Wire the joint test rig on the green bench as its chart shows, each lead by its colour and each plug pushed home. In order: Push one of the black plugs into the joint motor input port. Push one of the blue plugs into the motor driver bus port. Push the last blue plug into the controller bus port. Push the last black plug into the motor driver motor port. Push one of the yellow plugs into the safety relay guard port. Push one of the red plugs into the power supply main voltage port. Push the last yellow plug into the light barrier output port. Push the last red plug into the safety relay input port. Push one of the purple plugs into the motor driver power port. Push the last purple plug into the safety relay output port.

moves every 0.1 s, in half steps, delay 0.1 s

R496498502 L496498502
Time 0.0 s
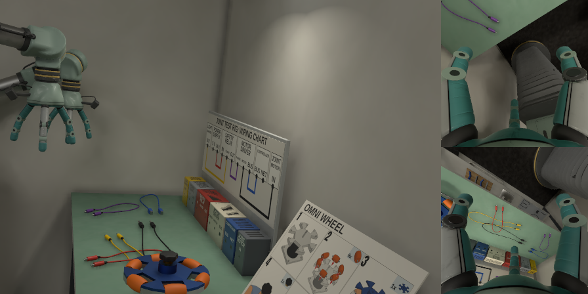C508 R394552551500600500469500595142t500418647i571541647m429541647e341489505 L382562643500600500531500405142t500582647i571459647m429459647e342515700

hold
hold
R498496500
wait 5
Lt500499500i499501500m501501500
Lt500491500i492505500m508505500
Lt500488500i490506500m510506500
Lt500489500i490506500m510505500
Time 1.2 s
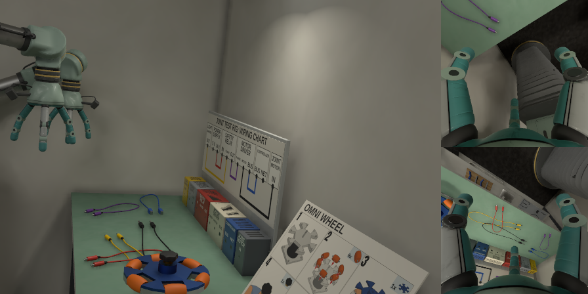C508 R394552551500600500469500595142t500418647i571541647m429541647e341489505 L382562643500600500531500405137t500577647i566462647m434462647e342515700

Lt500492500i491505500m509505500
Lt500494500i490505500m510505500
Lt500495500i490505500m510506500
Lt500495500i490505500m509506500
Lt500493500i490506500m510506500
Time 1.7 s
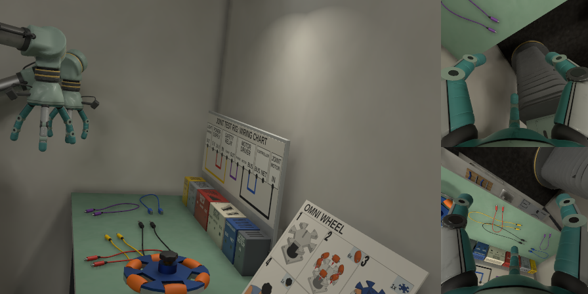C508 R394552551500600500469500595142t500418647i571541647m429541647e341489505 L382562643500600500531500405106t500564647i551470647m449470647e342515700

Lt500492500i490506500m510506500
Lt500492500i490506499m510506499
Lt500492500i490506495m510506495
Lt500492499i490506490m511506490
Lt500491500i489507487m512506487
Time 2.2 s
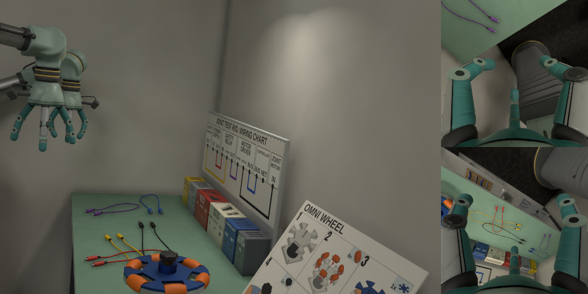C508 R394552551500600500469500595142t500418647i571541647m429541647e341489505 L382562643500600500531500405075t500553647i536479644m464479644e342515700

Lt500489495i490506490m510505490
Lt500488492i490506495m509505495
Lt500488489i491505498m509505498
Lt500487490i495503500m505503500
Lt500490494i495503500m504503500
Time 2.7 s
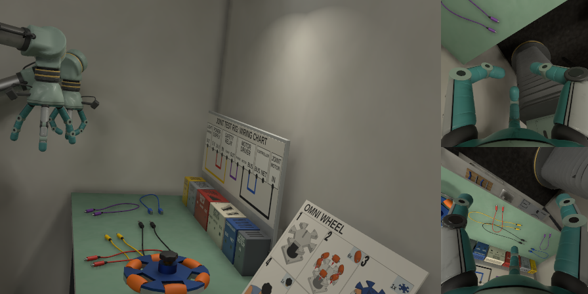C508 R394552551500600500469500595142t500418647i571541647m429541647e341489505 L382562643500600500531500405040t500535637i521488633m479487633e342515700

Lt500492497m503502500
Lt500495499
Lt500495500
Lt500496500
Lt500496499i498501499m502501499
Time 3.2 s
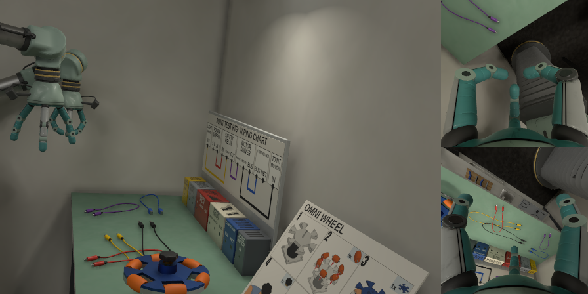C508 R394552551500600500469500595142t500418647i571541647m429541647e341489505 L382562643500600500531500405027t500524633i518490633m482490633e342515700

Lt500494497i493504496m506504496
Lt500498499i497501499m502501499
Lt500496498i495503497m505503497
Lt500501501i504498502m497498502
hold
Lt500502502
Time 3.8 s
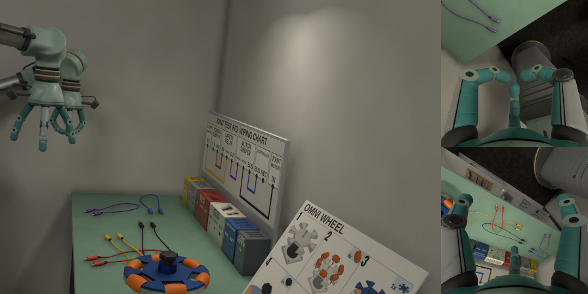C508 R394552551500600500469500595142t500418647i571541647m429541647e341489505 L382562643500600500531500405016t500518631i513492630m487492630e342515700

hold
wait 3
L494496501
hold
hold
L496496502
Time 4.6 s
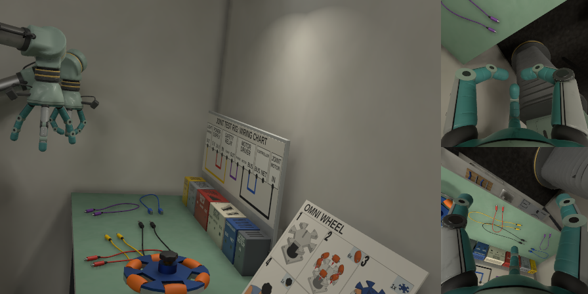C508 R394552551500600500469500595142t500418647i571541647m429541647e341489505 L382562643500600500531500405024t500520633i517490632m483490632e342515700

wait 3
R496496502
R496488502e504490503 L496488500e502492498
R496472502e504476503 L496472500e502478498
R496454502e504458503 L496454500e502460498
R496438500e503446506 L496438502e500444496
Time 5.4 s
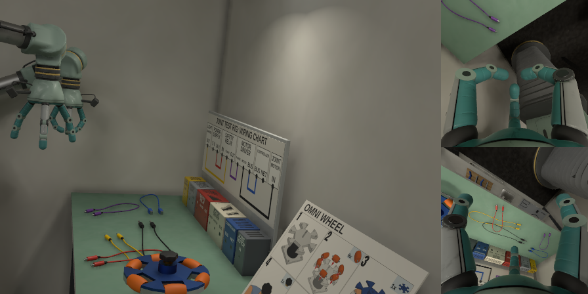C508 R394550551500600500469500595142t500418647i571541647m429541647e340487505 L382560643500600500531500405024t500520633i517490632m483490632e342514700

R496430500e503440506 L496432502e500438496
R496432500e503440506 L496432502e500438496
R496438502e505442505 L498438500e502444498
R498442502e506444503 L498442500e502446498
R498442502e506444503 L498444500e502446498
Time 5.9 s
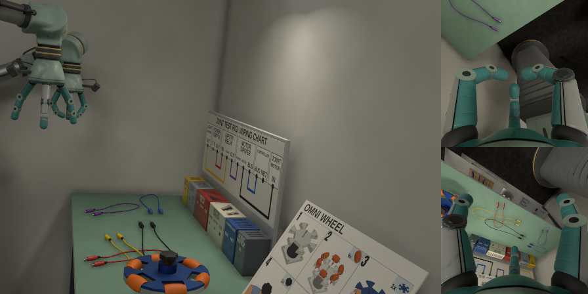C508 R394537551500600500469500595142t500418647i571541647m429541647e340476505 L382547643500600500531500405024t500520633i517490632m483490632e342502700

R498442500e506444503 L496444502e502446500
R496448500e508446501 L496450502e504450502
R496462500e510458499 L496462502e504464502
hold
hold
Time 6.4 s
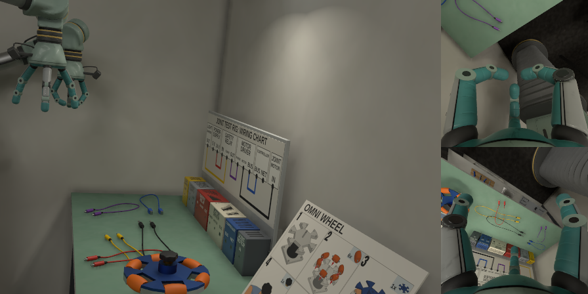C508 R394528551500600500469500595142t500418647i571541647m429541647e340465505 L382538643500600500531500405024t500520633i517490632m483490632e342492700

hold
hold
hold
hold
B501498499
B505493497
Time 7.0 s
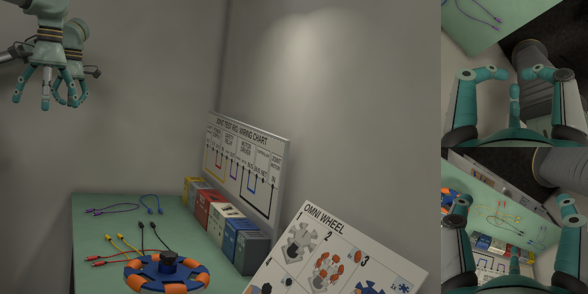C508 R394527551500600500469500595142t500418647i571541647m429541647e341464504 L382537643500600500531500405024t500520633i517490632m483490632e342491700

B511485494
B517476491
B522468488
B526461485
L501498492 B530455483
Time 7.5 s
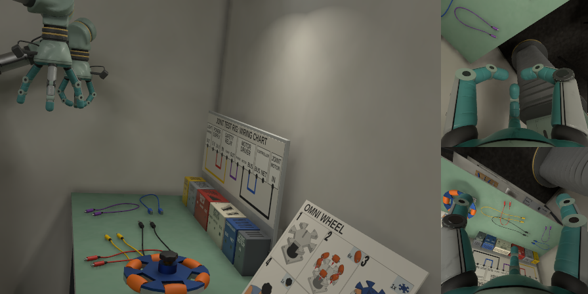C508 R401527542500600500471500596142t500418647i571541647m429541647e348464496 L392537635500600500529500404024t500520633i517490632m483490632e354491691

B533450481
B536447479
B537444478
B538443478
B538443479
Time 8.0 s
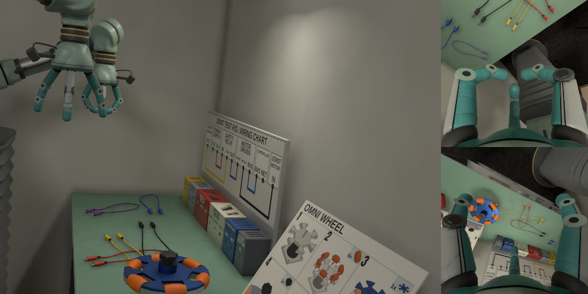C508 R422527511500600500479500598142t500418647i571541647m429541647e364464470 L419537604500600500522500402024t500520633i517490632m483490632e385491665

B537445479
B535447479
B533451481
B530457483
B525463486
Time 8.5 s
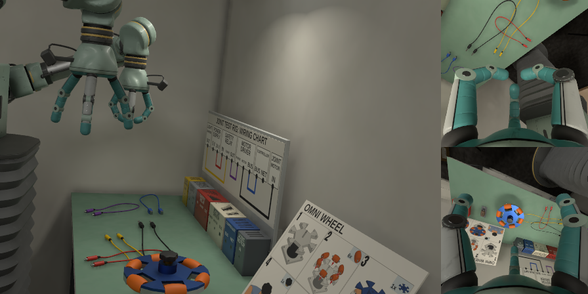C508 R442527477500600500486500599142t500418647i571541647m429541647e380464441 L446537570500600500514500401024t500520633i517490632m483490632e416491634

B520469488
B516477491
B510486494
B504494498
hold
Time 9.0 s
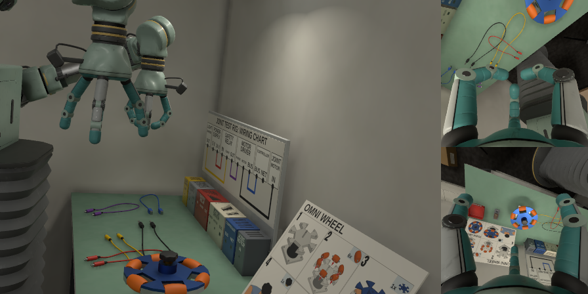C508 R451527459500600500490500600142t500418647i571541647m429541647e388464427 L459537552500600500510500401024t500520633i517490632m483490632e432491618

hold
hold
hold
hold
hold
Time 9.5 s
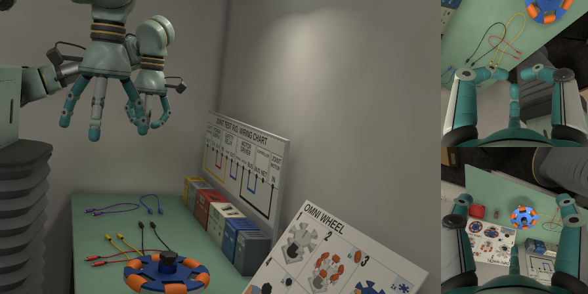C508 R450527460500600500490500600142t500418647i571541647m429541647e388464426 L458537553500600500510500401024t500520633i517490632m483490632e432491617

hold
hold
R495496505
L496498502
L498500498498502502500
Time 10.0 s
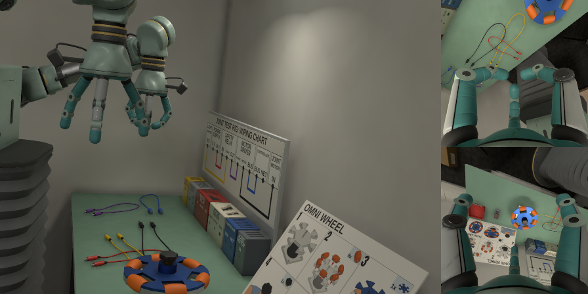C508 R450527460500600500490500600142t500418647i571541647m429541647e388464426 L459537553500600500510500401024t500520633i517490632m483490632e432491617

L495502495496502502500
L491502493493504505500
L487504490491504505500e502508504
L484504488487506508500e502508504
L482506484485508510500e502508504
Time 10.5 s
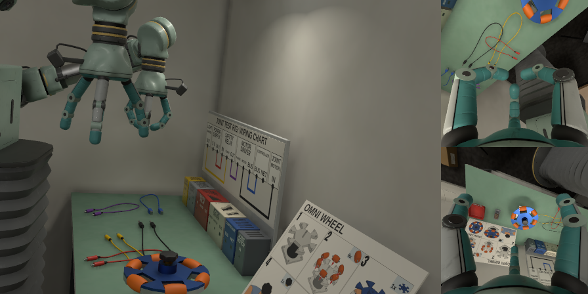C508 R451527459500600500490500600142t500418647i571541647m429541647e388464426 L458538551498600497508497400024t500520633i517490632m483490632e432492617

L479506478481508512500e505516505
L477506475478510515500e507520507
L474506469474510517500e507524509
L470502465470510520500e507526511
L467500464466508520500e506528515
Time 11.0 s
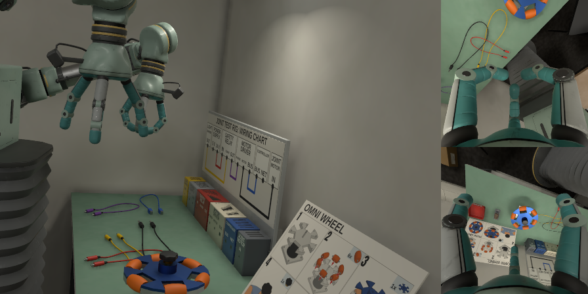C508 R451527459500600500490500600142t500418647i571541647m429541647e388464426 L454540546489598485503485401024t500520633i517490632m483490632e433494619

L465494460462508523500e506530515
L464490456459506525500e506534517
L464482454455506526500e506536517
L466476452453502528500e506536517
L466468450449500530500e505540522
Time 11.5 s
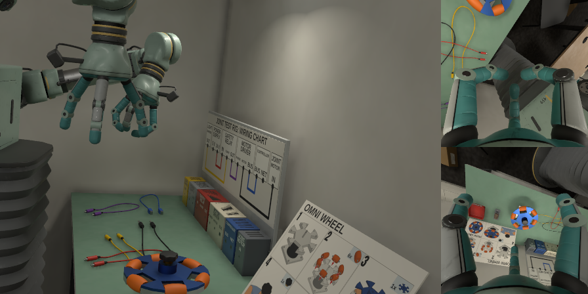C508 R450527460500600500490500600142t500418647i571541647m429541647e388464426 L447539537473589462502461408024t500520633i517490632m483490632e434500622

L470458449446496533500e506544519
L474448453444494533500e505546522
L483440456442490535500e503548524
L491430459442484537500e503548522
L504424463441480541500e501550524
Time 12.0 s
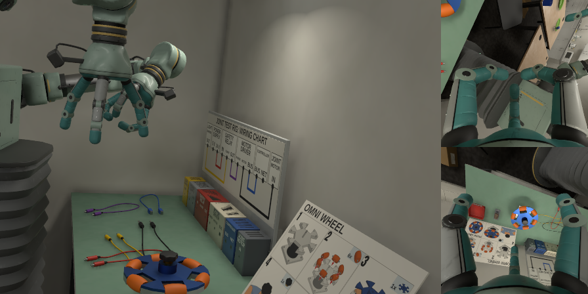C508 R451527460500600500490500600142t500418647i571541647m429541647e388464426 L442530526458562434515433428024t500520633i517490632m483490632e435507626

L517416472441474543500e499554526
L532414480441470547500e499554524
L549414490443466549500e497556525
L564418500446462553500e497556523
L582424510448458557500e495558523
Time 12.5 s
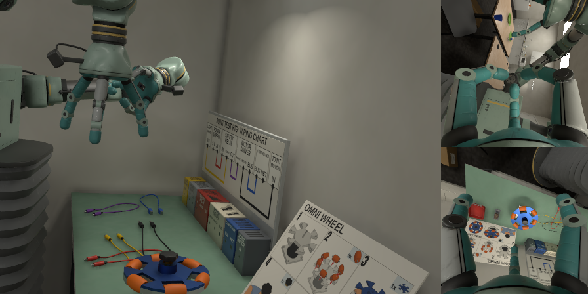C508 R451527460500600500490500600142t500418647i571541647m429541647e388464426 L446513519460518410547420463024t500520633i517490632m483490632e434517631

L597436522453454560500e489558529
L613450535457450564500e491560525
L624468545462448569500e487558528
L630492557466448573500e485556528
L635518564471450576500e483560526
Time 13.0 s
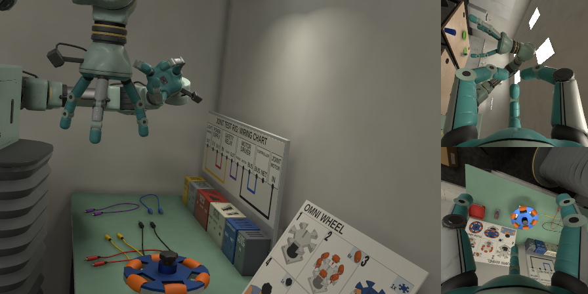C508 R451527460500600500490500600142t500418647i571541647m429541647e388464426 L467500523491477403580441507024t500520633i517490632m483490632e432527637

L633544571477450577500e483560524
L630568575484452581500e481558524
L618594578488456584500e479556525
L602618578494460585500
L584636576498464587500
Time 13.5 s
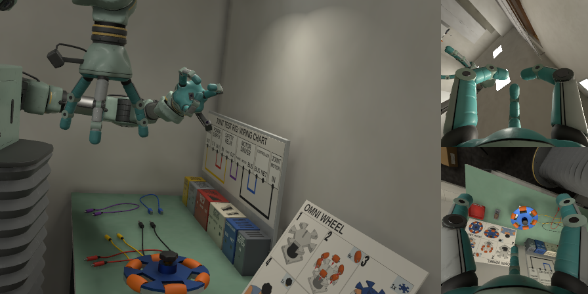C508 R451527460500600500490500600142t500418647i571541647m429541647e388465426 L495508537538470412590492542024t500520633i517490632m483490632e428538642

L563652573501470589500e475548523
L540660568503476588500e474548521
L518662562501482589500e472548521
L497652555499488589500e474538521
L480644549495492591500e476528521
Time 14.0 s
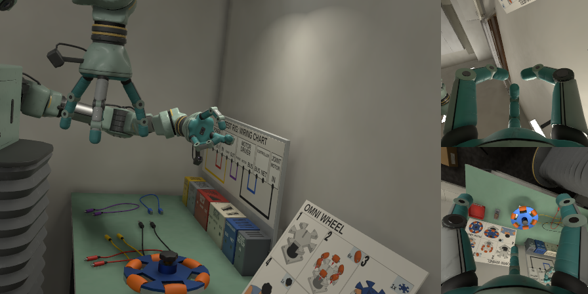C508 R451527460500600500490500600142t500418647i571541647m429541647e388464426 L508539551564501423569542559024t500520633i517490632m483490632e423548648

L465642543497494595500e482512518
L450652540510494598500e490498513
L440662539525494594500e501482506
L434662550543494586500e510466501
L430654567554494576500e514456498
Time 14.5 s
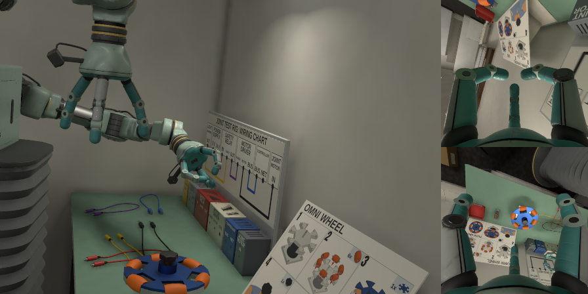C508 R450527460500600500490500600142t500418647i571541647m429541647e388464426 L502571560554542427527573563024t500520633i517490632m483490632e419551651

L428640585561492569500
L430622603564488563500
L430604617565486557500
L433584627567486550500
L436566635564484545500
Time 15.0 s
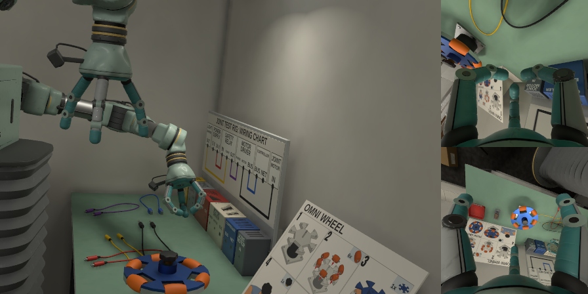C508 R451527460500600500490500600142t500418647i571541647m429541647e388464426 L488600577527585455492548587024t500520633i517490632m483490632e421542652

L438548636563484541500
L442532636561482535500
L446518633558484531500
L451506629556484528500
L454494622553484524500
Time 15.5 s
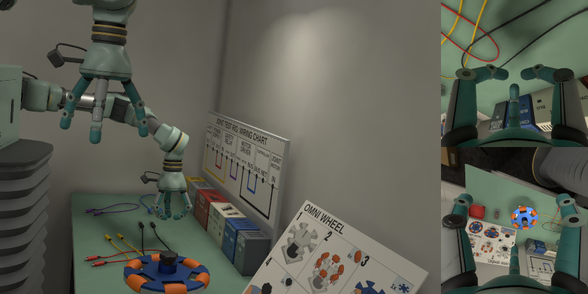C508 R451527460500600500490500600142t500418647i571541647m429541647e388464426 L475611604503600496473504596024t500520633i517490632m483490632e422534652

L459486614549486520500
L462480605545486519500
L467476597542488517500
L470474586538490514500
L473474576534492512500
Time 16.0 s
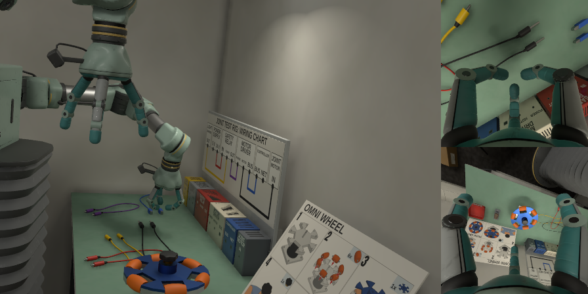C508 R451527460500600500490500600142t500418647i571541647m429541647e388464426 L466609628487595528466469589024t500520633i517490632m483490632e422526652

L478474565529492509500
L481476557525492507500e503492496
L483478546521494506500
L486482536517496506500
L489486527
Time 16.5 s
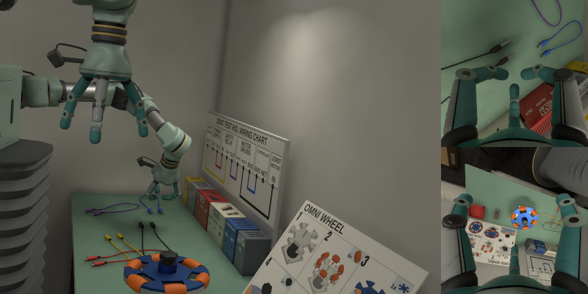C508 R451527460500600500490500600142t500418647i571541647m429541647e388465426 L462605641479587545464450579024t500520633i517490632m483490632e422523652

L494490517506498503500
hold
hold
L498496500502500500500
hold
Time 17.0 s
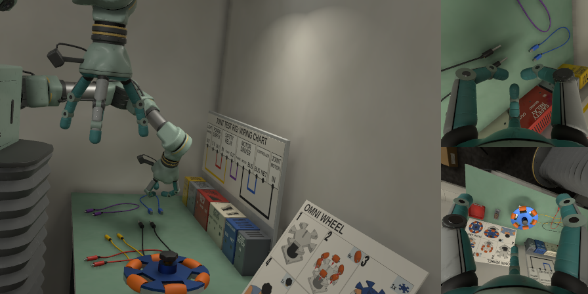C508 R451527460500600500490500600142t500418647i571541647m429541647e388465426 L460603645476584549464446576024t500520633i517490632m483490632e422522652

hold
L496498500
L496500500
L496506500
L498516500
L498532500
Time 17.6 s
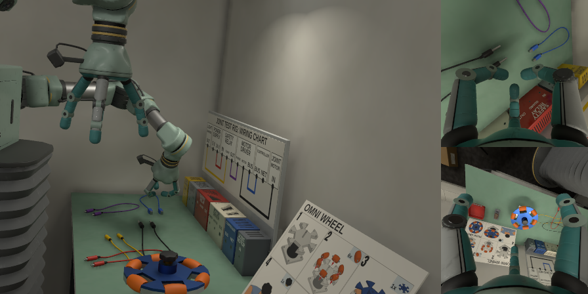C508 R451527460500600500490500600142t500418647i571541647m429541647e388465426 L460603645476584549464445576024t500520633i517490632m483490632e422522652

L498546500
L498558500
L498564500
L498562498
L498556498
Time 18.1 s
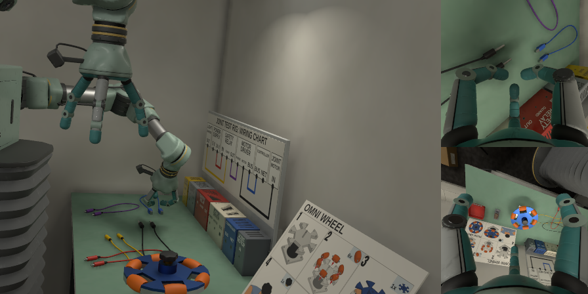C508 R451527460500600500490500600142t500418647i571541647m429541647e388465426 L460612645476584549464445575024t500520633i517490632m483490632e424528651

L498544500
L496532500
hold
hold
L498500500
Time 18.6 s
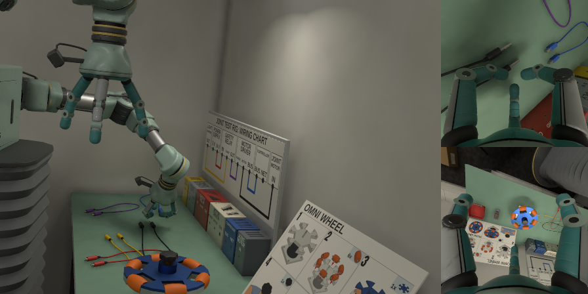C508 R451527460500600500490500600142t500418647i571541647m429541647e388465426 L460621645476584549464445576024t500520633i517490632m483490632e424535649

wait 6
L498498500
L500498498
hold
hold
hold
L496504500
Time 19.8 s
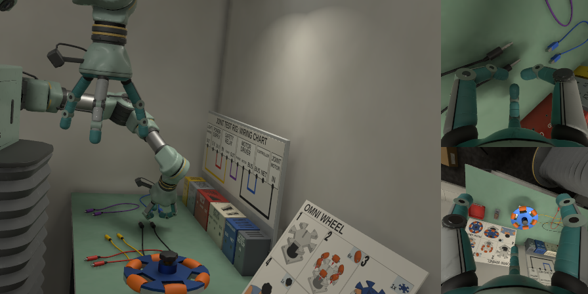C508 R451527460500600500490500600142t500418647i571541647m429541647e388465426 L461622644476584549464445576024t500520633i517490632m483490632e425535649

L496514500
L494526501
L494536499
L494540499
L496538498
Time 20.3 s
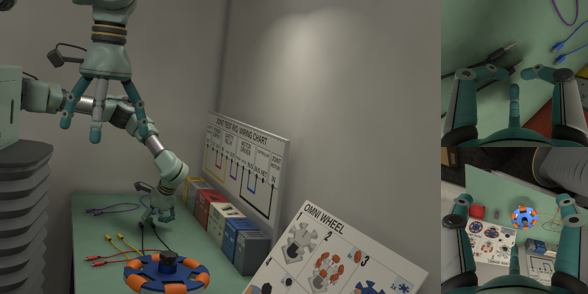C508 R451527460500600500490500600142t500418647i571541647m429541647e388465426 L460626644476584549464445576024t500520633i517490632m483490632e425538648

L498532500
L498524500
hold
hold
hold
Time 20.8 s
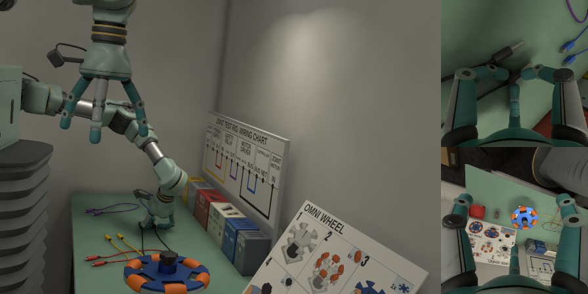C508 R450527460500600500490500600142t500418647i571541647m429541647e388465426 L460632644476584549464445576023t500520633i517491632m483491632e425542647

hold
Li500498501m499498501
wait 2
Lt500494500i496501501m504501501
hold
Lt500500499i495501500
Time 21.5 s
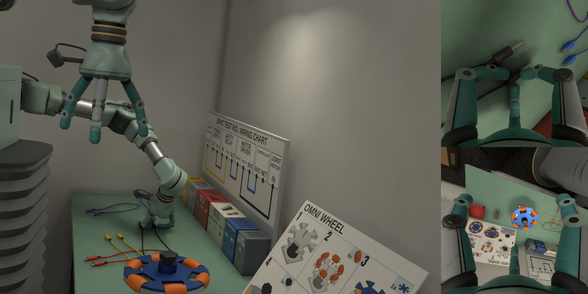C508 R450527460500600500490500600142t500418647i571541647m429541647e388465426 L460631644477584549464446576021t500519633i516492633m484491633e425542647

Lt500501500i500499500m505503500
Lt500499499i496501497m502502498
Lt500496499i495502497m504502497
Lm503501497
Lt500496499
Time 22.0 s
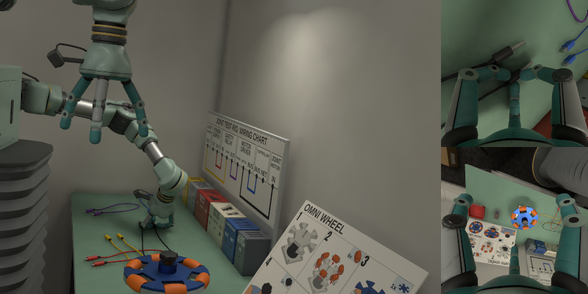C508 R451527460500600500490500600142t500418647i571541647m429541647e388465426 L460632644476584549464445576016t500518632i515493632m488493632e425542647

hold
hold
hold
hold
L496496500
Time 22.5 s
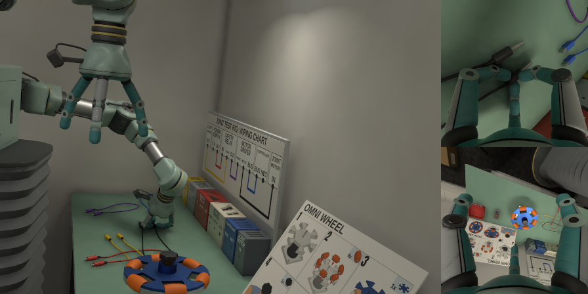C508 R450527460500600500490500600142t500418647i571541647m429541647e388465426 L460632644476584550464445575015t500516631i514493632m487493632e425542647

L498488500
L501472494498502498500
L506454483496506498500m504501497
L514438464494518499500i495502497m505502496
L522430447492530499500i494502497m506502496
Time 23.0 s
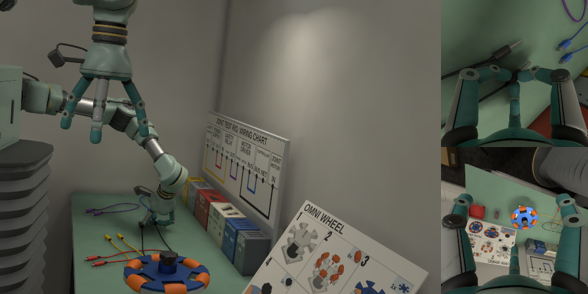C508 R451527460500600500490500600142t500418647i571541647m429541647e388465426 L461628642478584549465446577014t500515631i514494632m487494632e425540647

L531432426488546497500t500499500m507502496
L539440409487558495500
L546450394487566495500
L552458383489570493500t500499499
L557468374491570493500i493501496
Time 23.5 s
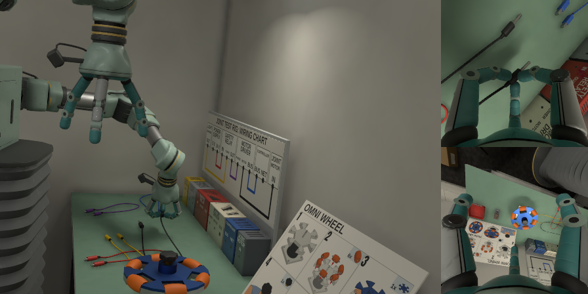C508 R450527460500600500490500600142t500418647i571541647m429541647e388465426 L469616626496588547493453588013t500514631i514494632m487494632e427533646

L559476370493570493500
L563482368497570492500
L565490367501568492500m508501495
L567496369503568490500
L569502371505568489500t500500501
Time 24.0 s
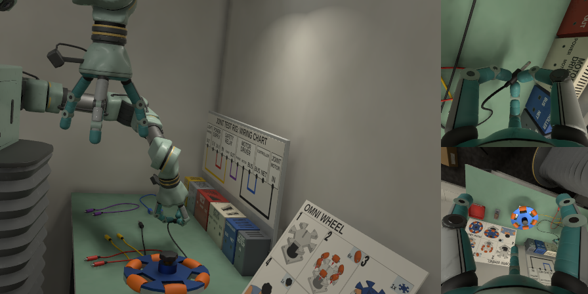C508 R451527460500600500490500600142t500418647i571541647m429541647e388465426 L483612600521589540533455583013t500514630i514494632m487494632e434534634

L572508377508568487500i492501496
L574512380512570486500t500499500i491502495m510502494
L576516392514568484500t500498499i490502494m511503493
L575520404516566484500
L571524423518562482500
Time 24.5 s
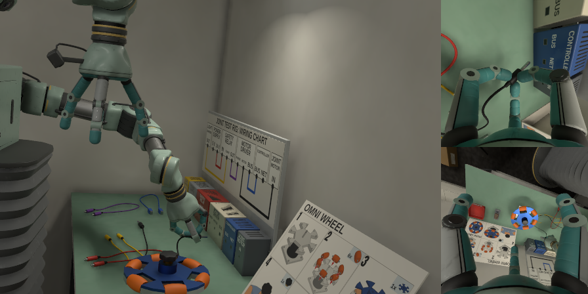C508 R451527459500600500490500600142t500418647i571541647m429541647e388465426 L499615576545584531562446557013t500514630i514494632m487494632e439541617

L565524440518556484500
L557524459516546484500t500499500i489502494m511503492
L551522472512536486500
L538518483509526491500
L527512493505518493500m512503492
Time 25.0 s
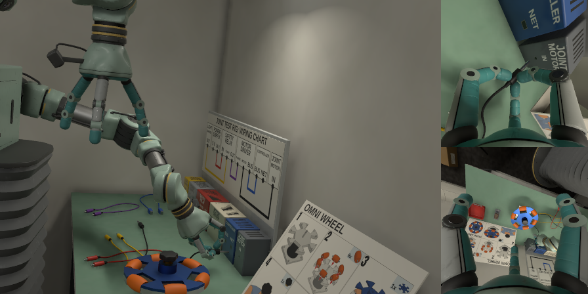C508 R451527460500600500490500600142t500418647i571541647m429541647e388464426 L512620565561576522571435528012t500513630i514494632m487494632e439548607

L514506498t500501501i490501495m511502493
Lt500502502i492500496m509501494
L500500502
hold
hold
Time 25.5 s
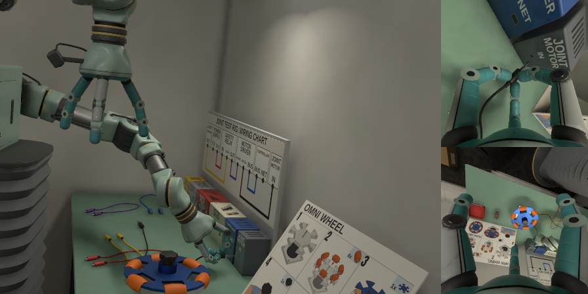C508 R451527460500600500490500600142t500418647i571541647m429541647e388464426 L515621564564574519571433522013t500515631i514494632m487494632e439549606

hold
Lm510501493
hold
hold
hold
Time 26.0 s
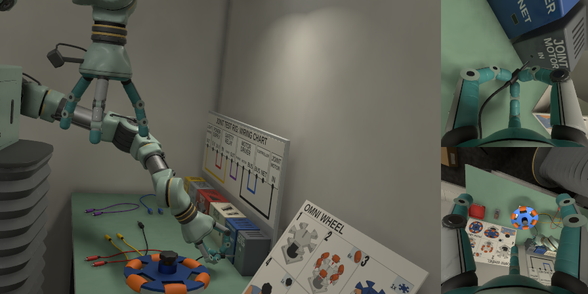C508 R451527460500600500490500600142t500418647i571541647m429541647e388464426 L515621564564574519571433522014t500515632i514494632m487493632e439550606

hold
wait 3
L496496502
L498496502
L502498504500498500500i491500496
L509500505500496500500
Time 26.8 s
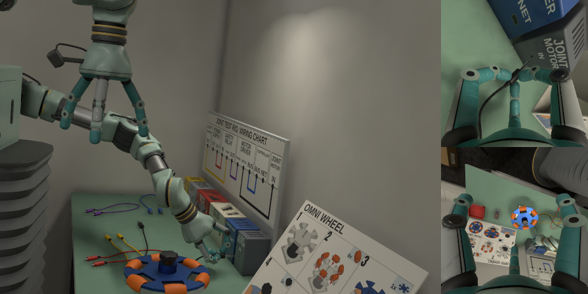C508 R451527460500600500490500600142t500418647i571541647m429541647e388464426 L515621564564574519571433522014t500515632i514494632m488493632e439550606

L513502505500492500500
L515502506
L515500506500494500500
L513498507
L509498505
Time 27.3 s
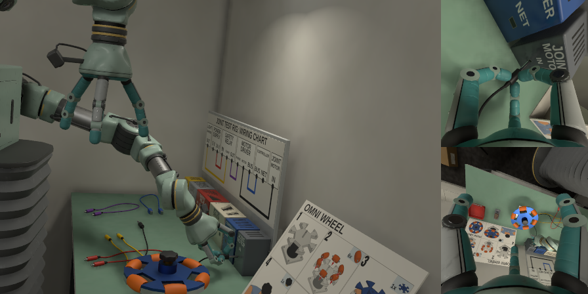C508 R451527459500600500490500600142t500418647i571541647m429541647e388464426 L518622565563574522570433525014t500515632i514493632m487493632e439550603

L505498505i492500496
hold
hold
L498496502
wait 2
L502496502501500494500t500499499i490501495m511502493
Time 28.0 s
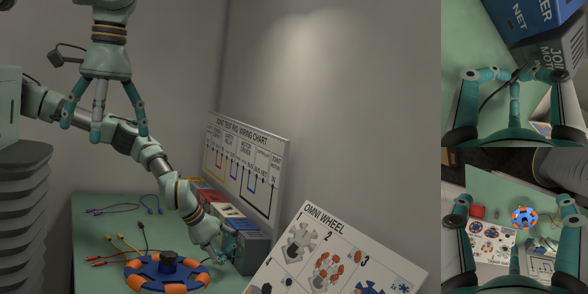C508 R451527460500600500490500600142t500418647i571541647m429541647e388464426 L520622566563574522570433525014t500515632i514493632m488493632e439551602

L506496503505500489500
L511496505506500483500
L511496507506500481500t500498498i493503496m506503496
L513494507506500481500t500498498i492504495m507504495
L513494508506500481500t500497498i490505494m509505494
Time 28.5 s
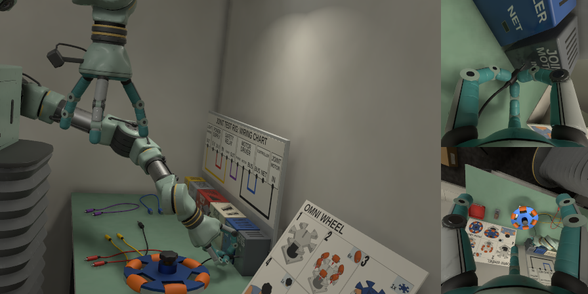C508 R450527459500600500490500600142t500418647i571541647m429541647e388464426 L521622566569568524564427523013t500514630i514493632m487493632e439552601

L513494508t500497498i489505493m510505493
Lt500497498i488505492m511505493
hold
L505494505
hold
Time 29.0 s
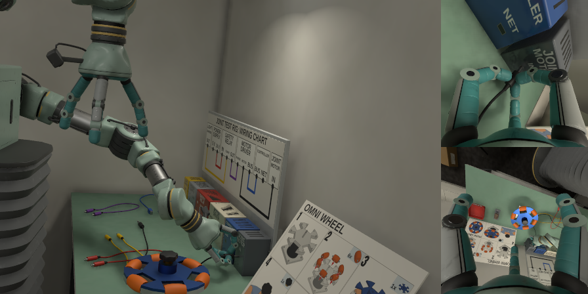C508 R450527459500600500490500600142t500418647i571541647m429541647e388464426 L523622567573563526560423522011t500511628i514494631m487494631e438554600

hold
L496496502t500499500m512505492
hold
hold
Li487504492
hold
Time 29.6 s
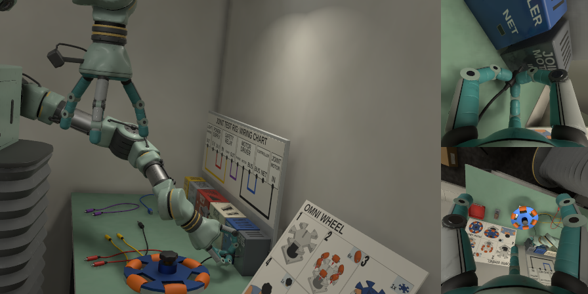C508 R451527460500600500490500600142t500418647i571541647m429541647e388464426 L523622567573563526559422522011t500511628i514495631m487494631e438554600

Lt500499500i488503493m511504493
L502496502500500498500t500501501i491502495m508503495
L506496503501500492500
L510496503503500488500t500500501i490502494m509503494
L513494505504500485500t500498499i489504493m510504493
L513494505505500487500t500497498i488505492m511505492
Lm511505493
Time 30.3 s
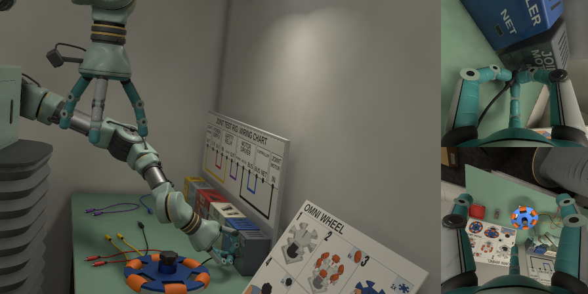C508 R450527460500600500490500600142t500418647i571541647m429541647e388464426 L524622567576559527555419520011t500511629i514494631m488494631e438555600

hold
hold
Lt500499500
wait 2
L504494503i491503495m507503496
L502494504t500499500i498501499m502501499
L500494502t500501500i501500500m499500500
L498496502t500503500i502499500m498499500
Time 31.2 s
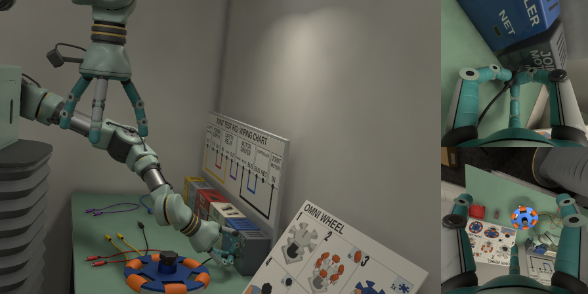C508 R450527460500600500490500600142t500418647i571541647m429541647e388464426 L524622567578556527553417519011t500510628i515494632m488494631e438556599

L494498501500500498500t500504500i502498500m497498500
L490502499501502494500
L486504500506504483500t500502500i501499500
L486508500509506473500i501499500
L486508498511506471500t500501501i500499500
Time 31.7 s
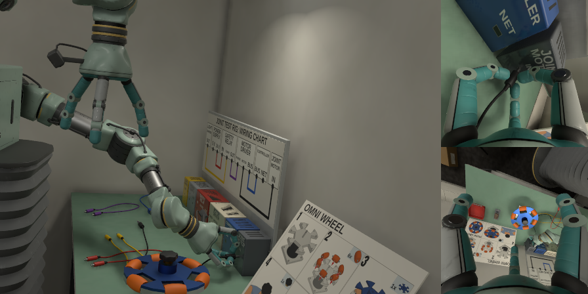C508 R451527460500600500490500600142t500418647i571541647m429541647e388464426 L524622567581552527549415517018t500514628i517493632m485492631e438557599

L488508497509506473500t500503503m499499501
L490502499508504479500t500504503i499499500
Li500499501
Lt500502502m499499501
Lt500497502i497501501m503501501
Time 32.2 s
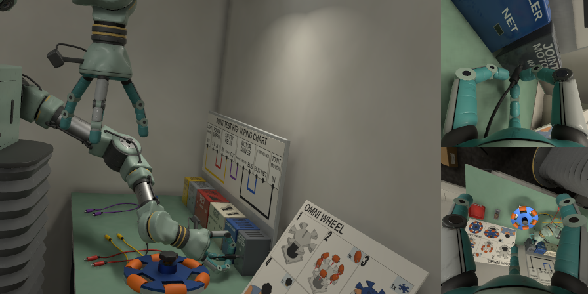C508 R451527459500600500490500600142t500418647i571541647m429541647e388464426 L523623566588538527536407511021t500518631i517491632m484491632e435563599

L498498500t500496501i495501500
Lt500495500i495502500m504502500
Lt500501500i495502500m504502500
Lt500497498i495503497m504502497
Lt500489492i486508488m513507489
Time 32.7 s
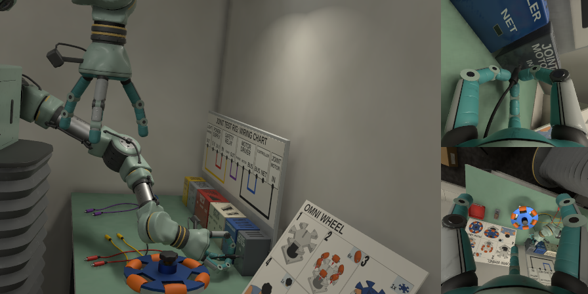C508 R450527460500600500490500600142t500418647i571541647m429541647e388464426 L523623566589537528535407511015t500517633i513492633m488493633e435563599

Lt500485490i482510484m516509485
Lt500484489i481511483m517510485
L494500501t500482487i480512481m519511483
Lt500481486i479513479m520512481
Lm520511482
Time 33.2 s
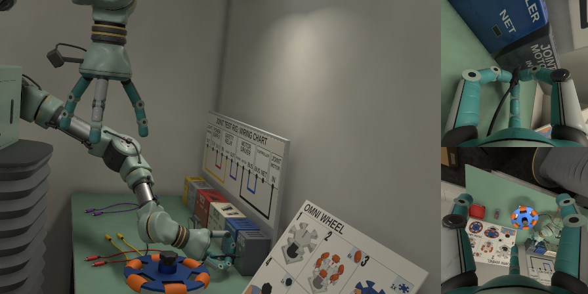C508 R450527460500600500490500600142t500418647i571541647m429541647e388464426 L523622566589536528535407511011t500516632i511493631m490495630e435563598

Li480513480
Lt500482487i481513481m519510483
hold
Lt500483487i481512482m518510484
Lm518510485
Lt500483488i482512483
Lm517509486
L496504500
L496506500
L500506500
L506506503t500484488i483513484
L513504505
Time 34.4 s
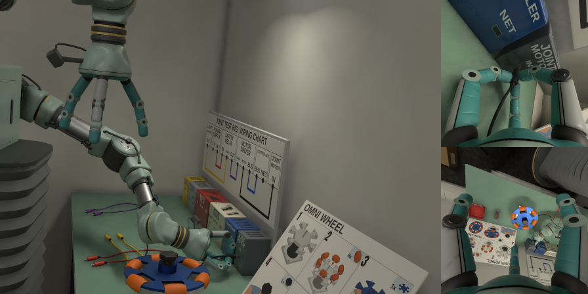C508 R450527460500600500490500600142t500418647i571541647m429541647e388464426 L523623566589536528534407510011t500516632i511493631m489495630e435563598

L517504506
L521502508t500483488i481514482m518511485
L525502509t500482488i480515480m519512484
L529500511i478513479m520512481
L532500512
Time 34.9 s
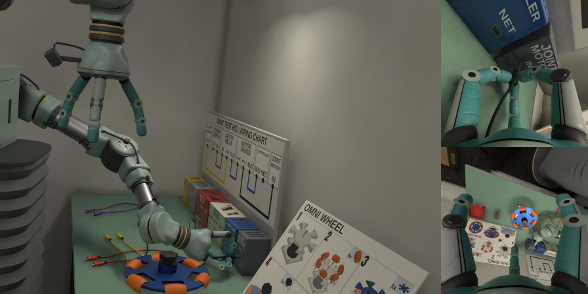C508 R450527460500600500490500600142t500418647i571541647m429541647e389464426 L524623567589536528535407511011t500515630i512492631m490494630e435564597

hold
L529500511i478514481
hold
hold
L513500505498500502500
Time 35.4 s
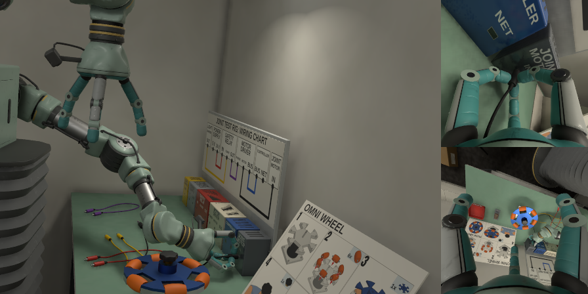C508 R450527460500600500490500600142t500418647i571541647m429541647e389464426 L527623568589537528535407511011t500514629i512491630m490493629e435563596

hold
L508500503
L502502502
L496500500
L490502499
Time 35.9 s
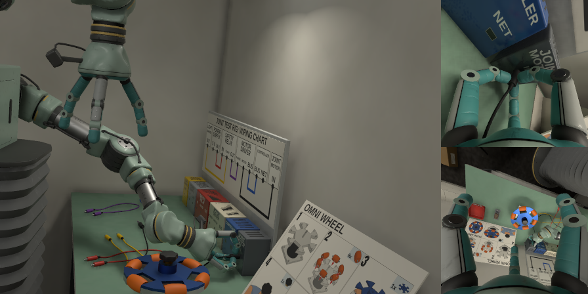C508 R450527460500600500490500600142t500418647i571541647m429541647e389465426 L527623568589537527535407511011t500514629i512491630m490493629e435563596

L488500497
L487500495
hold
Lt500481486i478513479
hold
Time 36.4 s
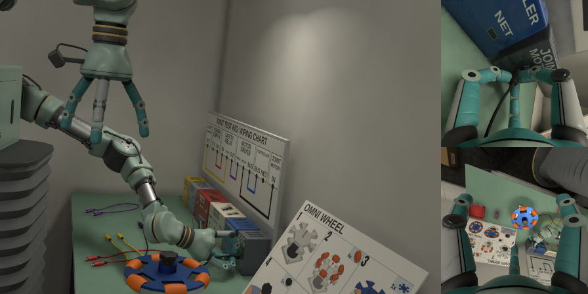C508 R451527460500600500490500600142t500418647i571541647m429541647e388465426 L526623567589537528535407511011t500515631i511493631m490495630e435563597

Lt500482486i479513480m520510481
hold
L496496502500500500500t500482487i480512482m519510483
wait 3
L496496502500500500500
hold
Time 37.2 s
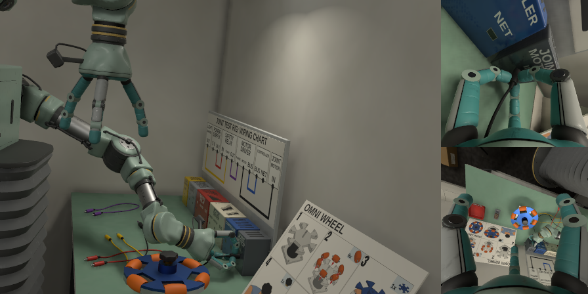C508 R451527459500600500490500600142t500418647i571541647m429541647e388464426 L526622568589536528534407510011t500515632i511492631m490494630e435563597

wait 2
Lt500483487i481512482m519510484
Lt500492494i490507492m510505493
Lt500501500i499500500m501500500
Lt500502500i501499500m499499500
Lt500503500i502499500m498499500
Lt500504500i502498499m497498499
Li502499499
hold
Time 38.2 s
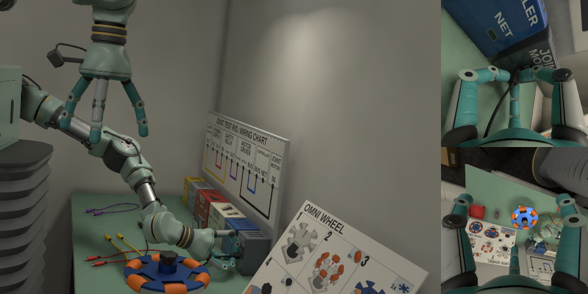C508 R451527460500600500490500600142t500418647i571541647m429541647e388464426 L526622568589536528534407510018t500518632i514490632m487492631e435563597

Li502500500m498499501
L494498499t500500501i502500501m498499502
L489502495498500502500m498499502
L485502494
L483498496498500502500i501500501m499499501
L481488496
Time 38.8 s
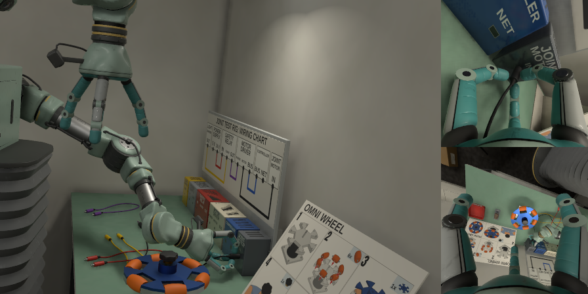C508 R451527460500600500490500600142t500418647i571541647m429541647e388464426 L525623567589537528535407511022t500519632i516490632m484491632e435563597

L477476497m499499500
L469458494
L461440493m499500500
L454428489
L452424490500500500500
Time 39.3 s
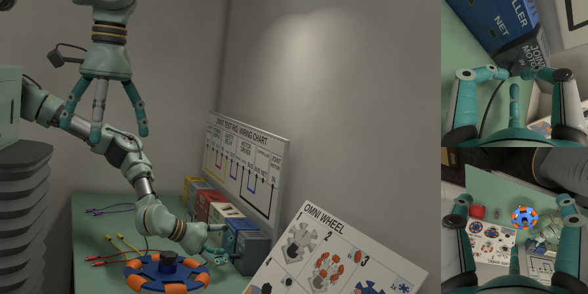C508 R451527460500600500490500600142t500418647i571541647m429541647e388464426 L520617565589537527536407511023t500519633i517490633m483490632e436561602

L454434489e507474525
L463448492
L475466495
L486482498
hold
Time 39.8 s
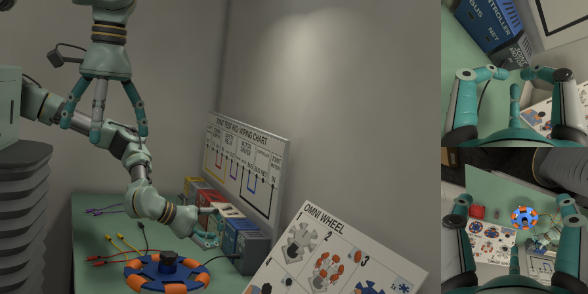C508 R450527459500600500490500600142t500418647i571541647m429541647e388465426 L513606563589538527536407511023t500519633i517490633m483490632e437557608

hold
hold
L484494500503504508500m501500500
L466490498508506517500
L435486498514512533500
L407482493520520548500
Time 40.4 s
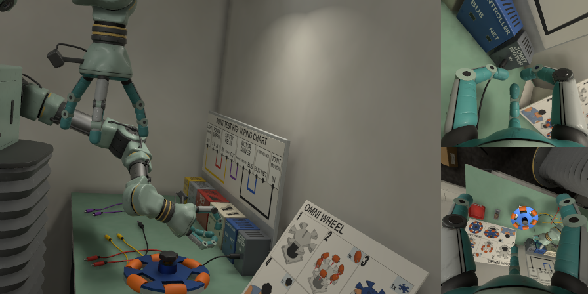C508 R451527459500600500490500600142t500418647i571541647m429541647e388465426 L511606563588540527539408509023t500519633i517490633m483490632e437556609

L376480493525528559500e509442537
L354482489527536569500e508436535
L340488489527540573500
L331496488525546576500
L329506488523550574500
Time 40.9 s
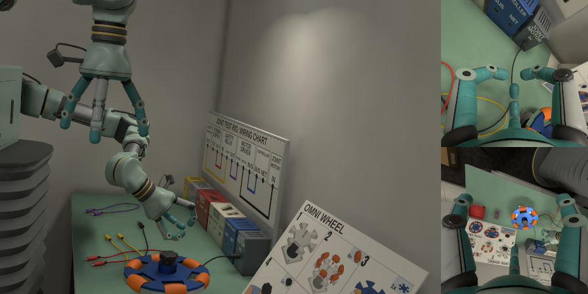C508 R450527460500600500490500600142t500418647i571541647m429541647e388464426 L487604560571568520570430486023t500519633i517490633m484490632e438546616

L331516488517552574500
L340530489513556573500
L350540490507558572500e489526524
L366554490502558568500e483554526
L384564492498556565500
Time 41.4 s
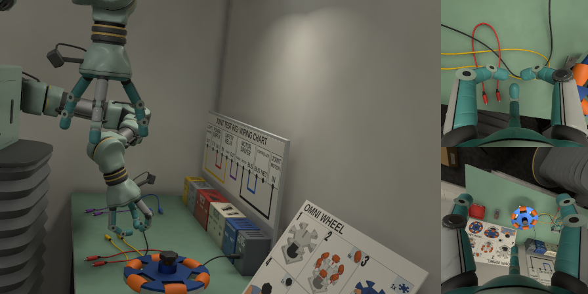C508 R450527459500600500490500600142t500418647i571541647m429541647e388464426 L455608557536593510583473451023t500519633i517490633m484490632e438541620

L408568493494548553500
L431566496493540541500
L451556498493526527500
L470542500496516517500
L482524500
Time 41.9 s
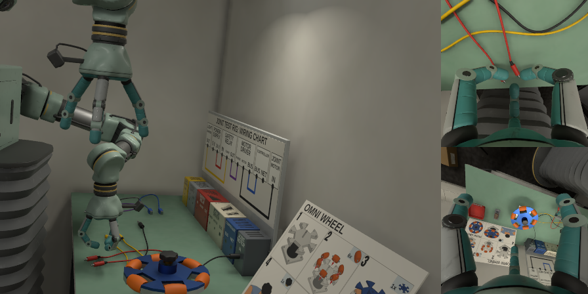C508 R451527460500600500490500600142t500418647i571541647m429541647e388465426 L436622555504600501568498427023t500519633i517490633m484490632e434554624

hold
hold
hold
hold
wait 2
L498508500500502500500
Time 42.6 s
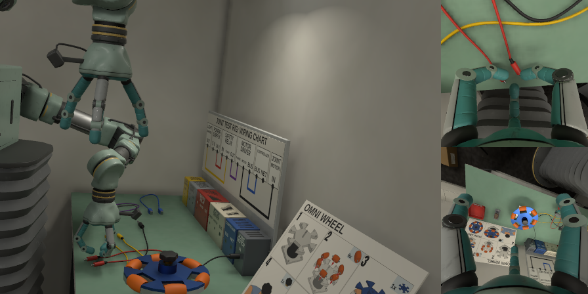C508 R451527460500600500490500600142t500418647i571541647m429541647e388465426 L434625555500600500566500425023t500519633i517490633m484490632e432557625

L498520500
L498534500500504500500
L498540500
L498538502
L498530502
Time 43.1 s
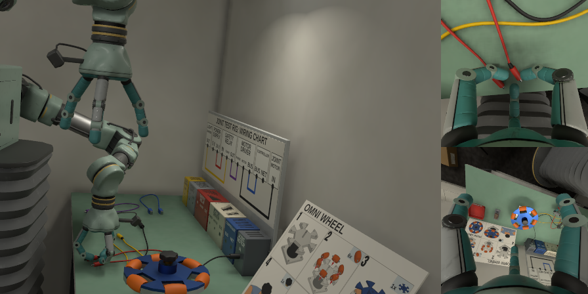C508 R451527460500600500490500600142t500418647i571541647m429541647e388465426 L434630555500600500565500424023t500519633i517490633m484490632e431561624

hold
hold
hold
Li499500500
hold
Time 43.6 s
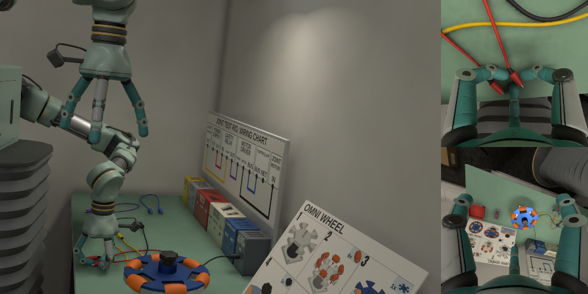C508 R450527460500600500490500600142t500418647i571541647m429541647e388465426 L434633555500600500565500424023t500519633i517490632m484490632e430563624

hold
hold
hold
L498500500
hold
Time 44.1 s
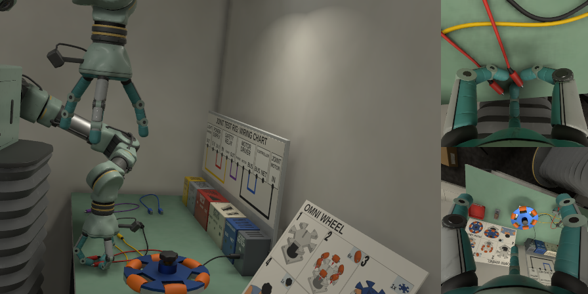C508 R451527460500600500490500600142t500418647i571541647m429541647e388465426 L434633555500600500565500424022t500519632i516490632m484490632e430564624

hold
hold
Lt500496500i497502500m503502500
Lt500495500i496503500m504503500
hold
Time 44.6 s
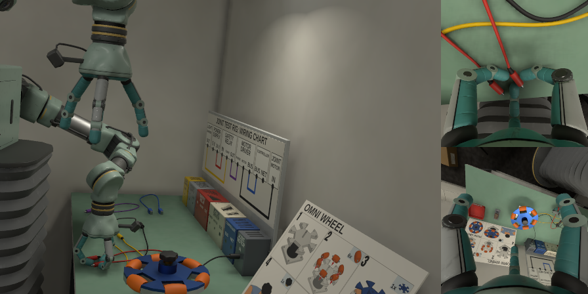C508 R451527460500600500490500600142t500418647i571541647m429541647e388465426 L434633555500600500565500424019t500517632i515491632m485491632e430564624

Lt500501500i500501500m500501500
Lt500499498i498502498m502502498
Lt500497497i495503496m505503496
Lt500495497i494504496m506504496
L498500502
Lt500494498m503503498
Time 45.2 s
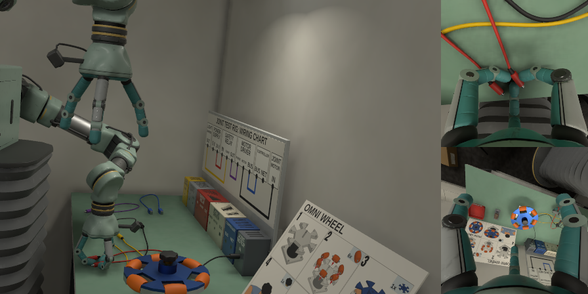C508 R451527460500600500490500600142t500418647i571541647m429541647e388465426 L434634555500600500565500424013t500516631i511492631m489493631e430564624

Lt500495498i496503498m503503498
hold
hold
L498494502
L502486502500496500500
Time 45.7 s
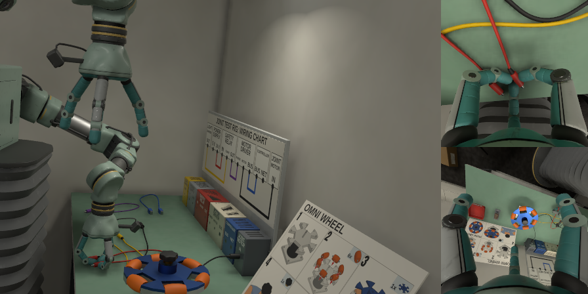C508 R450527459500600500490500600142t500418647i571541647m429541647e388465426 L434634555500600500565500424010t500516632i509493630m490493630e430564624

L513468505500486500500
L527450507500474500500
L540436511500456500500
L548430514500440500500
L551432518500426500500e514442514
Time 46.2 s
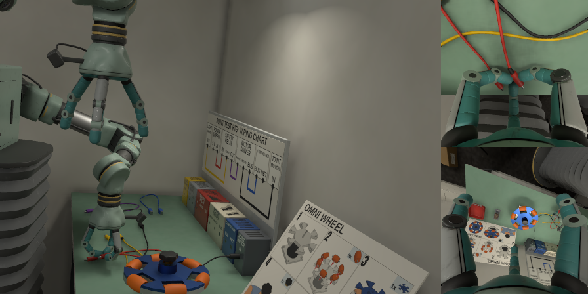C508 R451527460500600500490500600142t500418647i571541647m429541647e388465426 L439626556500600500576500435010t500516632i508492630m491493630e432558625

L549438522500420500500
L546444527500416500500
L542450529502414500500
L540454531500414500500
L539458536500414500500
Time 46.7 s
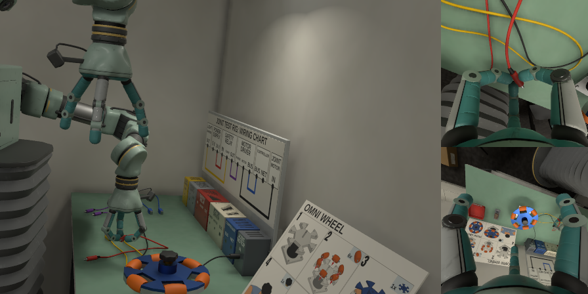C508 R451527460500600500490500600142t500418647i571541647m429541647e388464426 L448615560500600500599500485010t500516632i508492630m491493630e434547628

L539462540500416500500
L540466544500416500500
L538470546500416500500
L536472550500414500500
L535476552500414500500
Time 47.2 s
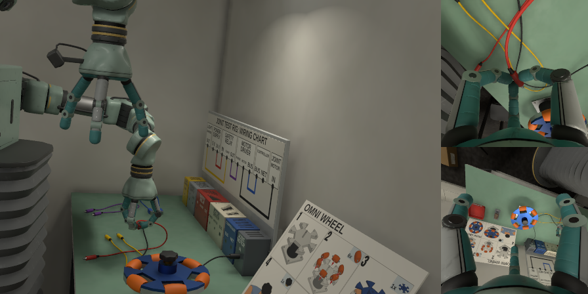C508 R451527460500600500490500600142t500418647i571541647m429541647e388464426 L456609568500600500591500542010t500516632i508492630m491493630e434537633

L533480554500414500500
L531484557500414500500
L529488559500416500500
L530490563500414500500
L528494563500414500500
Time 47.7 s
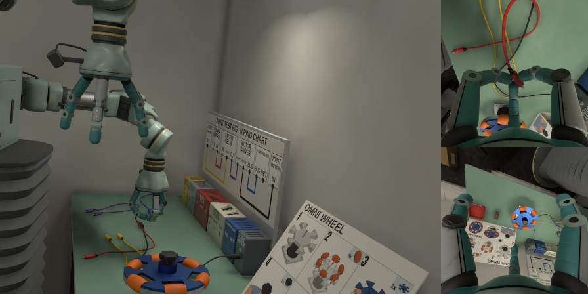C508 R451527460500600500490500600142t500418647i571541647m429541647e388465426 L463606579500600500552500585010t500516632i508492630m491493630e431531639

L526496567502414500500
L523500570502416500500
L521502572500416498500
L519506574500416498500
L517508574500414498500
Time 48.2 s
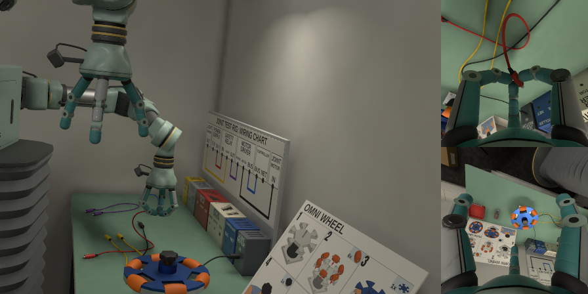C508 R451527460500600500490500600142t500418647i571541647m429541647e388465426 L468606592500600500496500600010t500516632i508492630m491493630e427528646

L515512577500414500500
L511516577500414500500
L510518579500416500500
L506520582500416500500
L504522584500416500500
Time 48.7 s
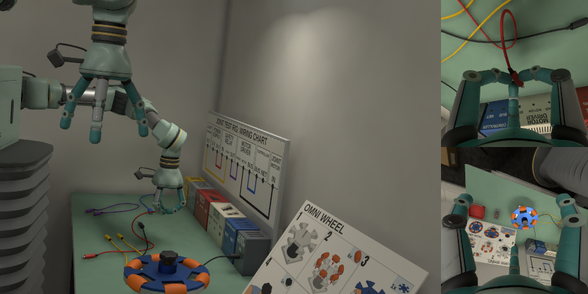C508 R451527460500600500490500600142t500418647i571541647m429541647e388465426 L471609607500600500441500581010t500516632i508492630m491493630e422527652

L502526584500414500500
L500530585500414500500
L496532585502414500500
L492532586502416500500
L490534586502418498500
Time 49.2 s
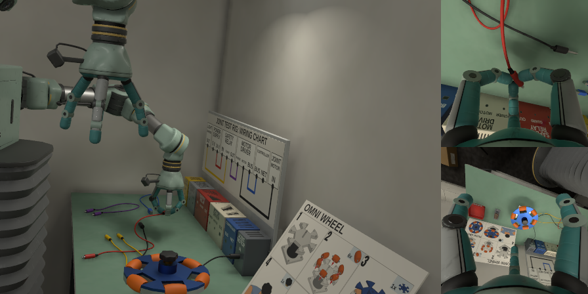C508 R451527460500600500490500600142t500418647i571541647m429541647e388465426 L472615624499600500406499534010t500516632i508493630m491493630e417529658

L488534582500424498500
L487534576500436498500
L486530568500448500500
L485528562500458500500
L485526556500466500500
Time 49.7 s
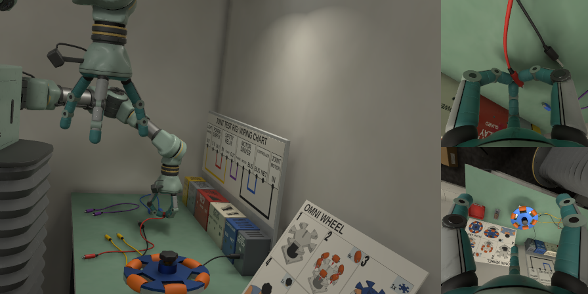C508 R450527460500600500490500600142t500418647i571541647m429541647e388465426 L470622639500600500401500489010t500516632i508493630m491493630e411532664

L484526554500474500500
L484526552500480500500
L482526553
L480528551
L480526549502496498500
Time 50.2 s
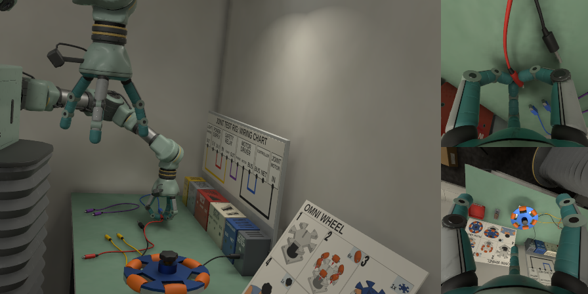C508 R451527460500600500490500600142t500418647i571541647m429541647e388465426 L467628650499600500404499473010t500516632i508493630m491493630e407535667

L481524545
L486516532
L492506517500500500500
hold
hold
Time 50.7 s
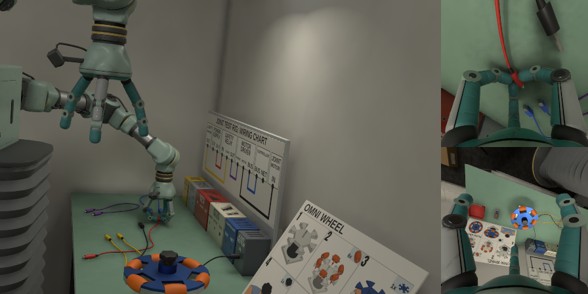C508 R450527460500600500490500600142t500418647i571541647m429541647e388465426 L464632657500600500404500472010t500516632i508493630m491493630e403538669

L498498500
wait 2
L497500504
L495504509
L495504509t500497498i501502499m500502499
Lt500501499i505500501m496500501
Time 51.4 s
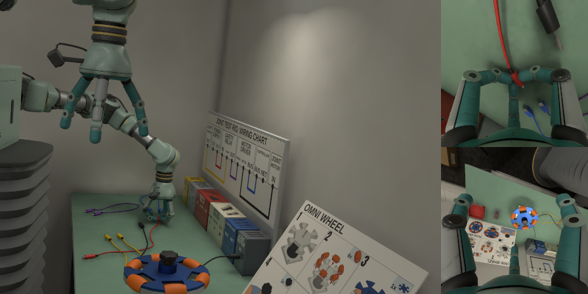C508 R450527460500600500490500600142t500418647i571541647m429541647e388465426 L464632658500600500404500472010t500516632i508493630m491493630e403538669

L496498502t500503501i508498503m493498503
Lt500503501i508498503m492498503
Lt500502501i506498502
Lt500501500i502499501m497499501
hold
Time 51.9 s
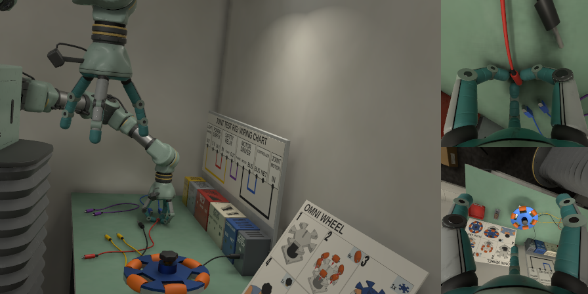C508 R450527460500600500490500600142t500418647i571541647m429541647e388465426 L463633659500600500404500472022t500519633i516491633m484491633e403539670

Lm501500500
L498490500
L498482500
L498470498
L498458498
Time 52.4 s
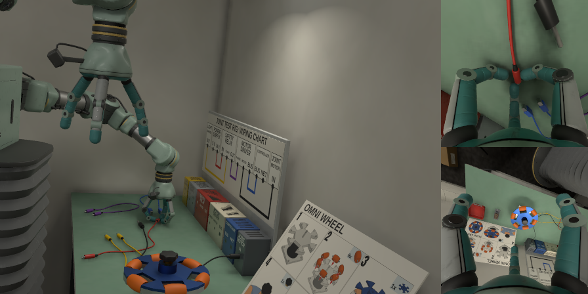C508 R451527460500600500490500600142t500418647i571541647m429541647e388465426 L463632659500600500404500472023t500520633i517490633m484490633e403538670

L498442498
L498432498m499500500e497462506
L498436500
L498446500
L498464500
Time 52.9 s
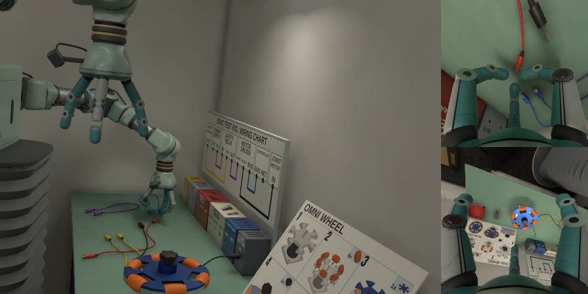C508 R450527460500600500490500600142t500418647i571541647m429541647e388465426 L464622658500600500404500472023t500520633i517490633m484491633e401532672

hold
hold
hold
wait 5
L498496496
hold
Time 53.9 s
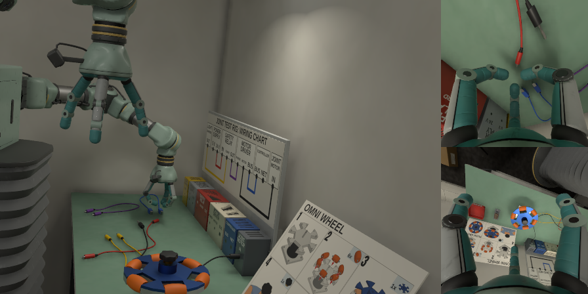C508 R450527460500600500490500600142t500418647i571541647m429541647e388465426 L464618659500600500404500472023t500520633i517490633m483491633e400530672

hold
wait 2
Lt500502502i502499502m498499502
Lt500515511i513492511m487492511
Lt500537516i533481516m467481516
Lt500553512i547473512m453473512
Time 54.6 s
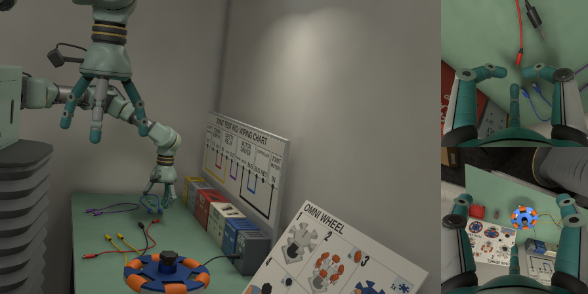C508 R450527460500600500490500600142t500418647i571541647m429541647e388465426 L463618658500600500404500472038t500527639i523487640m477487639e400530672

Lt500543504i542476503m458476503
Lt500529498
hold
hold
hold
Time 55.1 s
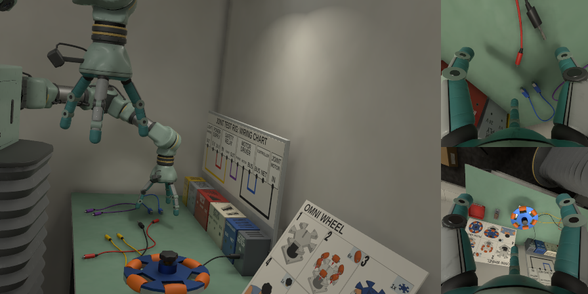C508 R450527460500600500490500600142t500418647i571541647m429541647e388465426 L463618658500600500404500472142t500581647i570460647m430460647e400530672

L497486504t500489500i493504500m507504500
L493470509t500487500i490506500m511506500
L490450515i490506500m510506500
L484436520t500493499i491505499m510505499
L484438520t500494500i491505500m510506500
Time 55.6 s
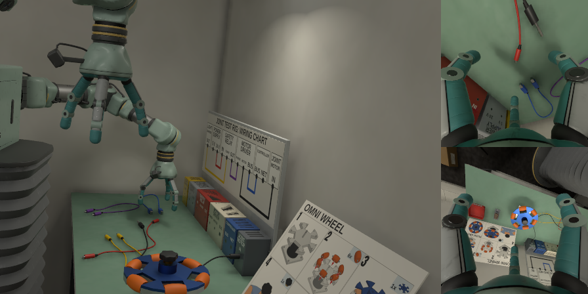C508 R451527460500600500490500600142t500418647i571541647m429541647e388465426 L463613660500600500404500472122t500569647i560465647m440466647e399528673

L486446518t500495500i490506500m510506500
L491464511t500494500i490506500m511506500
L495480505t500493500i490506500m510506500
Lt500492500i490506500m510506500
Lt500492500i490506500m510506500
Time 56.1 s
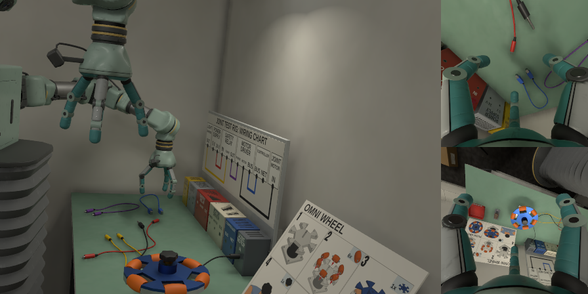C508 R450527460500600500490500600142t500418647i571541647m429541647e388465426 L461605663500600500404500472093t500559647i546474647m455474647e395524675

Lt500492500i490506500m510506500
Lt500491500i490506500m510506500
Lt500491500i489506500m510506500
Lt500489500i489506500m511506500
Lt500488500i489506500m511506500
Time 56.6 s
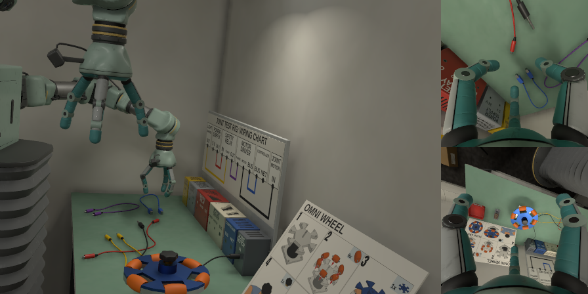C508 R450527460500600500490500600142t500418647i571541647m429541647e388465426 L461605663500600500404500472062t500546647i531482647m470483647e395524675

Lt500488500i489506500m510506500
L498498498t500487500i495503500m505503500
L500498496498502500500t500487500i495503500m504502500
L503500490496502498500i499501500m501500500
L504500485494504499500t500497499i493504498m507504498
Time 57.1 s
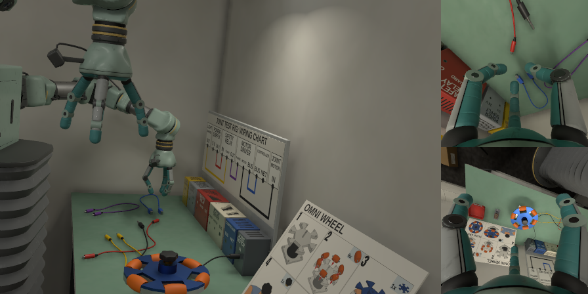C508 R450527460500600500490500600142t500418647i571541647m429541647e388465426 L461605662500600500404500472033t500527647i520488647m480489647e395524675

L508502481492504497500t500496500i499501500m501501500e508518497
L509502477489506495500t500496499i496502499m504502499e506524499
Re506500503 L511502473487506495500t500493498i494504497m506503497e504532498
L513502470487506493500t500499500i501499500m498499500e504536498
L513502470485506494500i503498501e502540498
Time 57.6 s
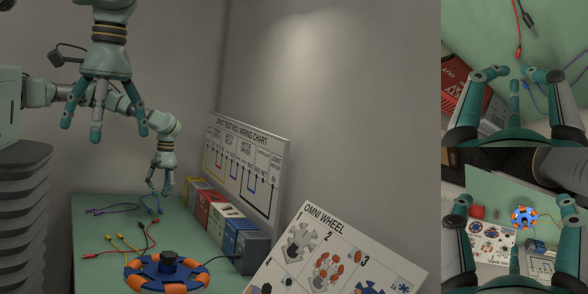C508 R451527460500600500490500600142t500418647i571541647m429541647e388465426 L463606658502600493403500476019t500520645i514492645m486492645e395527675

L513502470483506492500e502544498
L513502470481508490500m498499501e500548498
L513502472479508490500e494546499
L511502474478506489500e494550499
L510500481476504489500e490552499
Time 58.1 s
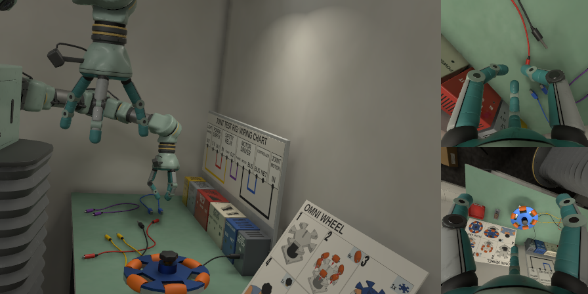C508 R450527460500600500490500600142t500418647i571541647m429541647e388464426 L467607652507598481402503480027t500521646i518489647m482489646e394535675

L508498487476504487500e484554500
L505496493476502487500e480552500
L504494500478502485500e478552501
L501494508478500485500e474554499
L496494517480498484500e470554500
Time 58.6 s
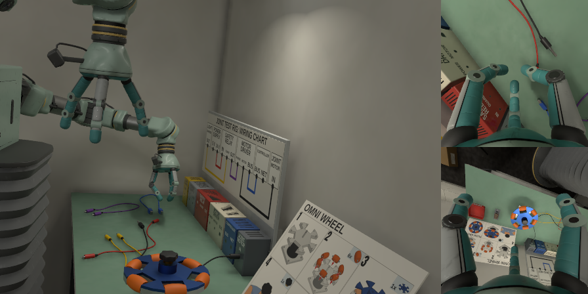C508 R450527460500600500490500600142t500418647i571541647m429541647e388465426 L469607650515593465402509481027t500521647i518489647m482489646e390545676

L491494525480496484500e466552500
L488494534482496484500e464548500
L485492540482494484500e462546501
L479492547484494484500e460542501
L476492551486492484500e458540501
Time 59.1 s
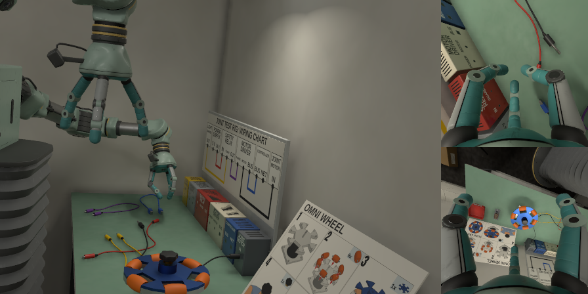C508 R450527460500600500490500600142t500418647i571541647m429541647e388465426 L467606655525585454404516477027t500521647i518489647m482489646e383555676

L473492558488490483500e456536501
L469492560490490485500e456532501
L467490560492490485500e460526503
L465490561494490487500e458522501
L465488561496490486500e460520501
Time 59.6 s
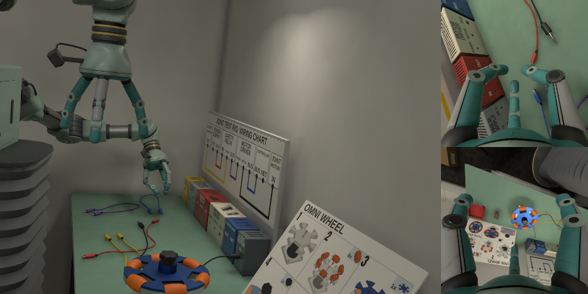C508 R450527460500600500490500600142t500418647i571541647m429541647e388465426 L462604666537578450408525470027t500521647i518489647m482489646e373562677

L463490559497490488500e464518500
L464490555499492488500e466516500
L466490548499492490500e470512502
L469490544499492492500e474508501
L472490538499494494500e478506501
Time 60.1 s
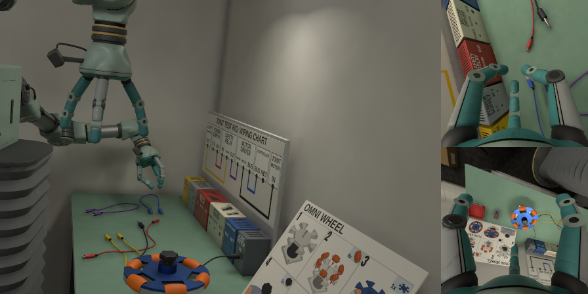C508 R450527460500600500490500600142t500418647i571541647m429541647e388465426 L456603678547574451412531464027t500521647i518489647m482489646e365565677

L476490531501494494500e482506500
L481492522
L486492516502498496500
hold
L494496503
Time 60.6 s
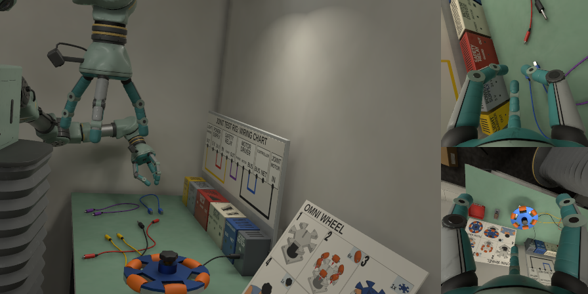C508 R450527460500600500490500600142t500418647i571541647m429541647e388465426 L452602683551572453415535461027t500521647i518489647m482489646e361566678

hold
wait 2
L496504498
L496512498
L498528498
L498540498
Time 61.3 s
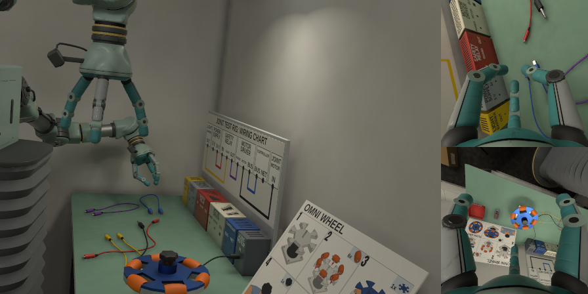C508 R450527460500600500490500600142t500418647i571541647m429541647e388465426 L452602684551572453415535461027t500521647i518489647m482489646e360566678

L498554498
L498562498
L498562496
L498558496
L498546498
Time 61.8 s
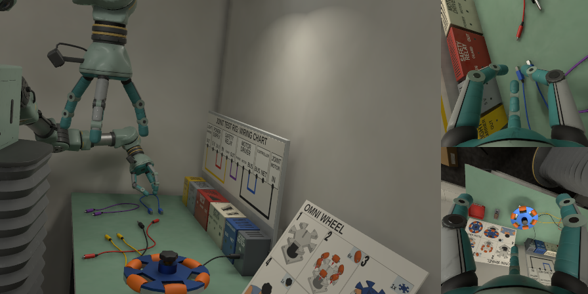C508 R450527460500600500490500600142t500418647i571541647m429541647e388465426 L452613684551572453415535461027t500521647i518489647m482489646e362571675

L498534498
L498518498
hold
hold
hold
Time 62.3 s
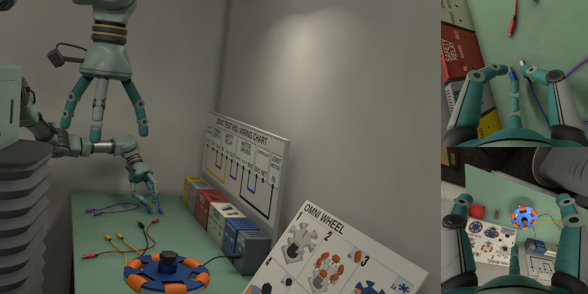C508 R450527460500600500490500600142t500418647i571541647m429541647e388465426 L452620684551572453415535461027t500521647i518489647m482489646e363574673

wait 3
L498506498
L498516498500502500500
L498530498
L498536498
L498534498500502500500
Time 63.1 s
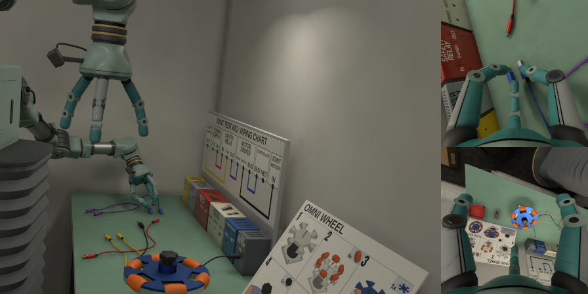C508 R450527460500600500490500600142t500418647i571541647m429541647e388465426 L452623684551572452414535462027t500521647i518489647m482489646e364575672

L498526500
L498516498
Lt500496500i496502500m503502500
L498504498t500495500i496503500m504502500
L498506498i496503500
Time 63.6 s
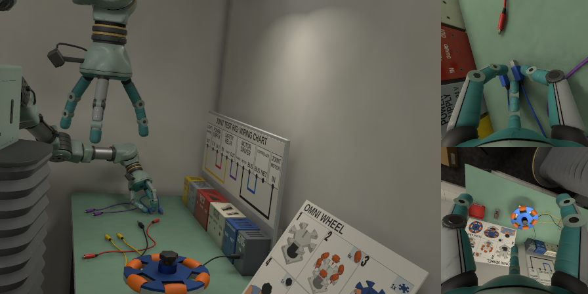C508 R450527460500600500490500600142t500418647i571541647m429541647e388465426 L452628684550572452414535462025t500520646i518490647m482490646e366578670

Lt500496500i495503500m504502500
Lt500501501i495502500m500501500
Li495503500m499500500
Li495503500
Lt500501500i499501499m500501499
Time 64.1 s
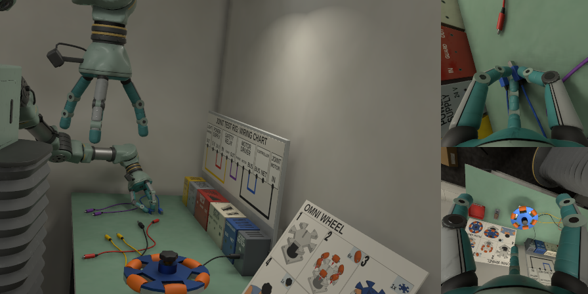C508 R450527460500600500490500600142t500418647i571541647m429541647e388465426 L452628684550572452414535462015t500515646i511493647m485491647e366578670

L498504498t500495498i492504495m508505496
hold
hold
Lm505504498
Lt500495498i491505496m505505498
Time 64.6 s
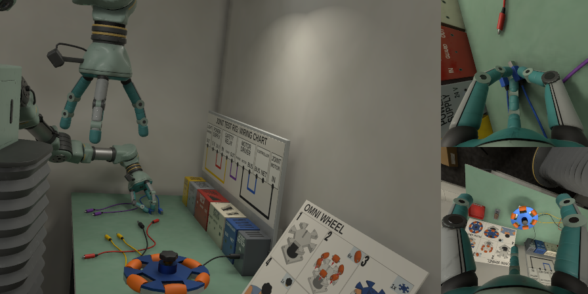C508 R450527460500600500490500600142t500418647i571541647m429541647e388465426 L452629684551572452414535462012t500515646i511494647m487491646e366578670

Lt500494498i490505495m506505497
L498496498t500493497i489506494m508506496
L498490498i488507493m508507495
L501474492498498502500t500492496i488507493m509508494
L506458483496494502500t500491496m510508494
L513442470490484501500t500489494m511509493
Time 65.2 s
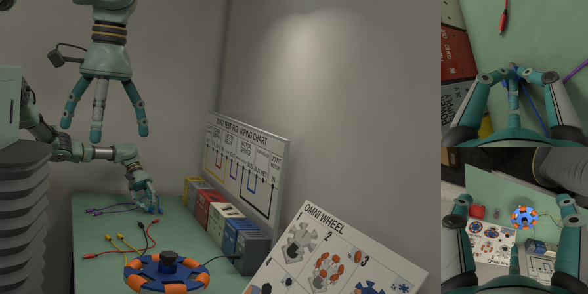C508 R451527460500600500490500600142t500418647i571541647m429541647e388465426 L452627683550572452414534462006t500514646i504497643m489492645e366577670

L519434455482472502500t500488494i496503498m512510493e466500506
L523438439472460503500t500487494i496503498m513511492e462510499
L529446426464450504500t500487493i495504497m513512491e461518493
L534456415458446505500t500486493i494504497m514513490e462526486
L539466407454444506500t500485492i493505496m515514489e470532482
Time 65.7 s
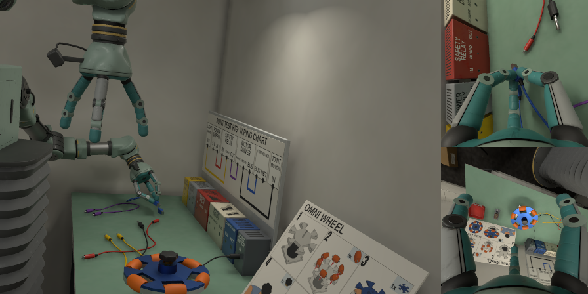C508 R450527460500600500490500600142t500418647i571541647m429541647e388464426 L457616673560566454425524438004t500513646i503498643m489492645e359577671

L544472398452444504500t500484491i493505495m516515488e479542472
L545478392450446504500i492506495m516516487e488548465
L549482387448446502500t500483490i492506494m517517486
L553488385446448501500t499482489i491506494m518517485
L557494384443450499500t499481488i491507493m519518484
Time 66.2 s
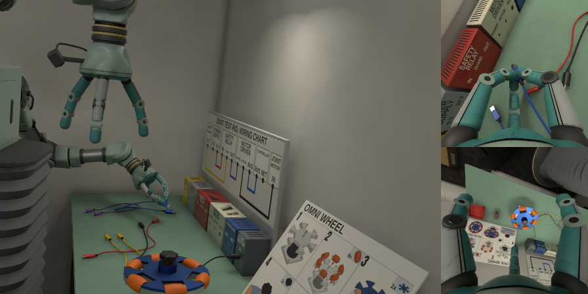C508 R450527460500600500490500600142t500418647i571541647m429541647e388465426 L467611653574554460454497411004t500513646i503499643m489493645e354585666

L559498384441452499500t499480488i490507493m520519483e528584412
L561504386439456499500t499480487i489508492m520520482e535590391
L561508390439458497500t499479487m521520481e541592372
L562512396437460498500t499478486i488508491m522521480
L565516402437460496500
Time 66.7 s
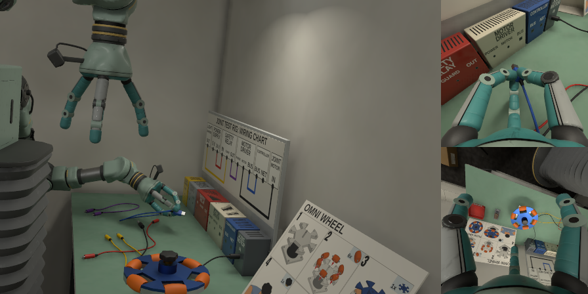C508 R451527460500600500490500600142t500418647i571541647m429541647e388464426 L480612632586538467483461410003t500513645i502499643m489493645e359601649

L564520410435462496500t499477485i489508492m522521479
L563524420435466494500t499476484i488509491m524522477
L563524434439470493500t499474482i486509489m525523475
L560526446443474493500t499477485i491507493m522522479
L555528459449478494500t499477485i491507494
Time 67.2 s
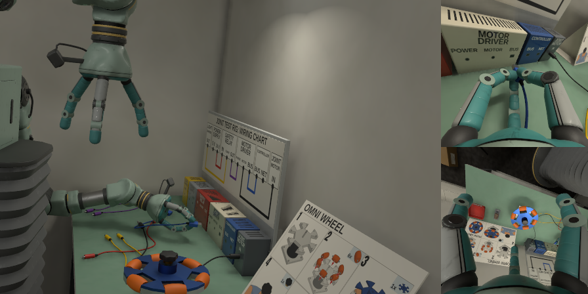C508 R451527460500600500490500600142t500418647i571541647m429541647e388464426 L493616616594522475500426433003t500513645i502499643m489493645e368614621

L549526472457482495500t500480488i481511483m524515482
L538520483469486496500
L527514491479490496500
hold
hold
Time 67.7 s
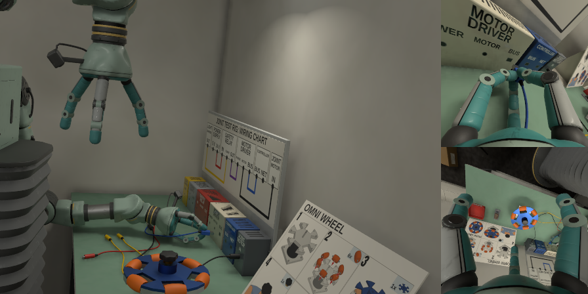C508 R451527460500600500490500600142t500418647i571541647m429541647e388464426 L502621611597513481503412453003t500512645i502498642m490492645e375614609

hold
L500498500
hold
hold
hold
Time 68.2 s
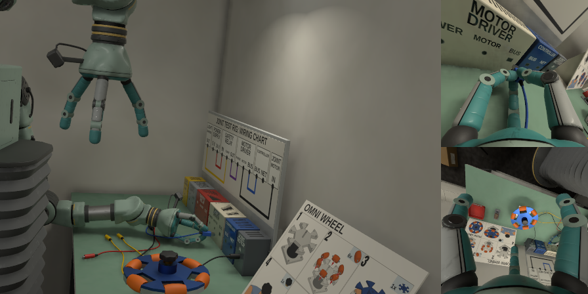C508 R450527460500600500490500600142t500418647i571541647m429541647e388464426 L503621611597513482503411455003t500512645i502498642m490492645e376614609

L498498502502496498500
L500498502502492496500
L502500504503486494500
L504500503505482491500
L506500503505482493500
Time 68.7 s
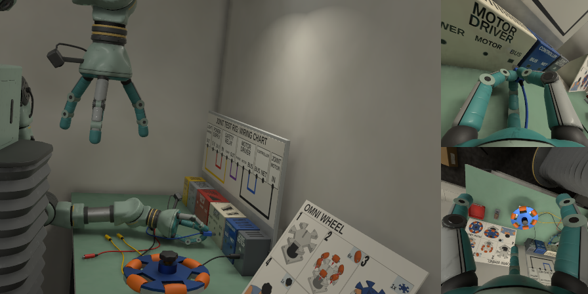C508 R450527460500600500490500600142t500418647i571541647m429541647e388465426 L503621611598511486503411454003t500512645i502498642m490492645e376615607

L504500503503484494500
hold
L500498502502494498500
hold
hold
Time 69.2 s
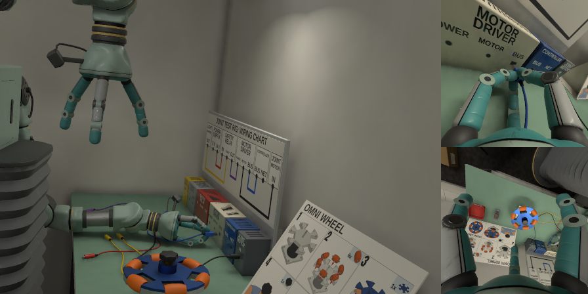C508 R451527460500600500490500600142t500418647i571541647m429541647e388464426 L504622611600508494504413452002t500512645i502498642m490492645e377615601

hold
hold
hold
hold
hold
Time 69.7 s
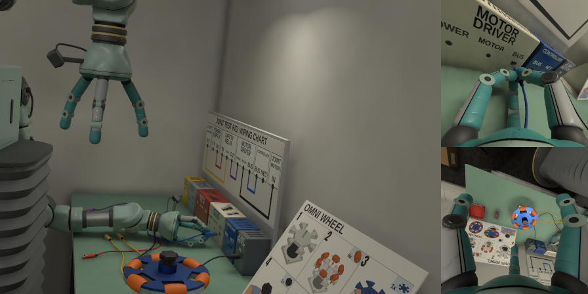C508 R451527460500600500490500600142t500418647i571541647m429541647e388464426 L505622611600508495504413451002t500512645i502499642m490492645e377615601

L498496504
hold
hold
hold
hold
hold
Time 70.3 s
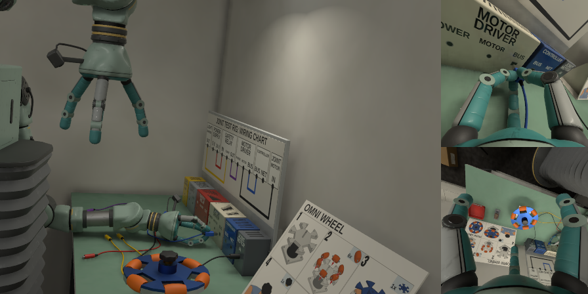C508 R451527460500600500490500600142t500418647i571541647m429541647e388464426 L505622612600508495504413452002t500512645i502499642m490492645e377615601

L502498502498500498500
L506500503
L511500505496500497500
L511500505
L509500505
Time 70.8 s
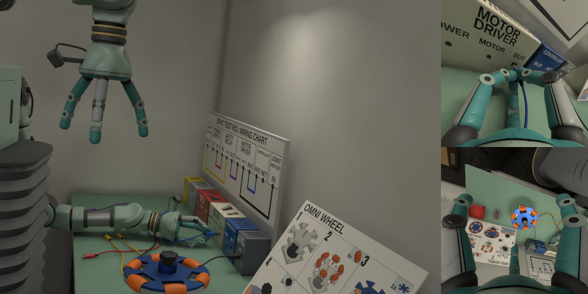C508 R450527460500600500490500600142t500418647i571541647m429541647e388464426 L506622612600507495503412453002t500512645i502499642m490492645e378615603

L506500503
L504498503t500478487i480512482m525517480
Lt500476484i477514478m528519476
Lt500473482i475515475m530520472
Lt500472480i474516473m532521470
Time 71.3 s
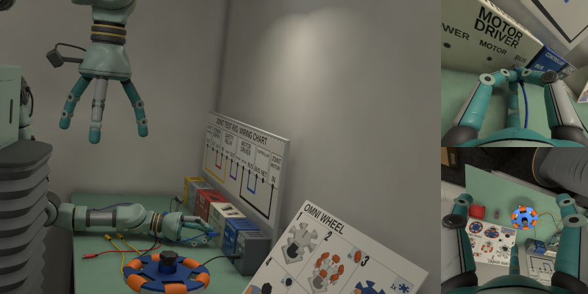C508 R450527459500600500490500600142t500418647i571541647m429541647e388465426 L507622613600506495503411454002t500512645i501499642m491492645e379614605

hold
hold
L504498502
L506498503
L510496503
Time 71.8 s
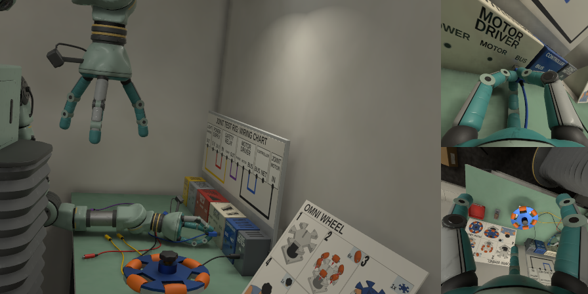C508 R450527460500600500490500600142t500418647i571541647m429541647e388464426 L507622613600506495503411454001t500512645i501499642m491492644e379614605

L512496503
L510496503
hold
hold
hold
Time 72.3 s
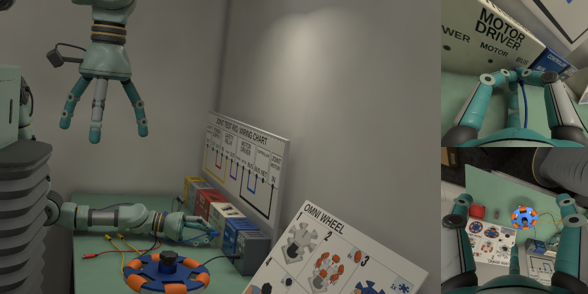C508 R450527460500600500490500600142t500418647i571541647m429541647e389464426 L509622613600507495503411454001t500512645i501499642m491492644e380613606

hold
hold
Le505496524
Le503494538
Le504492546
Le503492544
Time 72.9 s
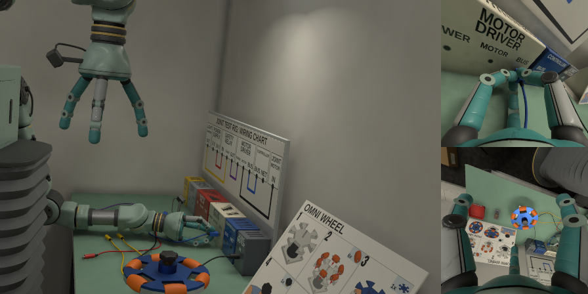C508 R450527459500600500490500600142t500418647i571541647m429541647e389465426 L509622613600507495503411454001t500512645i501499642m491492644e380613608

Le505490538
Lt500473482i474515474m531521471e506492534
Lt500479487i481511483m525517480
L502496500t500494496i499501497m508508494
L500498500t500507501i515492504m493499501
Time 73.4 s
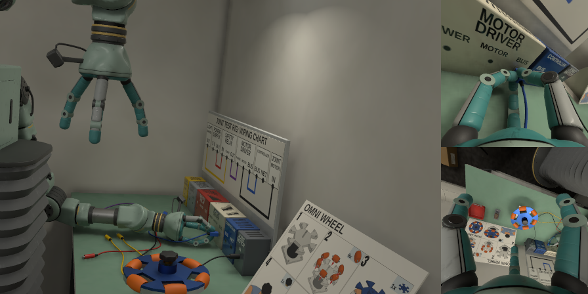C508 R450527460500600500490500600142t500418647i571541647m429541647e389465426 L509622613600507495503412454002t500512645i501499642m491492645e380612614

L498498500t500509502i518490505m490498502
L494498497504500500500t500509502i520489506m489497502
L487498490508500501500i509495503m490497502
L480500482516498502500t500501500m491497502
L475500477523498505500i499500500m493496502
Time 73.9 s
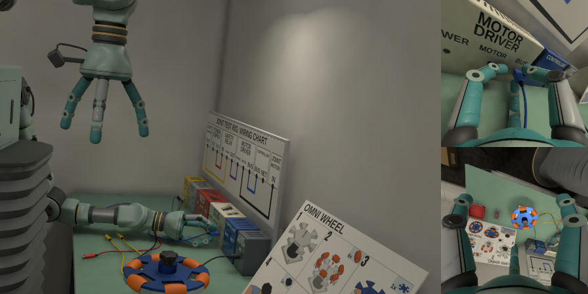C508 R451527460500600500490500600142t500418647i571541647m429541647e388465426 L508621613600507495504413452027t500523647i520489647m482491646e379613614

L475500475531496506500
L477500477537496510500
L482500482548498514500
L487502490558498517500m497496500e500502454
L492502497567500520500e505498475
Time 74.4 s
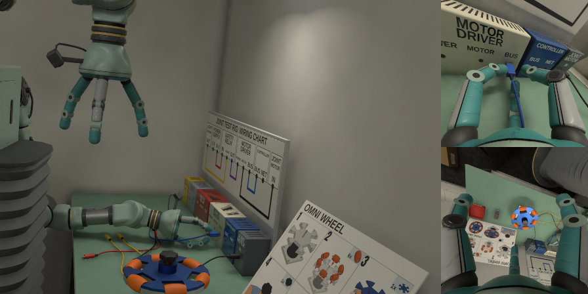C508 R450527459500600500490500600142t500418647i571541647m429541647e388465426 L505620608599514499509427433028t500522646i519489647m479490647e377615601

L494502501571500522500m498496500e509498491
L496502500571500524500m498495500e512496497
L498500500573500523500m499496500e515496504
L498496502571502524500
L500494502570506526500e522492517
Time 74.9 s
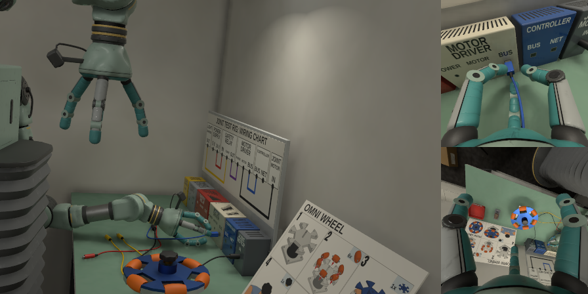C508 R451527460500600500490500600142t500418647i571541647m429541647e388464426 L504621608596528508517468407030t500522646i519489647m479487647e378615598

L500490502568510528500m502502500
L500490504568512530500
L500490504566512530500m503503500
L500490502566512530500
L500490502560510527500
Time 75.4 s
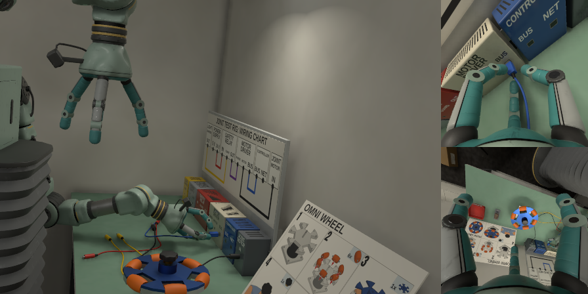C508 R450527460500600500490500600142t500418647i571541647m429541647e388465426 L505621608590541518512516402028t500522646i519489647m481488647e383613601

L500492502551510524500t500497500i497502500m503502500e531486510
L500494502534506516500t500495500i495503500m504503500e523488509
L498496502517504510500m504503500
Lt500495500i495503500m505503500
Lt500495500i495503500m505503500
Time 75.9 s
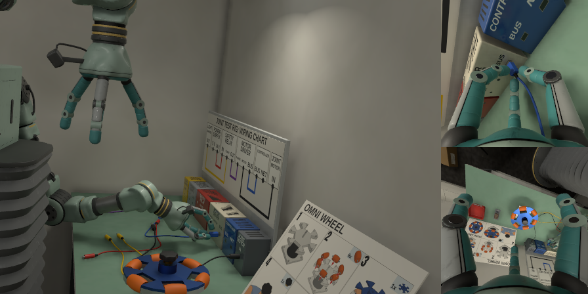C508 R451527460500600500490500600142t500418647i571541647m429541647e388464426 L505620608585546526503544410018t500517646i515491647m485491647e387611603

L498496500500500500500t500497500i498501500m502501500
Lt500493497i491506495m509505495
Lt500486493i482511488m518511488
Lt500484491i479512485m521513485
Lt500490495i488507493m513508492
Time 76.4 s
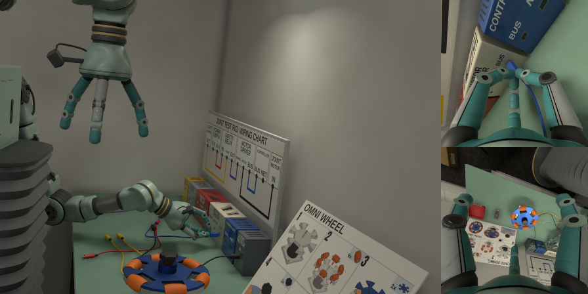C508 R451527460500600500490500600142t500418647i571541647m429541647e388464426 L505620608585547526503544410000t500509644i505498643m493495644e388611603

Lt500495497i495503497m508505495
Lt500499500i500500501m503503499
L498498502t500503501i503498502m498500501
Lt500499500i499500500m502502499
hold
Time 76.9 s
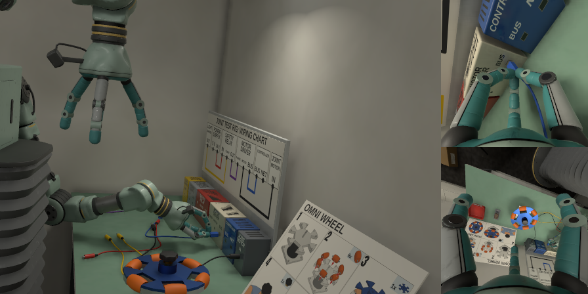C508 R450527459500600500490500600142t500418647i571541647m429541647e388464426 L505620608585547526503544410002t500510645i507497644m492495645e388611603

hold
Lt500499500i499500500
Lm502501499
L498500502m501501500
hold
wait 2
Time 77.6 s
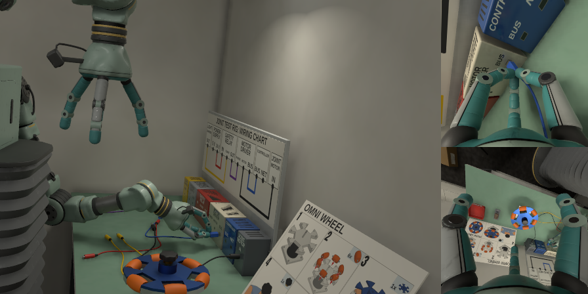C508 R450527459500600500490500600142t500418647i571541647m429541647e388464426 L505620608585547526503544410002t500510645i506497645m492495645e388611603

L504498503i499500500
L509498505t500500501i500500501m500501500
L511496505i501499501
L515496506
L517496506m501500500
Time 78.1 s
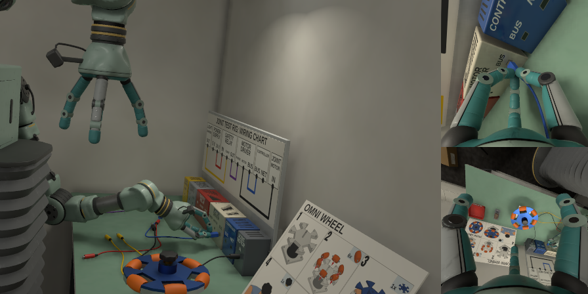C508 R450527459500600500490500600142t500418647i571541647m429541647e388464426 L505620609585547526503544410004t500511647i507496645m490495646e388611603

L519496508
L523496507
L525494509
hold
hold
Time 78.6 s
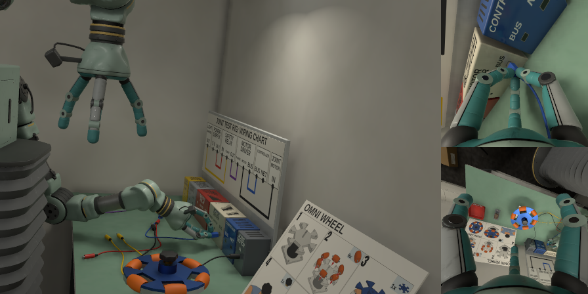C508 R450527459500600500490500600142t500418647i571541647m429541647e389464426 L506620609584548525502544410006t500511646i507496646m488494647e390610603

hold
Lt500499500
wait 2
L518500512
L518502512
L519500510m505502499
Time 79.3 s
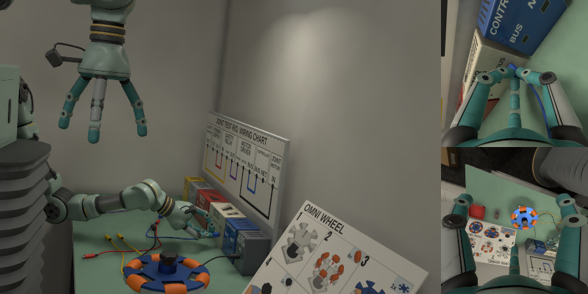C508 R450527459500600500490500600142t500418647i571541647m429541647e389464427 L507620608584548525502543410007t500511646i507496646m488494647e390610603

L519498508t500498500i499501500
L519496508
L519492510
hold
L518490514t500499500
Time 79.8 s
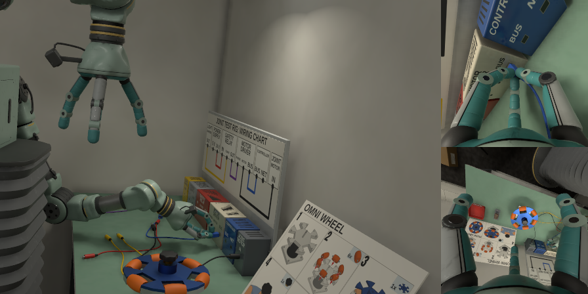C508 R450527459500600500490500600142t500418647i571541647m429541647e389464427 L507620608584548525502544410006t500511646i507496646m487493647e390610603

L518492516i501499500
L516494518m504501499
L516498516
L518500516
L518502512t500497499i498501499m506502498
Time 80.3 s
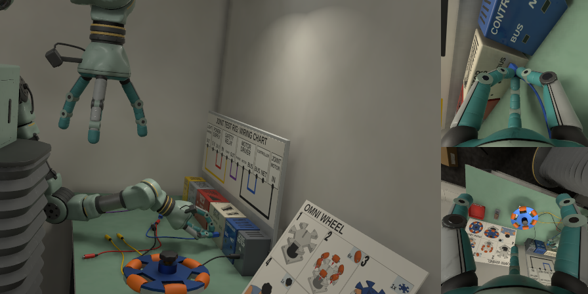C508 R450527459500600500490500600142t500418647i571541647m429541647e389464426 L507620609584548525502543410007t500512646i507496646m488495647e390610603

L517502510t500496499i497502499m507502498
L517500510t500495499i496502498m508503497
L517498510t500494498i496502498m509504496
L518496512
Lt500496499i499501500m508504497
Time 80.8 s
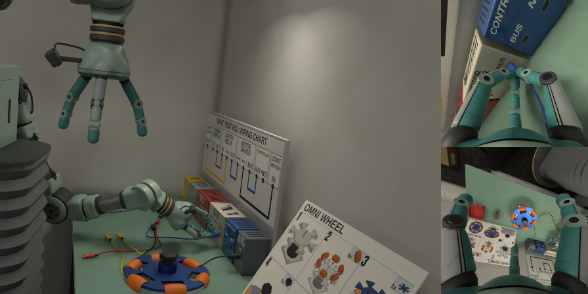C508 R450527459500600500490500600142t500418647i571541647m429541647e389464427 L507620608584548525502543410004t500511646i505497644m488494647e390610603

L518496512i500501500m507503497
hold
Lt500497499i501500500m506503498
Li501499500m506502498
Lt500498500
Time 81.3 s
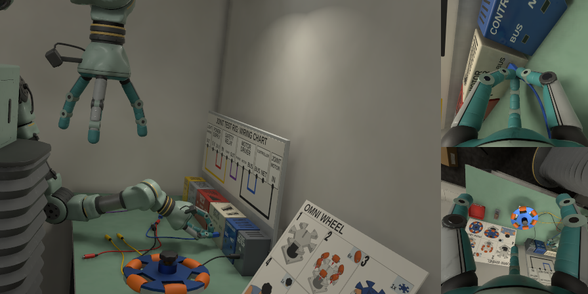C508 R450527459500600500490500600142t500418647i571541647m429541647e389464427 L507620608584548525502543410004t500511646i505497645m488494647e390610603

Lt500496499i499500499m507503497
L522496511t500494498i497502498m509504496
L524496513m510505496
hold
Lm510505496
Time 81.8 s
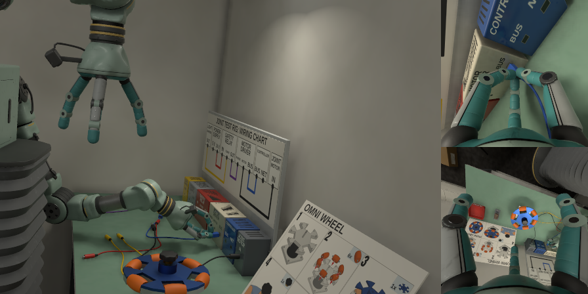C508 R450527459500600500490500600142t500418647i571541647m429541647e389464427 L507620608584548525502543410004t500511646i504497644m488494647e390610603

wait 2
L522494515
hold
L522492515
L520492516
L520490516
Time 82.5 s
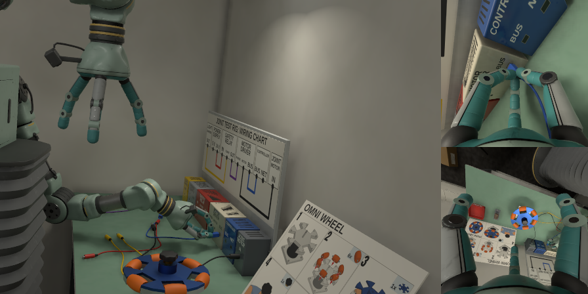C508 R450527459500600500490500600142t500418647i571541647m429541647e389464427 L507620608584548525502543410004t500512646i504497644m488494647e391609603

L520490516
L518490518
L518488518
hold
hold
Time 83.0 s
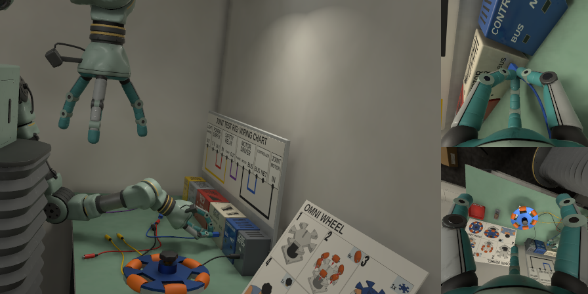C508 R450527459500600500490500600142t500418647i571541647m429541647e389464427 L507619609584548525502543410003t500512646i504498644m488494647e391609604

Li498501499
Li499501499
Lt500494498i499501500m508504496
Lt500495499i500500501m508504497
L511494509m507504497
L507494507t500499499i504498501m504502498
L501494506t500505500i510495502m498498499e501500506
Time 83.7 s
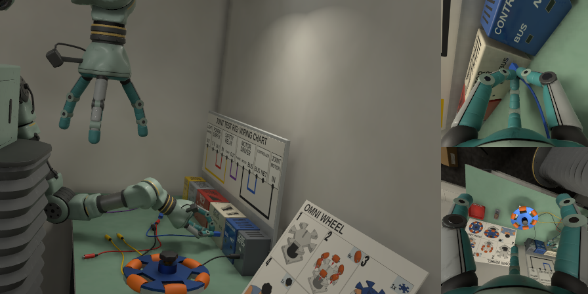C508 R450527459500600500490500600142t500418647i571541647m429541647e389464426 L508619610584548525502544410003t500512646i504498644m489494647e391609604

L495494505t500509500i514492502m493495499
L488494501t500509501i512493502m493495500
L484494498t500508502m494496501
L481490496t500504501
L477480495t500501500
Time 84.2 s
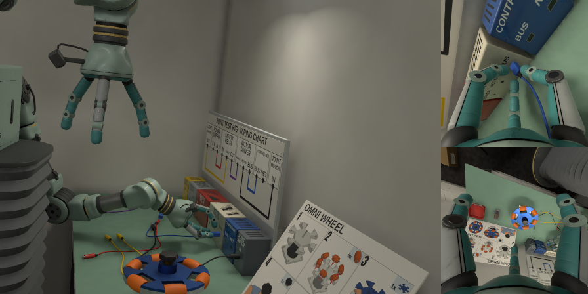C508 R451527460500600500490500600142t500418647i571541647m429541647e388465426 L507619610585547525503544410025t500521647i517490647m482490646e390610604

L473470493t500499500
L465452492
L459436491t500499500
L454426489e494504481
L452428488e496504480
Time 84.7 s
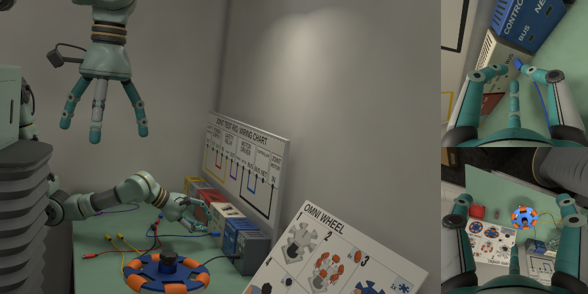C508 R450527460500600500490500600142t500418647i571541647m429541647e388465426 L501612608585547525503544410027t500522647i518489647m481489647e387611602

L457442491
L467458492
L479476496
hold
hold
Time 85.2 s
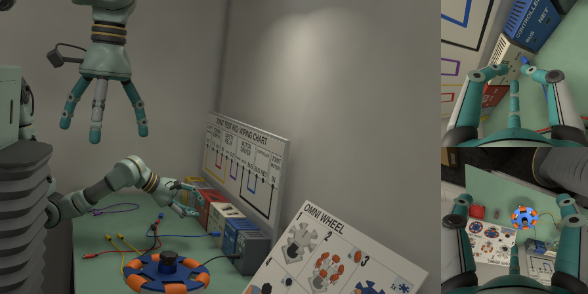C508 R450527459500600500490500600142t500418647i571541647m429541647e388465426 L494602606585547525503544410027t500521647i518489647m481489647e385612598

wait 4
L498496500
hold
hold
L495496507506502503500
L492496513517506508500
L487496526532510518500
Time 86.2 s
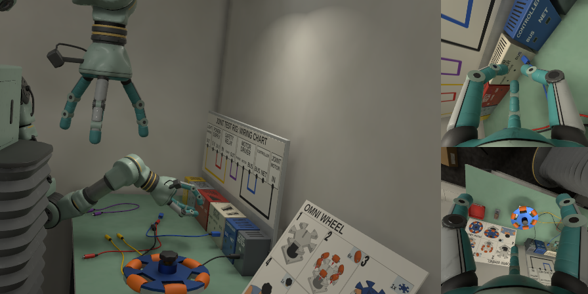C508 R451527460500600500490500600142t500418647i571541647m429541647e388465426 L493601606584547526502545411027t500521647i518489647m481489647e386612598

L484496536548516526500
L479496547559522535500e523484556
L476496553568526542500e524480564
L473494560570528546500e524478568
L471496564570530550500e524476566
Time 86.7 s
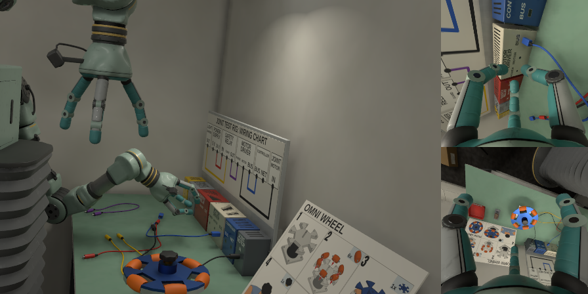C508 R451527460500600500490500600142t500418647i571541647m429541647e388465426 L490601614578554533479571433027t500521647i518489647m481489647e388611606

L470498566569532552500e522476566
L470498568567534552500e520474564
L470498568563534555500e518472564
L470498568561536557500
L468500570560536559500
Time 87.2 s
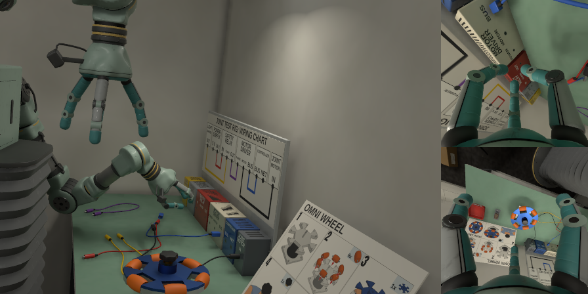C508 R451527460500600500490500600142t500418647i571541647m429541647e388465426 L484601627565562544441578478027t500521647i518489647m481489647e391606619

L468502570558538562500
L468504570554540562500
L468506570552540564500
L470506570550542564500
L470508568546542567500e505464560
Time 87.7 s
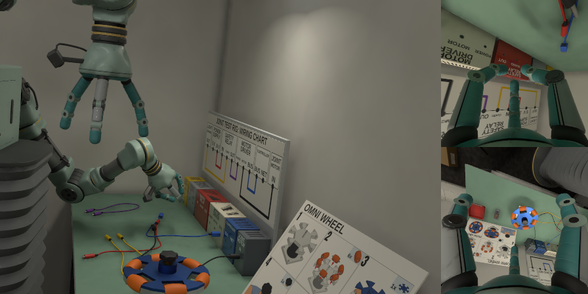C508 R451527460500600500490500600142t500418647i571541647m429541647e388465426 L478603641551568553414546523027t500521647i518489647m481489647e393601631

L470510566544542567500e505462560
L471512564541542570500
L471514564537544570500
L473516562535544572500
L475518557531546573500
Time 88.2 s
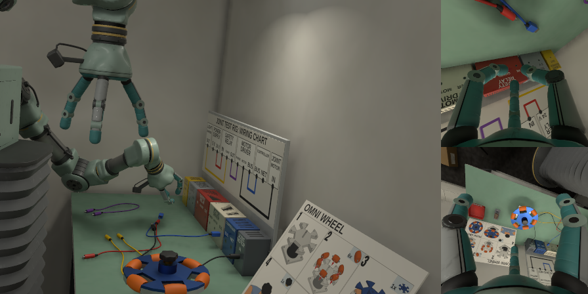C508 R451527460500600500490500600142t500418647i571541647m429541647e388465426 L472606654535571561417493555027t500521647i518489647m481489647e393594642

L476522553529546575500
L476524551525546576500
L477526547523546576500
L481530543519546576500
L483532540517544574500
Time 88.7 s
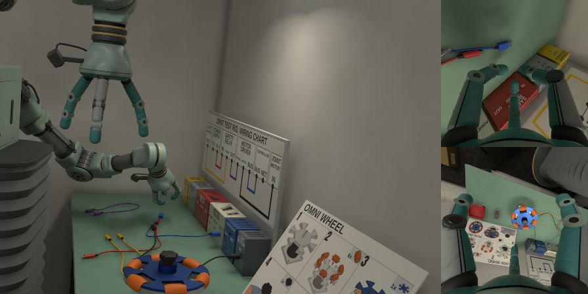C508 R451527460500600500490500600142t500418647i571541647m429541647e388465426 L467611664517573566454446571027t500521647i518489647m481489647e394587650

L484536534512540567500
L485536530509534557500
L489534524507524541500
L490526517503516526500
L493516511
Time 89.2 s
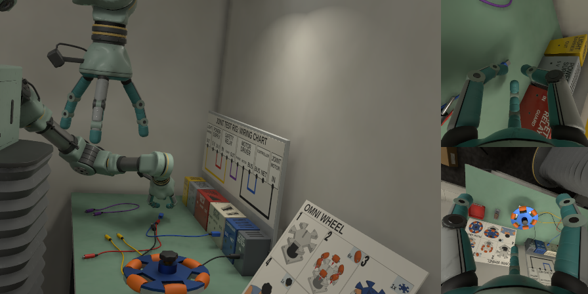C508 R451527460500600500490500600142t500418647i571541647m429541647e388465426 L464618670503572569498431572027t500521647i518489647m481489647e396582653

L495506505
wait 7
L498498498
hold
hold
L498506498502500502500
L498516498
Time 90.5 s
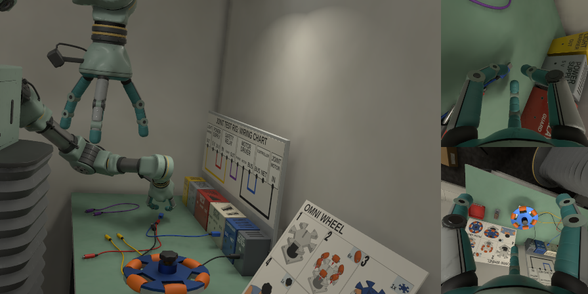C508 R451527460500600500490500600142t500418647i571541647m429541647e388465426 L464620671503572569502431572027t500521647i518489647m481489647e396582654

L498530498
L496538500
L496536500
L496530500
hold
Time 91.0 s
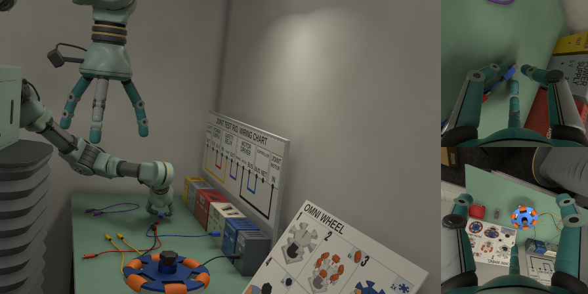C508 R451527460500600500490500600142t500418647i571541647m429541647e388465426 L464626671502571570503430571027t500521647i518489647m481489647e396583653

L498508498t500495500i496502500m504502500
L498504498t500494500i495503500m505503500
L498506498t500494500
Lt500494500i495503500m505503500
Lt500494500i499500500m501500500
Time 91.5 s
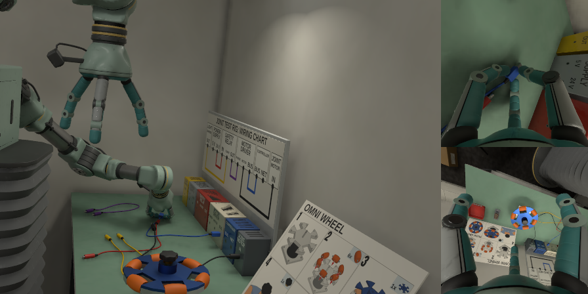C508 R450527460500600500490500600142t500418647i571541647m429541647e388465426 L464628671502571570503430571018t500516647i515492647m485492647e396583653

Lt500494500
Lt500494499
Lt500499499i497500499m503500499
Lt500488493i482508490m518508490
Lt500478485i469516478m531516478
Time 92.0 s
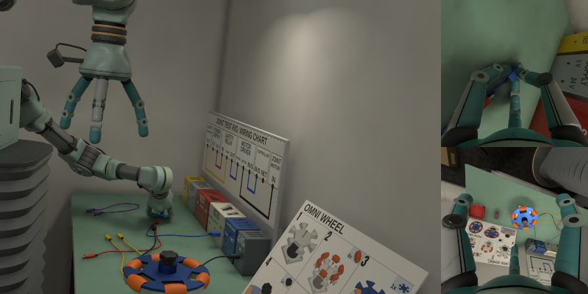C508 R450527460500600500490500600142t500418647i571541647m429541647e388465426 L464629671502571570503430571012t500510647i515493647m485493647e396583652

Lt500471478i462520465m538520466
L498500500t500474481m537518468
Li462518466m537516468
Lt500477484
Lt500478484
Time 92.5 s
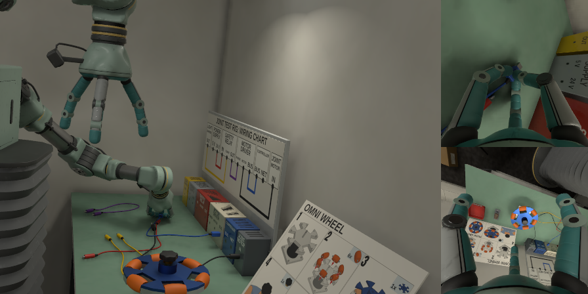C508 R450527460500600500490500600142t500418647i571541647m429541647e388465426 L464629671502571570502430571005t500504643i513496646m488497645e396583652

L498502498
L496496498
L494490499
L479478494498502500500t500478485m538515468
L461466491498506500500e469498524
L433458480498516498500t500480486i461517465m538515467
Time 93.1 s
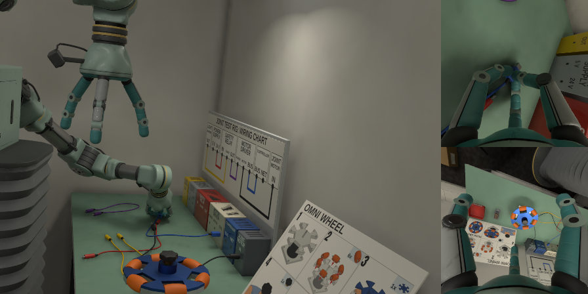C508 R451527460500600500490500600142t500418647i571541647m429541647e388465426 L462627670502572570503430571004t500503643i513495646m488496645e395583653

L409454465496528498500
L401456446496544498500
L409456426496558498500
L434460407498568496500t500482487i460517464m539515466
L467466391500574496500
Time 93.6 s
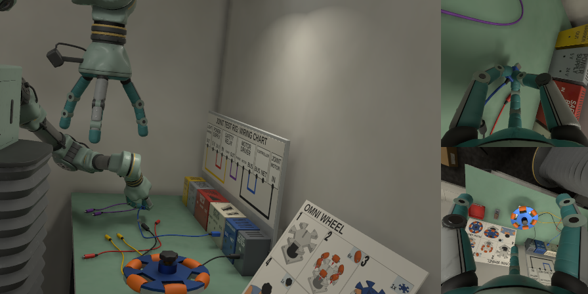C508 R450527460500600500490500600142t500418647i571541647m429541647e388465426 L447619661521573565520432570003t500502643i513495646m488496646e379582663

L501472379501576494500
L531476373505574493500
L559480372507572491500
L577484372509568489500t500483489i459517463m539515465
L592488376510566487500
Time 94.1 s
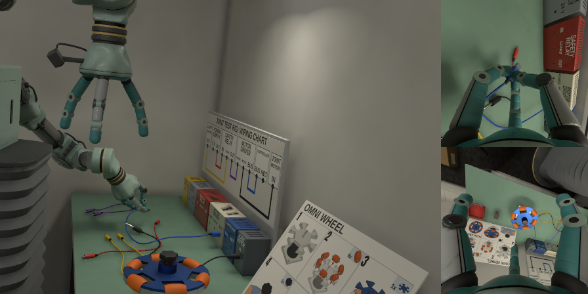C508 R451527460500600500490500600142t500418647i571541647m429541647e388465426 L451614637553570548548429551003t500502643i513495646m488495646e377581665

L601492383512560484500
L609496388514554484500t500484489i459516462m540515464
L614500392512548484500
L620502397511536489500
L623506403507526491500
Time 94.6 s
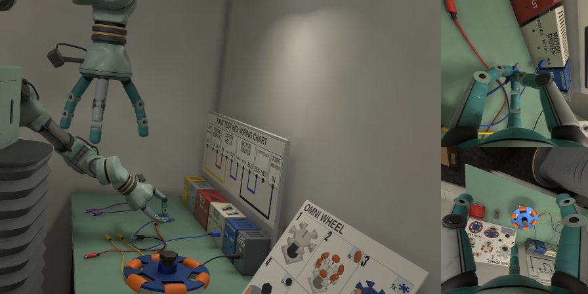C508 R451527460500600500490500600142t500418647i571541647m429541647e388465426 L473614614574561530556421524003t500502643i513495646m488495646e391582657

L624510410t500485490i459516463m540514465
L617512421502508496500
L607514437
L593516453
L577516467t500486491
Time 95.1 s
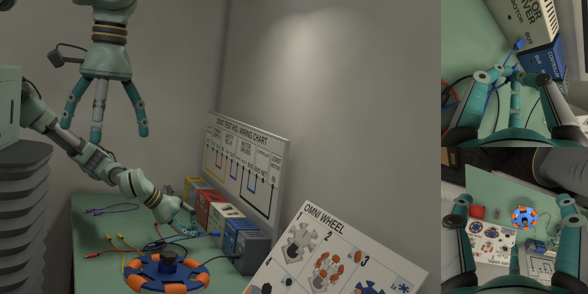C508 R451527460500600500490500600142t500418647i571541647m429541647e388465426 L497616597578558525555418516003t500502643i513495646m488495646e408582641

L562516478
L547514486
L532510494500500500500t500487492i459515462m540514464
L518506498
hold
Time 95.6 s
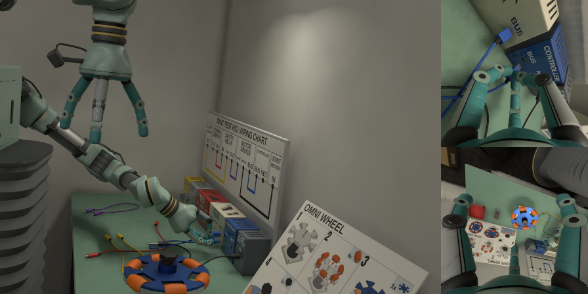C508 R451527460500600500490500600142t500418647i571541647m429541647e388465426 L508620594578557525555418516004t500503643i513495646m488495646e415581632

hold
Lt500488492m540513464
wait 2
Lt500489493
L498496500
hold
Lt500490494i458514461
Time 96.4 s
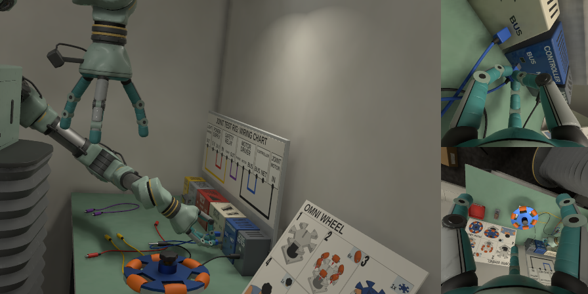C508 R451527460500600500490500600142t500418647i571541647m429541647e388465426 L509620593578557525555418516004t500503643i513495646m488495646e416581632

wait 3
Lt500491495m541513463
L498498502
hold
hold
L500496504
L505496505502498500500t501492496
L509494509502496500500
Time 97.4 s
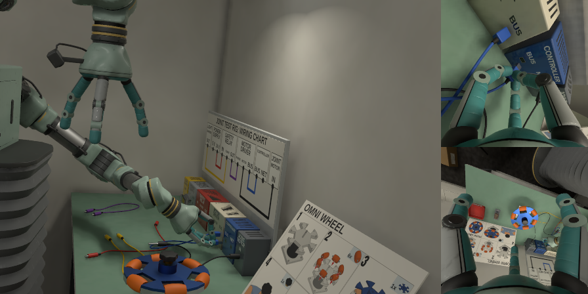C508 R451527460500600500490500600142t500418647i571541647m429541647e388465426 L509620593578557525555418516004t500503643i513495646m488495646e416581631

L511494509504496500500
L511494509
L511494507502498498500
L509496505t501493496i457513460m542512462
L507496505
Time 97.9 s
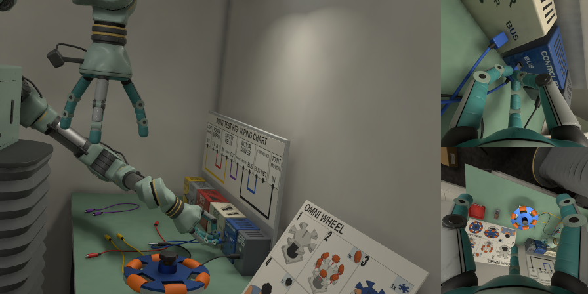C508 R451527460500600500490500600142t500418647i571541647m429541647e388465426 L511620595578557527555418516004t500503644i513495646m488495646e417580630

L504496503
Lt501494497
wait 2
Lt501494497
Lt501494497
Lt501494497
Lt501494497
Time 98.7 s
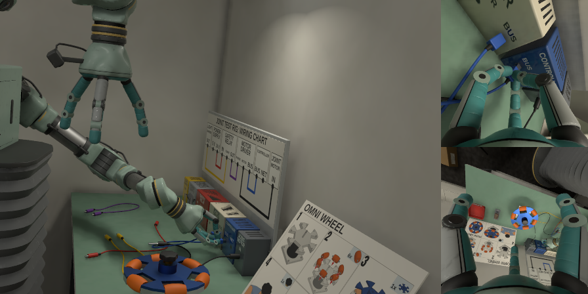C508 R450527459500600500490500600142t500418647i571541647m429541647e388465426 L513619595578556527554418516004t500503644i513495646m488495646e418579630

Lt501494497
Lt501494497
L500498504t501494497i457513459
L503498506t501494497
L507496505t501494497
L511496507t501494497
L511496507t501494497
L511496507t501494497
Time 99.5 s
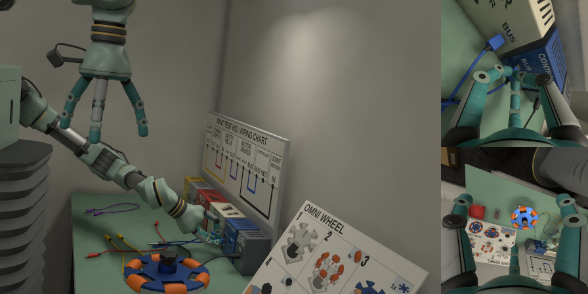C508 R450527459500600500490500600142t500418647i571541647m429541647e388465426 L513619595578556527554418516004t500503643i513495646m488495646e418579630

Lt501494497
Lt501494497
Lt501494497
Lt501494497
Lt501494497
Lt500496498i464514469m535513470
L503498506t500499499i486504493m513504493
L501498506t500501500i500499500m500499500
L498498504500500500500t500502500i501499500m499499500
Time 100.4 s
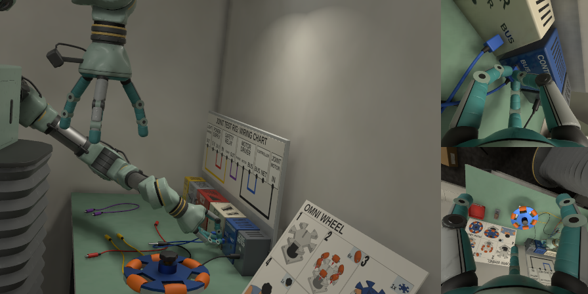C508 R450527459500600500490500600142t500418647i571541647m429541647e388465426 L514619595578557527554418516005t500503643i513495646m488495646e419579629

L496498502t500504501i502499500m498499500
L492500501500500498500t500505501i503499500m497499500
L486500498499502494500t500514502i506495500m494495500
L479502496501502488500t500513502i506495500m493494500
L473502495502504484500t500511502i502497500m497496500
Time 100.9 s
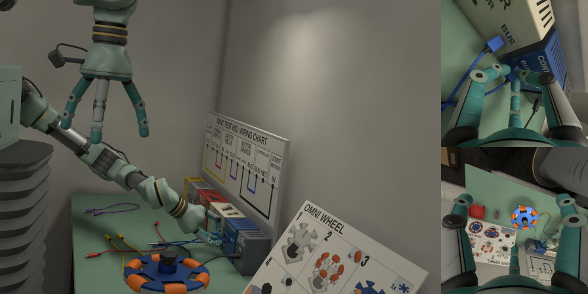C508 R451527460500600500490500600142t500418647i571541647m429541647e388465426 L514619596578556527554417516015t500510644i517492646m483492646e418579630

L473502495502504484500i499500500m500499500
L475502497500502486500
L484500498501502490500
Lt500501500
hold
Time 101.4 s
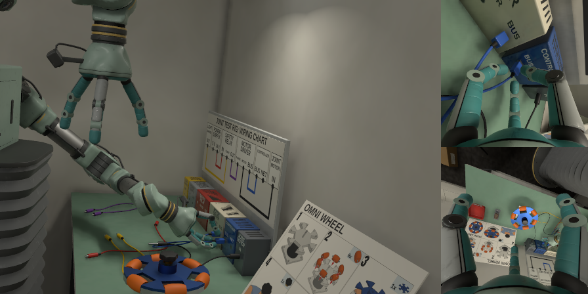C508 R450527460500600500490500600142t500418647i571541647m429541647e388465426 L509620594584548526546412514027t500520646i519490646m481489646e414583632

Lt500496500i497501500m502501500
L498496500i496502500m509505500
hold
Lt500496500i496502500m504502500
Lt500496500i496502500m503502500
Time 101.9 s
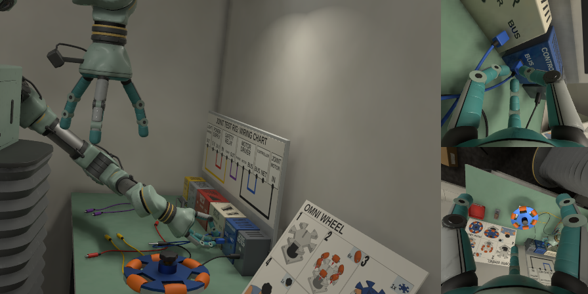C508 R451527460500600500490500600142t500418647i571541647m429541647e388465426 L509620594584547526545412514018t500517646i516491646m486492646e414583632

Lt500496500i496502500
Lt500498499i496502498m504502498
Lt500490495i486508492m514508492
Lt500497499i496503498m504502498
Lt500492496i489506494m511506494
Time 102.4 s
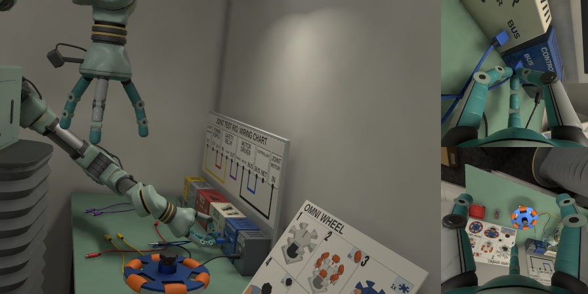C508 R451527460500600500490500600142t500418647i571541647m429541647e388465426 L509620594584547526545412514006t500511645i510495645m491495645e414583632

Lt500489494i482509488m518509488
Lt500488493i481509488
Lt500494497i486506491m514506491
Lt500498499i490504495m510503495
Li491503496m509502496
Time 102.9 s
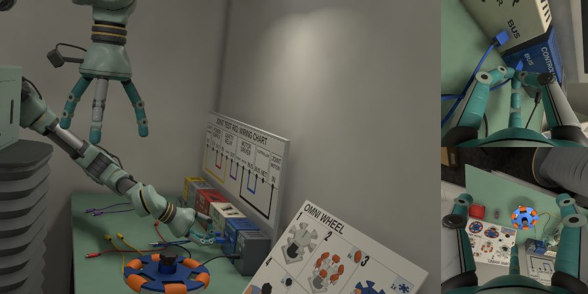C508 R451527460500600500490500600142t500418647i571541647m429541647e388465426 L509620594584547526545412514000t500505642i508498644m493499644e414583632

Lt500499500
L502498504i492502496m508501496
L509498505t500500501i492502497m507501497
L513496507t500501501i494501498m506500498
L515496508t500502501i495501498m505500498
L517494510t500503502i496501499m503500499
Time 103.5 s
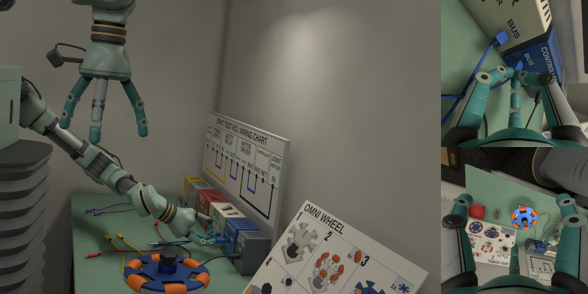C508 R450527459500600500490500600142t500418647i571541647m429541647e388465426 L509620594584547526545412514000t500505643i509496645m492498645e414583632

L519496510t500504503i497500500m502500500
L522496511t500505503i498500500m502500500
L524496511t500506503m502500500
Lt500505502i501500500m499499501
Li500501500
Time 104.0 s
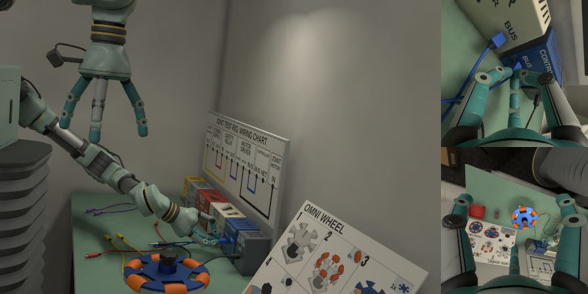C508 R450527459500600500490500600142t500418647i571541647m429541647e389465426 L511620595584548526546412514005t500508645i511493647m491494646e415582631

hold
Li499504499
L509498507i498504499
Li497504499m500502500
Li497505499
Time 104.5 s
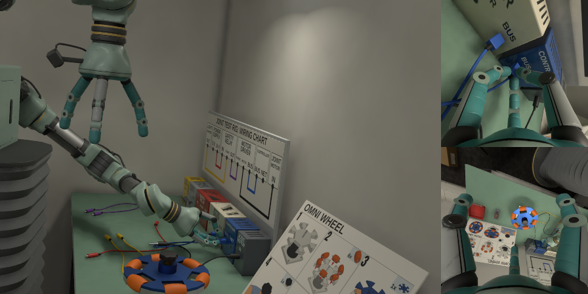C508 R450527459500600500490500600142t500418647i571541647m429541647e389465426 L512620595584548526546412514011t500512647i512492647m489493647e415582631

L498498502500500500500i496505499m501503500
hold
Li496505499
Li496504498
Li495504498m502501499
Lt500505500i500500498m497498499
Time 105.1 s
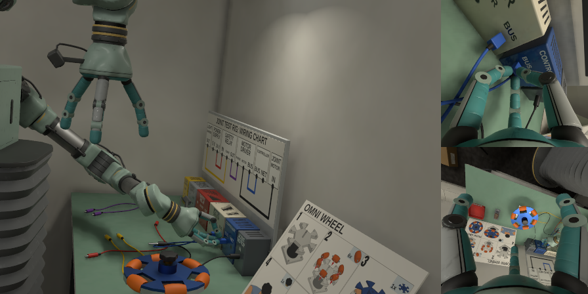C508 R451527460500600500490500600142t500418647i571541647m429541647e388465426 L512620595584548526546412514009t500512647i512494647m489495647e415582631

L500496502t500509500i505497498m492494499
L498496500i506496498m491494499
L492498499i507496499m492494500
L488498497t500502500i504497501m498498501
L486496498
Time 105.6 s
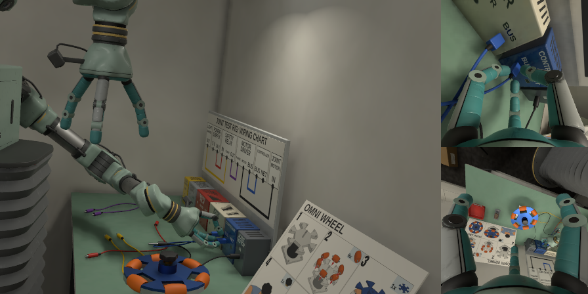C508 R451527460500600500490500600142t500418647i571541647m429541647e388465426 L512620595584548526546412514025t500520647i517491645m481490646e415582631

L484490498
L479480496
L473468495
L465448492
L456434489
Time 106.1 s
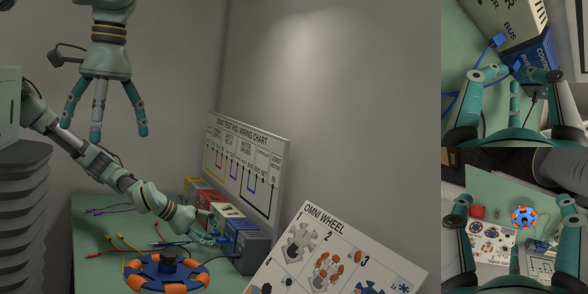C508 R451527460500600500490500600142t500418647i571541647m429541647e388465426 L509617594584548525546412514027t500521647i519490646m481489647e414583632

L452426488
L452430488
L461444491
L469460494
hold
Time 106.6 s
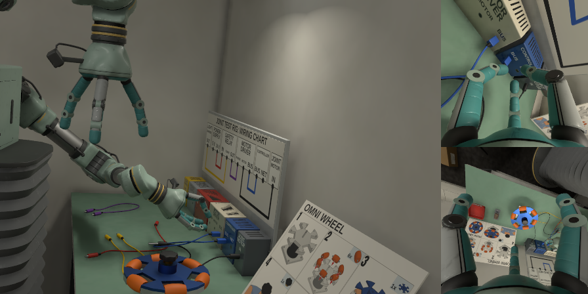C508 R450527460500600500490500600142t500418647i571541647m429541647e388465426 L500605591584548525546412514027t500521647i519490646m481489647e412583635

hold
hold
hold
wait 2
L496500500496500502500e506492503
L496504500493498505500e509484507
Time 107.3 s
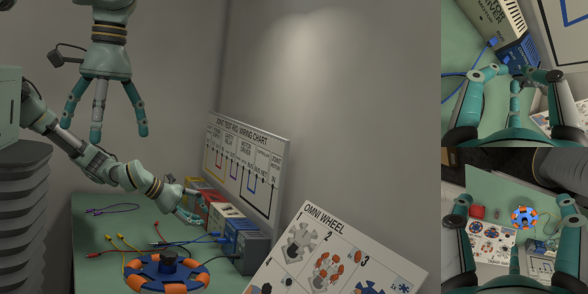C508 R451527460500600500490500600142t500418647i571541647m429541647e388465426 L498603591584548526546412514027t500521647i519490646m481489647e412584635

L494508501487498510500e513476510
L492514501482496516500e518468514
L488516503476494521500e521460520
L482520504471490526500e523452523
L477520507467486530500e525442527
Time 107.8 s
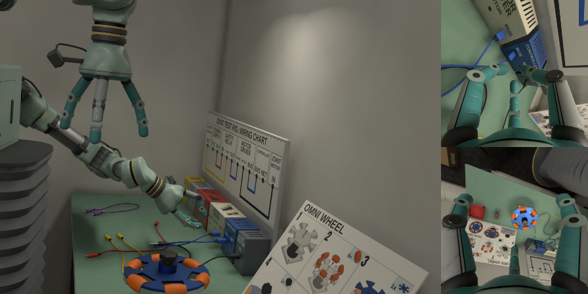C508 R451527460500600500490500600142t500418647i571541647m429541647e388465426 L497606590579558522553419524027t500521647i519490646m481489647e414579637

L469520512464482537500e526436529
L460518517463476541500e524430531
L452516520463470545500e522426532
L442510523463466547500e520422532
L437502526465460546500e516420532
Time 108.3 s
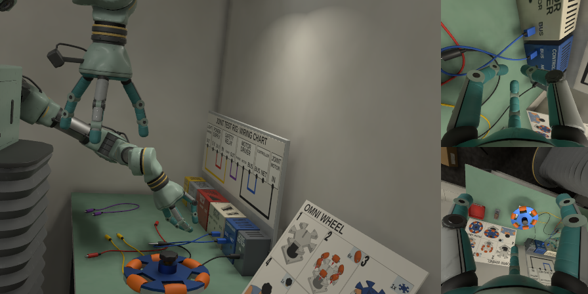C508 R451527460500600500490500600142t500418647i571541647m429541647e388465426 L490611593559579515565443550027t500521647i519489646m481489647e418567643

L431494527468456548500e512420533
L427488527470454548500e510424529
L426482525471452546500e506424530
L428476523475452543500e503430526
L432472518479454541500e501438522
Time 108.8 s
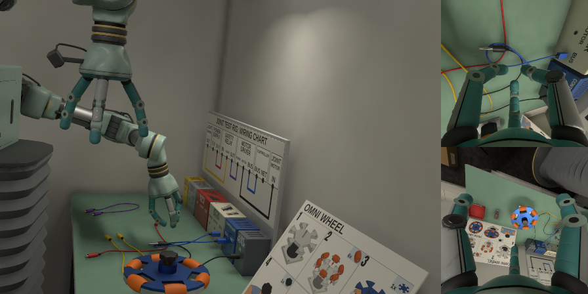C508 R451527460500600500490500600142t500418647i571541647m429541647e388465426 L476610597528596509557476578027t500521647i519490646m481489647e420552650

L437470516482458536500e498448518
L445470513486464532500e498458514
L455472509489470526500e497464512
L465478506492476521500
L476484503493484513500
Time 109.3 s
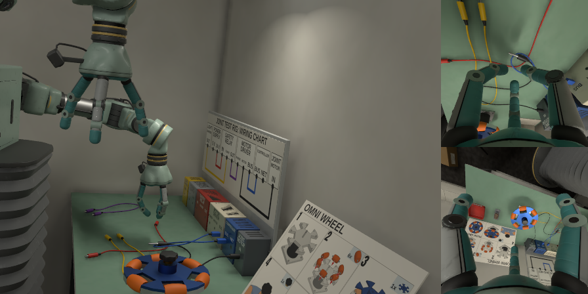C508 R450527460500600500490500600142t500418647i571541647m429541647e388465426 L464605600505600502538496593027t500521647i519490646m481489647e419541655

hold
hold
hold
hold
L498508502t500497500i497501500m503502500
L498520502t500494498i494503498m507504497
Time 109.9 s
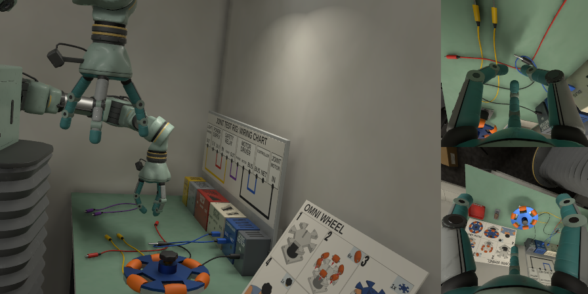C508 R451527460500600500490500600142t500418647i571541647m429541647e388465426 L462604600500600500533500594027t500521647i519490646m481489647e419539656

L498540502t500498500i498501500m503502500
L498556500t500494498i493504497m508504497
L498568500t500501501i501500501m498499501
L498572500m498499501
L496562500502500500500t500503501i503498502
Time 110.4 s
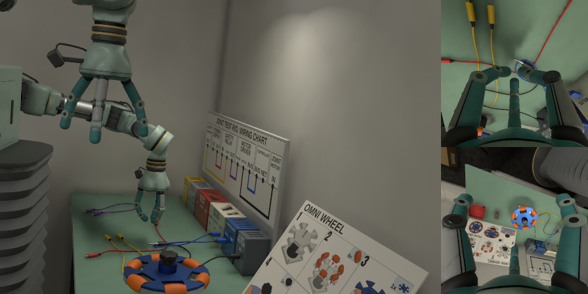C508 R451527460500600500490500600142t500418647i571541647m429541647e388465426 L462612600500600500533500594013t500515645i513493645m488493645e418544655

L496546500
L498526502
L498512502500500500500
hold
hold
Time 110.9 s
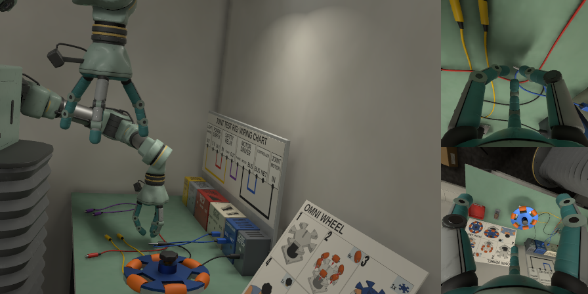C508 R451527460500600500490500600142t500418647i571541647m429541647e388465426 L462621600500600501533499594020t500518647i515491647m484491647e418550653

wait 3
L498504500
L498512500
L498522500
L498530500
L498530500
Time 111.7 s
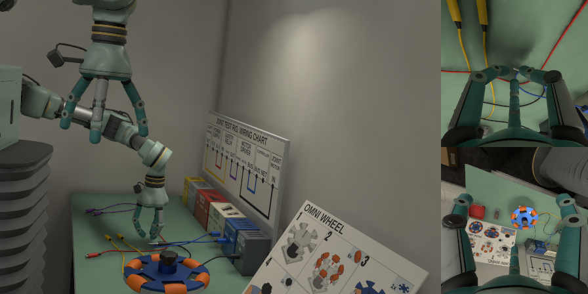C508 R451527460500600500490500600142t500418647i571541647m429541647e388465426 L462623600500600500533500594020t500518647i515491647m484491647e418551653

L498526500
L496520500
L498514500
hold
L498502500
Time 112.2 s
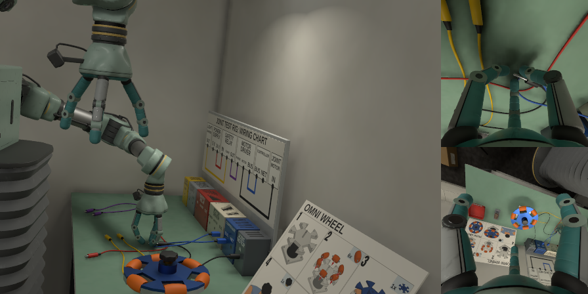C508 R451527460500600500490500600142t500418647i571541647m429541647e388465426 L462629600500600500533500594020t500518647i515491647m484491647e417555652

hold
Lt500496500i496502500m504502500
Lt500495500i496503500
Lt500495500i496503500m505503500
Lt500495500i495503500m505503500
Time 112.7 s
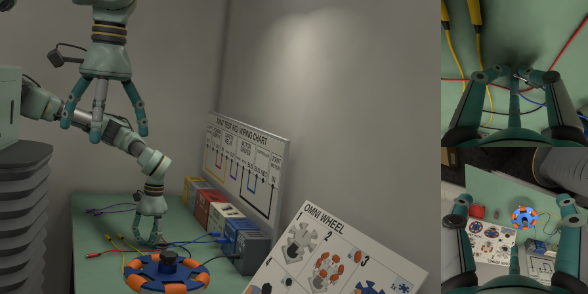C508 R451527460500600500490500600142t500418647i571541647m429541647e388465426 L462629600500600500533500594015t500515647i513492647m487492647e417555652

Lt500495500i495503500m505503500
Lt500495500i495503500m505503500
Lt500500499i495503500m501501500
Lt500501500i495503500
Lt500496498i497502498m505503497
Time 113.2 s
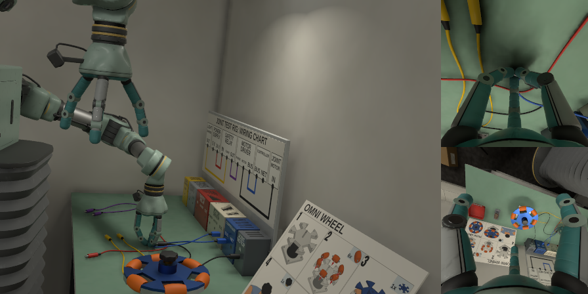C508 R451527460500600500490500600142t500418647i571541647m429541647e388465426 L462629600500600500533500594004t500510647i508496647m491494648e417555652

Lt500492497i493504494m510506494
Lt500490496i492505493m512507493
Lt500494498i494503496m508505496
hold
Lt500495498i492504496m508505496
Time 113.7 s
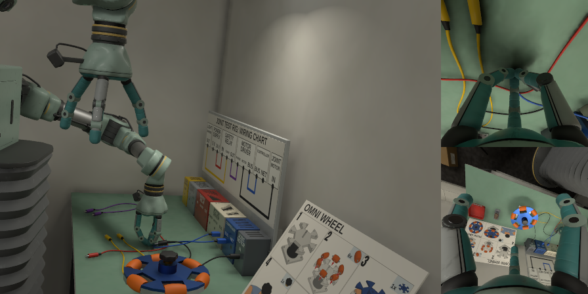C508 R451527460500600500490500600142t500418647i571541647m429541647e388465426 L462629600500600500533500594000t500507646i506497646m494496646e417555652

Lt500494497i491505495m509505495
Lt500493496i490506494m510506494
Lm510506493
Lt500493496i489506493m511506493
hold
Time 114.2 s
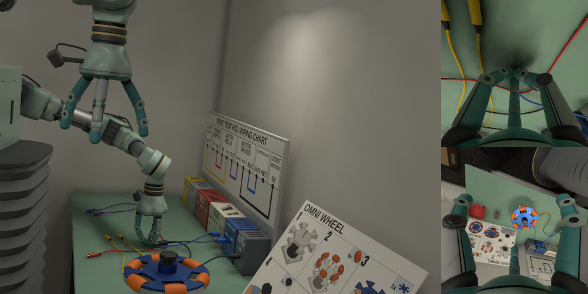C508 R451527460500600500490500600142t500418647i571541647m429541647e388465426 L462629600500600500533500594000t500507646i506497646m494497646e417555652

hold
L498492502t500495497i491505494m509505494
L498484502t500499499i496502497m504502497
L498466502t500511501i509495500m491495500
L498448500t500516501i514492501m486492501
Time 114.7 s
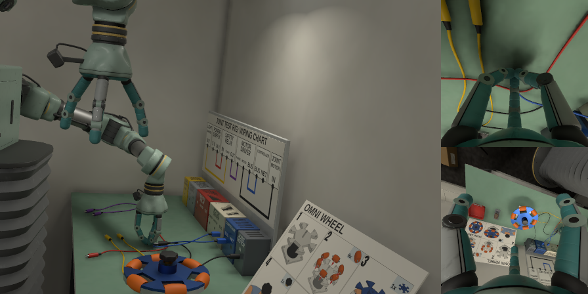C508 R451527460500600500490500600142t500418647i571541647m429541647e388465426 L462628600500600500533500594000t500508646i506496646m494497646e417555652

L498428500t500514501m487492501
L498416500
L498418500
L498432500i501499500
L498456500
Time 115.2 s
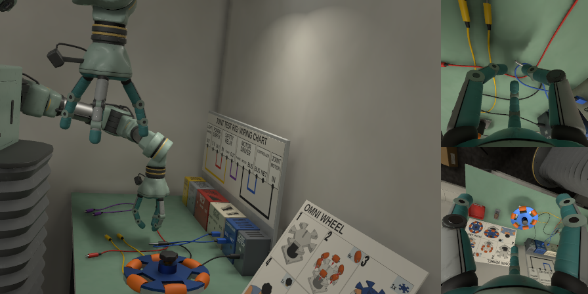C508 R450527460500600500490500600142t500418647i571541647m429541647e388465426 L462614600500600500533500594029t500523647i520489647m481489647e418546654

L498476500
hold
hold
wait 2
Lt500509503i507496503m493496503
Lt500527505i524486505m476486505
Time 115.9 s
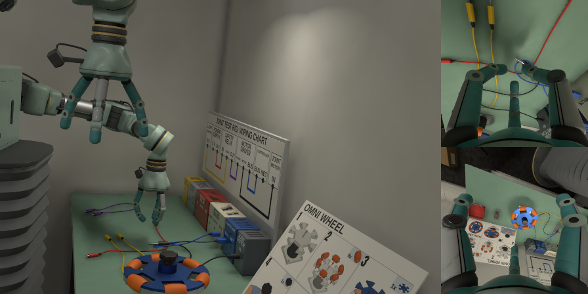C508 R451527460500600500490500600142t500418647i571541647m429541647e388465426 L462611600500600500533500594030t500523647i520489647m480489647e419543655

Lt500545503i541477503m459477503
Lt500546498i544475497m456475497
Lt500534495m469482495
Lt500518496
hold
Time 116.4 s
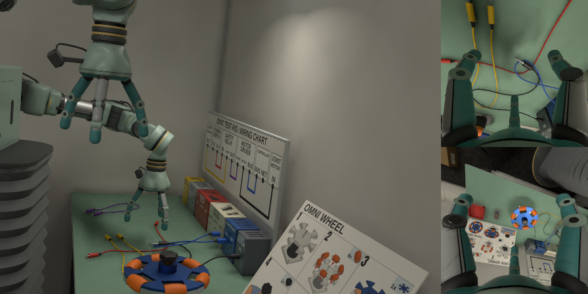C508 R451527460500600500490500600142t500418647i571541647m429541647e388465426 L462611600500600500533500594134t500575649i565463649m435463649e419543655

hold
Lt500501499
Lt500495500i497501500m503502500
L496500500t500488500i490505500m510506500
L496502500t500488500i490505500
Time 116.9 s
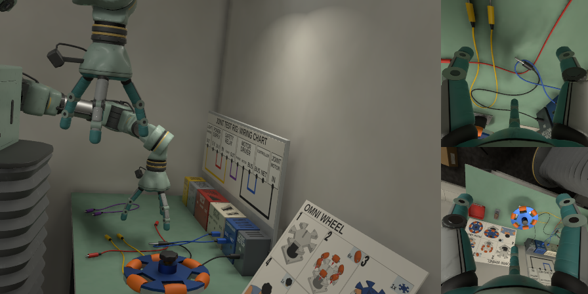C508 R451527460500600500490500600142t500418647i571541647m429541647e388465426 L462611600500600500533500594142t500581647i570460647m430460647e419543655

L496506500t500490499i491505499m508505499
L496510500500502500500t500494499i492505499m508505499
L496512500t500495500i491506500m509505500
L496514500t500495500i490506500m510505500
L496514500500502500500t500494500i490506500m510506500
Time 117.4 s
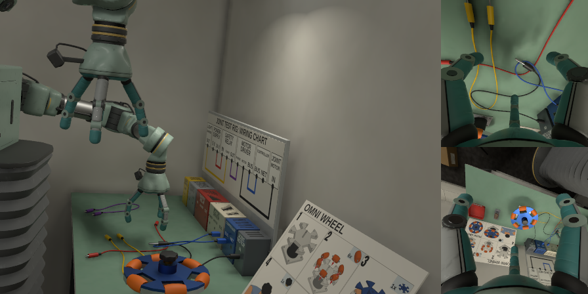C508 R451527460500600500490500600142t500418647i571541647m429541647e388465426 L462612600500600500533500594112t500566646i555468647m445469647e419544655

L496514500t500492500i490506500m510505500
L496512500t500492500i490506500m510506500
L494512501498502498500t500492500i490506496m510506497
L494514501t500492500i490506493m510506494
L494514501t500491500i490506489m510506489
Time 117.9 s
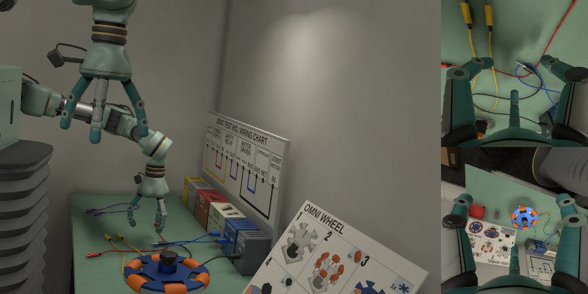C508 R451527460500600500490500600142t500418647i571541647m429541647e388465426 L461615600500600500534500594083t500555647i540477646m460477646e418546654

L496512500500502500500t500491499i489506489m511506488
L496508502t500488493i490506492m510506491
Lt500488490i491505496m510505496
Lt500487488i491505499m509505499
Lt500489492i495503500m505503500
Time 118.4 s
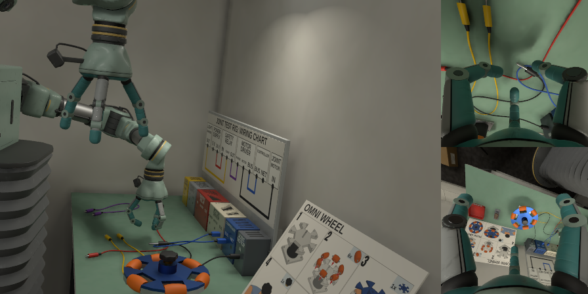C508 R451527460500600500490500600142t500418647i571541647m429541647e388465426 L461618600500600500535500593047t500539641i524486633m476486633e417548655

L498498500t500491496i496502500m504503500
Lt500494499i496502500m504502500
Lt500495499
Lt500495500m502501500
Lt500496500i500500499
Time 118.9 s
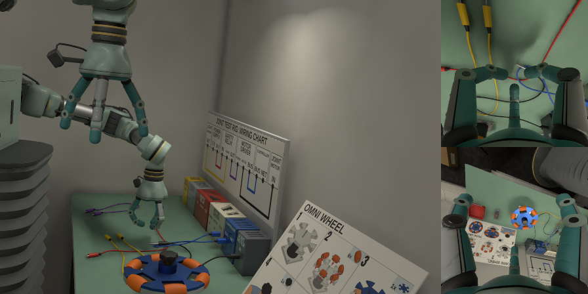C508 R451527460500600500490500600142t500418647i571541647m429541647e388465426 L461618600500600500535500593027t500525633i517490633m483490633e417548655

Lt500495498i495503497m505503497
Lt500497500i500501500m500501500
Lt500497498i496502498m504503497
Lt500494497i492504495m508505495
Lt500499500i502499501m498499501
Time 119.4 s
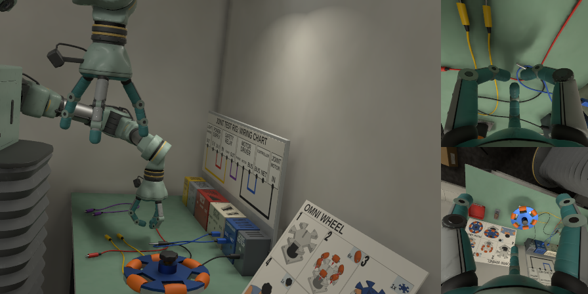C508 R451527460500600500490500600142t500418647i571541647m429541647e388465426 L461618600500600500535500594019t500519632i514492631m486492632e417548655

hold
hold
hold
L498508500
L498520500
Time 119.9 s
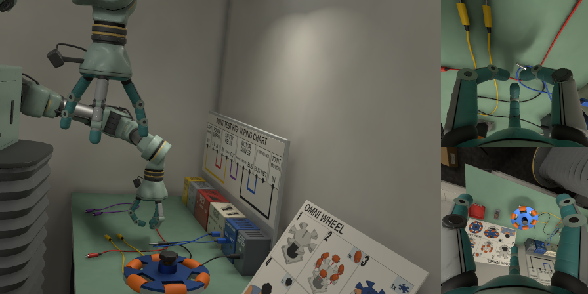C508 R451527460500600500490500600142t500418647i571541647m429541647e388465426 L461618600500600500535500593020t500518632i516491632m484491632e417548655

L498536500
L498548500
L498554500
L496554500
L498544502
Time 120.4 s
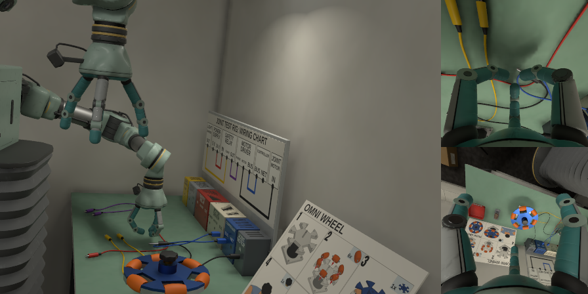C508 R451527460500600500490500600142t500418647i571541647m429541647e388465426 L461625600500600500536500593021t500518632i516491632m484491632e417553653

L498534502
L500524502
L502516502
L504508502
L506504501
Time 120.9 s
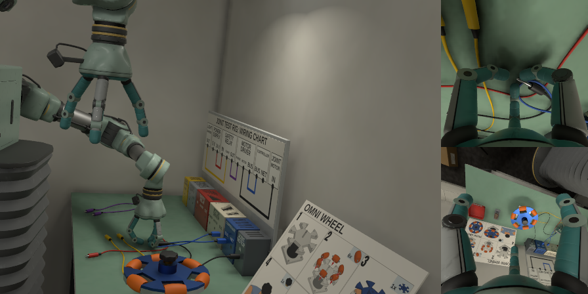C508 R450527460500600500490500600142t500418647i571541647m429541647e388465426 L461633600500600500535500594021t500518632i516491632m484491632e416557652

hold
hold
hold
hold
Lt500495500i496502500m504502500
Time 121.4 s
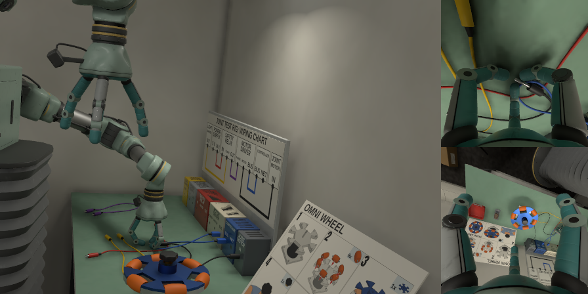C508 R451527460500600500490500600142t500418647i571541647m429541647e388465426 L462633600500600500536500593021t500518632i516491632m484491632e417558651

L498500500
Li496502500m504502500
Lt500496500i496502500m504502500
Lt500501500i499500499m501501499
Lt500498499i496502498m504502498
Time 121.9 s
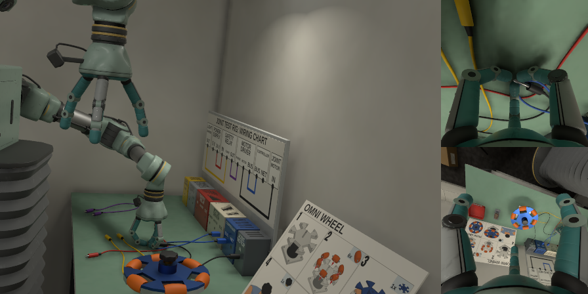C508 R450527460500600500490500600142t500418647i571541647m429541647e388465426 L462633600500600500535500593010t500512632i511494632m489494632e417558651

Lt500496498i493504496m507504496
Lt500494497i492504495m508504495
hold
Lt500496498i497502498m504503497
Lt500497499i498501500m503503499
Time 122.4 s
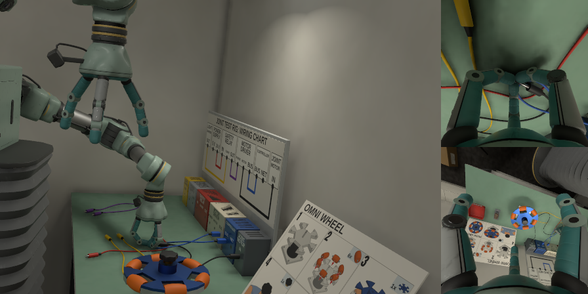C508 R451527460500600500490500600142t500418647i571541647m429541647e388465426 L462634600500600500535500594002t500511631i506496629m493494630e417558651

hold
Lm503503498
L498494500t500496498i497502498
L496488500
L494476503t500497499i498501499m503503498
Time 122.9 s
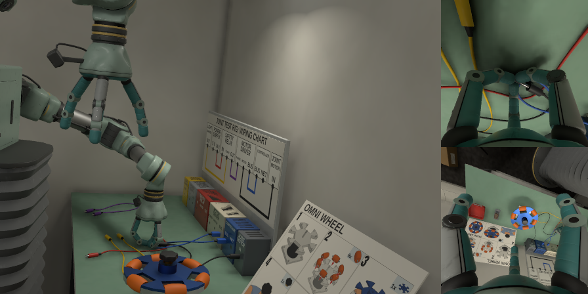C508 R451527460500600500490500600142t500418647i571541647m429541647e388465426 L462633600500600500535500593002t500510632i506496630m492494631e417558651

L493460505500502500500
L489444507500506500500i499501500m502503499
L483434510500512500500t500498499
L480434519500526500500t500499499i501500500m501502499
L479442525500540500500
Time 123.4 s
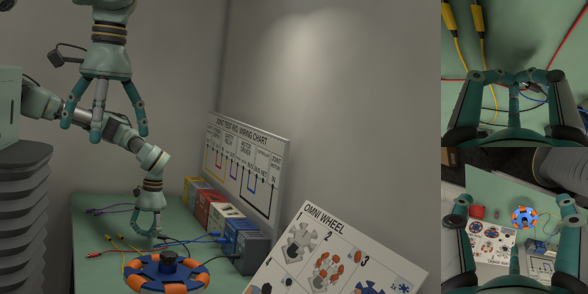C508 R451527460500600500490500600142t500418647i571541647m429541647e388465426 L460625601500600500539500592002t500510632i506496631m492494632e416553654

L478454531500554500500i501500500
L476466537500562500500t500499500i501499501
L475480543500566500500
L474492550500568500500
L472506556500568500500m501501499
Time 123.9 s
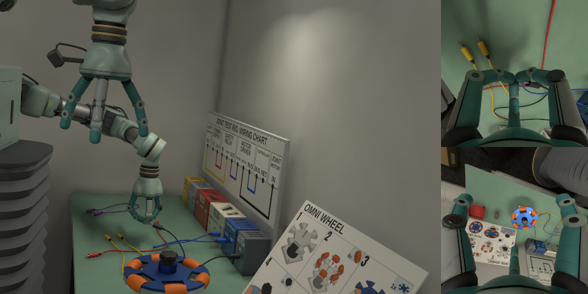C508 R451527460500600500490500600142t500418647i571541647m429541647e388465426 L456617608500600500570500571003t500510633i507496631m492494632e412548660

L471516560500568500500
L472524566500568500500m500501500
L470530568500566500500
L470534570500562500500i501500501
L470536570500558500500
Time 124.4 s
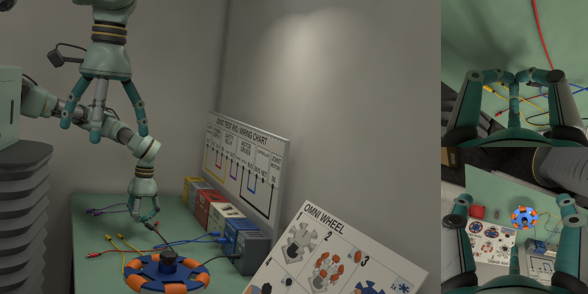C508 R450527460500600500490500600142t500418647i571541647m429541647e388465426 L451622620500600500595500532004t500510633i507495631m491494633e402551668

L471534564500546500500
L475532559500534500500t500500499
L478528553
L480526549
L481524543
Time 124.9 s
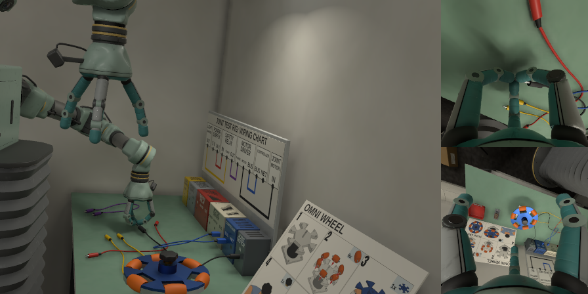C508 R450527460500600500490500600142t500418647i571541647m429541647e388465426 L446629632499600500600501507005t500511632i508496632m491494633e392553673

L482522538t500499499i500500499m501501499
L486518532t500498499i499500499m502501499
L489512524
L492506515t500497499i498501499m503502498
Lt500498499
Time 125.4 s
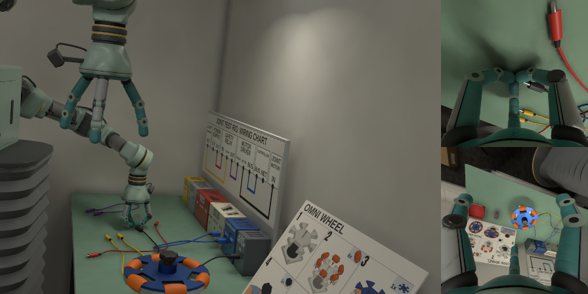C508 R450527460500600500490500600142t500418647i571541647m429541647e388465426 L443633639499600500600501506004t500510632i508496631m492494632e387554675

hold
Li500500501m501502499
Lt500499500m501501499
Li501499500
Lt500499500
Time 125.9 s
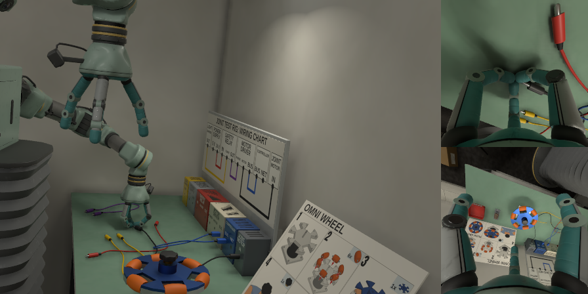C508 R451527460500600500490500600142t500418647i571541647m429541647e388465426 L443633639499600500600501506003t500510632i507496632m492494632e386554676

Lt500500499i501499500m501501499
Lt500501500
hold
Lt500499500
L500496498t500498499i499501499m502502498
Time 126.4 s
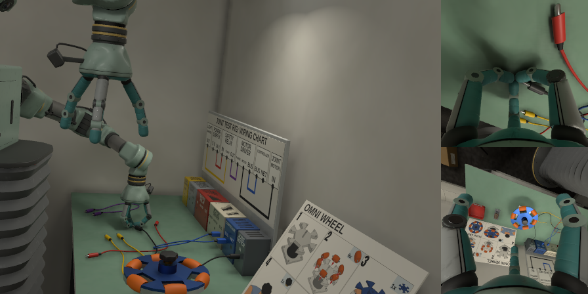C508 R450527460500600500490500600142t500418647i571541647m429541647e388465426 L443633639499600500600501506004t500511632i508495632m492494632e386554676

hold
hold
L498498498m502502499
Lt500499500
Lm501501499
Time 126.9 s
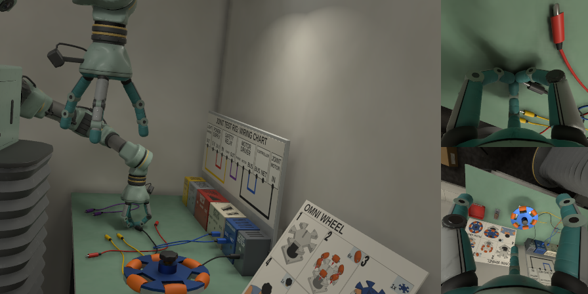C508 R451527460500600500490500600142t500418647i571541647m429541647e388465426 L443633639500600500600501506003t500510632i507496631m492494632e386554676

Lt500500499m500500499
Lt500502500i501499500m499499500
Lt500503500i503498500m497499500
Lt500505500i504497500m496498500
Lt500508500i508496501m493496500
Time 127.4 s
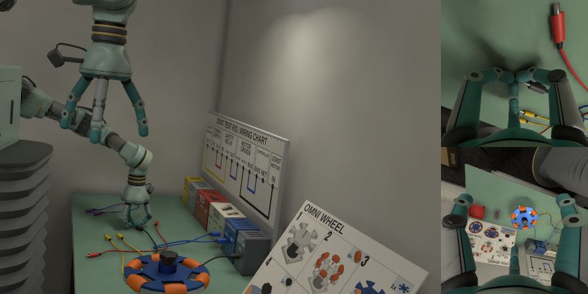C508 R450527460500600500490500600142t500418647i571541647m429541647e388465426 L443633639499600500600501506007t500512632i509495631m490493632e386554676

Li507496501m494497500
Lm495498500
Li503498501
hold
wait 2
L498494500
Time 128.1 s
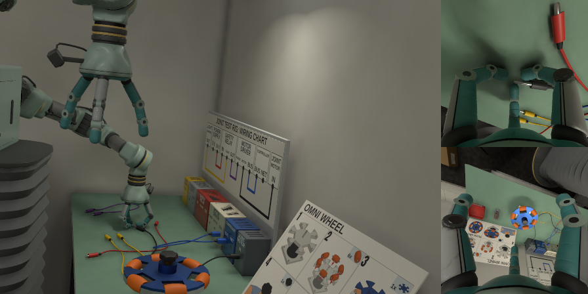C508 R450527460500600500490500600142t500418647i571541647m429541647e388465426 L443633639499600500600501506023t500520632i517490632m483490632e386554675

L498486500
L498472500
L498454500
L498444500
L498442500
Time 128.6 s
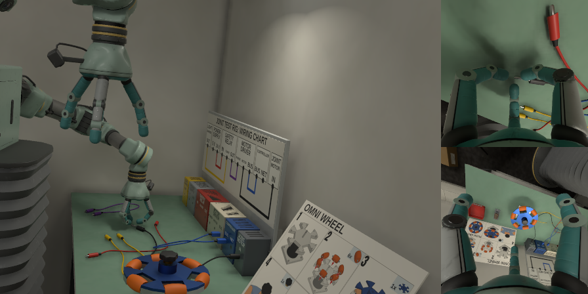C508 R451527460500600500490500600142t500418647i571541647m429541647e388465426 L443629639500600500600500506023t500520632i517490632m483490632e386552676

L498452498
hold
hold
hold
hold
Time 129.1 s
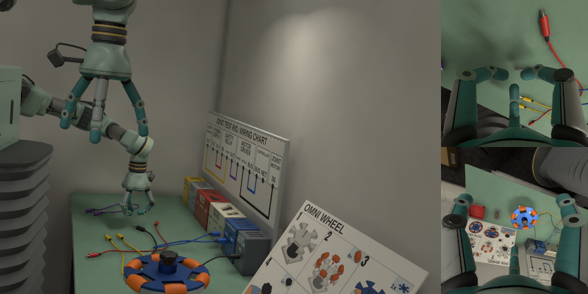C508 R450527460500600500490500600142t500418647i571541647m429541647e388465426 L443622639500600500600500506023t500520632i517490632m483490632e385548677

hold
L500490500502492500500
L502482498504482502500
L503468496507462505500
L505458491511446509500
L507450489513430510500
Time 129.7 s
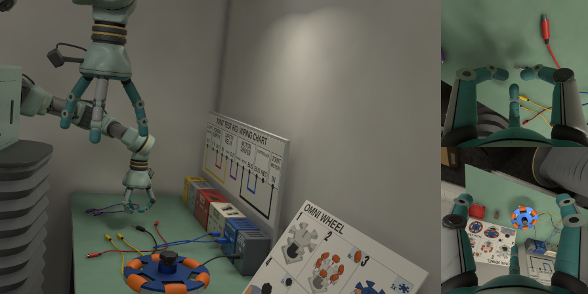C508 R450527460500600500490500600142t500418647i571541647m429541647e388465426 L443619639498600502598502518023t500520632i517490632m483490632e387547677

L509448489517420510500
L511450489519414510500
L512454486523412509500
L512462486525410507500
L512470486527410507500
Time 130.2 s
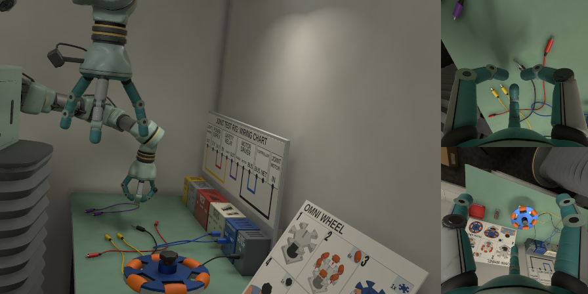C508 R451527460500600500490500600142t500418647i571541647m429541647e388465426 L445610637488599510574502567023t500520632i517490632m483490632e396541674

L512478486529412505500
L512484486531412502500
L510492487532414500500
L510498487534414498500
L511508489538414497500
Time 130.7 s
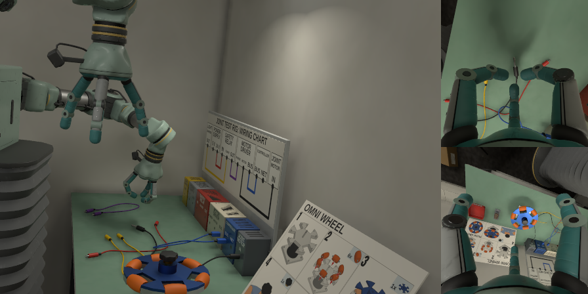C508 R451527460500600500490500600142t500418647i571541647m429541647e388465426 L448607634476595519523487596023t500520632i517490632m483490632e407534667

L511514489540416495500
L511524489542416495500
L509530491541418493500
L509540491543420491500
L507546493543422489500
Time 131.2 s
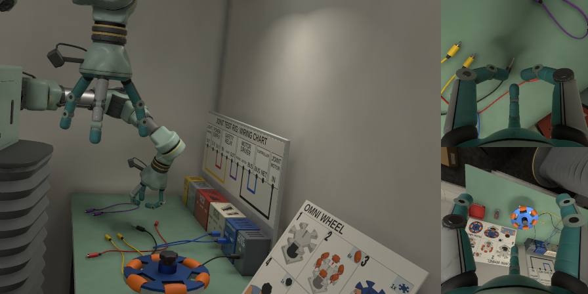C508 R451527460500600500490500600142t500418647i571541647m429541647e388465426 L450611632465590527468461586023t500520632i517490632m483490632e418531658

L505550493541432489500
L503552496535444490500
L502546496525462493500
L502538498516476496500
L500522500508488497500
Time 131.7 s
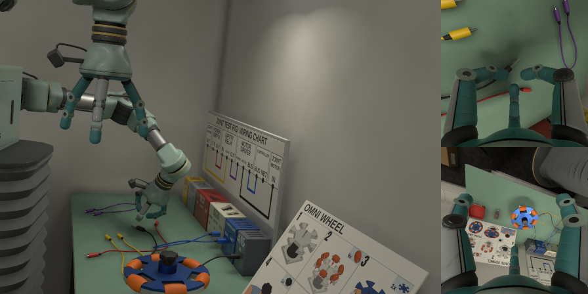C508 R451527460500600500490500600142t500418647i571541647m429541647e388465426 L451621631458584533436446555023t500520632i517490632m483490632e426534648

hold
hold
hold
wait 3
L496508500500498500500
L496520500
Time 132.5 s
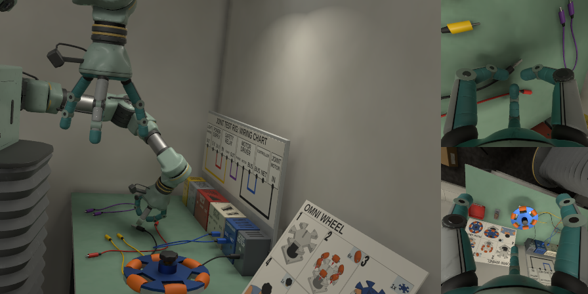C508 R451527460500600500490500600142t500418647i571541647m429541647e388465426 L451623631457584534434446551023t500520632i517490632m483490632e427536646

L496534500
L498540500
L498538500
L498532502
L498520500498500500500
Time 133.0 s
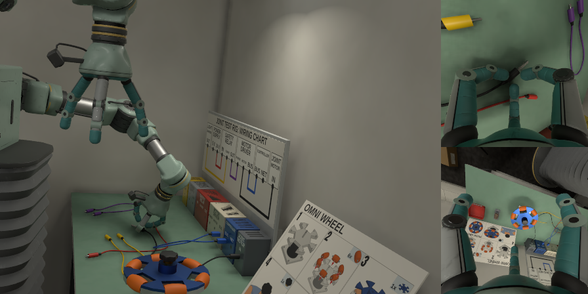C508 R451527460500600500490500600142t500418647i571541647m429541647e388465426 L451629631457584533433445551023t500520632i517490632m483490632e427541644

hold
L496502500m500500501
hold
Li501498501m500499501
Lm500498501
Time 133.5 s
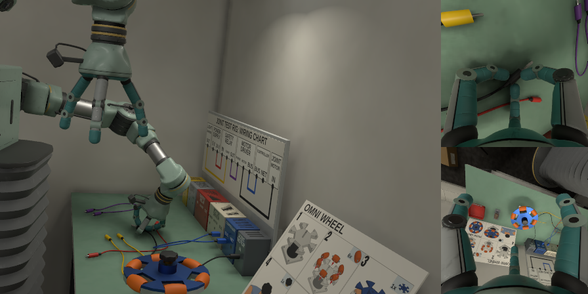C508 R450527460500600500490500600142t500418647i571541647m429541647e388465426 L451632631457584533433446551022t500520632i516491632m483491632e427543644

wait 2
Lt500495501i496501501m504501501
Lt500495500
Lt500500501i496502500m504502500
Lt500501500i499500500m505503500
L498504502t500498499i497502498m503502498
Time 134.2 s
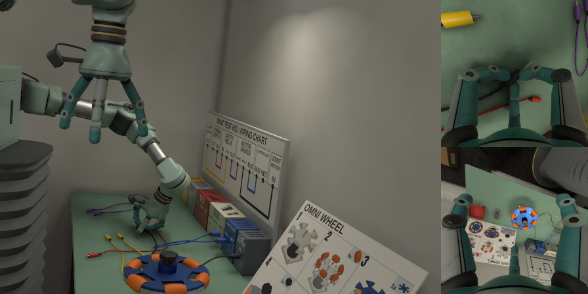C508 R450527460500600500490500600142t500418647i571541647m429541647e388465426 L451631631457584533433446551018t500518633i514492633m486492633e427543644

Lt500496498i495503496m505502496
hold
Lm504501497
hold
hold
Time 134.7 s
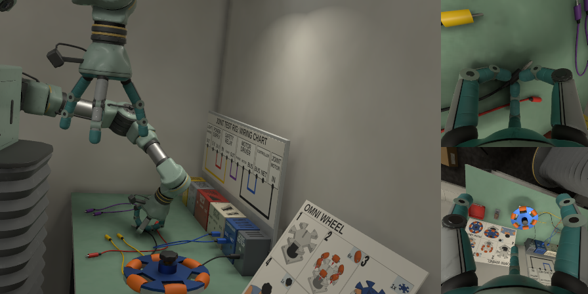C508 R450527460500600500490500600142t500418647i571541647m429541647e388465426 L451632631457584533433446551015t500516630i514493632m487494632e427543644

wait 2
L496496500
L496488500t500499501i494501497
L500470500498504498500
L506452499496508498500
L513440494491522495500i493501497m506501497
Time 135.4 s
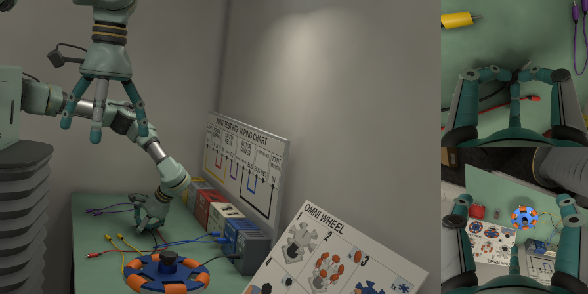C508 R451527460500600500490500600142t500418647i571541647m429541647e388465426 L451630631457584533434446552014t500515631i513493632m487494632e427542644

L517436492487534493500t500499499i493501496
L523440489483550490500t500498499i492502496m507502496
L527448489480562488500i491502495m508502495
L531458486480570488500t500498499i491503494m509502494
L534466484480572488500t500498499i490503494m510502494
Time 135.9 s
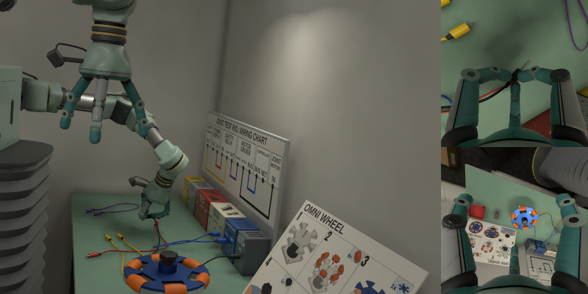C508 R450527460500600500490500600142t500418647i571541647m429541647e388465426 L456619629472590534449456574013t500514630i513493632m487494632e424535649

L538472483484574486500t500498499i489503493m511503493
L540476483488576485500
L544482483492576485500m511502493
L546486480494576487500t500499500m512502493
L548490480498576486500
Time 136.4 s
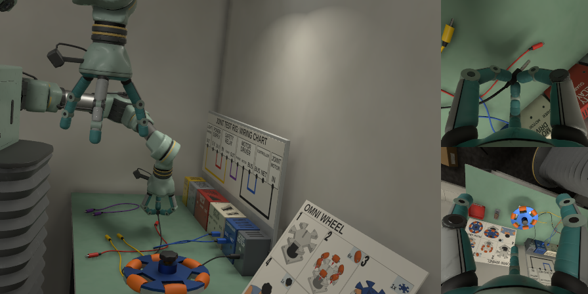C508 R450527460500600500490500600142t500418647i571541647m429541647e388465426 L465614626498594534490466594012t500513630i513494632m487494632e420535654

L550494482502576486500i488503492
L552498482506576483500
L552502484510576483500t500500501
L553506486512576482500m512501493
L555510487516574482500i488502492
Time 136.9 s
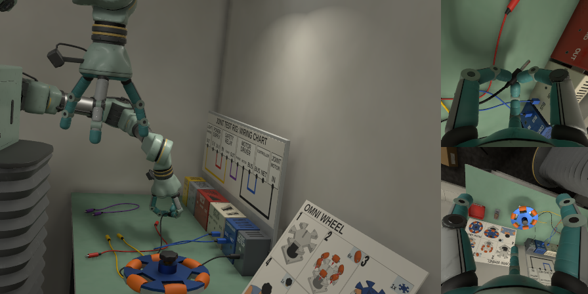C508 R451527460500600500490500600142t500418647i571541647m429541647e388465426 L477614622524592530535463586012t500513630i513494632m487494632e418539656

L555514489520574481500
L555516489524572481500
L554518494526570481500
L552520496528568481500
L550522500528560481500t500501501m512501493
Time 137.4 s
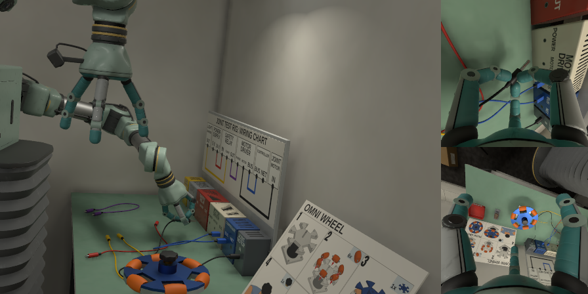C508 R451527460500600500490500600142t500418647i571541647m429541647e388465426 L489617620548584525565446554012t500513630i513493632m487494632e417545656

L547522502526552483500
L537520504520538485500
L527514503513526490500
L514508502507514493500m512500493
Li487502492
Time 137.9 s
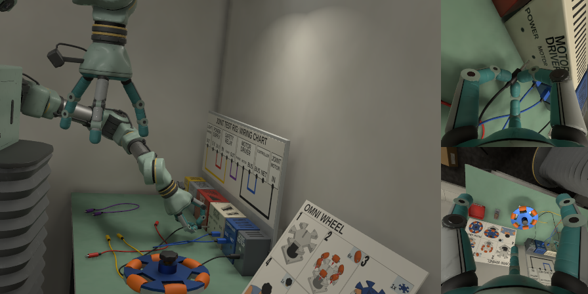C508 R451527460500600500490500600142t500418647i571541647m429541647e388465426 L497621621563575520571434524013t500514631i513493632m487494632e415550656

L502498500502504498500
Li488502492
hold
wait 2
L500498502
L504498503498502502500
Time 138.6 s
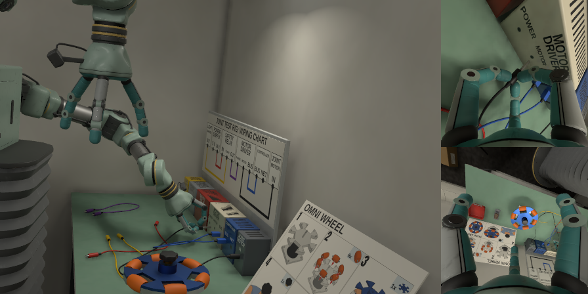C508 R451527460500600500490500600142t500418647i571541647m429541647e388465426 L498622621564574520571433522013t500514631i513493632m487493632e415550656

L511498505498504504500
L513498507498504504500
L513500507
L511500505498502502500
L511498505
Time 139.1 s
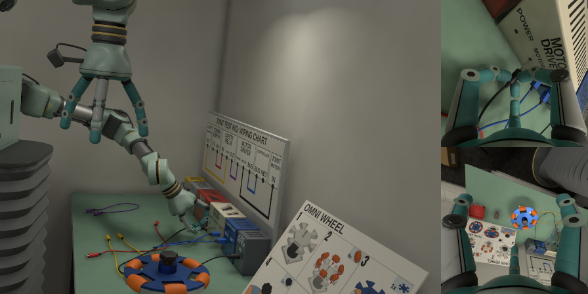C508 R451527460500600500490500600142t500418647i571541647m429541647e388465426 L500622621563576518573435521013t500514631i513493632m487493632e416549656

hold
L504498502
hold
Lt500501501
hold
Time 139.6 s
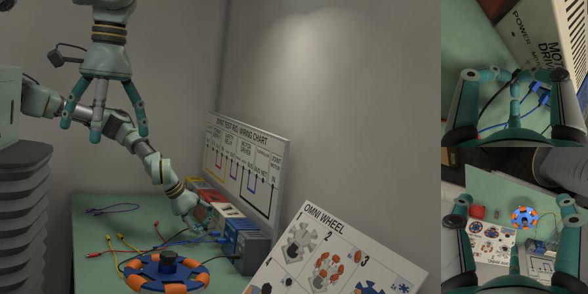C508 R451527460500600500490500600142t500418647i571541647m429541647e388465426 L502622622562576517573435521013t500514631i513493632m487493632e417549655

hold
L502496502501500494500t500499500i485503490m516502490
L506496503505500487500t500498499i485504489m517503489
L511496505506500483500i484504489m516502489
L513496505506500479500i485503490m515501491
L513494505506500479500t500499500
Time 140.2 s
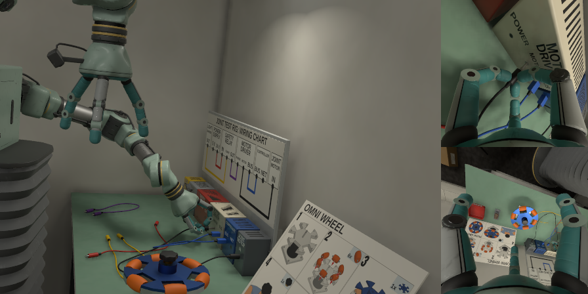C508 R451527460500600500490500600142t500418647i571541647m429541647e388465426 L503622622566573519570432520013t500514631i513493632m487494632e416551655

L515492506505500477500t500496497i488507492m512506492
L517492508507500477500t500496497
L519492508507500477500
hold
Lt500499500
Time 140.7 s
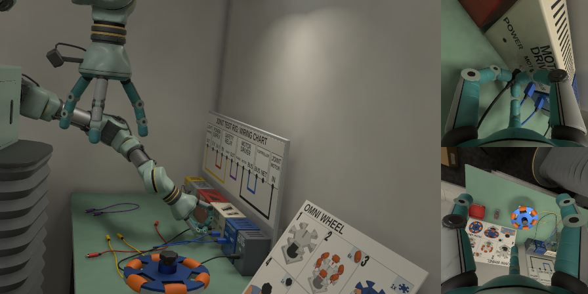C508 R450527460500600500490500600142t500418647i571541647m429541647e388465426 L506622623575562521560422517010t500511628i513494632m487494632e415555654

Lm512505492
hold
hold
L498498500500500500500
hold
Li487505491
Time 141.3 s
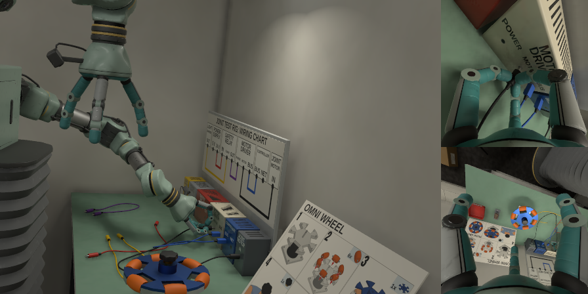C508 R450527460500600500490500600142t500418647i571541647m429541647e388465426 L506622623577559522557420516010t500510628i513494632m487494632e414557654

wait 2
Li492503495m509503495
Lt500499500i498501499m502501499
Lt500501500i501500500m499500500
Lt500503500i502499500m498499500
Lt500504500i503498500m497498500
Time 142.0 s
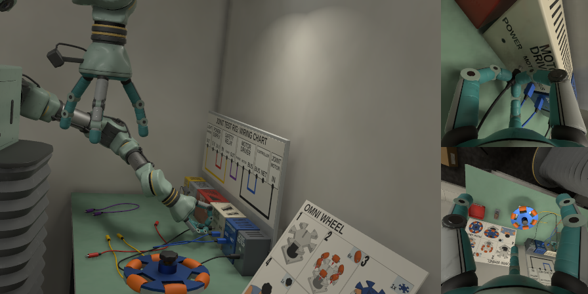C508 R450527460500600500490500600142t500418647i571541647m429541647e388465426 L506622623577560522557420516011t500511628i514494632m486495632e414557655

hold
hold
Lt500503502i501498500m499498500
Lt500504503m499498500
Lt500504503
L496498500500500498500t500503503m500498501
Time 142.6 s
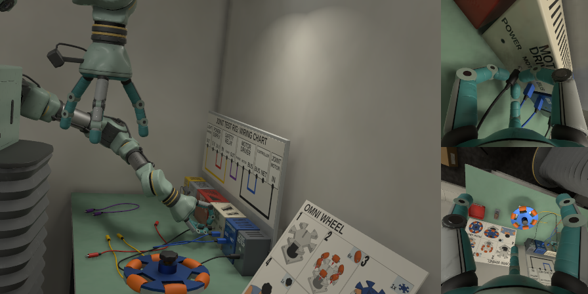C508 R450527460500600500490500600142t500418647i571541647m429541647e388465426 L506622623577560522557420516021t500517630i517491632m483492632e414557654

L496500500501500494500
L496502500504498485500i501499501
L496504498507498475500
L494506497508496467500
L494506497510496465500
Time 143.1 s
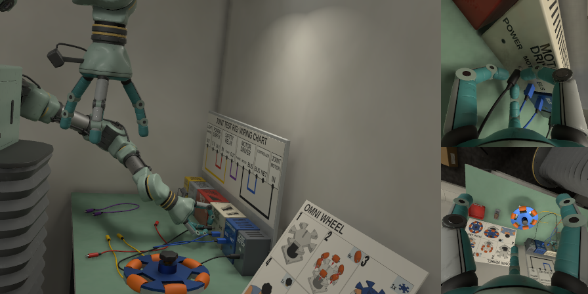C508 R451527460500600500490500600142t500418647i571541647m429541647e388465426 L506622623582552524550415514023t500519633i517490633m483490633e413560654

L494504499508498469500
L496502498506498479500
hold
hold
Lt500495500i495503500m504503500
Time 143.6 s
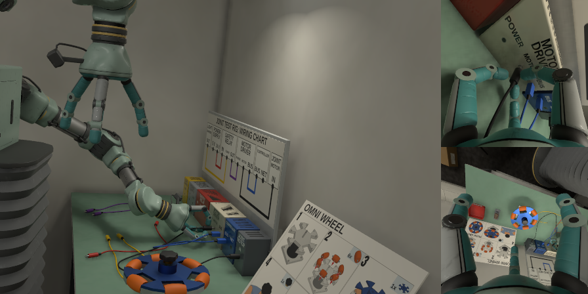C508 R451527460500600500490500600142t500418647i571541647m429541647e388465426 L506623623588538527536407511023t500519633i517490633m483490633e410568652

hold
Lt500495500m505503500
Lt500501500i495502500m505502500
Lt500495496i492504494m507504495
Lt500488491i483510486m515508487
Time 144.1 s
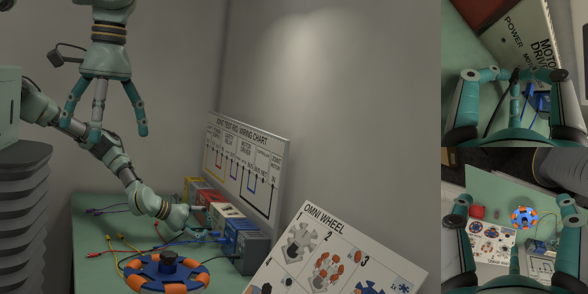C508 R450527460500600500490500600142t500418647i571541647m429541647e388465426 L506623623589537527536407511014t500516633i513493634m488493633e410568652

Lt500481485i477513476m521512478
Lt500482487i479513479m520511481
Li480513481m519511483
Lt500483488
Lt500484489m518510484
Li481512482
Lm517510485
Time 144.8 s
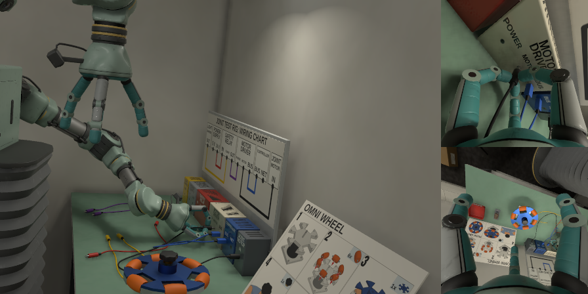C508 R450527460500600500490500600142t500418647i571541647m429541647e388465426 L506622623589536528535407511011t500515632i511493632m490495631e410568652

Li482512483
hold
Lm516509486
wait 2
L496504498
L498504498
L504504498
L508504501
L512502503
L517502504i482514482m517510485
L521502506
L525502507t500484489i481515481m518512484
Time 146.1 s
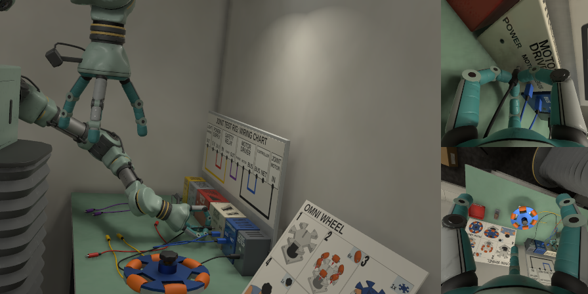C508 R450527460500600500490500600142t500418647i571541647m429541647e388465426 L506622623589536528535407511011t500515631i511493631m490494631e411568651

L529500509t500483488i478514479m520512480
L529500509
hold
L515500504
hold
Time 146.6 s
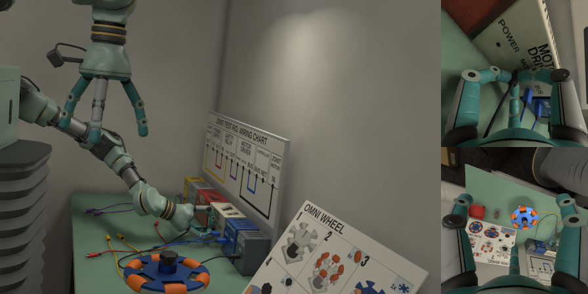C508 R450527460500600500490500600142t500418647i571541647m429541647e389465426 L509623624589537528535407511011t500514630i511492631m490493630e412568650

hold
hold
hold
L506500499
L500500498
L494500497
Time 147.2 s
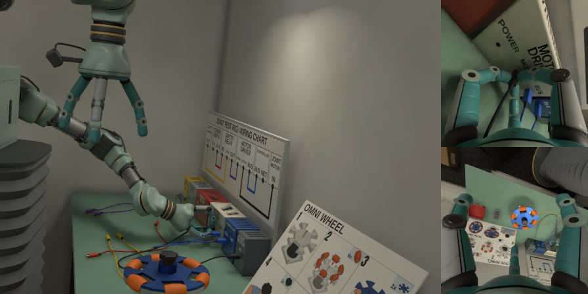C508 R450527460500600500490500600142t500418647i571541647m429541647e389465426 L509622624589537528535407511011t500514630i511492631m490493630e412567650

L489500495
L489500495
hold
hold
Li479513480m520511482
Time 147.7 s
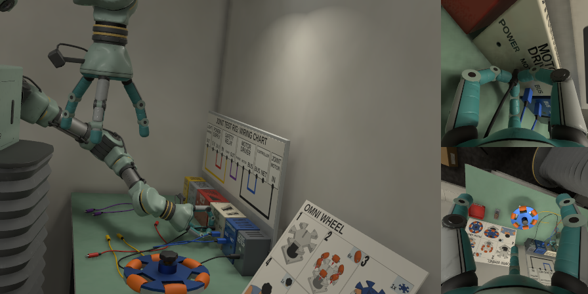C508 R451527460500600500490500600142t500418647i571541647m429541647e388465426 L509622624589536528535407511011t500515631i511493631m490494630e412568651

hold
Lt500483488i479512481m519511483
L498496500500500500500
hold
hold
hold
L498496500500500500500
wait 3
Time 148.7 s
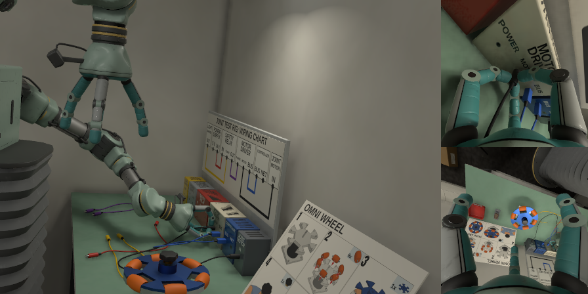C508 R451527460500600500490500600142t500418647i571541647m429541647e388465426 L509622624589535528534406510011t500514631i511492631m490494631e411568651

Lt500485488i481512483m518510484
Lt500492495i490507493m510506493
Lt500501500i499500500m501500500
Lt500502500i501499500m499499500
Lt500503500i502499500m498499500
Lt500504500i502498499m497498499
Li502499499
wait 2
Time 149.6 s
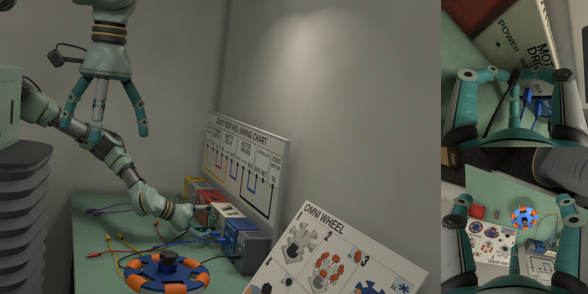C508 R451527460500600500490500600142t500418647i571541647m429541647e388465426 L509622624589536528534407510019t500519632i515490632m487492631e412568651

L494500499m499499500
L490502497498500502500i501500501m498499502
L485502496t500500501
L485496496498500502500m498499502
L481488494i501500501
L477476495t500501500
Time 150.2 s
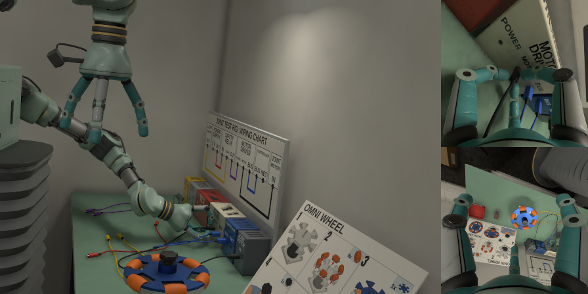C508 R451527460500600500490500600142t500418647i571541647m429541647e388465426 L508623623589537528535407511022t500519632i516490632m484490632e411568651

L471460491m499500500
L463440490
L456428487
L452424486
L454436487
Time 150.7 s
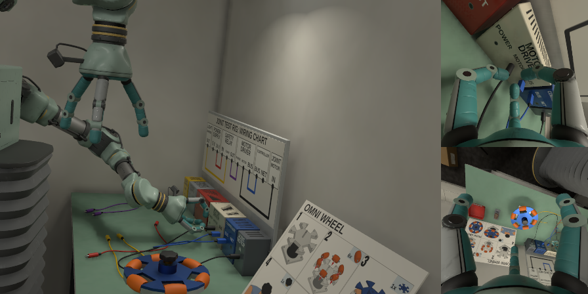C508 R451527460500600500490500600142t500418647i571541647m429541647e388465426 L502615621589537527536407511023t500520632i517490633m483490632e408566655

L463452490
L475468495
hold
hold
hold
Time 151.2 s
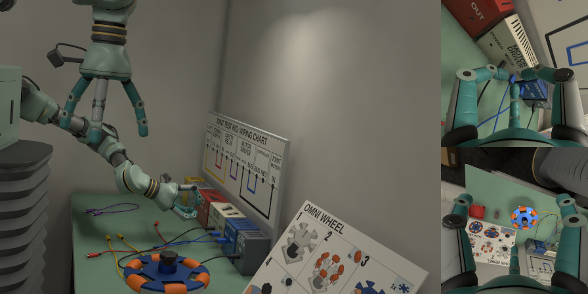C508 R450527460500600500490500600142t500418647i571541647m429541647e388465426 L495606619589537527536407511024t500520632i517490633m483490632e406563659

hold
B500498500
B502490500
B504477500
B505468500
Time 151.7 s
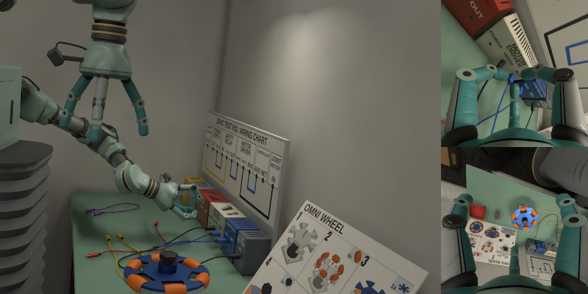C508 R451527459500600499490501600142t500418647i571541647m429541647e389465424 L496606618589537527535407512024t500520632i517490633m483490632e406563658

B504469500
L499494490 B503481500
hold
hold
hold
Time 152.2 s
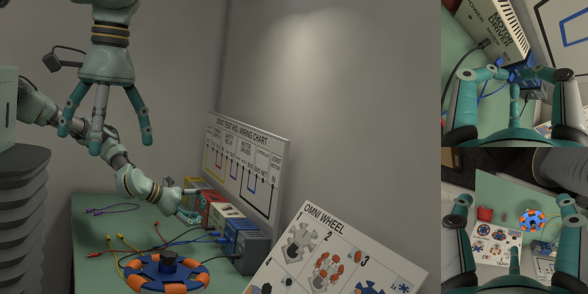C508 R454528444500600501490499600142t500418647i571541647m429541647e392465413 L499605604589537528536407511024t500520632i517490633m483490633e409563646

hold
hold
hold
hold
hold
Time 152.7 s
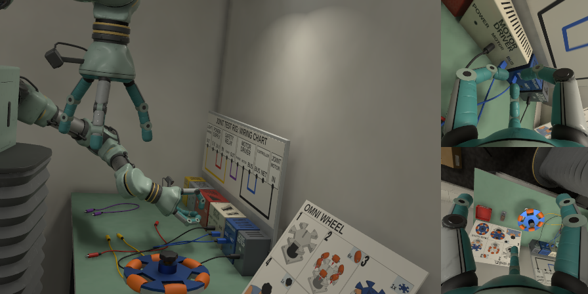C508 R454528447500600500490500600142t500418647i571541647m429541647e392465413 L499606606589537527536407511024t500520632i517490633m483490633e409563647

hold
hold
hold
hold
hold
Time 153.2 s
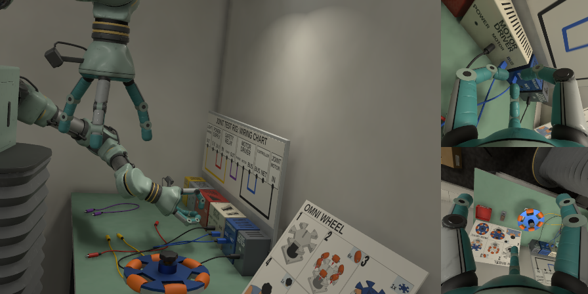C508 R454527447500600500490500600142t500418647i571541647m429541647e392465413 L499606607589537527535407511024t500520632i517490633m483490633e409563647

L490494499494494503500t500499500i499501499m501500499
L480492500487488508500i500501500m501500500
L464488502475476513500i500501500
L448486502466464520500i500499500
L432484502456452523500i500499500
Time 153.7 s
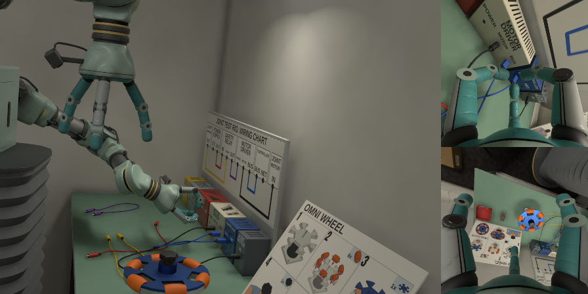C508 R454527447500600500490500600142t500418647i571541647m429541647e392465413 L495605607585543531538410522022t500519632i517491633m484490632e408564647

L420484502453442526500
L411486501453436528500e507526477
L407488501455432528500e513524472
L405492501459428525500e521510475
L407496501463426525500e535468488
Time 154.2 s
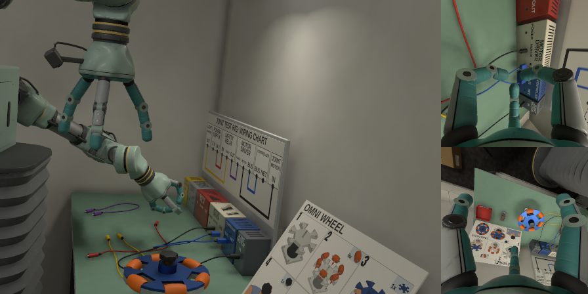C508 R454527447500600500490500600142t500418647i571541647m429541647e392465413 L479603608560568542534431563022t500519632i516490633m484490632e409568644

L409502501466424522500e551414502
L410506503472422521500e559374507
L408514507479416523500e557366505
L406520509483412524500e546392496
L413526511487410524500
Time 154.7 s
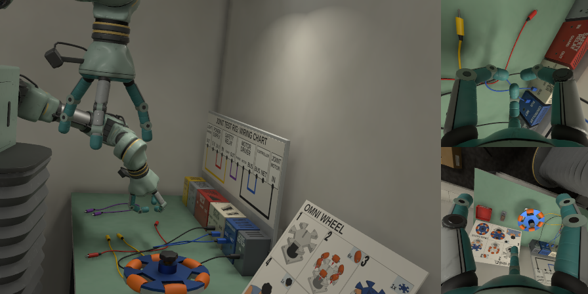C508 R454527447500600500490500600142t500418647i571541647m429541647e392465413 L460606607525584548504450587022t500519632i516490633m484490632e417554644

L418534508491410523500
L428542507497412523500
L436550506501416522500
L448556504504426520500
L458556503506438517500
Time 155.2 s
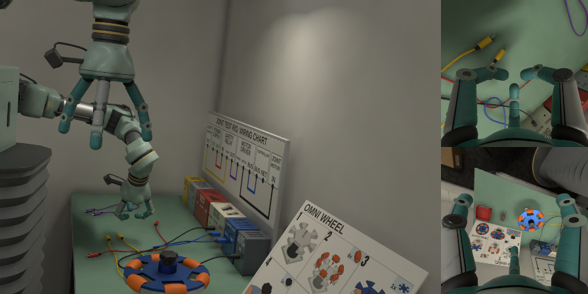C508 R454527447500600500490500600142t500418647i571541647m429541647e392465413 L444614609483587546461451578022t500519632i516490633m484490632e422544642

L468550504505456511500
L478538503503472508500
L486524502
hold
hold
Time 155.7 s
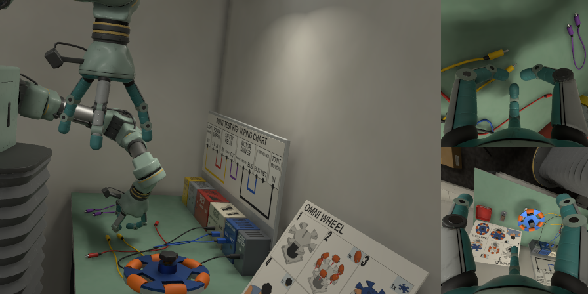C508 R454527447500600500490500600142t500418647i571541647m429541647e391465413 L439623609465584542446446565022t500519632i516490633m484490632e423548639

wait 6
L498498502
hold
hold
L498508504500498500500e498516496
L498518504502494500500e496524497
L497532506
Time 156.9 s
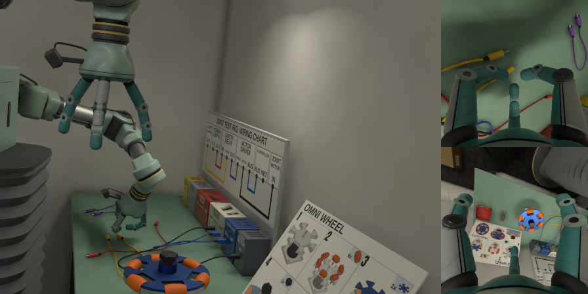C508 R454527447500600500490500600142t500418647i571541647m429541647e391465413 L439624609465584542446446564022t500519632i516490633m484490632e423549639

L497540504500494500500
L496538502500496500500
L498530502
L498518502
hold
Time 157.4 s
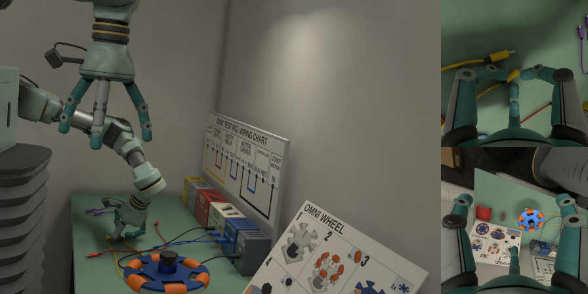C508 R454527447500600500490500600142t500418647i571541647m429541647e391465413 L438631610463584541444445562022t500519632i516490633m484490632e421555638

hold
Lm499500500
hold
hold
Lt500495501i496501501m504502501
L496502502
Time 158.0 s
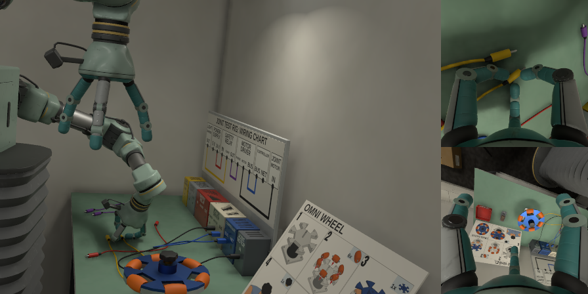C508 R454527447500600500490500600142t500418647i571541647m429541647e392465413 L439632610464584541444446562022t500519632i517491632m484491632e421556638

Lt500495500i496501500
Lt500495500i495502500m505502500
Lt500500499i499500499m501500499
Lt500497498i496502497m504502497
Li496502496m504502496
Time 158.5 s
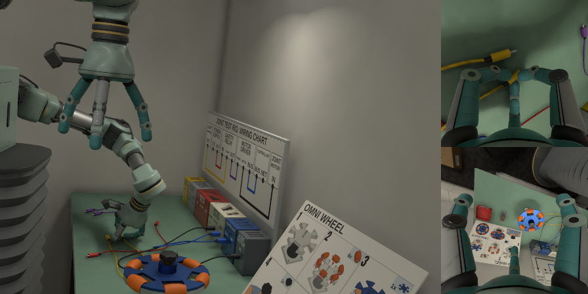C508 R454527447500600500490500600142t500418647i571541647m429541647e392465413 L439632610464584541444445562012t500515633i513494633m488494633e421556638

Lt500496498
Lt500497499i495501498
Lt500498500
Lm505502497
Li494501497m506503496
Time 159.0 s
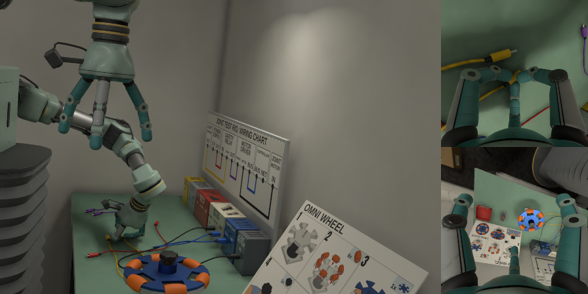C508 R454527447500600500490500600142t500418647i571541647m429541647e392465413 L439632610464584541444445562010t500512631i512494632m488494632e421556638

hold
Lt500498500i493502496m507503496
Li492502495m508504495
Lt500497499i491503494m509504494
hold
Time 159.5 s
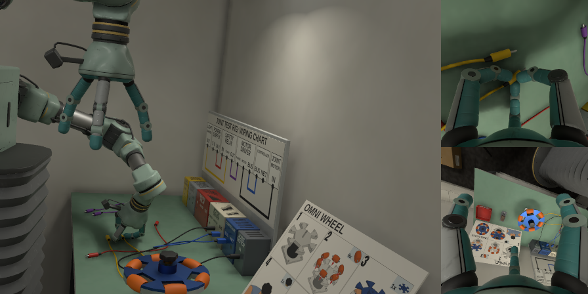C508 R454527447500600500490500600142t500418647i571541647m429541647e392465413 L439632610464584541444445562010t500512631i512494632m488494632e421556638

L496498500
L496492500
L498480504500502500500i490502494m510504493
L503462510498504500500
L510446517496512498500t500500501
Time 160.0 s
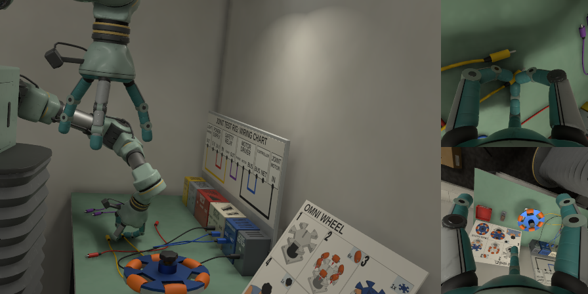C508 R454527447500600500490500600142t500418647i571541647m429541647e392465413 L439630610464584541444445562008t500510630i512495632m488495632e421555638

L517434524492526497500m511504492
L522434534485540496500i490501493
L529438541483554494500
L532448550481562492500i489501493e448496553
L537456556483568492500t500500501m511503492e440512552
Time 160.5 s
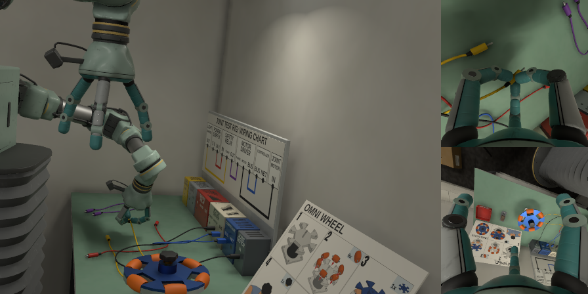C508 R454527447500600500490500600142t500418647i571541647m429541647e391465413 L443619616476588541459452578008t500510630i512495632m488495632e418548645

L542466561485572492500e434522550
L544472565489572489500
L549478571493574489500t500501502
L551482574497574488500
L554486576501574488500
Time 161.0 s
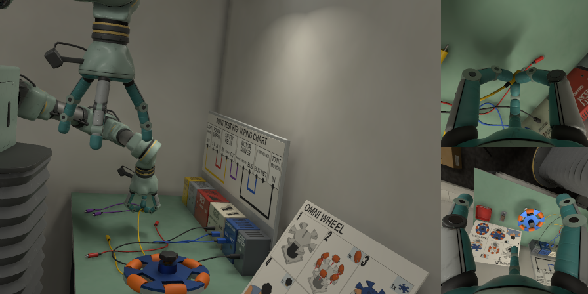C508 R454527447500600500490500600142t500418647i571541647m429541647e392465413 L453614628501592538498462592008t500510631i512495632m488495632e405551655

L556492578503574488500
L560496577507574487500
L562502577508574485500
L563506575512574484500
L565510573516574484500m512503492
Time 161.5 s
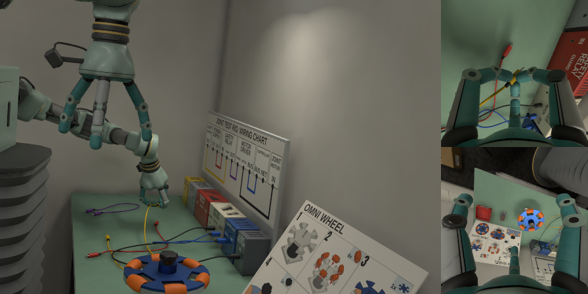C508 R454527447500600500490500600142t500418647i571541647m429541647e392465413 L465613643526591533540459582009t500511631i512495632m488495632e392554661

L565514569520574481500i488501493
L564518565522572481500
L561522557522568481500m512503491
L561522551524562481500i489501493
L556524544522554483500
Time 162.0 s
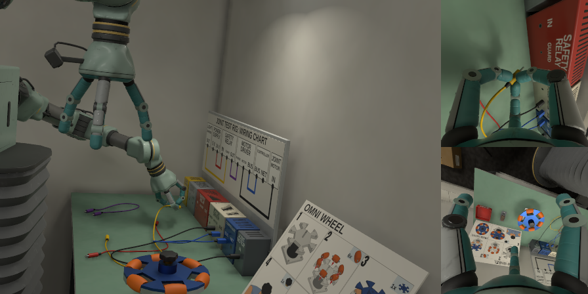C508 R454527447500600500490500600142t500418647i571541647m429541647e392465413 L479617656550583526567444549009t500511632i512494632m488495632e384555664

L551524536520544485500m512502491
L541520525515534488500
L532516516511524491500t500501501
L519508510i489501493
L509504505m513502491
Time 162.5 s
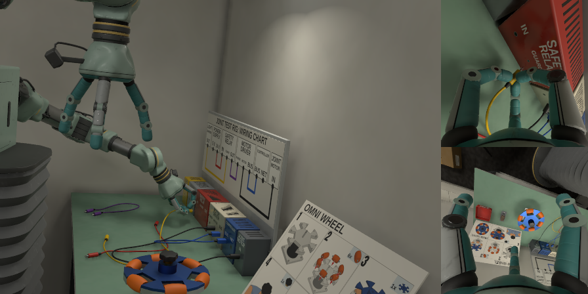C508 R454527447500600500490500600142t500418647i571541647m429541647e392465413 L488621662563575520571434524009t500511632i512494632m488495632e384557663

hold
hold
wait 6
L500496496
hold
hold
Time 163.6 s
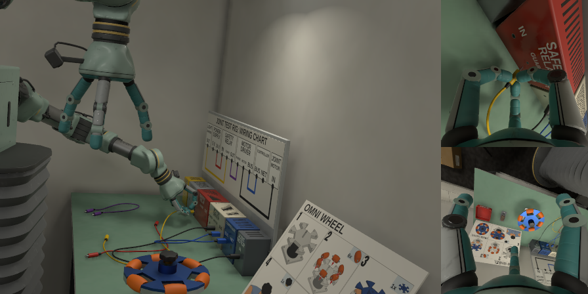C508 R454527447500600500490500600142t500418647i571541647m429541647e392465413 L489621663564574520571433522010t500512632i511494632m488495632e385558663

L498496498
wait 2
L502498500502502498500m513501492
L506500499501504494500
L510502501503504492500
L512502503503504492500
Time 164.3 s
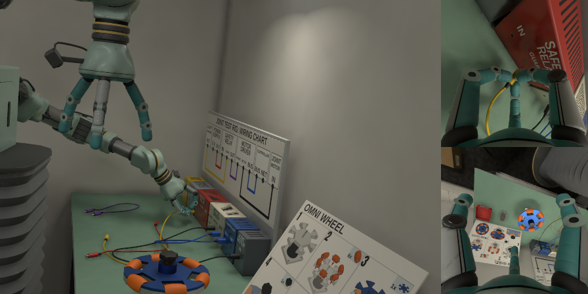C508 R454527447500600500490500600142t500418647i571541647m429541647e392465413 L490621663565574520571432521010t500512632i511493632m488494632e385558663

L514502502503504492500
L514500502
L512498503
L508496503
L504496502
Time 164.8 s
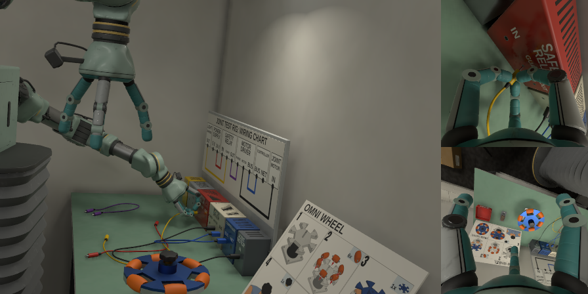C508 R454527447500600500490500600142t500418647i571541647m429541647e392465413 L493622663568570519568429519010t500512632i511493632m488494632e386560662

Li490503493
hold
Lt500499500
hold
hold
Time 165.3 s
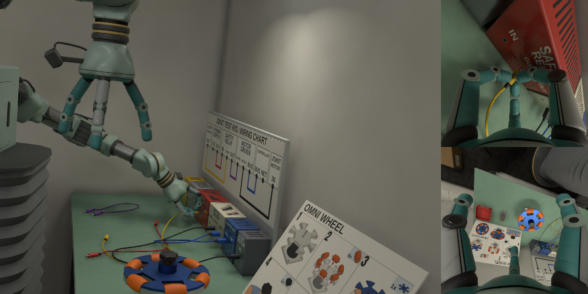C508 R454527447500600500490500600142t500418647i571541647m429541647e392465413 L494622664568570519568429519010t500512632i512493632m488494632e386560662

hold
L502496500501500494500t500497498i486505490m516504488
L502496500503500490500
L504496502504500485500
L506494501506500483500m516503489
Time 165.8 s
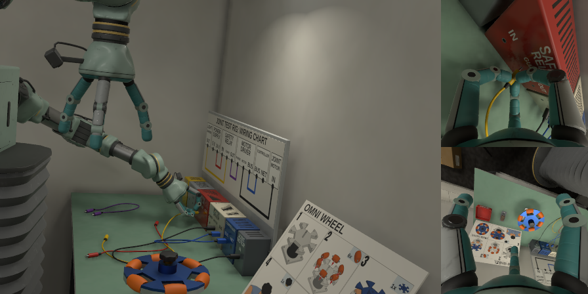C508 R454527447500600500490500600142t500418647i571541647m429541647e392465413 L494622664570568520566427518009t500511631i512493632m489494632e386561662

L506492501506500481500
L508492501506500481500t500499500m515503489
L506492499504500485500t500496496i488507491m512507491
hold
Li488507492
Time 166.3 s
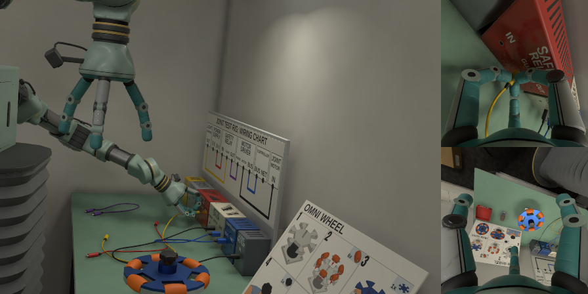C508 R454527447500600500490500600142t500418647i571541647m429541647e392465413 L495622664577560522558420515007t500508629i512493632m489494632e383564661

L502494500t500498499
hold
Lm513505491
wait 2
Lt500499500i494503496m507503496
L500496500t500501500i499500500m501500500
Lt500502500i501499500m499499500
L498498498t500503500i502499500m497498500
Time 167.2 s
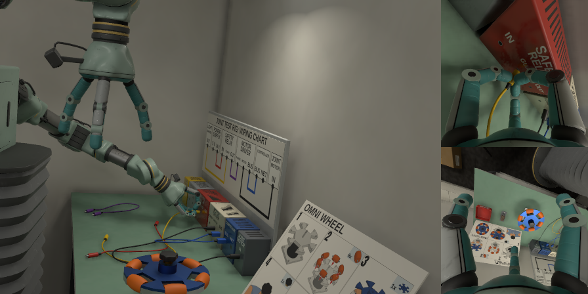C508 R454527447500600500490500600142t500418647i571541647m429541647e392465413 L495621664578559523557419515007t500508628i512494632m488495632e383565661

L496500498502500496500t500504500i503498500m496498500
L494502497503500490500t500504500i504498500
L494504497505498477500t500504501i503499500
L493504495508498469500t500505502i501499500m499498500
L493506495508496465500t500505503
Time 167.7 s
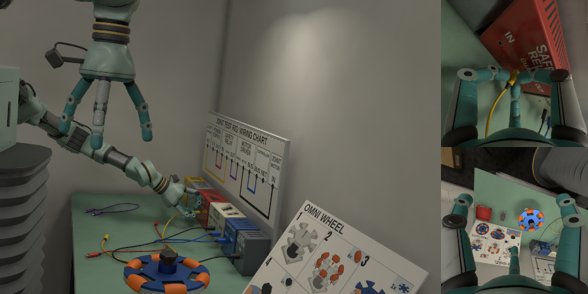C508 R454527447500600500490500600142t500418647i571541647m429541647e392465413 L495622664580555524553416514017t500513628i516491632m484493632e381567660

L494506497508498469500t500504503i500499501
L494504499505498477500
hold
Lt500501501
Lt500496501i496502500m503502501
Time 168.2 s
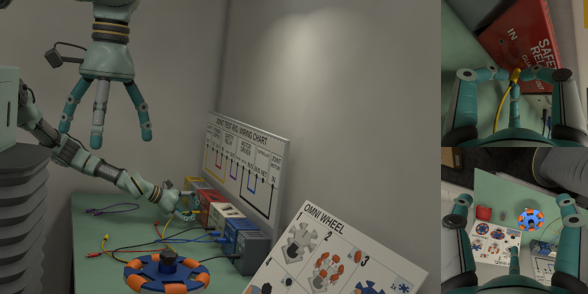C508 R454527447500600500490500600142t500418647i571541647m429541647e392465413 L494623664589538527536408511021t500518632i516490633m484491632e375578656

Lt500495501i496503500m504502501
Lt500495500i496503500m504502500
Lt500495500i496503500m505503500
Lt500497498i495503497m505503497
Lt500491493i488507490m512507490
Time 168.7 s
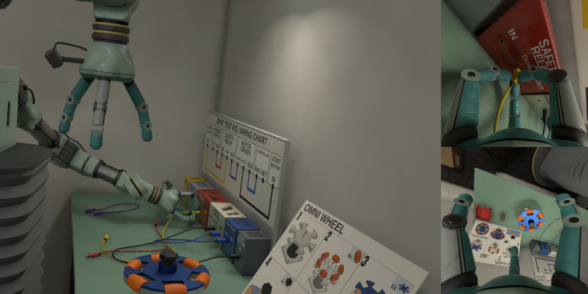C508 R454527447500600500490500600142t500418647i571541647m429541647e392465413 L494623664589537527536407511012t500514633i512493633m488493633e375579655

Lt500488490i484510485m516509486
Li485509487m514508488
Lt500488491i485509487m514508488
Lt500487490i483509486m515508487
Lm516508487
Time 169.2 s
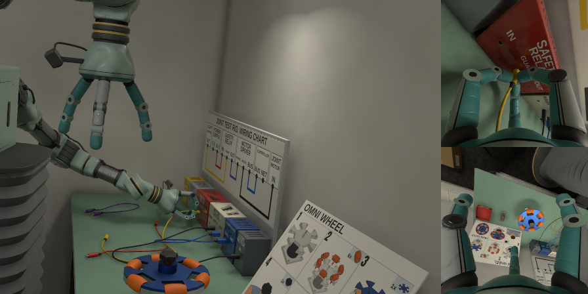C508 R454527447500600500490500600142t500418647i571541647m429541647e392465413 L495622664589537527535407510008t500513632i511494631m490495631e375579655

hold
Li484509487m515508488
Lm514507488
hold
Lt500488491i485509488m514507489
L496504497
L496506497
L502506498i485508488
L506504501
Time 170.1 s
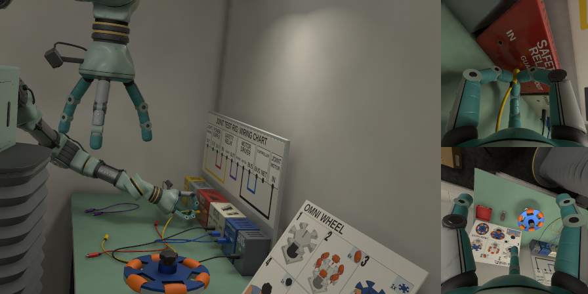C508 R454527447500600500490500600142t500418647i571541647m429541647e392465413 L495622664589536527535407510008t500513632i511495631m490495631e375579655

L510502503
L515502504
L519502506t500487491i484510487m515508488
L523502505t500487491
Lt500487491i483511486m516509487
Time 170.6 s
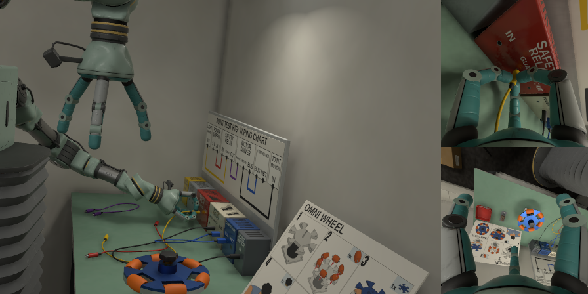C508 R453527447500600500490500600142t500418647i571541647m429541647e392465414 L495622664589536527535407510008t500512631i511494631m490494631e377579654

Lt500487491i481511484m518510485
Lm518510484
Lt500486491i481512483m518511484
hold
Li480512483
hold
L504502500
L498502498
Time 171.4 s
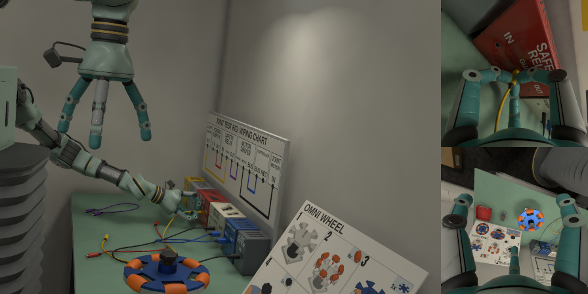C508 R454527447500600500490500600142t500418647i571541647m429541647e392465414 L497622664589537527535407510008t500512630i511493631m490494630e378579654

L494502497
L489502495
hold
Lt500486489i481511483
L493502495t500486489i482510484m517509485
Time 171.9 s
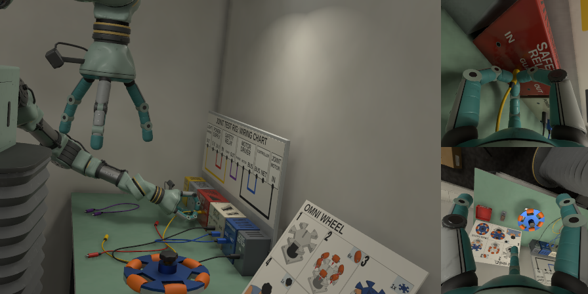C508 R454527447500600500490500600142t500418647i571541647m429541647e392465414 L496622664589536527535407510008t500512632i511494631m490495631e377579655

Lt500487490i482509485m516508486
Li483509486m516508487
L493502495m515508487
L498496498500500500500m515508488
Li484508487
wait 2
L498496498500500500500
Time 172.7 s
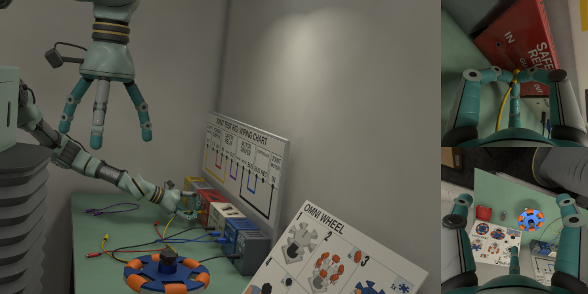C508 R454527447500600500490500600142t500418647i571541647m429541647e392465413 L496622664589536527535407510008t500512632i511494631m490495631e376579655

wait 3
Lt500488490m514507488
Lt500494496i492504495m507504495
Lt500501500i499500500m501500500
Lt500502500i501499500m499499500
Lt500503500i502499500m498499500
Lt500504500i503498499m497498499
Lt500505500i504498500m496497500
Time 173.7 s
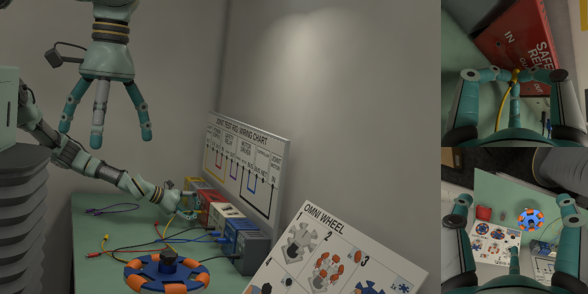C508 R454527447500600500490500600142t500418647i571541647m429541647e392465413 L496622664589536527535407510013t500514632i513493632m488494631e376579655

Li504497500m496497501
Lt500502501i502498501
L494500499t500501501
L490502497500500502500
L485502496
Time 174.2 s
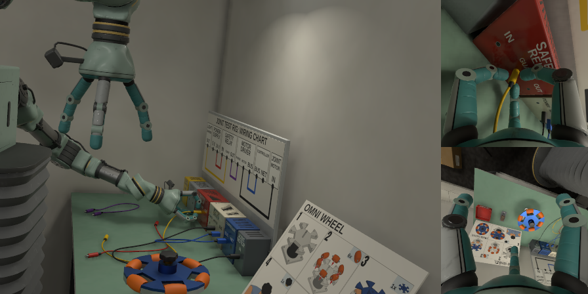C508 R454527447500600500490500600142t500418647i571541647m429541647e392465413 L496622664589536527535407510022t500519633i517490632m484491632e376579655

L485498494
L483488494
L479476492
L471458491
L462440488
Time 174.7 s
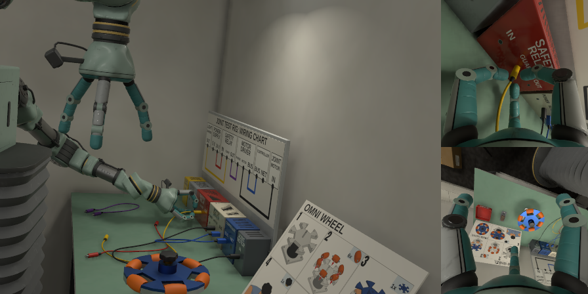C508 R454527447500600500490500600142t500418647i571541647m429541647e392465413 L493621663589537527536407510022t500519633i517490633m484491632e374578656

L454428487
L450426486
L456434485
L464450488
L475468491
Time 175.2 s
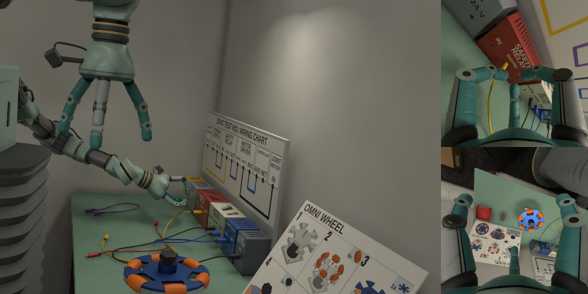C508 R454527447500600500490500600142t500418647i571541647m429541647e392465413 L484608661589537528536407510022t500519633i517490633m484491632e367569663

hold
hold
hold
hold
L494494497495494505500
L489492493489488507500
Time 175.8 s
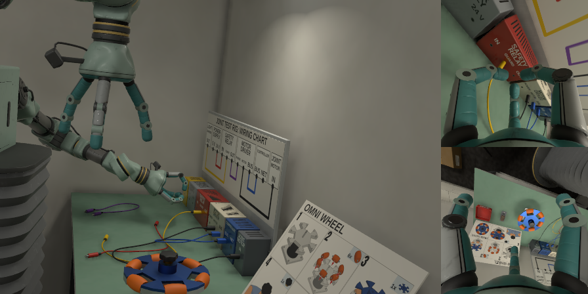C508 R454527447500600500490500600142t500418647i571541647m429541647e392465413 L482606660589537528536407510022t500519633i517490633m484491632e365566664

L480488488480476515500
L472488483473464523500
L463486476467452528500
L456490473464444533500
L452498470464438535500
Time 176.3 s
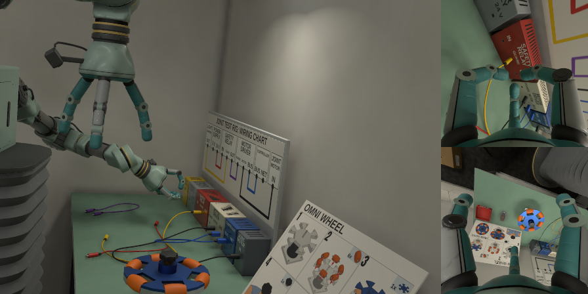C508 R454527447500600500490500600142t500418647i571541647m429541647e392465413 L478604658576553538542415534022t500519633i517490633m484491632e368566664

L452506470466434534500
L454518469470430534500
L456530471474428531500
L461544475477426529500
L465556478483428528500
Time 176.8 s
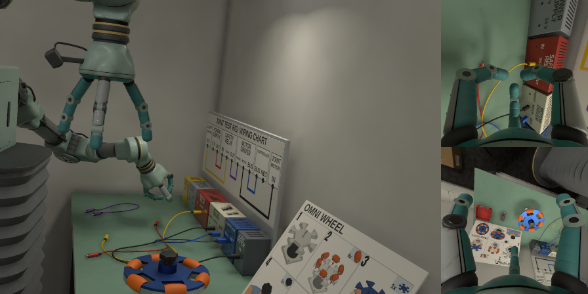C508 R454527447500600500490500600142t500418647i571541647m429541647e392465413 L468609653541576550534436569022t500519633i517490633m484491632e380574656

L474562481489436524500
L478564485492446519500
L485552490495462513500
L489540495497478508500
L494524499
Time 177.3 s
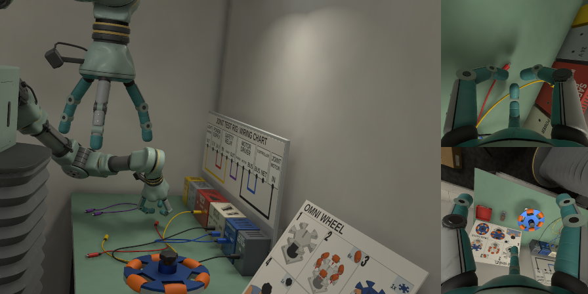C508 R454527447500600500490500600142t500418647i571541647m429541647e392465413 L462621650510584554513445583022t500519633i517490633m484491632e392584644

L496512498500496502500
hold
hold
hold
hold
hold
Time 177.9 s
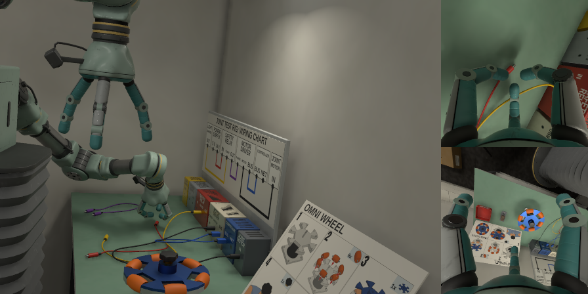C508 R454527447500600500490500600142t500418647i571541647m429541647e392465413 L462623649507584554511446583022t500519633i517490633m484491632e393585642

L496506500
L496516502
L496532502
L498540502
L498538500
L498530500
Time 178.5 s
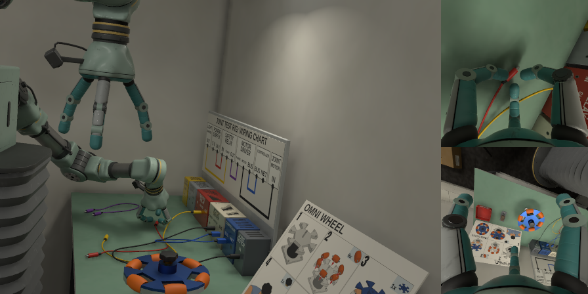C508 R454527447500600500490500600142t500418647i571541647m429541647e392465413 L462629650507584554511445583022t500519633i517490633m484491632e392586642

hold
hold
hold
hold
L498502500t500495500i497502501m503502501
Li496502501m504502501
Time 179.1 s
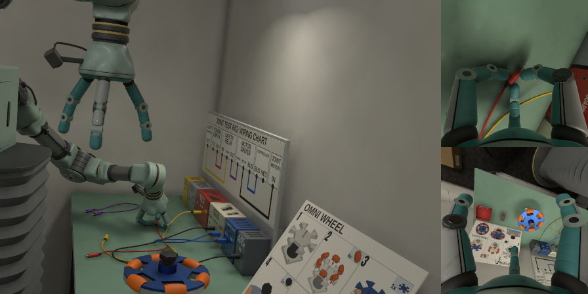C508 R454527447500600500490500600142t500418647i571541647m429541647e392465413 L462631650507584554511446583022t500519633i517491632m484491632e391586642

L498502500t500495500i496502500
L498502500t500496500i495502500m505502500
Lt500500499i498500499m502500499
Lt500497498i495502497m505503496
Lt500497498i495502496m505503496
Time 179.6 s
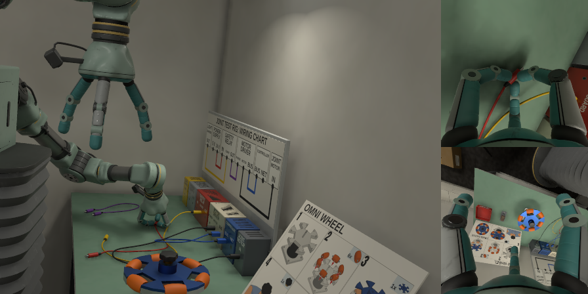C508 R454527447500600500490500600142t500418647i571541647m429541647e392465413 L462632650507584554511445583012t500514632i512494633m488494633e391587642

Li495502497m505502497
Lt500497499i494502497m506502497
Lt500497499i494503496m506502496
Lt500497499i493503496m507503496
hold
Lt500497499i491504494m509504494
L498496500
L496488502
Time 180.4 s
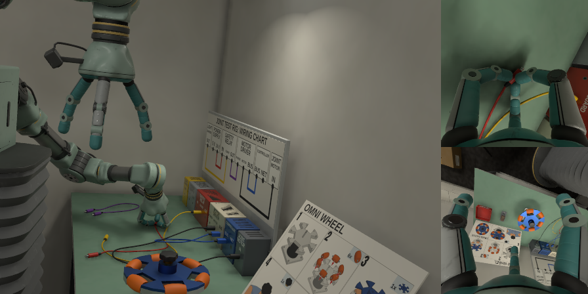C508 R454527447500600500490500600142t500418647i571541647m429541647e392465413 L462632649507584554511446583008t500510629i512495632m488495632e391587642

L495476511500502500500
L493464523500506498500t500498500i490504494m510504494
L489458544502514498500t500498500
L485458562504520498500
L484462581504524498500t500498500
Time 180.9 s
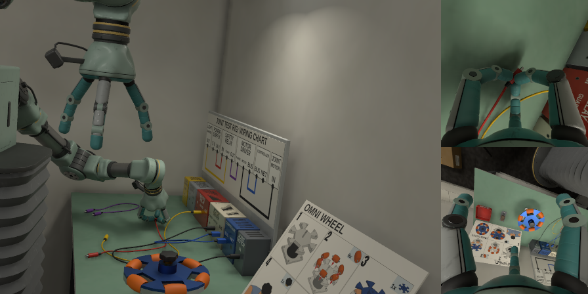C508 R454527447500600500490500600142t500418647i571541647m429541647e392465413 L461628652509584554513445583007t500509629i512495633m488495633e390584645

L485466592505526495500
L488470600505526495500m510504493
L492474604505526495500i490504493
L495480605505526495500
L499482605507526495500
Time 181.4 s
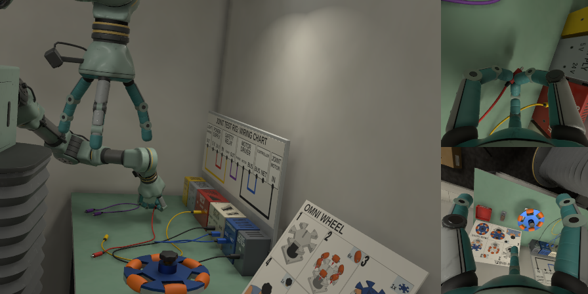C508 R454527447500600500490500600142t500418647i571541647m429541647e392465413 L459622670520582554526442578006t500508629i512495633m488495633e379574657

L501486605507526495500
L503488604510526497500
L506490600510526497500
L507492594509526495500
L510496583509524495500
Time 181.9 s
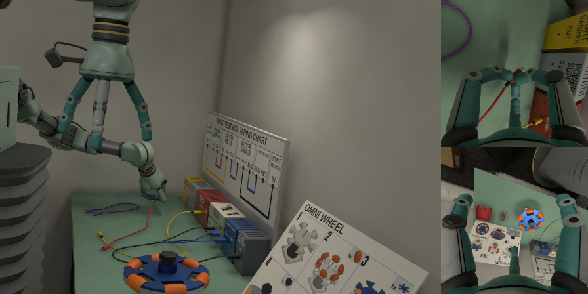C508 R454527447500600500490500600142t500418647i571541647m429541647e392465413 L460620691531578554537438569006t500508629i512496633m488495633e371565664

L509496571507522495500
L508498551506518497500
L506496535506512497500
L502496520
hold
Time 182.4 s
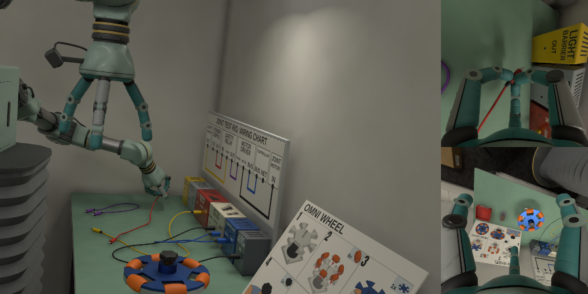C508 R454527447500600500490500600142t500418647i571541647m429541647e392465413 L462620705540575552545434560006t500508629i512496633m488495633e369562666

hold
Li489502493
L498498498
hold
hold
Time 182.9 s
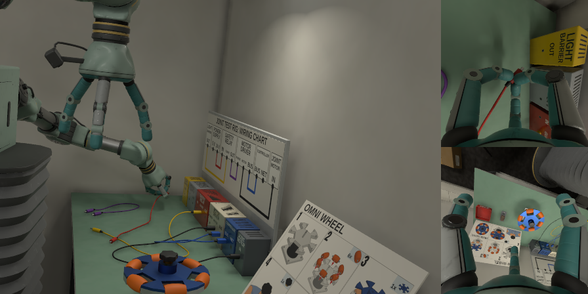C508 R454527447500600500490500600142t500418647i571541647m429541647e392465413 L462620706541574553545433559006t500508629i512496633m488496633e369561666

hold
hold
L501490494500504500500m511503492
L507484489500508500500
L514476480498518502500
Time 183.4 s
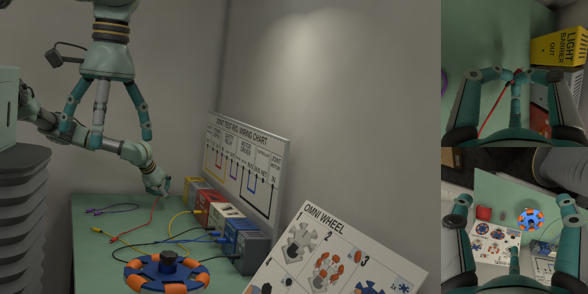C508 R454527447500600500490500600142t500418647i571541647m429541647e392465413 L462620706541574553545433559006t500507629i512496633m488496633e369561666

L524474469498530502500
L535478457498544502500
L546488448498552500500
L554502445498558500500e517510492
L558514447500558498500
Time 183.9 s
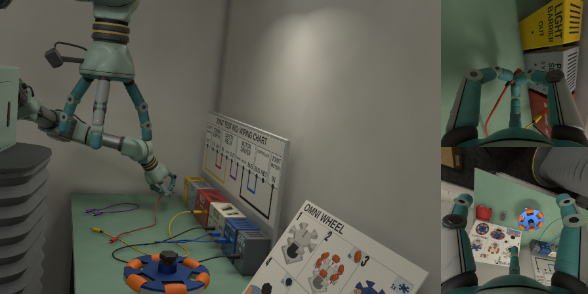C508 R454527447500600500490500600142t500418647i571541647m429541647e392465413 L468616699550576542558435549006t500507629i512496633m488496633e369559667

L559522457502554496500
L552522467502546496500
L540516481502534496500i489502493
L529510488502522498500
L515504494502512498500
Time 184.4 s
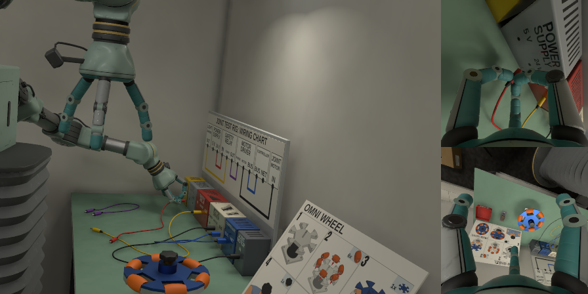C508 R454527447500600500490500600142t500418647i571541647m429541647e392465413 L480621691562575522570434526006t500507629i512496633m488496633e375562664

hold
hold
hold
hold
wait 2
L487492493498494502500
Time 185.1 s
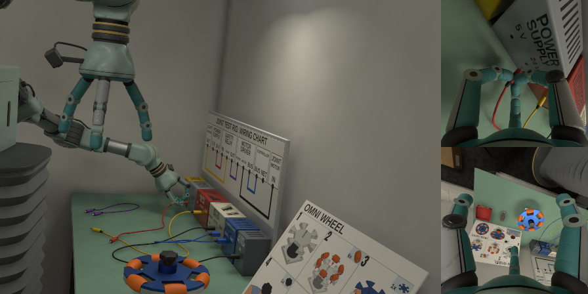C508 R454527447500600500490500600142t500418647i571541647m429541647e392465413 L482622691564574520571433522006t500507629i512495633m488495633e377563663

L473486489497488504500
L451482482493474511500
L437482475492464515500
L434494472492456517500m512502492
L440510473494454517500
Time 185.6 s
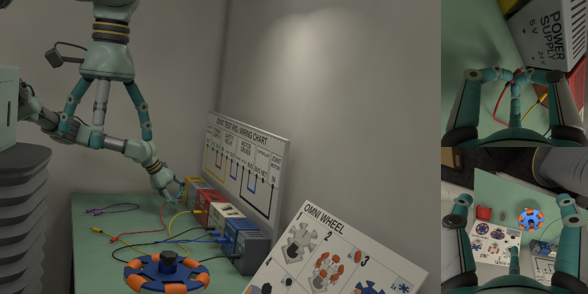C508 R454527447500600500490500600142t500418647i571541647m429541647e392465413 L475620688557579525571438534006t500507629i512495633m488495633e373561665

L455526479494458515500
L470536485495466511500
L481538490497478506500
L489538493498486504500
L491530495
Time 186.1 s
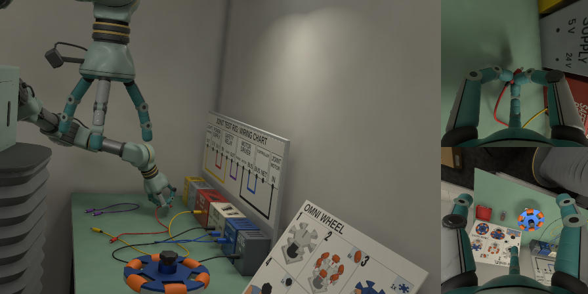C508 R454527447500600500490500600142t500418647i571541647m429541647e392465413 L467626685543584534565445553006t500507629i512495633m488495633e372562665

L496522497i492502494m509502494
Li497501498m503501498
L498504498t500501500i501500500m499500500
Lt500503500i502499500m498499500
Lt500504500i503498500m497498500
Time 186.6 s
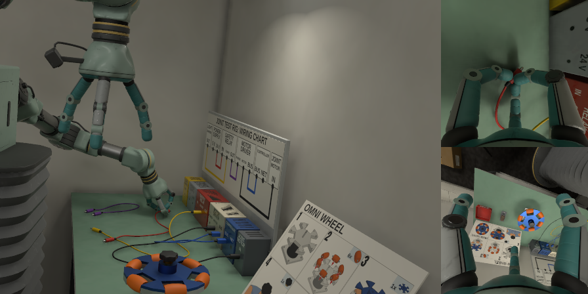C508 R454527447500600500490500600142t500418647i571541647m429541647e392465413 L466630684541584535564446554007t500508629i512495633m487495633e373565664

Lt500505500i504497500m496497500
Lt500507502i504497500m496497500
Lt500507503i503497500m498497500
Li501498500
Lt500503502
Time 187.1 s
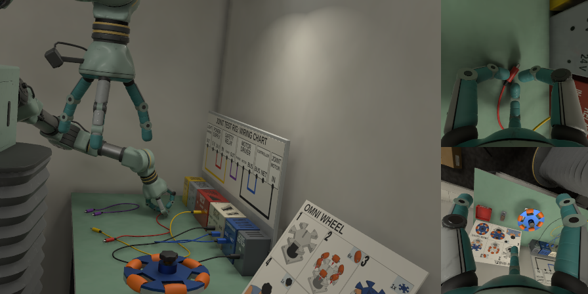C508 R454527447500600500490500600142t500418647i571541647m429541647e392465413 L466630684541584535564446554020t500517631i517492633m483491633e373565664

Lm500499499
Lt500501501
hold
L498494498
L498488498
L498478498
L498470498
L500466498
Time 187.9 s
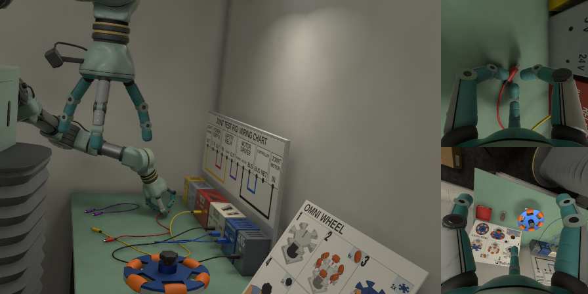C508 R454527447500600500490500600142t500418647i571541647m429541647e392465413 L466629684541584535564446554022t500519633i517491633m483490632e373564664

L500466498
L498476500
hold
hold
hold
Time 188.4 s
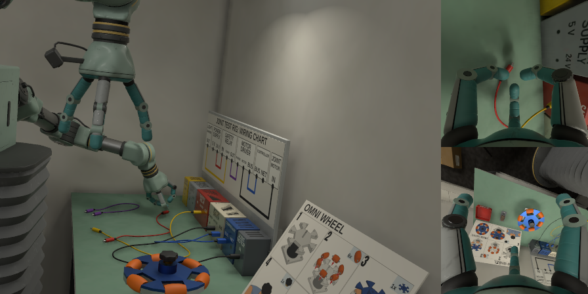C508 R454527447500600500490500600142t500418647i571541647m429541647e392465413 L466624684541584535564446554022t500519633i517491633m483490632e372562665

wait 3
L498500498500492500500
L498504498502484500500
L498510498502472500500
L498516500502464498500
L498524500500464498500
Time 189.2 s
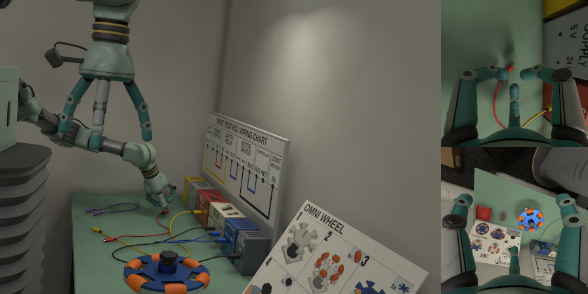C508 R454527447500600500490500600142t500418647i571541647m429541647e392465413 L466625684539584538560446559022t500519633i517491633m483490632e374563664

L500530500500472500500
L498530500
L498526498
hold
hold
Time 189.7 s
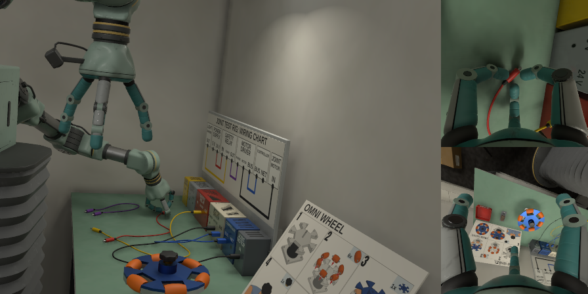C508 R454527447500600500490500600142t500418647i571541647m429541647e392465413 L466631685532584544549446568022t500519633i517491633m483490632e378568661

hold
L498500500i500499500
hold
Li500499500m500500501
hold
Li500498500
Lt500496500i496501500m504501501
L498500500t500495500i495502500m505502500
L498502500t500495500
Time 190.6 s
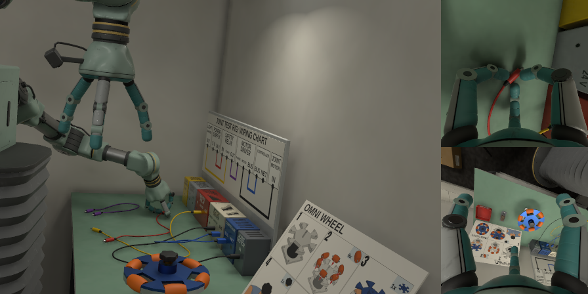C508 R454527447500600500490500600142t500418647i571541647m429541647e392465413 L466631685532584544549446568019t500517633i515491633m485492633e378569660

Lt500496500i496502500m505502500
Lt500501500i499500500m501500500
Lt500498498i496502497m504502497
Lm504502496
Lt500496498i495502497m505502497
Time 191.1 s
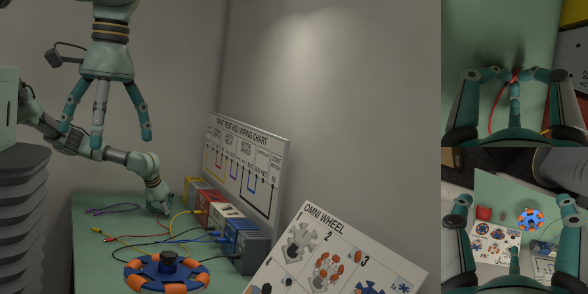C508 R454527447500600500490500600142t500418647i571541647m429541647e392465413 L466632685532584544549446568011t500514632i512494632m488494632e378569660

hold
Li494503496m506502496
Li493503495m507503495
Lt500498500i492503495m508503495
Lt500497499i491504494m509503494
hold
L498494498i490504493m510504493
L498488498
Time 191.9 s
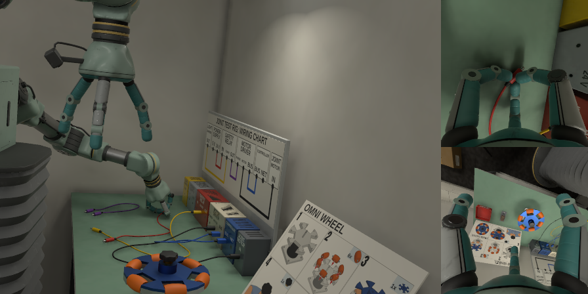C508 R454527447500600500490500600142t500418647i571541647m429541647e392465413 L466632685532584544549445568009t500511630i512494632m488494632e378569660

L500474500500502498500
L502458502500506498500t500499501
L509444505502518496500i489503493m511503493
L517438506502530496500
L526446511503542494500t500500501
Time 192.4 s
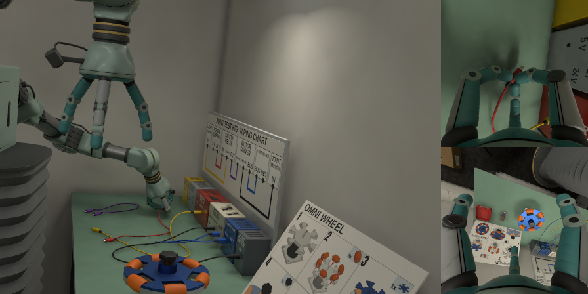C508 R454527447500600500490500600142t500418647i571541647m429541647e392464413 L467627685534584543551445566008t500510630i512495632m488495632e377566662

L534456514505552491500i489503492
L542474517507560487500m511502492
L548488516508562487500
L547498519510558485500
L544504517510550487500
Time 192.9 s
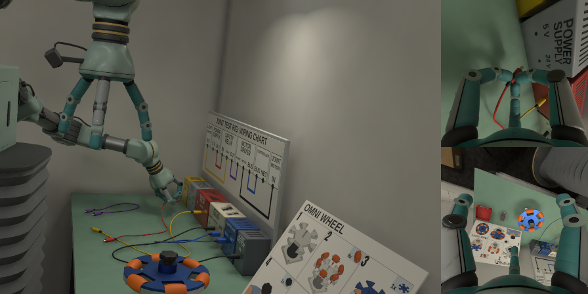C508 R454527447500600500490500600142t500418647i571541647m429541647e392465413 L474620688551580531567440544008t500510630i512495632m488495632e374561665

L536506514508538487500t500501501
L525504509507526491500t500501502
L515500506505516493500i488502492
hold
Lm512502492
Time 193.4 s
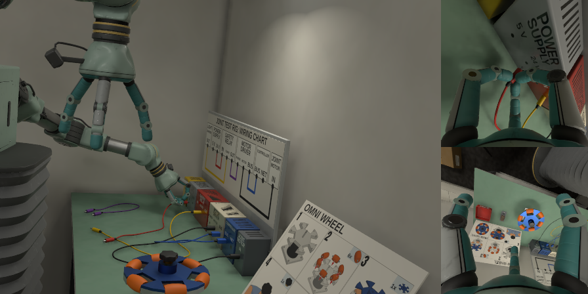C508 R454527447500600500490500600142t500418647i571541647m429541647e392465413 L482621690563575520571433523008t500511631i512495632m488495632e377562664

hold
hold
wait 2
L498498498500500498500
L498500496502502496500m512501492
L498500498503504492500
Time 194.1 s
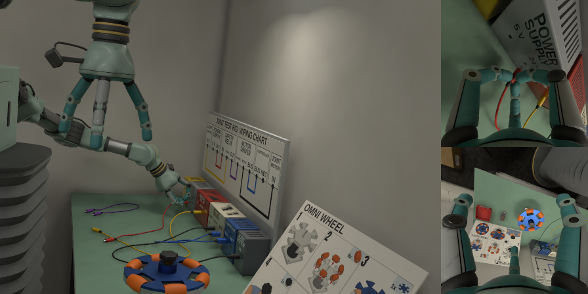C508 R454527447500600500490500600142t500418647i571541647m429541647e392465413 L482621690564574520571433521009t500511631i512494632m488495632e377562664

L498502498503506490500
L500502498503506488500
L500502498503506490500
Li488502491
hold
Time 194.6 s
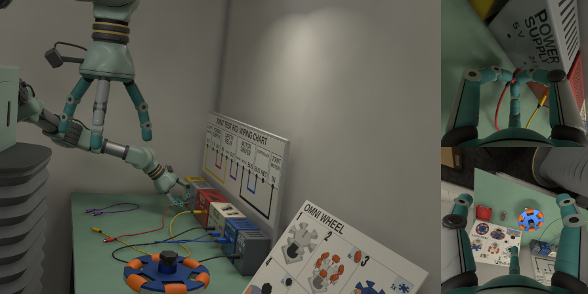C508 R454527447500600500490500600142t500418647i571541647m429541647e392465413 L483622690570569519567428518009t500511631i512494632m488495632e375563664

hold
Lt500501501
hold
hold
hold
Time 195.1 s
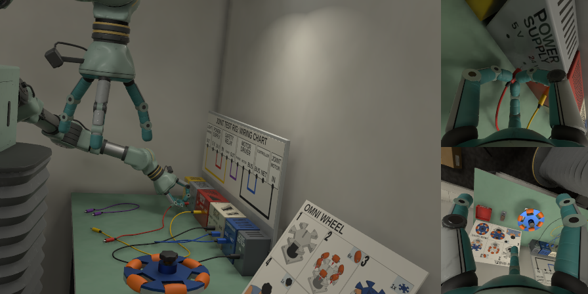C508 R454527447500600500490500600142t500418647i571541647m429541647e392465413 L483622690571568519566427517009t500511632i512494632m488494632e374564664

L502496500
L506496501
L510496503
L512496503500498500500
L510496503
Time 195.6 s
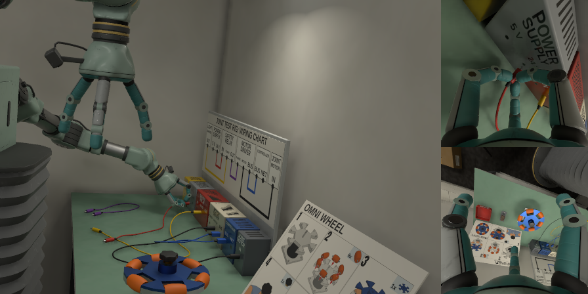C508 R454527447500600500490500600142t500418647i571541647m429541647e392465413 L484622691571568518566427517009t500512632i512494632m488494632e375564663

L510496501
hold
hold
hold
Li488503492
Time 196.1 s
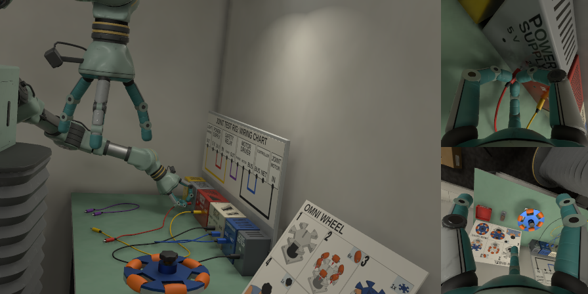C508 R454527447500600500490500600142t500418647i571541647m429541647e392465413 L485622691570568519566427517010t500512632i512493632m489494632e377565663

hold
hold
L502496500503500492500t500498500i484505489m515504489
L504494500504500485500t500497499i484505488m516504488
L504494502506500481500
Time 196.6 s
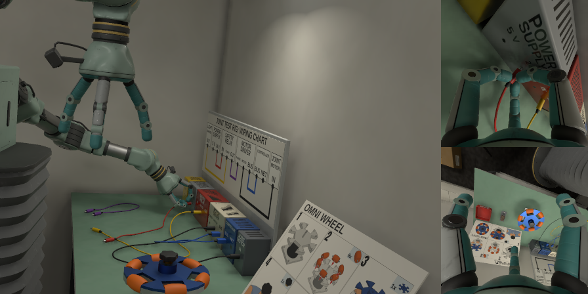C508 R454527447500600500490500600142t500418647i571541647m429541647e392465413 L485622691572567520565426517010t500512632i512493632m488494632e377565663

L506492501506500479500i485505489m515504489
L506492501507500477500
L508490499507500477500m515504489
L506490499506500481500
Lt500499500i485505489
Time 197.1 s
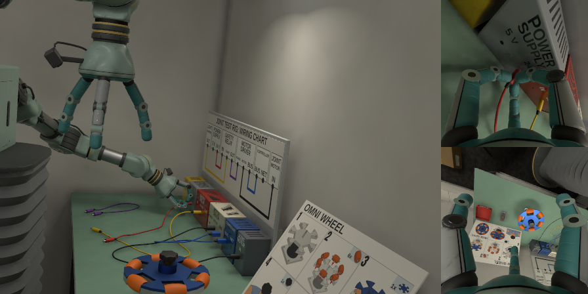C508 R454527447500600500490500600142t500418647i571541647m429541647e392465413 L486622692579556522555417513009t500510631i511493632m489493632e374568662

hold
hold
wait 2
L506490499500500496500
L508490499501500494500
Le508500499
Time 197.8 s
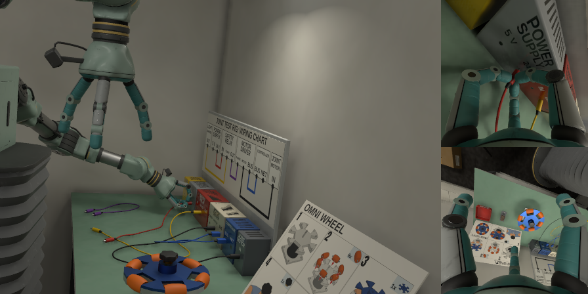C508 R454527447500600500490500600142t500418647i571541647m429541647e392464413 L486622692581554523552416512008t500509631i511493632m489493632e373570661

L508490499503500492500
hold
hold
Lt500501500
hold
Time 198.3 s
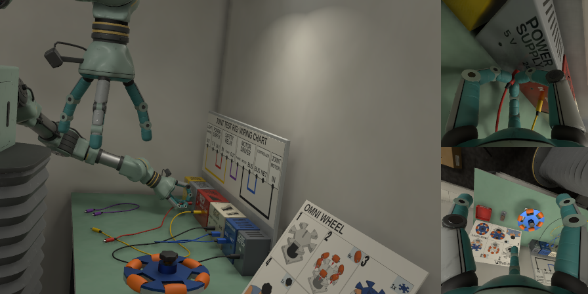C508 R454527447500600500490500600142t500418647i571541647m429541647e392465414 L486622692583551524550414511008t500509631i511492631m489493631e373571661

Lm516504490
Lt500495495i488508492m512507492
hold
hold
Lt500497499
hold
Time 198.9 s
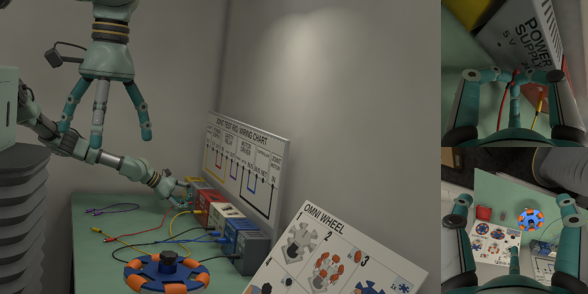C508 R454527447500600500490500600142t500418647i571541647m429541647e392465414 L487622692583550524549414511007t500508628i512494631m488494631e373571661

L498498498500500500500m513506492
L498498498i487506491
Lm513506491
Lt500498499
hold
L498496498
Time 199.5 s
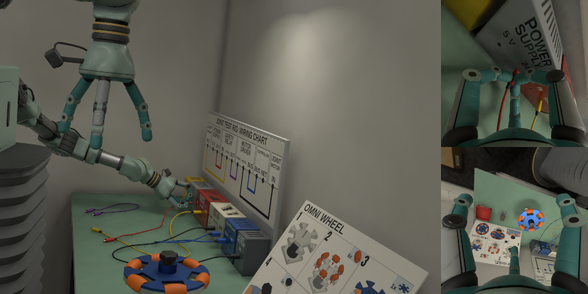C508 R454527447500600500490500600142t500418647i571541647m429541647e392465413 L487622692583551524549414511007t500508629i512494632m488494632e372571661

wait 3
Lt500499500i489504493m511504493
Li496501498m504501498
Lt500501500i501500500m499500500
Lt500502500i502499500m498499500
Lt500504500i503498500m497498500
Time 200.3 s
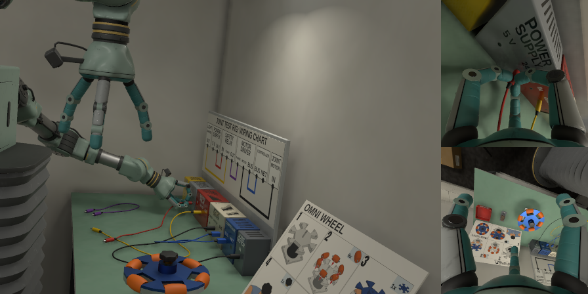C508 R454527447500600500490500600142t500418647i571541647m429541647e392465413 L486622692583551524549414511007t500509629i512495632m488495632e372570661

Lt500505500i504497500m497497500
L500498498m497498500
Li502499500
Lt500502501
Lt500503502i500499500m500499500
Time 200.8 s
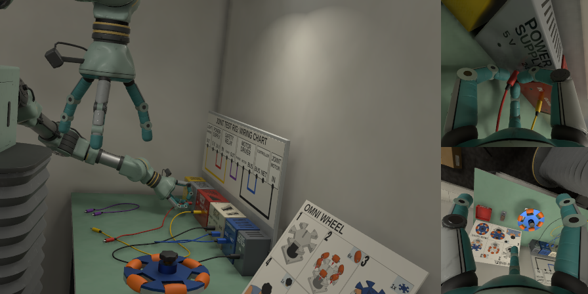C508 R454527447500600500490500600142t500418647i571541647m429541647e392465413 L487622692583551524549414511018t500514629i516492632m484492632e372570661

Lt500504502
Lt500503502
Lt500502502
L498498496501498492500
L496500497502496484500t500501501m499499501
L493504495503496477500
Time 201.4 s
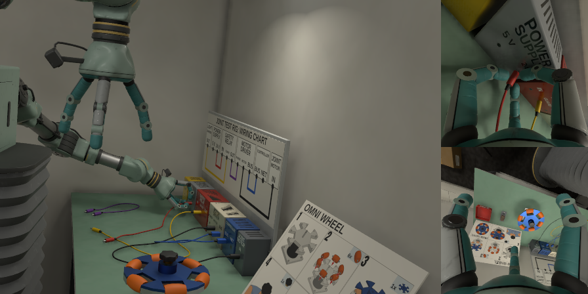C508 R454527447500600500490500600142t500418647i571541647m429541647e392465413 L487622692584549524548413511021t500519632i516491632m484491632e372571661

L494504497503494475500
L494504499502496482500
hold
L496498500501498494500
Lt500496500i497502501m504502500
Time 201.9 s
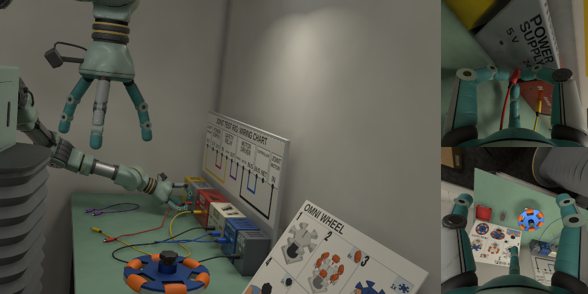C508 R454527447500600500490500600142t500418647i571541647m429541647e392465413 L486623692588538527537408511022t500519633i516491632m483490633e369580656

Lt500495500i496502501m505503500
Lt500495500i496502500
Lt500496500i495503500m505503500
Lt500498500i498501500m502501500
Lt500497497i494504495m507504495
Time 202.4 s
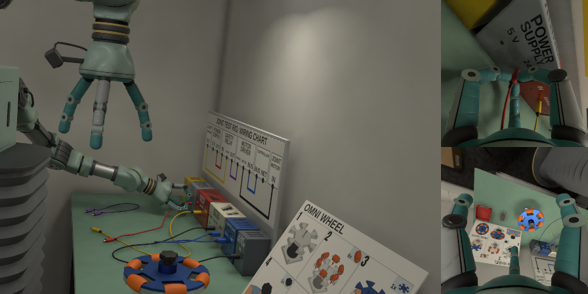C508 R454527447500600500490500600142t500418647i571541647m429541647e392465413 L486623692589537527536407511011t500513633i512493633m488493633e369581655

Lt500492493i487507489m513507488
Lt500489491i484509486m516509485
Lt500491494i488506491m512506490
Lt500490493i486507489m514507489
Lt500488491i484508487m516508487
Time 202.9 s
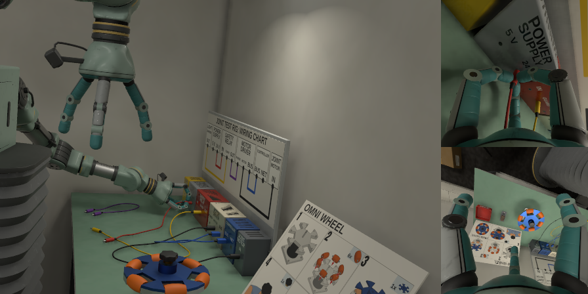C508 R454527447500600500490500600142t500418647i571541647m429541647e392465413 L486622692589537527535407511008t500513631i510495631m489495631e369581655

Lt500487490i483509485m518509485
Li483509486
Lm517509486
Li483508486
hold
Li484508487m516508487
hold
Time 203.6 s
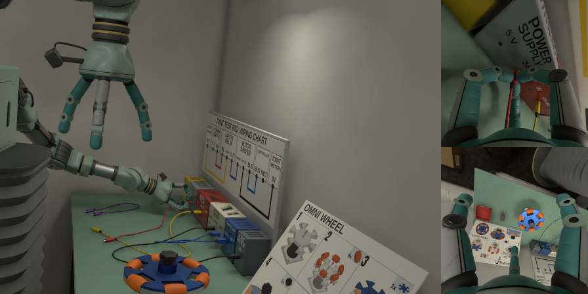C508 R454527447500600500490500600142t500418647i571541647m429541647e392465413 L486622692589537527535407511008t500513631i510495631m490495631e369581655

L496506498
L498508498
L500508500
L506506501
L510506503
L514504502
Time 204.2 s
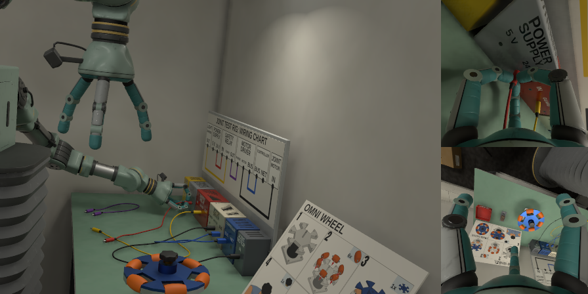C508 R454527447500600500490500600142t500418647i571541647m429541647e392465413 L487622692589536528535407511008t500512631i510495631m490495631e370581655

L517504504i483510486m517509487
L519502506t500487491i483510485m518510486
Lt500487491i482511485m518511485
L515504504t500486490i481511483m519511484
Lt500487491m519511483
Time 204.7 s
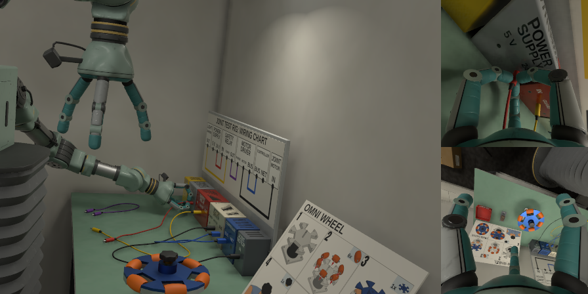C508 R454527447500600500490500600142t500418647i571541647m429541647e392465414 L488622692589537527535407511008t500512630i510494631m490494631e372580655

Lt500486491i480511482m520512482
hold
hold
L504502500
L498504498
L491502495
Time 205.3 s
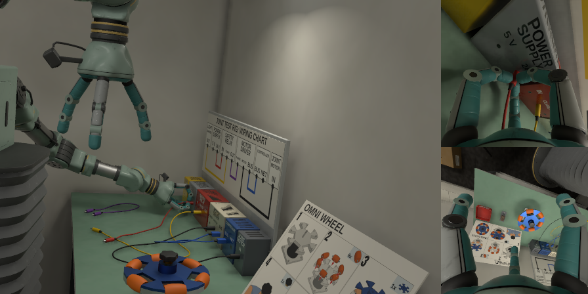C508 R454527447500600500490500600142t500418647i571541647m429541647e392465414 L488622692589537528535407511008t500512630i510494631m490494631e373580655

L487502495
hold
L489502495
Lt500486489i481510483m519510483
Lt500486489i482509484m519509484
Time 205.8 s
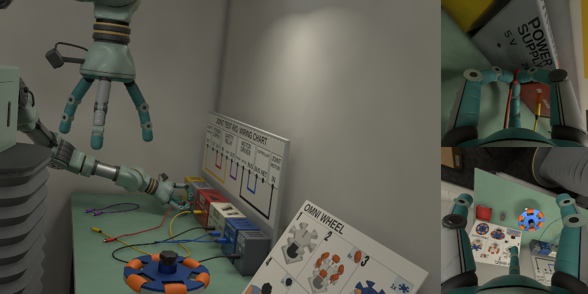C508 R454527447500600500490500600142t500418647i571541647m429541647e392465414 L488622692589536527535407511008t500512631i510495631m490495631e371581655

Lt500487489i483509485m518508485
Lt500487490i483508486m517508486
L498496498500500500500i484508487
hold
hold
hold
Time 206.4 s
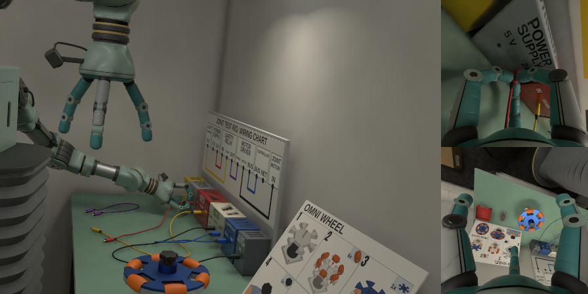C508 R454527447500600500490500600142t500418647i571541647m429541647e392465413 L488622692589536528535407511008t500512631i510495631m490495631e370581655

L498496498
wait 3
Lt500488490i485507488m516507488
Lt500494496i492504495m508504495
Lt500501500i499500500m501500500
Lt500502500i501499500m499499500
Lt500503500i502499500m498499500
Lt500504500i503498499m497498499
Lt500504500i504497500m496497500
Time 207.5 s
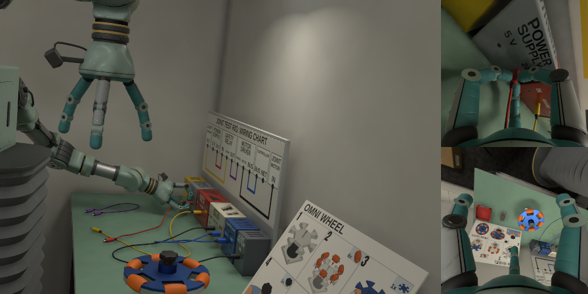C508 R454527447500600500490500600142t500418647i571541647m429541647e392465413 L488622692589536528535407511012t500515632i512494632m487494632e370581655

Lt500503501i504497501m496497501
Lt500502501
L494500497
L489504495500500502500
L487504493t500501500m500499500
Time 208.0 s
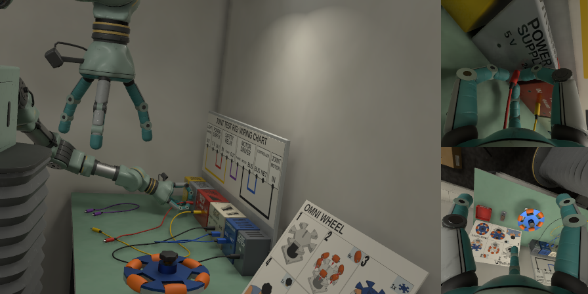C508 R454527447500600500490500600142t500418647i571541647m429541647e392465413 L487622692589536528535407511021t500518632i516491632m483491632e370581655

L485500494
L483488494
L477476493
L471456489
L460440487
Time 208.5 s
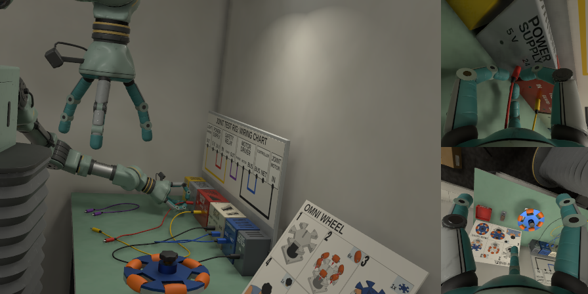C508 R454527447500600500490500600142t500418647i571541647m429541647e392465413 L484621691589537528536407511022t500519632i516491632m483490632e367581655

L454428485
L452424484
L456434485
L464448488
L477466493
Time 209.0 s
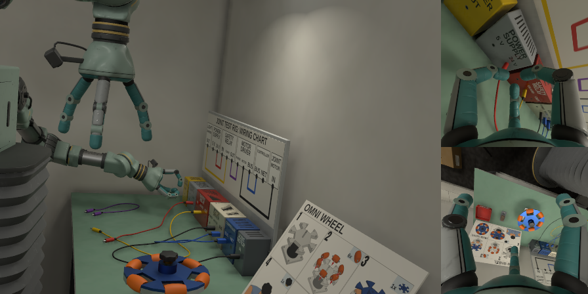C508 R454527447500600500490500600142t500418647i571541647m429541647e392465413 L476609688589537528536407511022t500519632i516491632m483490632e356577659

L487482495e488496501
Le498502498
hold
hold
hold
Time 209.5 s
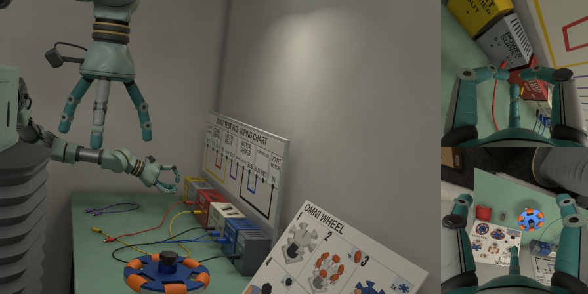C508 R454527447500600500490500600142t500418647i571541647m429541647e392465413 L474606688589537528536407511022t500519632i516491632m483490632e353576660

L493496493492498501500
L488494487482492500500
L479490478464484500500
L472488467448476502500e487516490
L465486458434468502500
L460486448426462503500
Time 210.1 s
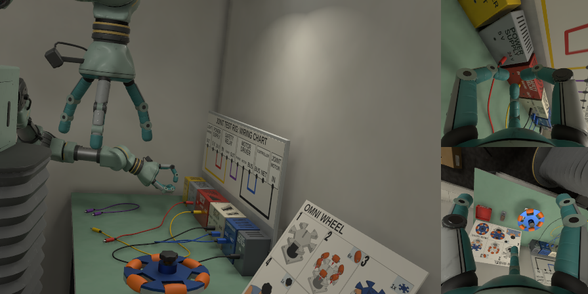C508 R454527447500600500490500600142t500418647i571541647m429541647e392465413 L472605685587542527535410528022t500519632i516491632m483490632e351576660

L455486445422458503500
L453488441422454503500
L451488442422452505500
L450490440424448505500e501532478
L448490440426444505500e505530477
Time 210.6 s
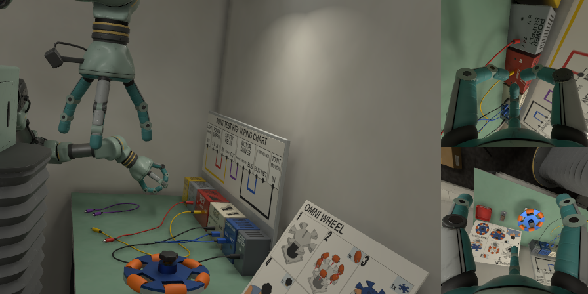C508 R454527447500600500490500600142t500418647i571541647m429541647e392465413 L463604674578557525520439577022t500519632i517491632m483490632e348582656

L448494438428442507500e508528479
L448494436430440506500e510520485
L448496436431438508500e513514488
L448496436432434508500
L448498436435432510500
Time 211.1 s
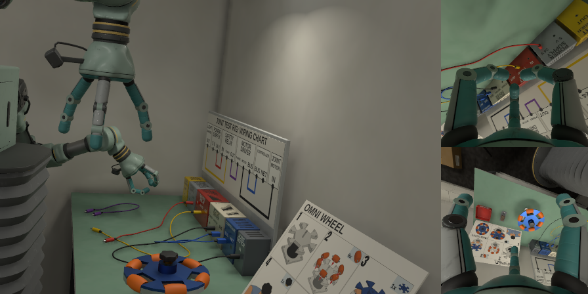C508 R454527447500600500490500600142t500418647i571541647m429541647e392465414 L453603662567571521486484598022t500519632i517491632m483490632e348587652

L448500436439430509500
L448502438441428511500
L448504438445426513500e514484516
L448506440447424512500
L448510440449424514500
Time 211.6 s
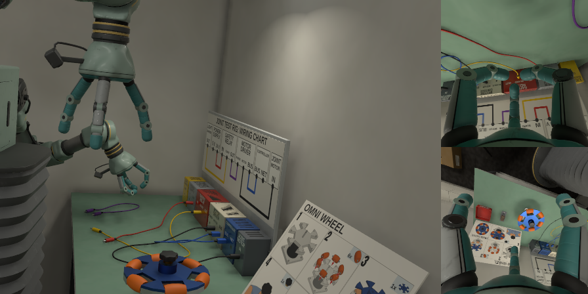C508 R454527447500600500490500600142t500418647i571541647m429541647e392465413 L443604649553583517442521579022t500519632i517491632m483490632e350586653

L451510442451422514500
L453514443453420514500e518458530
L453516445458416515500e521460528
L455518447460416517500e525460525
L456520449464414518500e527460525
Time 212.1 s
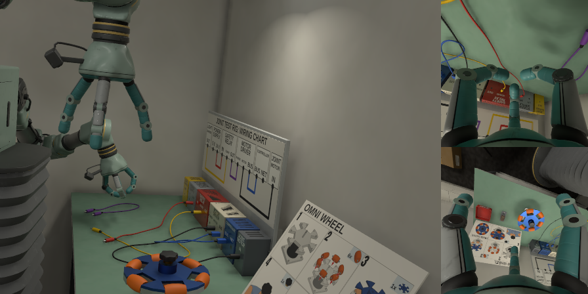C508 R454527447500600500490500600142t500418647i571541647m429541647e392465414 L433607637537592512410532529022t500519632i517491632m483490632e352579658

L458522451466414518500e529466521
L460526454470412518500e530472516
L464528456472412519500e531480510
L467530460476412521500e531486508
L469534463478412521500e530494500
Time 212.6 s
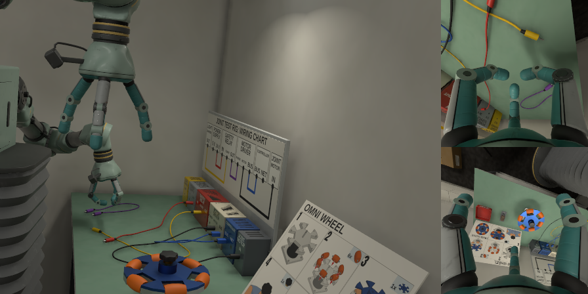C508 R454527447500600500490500600142t500418647i571541647m429541647e392465413 L425613627520598507408521467022t500519632i517491632m483490632e358572662

L472538467483414522500e526502497
L474542471486424520500e519510492
L479542474490436517500e513518488
L481538478493456511500e507522487
L486530484495472507500
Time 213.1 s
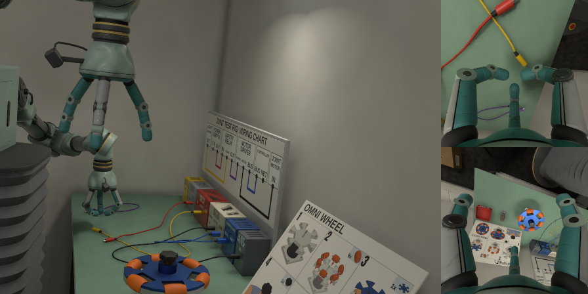C508 R454527447500600500490500600142t500418647i571541647m429541647e392464413 L419621621503600502438503422022t500519632i517491632m483490632e362572662

L491520491
hold
L498502498500498500500
hold
hold
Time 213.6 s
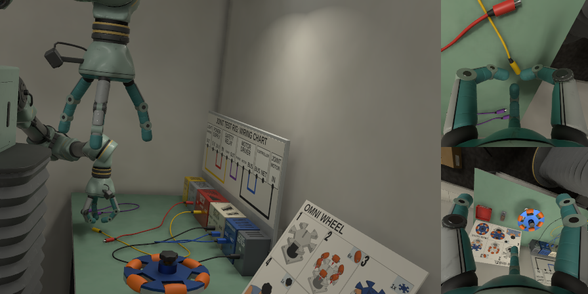C508 R454527447500600500490500600142t500418647i571541647m429541647e392465414 L418625619500600500448500415022t500519632i517491632m483490632e362575660

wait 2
L498508500
L498520500
L500534500
L500540500500502500500
L500538500
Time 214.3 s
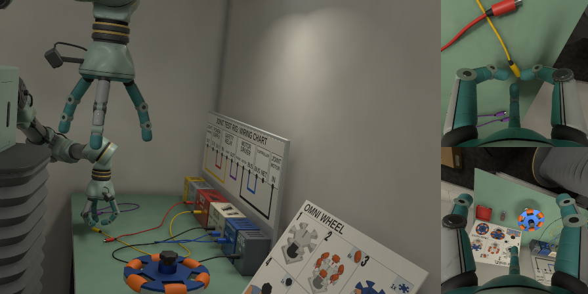C508 R454527447500600500490500600142t500418647i571541647m429541647e392465414 L418628619500600500448500415022t500519632i517491632m483490632e361577659

L498528498
L498518500
hold
hold
hold
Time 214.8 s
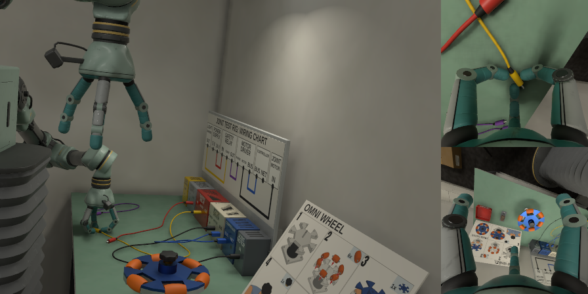C508 R454527447500600500490500600142t500418647i571541647m429541647e392465414 L418633619500600500447500415022t500519632i517491632m483490632e359581657

hold
Li500499500
hold
L498500500i500499501m500500501
Lt500500501
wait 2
Lt500495500i496502500m504503500
hold
Lt500495500i496503500m504503500
Lt500500499i499501499m501501499
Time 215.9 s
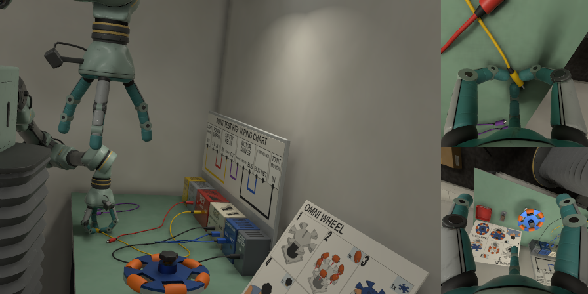C508 R454527447500600500490500600142t500418647i571541647m429541647e392465414 L418633619500600500447500415017t500516633i514491633m486492633e359581657

Lt500498498i496503497m503502497
Lt500496496i494504495m506504495
Lt500495497
Lt500495497i495504497
Lm504503498
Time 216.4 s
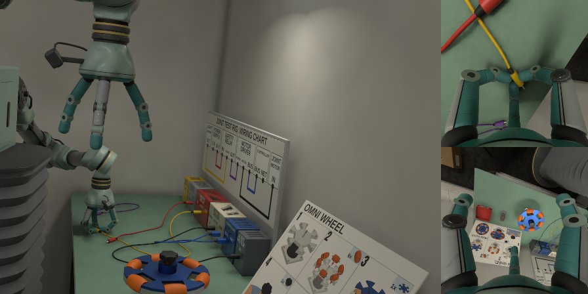C508 R454527447500600500490500600142t500418647i571541647m429541647e392465414 L418634619500600500447500415012t500516632i510492630m490493630e359581657

hold
hold
hold
L498494502e502504496
L500488504500502500500
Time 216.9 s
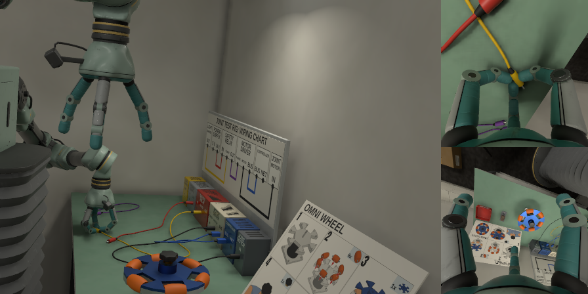C508 R454527447500600500490500600142t500418647i571541647m429541647e392465414 L418634619500600500447500415010t500516632i509493630m491493630e359581657

L506476513500512500500
L513466525500526500500
L521460538500546500500
L526460547500560500500e512476515
L531464557500572500500e511482511
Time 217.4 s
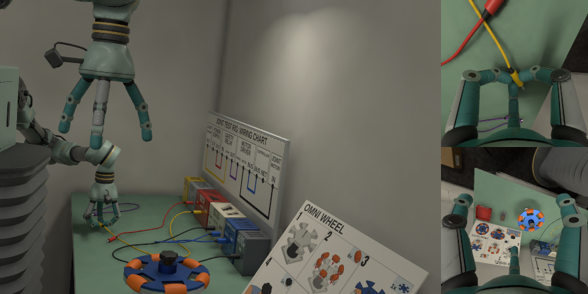C508 R454527447500600500490500600142t500418647i571541647m429541647e392465414 L420629623500600500434500425010t500516632i509493630m491493630e360578658

L534468562500578500500e511490505
L539474570500580500500e512496501
L541480576500582500500e516502496
L544486579500582500500e519510492
L546492583500582500500e525516487
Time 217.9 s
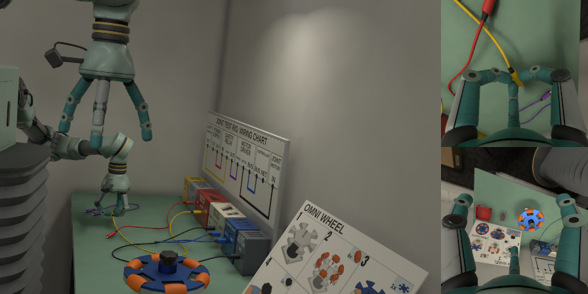C508 R454527447500600500490500600142t500418647i571541647m429541647e392465413 L428624636500600500405500468010t500516632i509493630m491493630e362576660

L549496587502582498500e530522482
L549502589502582498500e538526477
L551508591502582500500e547532470
L551512591502580500500e556532465
L549516585500570500500e562530462
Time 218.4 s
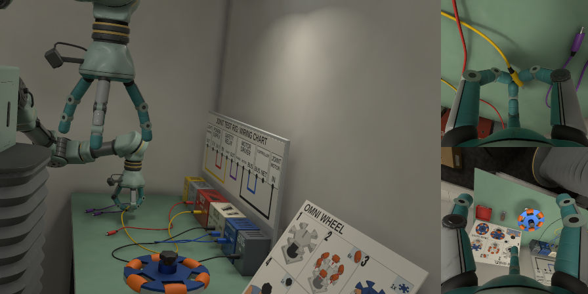C508 R454527447500600500490500600142t500418647i571541647m429541647e392465413 L438624654500600500403500523010t500516632i509493630m491493630e368580656

L546516577502558500500e562524462
L538518566502542500500
L533518556502526500500
L530518551502516500500
L528518547
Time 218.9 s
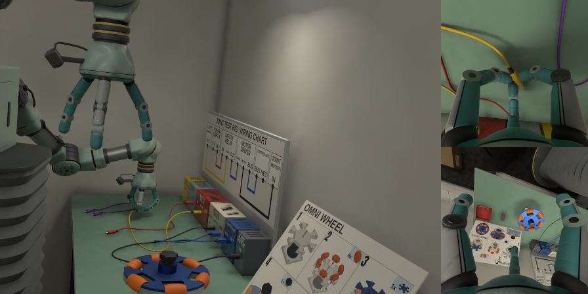C508 R454527447500600500490500600142t500418647i571541647m429541647e392465413 L446628668499600499415500553010t500516632i509493630m491493630e379584650

L527518543
L525518539
L520514532
L515510522
L508504513t500497498i500502499m500502499
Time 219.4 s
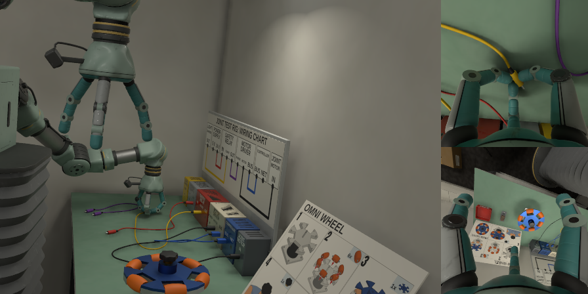C508 R454527447500600500490500600142t500418647i571541647m429541647e392465413 L452632676499600500417500556010t500516632i509493630m491493630e388582648

Lt500501500i504500501m495500501
L498498502t500503501i507498502m492498502
Lt500503501i507498503m492498503
Li507498502
Li503499501m498499501
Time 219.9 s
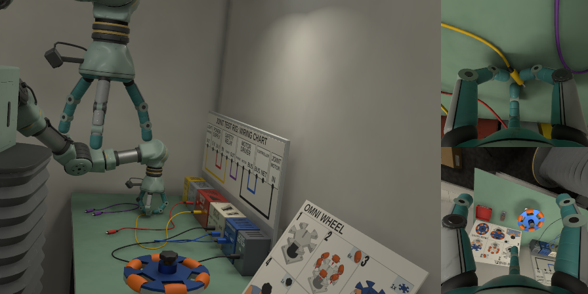C508 R454527447500600500490500600142t500418647i571541647m429541647e392465413 L453633678500600500417500556020t500519633i515491632m484491632e389581647

Li501500500
hold
L498490498
L498482498
L498470498i499500500
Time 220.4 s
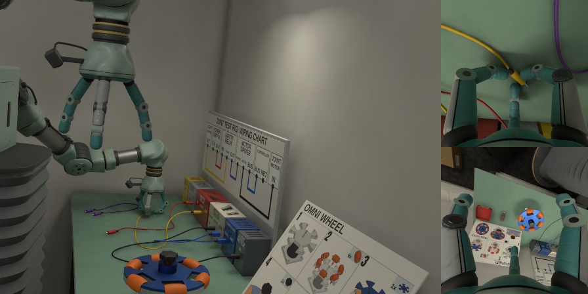C508 R454527447500600500490500600142t500418647i571541647m429541647e392465413 L452632678500600500417500556023t500519633i517490633m483491633e389581648

L498458500
L498442500
L498432498e509480511
L498434498
L498446498
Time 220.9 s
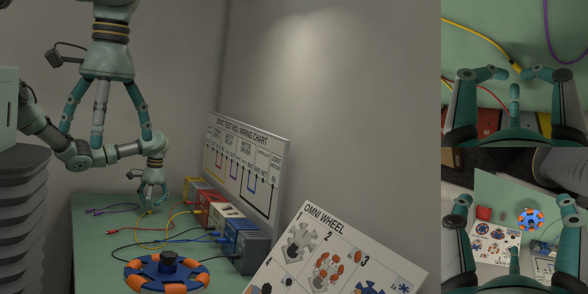C508 R454527447500600500490500600142t500418647i571541647m429541647e392465413 L453623678500600500417500556022t500519633i516490633m483491633e389579650

L498464498
hold
hold
hold
hold
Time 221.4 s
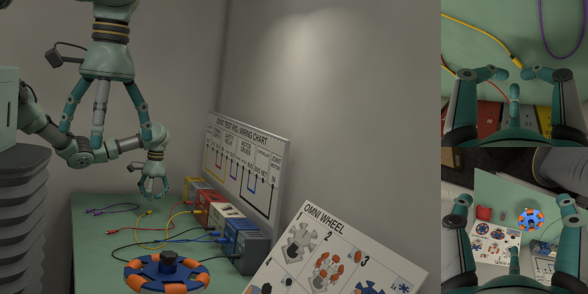C508 R454527447500600500490500600142t500418647i571541647m429541647e392465413 L453618678500600500417500556022t500519633i516490633m483491633e390576651

hold
hold
hold
hold
L498494498
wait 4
L498492498500492498500
L498486498502482498500
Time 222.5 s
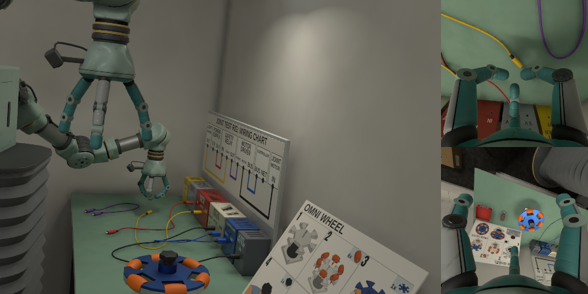C508 R454527447500600500490500600142t500418647i571541647m429541647e392465413 L453618678500600500417500555022t500519633i516490633m483491633e390576651

L496478498505464495500
L496470498509448493500
L496464498511432491500e485494510
L496462498513422488500e485492512
L496464498512416486500e485492512
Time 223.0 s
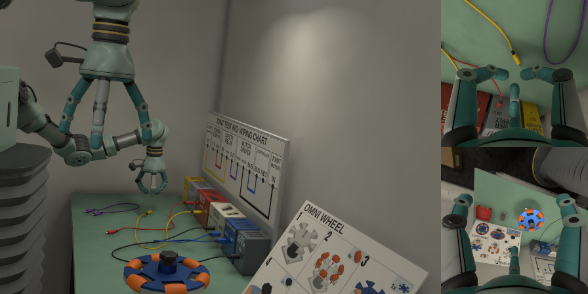C508 R454527447500600500490500600142t500418647i571541647m429541647e392465413 L452613678503600506404501528022t500519633i516490633m483491633e387575653

L496466498512414484500e483492512
L496470498510414483500e485492512
L496474498510414481500e485494510
L496480498508414479500e485498508
L496484498507414477500e486502504
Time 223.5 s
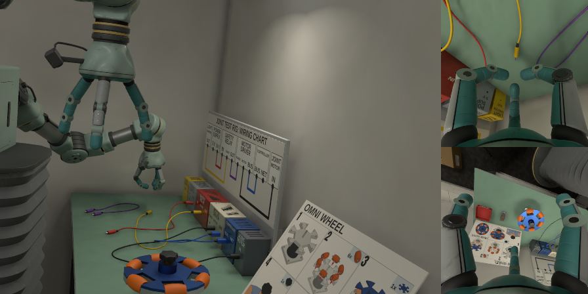C508 R454527447500600500490500600142t500418647i571541647m429541647e392465413 L452607678507598517405512471022t500519633i516490633m483491633e383574656

L496488498507416475500e486506502
L496492498507416473500e488508499
L496498498507416471500e487514495
L496502498506416469500
L496506498506418467500
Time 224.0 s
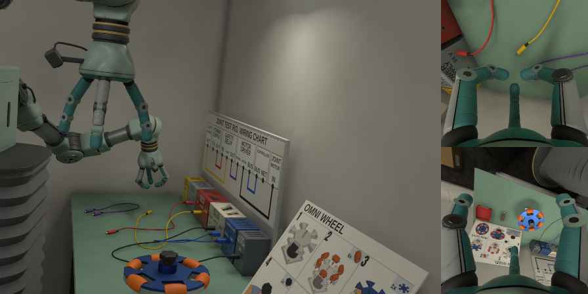C508 R454527447500600500490500600142t500418647i571541647m429541647e392465413 L452606679512595527440529425022t500519633i516490633m483491633e380574657

L498512498504420465500e490530483
L496516500504420463500e489538477
L498520498501420460500
L496526498501420460500
L496530498501422458500
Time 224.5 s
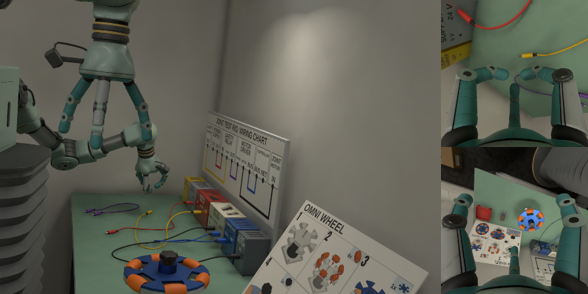C508 R454527447500600500490500600142t500418647i571541647m429541647e392465413 L452609679516591538496539408022t500519633i516490633m483491633e377580654

L496538498501424458500
L496542498501426458500
L498546498499436460500
L498548498500446466500e492552451
L498542498501462476500e496544452
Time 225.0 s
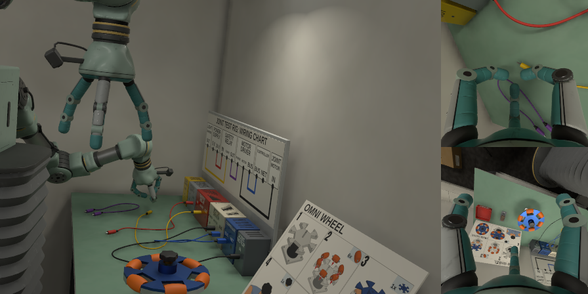C508 R454527447500600500490500600142t500418647i571541647m429541647e392465413 L452617679520586547551532420022t500519633i516490633m483491633e374590646

L498534498500476484500e501536460
Le501522474
hold
L498502500
hold
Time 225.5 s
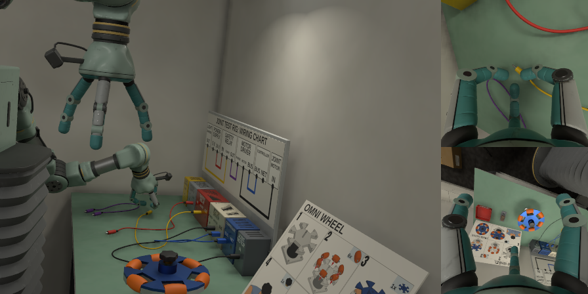C508 R454527447500600500490500600142t500418647i571541647m429541647e392465413 L452623679521584550564526428022t500519633i516490633m483491633e373596640

hold
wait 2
L498506498
L496518498e502512486
L496532498502498500500e501518476
L496540500e499518476
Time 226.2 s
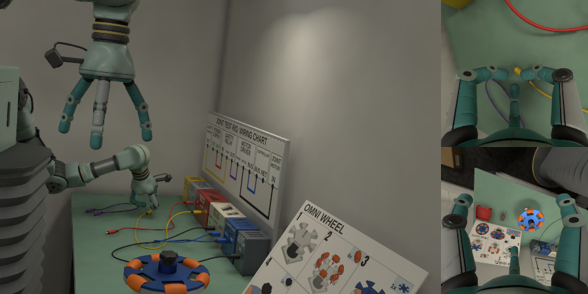C508 R454527447500600500490500600142t500418647i571541647m429541647e392465413 L452625679521584550564527428022t500519633i516490633m483491633e373597639

L496538500
L498530500
L498520498
hold
hold
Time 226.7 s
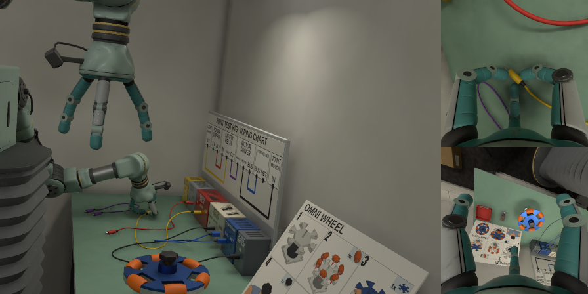C508 R454527447500600500490500600142t500418647i571541647m429541647e392465413 L451631679521584551565527429022t500519633i516490633m483490633e372600636

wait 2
Lt500495500i495503500m504503500
hold
Lm504503500
L498502500t500496500i496503500m504503500
Lt500501500i499501499m500501500
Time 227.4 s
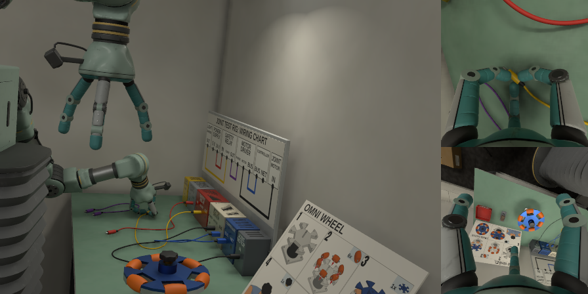C508 R454527447500600500490500600142t500418647i571541647m429541647e392465413 L451632679521584551565527429013t500514632i512493633m487492633e372600636

Lt500498498i495503497m503502497
Li495503496m504502496
Lm503502497
Li497502498m504503497
Lt500497498i498501500
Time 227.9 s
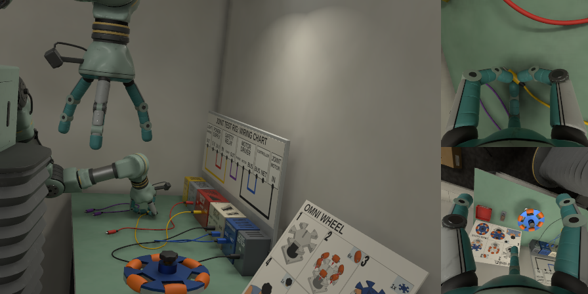C508 R454527447500600500490500600142t500418647i571541647m429541647e392465413 L451632679521584551565527429010t500514632i510495630m488493632e372600636

Li498501500m505504496
Lt500496497m506505496
hold
Lt500495496i497501499m507506494
hold
hold
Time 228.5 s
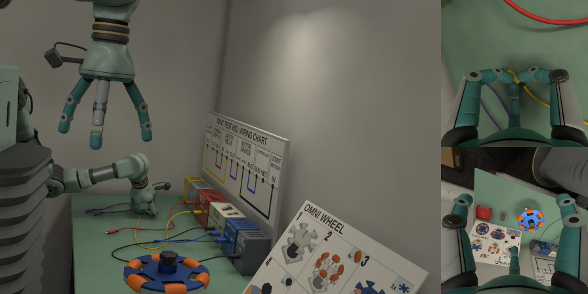C508 R454527447500600500490500600142t500418647i571541647m429541647e392465413 L451632679521584551565527429009t500514632i509495630m489493632e372600636

L498494500
L498488500500502500500t500494496i498501501m507507493
L498474502500510500500
L501460506500518500500t500496497i502499503m505506495
L504450514500534498500
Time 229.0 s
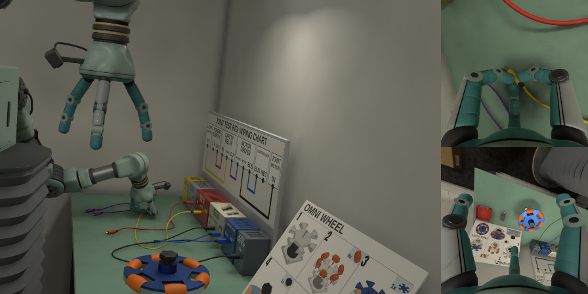C508 R454527447500600500490500600142t500418647i571541647m429541647e392465413 L451631679521584551564527428008t500514632i508495630m488493632e372600636

L509448523500548496500
L516450536501562494500i501500501
L524454547503570492500
L533460558505574489500
L538466564508574487500t500495496i499501499m506507494
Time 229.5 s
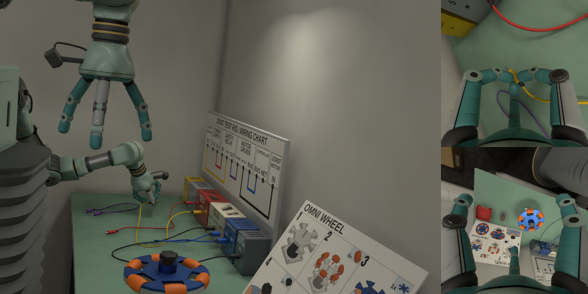C508 R454527447500600500490500600142t500418647i571541647m429541647e392465413 L454622684538583541538527411009t500514632i509495632m488493632e365592646

L538470566510570487500t500494496i498502499
L536476562512562484500i497502499m507508493
L526482551510550487500
L519486538509536489500
L511490523i500500501m507507494
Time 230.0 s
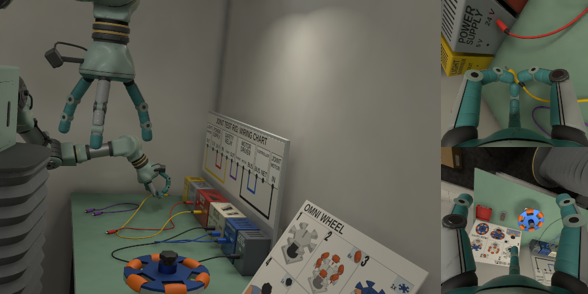C508 R454527447500600500490500600142t500418647i571541647m429541647e392465413 L462617695560577523498531405009t500514632i508495631m488494632e362581656

L505492511503510496500t500495497i501499501m505506495
hold
L498496500
Lt500495496
hold
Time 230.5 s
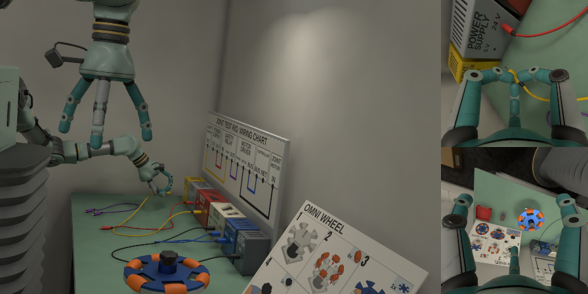C508 R454527447500600500490500600142t500418647i571541647m429541647e392465413 L464616698564574520490533406009t500514632i509495632m488494632e363580657

B500501500
B498509500
B495523500
B493535500
B492540500
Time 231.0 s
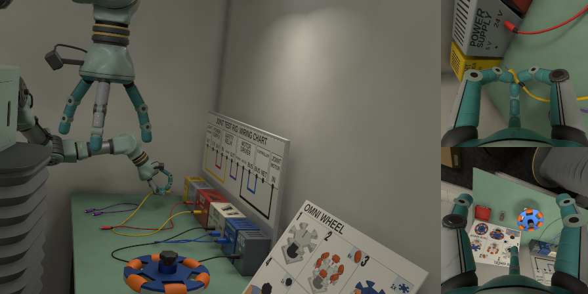C508 R453528449499600501490499600142t500418647i571541647m429541647e390465418 L463615701564574520490534407009t500514632i509495632m488493632e361580661

B493536500
B496524500
hold
hold
hold
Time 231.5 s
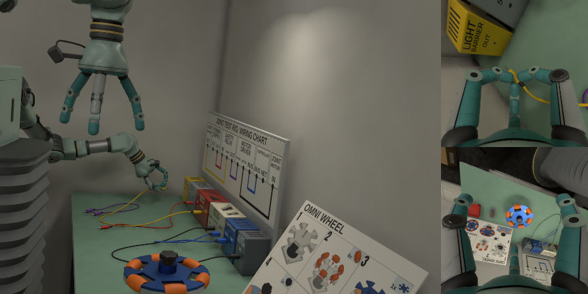C508 R447526469500600499490501599142t500418647i571541647m429541647e386465432 L458617720564574519490532406009t500514632i509495632m488493632e357580676

hold
hold
hold
hold
hold
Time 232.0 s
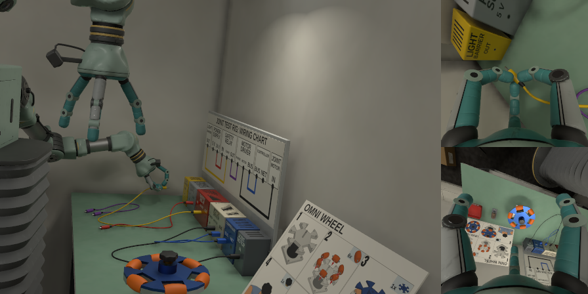C508 R448527466500600500490500600142t500418647i571541647m429541647e386465432 L458616717564574520490533406009t500514632i509495632m488493632e357580675

hold
hold
hold
hold
hold
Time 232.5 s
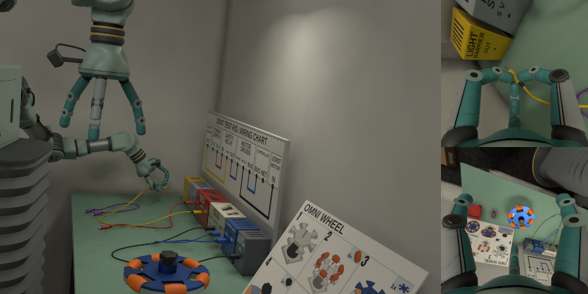C508 R448527465500600500490500600142t500418647i571541647m429541647e386465432 L459616717564574520490534406009t500514632i509495632m488493632e357580675

L502498502i501501500m506506494
L510498503
L527504507
L542512511
L552520516
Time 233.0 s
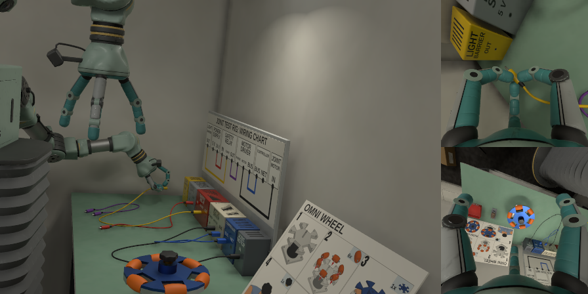C508 R448527466500600500490500600142t500418647i571541647m429541647e386465432 L460616718564574520490533406010t500514632i510495632m488493632e359580675

L556524517
L546520515
L535514510i499501500
Li500500501m505506495
hold
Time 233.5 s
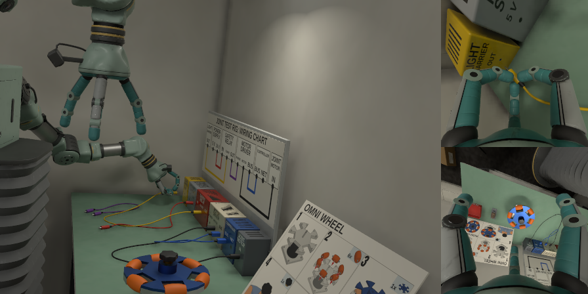C508 R449527466500600500490500600142t500418647i571541647m429541647e386465432 L470621721564574520490533406010t500514632i510495632m488493632e372579672

hold
hold
hold
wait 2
L502498500
L506498501
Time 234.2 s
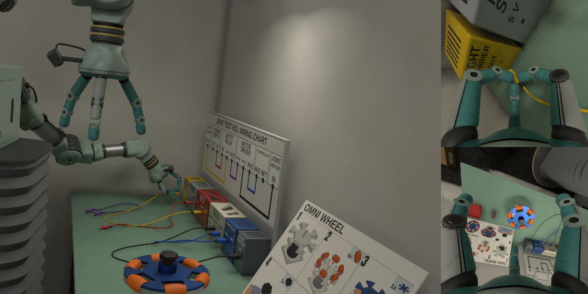C508 R448527466500600500490500600142t500418647i571541647m429541647e386465432 L471622721564574520490533406010t500514632i510495632m488493632e374579672

L510500503
L513500505500502500500
L515498504
L512496503
L510496501
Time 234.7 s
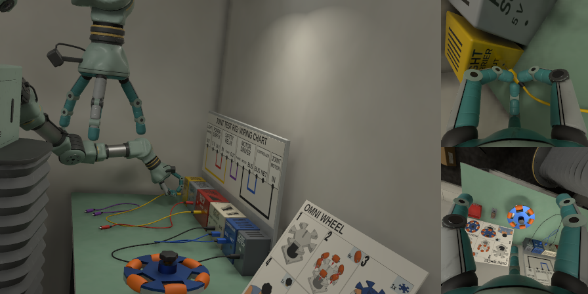C508 R448527466500600500490500600142t500418647i571541647m429541647e386465432 L474622722564574519490533406010t500514632i510495632m488493632e377578671

L508496501
hold
hold
Li499500500m506506495
Lt500494496i498501499m507507494
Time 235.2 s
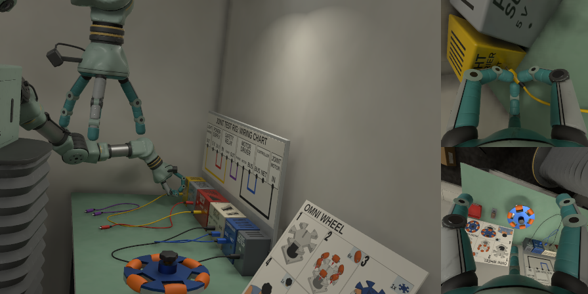C508 R448527466500600500490500600142t500418647i571541647m429541647e386465432 L475622723564574519489533406010t500514632i510495632m488494632e380577671

Lt500493496i497501499m508507493
hold
hold
L502496500503500492500t500491494i494503497m510509491
L502496500504500483500i493503496m511509490
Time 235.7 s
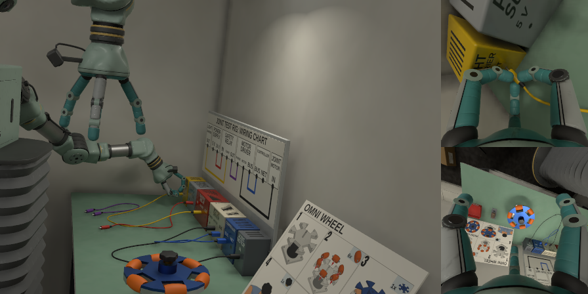C508 R448527466500600500490500600142t500418647i571541647m429541647e386465432 L475622723564574519489533406010t500514632i510495632m488494632e380577671

L504496500506500479500
L504496500507500477500i495502497
L506494501507500475500
L506492501507498475500i497501500
L504492502506498481500
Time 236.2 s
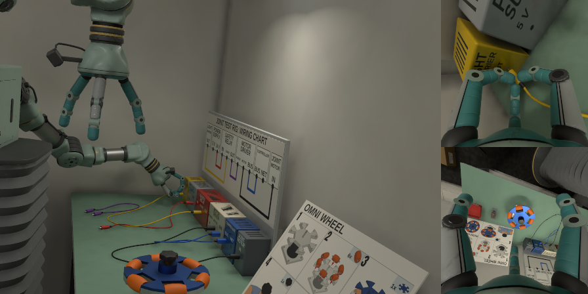C508 R448527466500600500490500600142t500418647i571541647m429541647e386465432 L476622723572566521493538408008t500514632i507496629m488494632e375581670

Li499501501m511509490
hold
hold
hold
Lt500493495i500500501m509507493
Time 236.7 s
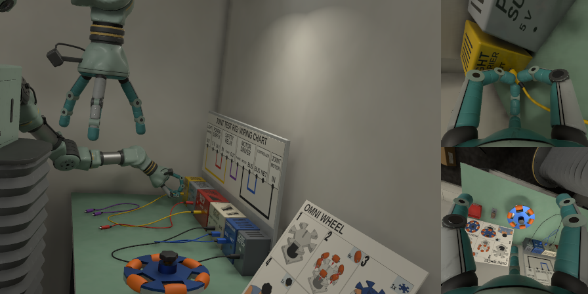C508 R448527466500600500490500600142t500418647i571541647m429541647e386465432 L476621723577559524497541409007t500514632i507497630m488494632e373584669

L500496500t500498498i500500501m503503498
Lt500501500i501500500m499500500
L498496498t500502500i502499500m498499500
L498498498502500496500t500503500i503498500m497498500
L496502497503500490500t500504500i504497500m496498500
L494506497505500477500m497498500
L494506497508500469500i506497501m499499500
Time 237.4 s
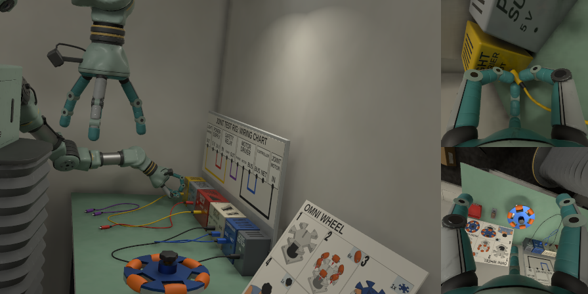C508 R448527466500600500490500600142t500418647i571541647m429541647e386465432 L477622723578558524498541409014t500517632i509495630m485493632e373584668

L494506497510500465500i505497502m500499501
L494504499510498469500i505497502
L494504501508498479500t500500501m500499501
hold
hold
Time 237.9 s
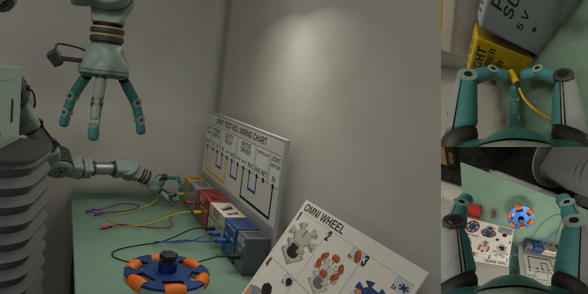C508 R448527466500600500490500600142t500418647i571541647m429541647e386465432 L476623723588540527506546411021t500519632i516491632m484491633e369590664

Lt500495500i497502500m504502500
Lt500494500i496502500
Li496502500m505502500
Lt500496500i496502500m505503500
Lt500500499i499500500m501500500
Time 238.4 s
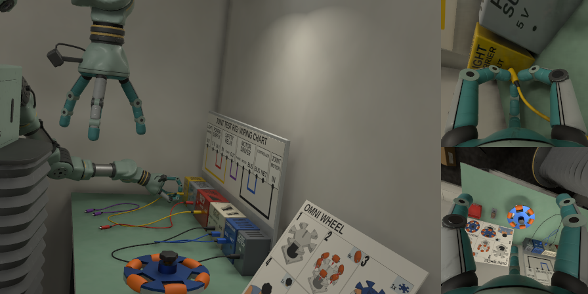C508 R448527466500600500490500600142t500418647i571541647m429541647e386465432 L476623723588538527507546412013t500514633i513493632m487493633e369591664

L498496498t500495496i492504494m507504494
Lt500490492i486508488m513508488
Lt500488491i484509486m515509486
Lt500488492i483510486m515509487
L496500498500500500500t500487491i481511484m516510486
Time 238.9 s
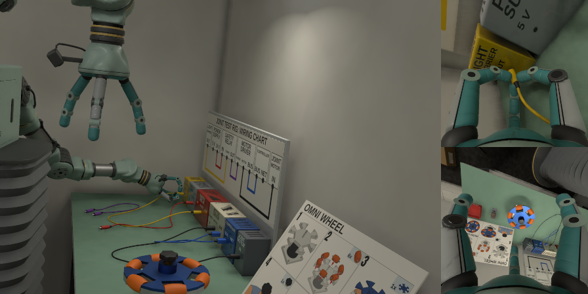C508 R448527466500600500490500600142t500418647i571541647m429541647e386465432 L476622723589537527508546412009t500512631i512493631m491494631e369591664

Lt500486490i479512481m518511484
Lm517511484
Lt500487490i480512482m517511485
hold
Lt500487491m516510486
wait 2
L496504498
L496506498t500488491i481512483m515510487
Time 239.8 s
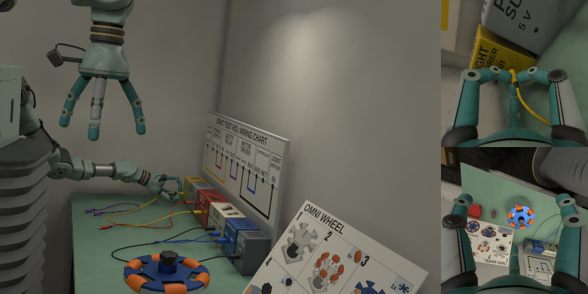C508 R448527466500600500490500600142t500418647i571541647m429541647e386465432 L476622723589537527508547412008t500511631i512493631m491494631e369591664

L500506500
L506506501
L512504503
L517504504
L521504506i480512482m516510486
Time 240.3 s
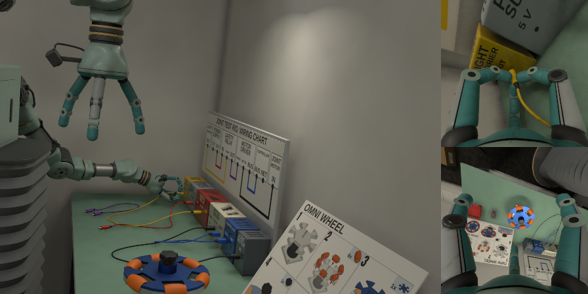C508 R448527465500600500490500600142t500418647i571541647m429541647e386465432 L477622723589537528508547412008t500512631i512493631m491494631e370591664

L523504505t500487491m517511485
L521502506t500485490i478513481m519511484
Lt500484488i478512481m520512480
L512502503m521512480
hold
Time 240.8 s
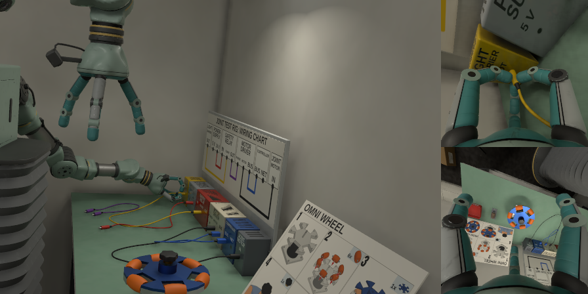C508 R448527465500600500490500600142t500418647i571541647m429541647e387465432 L479622724589537527508547412008t500512630i511494629m491495630e373589663

hold
L504502500
L498502498
L492502497
L489502495
L489502495
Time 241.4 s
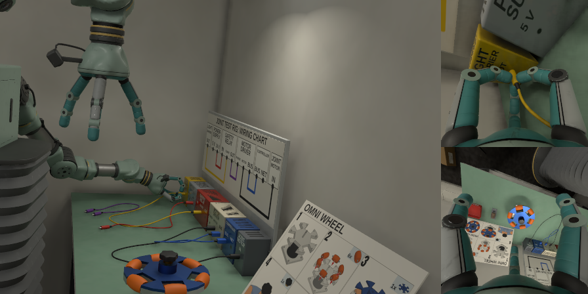C508 R448527465500600500490500600142t500418647i571541647m429541647e387465432 L478622724589537528508547412008t500512630i511494630m491495630e372590664

hold
hold
Lt500485489m520512481
hold
Lt500486489i479512480m518512482
L498496498500500500500t500486490i479512481m518512483
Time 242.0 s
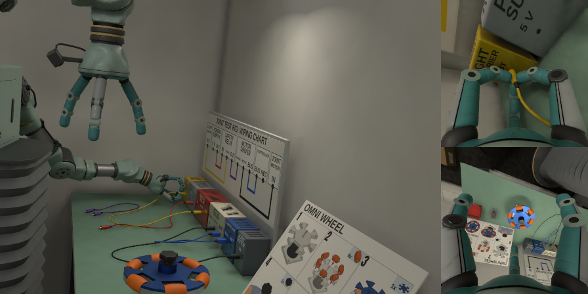C508 R448527466500600500490500600142t500418647i571541647m429541647e386465432 L478622723589537528508547412008t500511631i512493631m491494631e371590664

hold
hold
hold
L498496498500500500500
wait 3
Lt500487490i481511482m518511484
Lt500493495i490506492m509506493
Lt500501500i499500500m501500500
Lt500502500i501499500m499499500
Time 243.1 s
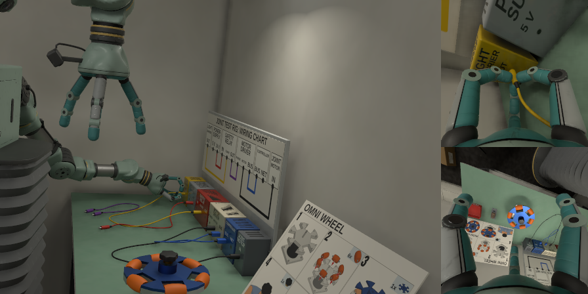C508 R448527466500600500490500600142t500418647i571541647m429541647e386465432 L478622723589536528509547412008t500512631i511494631m490494631e371590663

Lt500503500i503498500m498499500
Lt500503500i504498500m497499500
Lt500503500m497499500
Li502499500
Lt500502500m497498500
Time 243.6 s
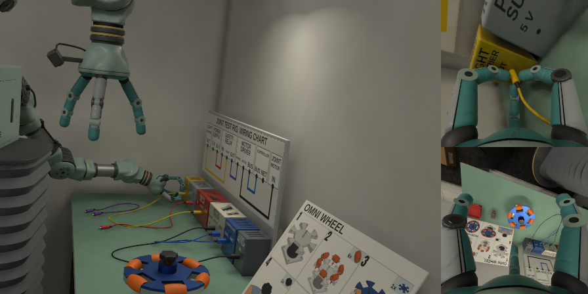C508 R448527466500600500490500600142t500418647i571541647m429541647e386465432 L478622723589536528508547412017t500517632i515492631m487492631e371590664

Li501499501m497498501
Lt500501501
L496498498t500501501i501499501
L490502497500500502500
L485502496
L483498494
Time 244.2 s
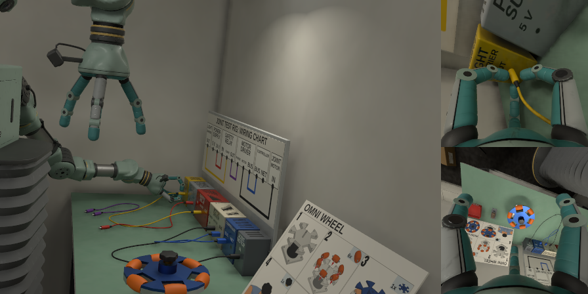C508 R448527466500600500490500600142t500418647i571541647m429541647e386465432 L477623723589537528508547412021t500519633i516491632m484491632e371590664

L483488494
L479476492
L471458491
L462440486
L454428485
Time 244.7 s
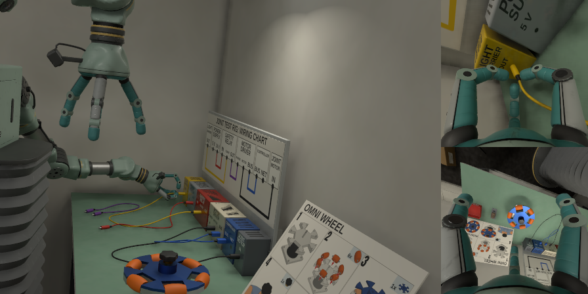C508 R448527466500600500490500600142t500418647i571541647m429541647e386465432 L473619722589537528508547412021t500519633i516491632m484491632e365591665

L452424484
L456434485
L464450488
L475466491
hold
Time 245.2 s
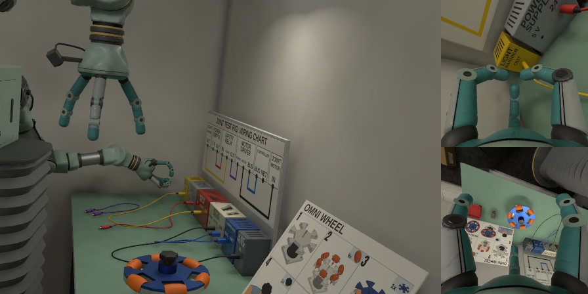C508 R448527466500600500490500600142t500418647i571541647m429541647e386465432 L465607720588537528508547412021t500519633i516491632m484491632e353590667

hold
hold
hold
L495496493503504506500
L490494481510510513500
L482490464519518526500
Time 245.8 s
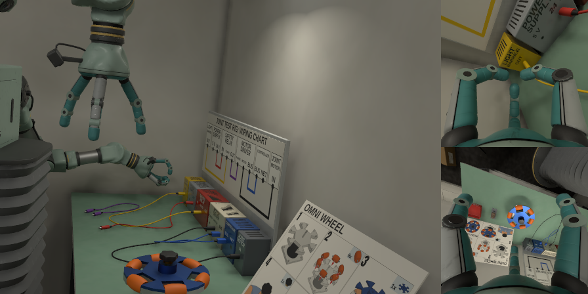C508 R448527466500600500490500600142t500418647i571541647m429541647e386465432 L464606719588538527507547412021t500519633i516491632m484491632e351590668

L473486447529528537500
L468482431536538548500
L462484418539544554500
L457484411539550558500
L454486405539556558500e489402560
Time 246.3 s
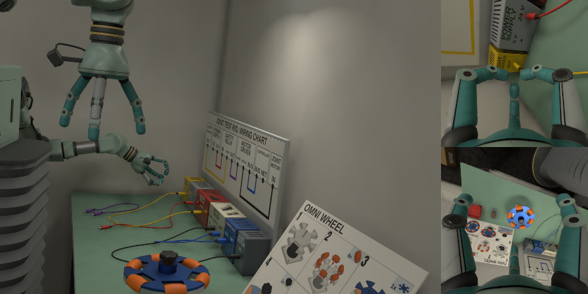C508 R448527466500600500490500600142t500418647i571541647m429541647e386465432 L460604709581555520478561424021t500519633i516491632m484491632e345581675

L454488401537560556500
L453490397533564554500
L451492395528568551500
L451494393524570549500
L449496395522572548500
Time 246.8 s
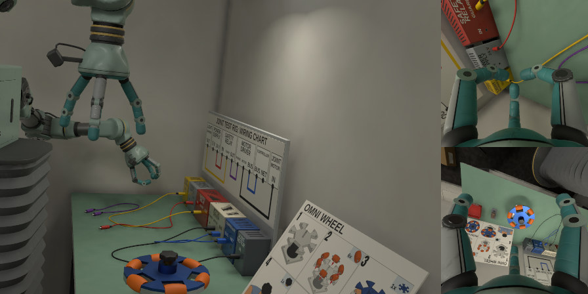C508 R448527466500600500490500600142t500418647i571541647m429541647e386465432 L451603689562578508431558458021t500519633i516491632m484491632e344562686

L449498395518574546500
L449500397513578545500
L451504397509580543500
L454506399505582540500e563528486
L456510401500582536500e566538482
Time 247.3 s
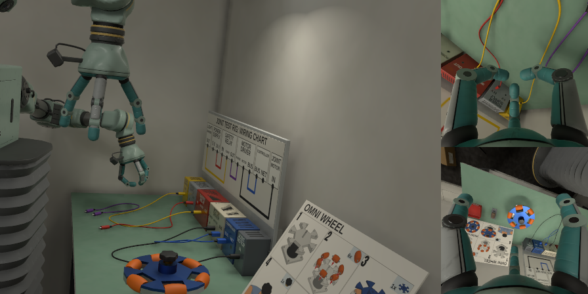C508 R448527466500600500490500600142t500418647i571541647m429541647e386465432 L441604668534594494406534507021t500519633i516491632m484491632e352552689

L458514402496582535500e568540478
L458518406492582533500e572540475
L461520412488582532500e571540471
L464524416482582530500
L466528421477582529500
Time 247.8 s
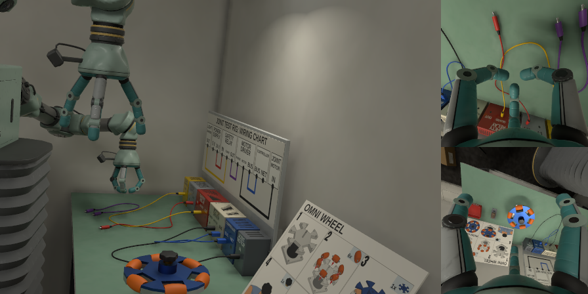C508 R448527466500600500490500600142t500418647i571541647m429541647e386465432 L432608648503598480419514557021t500519633i516491632m484491632e365559685

L469532427473580525500
L472538435469578524500
L475542441466574522500
L478546448468564520500
L481546456472552516500
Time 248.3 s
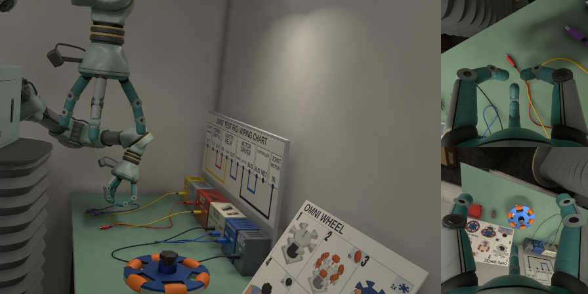C508 R448527466500600500490500600142t500418647i571541647m429541647e386465432 L425615634472591470458517589021t500519633i516491632m484491632e377567678

L484540468479536511500
L489530477487522506500e515534472
L492518487
hold
L496502498
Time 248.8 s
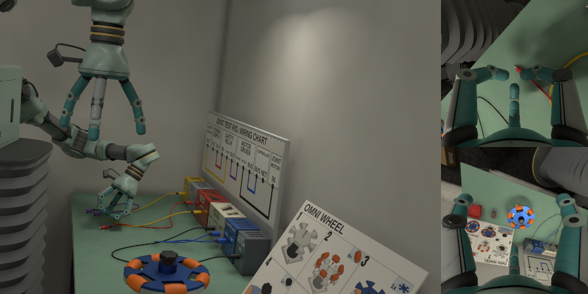C508 R448527466500600500490500600142t500418647i571541647m429541647e386465432 L422622627457584466479527594021t500519633i516491632m484491632e382574672

hold
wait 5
L498498502
hold
hold
hold
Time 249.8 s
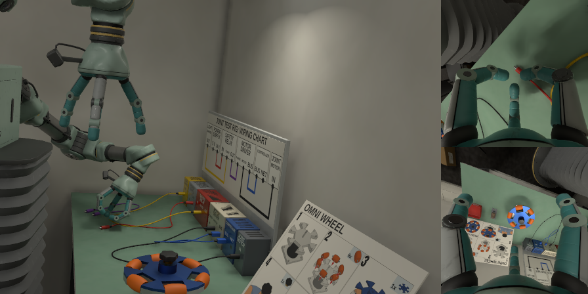C508 R448527466500600500490500600142t500418647i571541647m429541647e386465432 L422623627457584466480528594021t500519633i516491632m484491632e382574672

L500508498500504500500
L502520498500510500500
L502534496500512500500
L502544498502512500500
L500542498
L500534498
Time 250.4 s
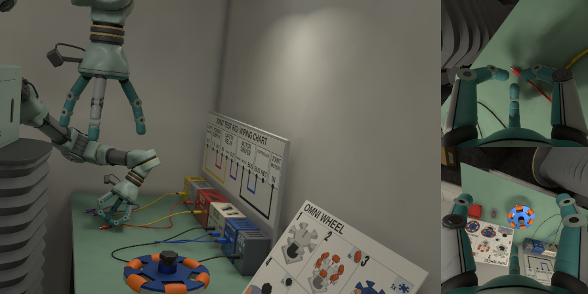C508 R448527466500600500490500600142t500418647i571541647m429541647e386465432 L423627627455584468485528595021t500519633i516491632m484491632e383577670

L498520500
hold
hold
hold
hold
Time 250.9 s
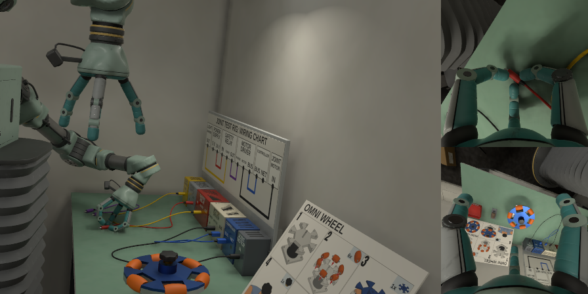C508 R448527465500600500490500600142t500418647i571541647m429541647e386465432 L423632627455584470486527595021t500518632i516491632m484490632e383579668

Lt500496501i497502501m503503501
Lt500495500
Li496503500m504503500
L498502498t500496500i495503500m504503500
Lt500500499i498501499m501502499
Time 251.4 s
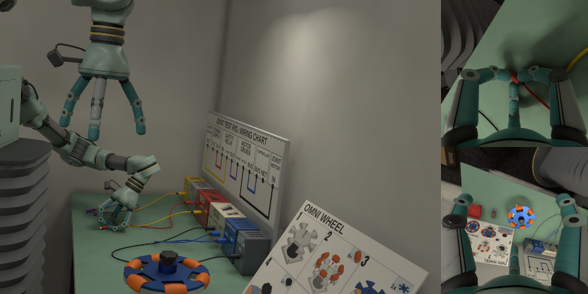C508 R448527465500600500490500600142t500418647i571541647m429541647e386465432 L423632627455584470486527595013t500514632i513492633m488492633e383579668

Lt500498498i495503497m504503497
hold
R498498500
Li498501499
Lt500497498i498501499m504504496
Lt500496498m505504496
Lt500496497i498502499m506505495
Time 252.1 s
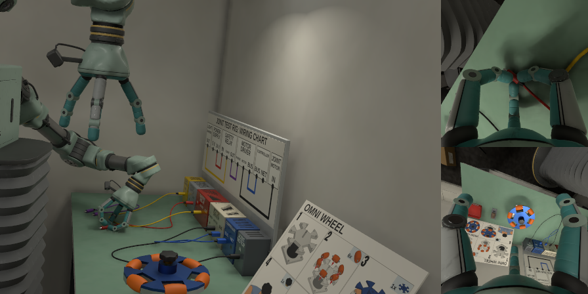C508 R448527465500600500490500600142t500418647i571541647m429541647e386465432 L423632627455584470486527595010t500514632i510494630m489492632e383579668

hold
Lt500495496i497502499m507506494
hold
hold
L496494500
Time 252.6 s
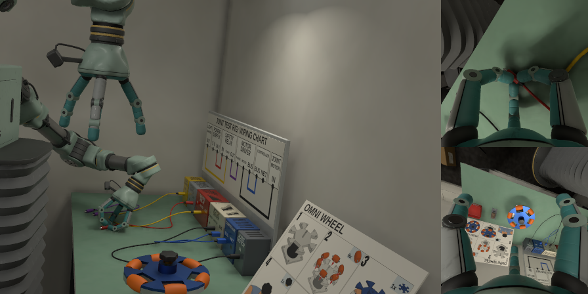C508 R448527465500600500490500600142t500418647i571541647m429541647e386465432 L423632627455584470486527595009t500513632i509495629m489492632e383579668

L498486500t500494496i498501501m507507493
L500470504502498500500
L507454507504492498500t500496497i502499503m504506495
L514442514512482497500
L521440520518470496500m504507495e507460523
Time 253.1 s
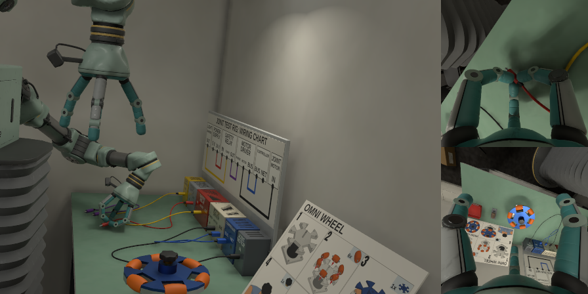C508 R448527465500600500490500600142t500418647i571541647m429541647e386465432 L424627628456585470484526595009t500513632i509495631m489492632e384577669

L525444523525456493500i501499501e503462524
L529452527531446492500e497466523
L530460531533438490500
L534464532533434488500
L537470536531432486500
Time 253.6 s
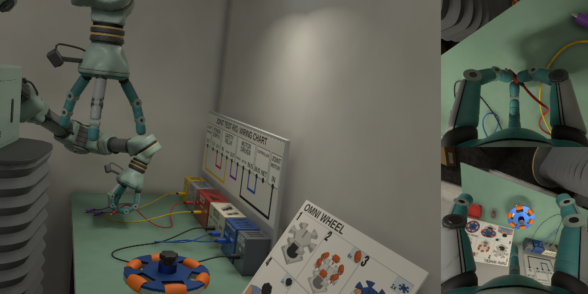C508 R448527465500600500490500600142t500418647i571541647m429541647e386465432 L430618633469592475455509589010t500513631i510494632m488493632e383569675

L539474536528432484500
L541476539526430485500
L543478539522430483500e491488509
L545482543520428481500
L547486543518428482500
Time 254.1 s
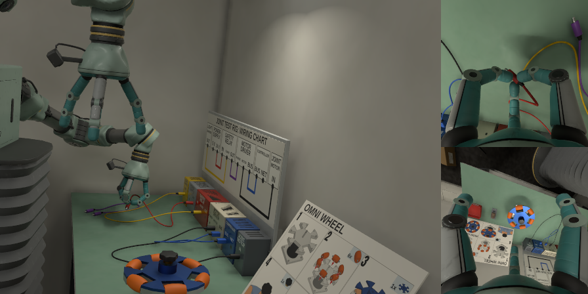C508 R448527466500600500490500600142t500418647i571541647m429541647e386465432 L439614641489598482419501559010t500513631i510494632m488493632e381564678

L550488546516428480500
L550490546511428478500
L552494548509428477500
L552496546507428475500
L554498546503428475500e493518495
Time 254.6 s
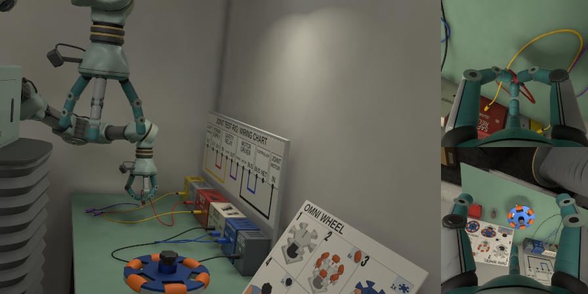C508 R448527466500600500490500600142t500418647i571541647m429541647e386465432 L449612650509599491401510514010t500513631i510494632m488493632e379563680

L554500546501428474500
L556502546499430472500
L556506546496430470500
L556508544492430469500
L556510544490432467500t500495496i500501500m506506494
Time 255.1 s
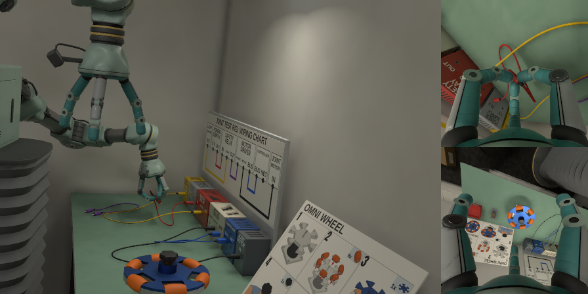C508 R448527466500600500490500600142t500418647i571541647m429541647e386465432 L461613660529596501410527466010t500513631i510494632m488493632e377566679

L555510542488432467500t500494496i499501500m507507494
L555512542486434465500i498502499m507507493
L555514538484436464500m508508493
L553516536482436464500
L552518532479438462500t500493496
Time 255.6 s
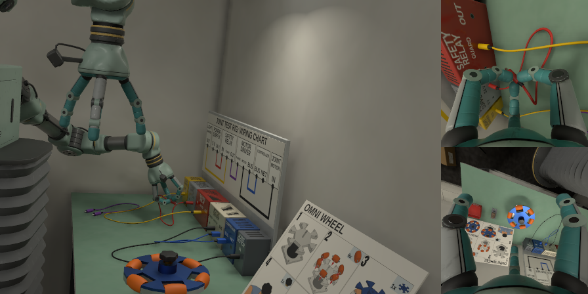C508 R448527466500600500490500600142t500418647i571541647m429541647e386465432 L473616668547588510443539428010t500513631i510495632m488493632e376572676

L550520530477442462500
L548522528478450466500
L545520525480458470500
L536516518487468477500
L526512513492478485500
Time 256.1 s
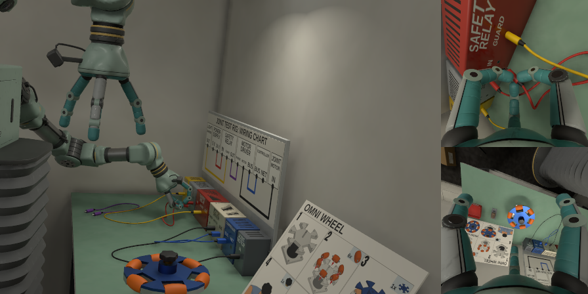C508 R448527466500600500490500600142t500418647i571541647m429541647e386465432 L484620675561577517481535408009t500513632i510495632m488493632e377581669

L515506506495488491500t500495496i500499500m506508493
Lt500496497i501499501m505506495
hold
Lt500496498i495502497m506504496
hold
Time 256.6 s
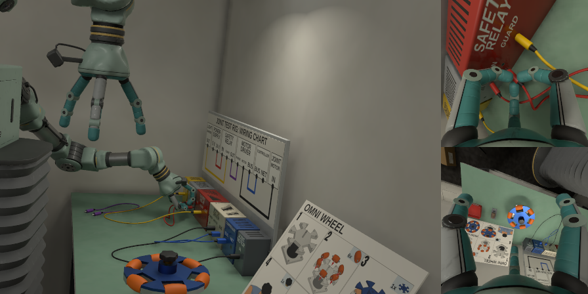C508 R448527466500600500490500600142t500418647i571541647m429541647e386465432 L487622676564574519490533406010t500513631i510494632m488493632e379584666

hold
hold
L500498500502502498500
L502500502503504494500
L504502503505506489500
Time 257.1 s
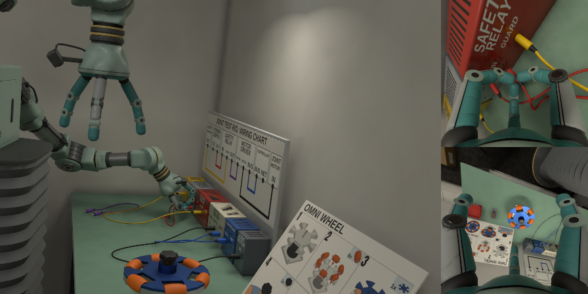C508 R448527466500600500490500600142t500418647i571541647m429541647e386465432 L487622676565574519490534406007t500513632i507496629m489492632e379584666

L507504505505506487500
L509502505
L510502503501504494500
L510500503
L508498503
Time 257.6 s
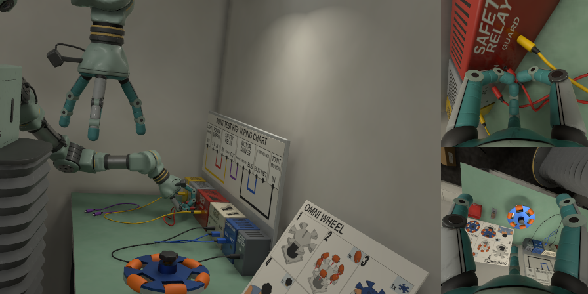C508 R448527466500600500490500600142t500418647i571541647m429541647e386465432 L489622677569569519489536407007t500513632i507496629m489492632e377585666

hold
Lt500494497i498501499m508505495
Li497502499
Lt500493496i496502498m510506493
L502496500
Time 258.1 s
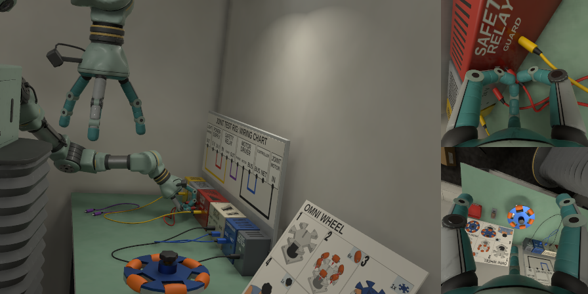C508 R448527465500600500490500600142t500418647i571541647m429541647e386465432 L490623677570569518488536408007t500513632i506496628m488493633e378585666

Lt500493496
hold
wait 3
L502494500503500492500t500492495i497502499m512508492
L504494502504500485500t500490494i495503498m513509490
L504492502508500479500m514509490
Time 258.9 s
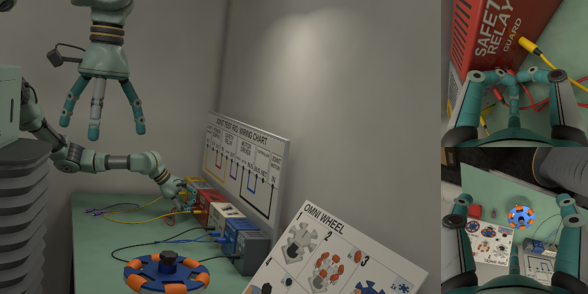C508 R448527466500600500490500600142t500418647i571541647m429541647e386465432 L490623677571568519489537408005t500512633i504497627m488493633e378585666

L506492501507500475500
L508490501507500475500
L508488501507500475500t500491494i498502499m513507491
L508488501506500481500i499501500m512507492
Lt500492495i499501501m511506493
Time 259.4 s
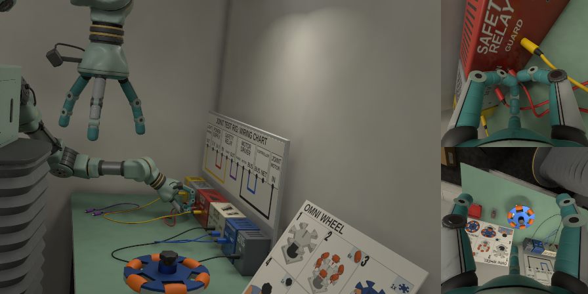C508 R448527466500600500490500600142t500418647i571541647m429541647e386465432 L490622677580556522494543410004t500513633i502498626m488493634e373589664

Li500500502
Lm510506493
Lt500493495i501500502
Lm510505494
Lt500493496
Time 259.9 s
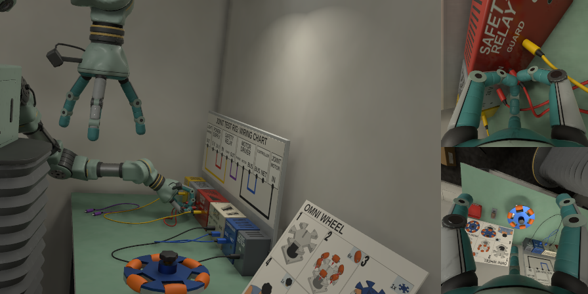C508 R448527465500600500490500600142t500418647i571541647m429541647e386465432 L491622677581554522496544410004t500513634i503498627m488493634e372591663

Li501500502m509505494
hold
L506494501502500496500
L506494501501500494500
L508494501503498494500
L508494501503498494500
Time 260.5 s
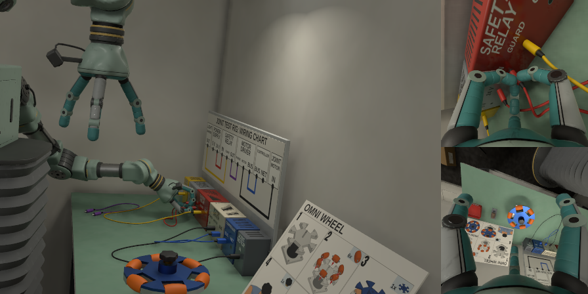C508 R448527465500600500490500600142t500418647i571541647m429541647e386465432 L491621677582553523496544410005t500513634i504498628m488493634e372591663

hold
Lt500494496m509505495
hold
hold
L504494502m508505495
L502494502t500497497i503498502m505503496
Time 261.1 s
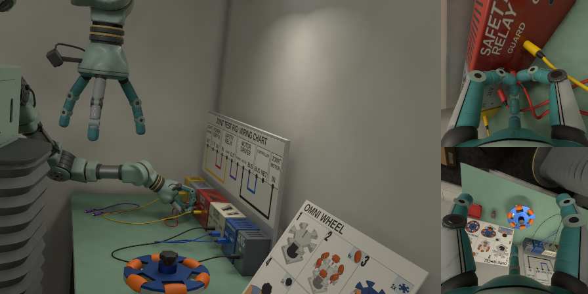C508 R448527465500600500490500600142t500418647i571541647m429541647e386465432 L491621677583551524498546411005t500513633i504498628m488493634e372592661

L500496500t500502498i509495503m500500497
L498496498t500506500i512493504m496498499
L496500498501498492500t500506500i510494503m496497499
L492504497502498486500t500505500m495497500
L490508497503496477500t500504500
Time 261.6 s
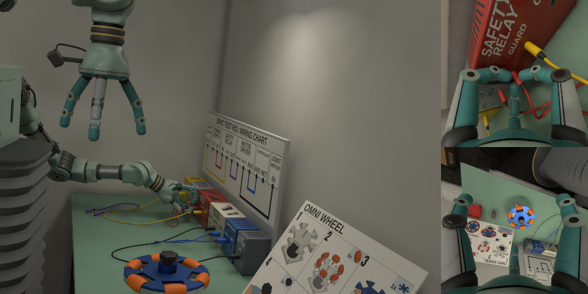C508 R449527466500600500490500600142t500418647i571541647m429541647e386465432 L491621677583550524498546411018t500518633i514492632m485492632e372592661

L492506499503494475500
L492506499502496480500
Lm498500501
Lt500499500
Lt500495500i496502500m502502501
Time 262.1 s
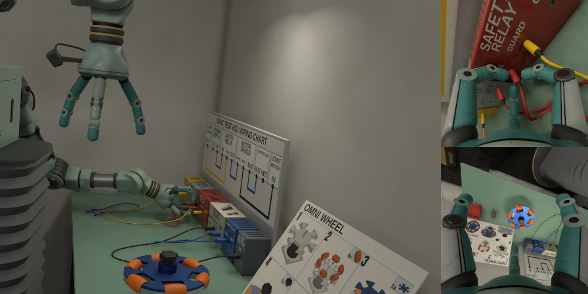C508 R448527465500600500490500600142t500418647i571541647m429541647e386465432 L490622677588538527506547412024t500521633i516491633m483490632e368598655

L498500500t500490500i495503500m508505500
Lt500495500m504503500
Lt500496500i495503500m505503500
Lt500500499i499501499m501501499
Lt500493495i491505492m510506492
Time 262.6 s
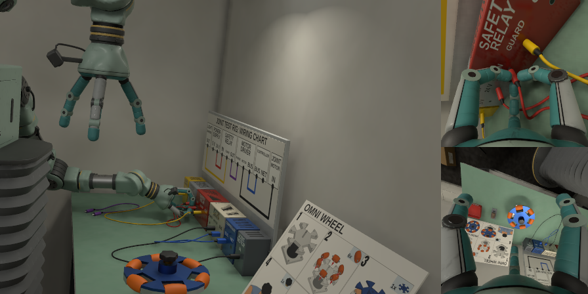C508 R448527465500600500490500600142t500418647i571541647m429541647e386465432 L490623677589538527507547412012t500514633i511493633m488492633e368599655

Lt500487491i484509486m517510486
Lm517510486
Lt500488492i484509487m517510486
Lt500487491i483510486m518511485
Lt500486490i481511484m519512483
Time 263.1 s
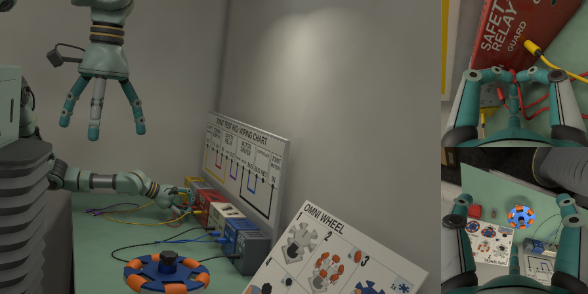C508 R448527465500600500490500600142t500418647i571541647m429541647e386465432 L490622677589537527507547412008t500512631i510494631m490493631e368599655

hold
Li482511484m518512484
Lt500487491i482510485m518511485
Lt500488491i483510486m517511485
Lt500488492i484510487m516511486
Li484509487m516511487
Lt500489492m516510487
Li485509488
L500502500
L502502502t500489493m515510488
L508502503
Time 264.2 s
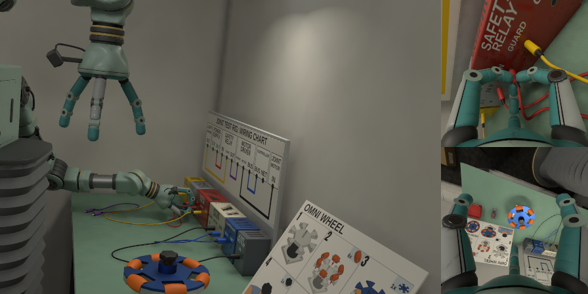C508 R448527465500600500490500600142t500418647i571541647m429541647e386465432 L490622677589537527507547412008t500512632i510494631m490493632e368599655

L513502505
L517500506
L521500508
L523500507
Lt500488492i484509488m517510486
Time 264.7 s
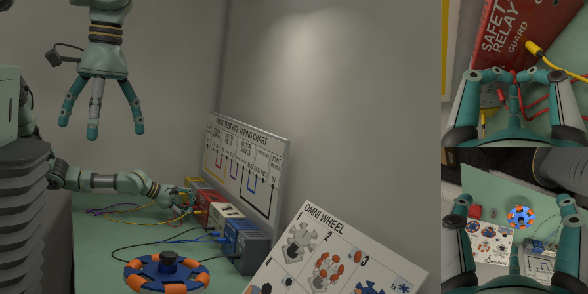C508 R448527465500600500490500600142t500418647i571541647m429541647e387465432 L491622678589537527507547412007t500512631i509494630m490493632e369598655

Lt500487492i483510487m518511486
Lt500487491i483510487m518511485
L513500505
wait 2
L506500503t500486491i482510486m519512484
L500500500
L494500499
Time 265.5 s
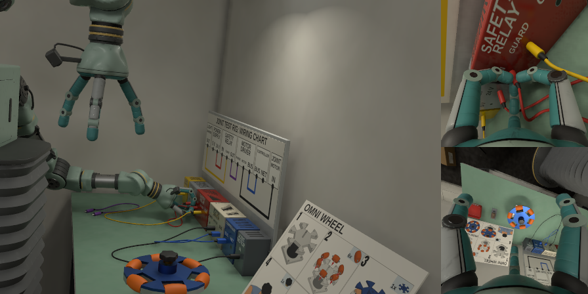C508 R448527465500600500490500600142t500418647i571541647m429541647e387465432 L492622678589537527507547412007t500512631i509494630m490493631e370598655

L492500497
L492500497
Lt500488491i483510486m518511485
Lt500488492i484510487m517511486
Lt500489493i485509488m516511487
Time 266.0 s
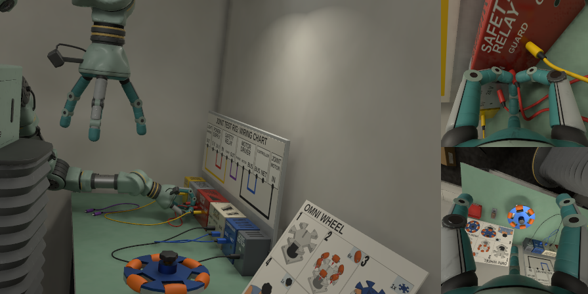C508 R449527465500600500490500600142t500418647i571541647m429541647e386465432 L492622677589537527507547412007t500511632i509494632m490492632e369599655

Lt500490493i486509489m515511488
Lt500490493m514510489
L498496500500500500500t500491494i487508490m513510490
hold
Lm513510489
Lt500490493
hold
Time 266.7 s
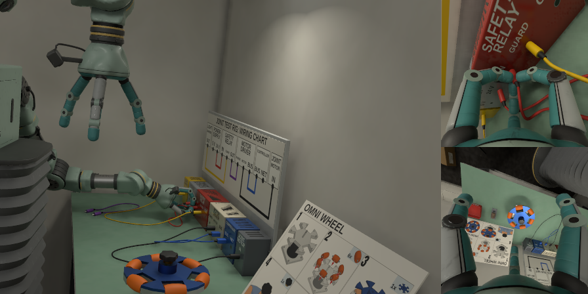C508 R448527465500600500490500600142t500418647i571541647m429541647e386465432 L491622678589537527507547412007t500512632i509494632m490493633e369599655

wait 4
Lt500492494i489506491m511508490
Lt500499497i497502496m504504495
Lt500505500i505498500m496499499
Lt500507500i507496500m494498500
Lt500507501i508495502m493498501
Lt500506501i505497501m493498501
hold
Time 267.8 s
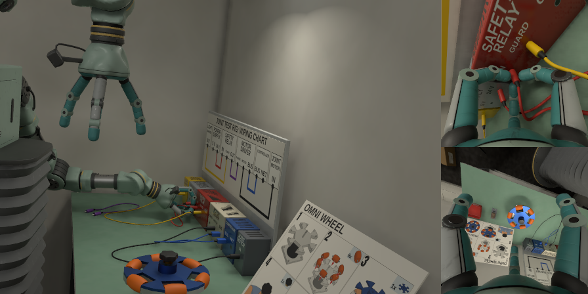C508 R448527466500600500490500600142t500418647i571541647m429541647e386465432 L491622678589537527507547412019t500518632i515492632m486491632e369599655

Lm496499500
L496498498
L492500497
L490500497t500499500
L487498495m499501501
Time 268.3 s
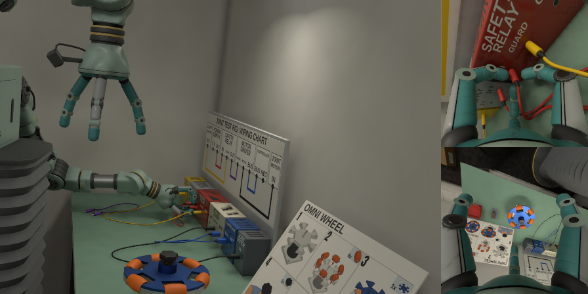C508 R448527465500600500490500600142t500418647i571541647m429541647e386465432 L491622677589537527507547412025t500521633i517490632m482489632e369599655

L483488496
L477478495t500499500m500501501
L469458492
L462438488t500499499m501500500
L456428485
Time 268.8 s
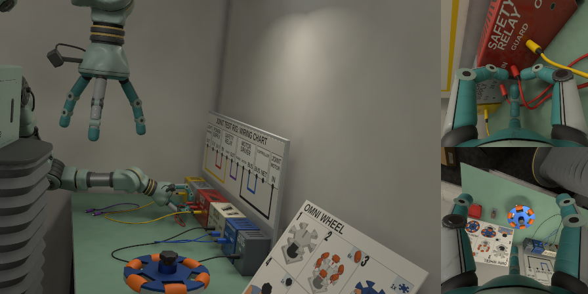C508 R448527466500600500490500600142t500418647i571541647m429541647e386465432 L487618676589537527507547412024t500520633i517490632m481490633e365599655

L452424486m502500499
L456436487
L464450488
L475470493t500500501
L485482496
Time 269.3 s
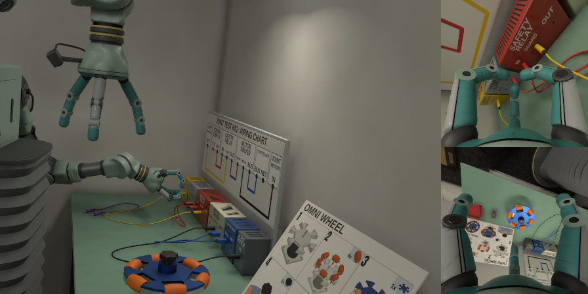C508 R448527465500600500490500600142t500418647i571541647m429541647e386465432 L479606674589537527507547412023t500519632i517490632m483490632e358597659

hold
hold
hold
L490494499503504508500
L480492498508510513500e491462541
L462488499515520526500
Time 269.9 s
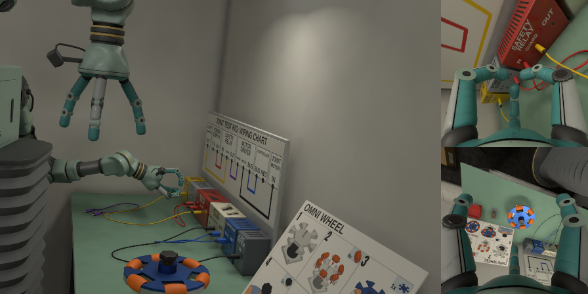C508 R448527465500600500490500600142t500418647i571541647m429541647e386465432 L478605673589538527507547412023t500519633i517490632m483490632e357597660

L445488499522532536500
L427486499528544545500
L413486496531552553500
L405486495531558555500
L399488494531562553500
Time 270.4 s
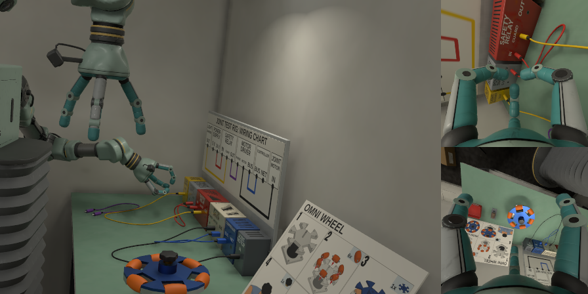C508 R448527466500600500490500600142t500418647i571541647m429541647e386464432 L467604672582555515476558422023t500519633i517490632m483490632e350576678

L395490495528566551500
L392492493524570547500
L392494493522574546500
L393498495517576542500
L395500495513578539500
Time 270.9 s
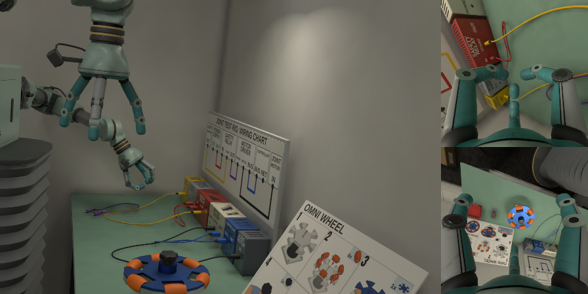C508 R448527466500600500490500600142t500418647i571541647m429541647e386464432 L447603670561579495428553455023t500519633i517490632m483490632e346536692

L397504494510578535500
L399508494506580532500
L403512494500582530500
L407516493495584527500
L410522493491586525500
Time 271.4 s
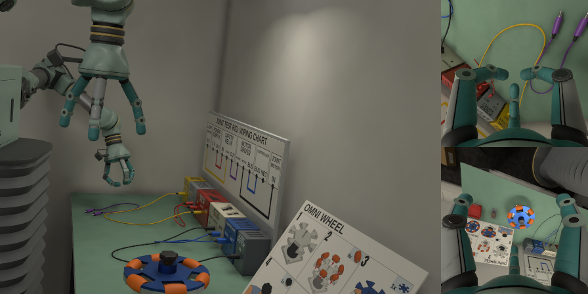C508 R448527466500600500490500600142t500418647i571541647m429541647e386464432 L426606669532592477406534504023t500519633i517490632m483490632e348515691

L416530492487586522500
L423534493482584520500
L429542494478582519500
L435546496476580517500
L445552495476570515500
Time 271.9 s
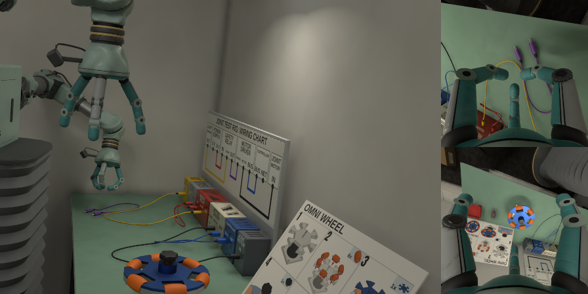C508 R448527466500600500490500600142t500418647i571541647m429541647e386464432 L409612667499591459419523554023t500519633i517490632m483490632e346527692

L455552495479558511500
L467544496485540508500
L477534497491526505500
L485520496
hold
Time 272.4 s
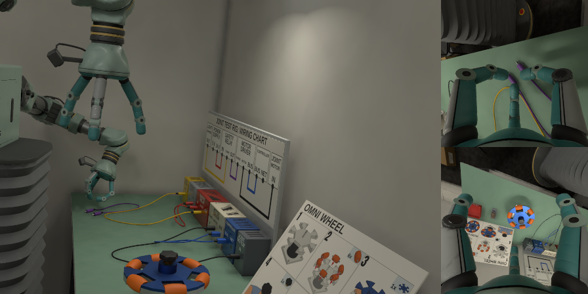C508 R448527466500600500490500600142t500418647i571541647m429541647e386465432 L400621666476584452442527577023t500519633i517490632m483490632e348549690

hold
hold
hold
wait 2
L498508498500502500500
L500518498500504500500
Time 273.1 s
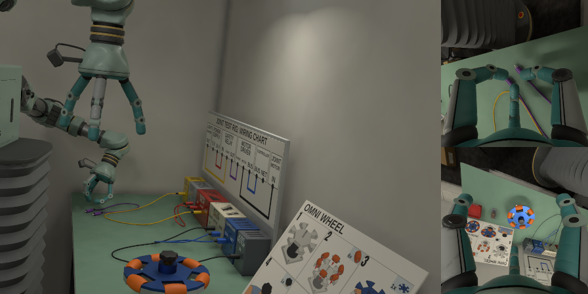C508 R448527466500600500490500600142t500418647i571541647m429541647e386464432 L400623666474584452443527578023t500519633i517490632m483490632e348551689

L500532498500506500500
L500542496502506500500
L498540498502506498500
L498532498
L498518498
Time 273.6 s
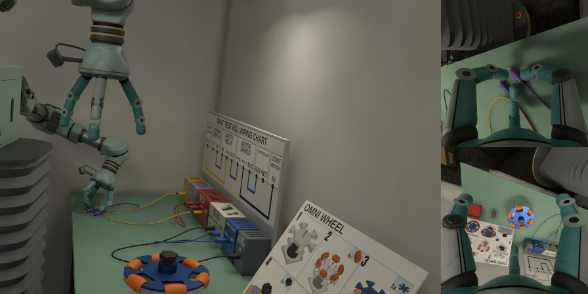C508 R448527466500600500490500600142t500418647i571541647m429541647e386464432 L400630666472584453446527580023t500519633i517490632m483490632e350557687

L498508498500500500500
hold
hold
hold
hold
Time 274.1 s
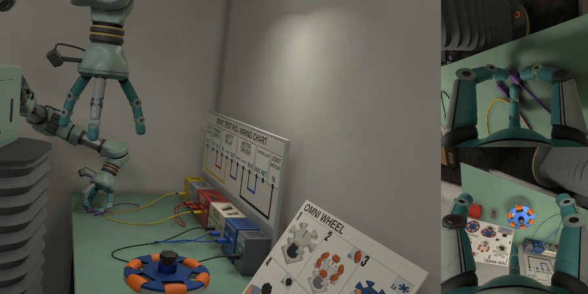C508 R448527466500600500490500600142t500418647i571541647m429541647e386464432 L400631666472584453447527580022t500519633i517490632m484490632e350559687

hold
Lt500496500i497502500m503502500
L498502498t500495500i496502500m504503500
hold
Lt500496500i496502500m504503500
Lt500496500i496502500m504503500
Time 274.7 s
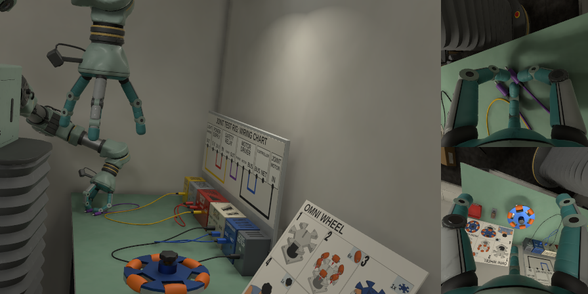C508 R448527466500600500490500600142t500418647i571541647m429541647e386464432 L400632666472584453447527580014t500514632i514492632m487492632e350559687

Lt500501500i496503500m499500500
Lt500499498i498501498m502502497
Lt500498497i497502497m504503496
Lt500497498
Li498501499
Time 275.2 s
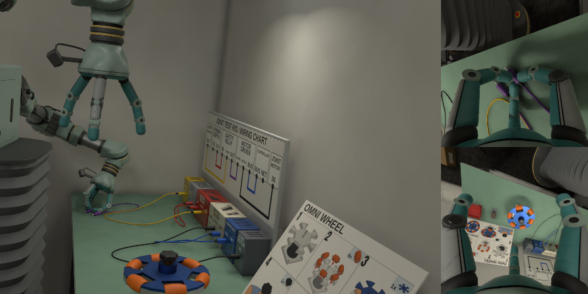C508 R448527466500600500490500600142t500418647i571541647m429541647e386464432 L400632666472584453447527580011t500514632i511494631m488492632e350559687

Lt500496498m504504497
Li498501500m505505497
Lt500495497i497501499m506505496
Li497502499m506506495
Lt500494496i497502499m507507494
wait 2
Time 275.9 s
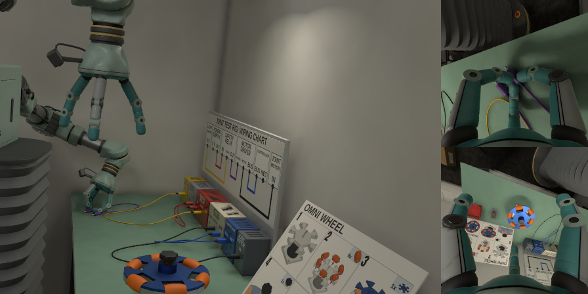C508 R448527466500600500490500600142t500418647i571541647m429541647e386464432 L400632666472584453447527580009t500513632i509495629m489492632e350559687

L498494498
L498486498
L505470495502498500500m507508493
L515454492504492500500t500496497i502498503m504507496
L529440486510482499500m504507495
L540436479516470500500t500495496i503498503
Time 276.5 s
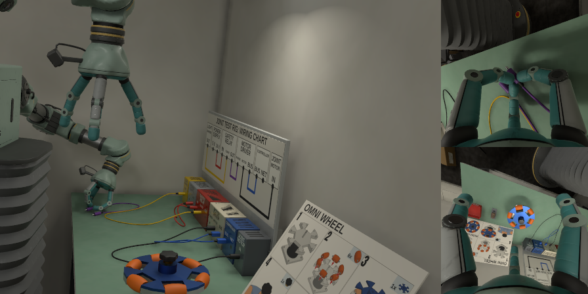C508 R448527466500600500490500600142t500418647i571541647m429541647e386464432 L401629666473584453446527580008t500513632i508496629m489493632e350557687

L551440476522454499500
L559448471524442499500
L569456468526434499500i500501500
L576462463526430497500
L584466460524428495500
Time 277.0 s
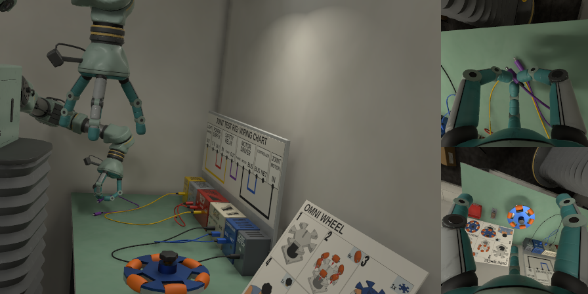C508 R448527466500600500490500600142t500418647i571541647m429541647e386464432 L412618661486590460424516563010t500513632i510494632m488493632e351550689

L587472457521428493500
L593476454519426492500
L597480454517426490500
L603484453513424488500e563558472
L605488453510424485500
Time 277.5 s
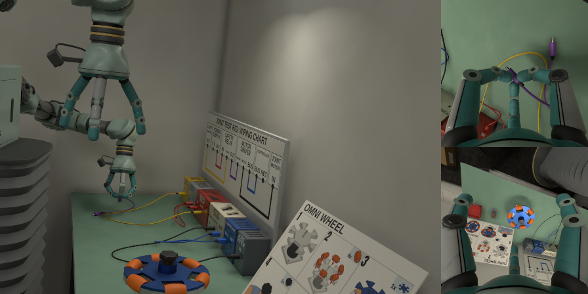C508 R448527466500600500490500600142t500418647i571541647m429541647e386464432 L430614654506596472403512522010t500513632i510494632m488493632e358554688

L609492453508424483500
L609494455506426481500
L611498454504426479500
L612502456499426478500t500494495i498501499m506508494
L610506457497426476500t500493495m507508493
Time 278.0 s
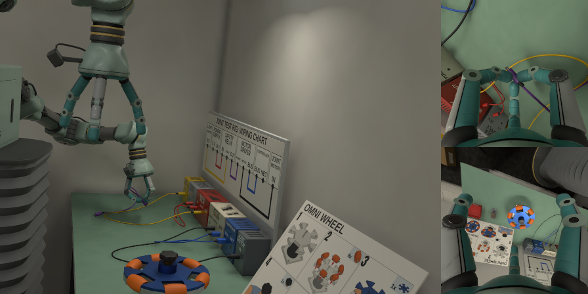C508 R448527466500600500490500600142t500418647i571541647m429541647e386465432 L452613646527595486406522473010t500513632i511494632m488493632e372565681

L608508461495428474500i497502499
L604512463493428473500e566566426
L601514468490430471500m507509493
L595518470488432469500
L590520477486434467500
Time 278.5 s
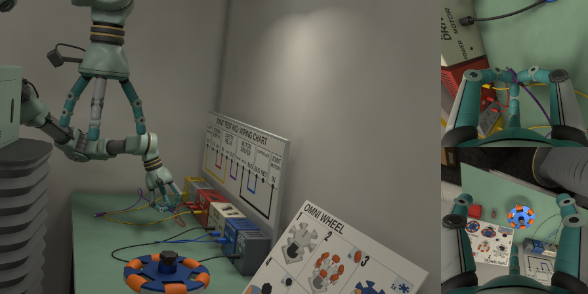C508 R448527465500600500490500600142t500418647i571541647m429541647e386465432 L475615639545589501435534432009t500513632i509495631m488493632e386577668

L582522482486440467500
L573522487486446469500i500501500
L563522490487454473500
L556520495489462477500
L542518499492474481500
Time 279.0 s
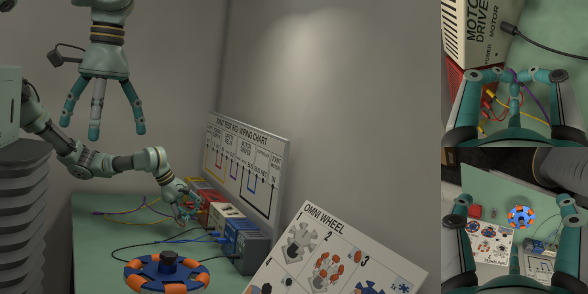C508 R448527465500600500490500600142t500418647i571541647m429541647e386465432 L492619635559579515475535410009t500513632i509495631m488493632e394587654

L530514500494482487500
Lt500494495i501500501m507508493
Lt500495496i502499501m505506495
hold
hold
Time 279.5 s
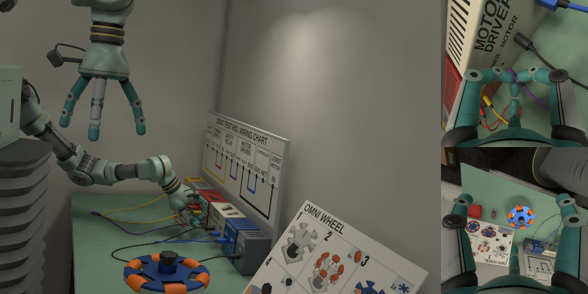C508 R448527465500600500490500600142t500418647i571541647m429541647e386465432 L499621635564575520490533406009t500513632i510495631m488493632e396590648

hold
hold
hold
L502498502502500498500
L505500505501498494500
L509502507503498492500
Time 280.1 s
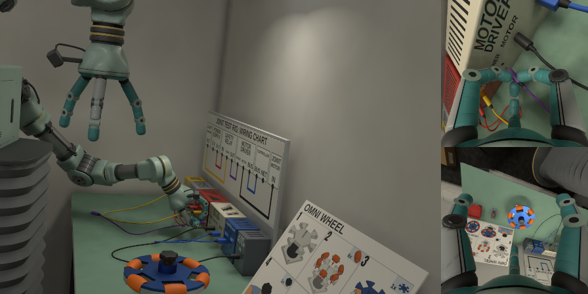C508 R448527465500600500490500600142t500418647i571541647m429541647e386465432 L499622635564574520490533406010t500513632i511494632m488493632e396590648

L511504507503498490500
L511502505
L511500505
L509498505
L506498503
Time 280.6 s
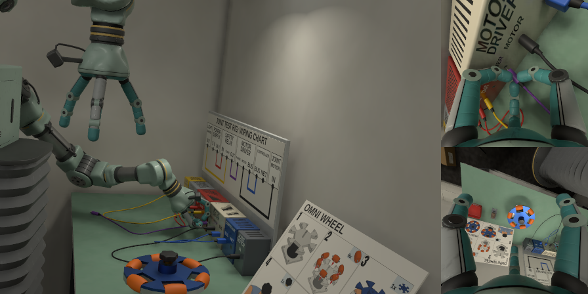C508 R448527465500600500490500600142t500418647i571541647m429541647e386465432 L502622636567571522493535407010t500513632i511494632m488493632e396591647

Lt500497499i496502498m505503498
L502496502t500496498i495502497m506503497
L502496502t500495497i495503496m507504496
Lt500494497i495503497m508504495
Lt500493496i496503497m508505494
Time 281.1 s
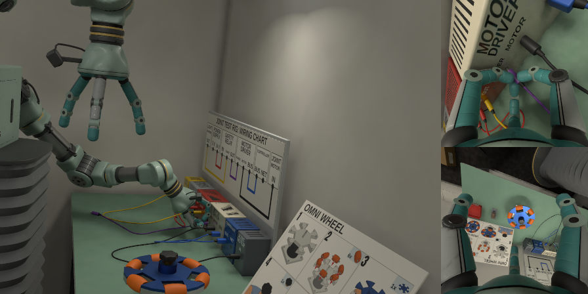C508 R448527465500600500490500600142t500418647i571541647m429541647e386465432 L502623637567571522493535407008t500514632i508495630m489493632e396591647

Li496502498m509506494
Lt500493496
hold
Lt500493496
hold
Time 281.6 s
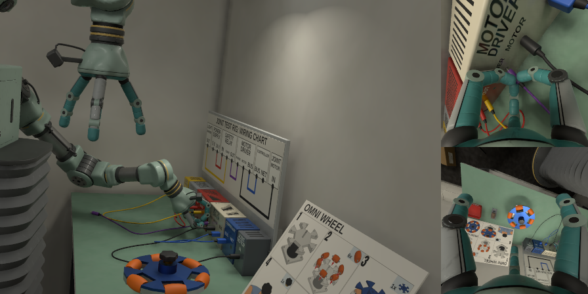C508 R448527465500600500490500600142t500418647i571541647m429541647e386465432 L502623637567571522493535407006t500513632i505497627m489493633e397591647

L500496502502500498500t500491495i496502499m511507492
L502494502503500492500t500490494i495503497m512508490
L502492502504500483500m513509490
L504492503507500477500i495503498
L506490503507500473500
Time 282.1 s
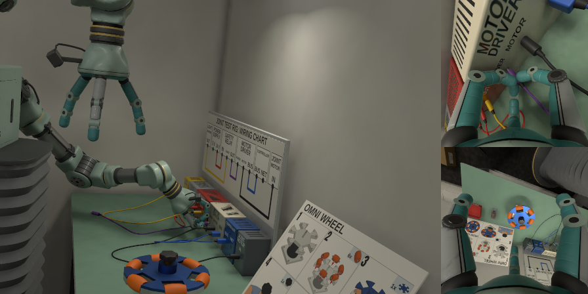C508 R448527465500600500490500600142t500418647i571541647m429541647e386465432 L502623637570567523495537407004t500512633i504498626m489492633e396591647

L506490503509500473500
L508488503509500473500i497502500m513508491
Lt500490494i498501500m512507491
L506490503t500491494i499501501m512507492
Li500500501m511507492
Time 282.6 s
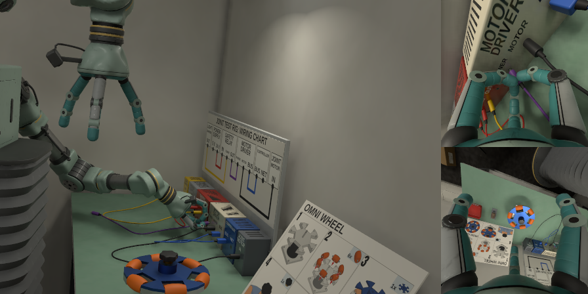C508 R448527465500600500490500600142t500418647i571541647m429541647e386465432 L503622637580555526500542409004t500513634i502498626m488493634e391595646

Lt500492495i500500502m510506493
Li501500502
hold
Li501500502m509506494
Lt500493496
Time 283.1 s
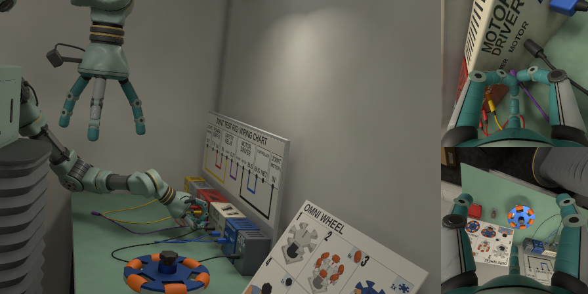C508 R448527465500600500490500600142t500418647i571541647m429541647e386465432 L503622637580554526501543410004t500513634i503498627m488493634e390595646

Lm509505494
L507492505502500496500
L507494505501500494500i501500501
L507494505503498492500e504496500
Lm508505495
L507494505
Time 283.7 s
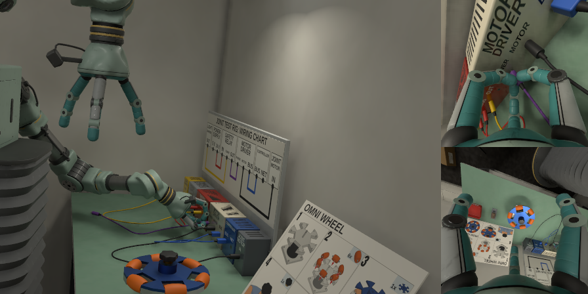C508 R448527465500600500490500600142t500418647i571541647m429541647e386465432 L504621637581552526501543410005t500513634i504498628m488492634e390596646

L507494505502500496500
hold
Lm509506494
hold
hold
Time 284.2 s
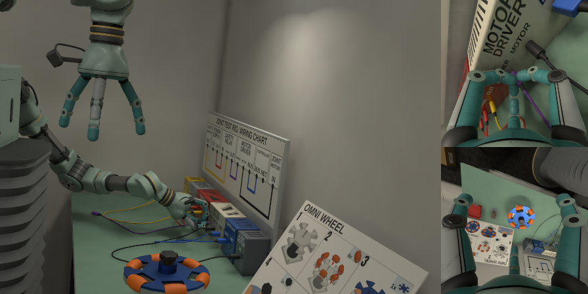C508 R448527465500600500490500600142t500418647i571541647m429541647e386464432 L504621637582550527502544410005t500513633i504498628m489492634e390595647

L502494504t500494496i500500501m507505495
Lt500499498i505497503m502503497
L500496502t500504499i510494504m497499498
L498498502t500506500i511493504m495498499
L494500501501500494500t500506500m495498500
L490504499505500487500t500505500
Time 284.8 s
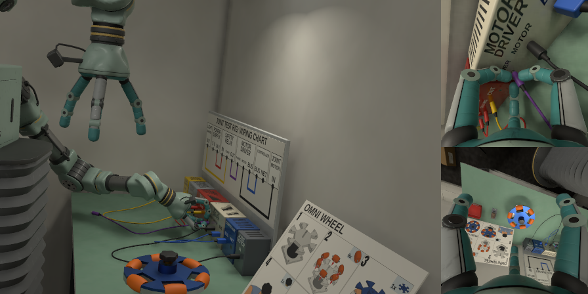C508 R449527465500600500490500600142t500418647i571541647m429541647e386464432 L504621637583550527503544410017t500517633i513492632m486491632e390595647

L490508497506502479500i503498500
L490510497505502477500
L492506497504502481500i501500500
hold
L496500500
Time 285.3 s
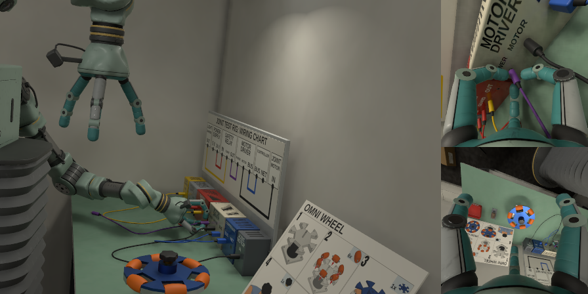C508 R448527465500600500490500600142t500418647i571541647m429541647e386465432 L503622637588539527507546412024t500520633i517490632m483490633e385598645

L498500500502500498500t500496500i497502500m504502500
L498498500t500495500i496502500
Lt500495500i496502500m504503500
Lt500496500i496502500m504503500
Lt500496500i496502500m504503500
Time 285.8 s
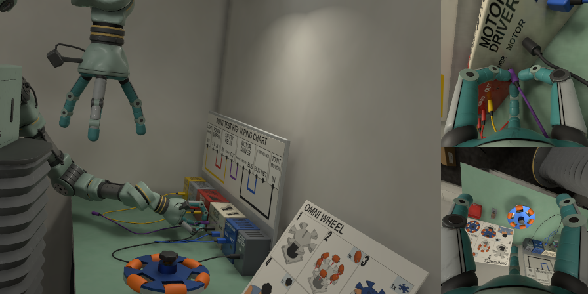C508 R448527465500600500490500600142t500418647i571541647m429541647e386465432 L503623637589537527507547412015t500516633i513492633m487492633e384599645

Lt500496500i496502500m504502500
Lt500500499i499501500m502501499
Lt500492495i490506493m511506492
Lt500486490i482511484m520511483
Lt500487492i483510486m517510486
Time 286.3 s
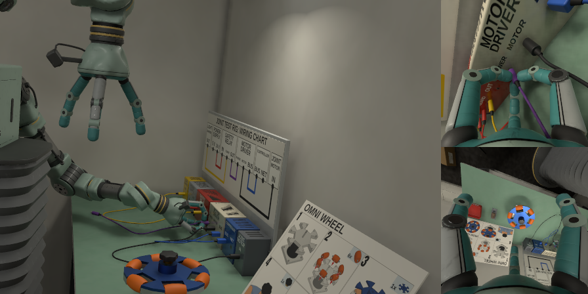C508 R448527465500600500490500600142t500418647i571541647m429541647e386464432 L503622637589537527508547412009t500513632i511494633m490494633e384599645

Lt500489493i485509488m515509488
Li484509487m515509488
Lt500489492m516510487
hold
Lt500489493m515509488
Lt500490494i485509488
Lm514509489
Li485508489
L498504500t500491494
L500506502i486508489m513508490
L502506504
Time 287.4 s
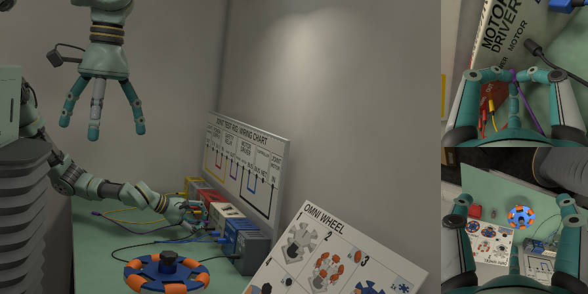C508 R448527465500600500490500600142t500418647i571541647m429541647e386464432 L503622637589537528508547412008t500512632i511494633m491494632e384599645

L509506505
L513504505
L517502506
L521502508t500490494i485509489m514509489
L521502510t500489493i484509488m515509488
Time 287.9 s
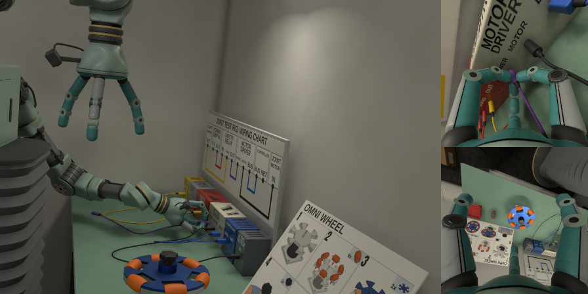C508 R448527465500600500490500600142t500418647i571541647m429541647e386464432 L503622637589537527508547412008t500512631i511494632m490494632e385599645

L521502510t500488492i483510487m517510487
Lm517510486
L513502507t500487492i482511486m518510485
Lt500486491i481511485m519511484
hold
hold
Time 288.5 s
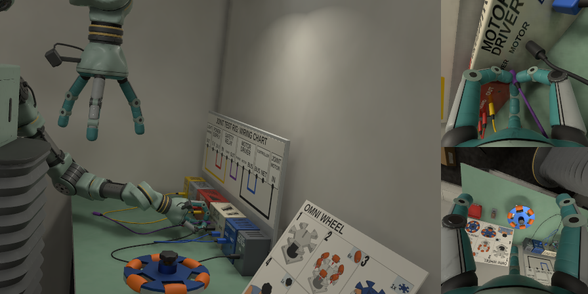C508 R448527465500600500490500600142t500418647i571541647m429541647e387464432 L505622637589537527508547412008t500512631i510494631m490495631e386599644

L507502505
L500502502
L494502501
L490502499
hold
hold
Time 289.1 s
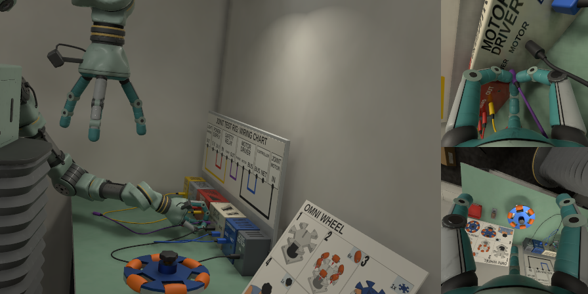C508 R449527465500600500490500600142t500418647i571541647m429541647e387464432 L504622637589537527508547412008t500512631i511494632m490494632e386599644

Lt500488492i482511486m517511486
Lt500489492i483510486m516510487
Lt500489493i484510487
Lt500490493i485509487m515509488
L498498500500500500500i485509488m514509489
hold
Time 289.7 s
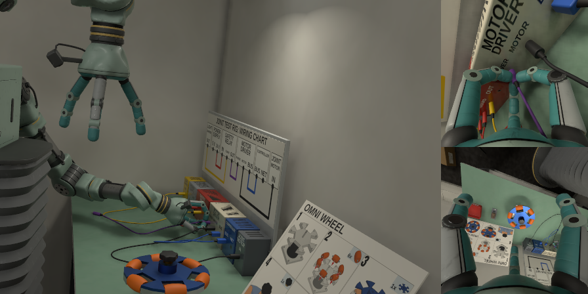C508 R448527465500600500490500600142t500418647i571541647m429541647e386465432 L504622637589537528508547412008t500512632i511494633m491494632e385599644

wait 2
Lt500490494
Lt500493495i489507491m511507492
Lt500500498i497502496m502502497
Lt500506500i504498499m495498500
Lt500507501i506496500m493497500
Lt500507501i507496501m493497500
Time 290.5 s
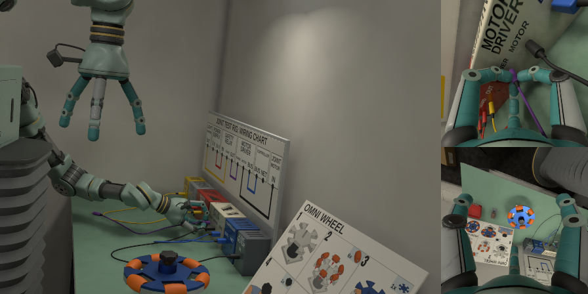C508 R448527465500600500490500600142t500418647i571541647m429541647e386465432 L504622637589537528508547412012t500515632i512494631m488493632e385599644

Li504497501
Li501499500m498499500
hold
L494498501
L492500499
L488500497
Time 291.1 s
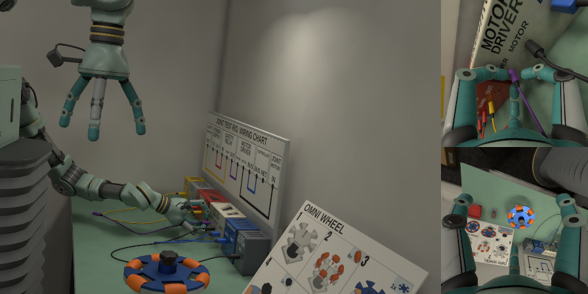C508 R448527465500600500490500600142t500418647i571541647m429541647e386464432 L504622637589537528508547412024t500521633i517490632m483490632e385599644

L486496498
L481486496t500499500
L477474495
L469456492
L460438489t500499500e484496518
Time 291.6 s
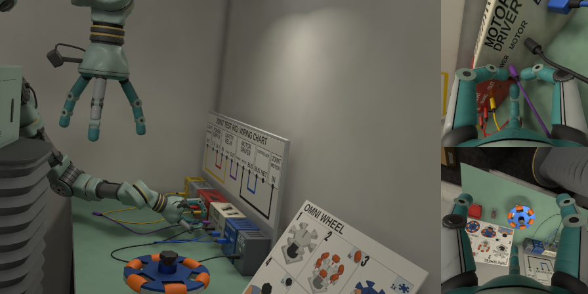C508 R448527465500600500490500600142t500418647i571541647m429541647e386465432 L501620636589537528508547412023t500520633i517490632m483490632e383600645

L454426487e484494520
L450426488500500502500
L456440487
L465454490
L477472495
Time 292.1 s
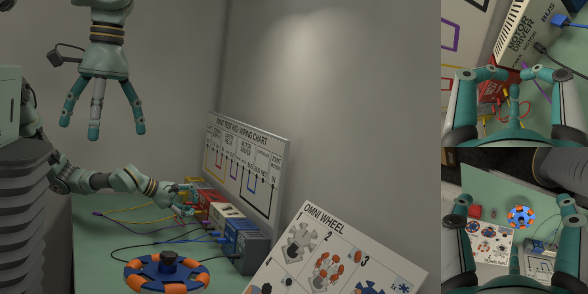C508 R448527465500600500490500600142t500418647i571541647m429541647e386464432 L492608634589537527507547412023t500519633i517490632m483490632e379600648

hold
hold
hold
L498496500
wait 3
L492496503506502503500
L483494506513508510500
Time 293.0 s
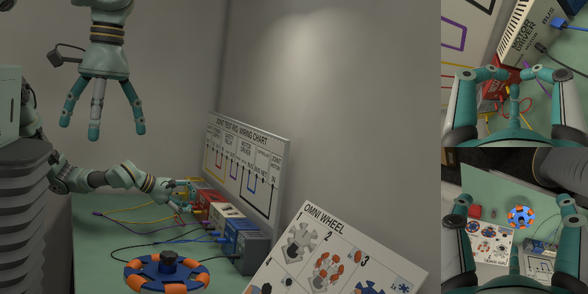C508 R448527465500600500490500600142t500418647i571541647m429541647e386464432 L491606633589537528508547412023t500519633i517490632m483490632e378600649

L469492512527516521500
L456490515540524531500e499454561
L442488519551532540500e497440575
L430486523558538545500e496428581
L422486525558542549500e492422584
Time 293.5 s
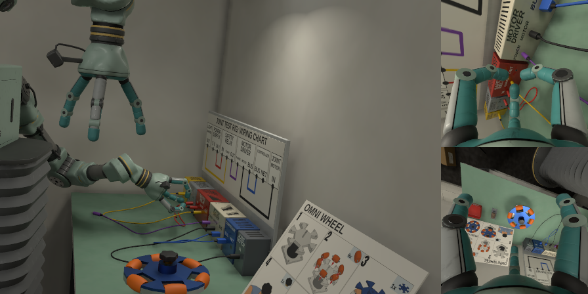C508 R448527465500600500490500600142t500418647i571541647m429541647e386464432 L485605635585545526490563423023t500519633i517490632m483490632e377594657

L419488526559546551500e490416582
L417490528559550551500e487412578
L415492528556552550500e483410573
L413494529554556548500
L413496529552558548500
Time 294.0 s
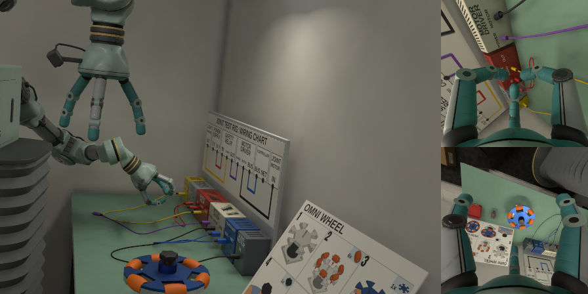C508 R448527465500600500490500600142t500418647i571541647m429541647e386465432 L469603640575563522447576462023t500519633i517490632m483490632e373578673

L411498531550562548500
L411498531546564547500
L411500529544566545500
L413504529540568546500
L413506529538570544500
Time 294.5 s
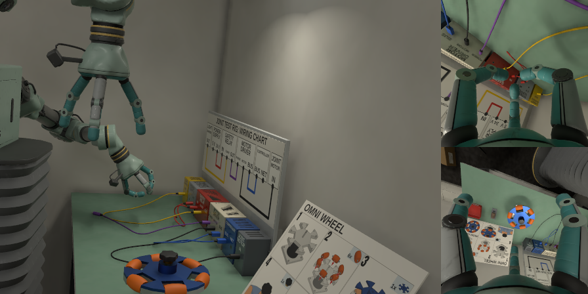C508 R448527466500600500490500600142t500418647i571541647m429541647e386465432 L451604645560578518420558515023t500519633i517490632m483490632e366560684

L415508526536574544500
L417512526531576543500
L419514526529578541500
L422518525525578539500
L424520523523580540500
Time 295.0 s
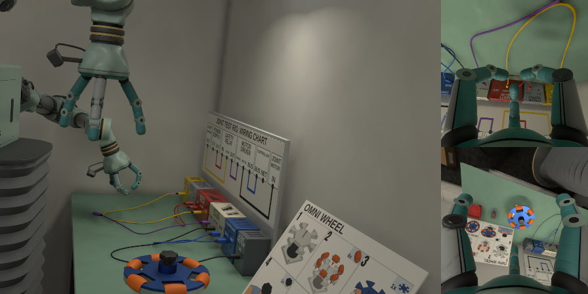C508 R448527466500600500490500600142t500418647i571541647m429541647e386465432 L434606650542590512428525565023t500519633i517490632m483490632e357546690

L428524523519582538500
L432526522516584536500
L438530522512584535500
L442534519510584533500
L448538518506584534500
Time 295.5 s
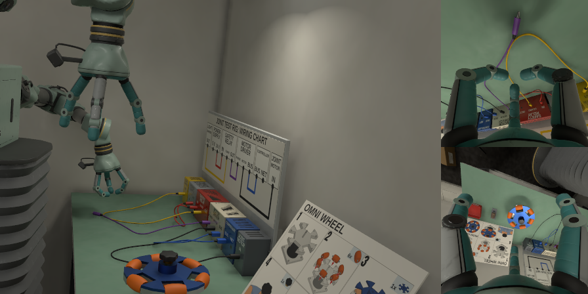C508 R448527466500600500490500600142t500418647i571541647m429541647e386465432 L420612655523597506471501596023t500519633i517490632m483490632e351538692

L452542516504582532500
L459544513501574528500
L465546510499562522500
L473540507498544514500
L478532505499526508500
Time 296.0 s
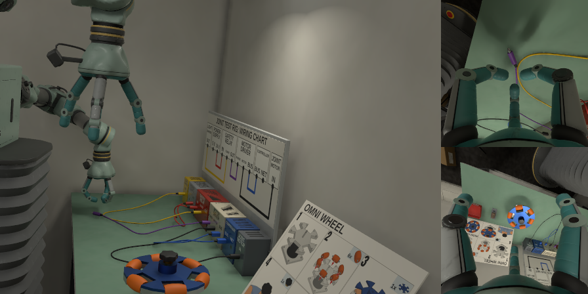C508 R448527466500600500490500600142t500418647i571541647m429541647e386465432 L410621657504600501523498597023t500519633i517490632m483490632e351539691

L486520504
L492510501500506502500
hold
hold
hold
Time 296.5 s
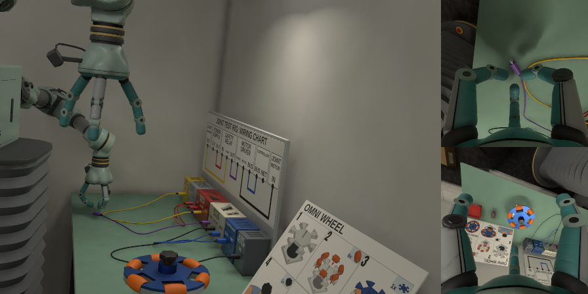C508 R448527466500600500490500600142t500418647i571541647m429541647e386465432 L408625658500600500535500594023t500519633i517490632m483490632e351540691

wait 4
L500496498
hold
hold
hold
L500508498
L500518498
L498532498
L498538498500502500500
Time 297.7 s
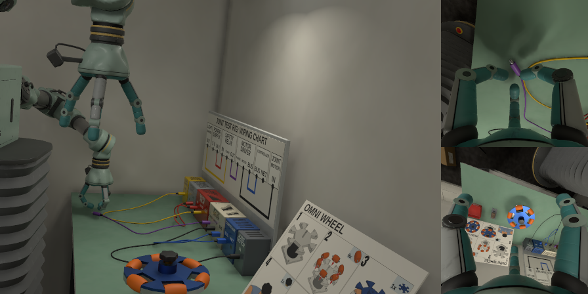C508 R448527466500600500490500600142t500418647i571541647m429541647e386465432 L408627658500600500535500594023t500519633i517490632m483490632e351541691

L500536500
L500528500
hold
L498508498
hold
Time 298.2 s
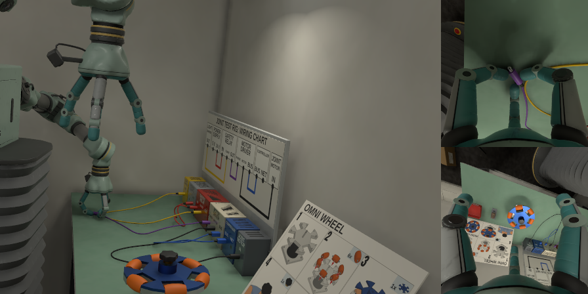C508 R448527466500600500490500600142t500418647i571541647m429541647e386465432 L408633658500600500536500593023t500519633i517490632m483490632e353545690

hold
L498498498
hold
hold
hold
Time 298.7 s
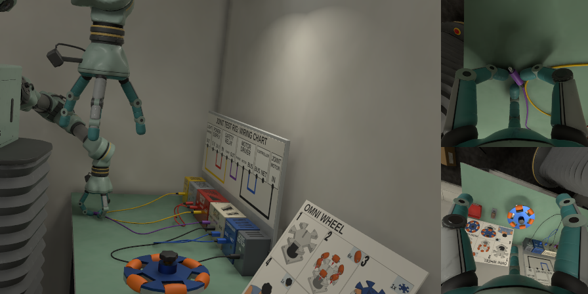C508 R448527466500600500490500600142t500418647i571541647m429541647e386465432 L408633658500600500536500593023t500519632i516490632m483490632e353545690

hold
Lt500495500i496503500m504502500
hold
hold
Lt500501500i500501500m500501500
Lt500499499i497502498m503502498
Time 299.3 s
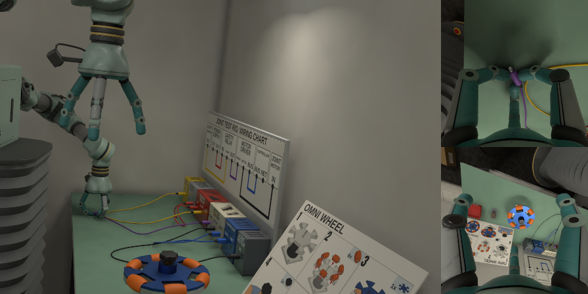C508 R448527466500600500490500600142t500418647i571541647m429541647e386465432 L408633658500600500536500593017t500516633i514492633m485491633e353545690

Lt500497497i495503496m505504496
Lt500495496i494504495m507504495
Lt500495497i496503497m505504496
Li498502500m504503498
Lt500496499i500501501m502503499
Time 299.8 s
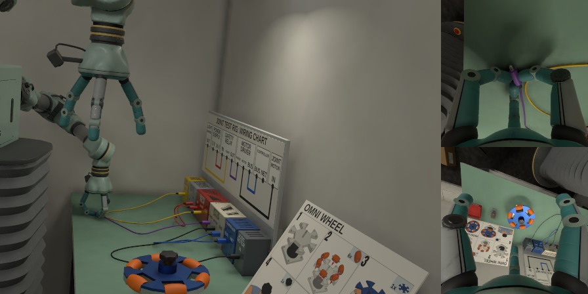C508 R448527466500600500490500600142t500418647i571541647m429541647e386465432 L408633658500600500536500593013t500516631i511493630m488492631e353545690

hold
Lm502504498
hold
hold
L500494500
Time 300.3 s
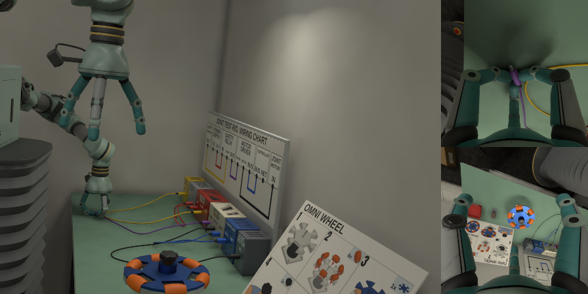C508 R448527466500600500490500600142t500418647i571541647m429541647e386465432 L408633658500600500536500593013t500515632i511493631m487492632e353545690

L500486500500504500500
L506470499500514500500
L514456500500528500500
L528448501500546500500
L540446501500562500500
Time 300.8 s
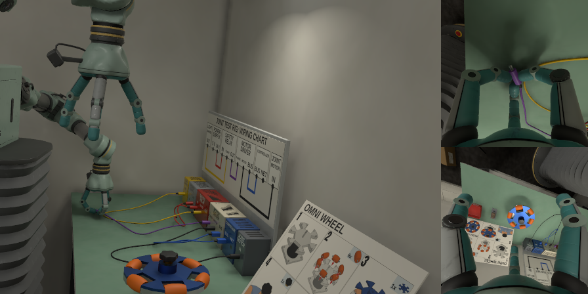C508 R448527466500600500490500600142t500418647i571541647m429541647e386465432 L409630658500600500541500591013t500515632i511493631m487492632e353544691

L550452500500576500500t500496497i501502500m502505498
L559460501500582500500
L565470504500584500500
L569478506500584500500t500495496i499503499m503505497
L574486509500584500500t500494496
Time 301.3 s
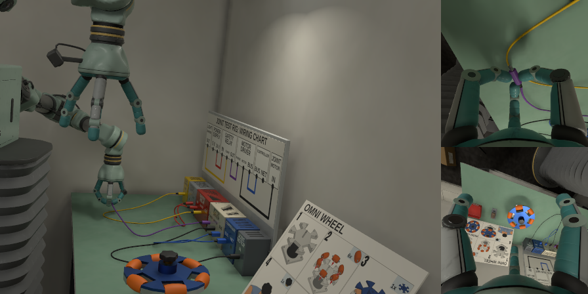C508 R448527466500600500490500600142t500418647i571541647m429541647e386465432 L419622659500600500579500561013t500516632i511493631m487493632e358546690

L576494511500586500500i498504498m504506496
L576504515502586500500
L575512519502584498500i499503499
L569520524500578498500
L562526527500568498500
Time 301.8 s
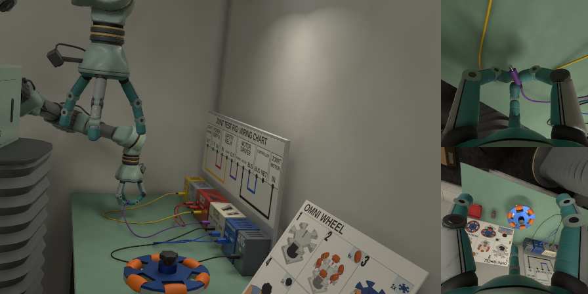C508 R448527466500600500490500600142t500418647i571541647m429541647e386465432 L434621661499600500600501507012t500515632i511494631m487493631e369554686

L552532530500550500500
L542534531502534500500
L534536530502520500500t500496497i502502500m502503498
L526534529m502504498
L519528524t500495497
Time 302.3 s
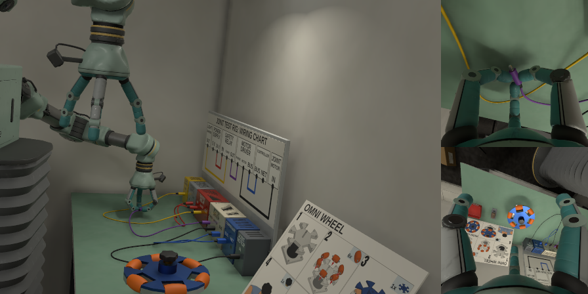C508 R448527466500600500490500600142t500418647i571541647m429541647e386465432 L445628667499600500596501473012t500515632i511493631m487493631e377561681

L510520519500502498500t500496498m501503499
L505512511t500499499i500501500m500501500
Lt500501500i500499500m499500500
Lt500502500i502499500m498499500
Lt500502500i503499500m498499500
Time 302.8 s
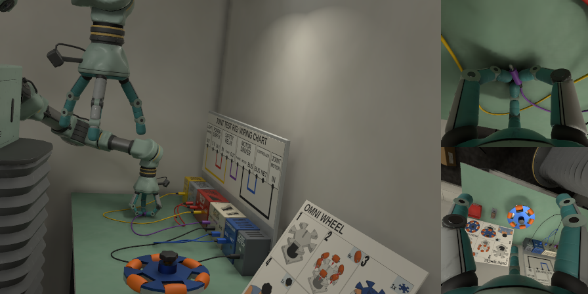C508 R448527466500600500490500600142t500418647i571541647m429541647e386465432 L448632671500600500596500471014t500517632i511493631m487492632e378564679

hold
hold
hold
hold
hold
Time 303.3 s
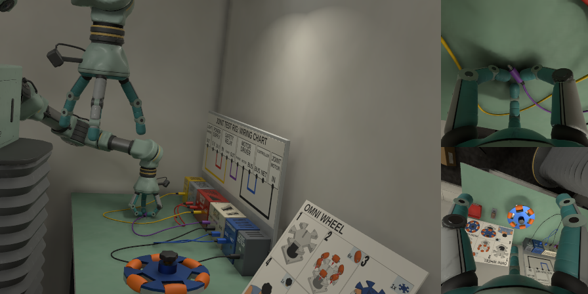C508 R448527466500600500490500600142t500418647i571541647m429541647e386465432 L448633671500600500596500471019t500519632i514492631m485491632e378564679

hold
L498490500
L498484500
L498470500
L498458498i501499500
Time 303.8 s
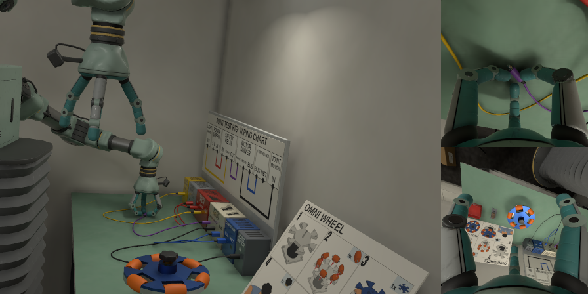C508 R448527466500600500490500600142t500418647i571541647m429541647e386465432 L448632671500600500596500471019t500519632i514492631m485491632e378563680

L498442498i502499501m499499500
L498432498
L498436500i501499501
L500446498m499500501
L498464498
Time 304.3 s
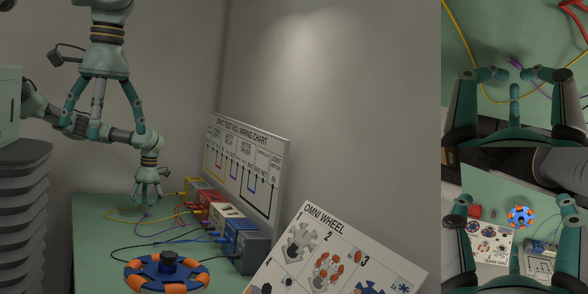C508 R448527466500600500490500600142t500418647i571541647m429541647e386465432 L448622671500600500596500471021t500519632i516491632m484491632e378558682

hold
L498490500
Li501500500
hold
hold
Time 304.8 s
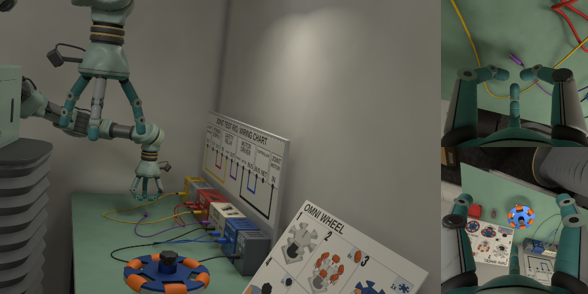C508 R448527466500600500490500600142t500418647i571541647m429541647e386465432 L448618671500600500596500471022t500519632i516491632m483491633e378556682

hold
L498492498504492500500
L498486498506480499500
L500476498512462499500
L500468498516446498500
L500464496522432495500
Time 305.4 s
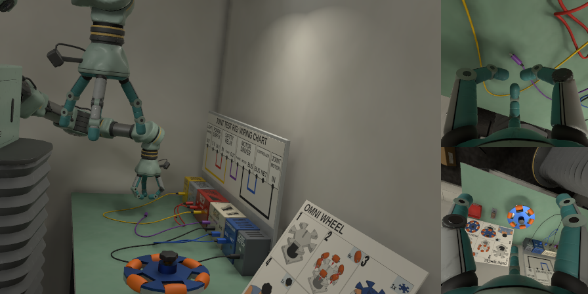C508 R448527466500600500490500600142t500418647i571541647m429541647e386465432 L448616671500600504599501484022t500519632i517491632m483491633e378555683

L502462496523422493500
L502466496525416489500
L502472496527414487500
L502480496526412483500
L502488498528414479500
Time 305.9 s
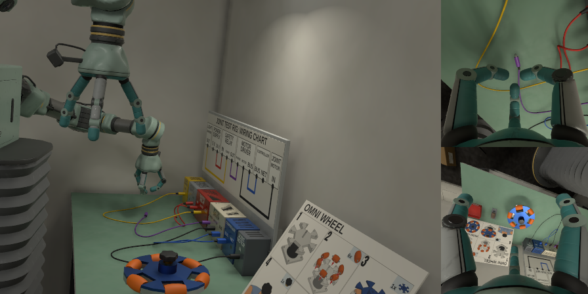C508 R448527466500600500490500600142t500418647i571541647m429541647e386465432 L448609671499598520593493536022t500519632i517491632m483491633e382551683

L502498498527414477500
L502506498527416475500
L502516498527416471500
L502524496528418466500
L502534498528420464500
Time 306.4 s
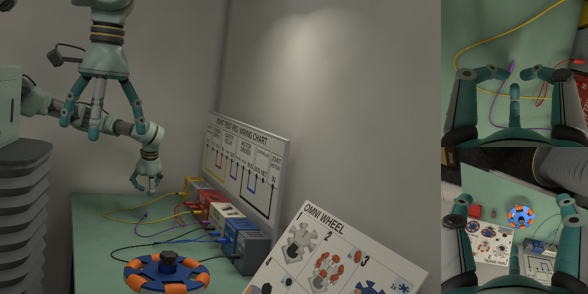C508 R448527466500600500490500600142t500418647i571541647m429541647e386465432 L449610671498593537556470577022t500519632i517491632m483491633e386551681

L502542496528422462500
L500550498524430465500
L500552498520442467500
L498546498515458476500
L498536498510474485500
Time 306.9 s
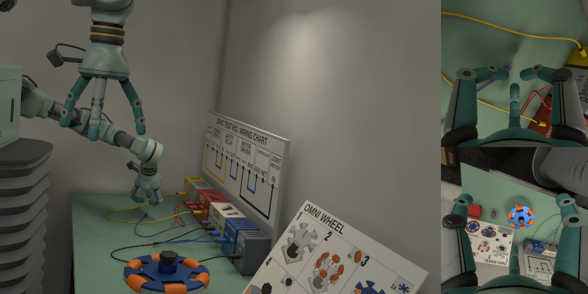C508 R448527465500600500490500600142t500418647i571541647m429541647e386465432 L450619672497585552506448585022t500519632i517491632m483491633e391556677

L498522498505486491500
hold
hold
hold
hold
hold
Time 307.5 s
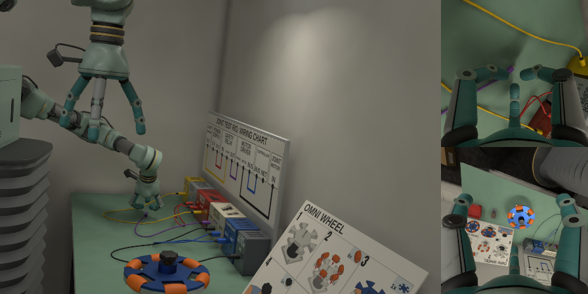C508 R448527465500600500490500600142t500418647i571541647m429541647e386465432 L450623671497584554496445584022t500519632i517491632m483491633e392559675

hold
L498506500
L498518502
L498532502
L498540502
L498538502
L498530500
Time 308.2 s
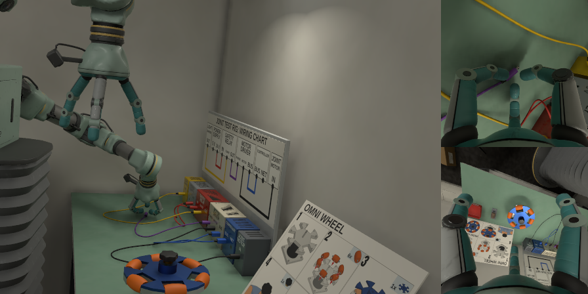C508 R448527465500600500490500600142t500418647i571541647m429541647e386465432 L450629672497584554496446584022t500519632i517491632m483491633e392561674

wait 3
Li500499500m500499500
hold
hold
L498502500t500495500i496501500m505501500
hold
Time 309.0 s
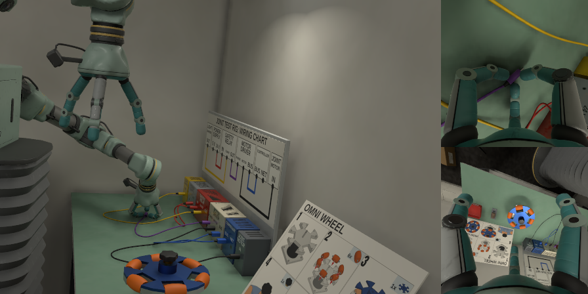C508 R448527465500600500490500600142t500418647i571541647m429541647e386465432 L450632672497584554496446584021t500519632i517491632m483491632e392563673

L498504500m504502500
Lt500496500i496502500m504502500
Lt500501500i496501500m504502500
Li500499500m501500500
Lt500499499i497501498m503501498
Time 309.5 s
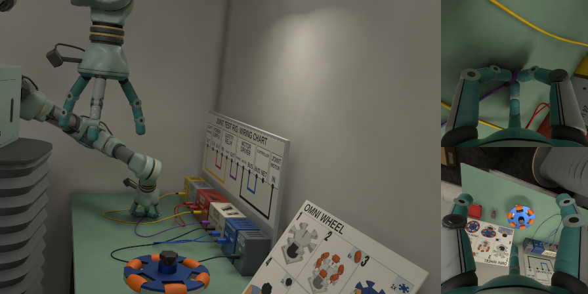C508 R448527465500600500490500600142t500418647i571541647m429541647e386465432 L450632672497584554496446584011t500514632i513494633m489494633e392563673

Lt500497499m504501497
Li496501498
Lt500497499i495501497m504501497
Lm505502496
Li494502496
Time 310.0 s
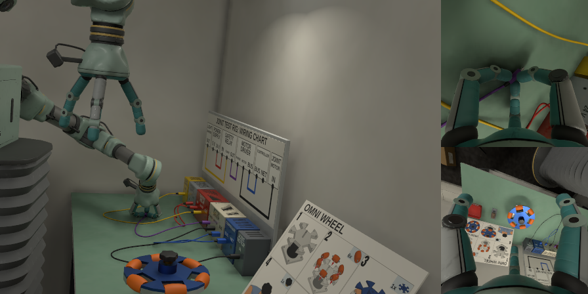C508 R448527465500600500490500600142t500418647i571541647m429541647e386465432 L450632672497584554496446584010t500513631i513494632m489495632e392563673

L496500500t500498499i493503495m506502495
L498494500
L498486500t500497499i491503494m508503494
L502468498500504500500
L507448493498512500500t500498500m509502495
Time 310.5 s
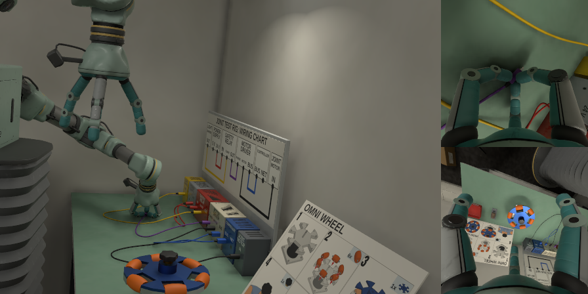C508 R449527466500600500490500600142t500418647i571541647m429541647e386465432 L450631672497584554496446584009t500511630i513494632m489496631e392563673

L520430483496524498500
L529424474494538499500
L542428465494554497500i491503494m510501494
L551438456494566497500
L560452450496572497500t500500501
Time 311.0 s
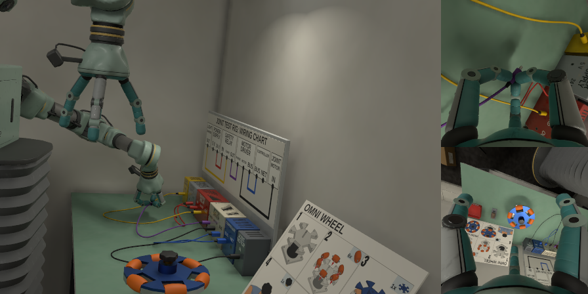C508 R448527465500600500490500600142t500418647i571541647m429541647e386465432 L456619667510586551515448584008t500510630i512494632m489496632e392558676

L570464445499576494500
L576480444503578492500
L582492444505578489500i490503493
L586504447509578489500
L589512453512576486500
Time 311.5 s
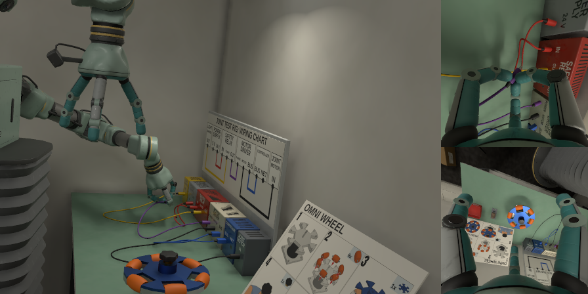C508 R448527465500600500490500600142t500418647i571541647m429541647e386465432 L471614657537585539552447567008t500510630i513494632m489496632e392558675

L586522461514572484500m511500493
L581528472514566484500
L572530481514556486500
L561526491512546486500
L546522496509532491500t500501501
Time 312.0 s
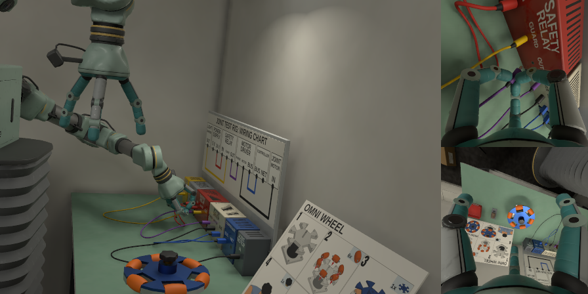C508 R448527465500600500490500600142t500418647i571541647m429541647e386465432 L489619650558578524570437533008t500510630i513494632m489495632e395561672

L532516498505520493500
L516510500503510496500
hold
L500500500
hold
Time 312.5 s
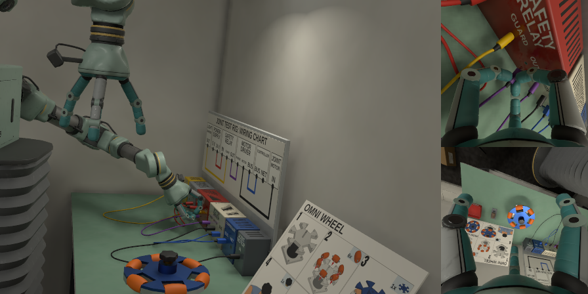C508 R448527465500600500490500600142t500418647i571541647m429541647e386465432 L494621650564574520571433522009t500511631i513494632m489495632e396563671

hold
Lt500500501
hold
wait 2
L498498500500502498500
L500498500502504496500m512500493
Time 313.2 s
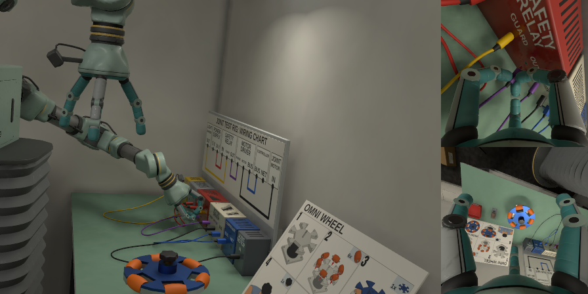C508 R448527465500600500490500600142t500418647i571541647m429541647e386465432 L495622650564574520571433522009t500511631i513494632m489495632e396563671

L500502502503506492500t500501501
L502502502505508487500
L502502502505508487500
L502500500503508490500
Li489502492
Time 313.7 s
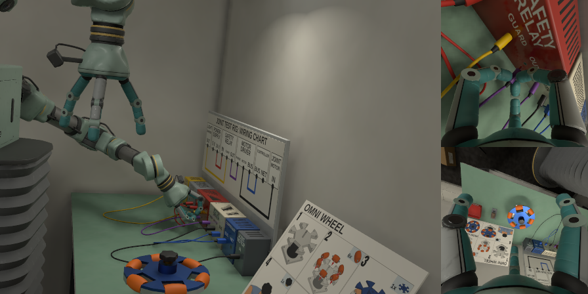C508 R448527465500600500490500600142t500418647i571541647m429541647e386465432 L495622650569570519568429518009t500512632i513494632m489495632e394564671

Lm511500493
hold
L498498500500500498500
hold
hold
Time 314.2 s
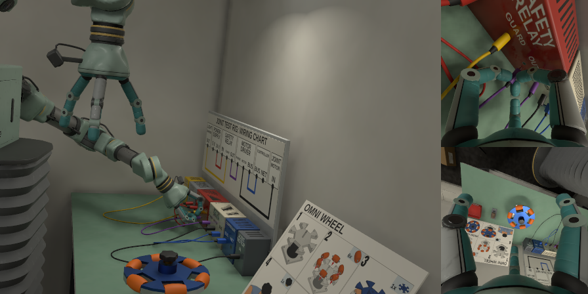C508 R448527465500600500490500600142t500418647i571541647m429541647e386465432 L496622650571568518567427516010t500512632i513494631m489495632e393565671

Li489502493
hold
hold
L502496500
L506496501
L510496503
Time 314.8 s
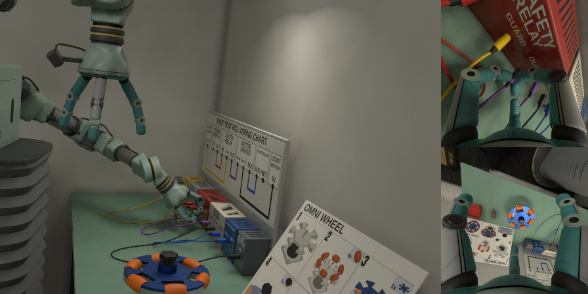C508 R448527465500600500490500600142t500418647i571541647m429541647e386465432 L496622650571568518566427516010t500512632i513494631m489495632e393565671

L513496505
L511496505
L508496503
hold
hold
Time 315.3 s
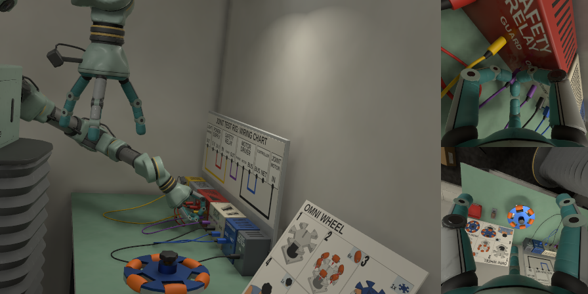C508 R448527465500600500490500600142t500418647i571541647m429541647e386465432 L498622650571568518566427516010t500512632i513494631m489495632e395565671

hold
hold
hold
L502496502503500494500t500497498i486505489m514502491
L504494502504500485500i485505489
L504494502506500481500t500497498m514503490
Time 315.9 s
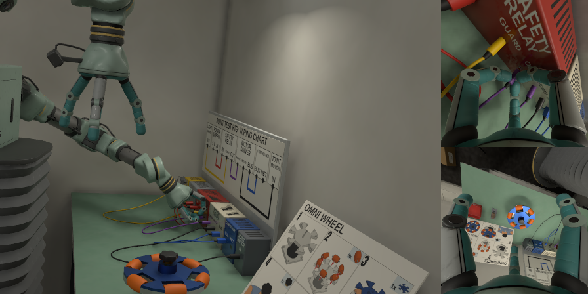C508 R448527465500600500490500600142t500418647i571541647m429541647e386465432 L498622651572567518565426516010t500512631i512493631m489494632e395565670

L506492501507500477500i486505490
L506490503507498477500m514502490
L508490503507500477500t500499500
L506490503504500483500
L506490501503500488500t500495497i488508492m512508492
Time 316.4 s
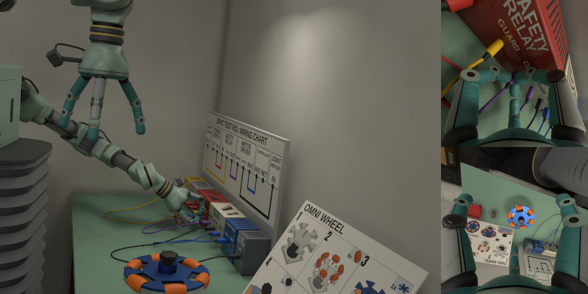C508 R448527465500600500490500600142t500418647i571541647m429541647e386465432 L499622651580556521555417512008t500509630i512493631m489493631e392569670

hold
hold
Li487507492m513507491
hold
hold
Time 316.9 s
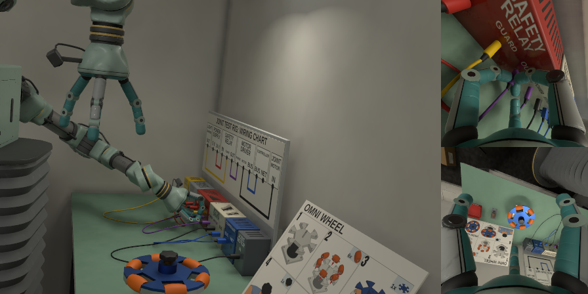C508 R448527465500600500490500600142t500418647i571541647m429541647e386465432 L499621651582553522552415512007t500508630i512493631m489495632e391571669

hold
L506496501502500496500
L506496503501500494500
L506496503501500494500
L506494503501500494500
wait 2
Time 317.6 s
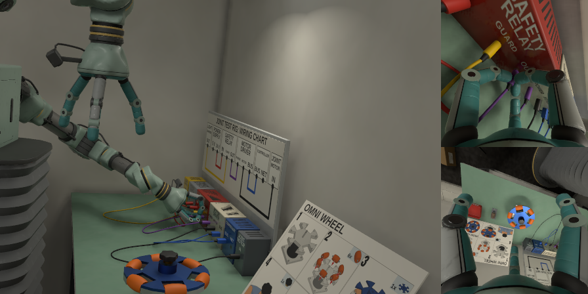C508 R448527465500600500490500600142t500418647i571541647m429541647e386465432 L499621651583551522550414511007t500508629i512493631m489495632e390572669

hold
hold
Lt500497498i489506493m512505492
L504496502t500502500i495503496m505501496
L500496500500500500500t500509503i502499500m498497500
L498496500t500511503i505497501m495495501
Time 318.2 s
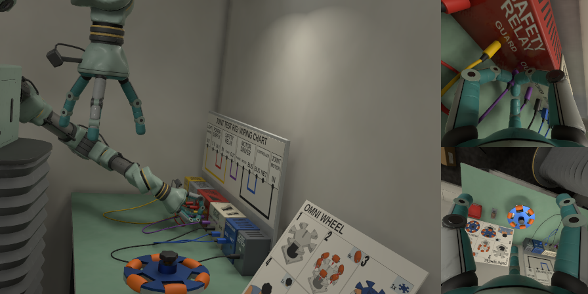C508 R448527465500600500490500600142t500418647i571541647m429541647e386465432 L499621651584550522549414511007t500509629i512493631m488495631e390572669

L494500499501498494500t500509503m494494502
L492504499502494486500i504497502
L490506497503492477500m498499500
L490506497503492475500i502498501
L492504499502494480500
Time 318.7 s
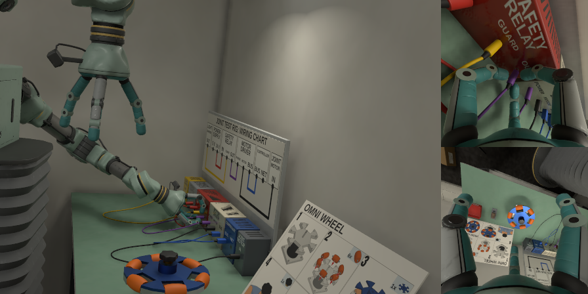C508 R448527465500600500490500600142t500418647i571541647m429541647e386465432 L499622651586544525542410511023t500519633i517490633m483490633e389575668

hold
L498500500501498494500i499500500m501500500
Lt500495500i496503500m504502501
Li495503499m504502500
L498496500t500495500i495503500m504503500
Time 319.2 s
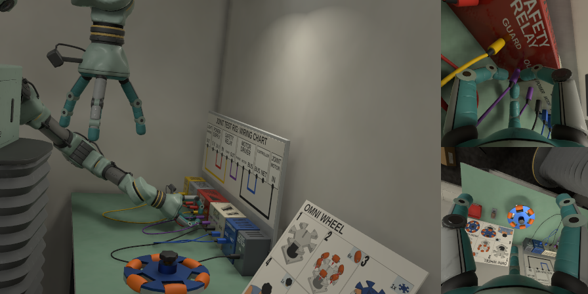C508 R448527465500600500490500600142t500418647i571541647m429541647e386465432 L499623651589538527536407511020t500517633i516490633m485491633e386579666

Lt500496500i495503500m505503500
Lt500496500i496503500
Lt500498499i497502498m504502498
Lt500492495i489506492m511506492
Lt500487491i483510486m517510486
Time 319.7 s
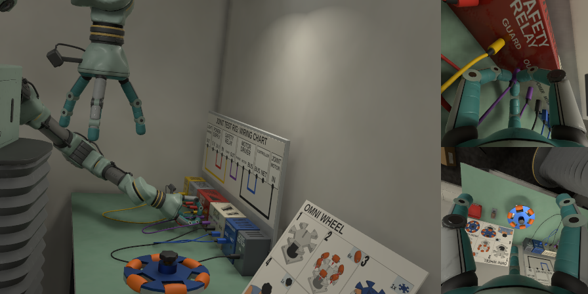C508 R448527465500600500490500600142t500418647i571541647m429541647e386465432 L498622651589537527536407511010t500513633i512493633m489494633e386580666

hold
Lt500488492
Lt500489492i486507489m514507489
Lt500490493i487506490m513506490
Lt500491493i488506491m512505491
Lt500491494i489506492m511505492
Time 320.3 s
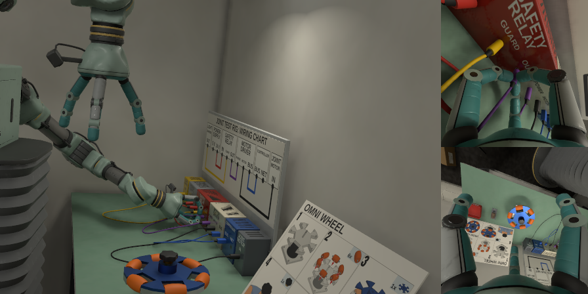C508 R448527465500600500490500600142t500418647i571541647m429541647e386465432 L499622651589537528535407511008t500512633i511495632m490495632e386579666

Li489505492
Lt500492494
hold
L498502500i489505493
L498504500t500492495
L500506500i489505492
L504504502
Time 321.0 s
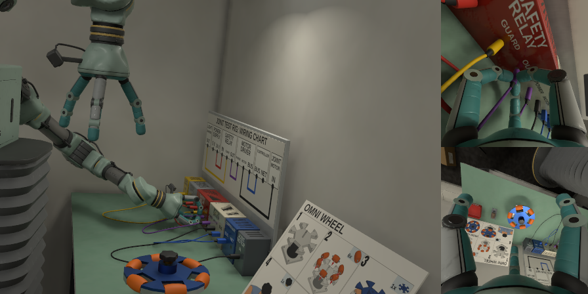C508 R448527465500600500490500600142t500418647i571541647m429541647e386465432 L499622651589537528535407511008t500512633i511495632m490495632e386580666

L508504503
L513502505t500491494i488506491m512506491
L517502506m513507490
L519502508t500490494i486508489m514508489
L521502508t500489493i485509488m515508488
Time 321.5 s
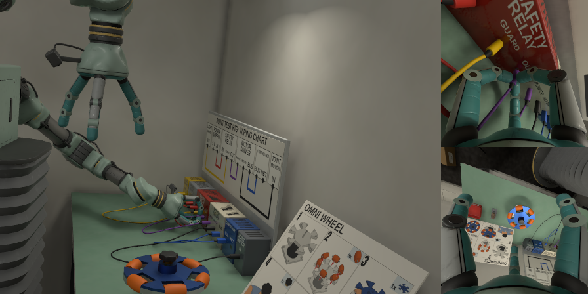C508 R448527465500600500490500600142t500418647i571541647m429541647e386465432 L499622651589537528535407511008t500512631i510494631m490495632e387580665

L519502508t500488493i483510487m517509487
Lt500487492i483510486m517509486
Lt500487492i482511486m518510486
hold
Li482511485
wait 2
L506502501
L500502500
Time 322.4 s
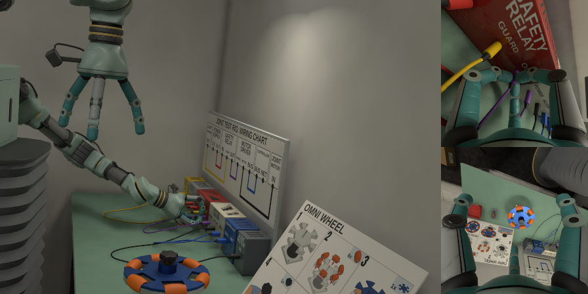C508 R448527465500600500490500600142t500418647i571541647m429541647e387465432 L501622651589537528535407511008t500511631i510494631m490494631e388579665

L494502499
L492502497
L492502497
Li483510486m517509486
L494502497t500487491i483509487m516509487
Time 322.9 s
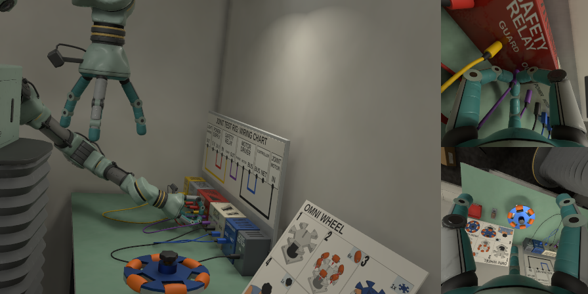C508 R449527465500600500490500600142t500418647i571541647m429541647e386465432 L500622651589537528535407511007t500512632i511495632m490495632e388580665

Lt500488492i484508488m516508488
Li485507489m515507489
Lt500489492m514507489
L498496500500500500500i486507490m514506490
hold
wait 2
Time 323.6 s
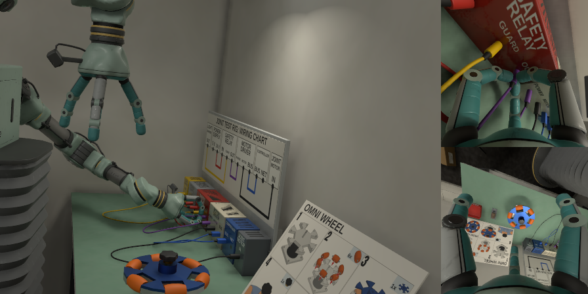C508 R448527465500600500490500600142t500418647i571541647m429541647e386465432 L500622651589537528535407510008t500512632i511495632m490495632e387580665

Lt500491494i488506492m512506492
Lt500496498i494503497m505503497
Lt500501500i500500501m500500501
L498498500t500502500i501499500m499499500
Lt500503499i502498499m498498499
Lt500505500i503498499m497498499
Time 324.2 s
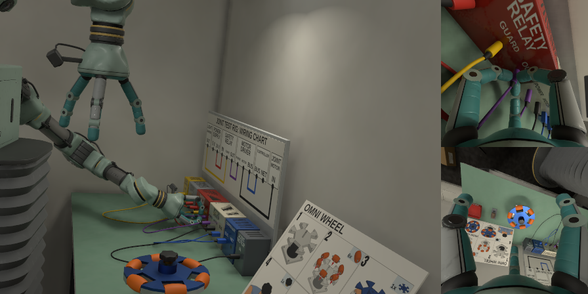C508 R448527465500600500490500600142t500418647i571541647m429541647e386465432 L500622651589537528535407511010t500513632i512494633m488495633e387580665

Lt500505500i505497499m495496499
Li504497500m495496500
Lm497497500
Li501499501m499499501
hold
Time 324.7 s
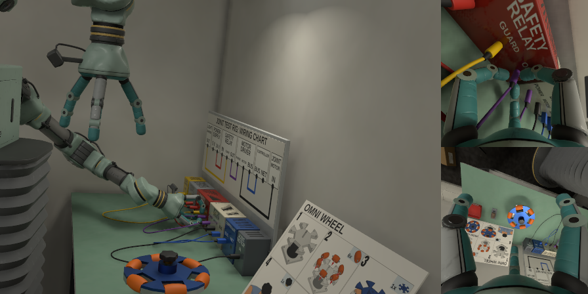C508 R448527465500600500490500600142t500418647i571541647m429541647e386465432 L500622651589537528535407511022t500519632i517491632m483490632e387579665

L494500499m500500501
L492502497498500502500
L487500495
L487494495
L481486494500500500500
L477474495
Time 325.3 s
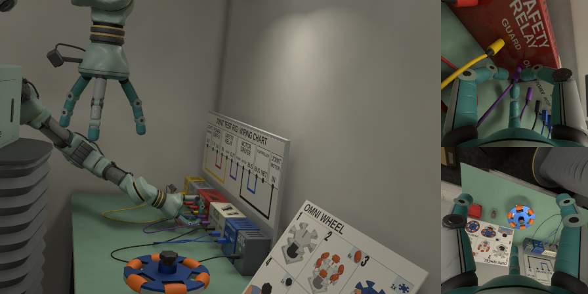C508 R448527465500600500490500600142t500418647i571541647m429541647e386465432 L499622651588538527536407511022t500519632i517490633m483490633e387579666

L469454492
L460436489
L450418486
L442406483
L435400482
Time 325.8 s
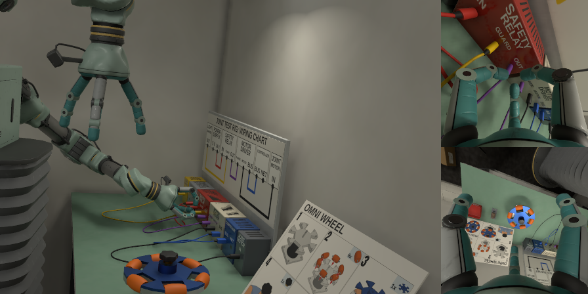C508 R448527465500600500490500600142t500418647i571541647m429541647e386465432 L493614649589537527536407511022t500519632i517490633m483490633e383576670

L433400480
L439414481
L450430484
L467454490
L481474494
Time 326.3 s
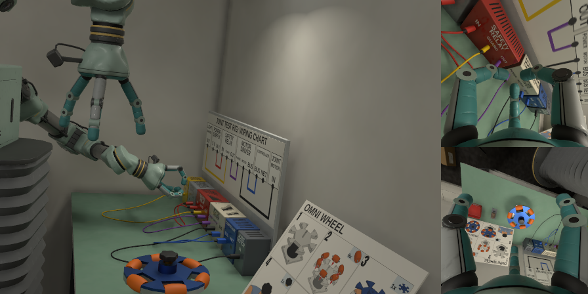C508 R448527465500600500490500600142t500418647i571541647m429541647e386465432 L481596645588538527536407511022t500519632i517490633m483490633e377570677

hold
hold
hold
L485496496
L469496492
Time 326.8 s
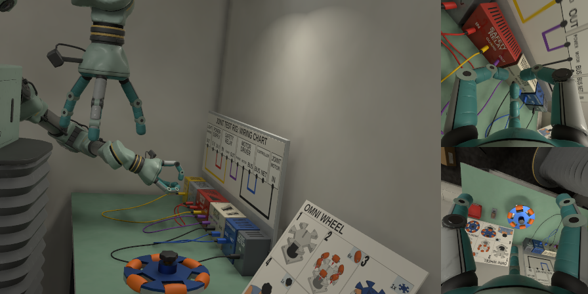C508 R448527465500600500490500600142t500418647i571541647m429541647e386465432 L479593644588538528536407511022t500519632i517490633m483490633e376569678

L446498484
L431498480
L431498480
L442498485
L463498490
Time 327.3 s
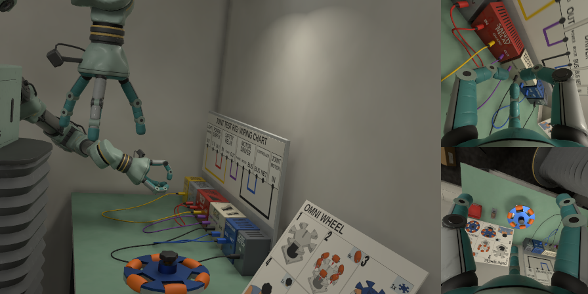C508 R448527465500600500490500600142t500418647i571541647m429541647e386465432 L468593641589538527536407511022t500519632i517490633m483490633e372569679

hold
hold
hold
hold
hold
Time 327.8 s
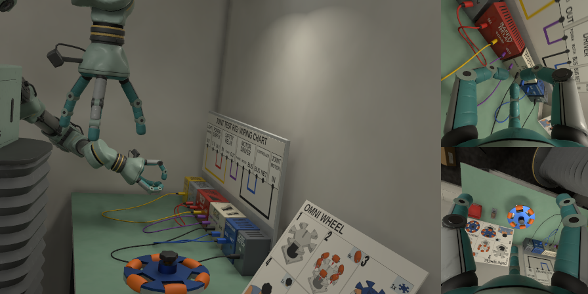C508 R448527465500600500490500600142t500418647i571541647m429541647e386465432 L465593640589538527536407511022t500519632i517490633m483490633e369569679

hold
hold
hold
hold
hold
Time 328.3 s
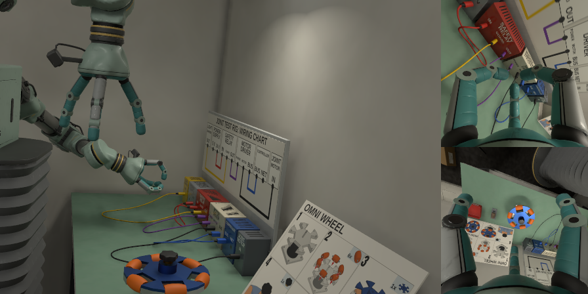C508 R448527465500600500490500600142t500418647i571541647m429541647e386465432 L465593640589538527536407511022t500519632i517490633m483490633e369569679

done
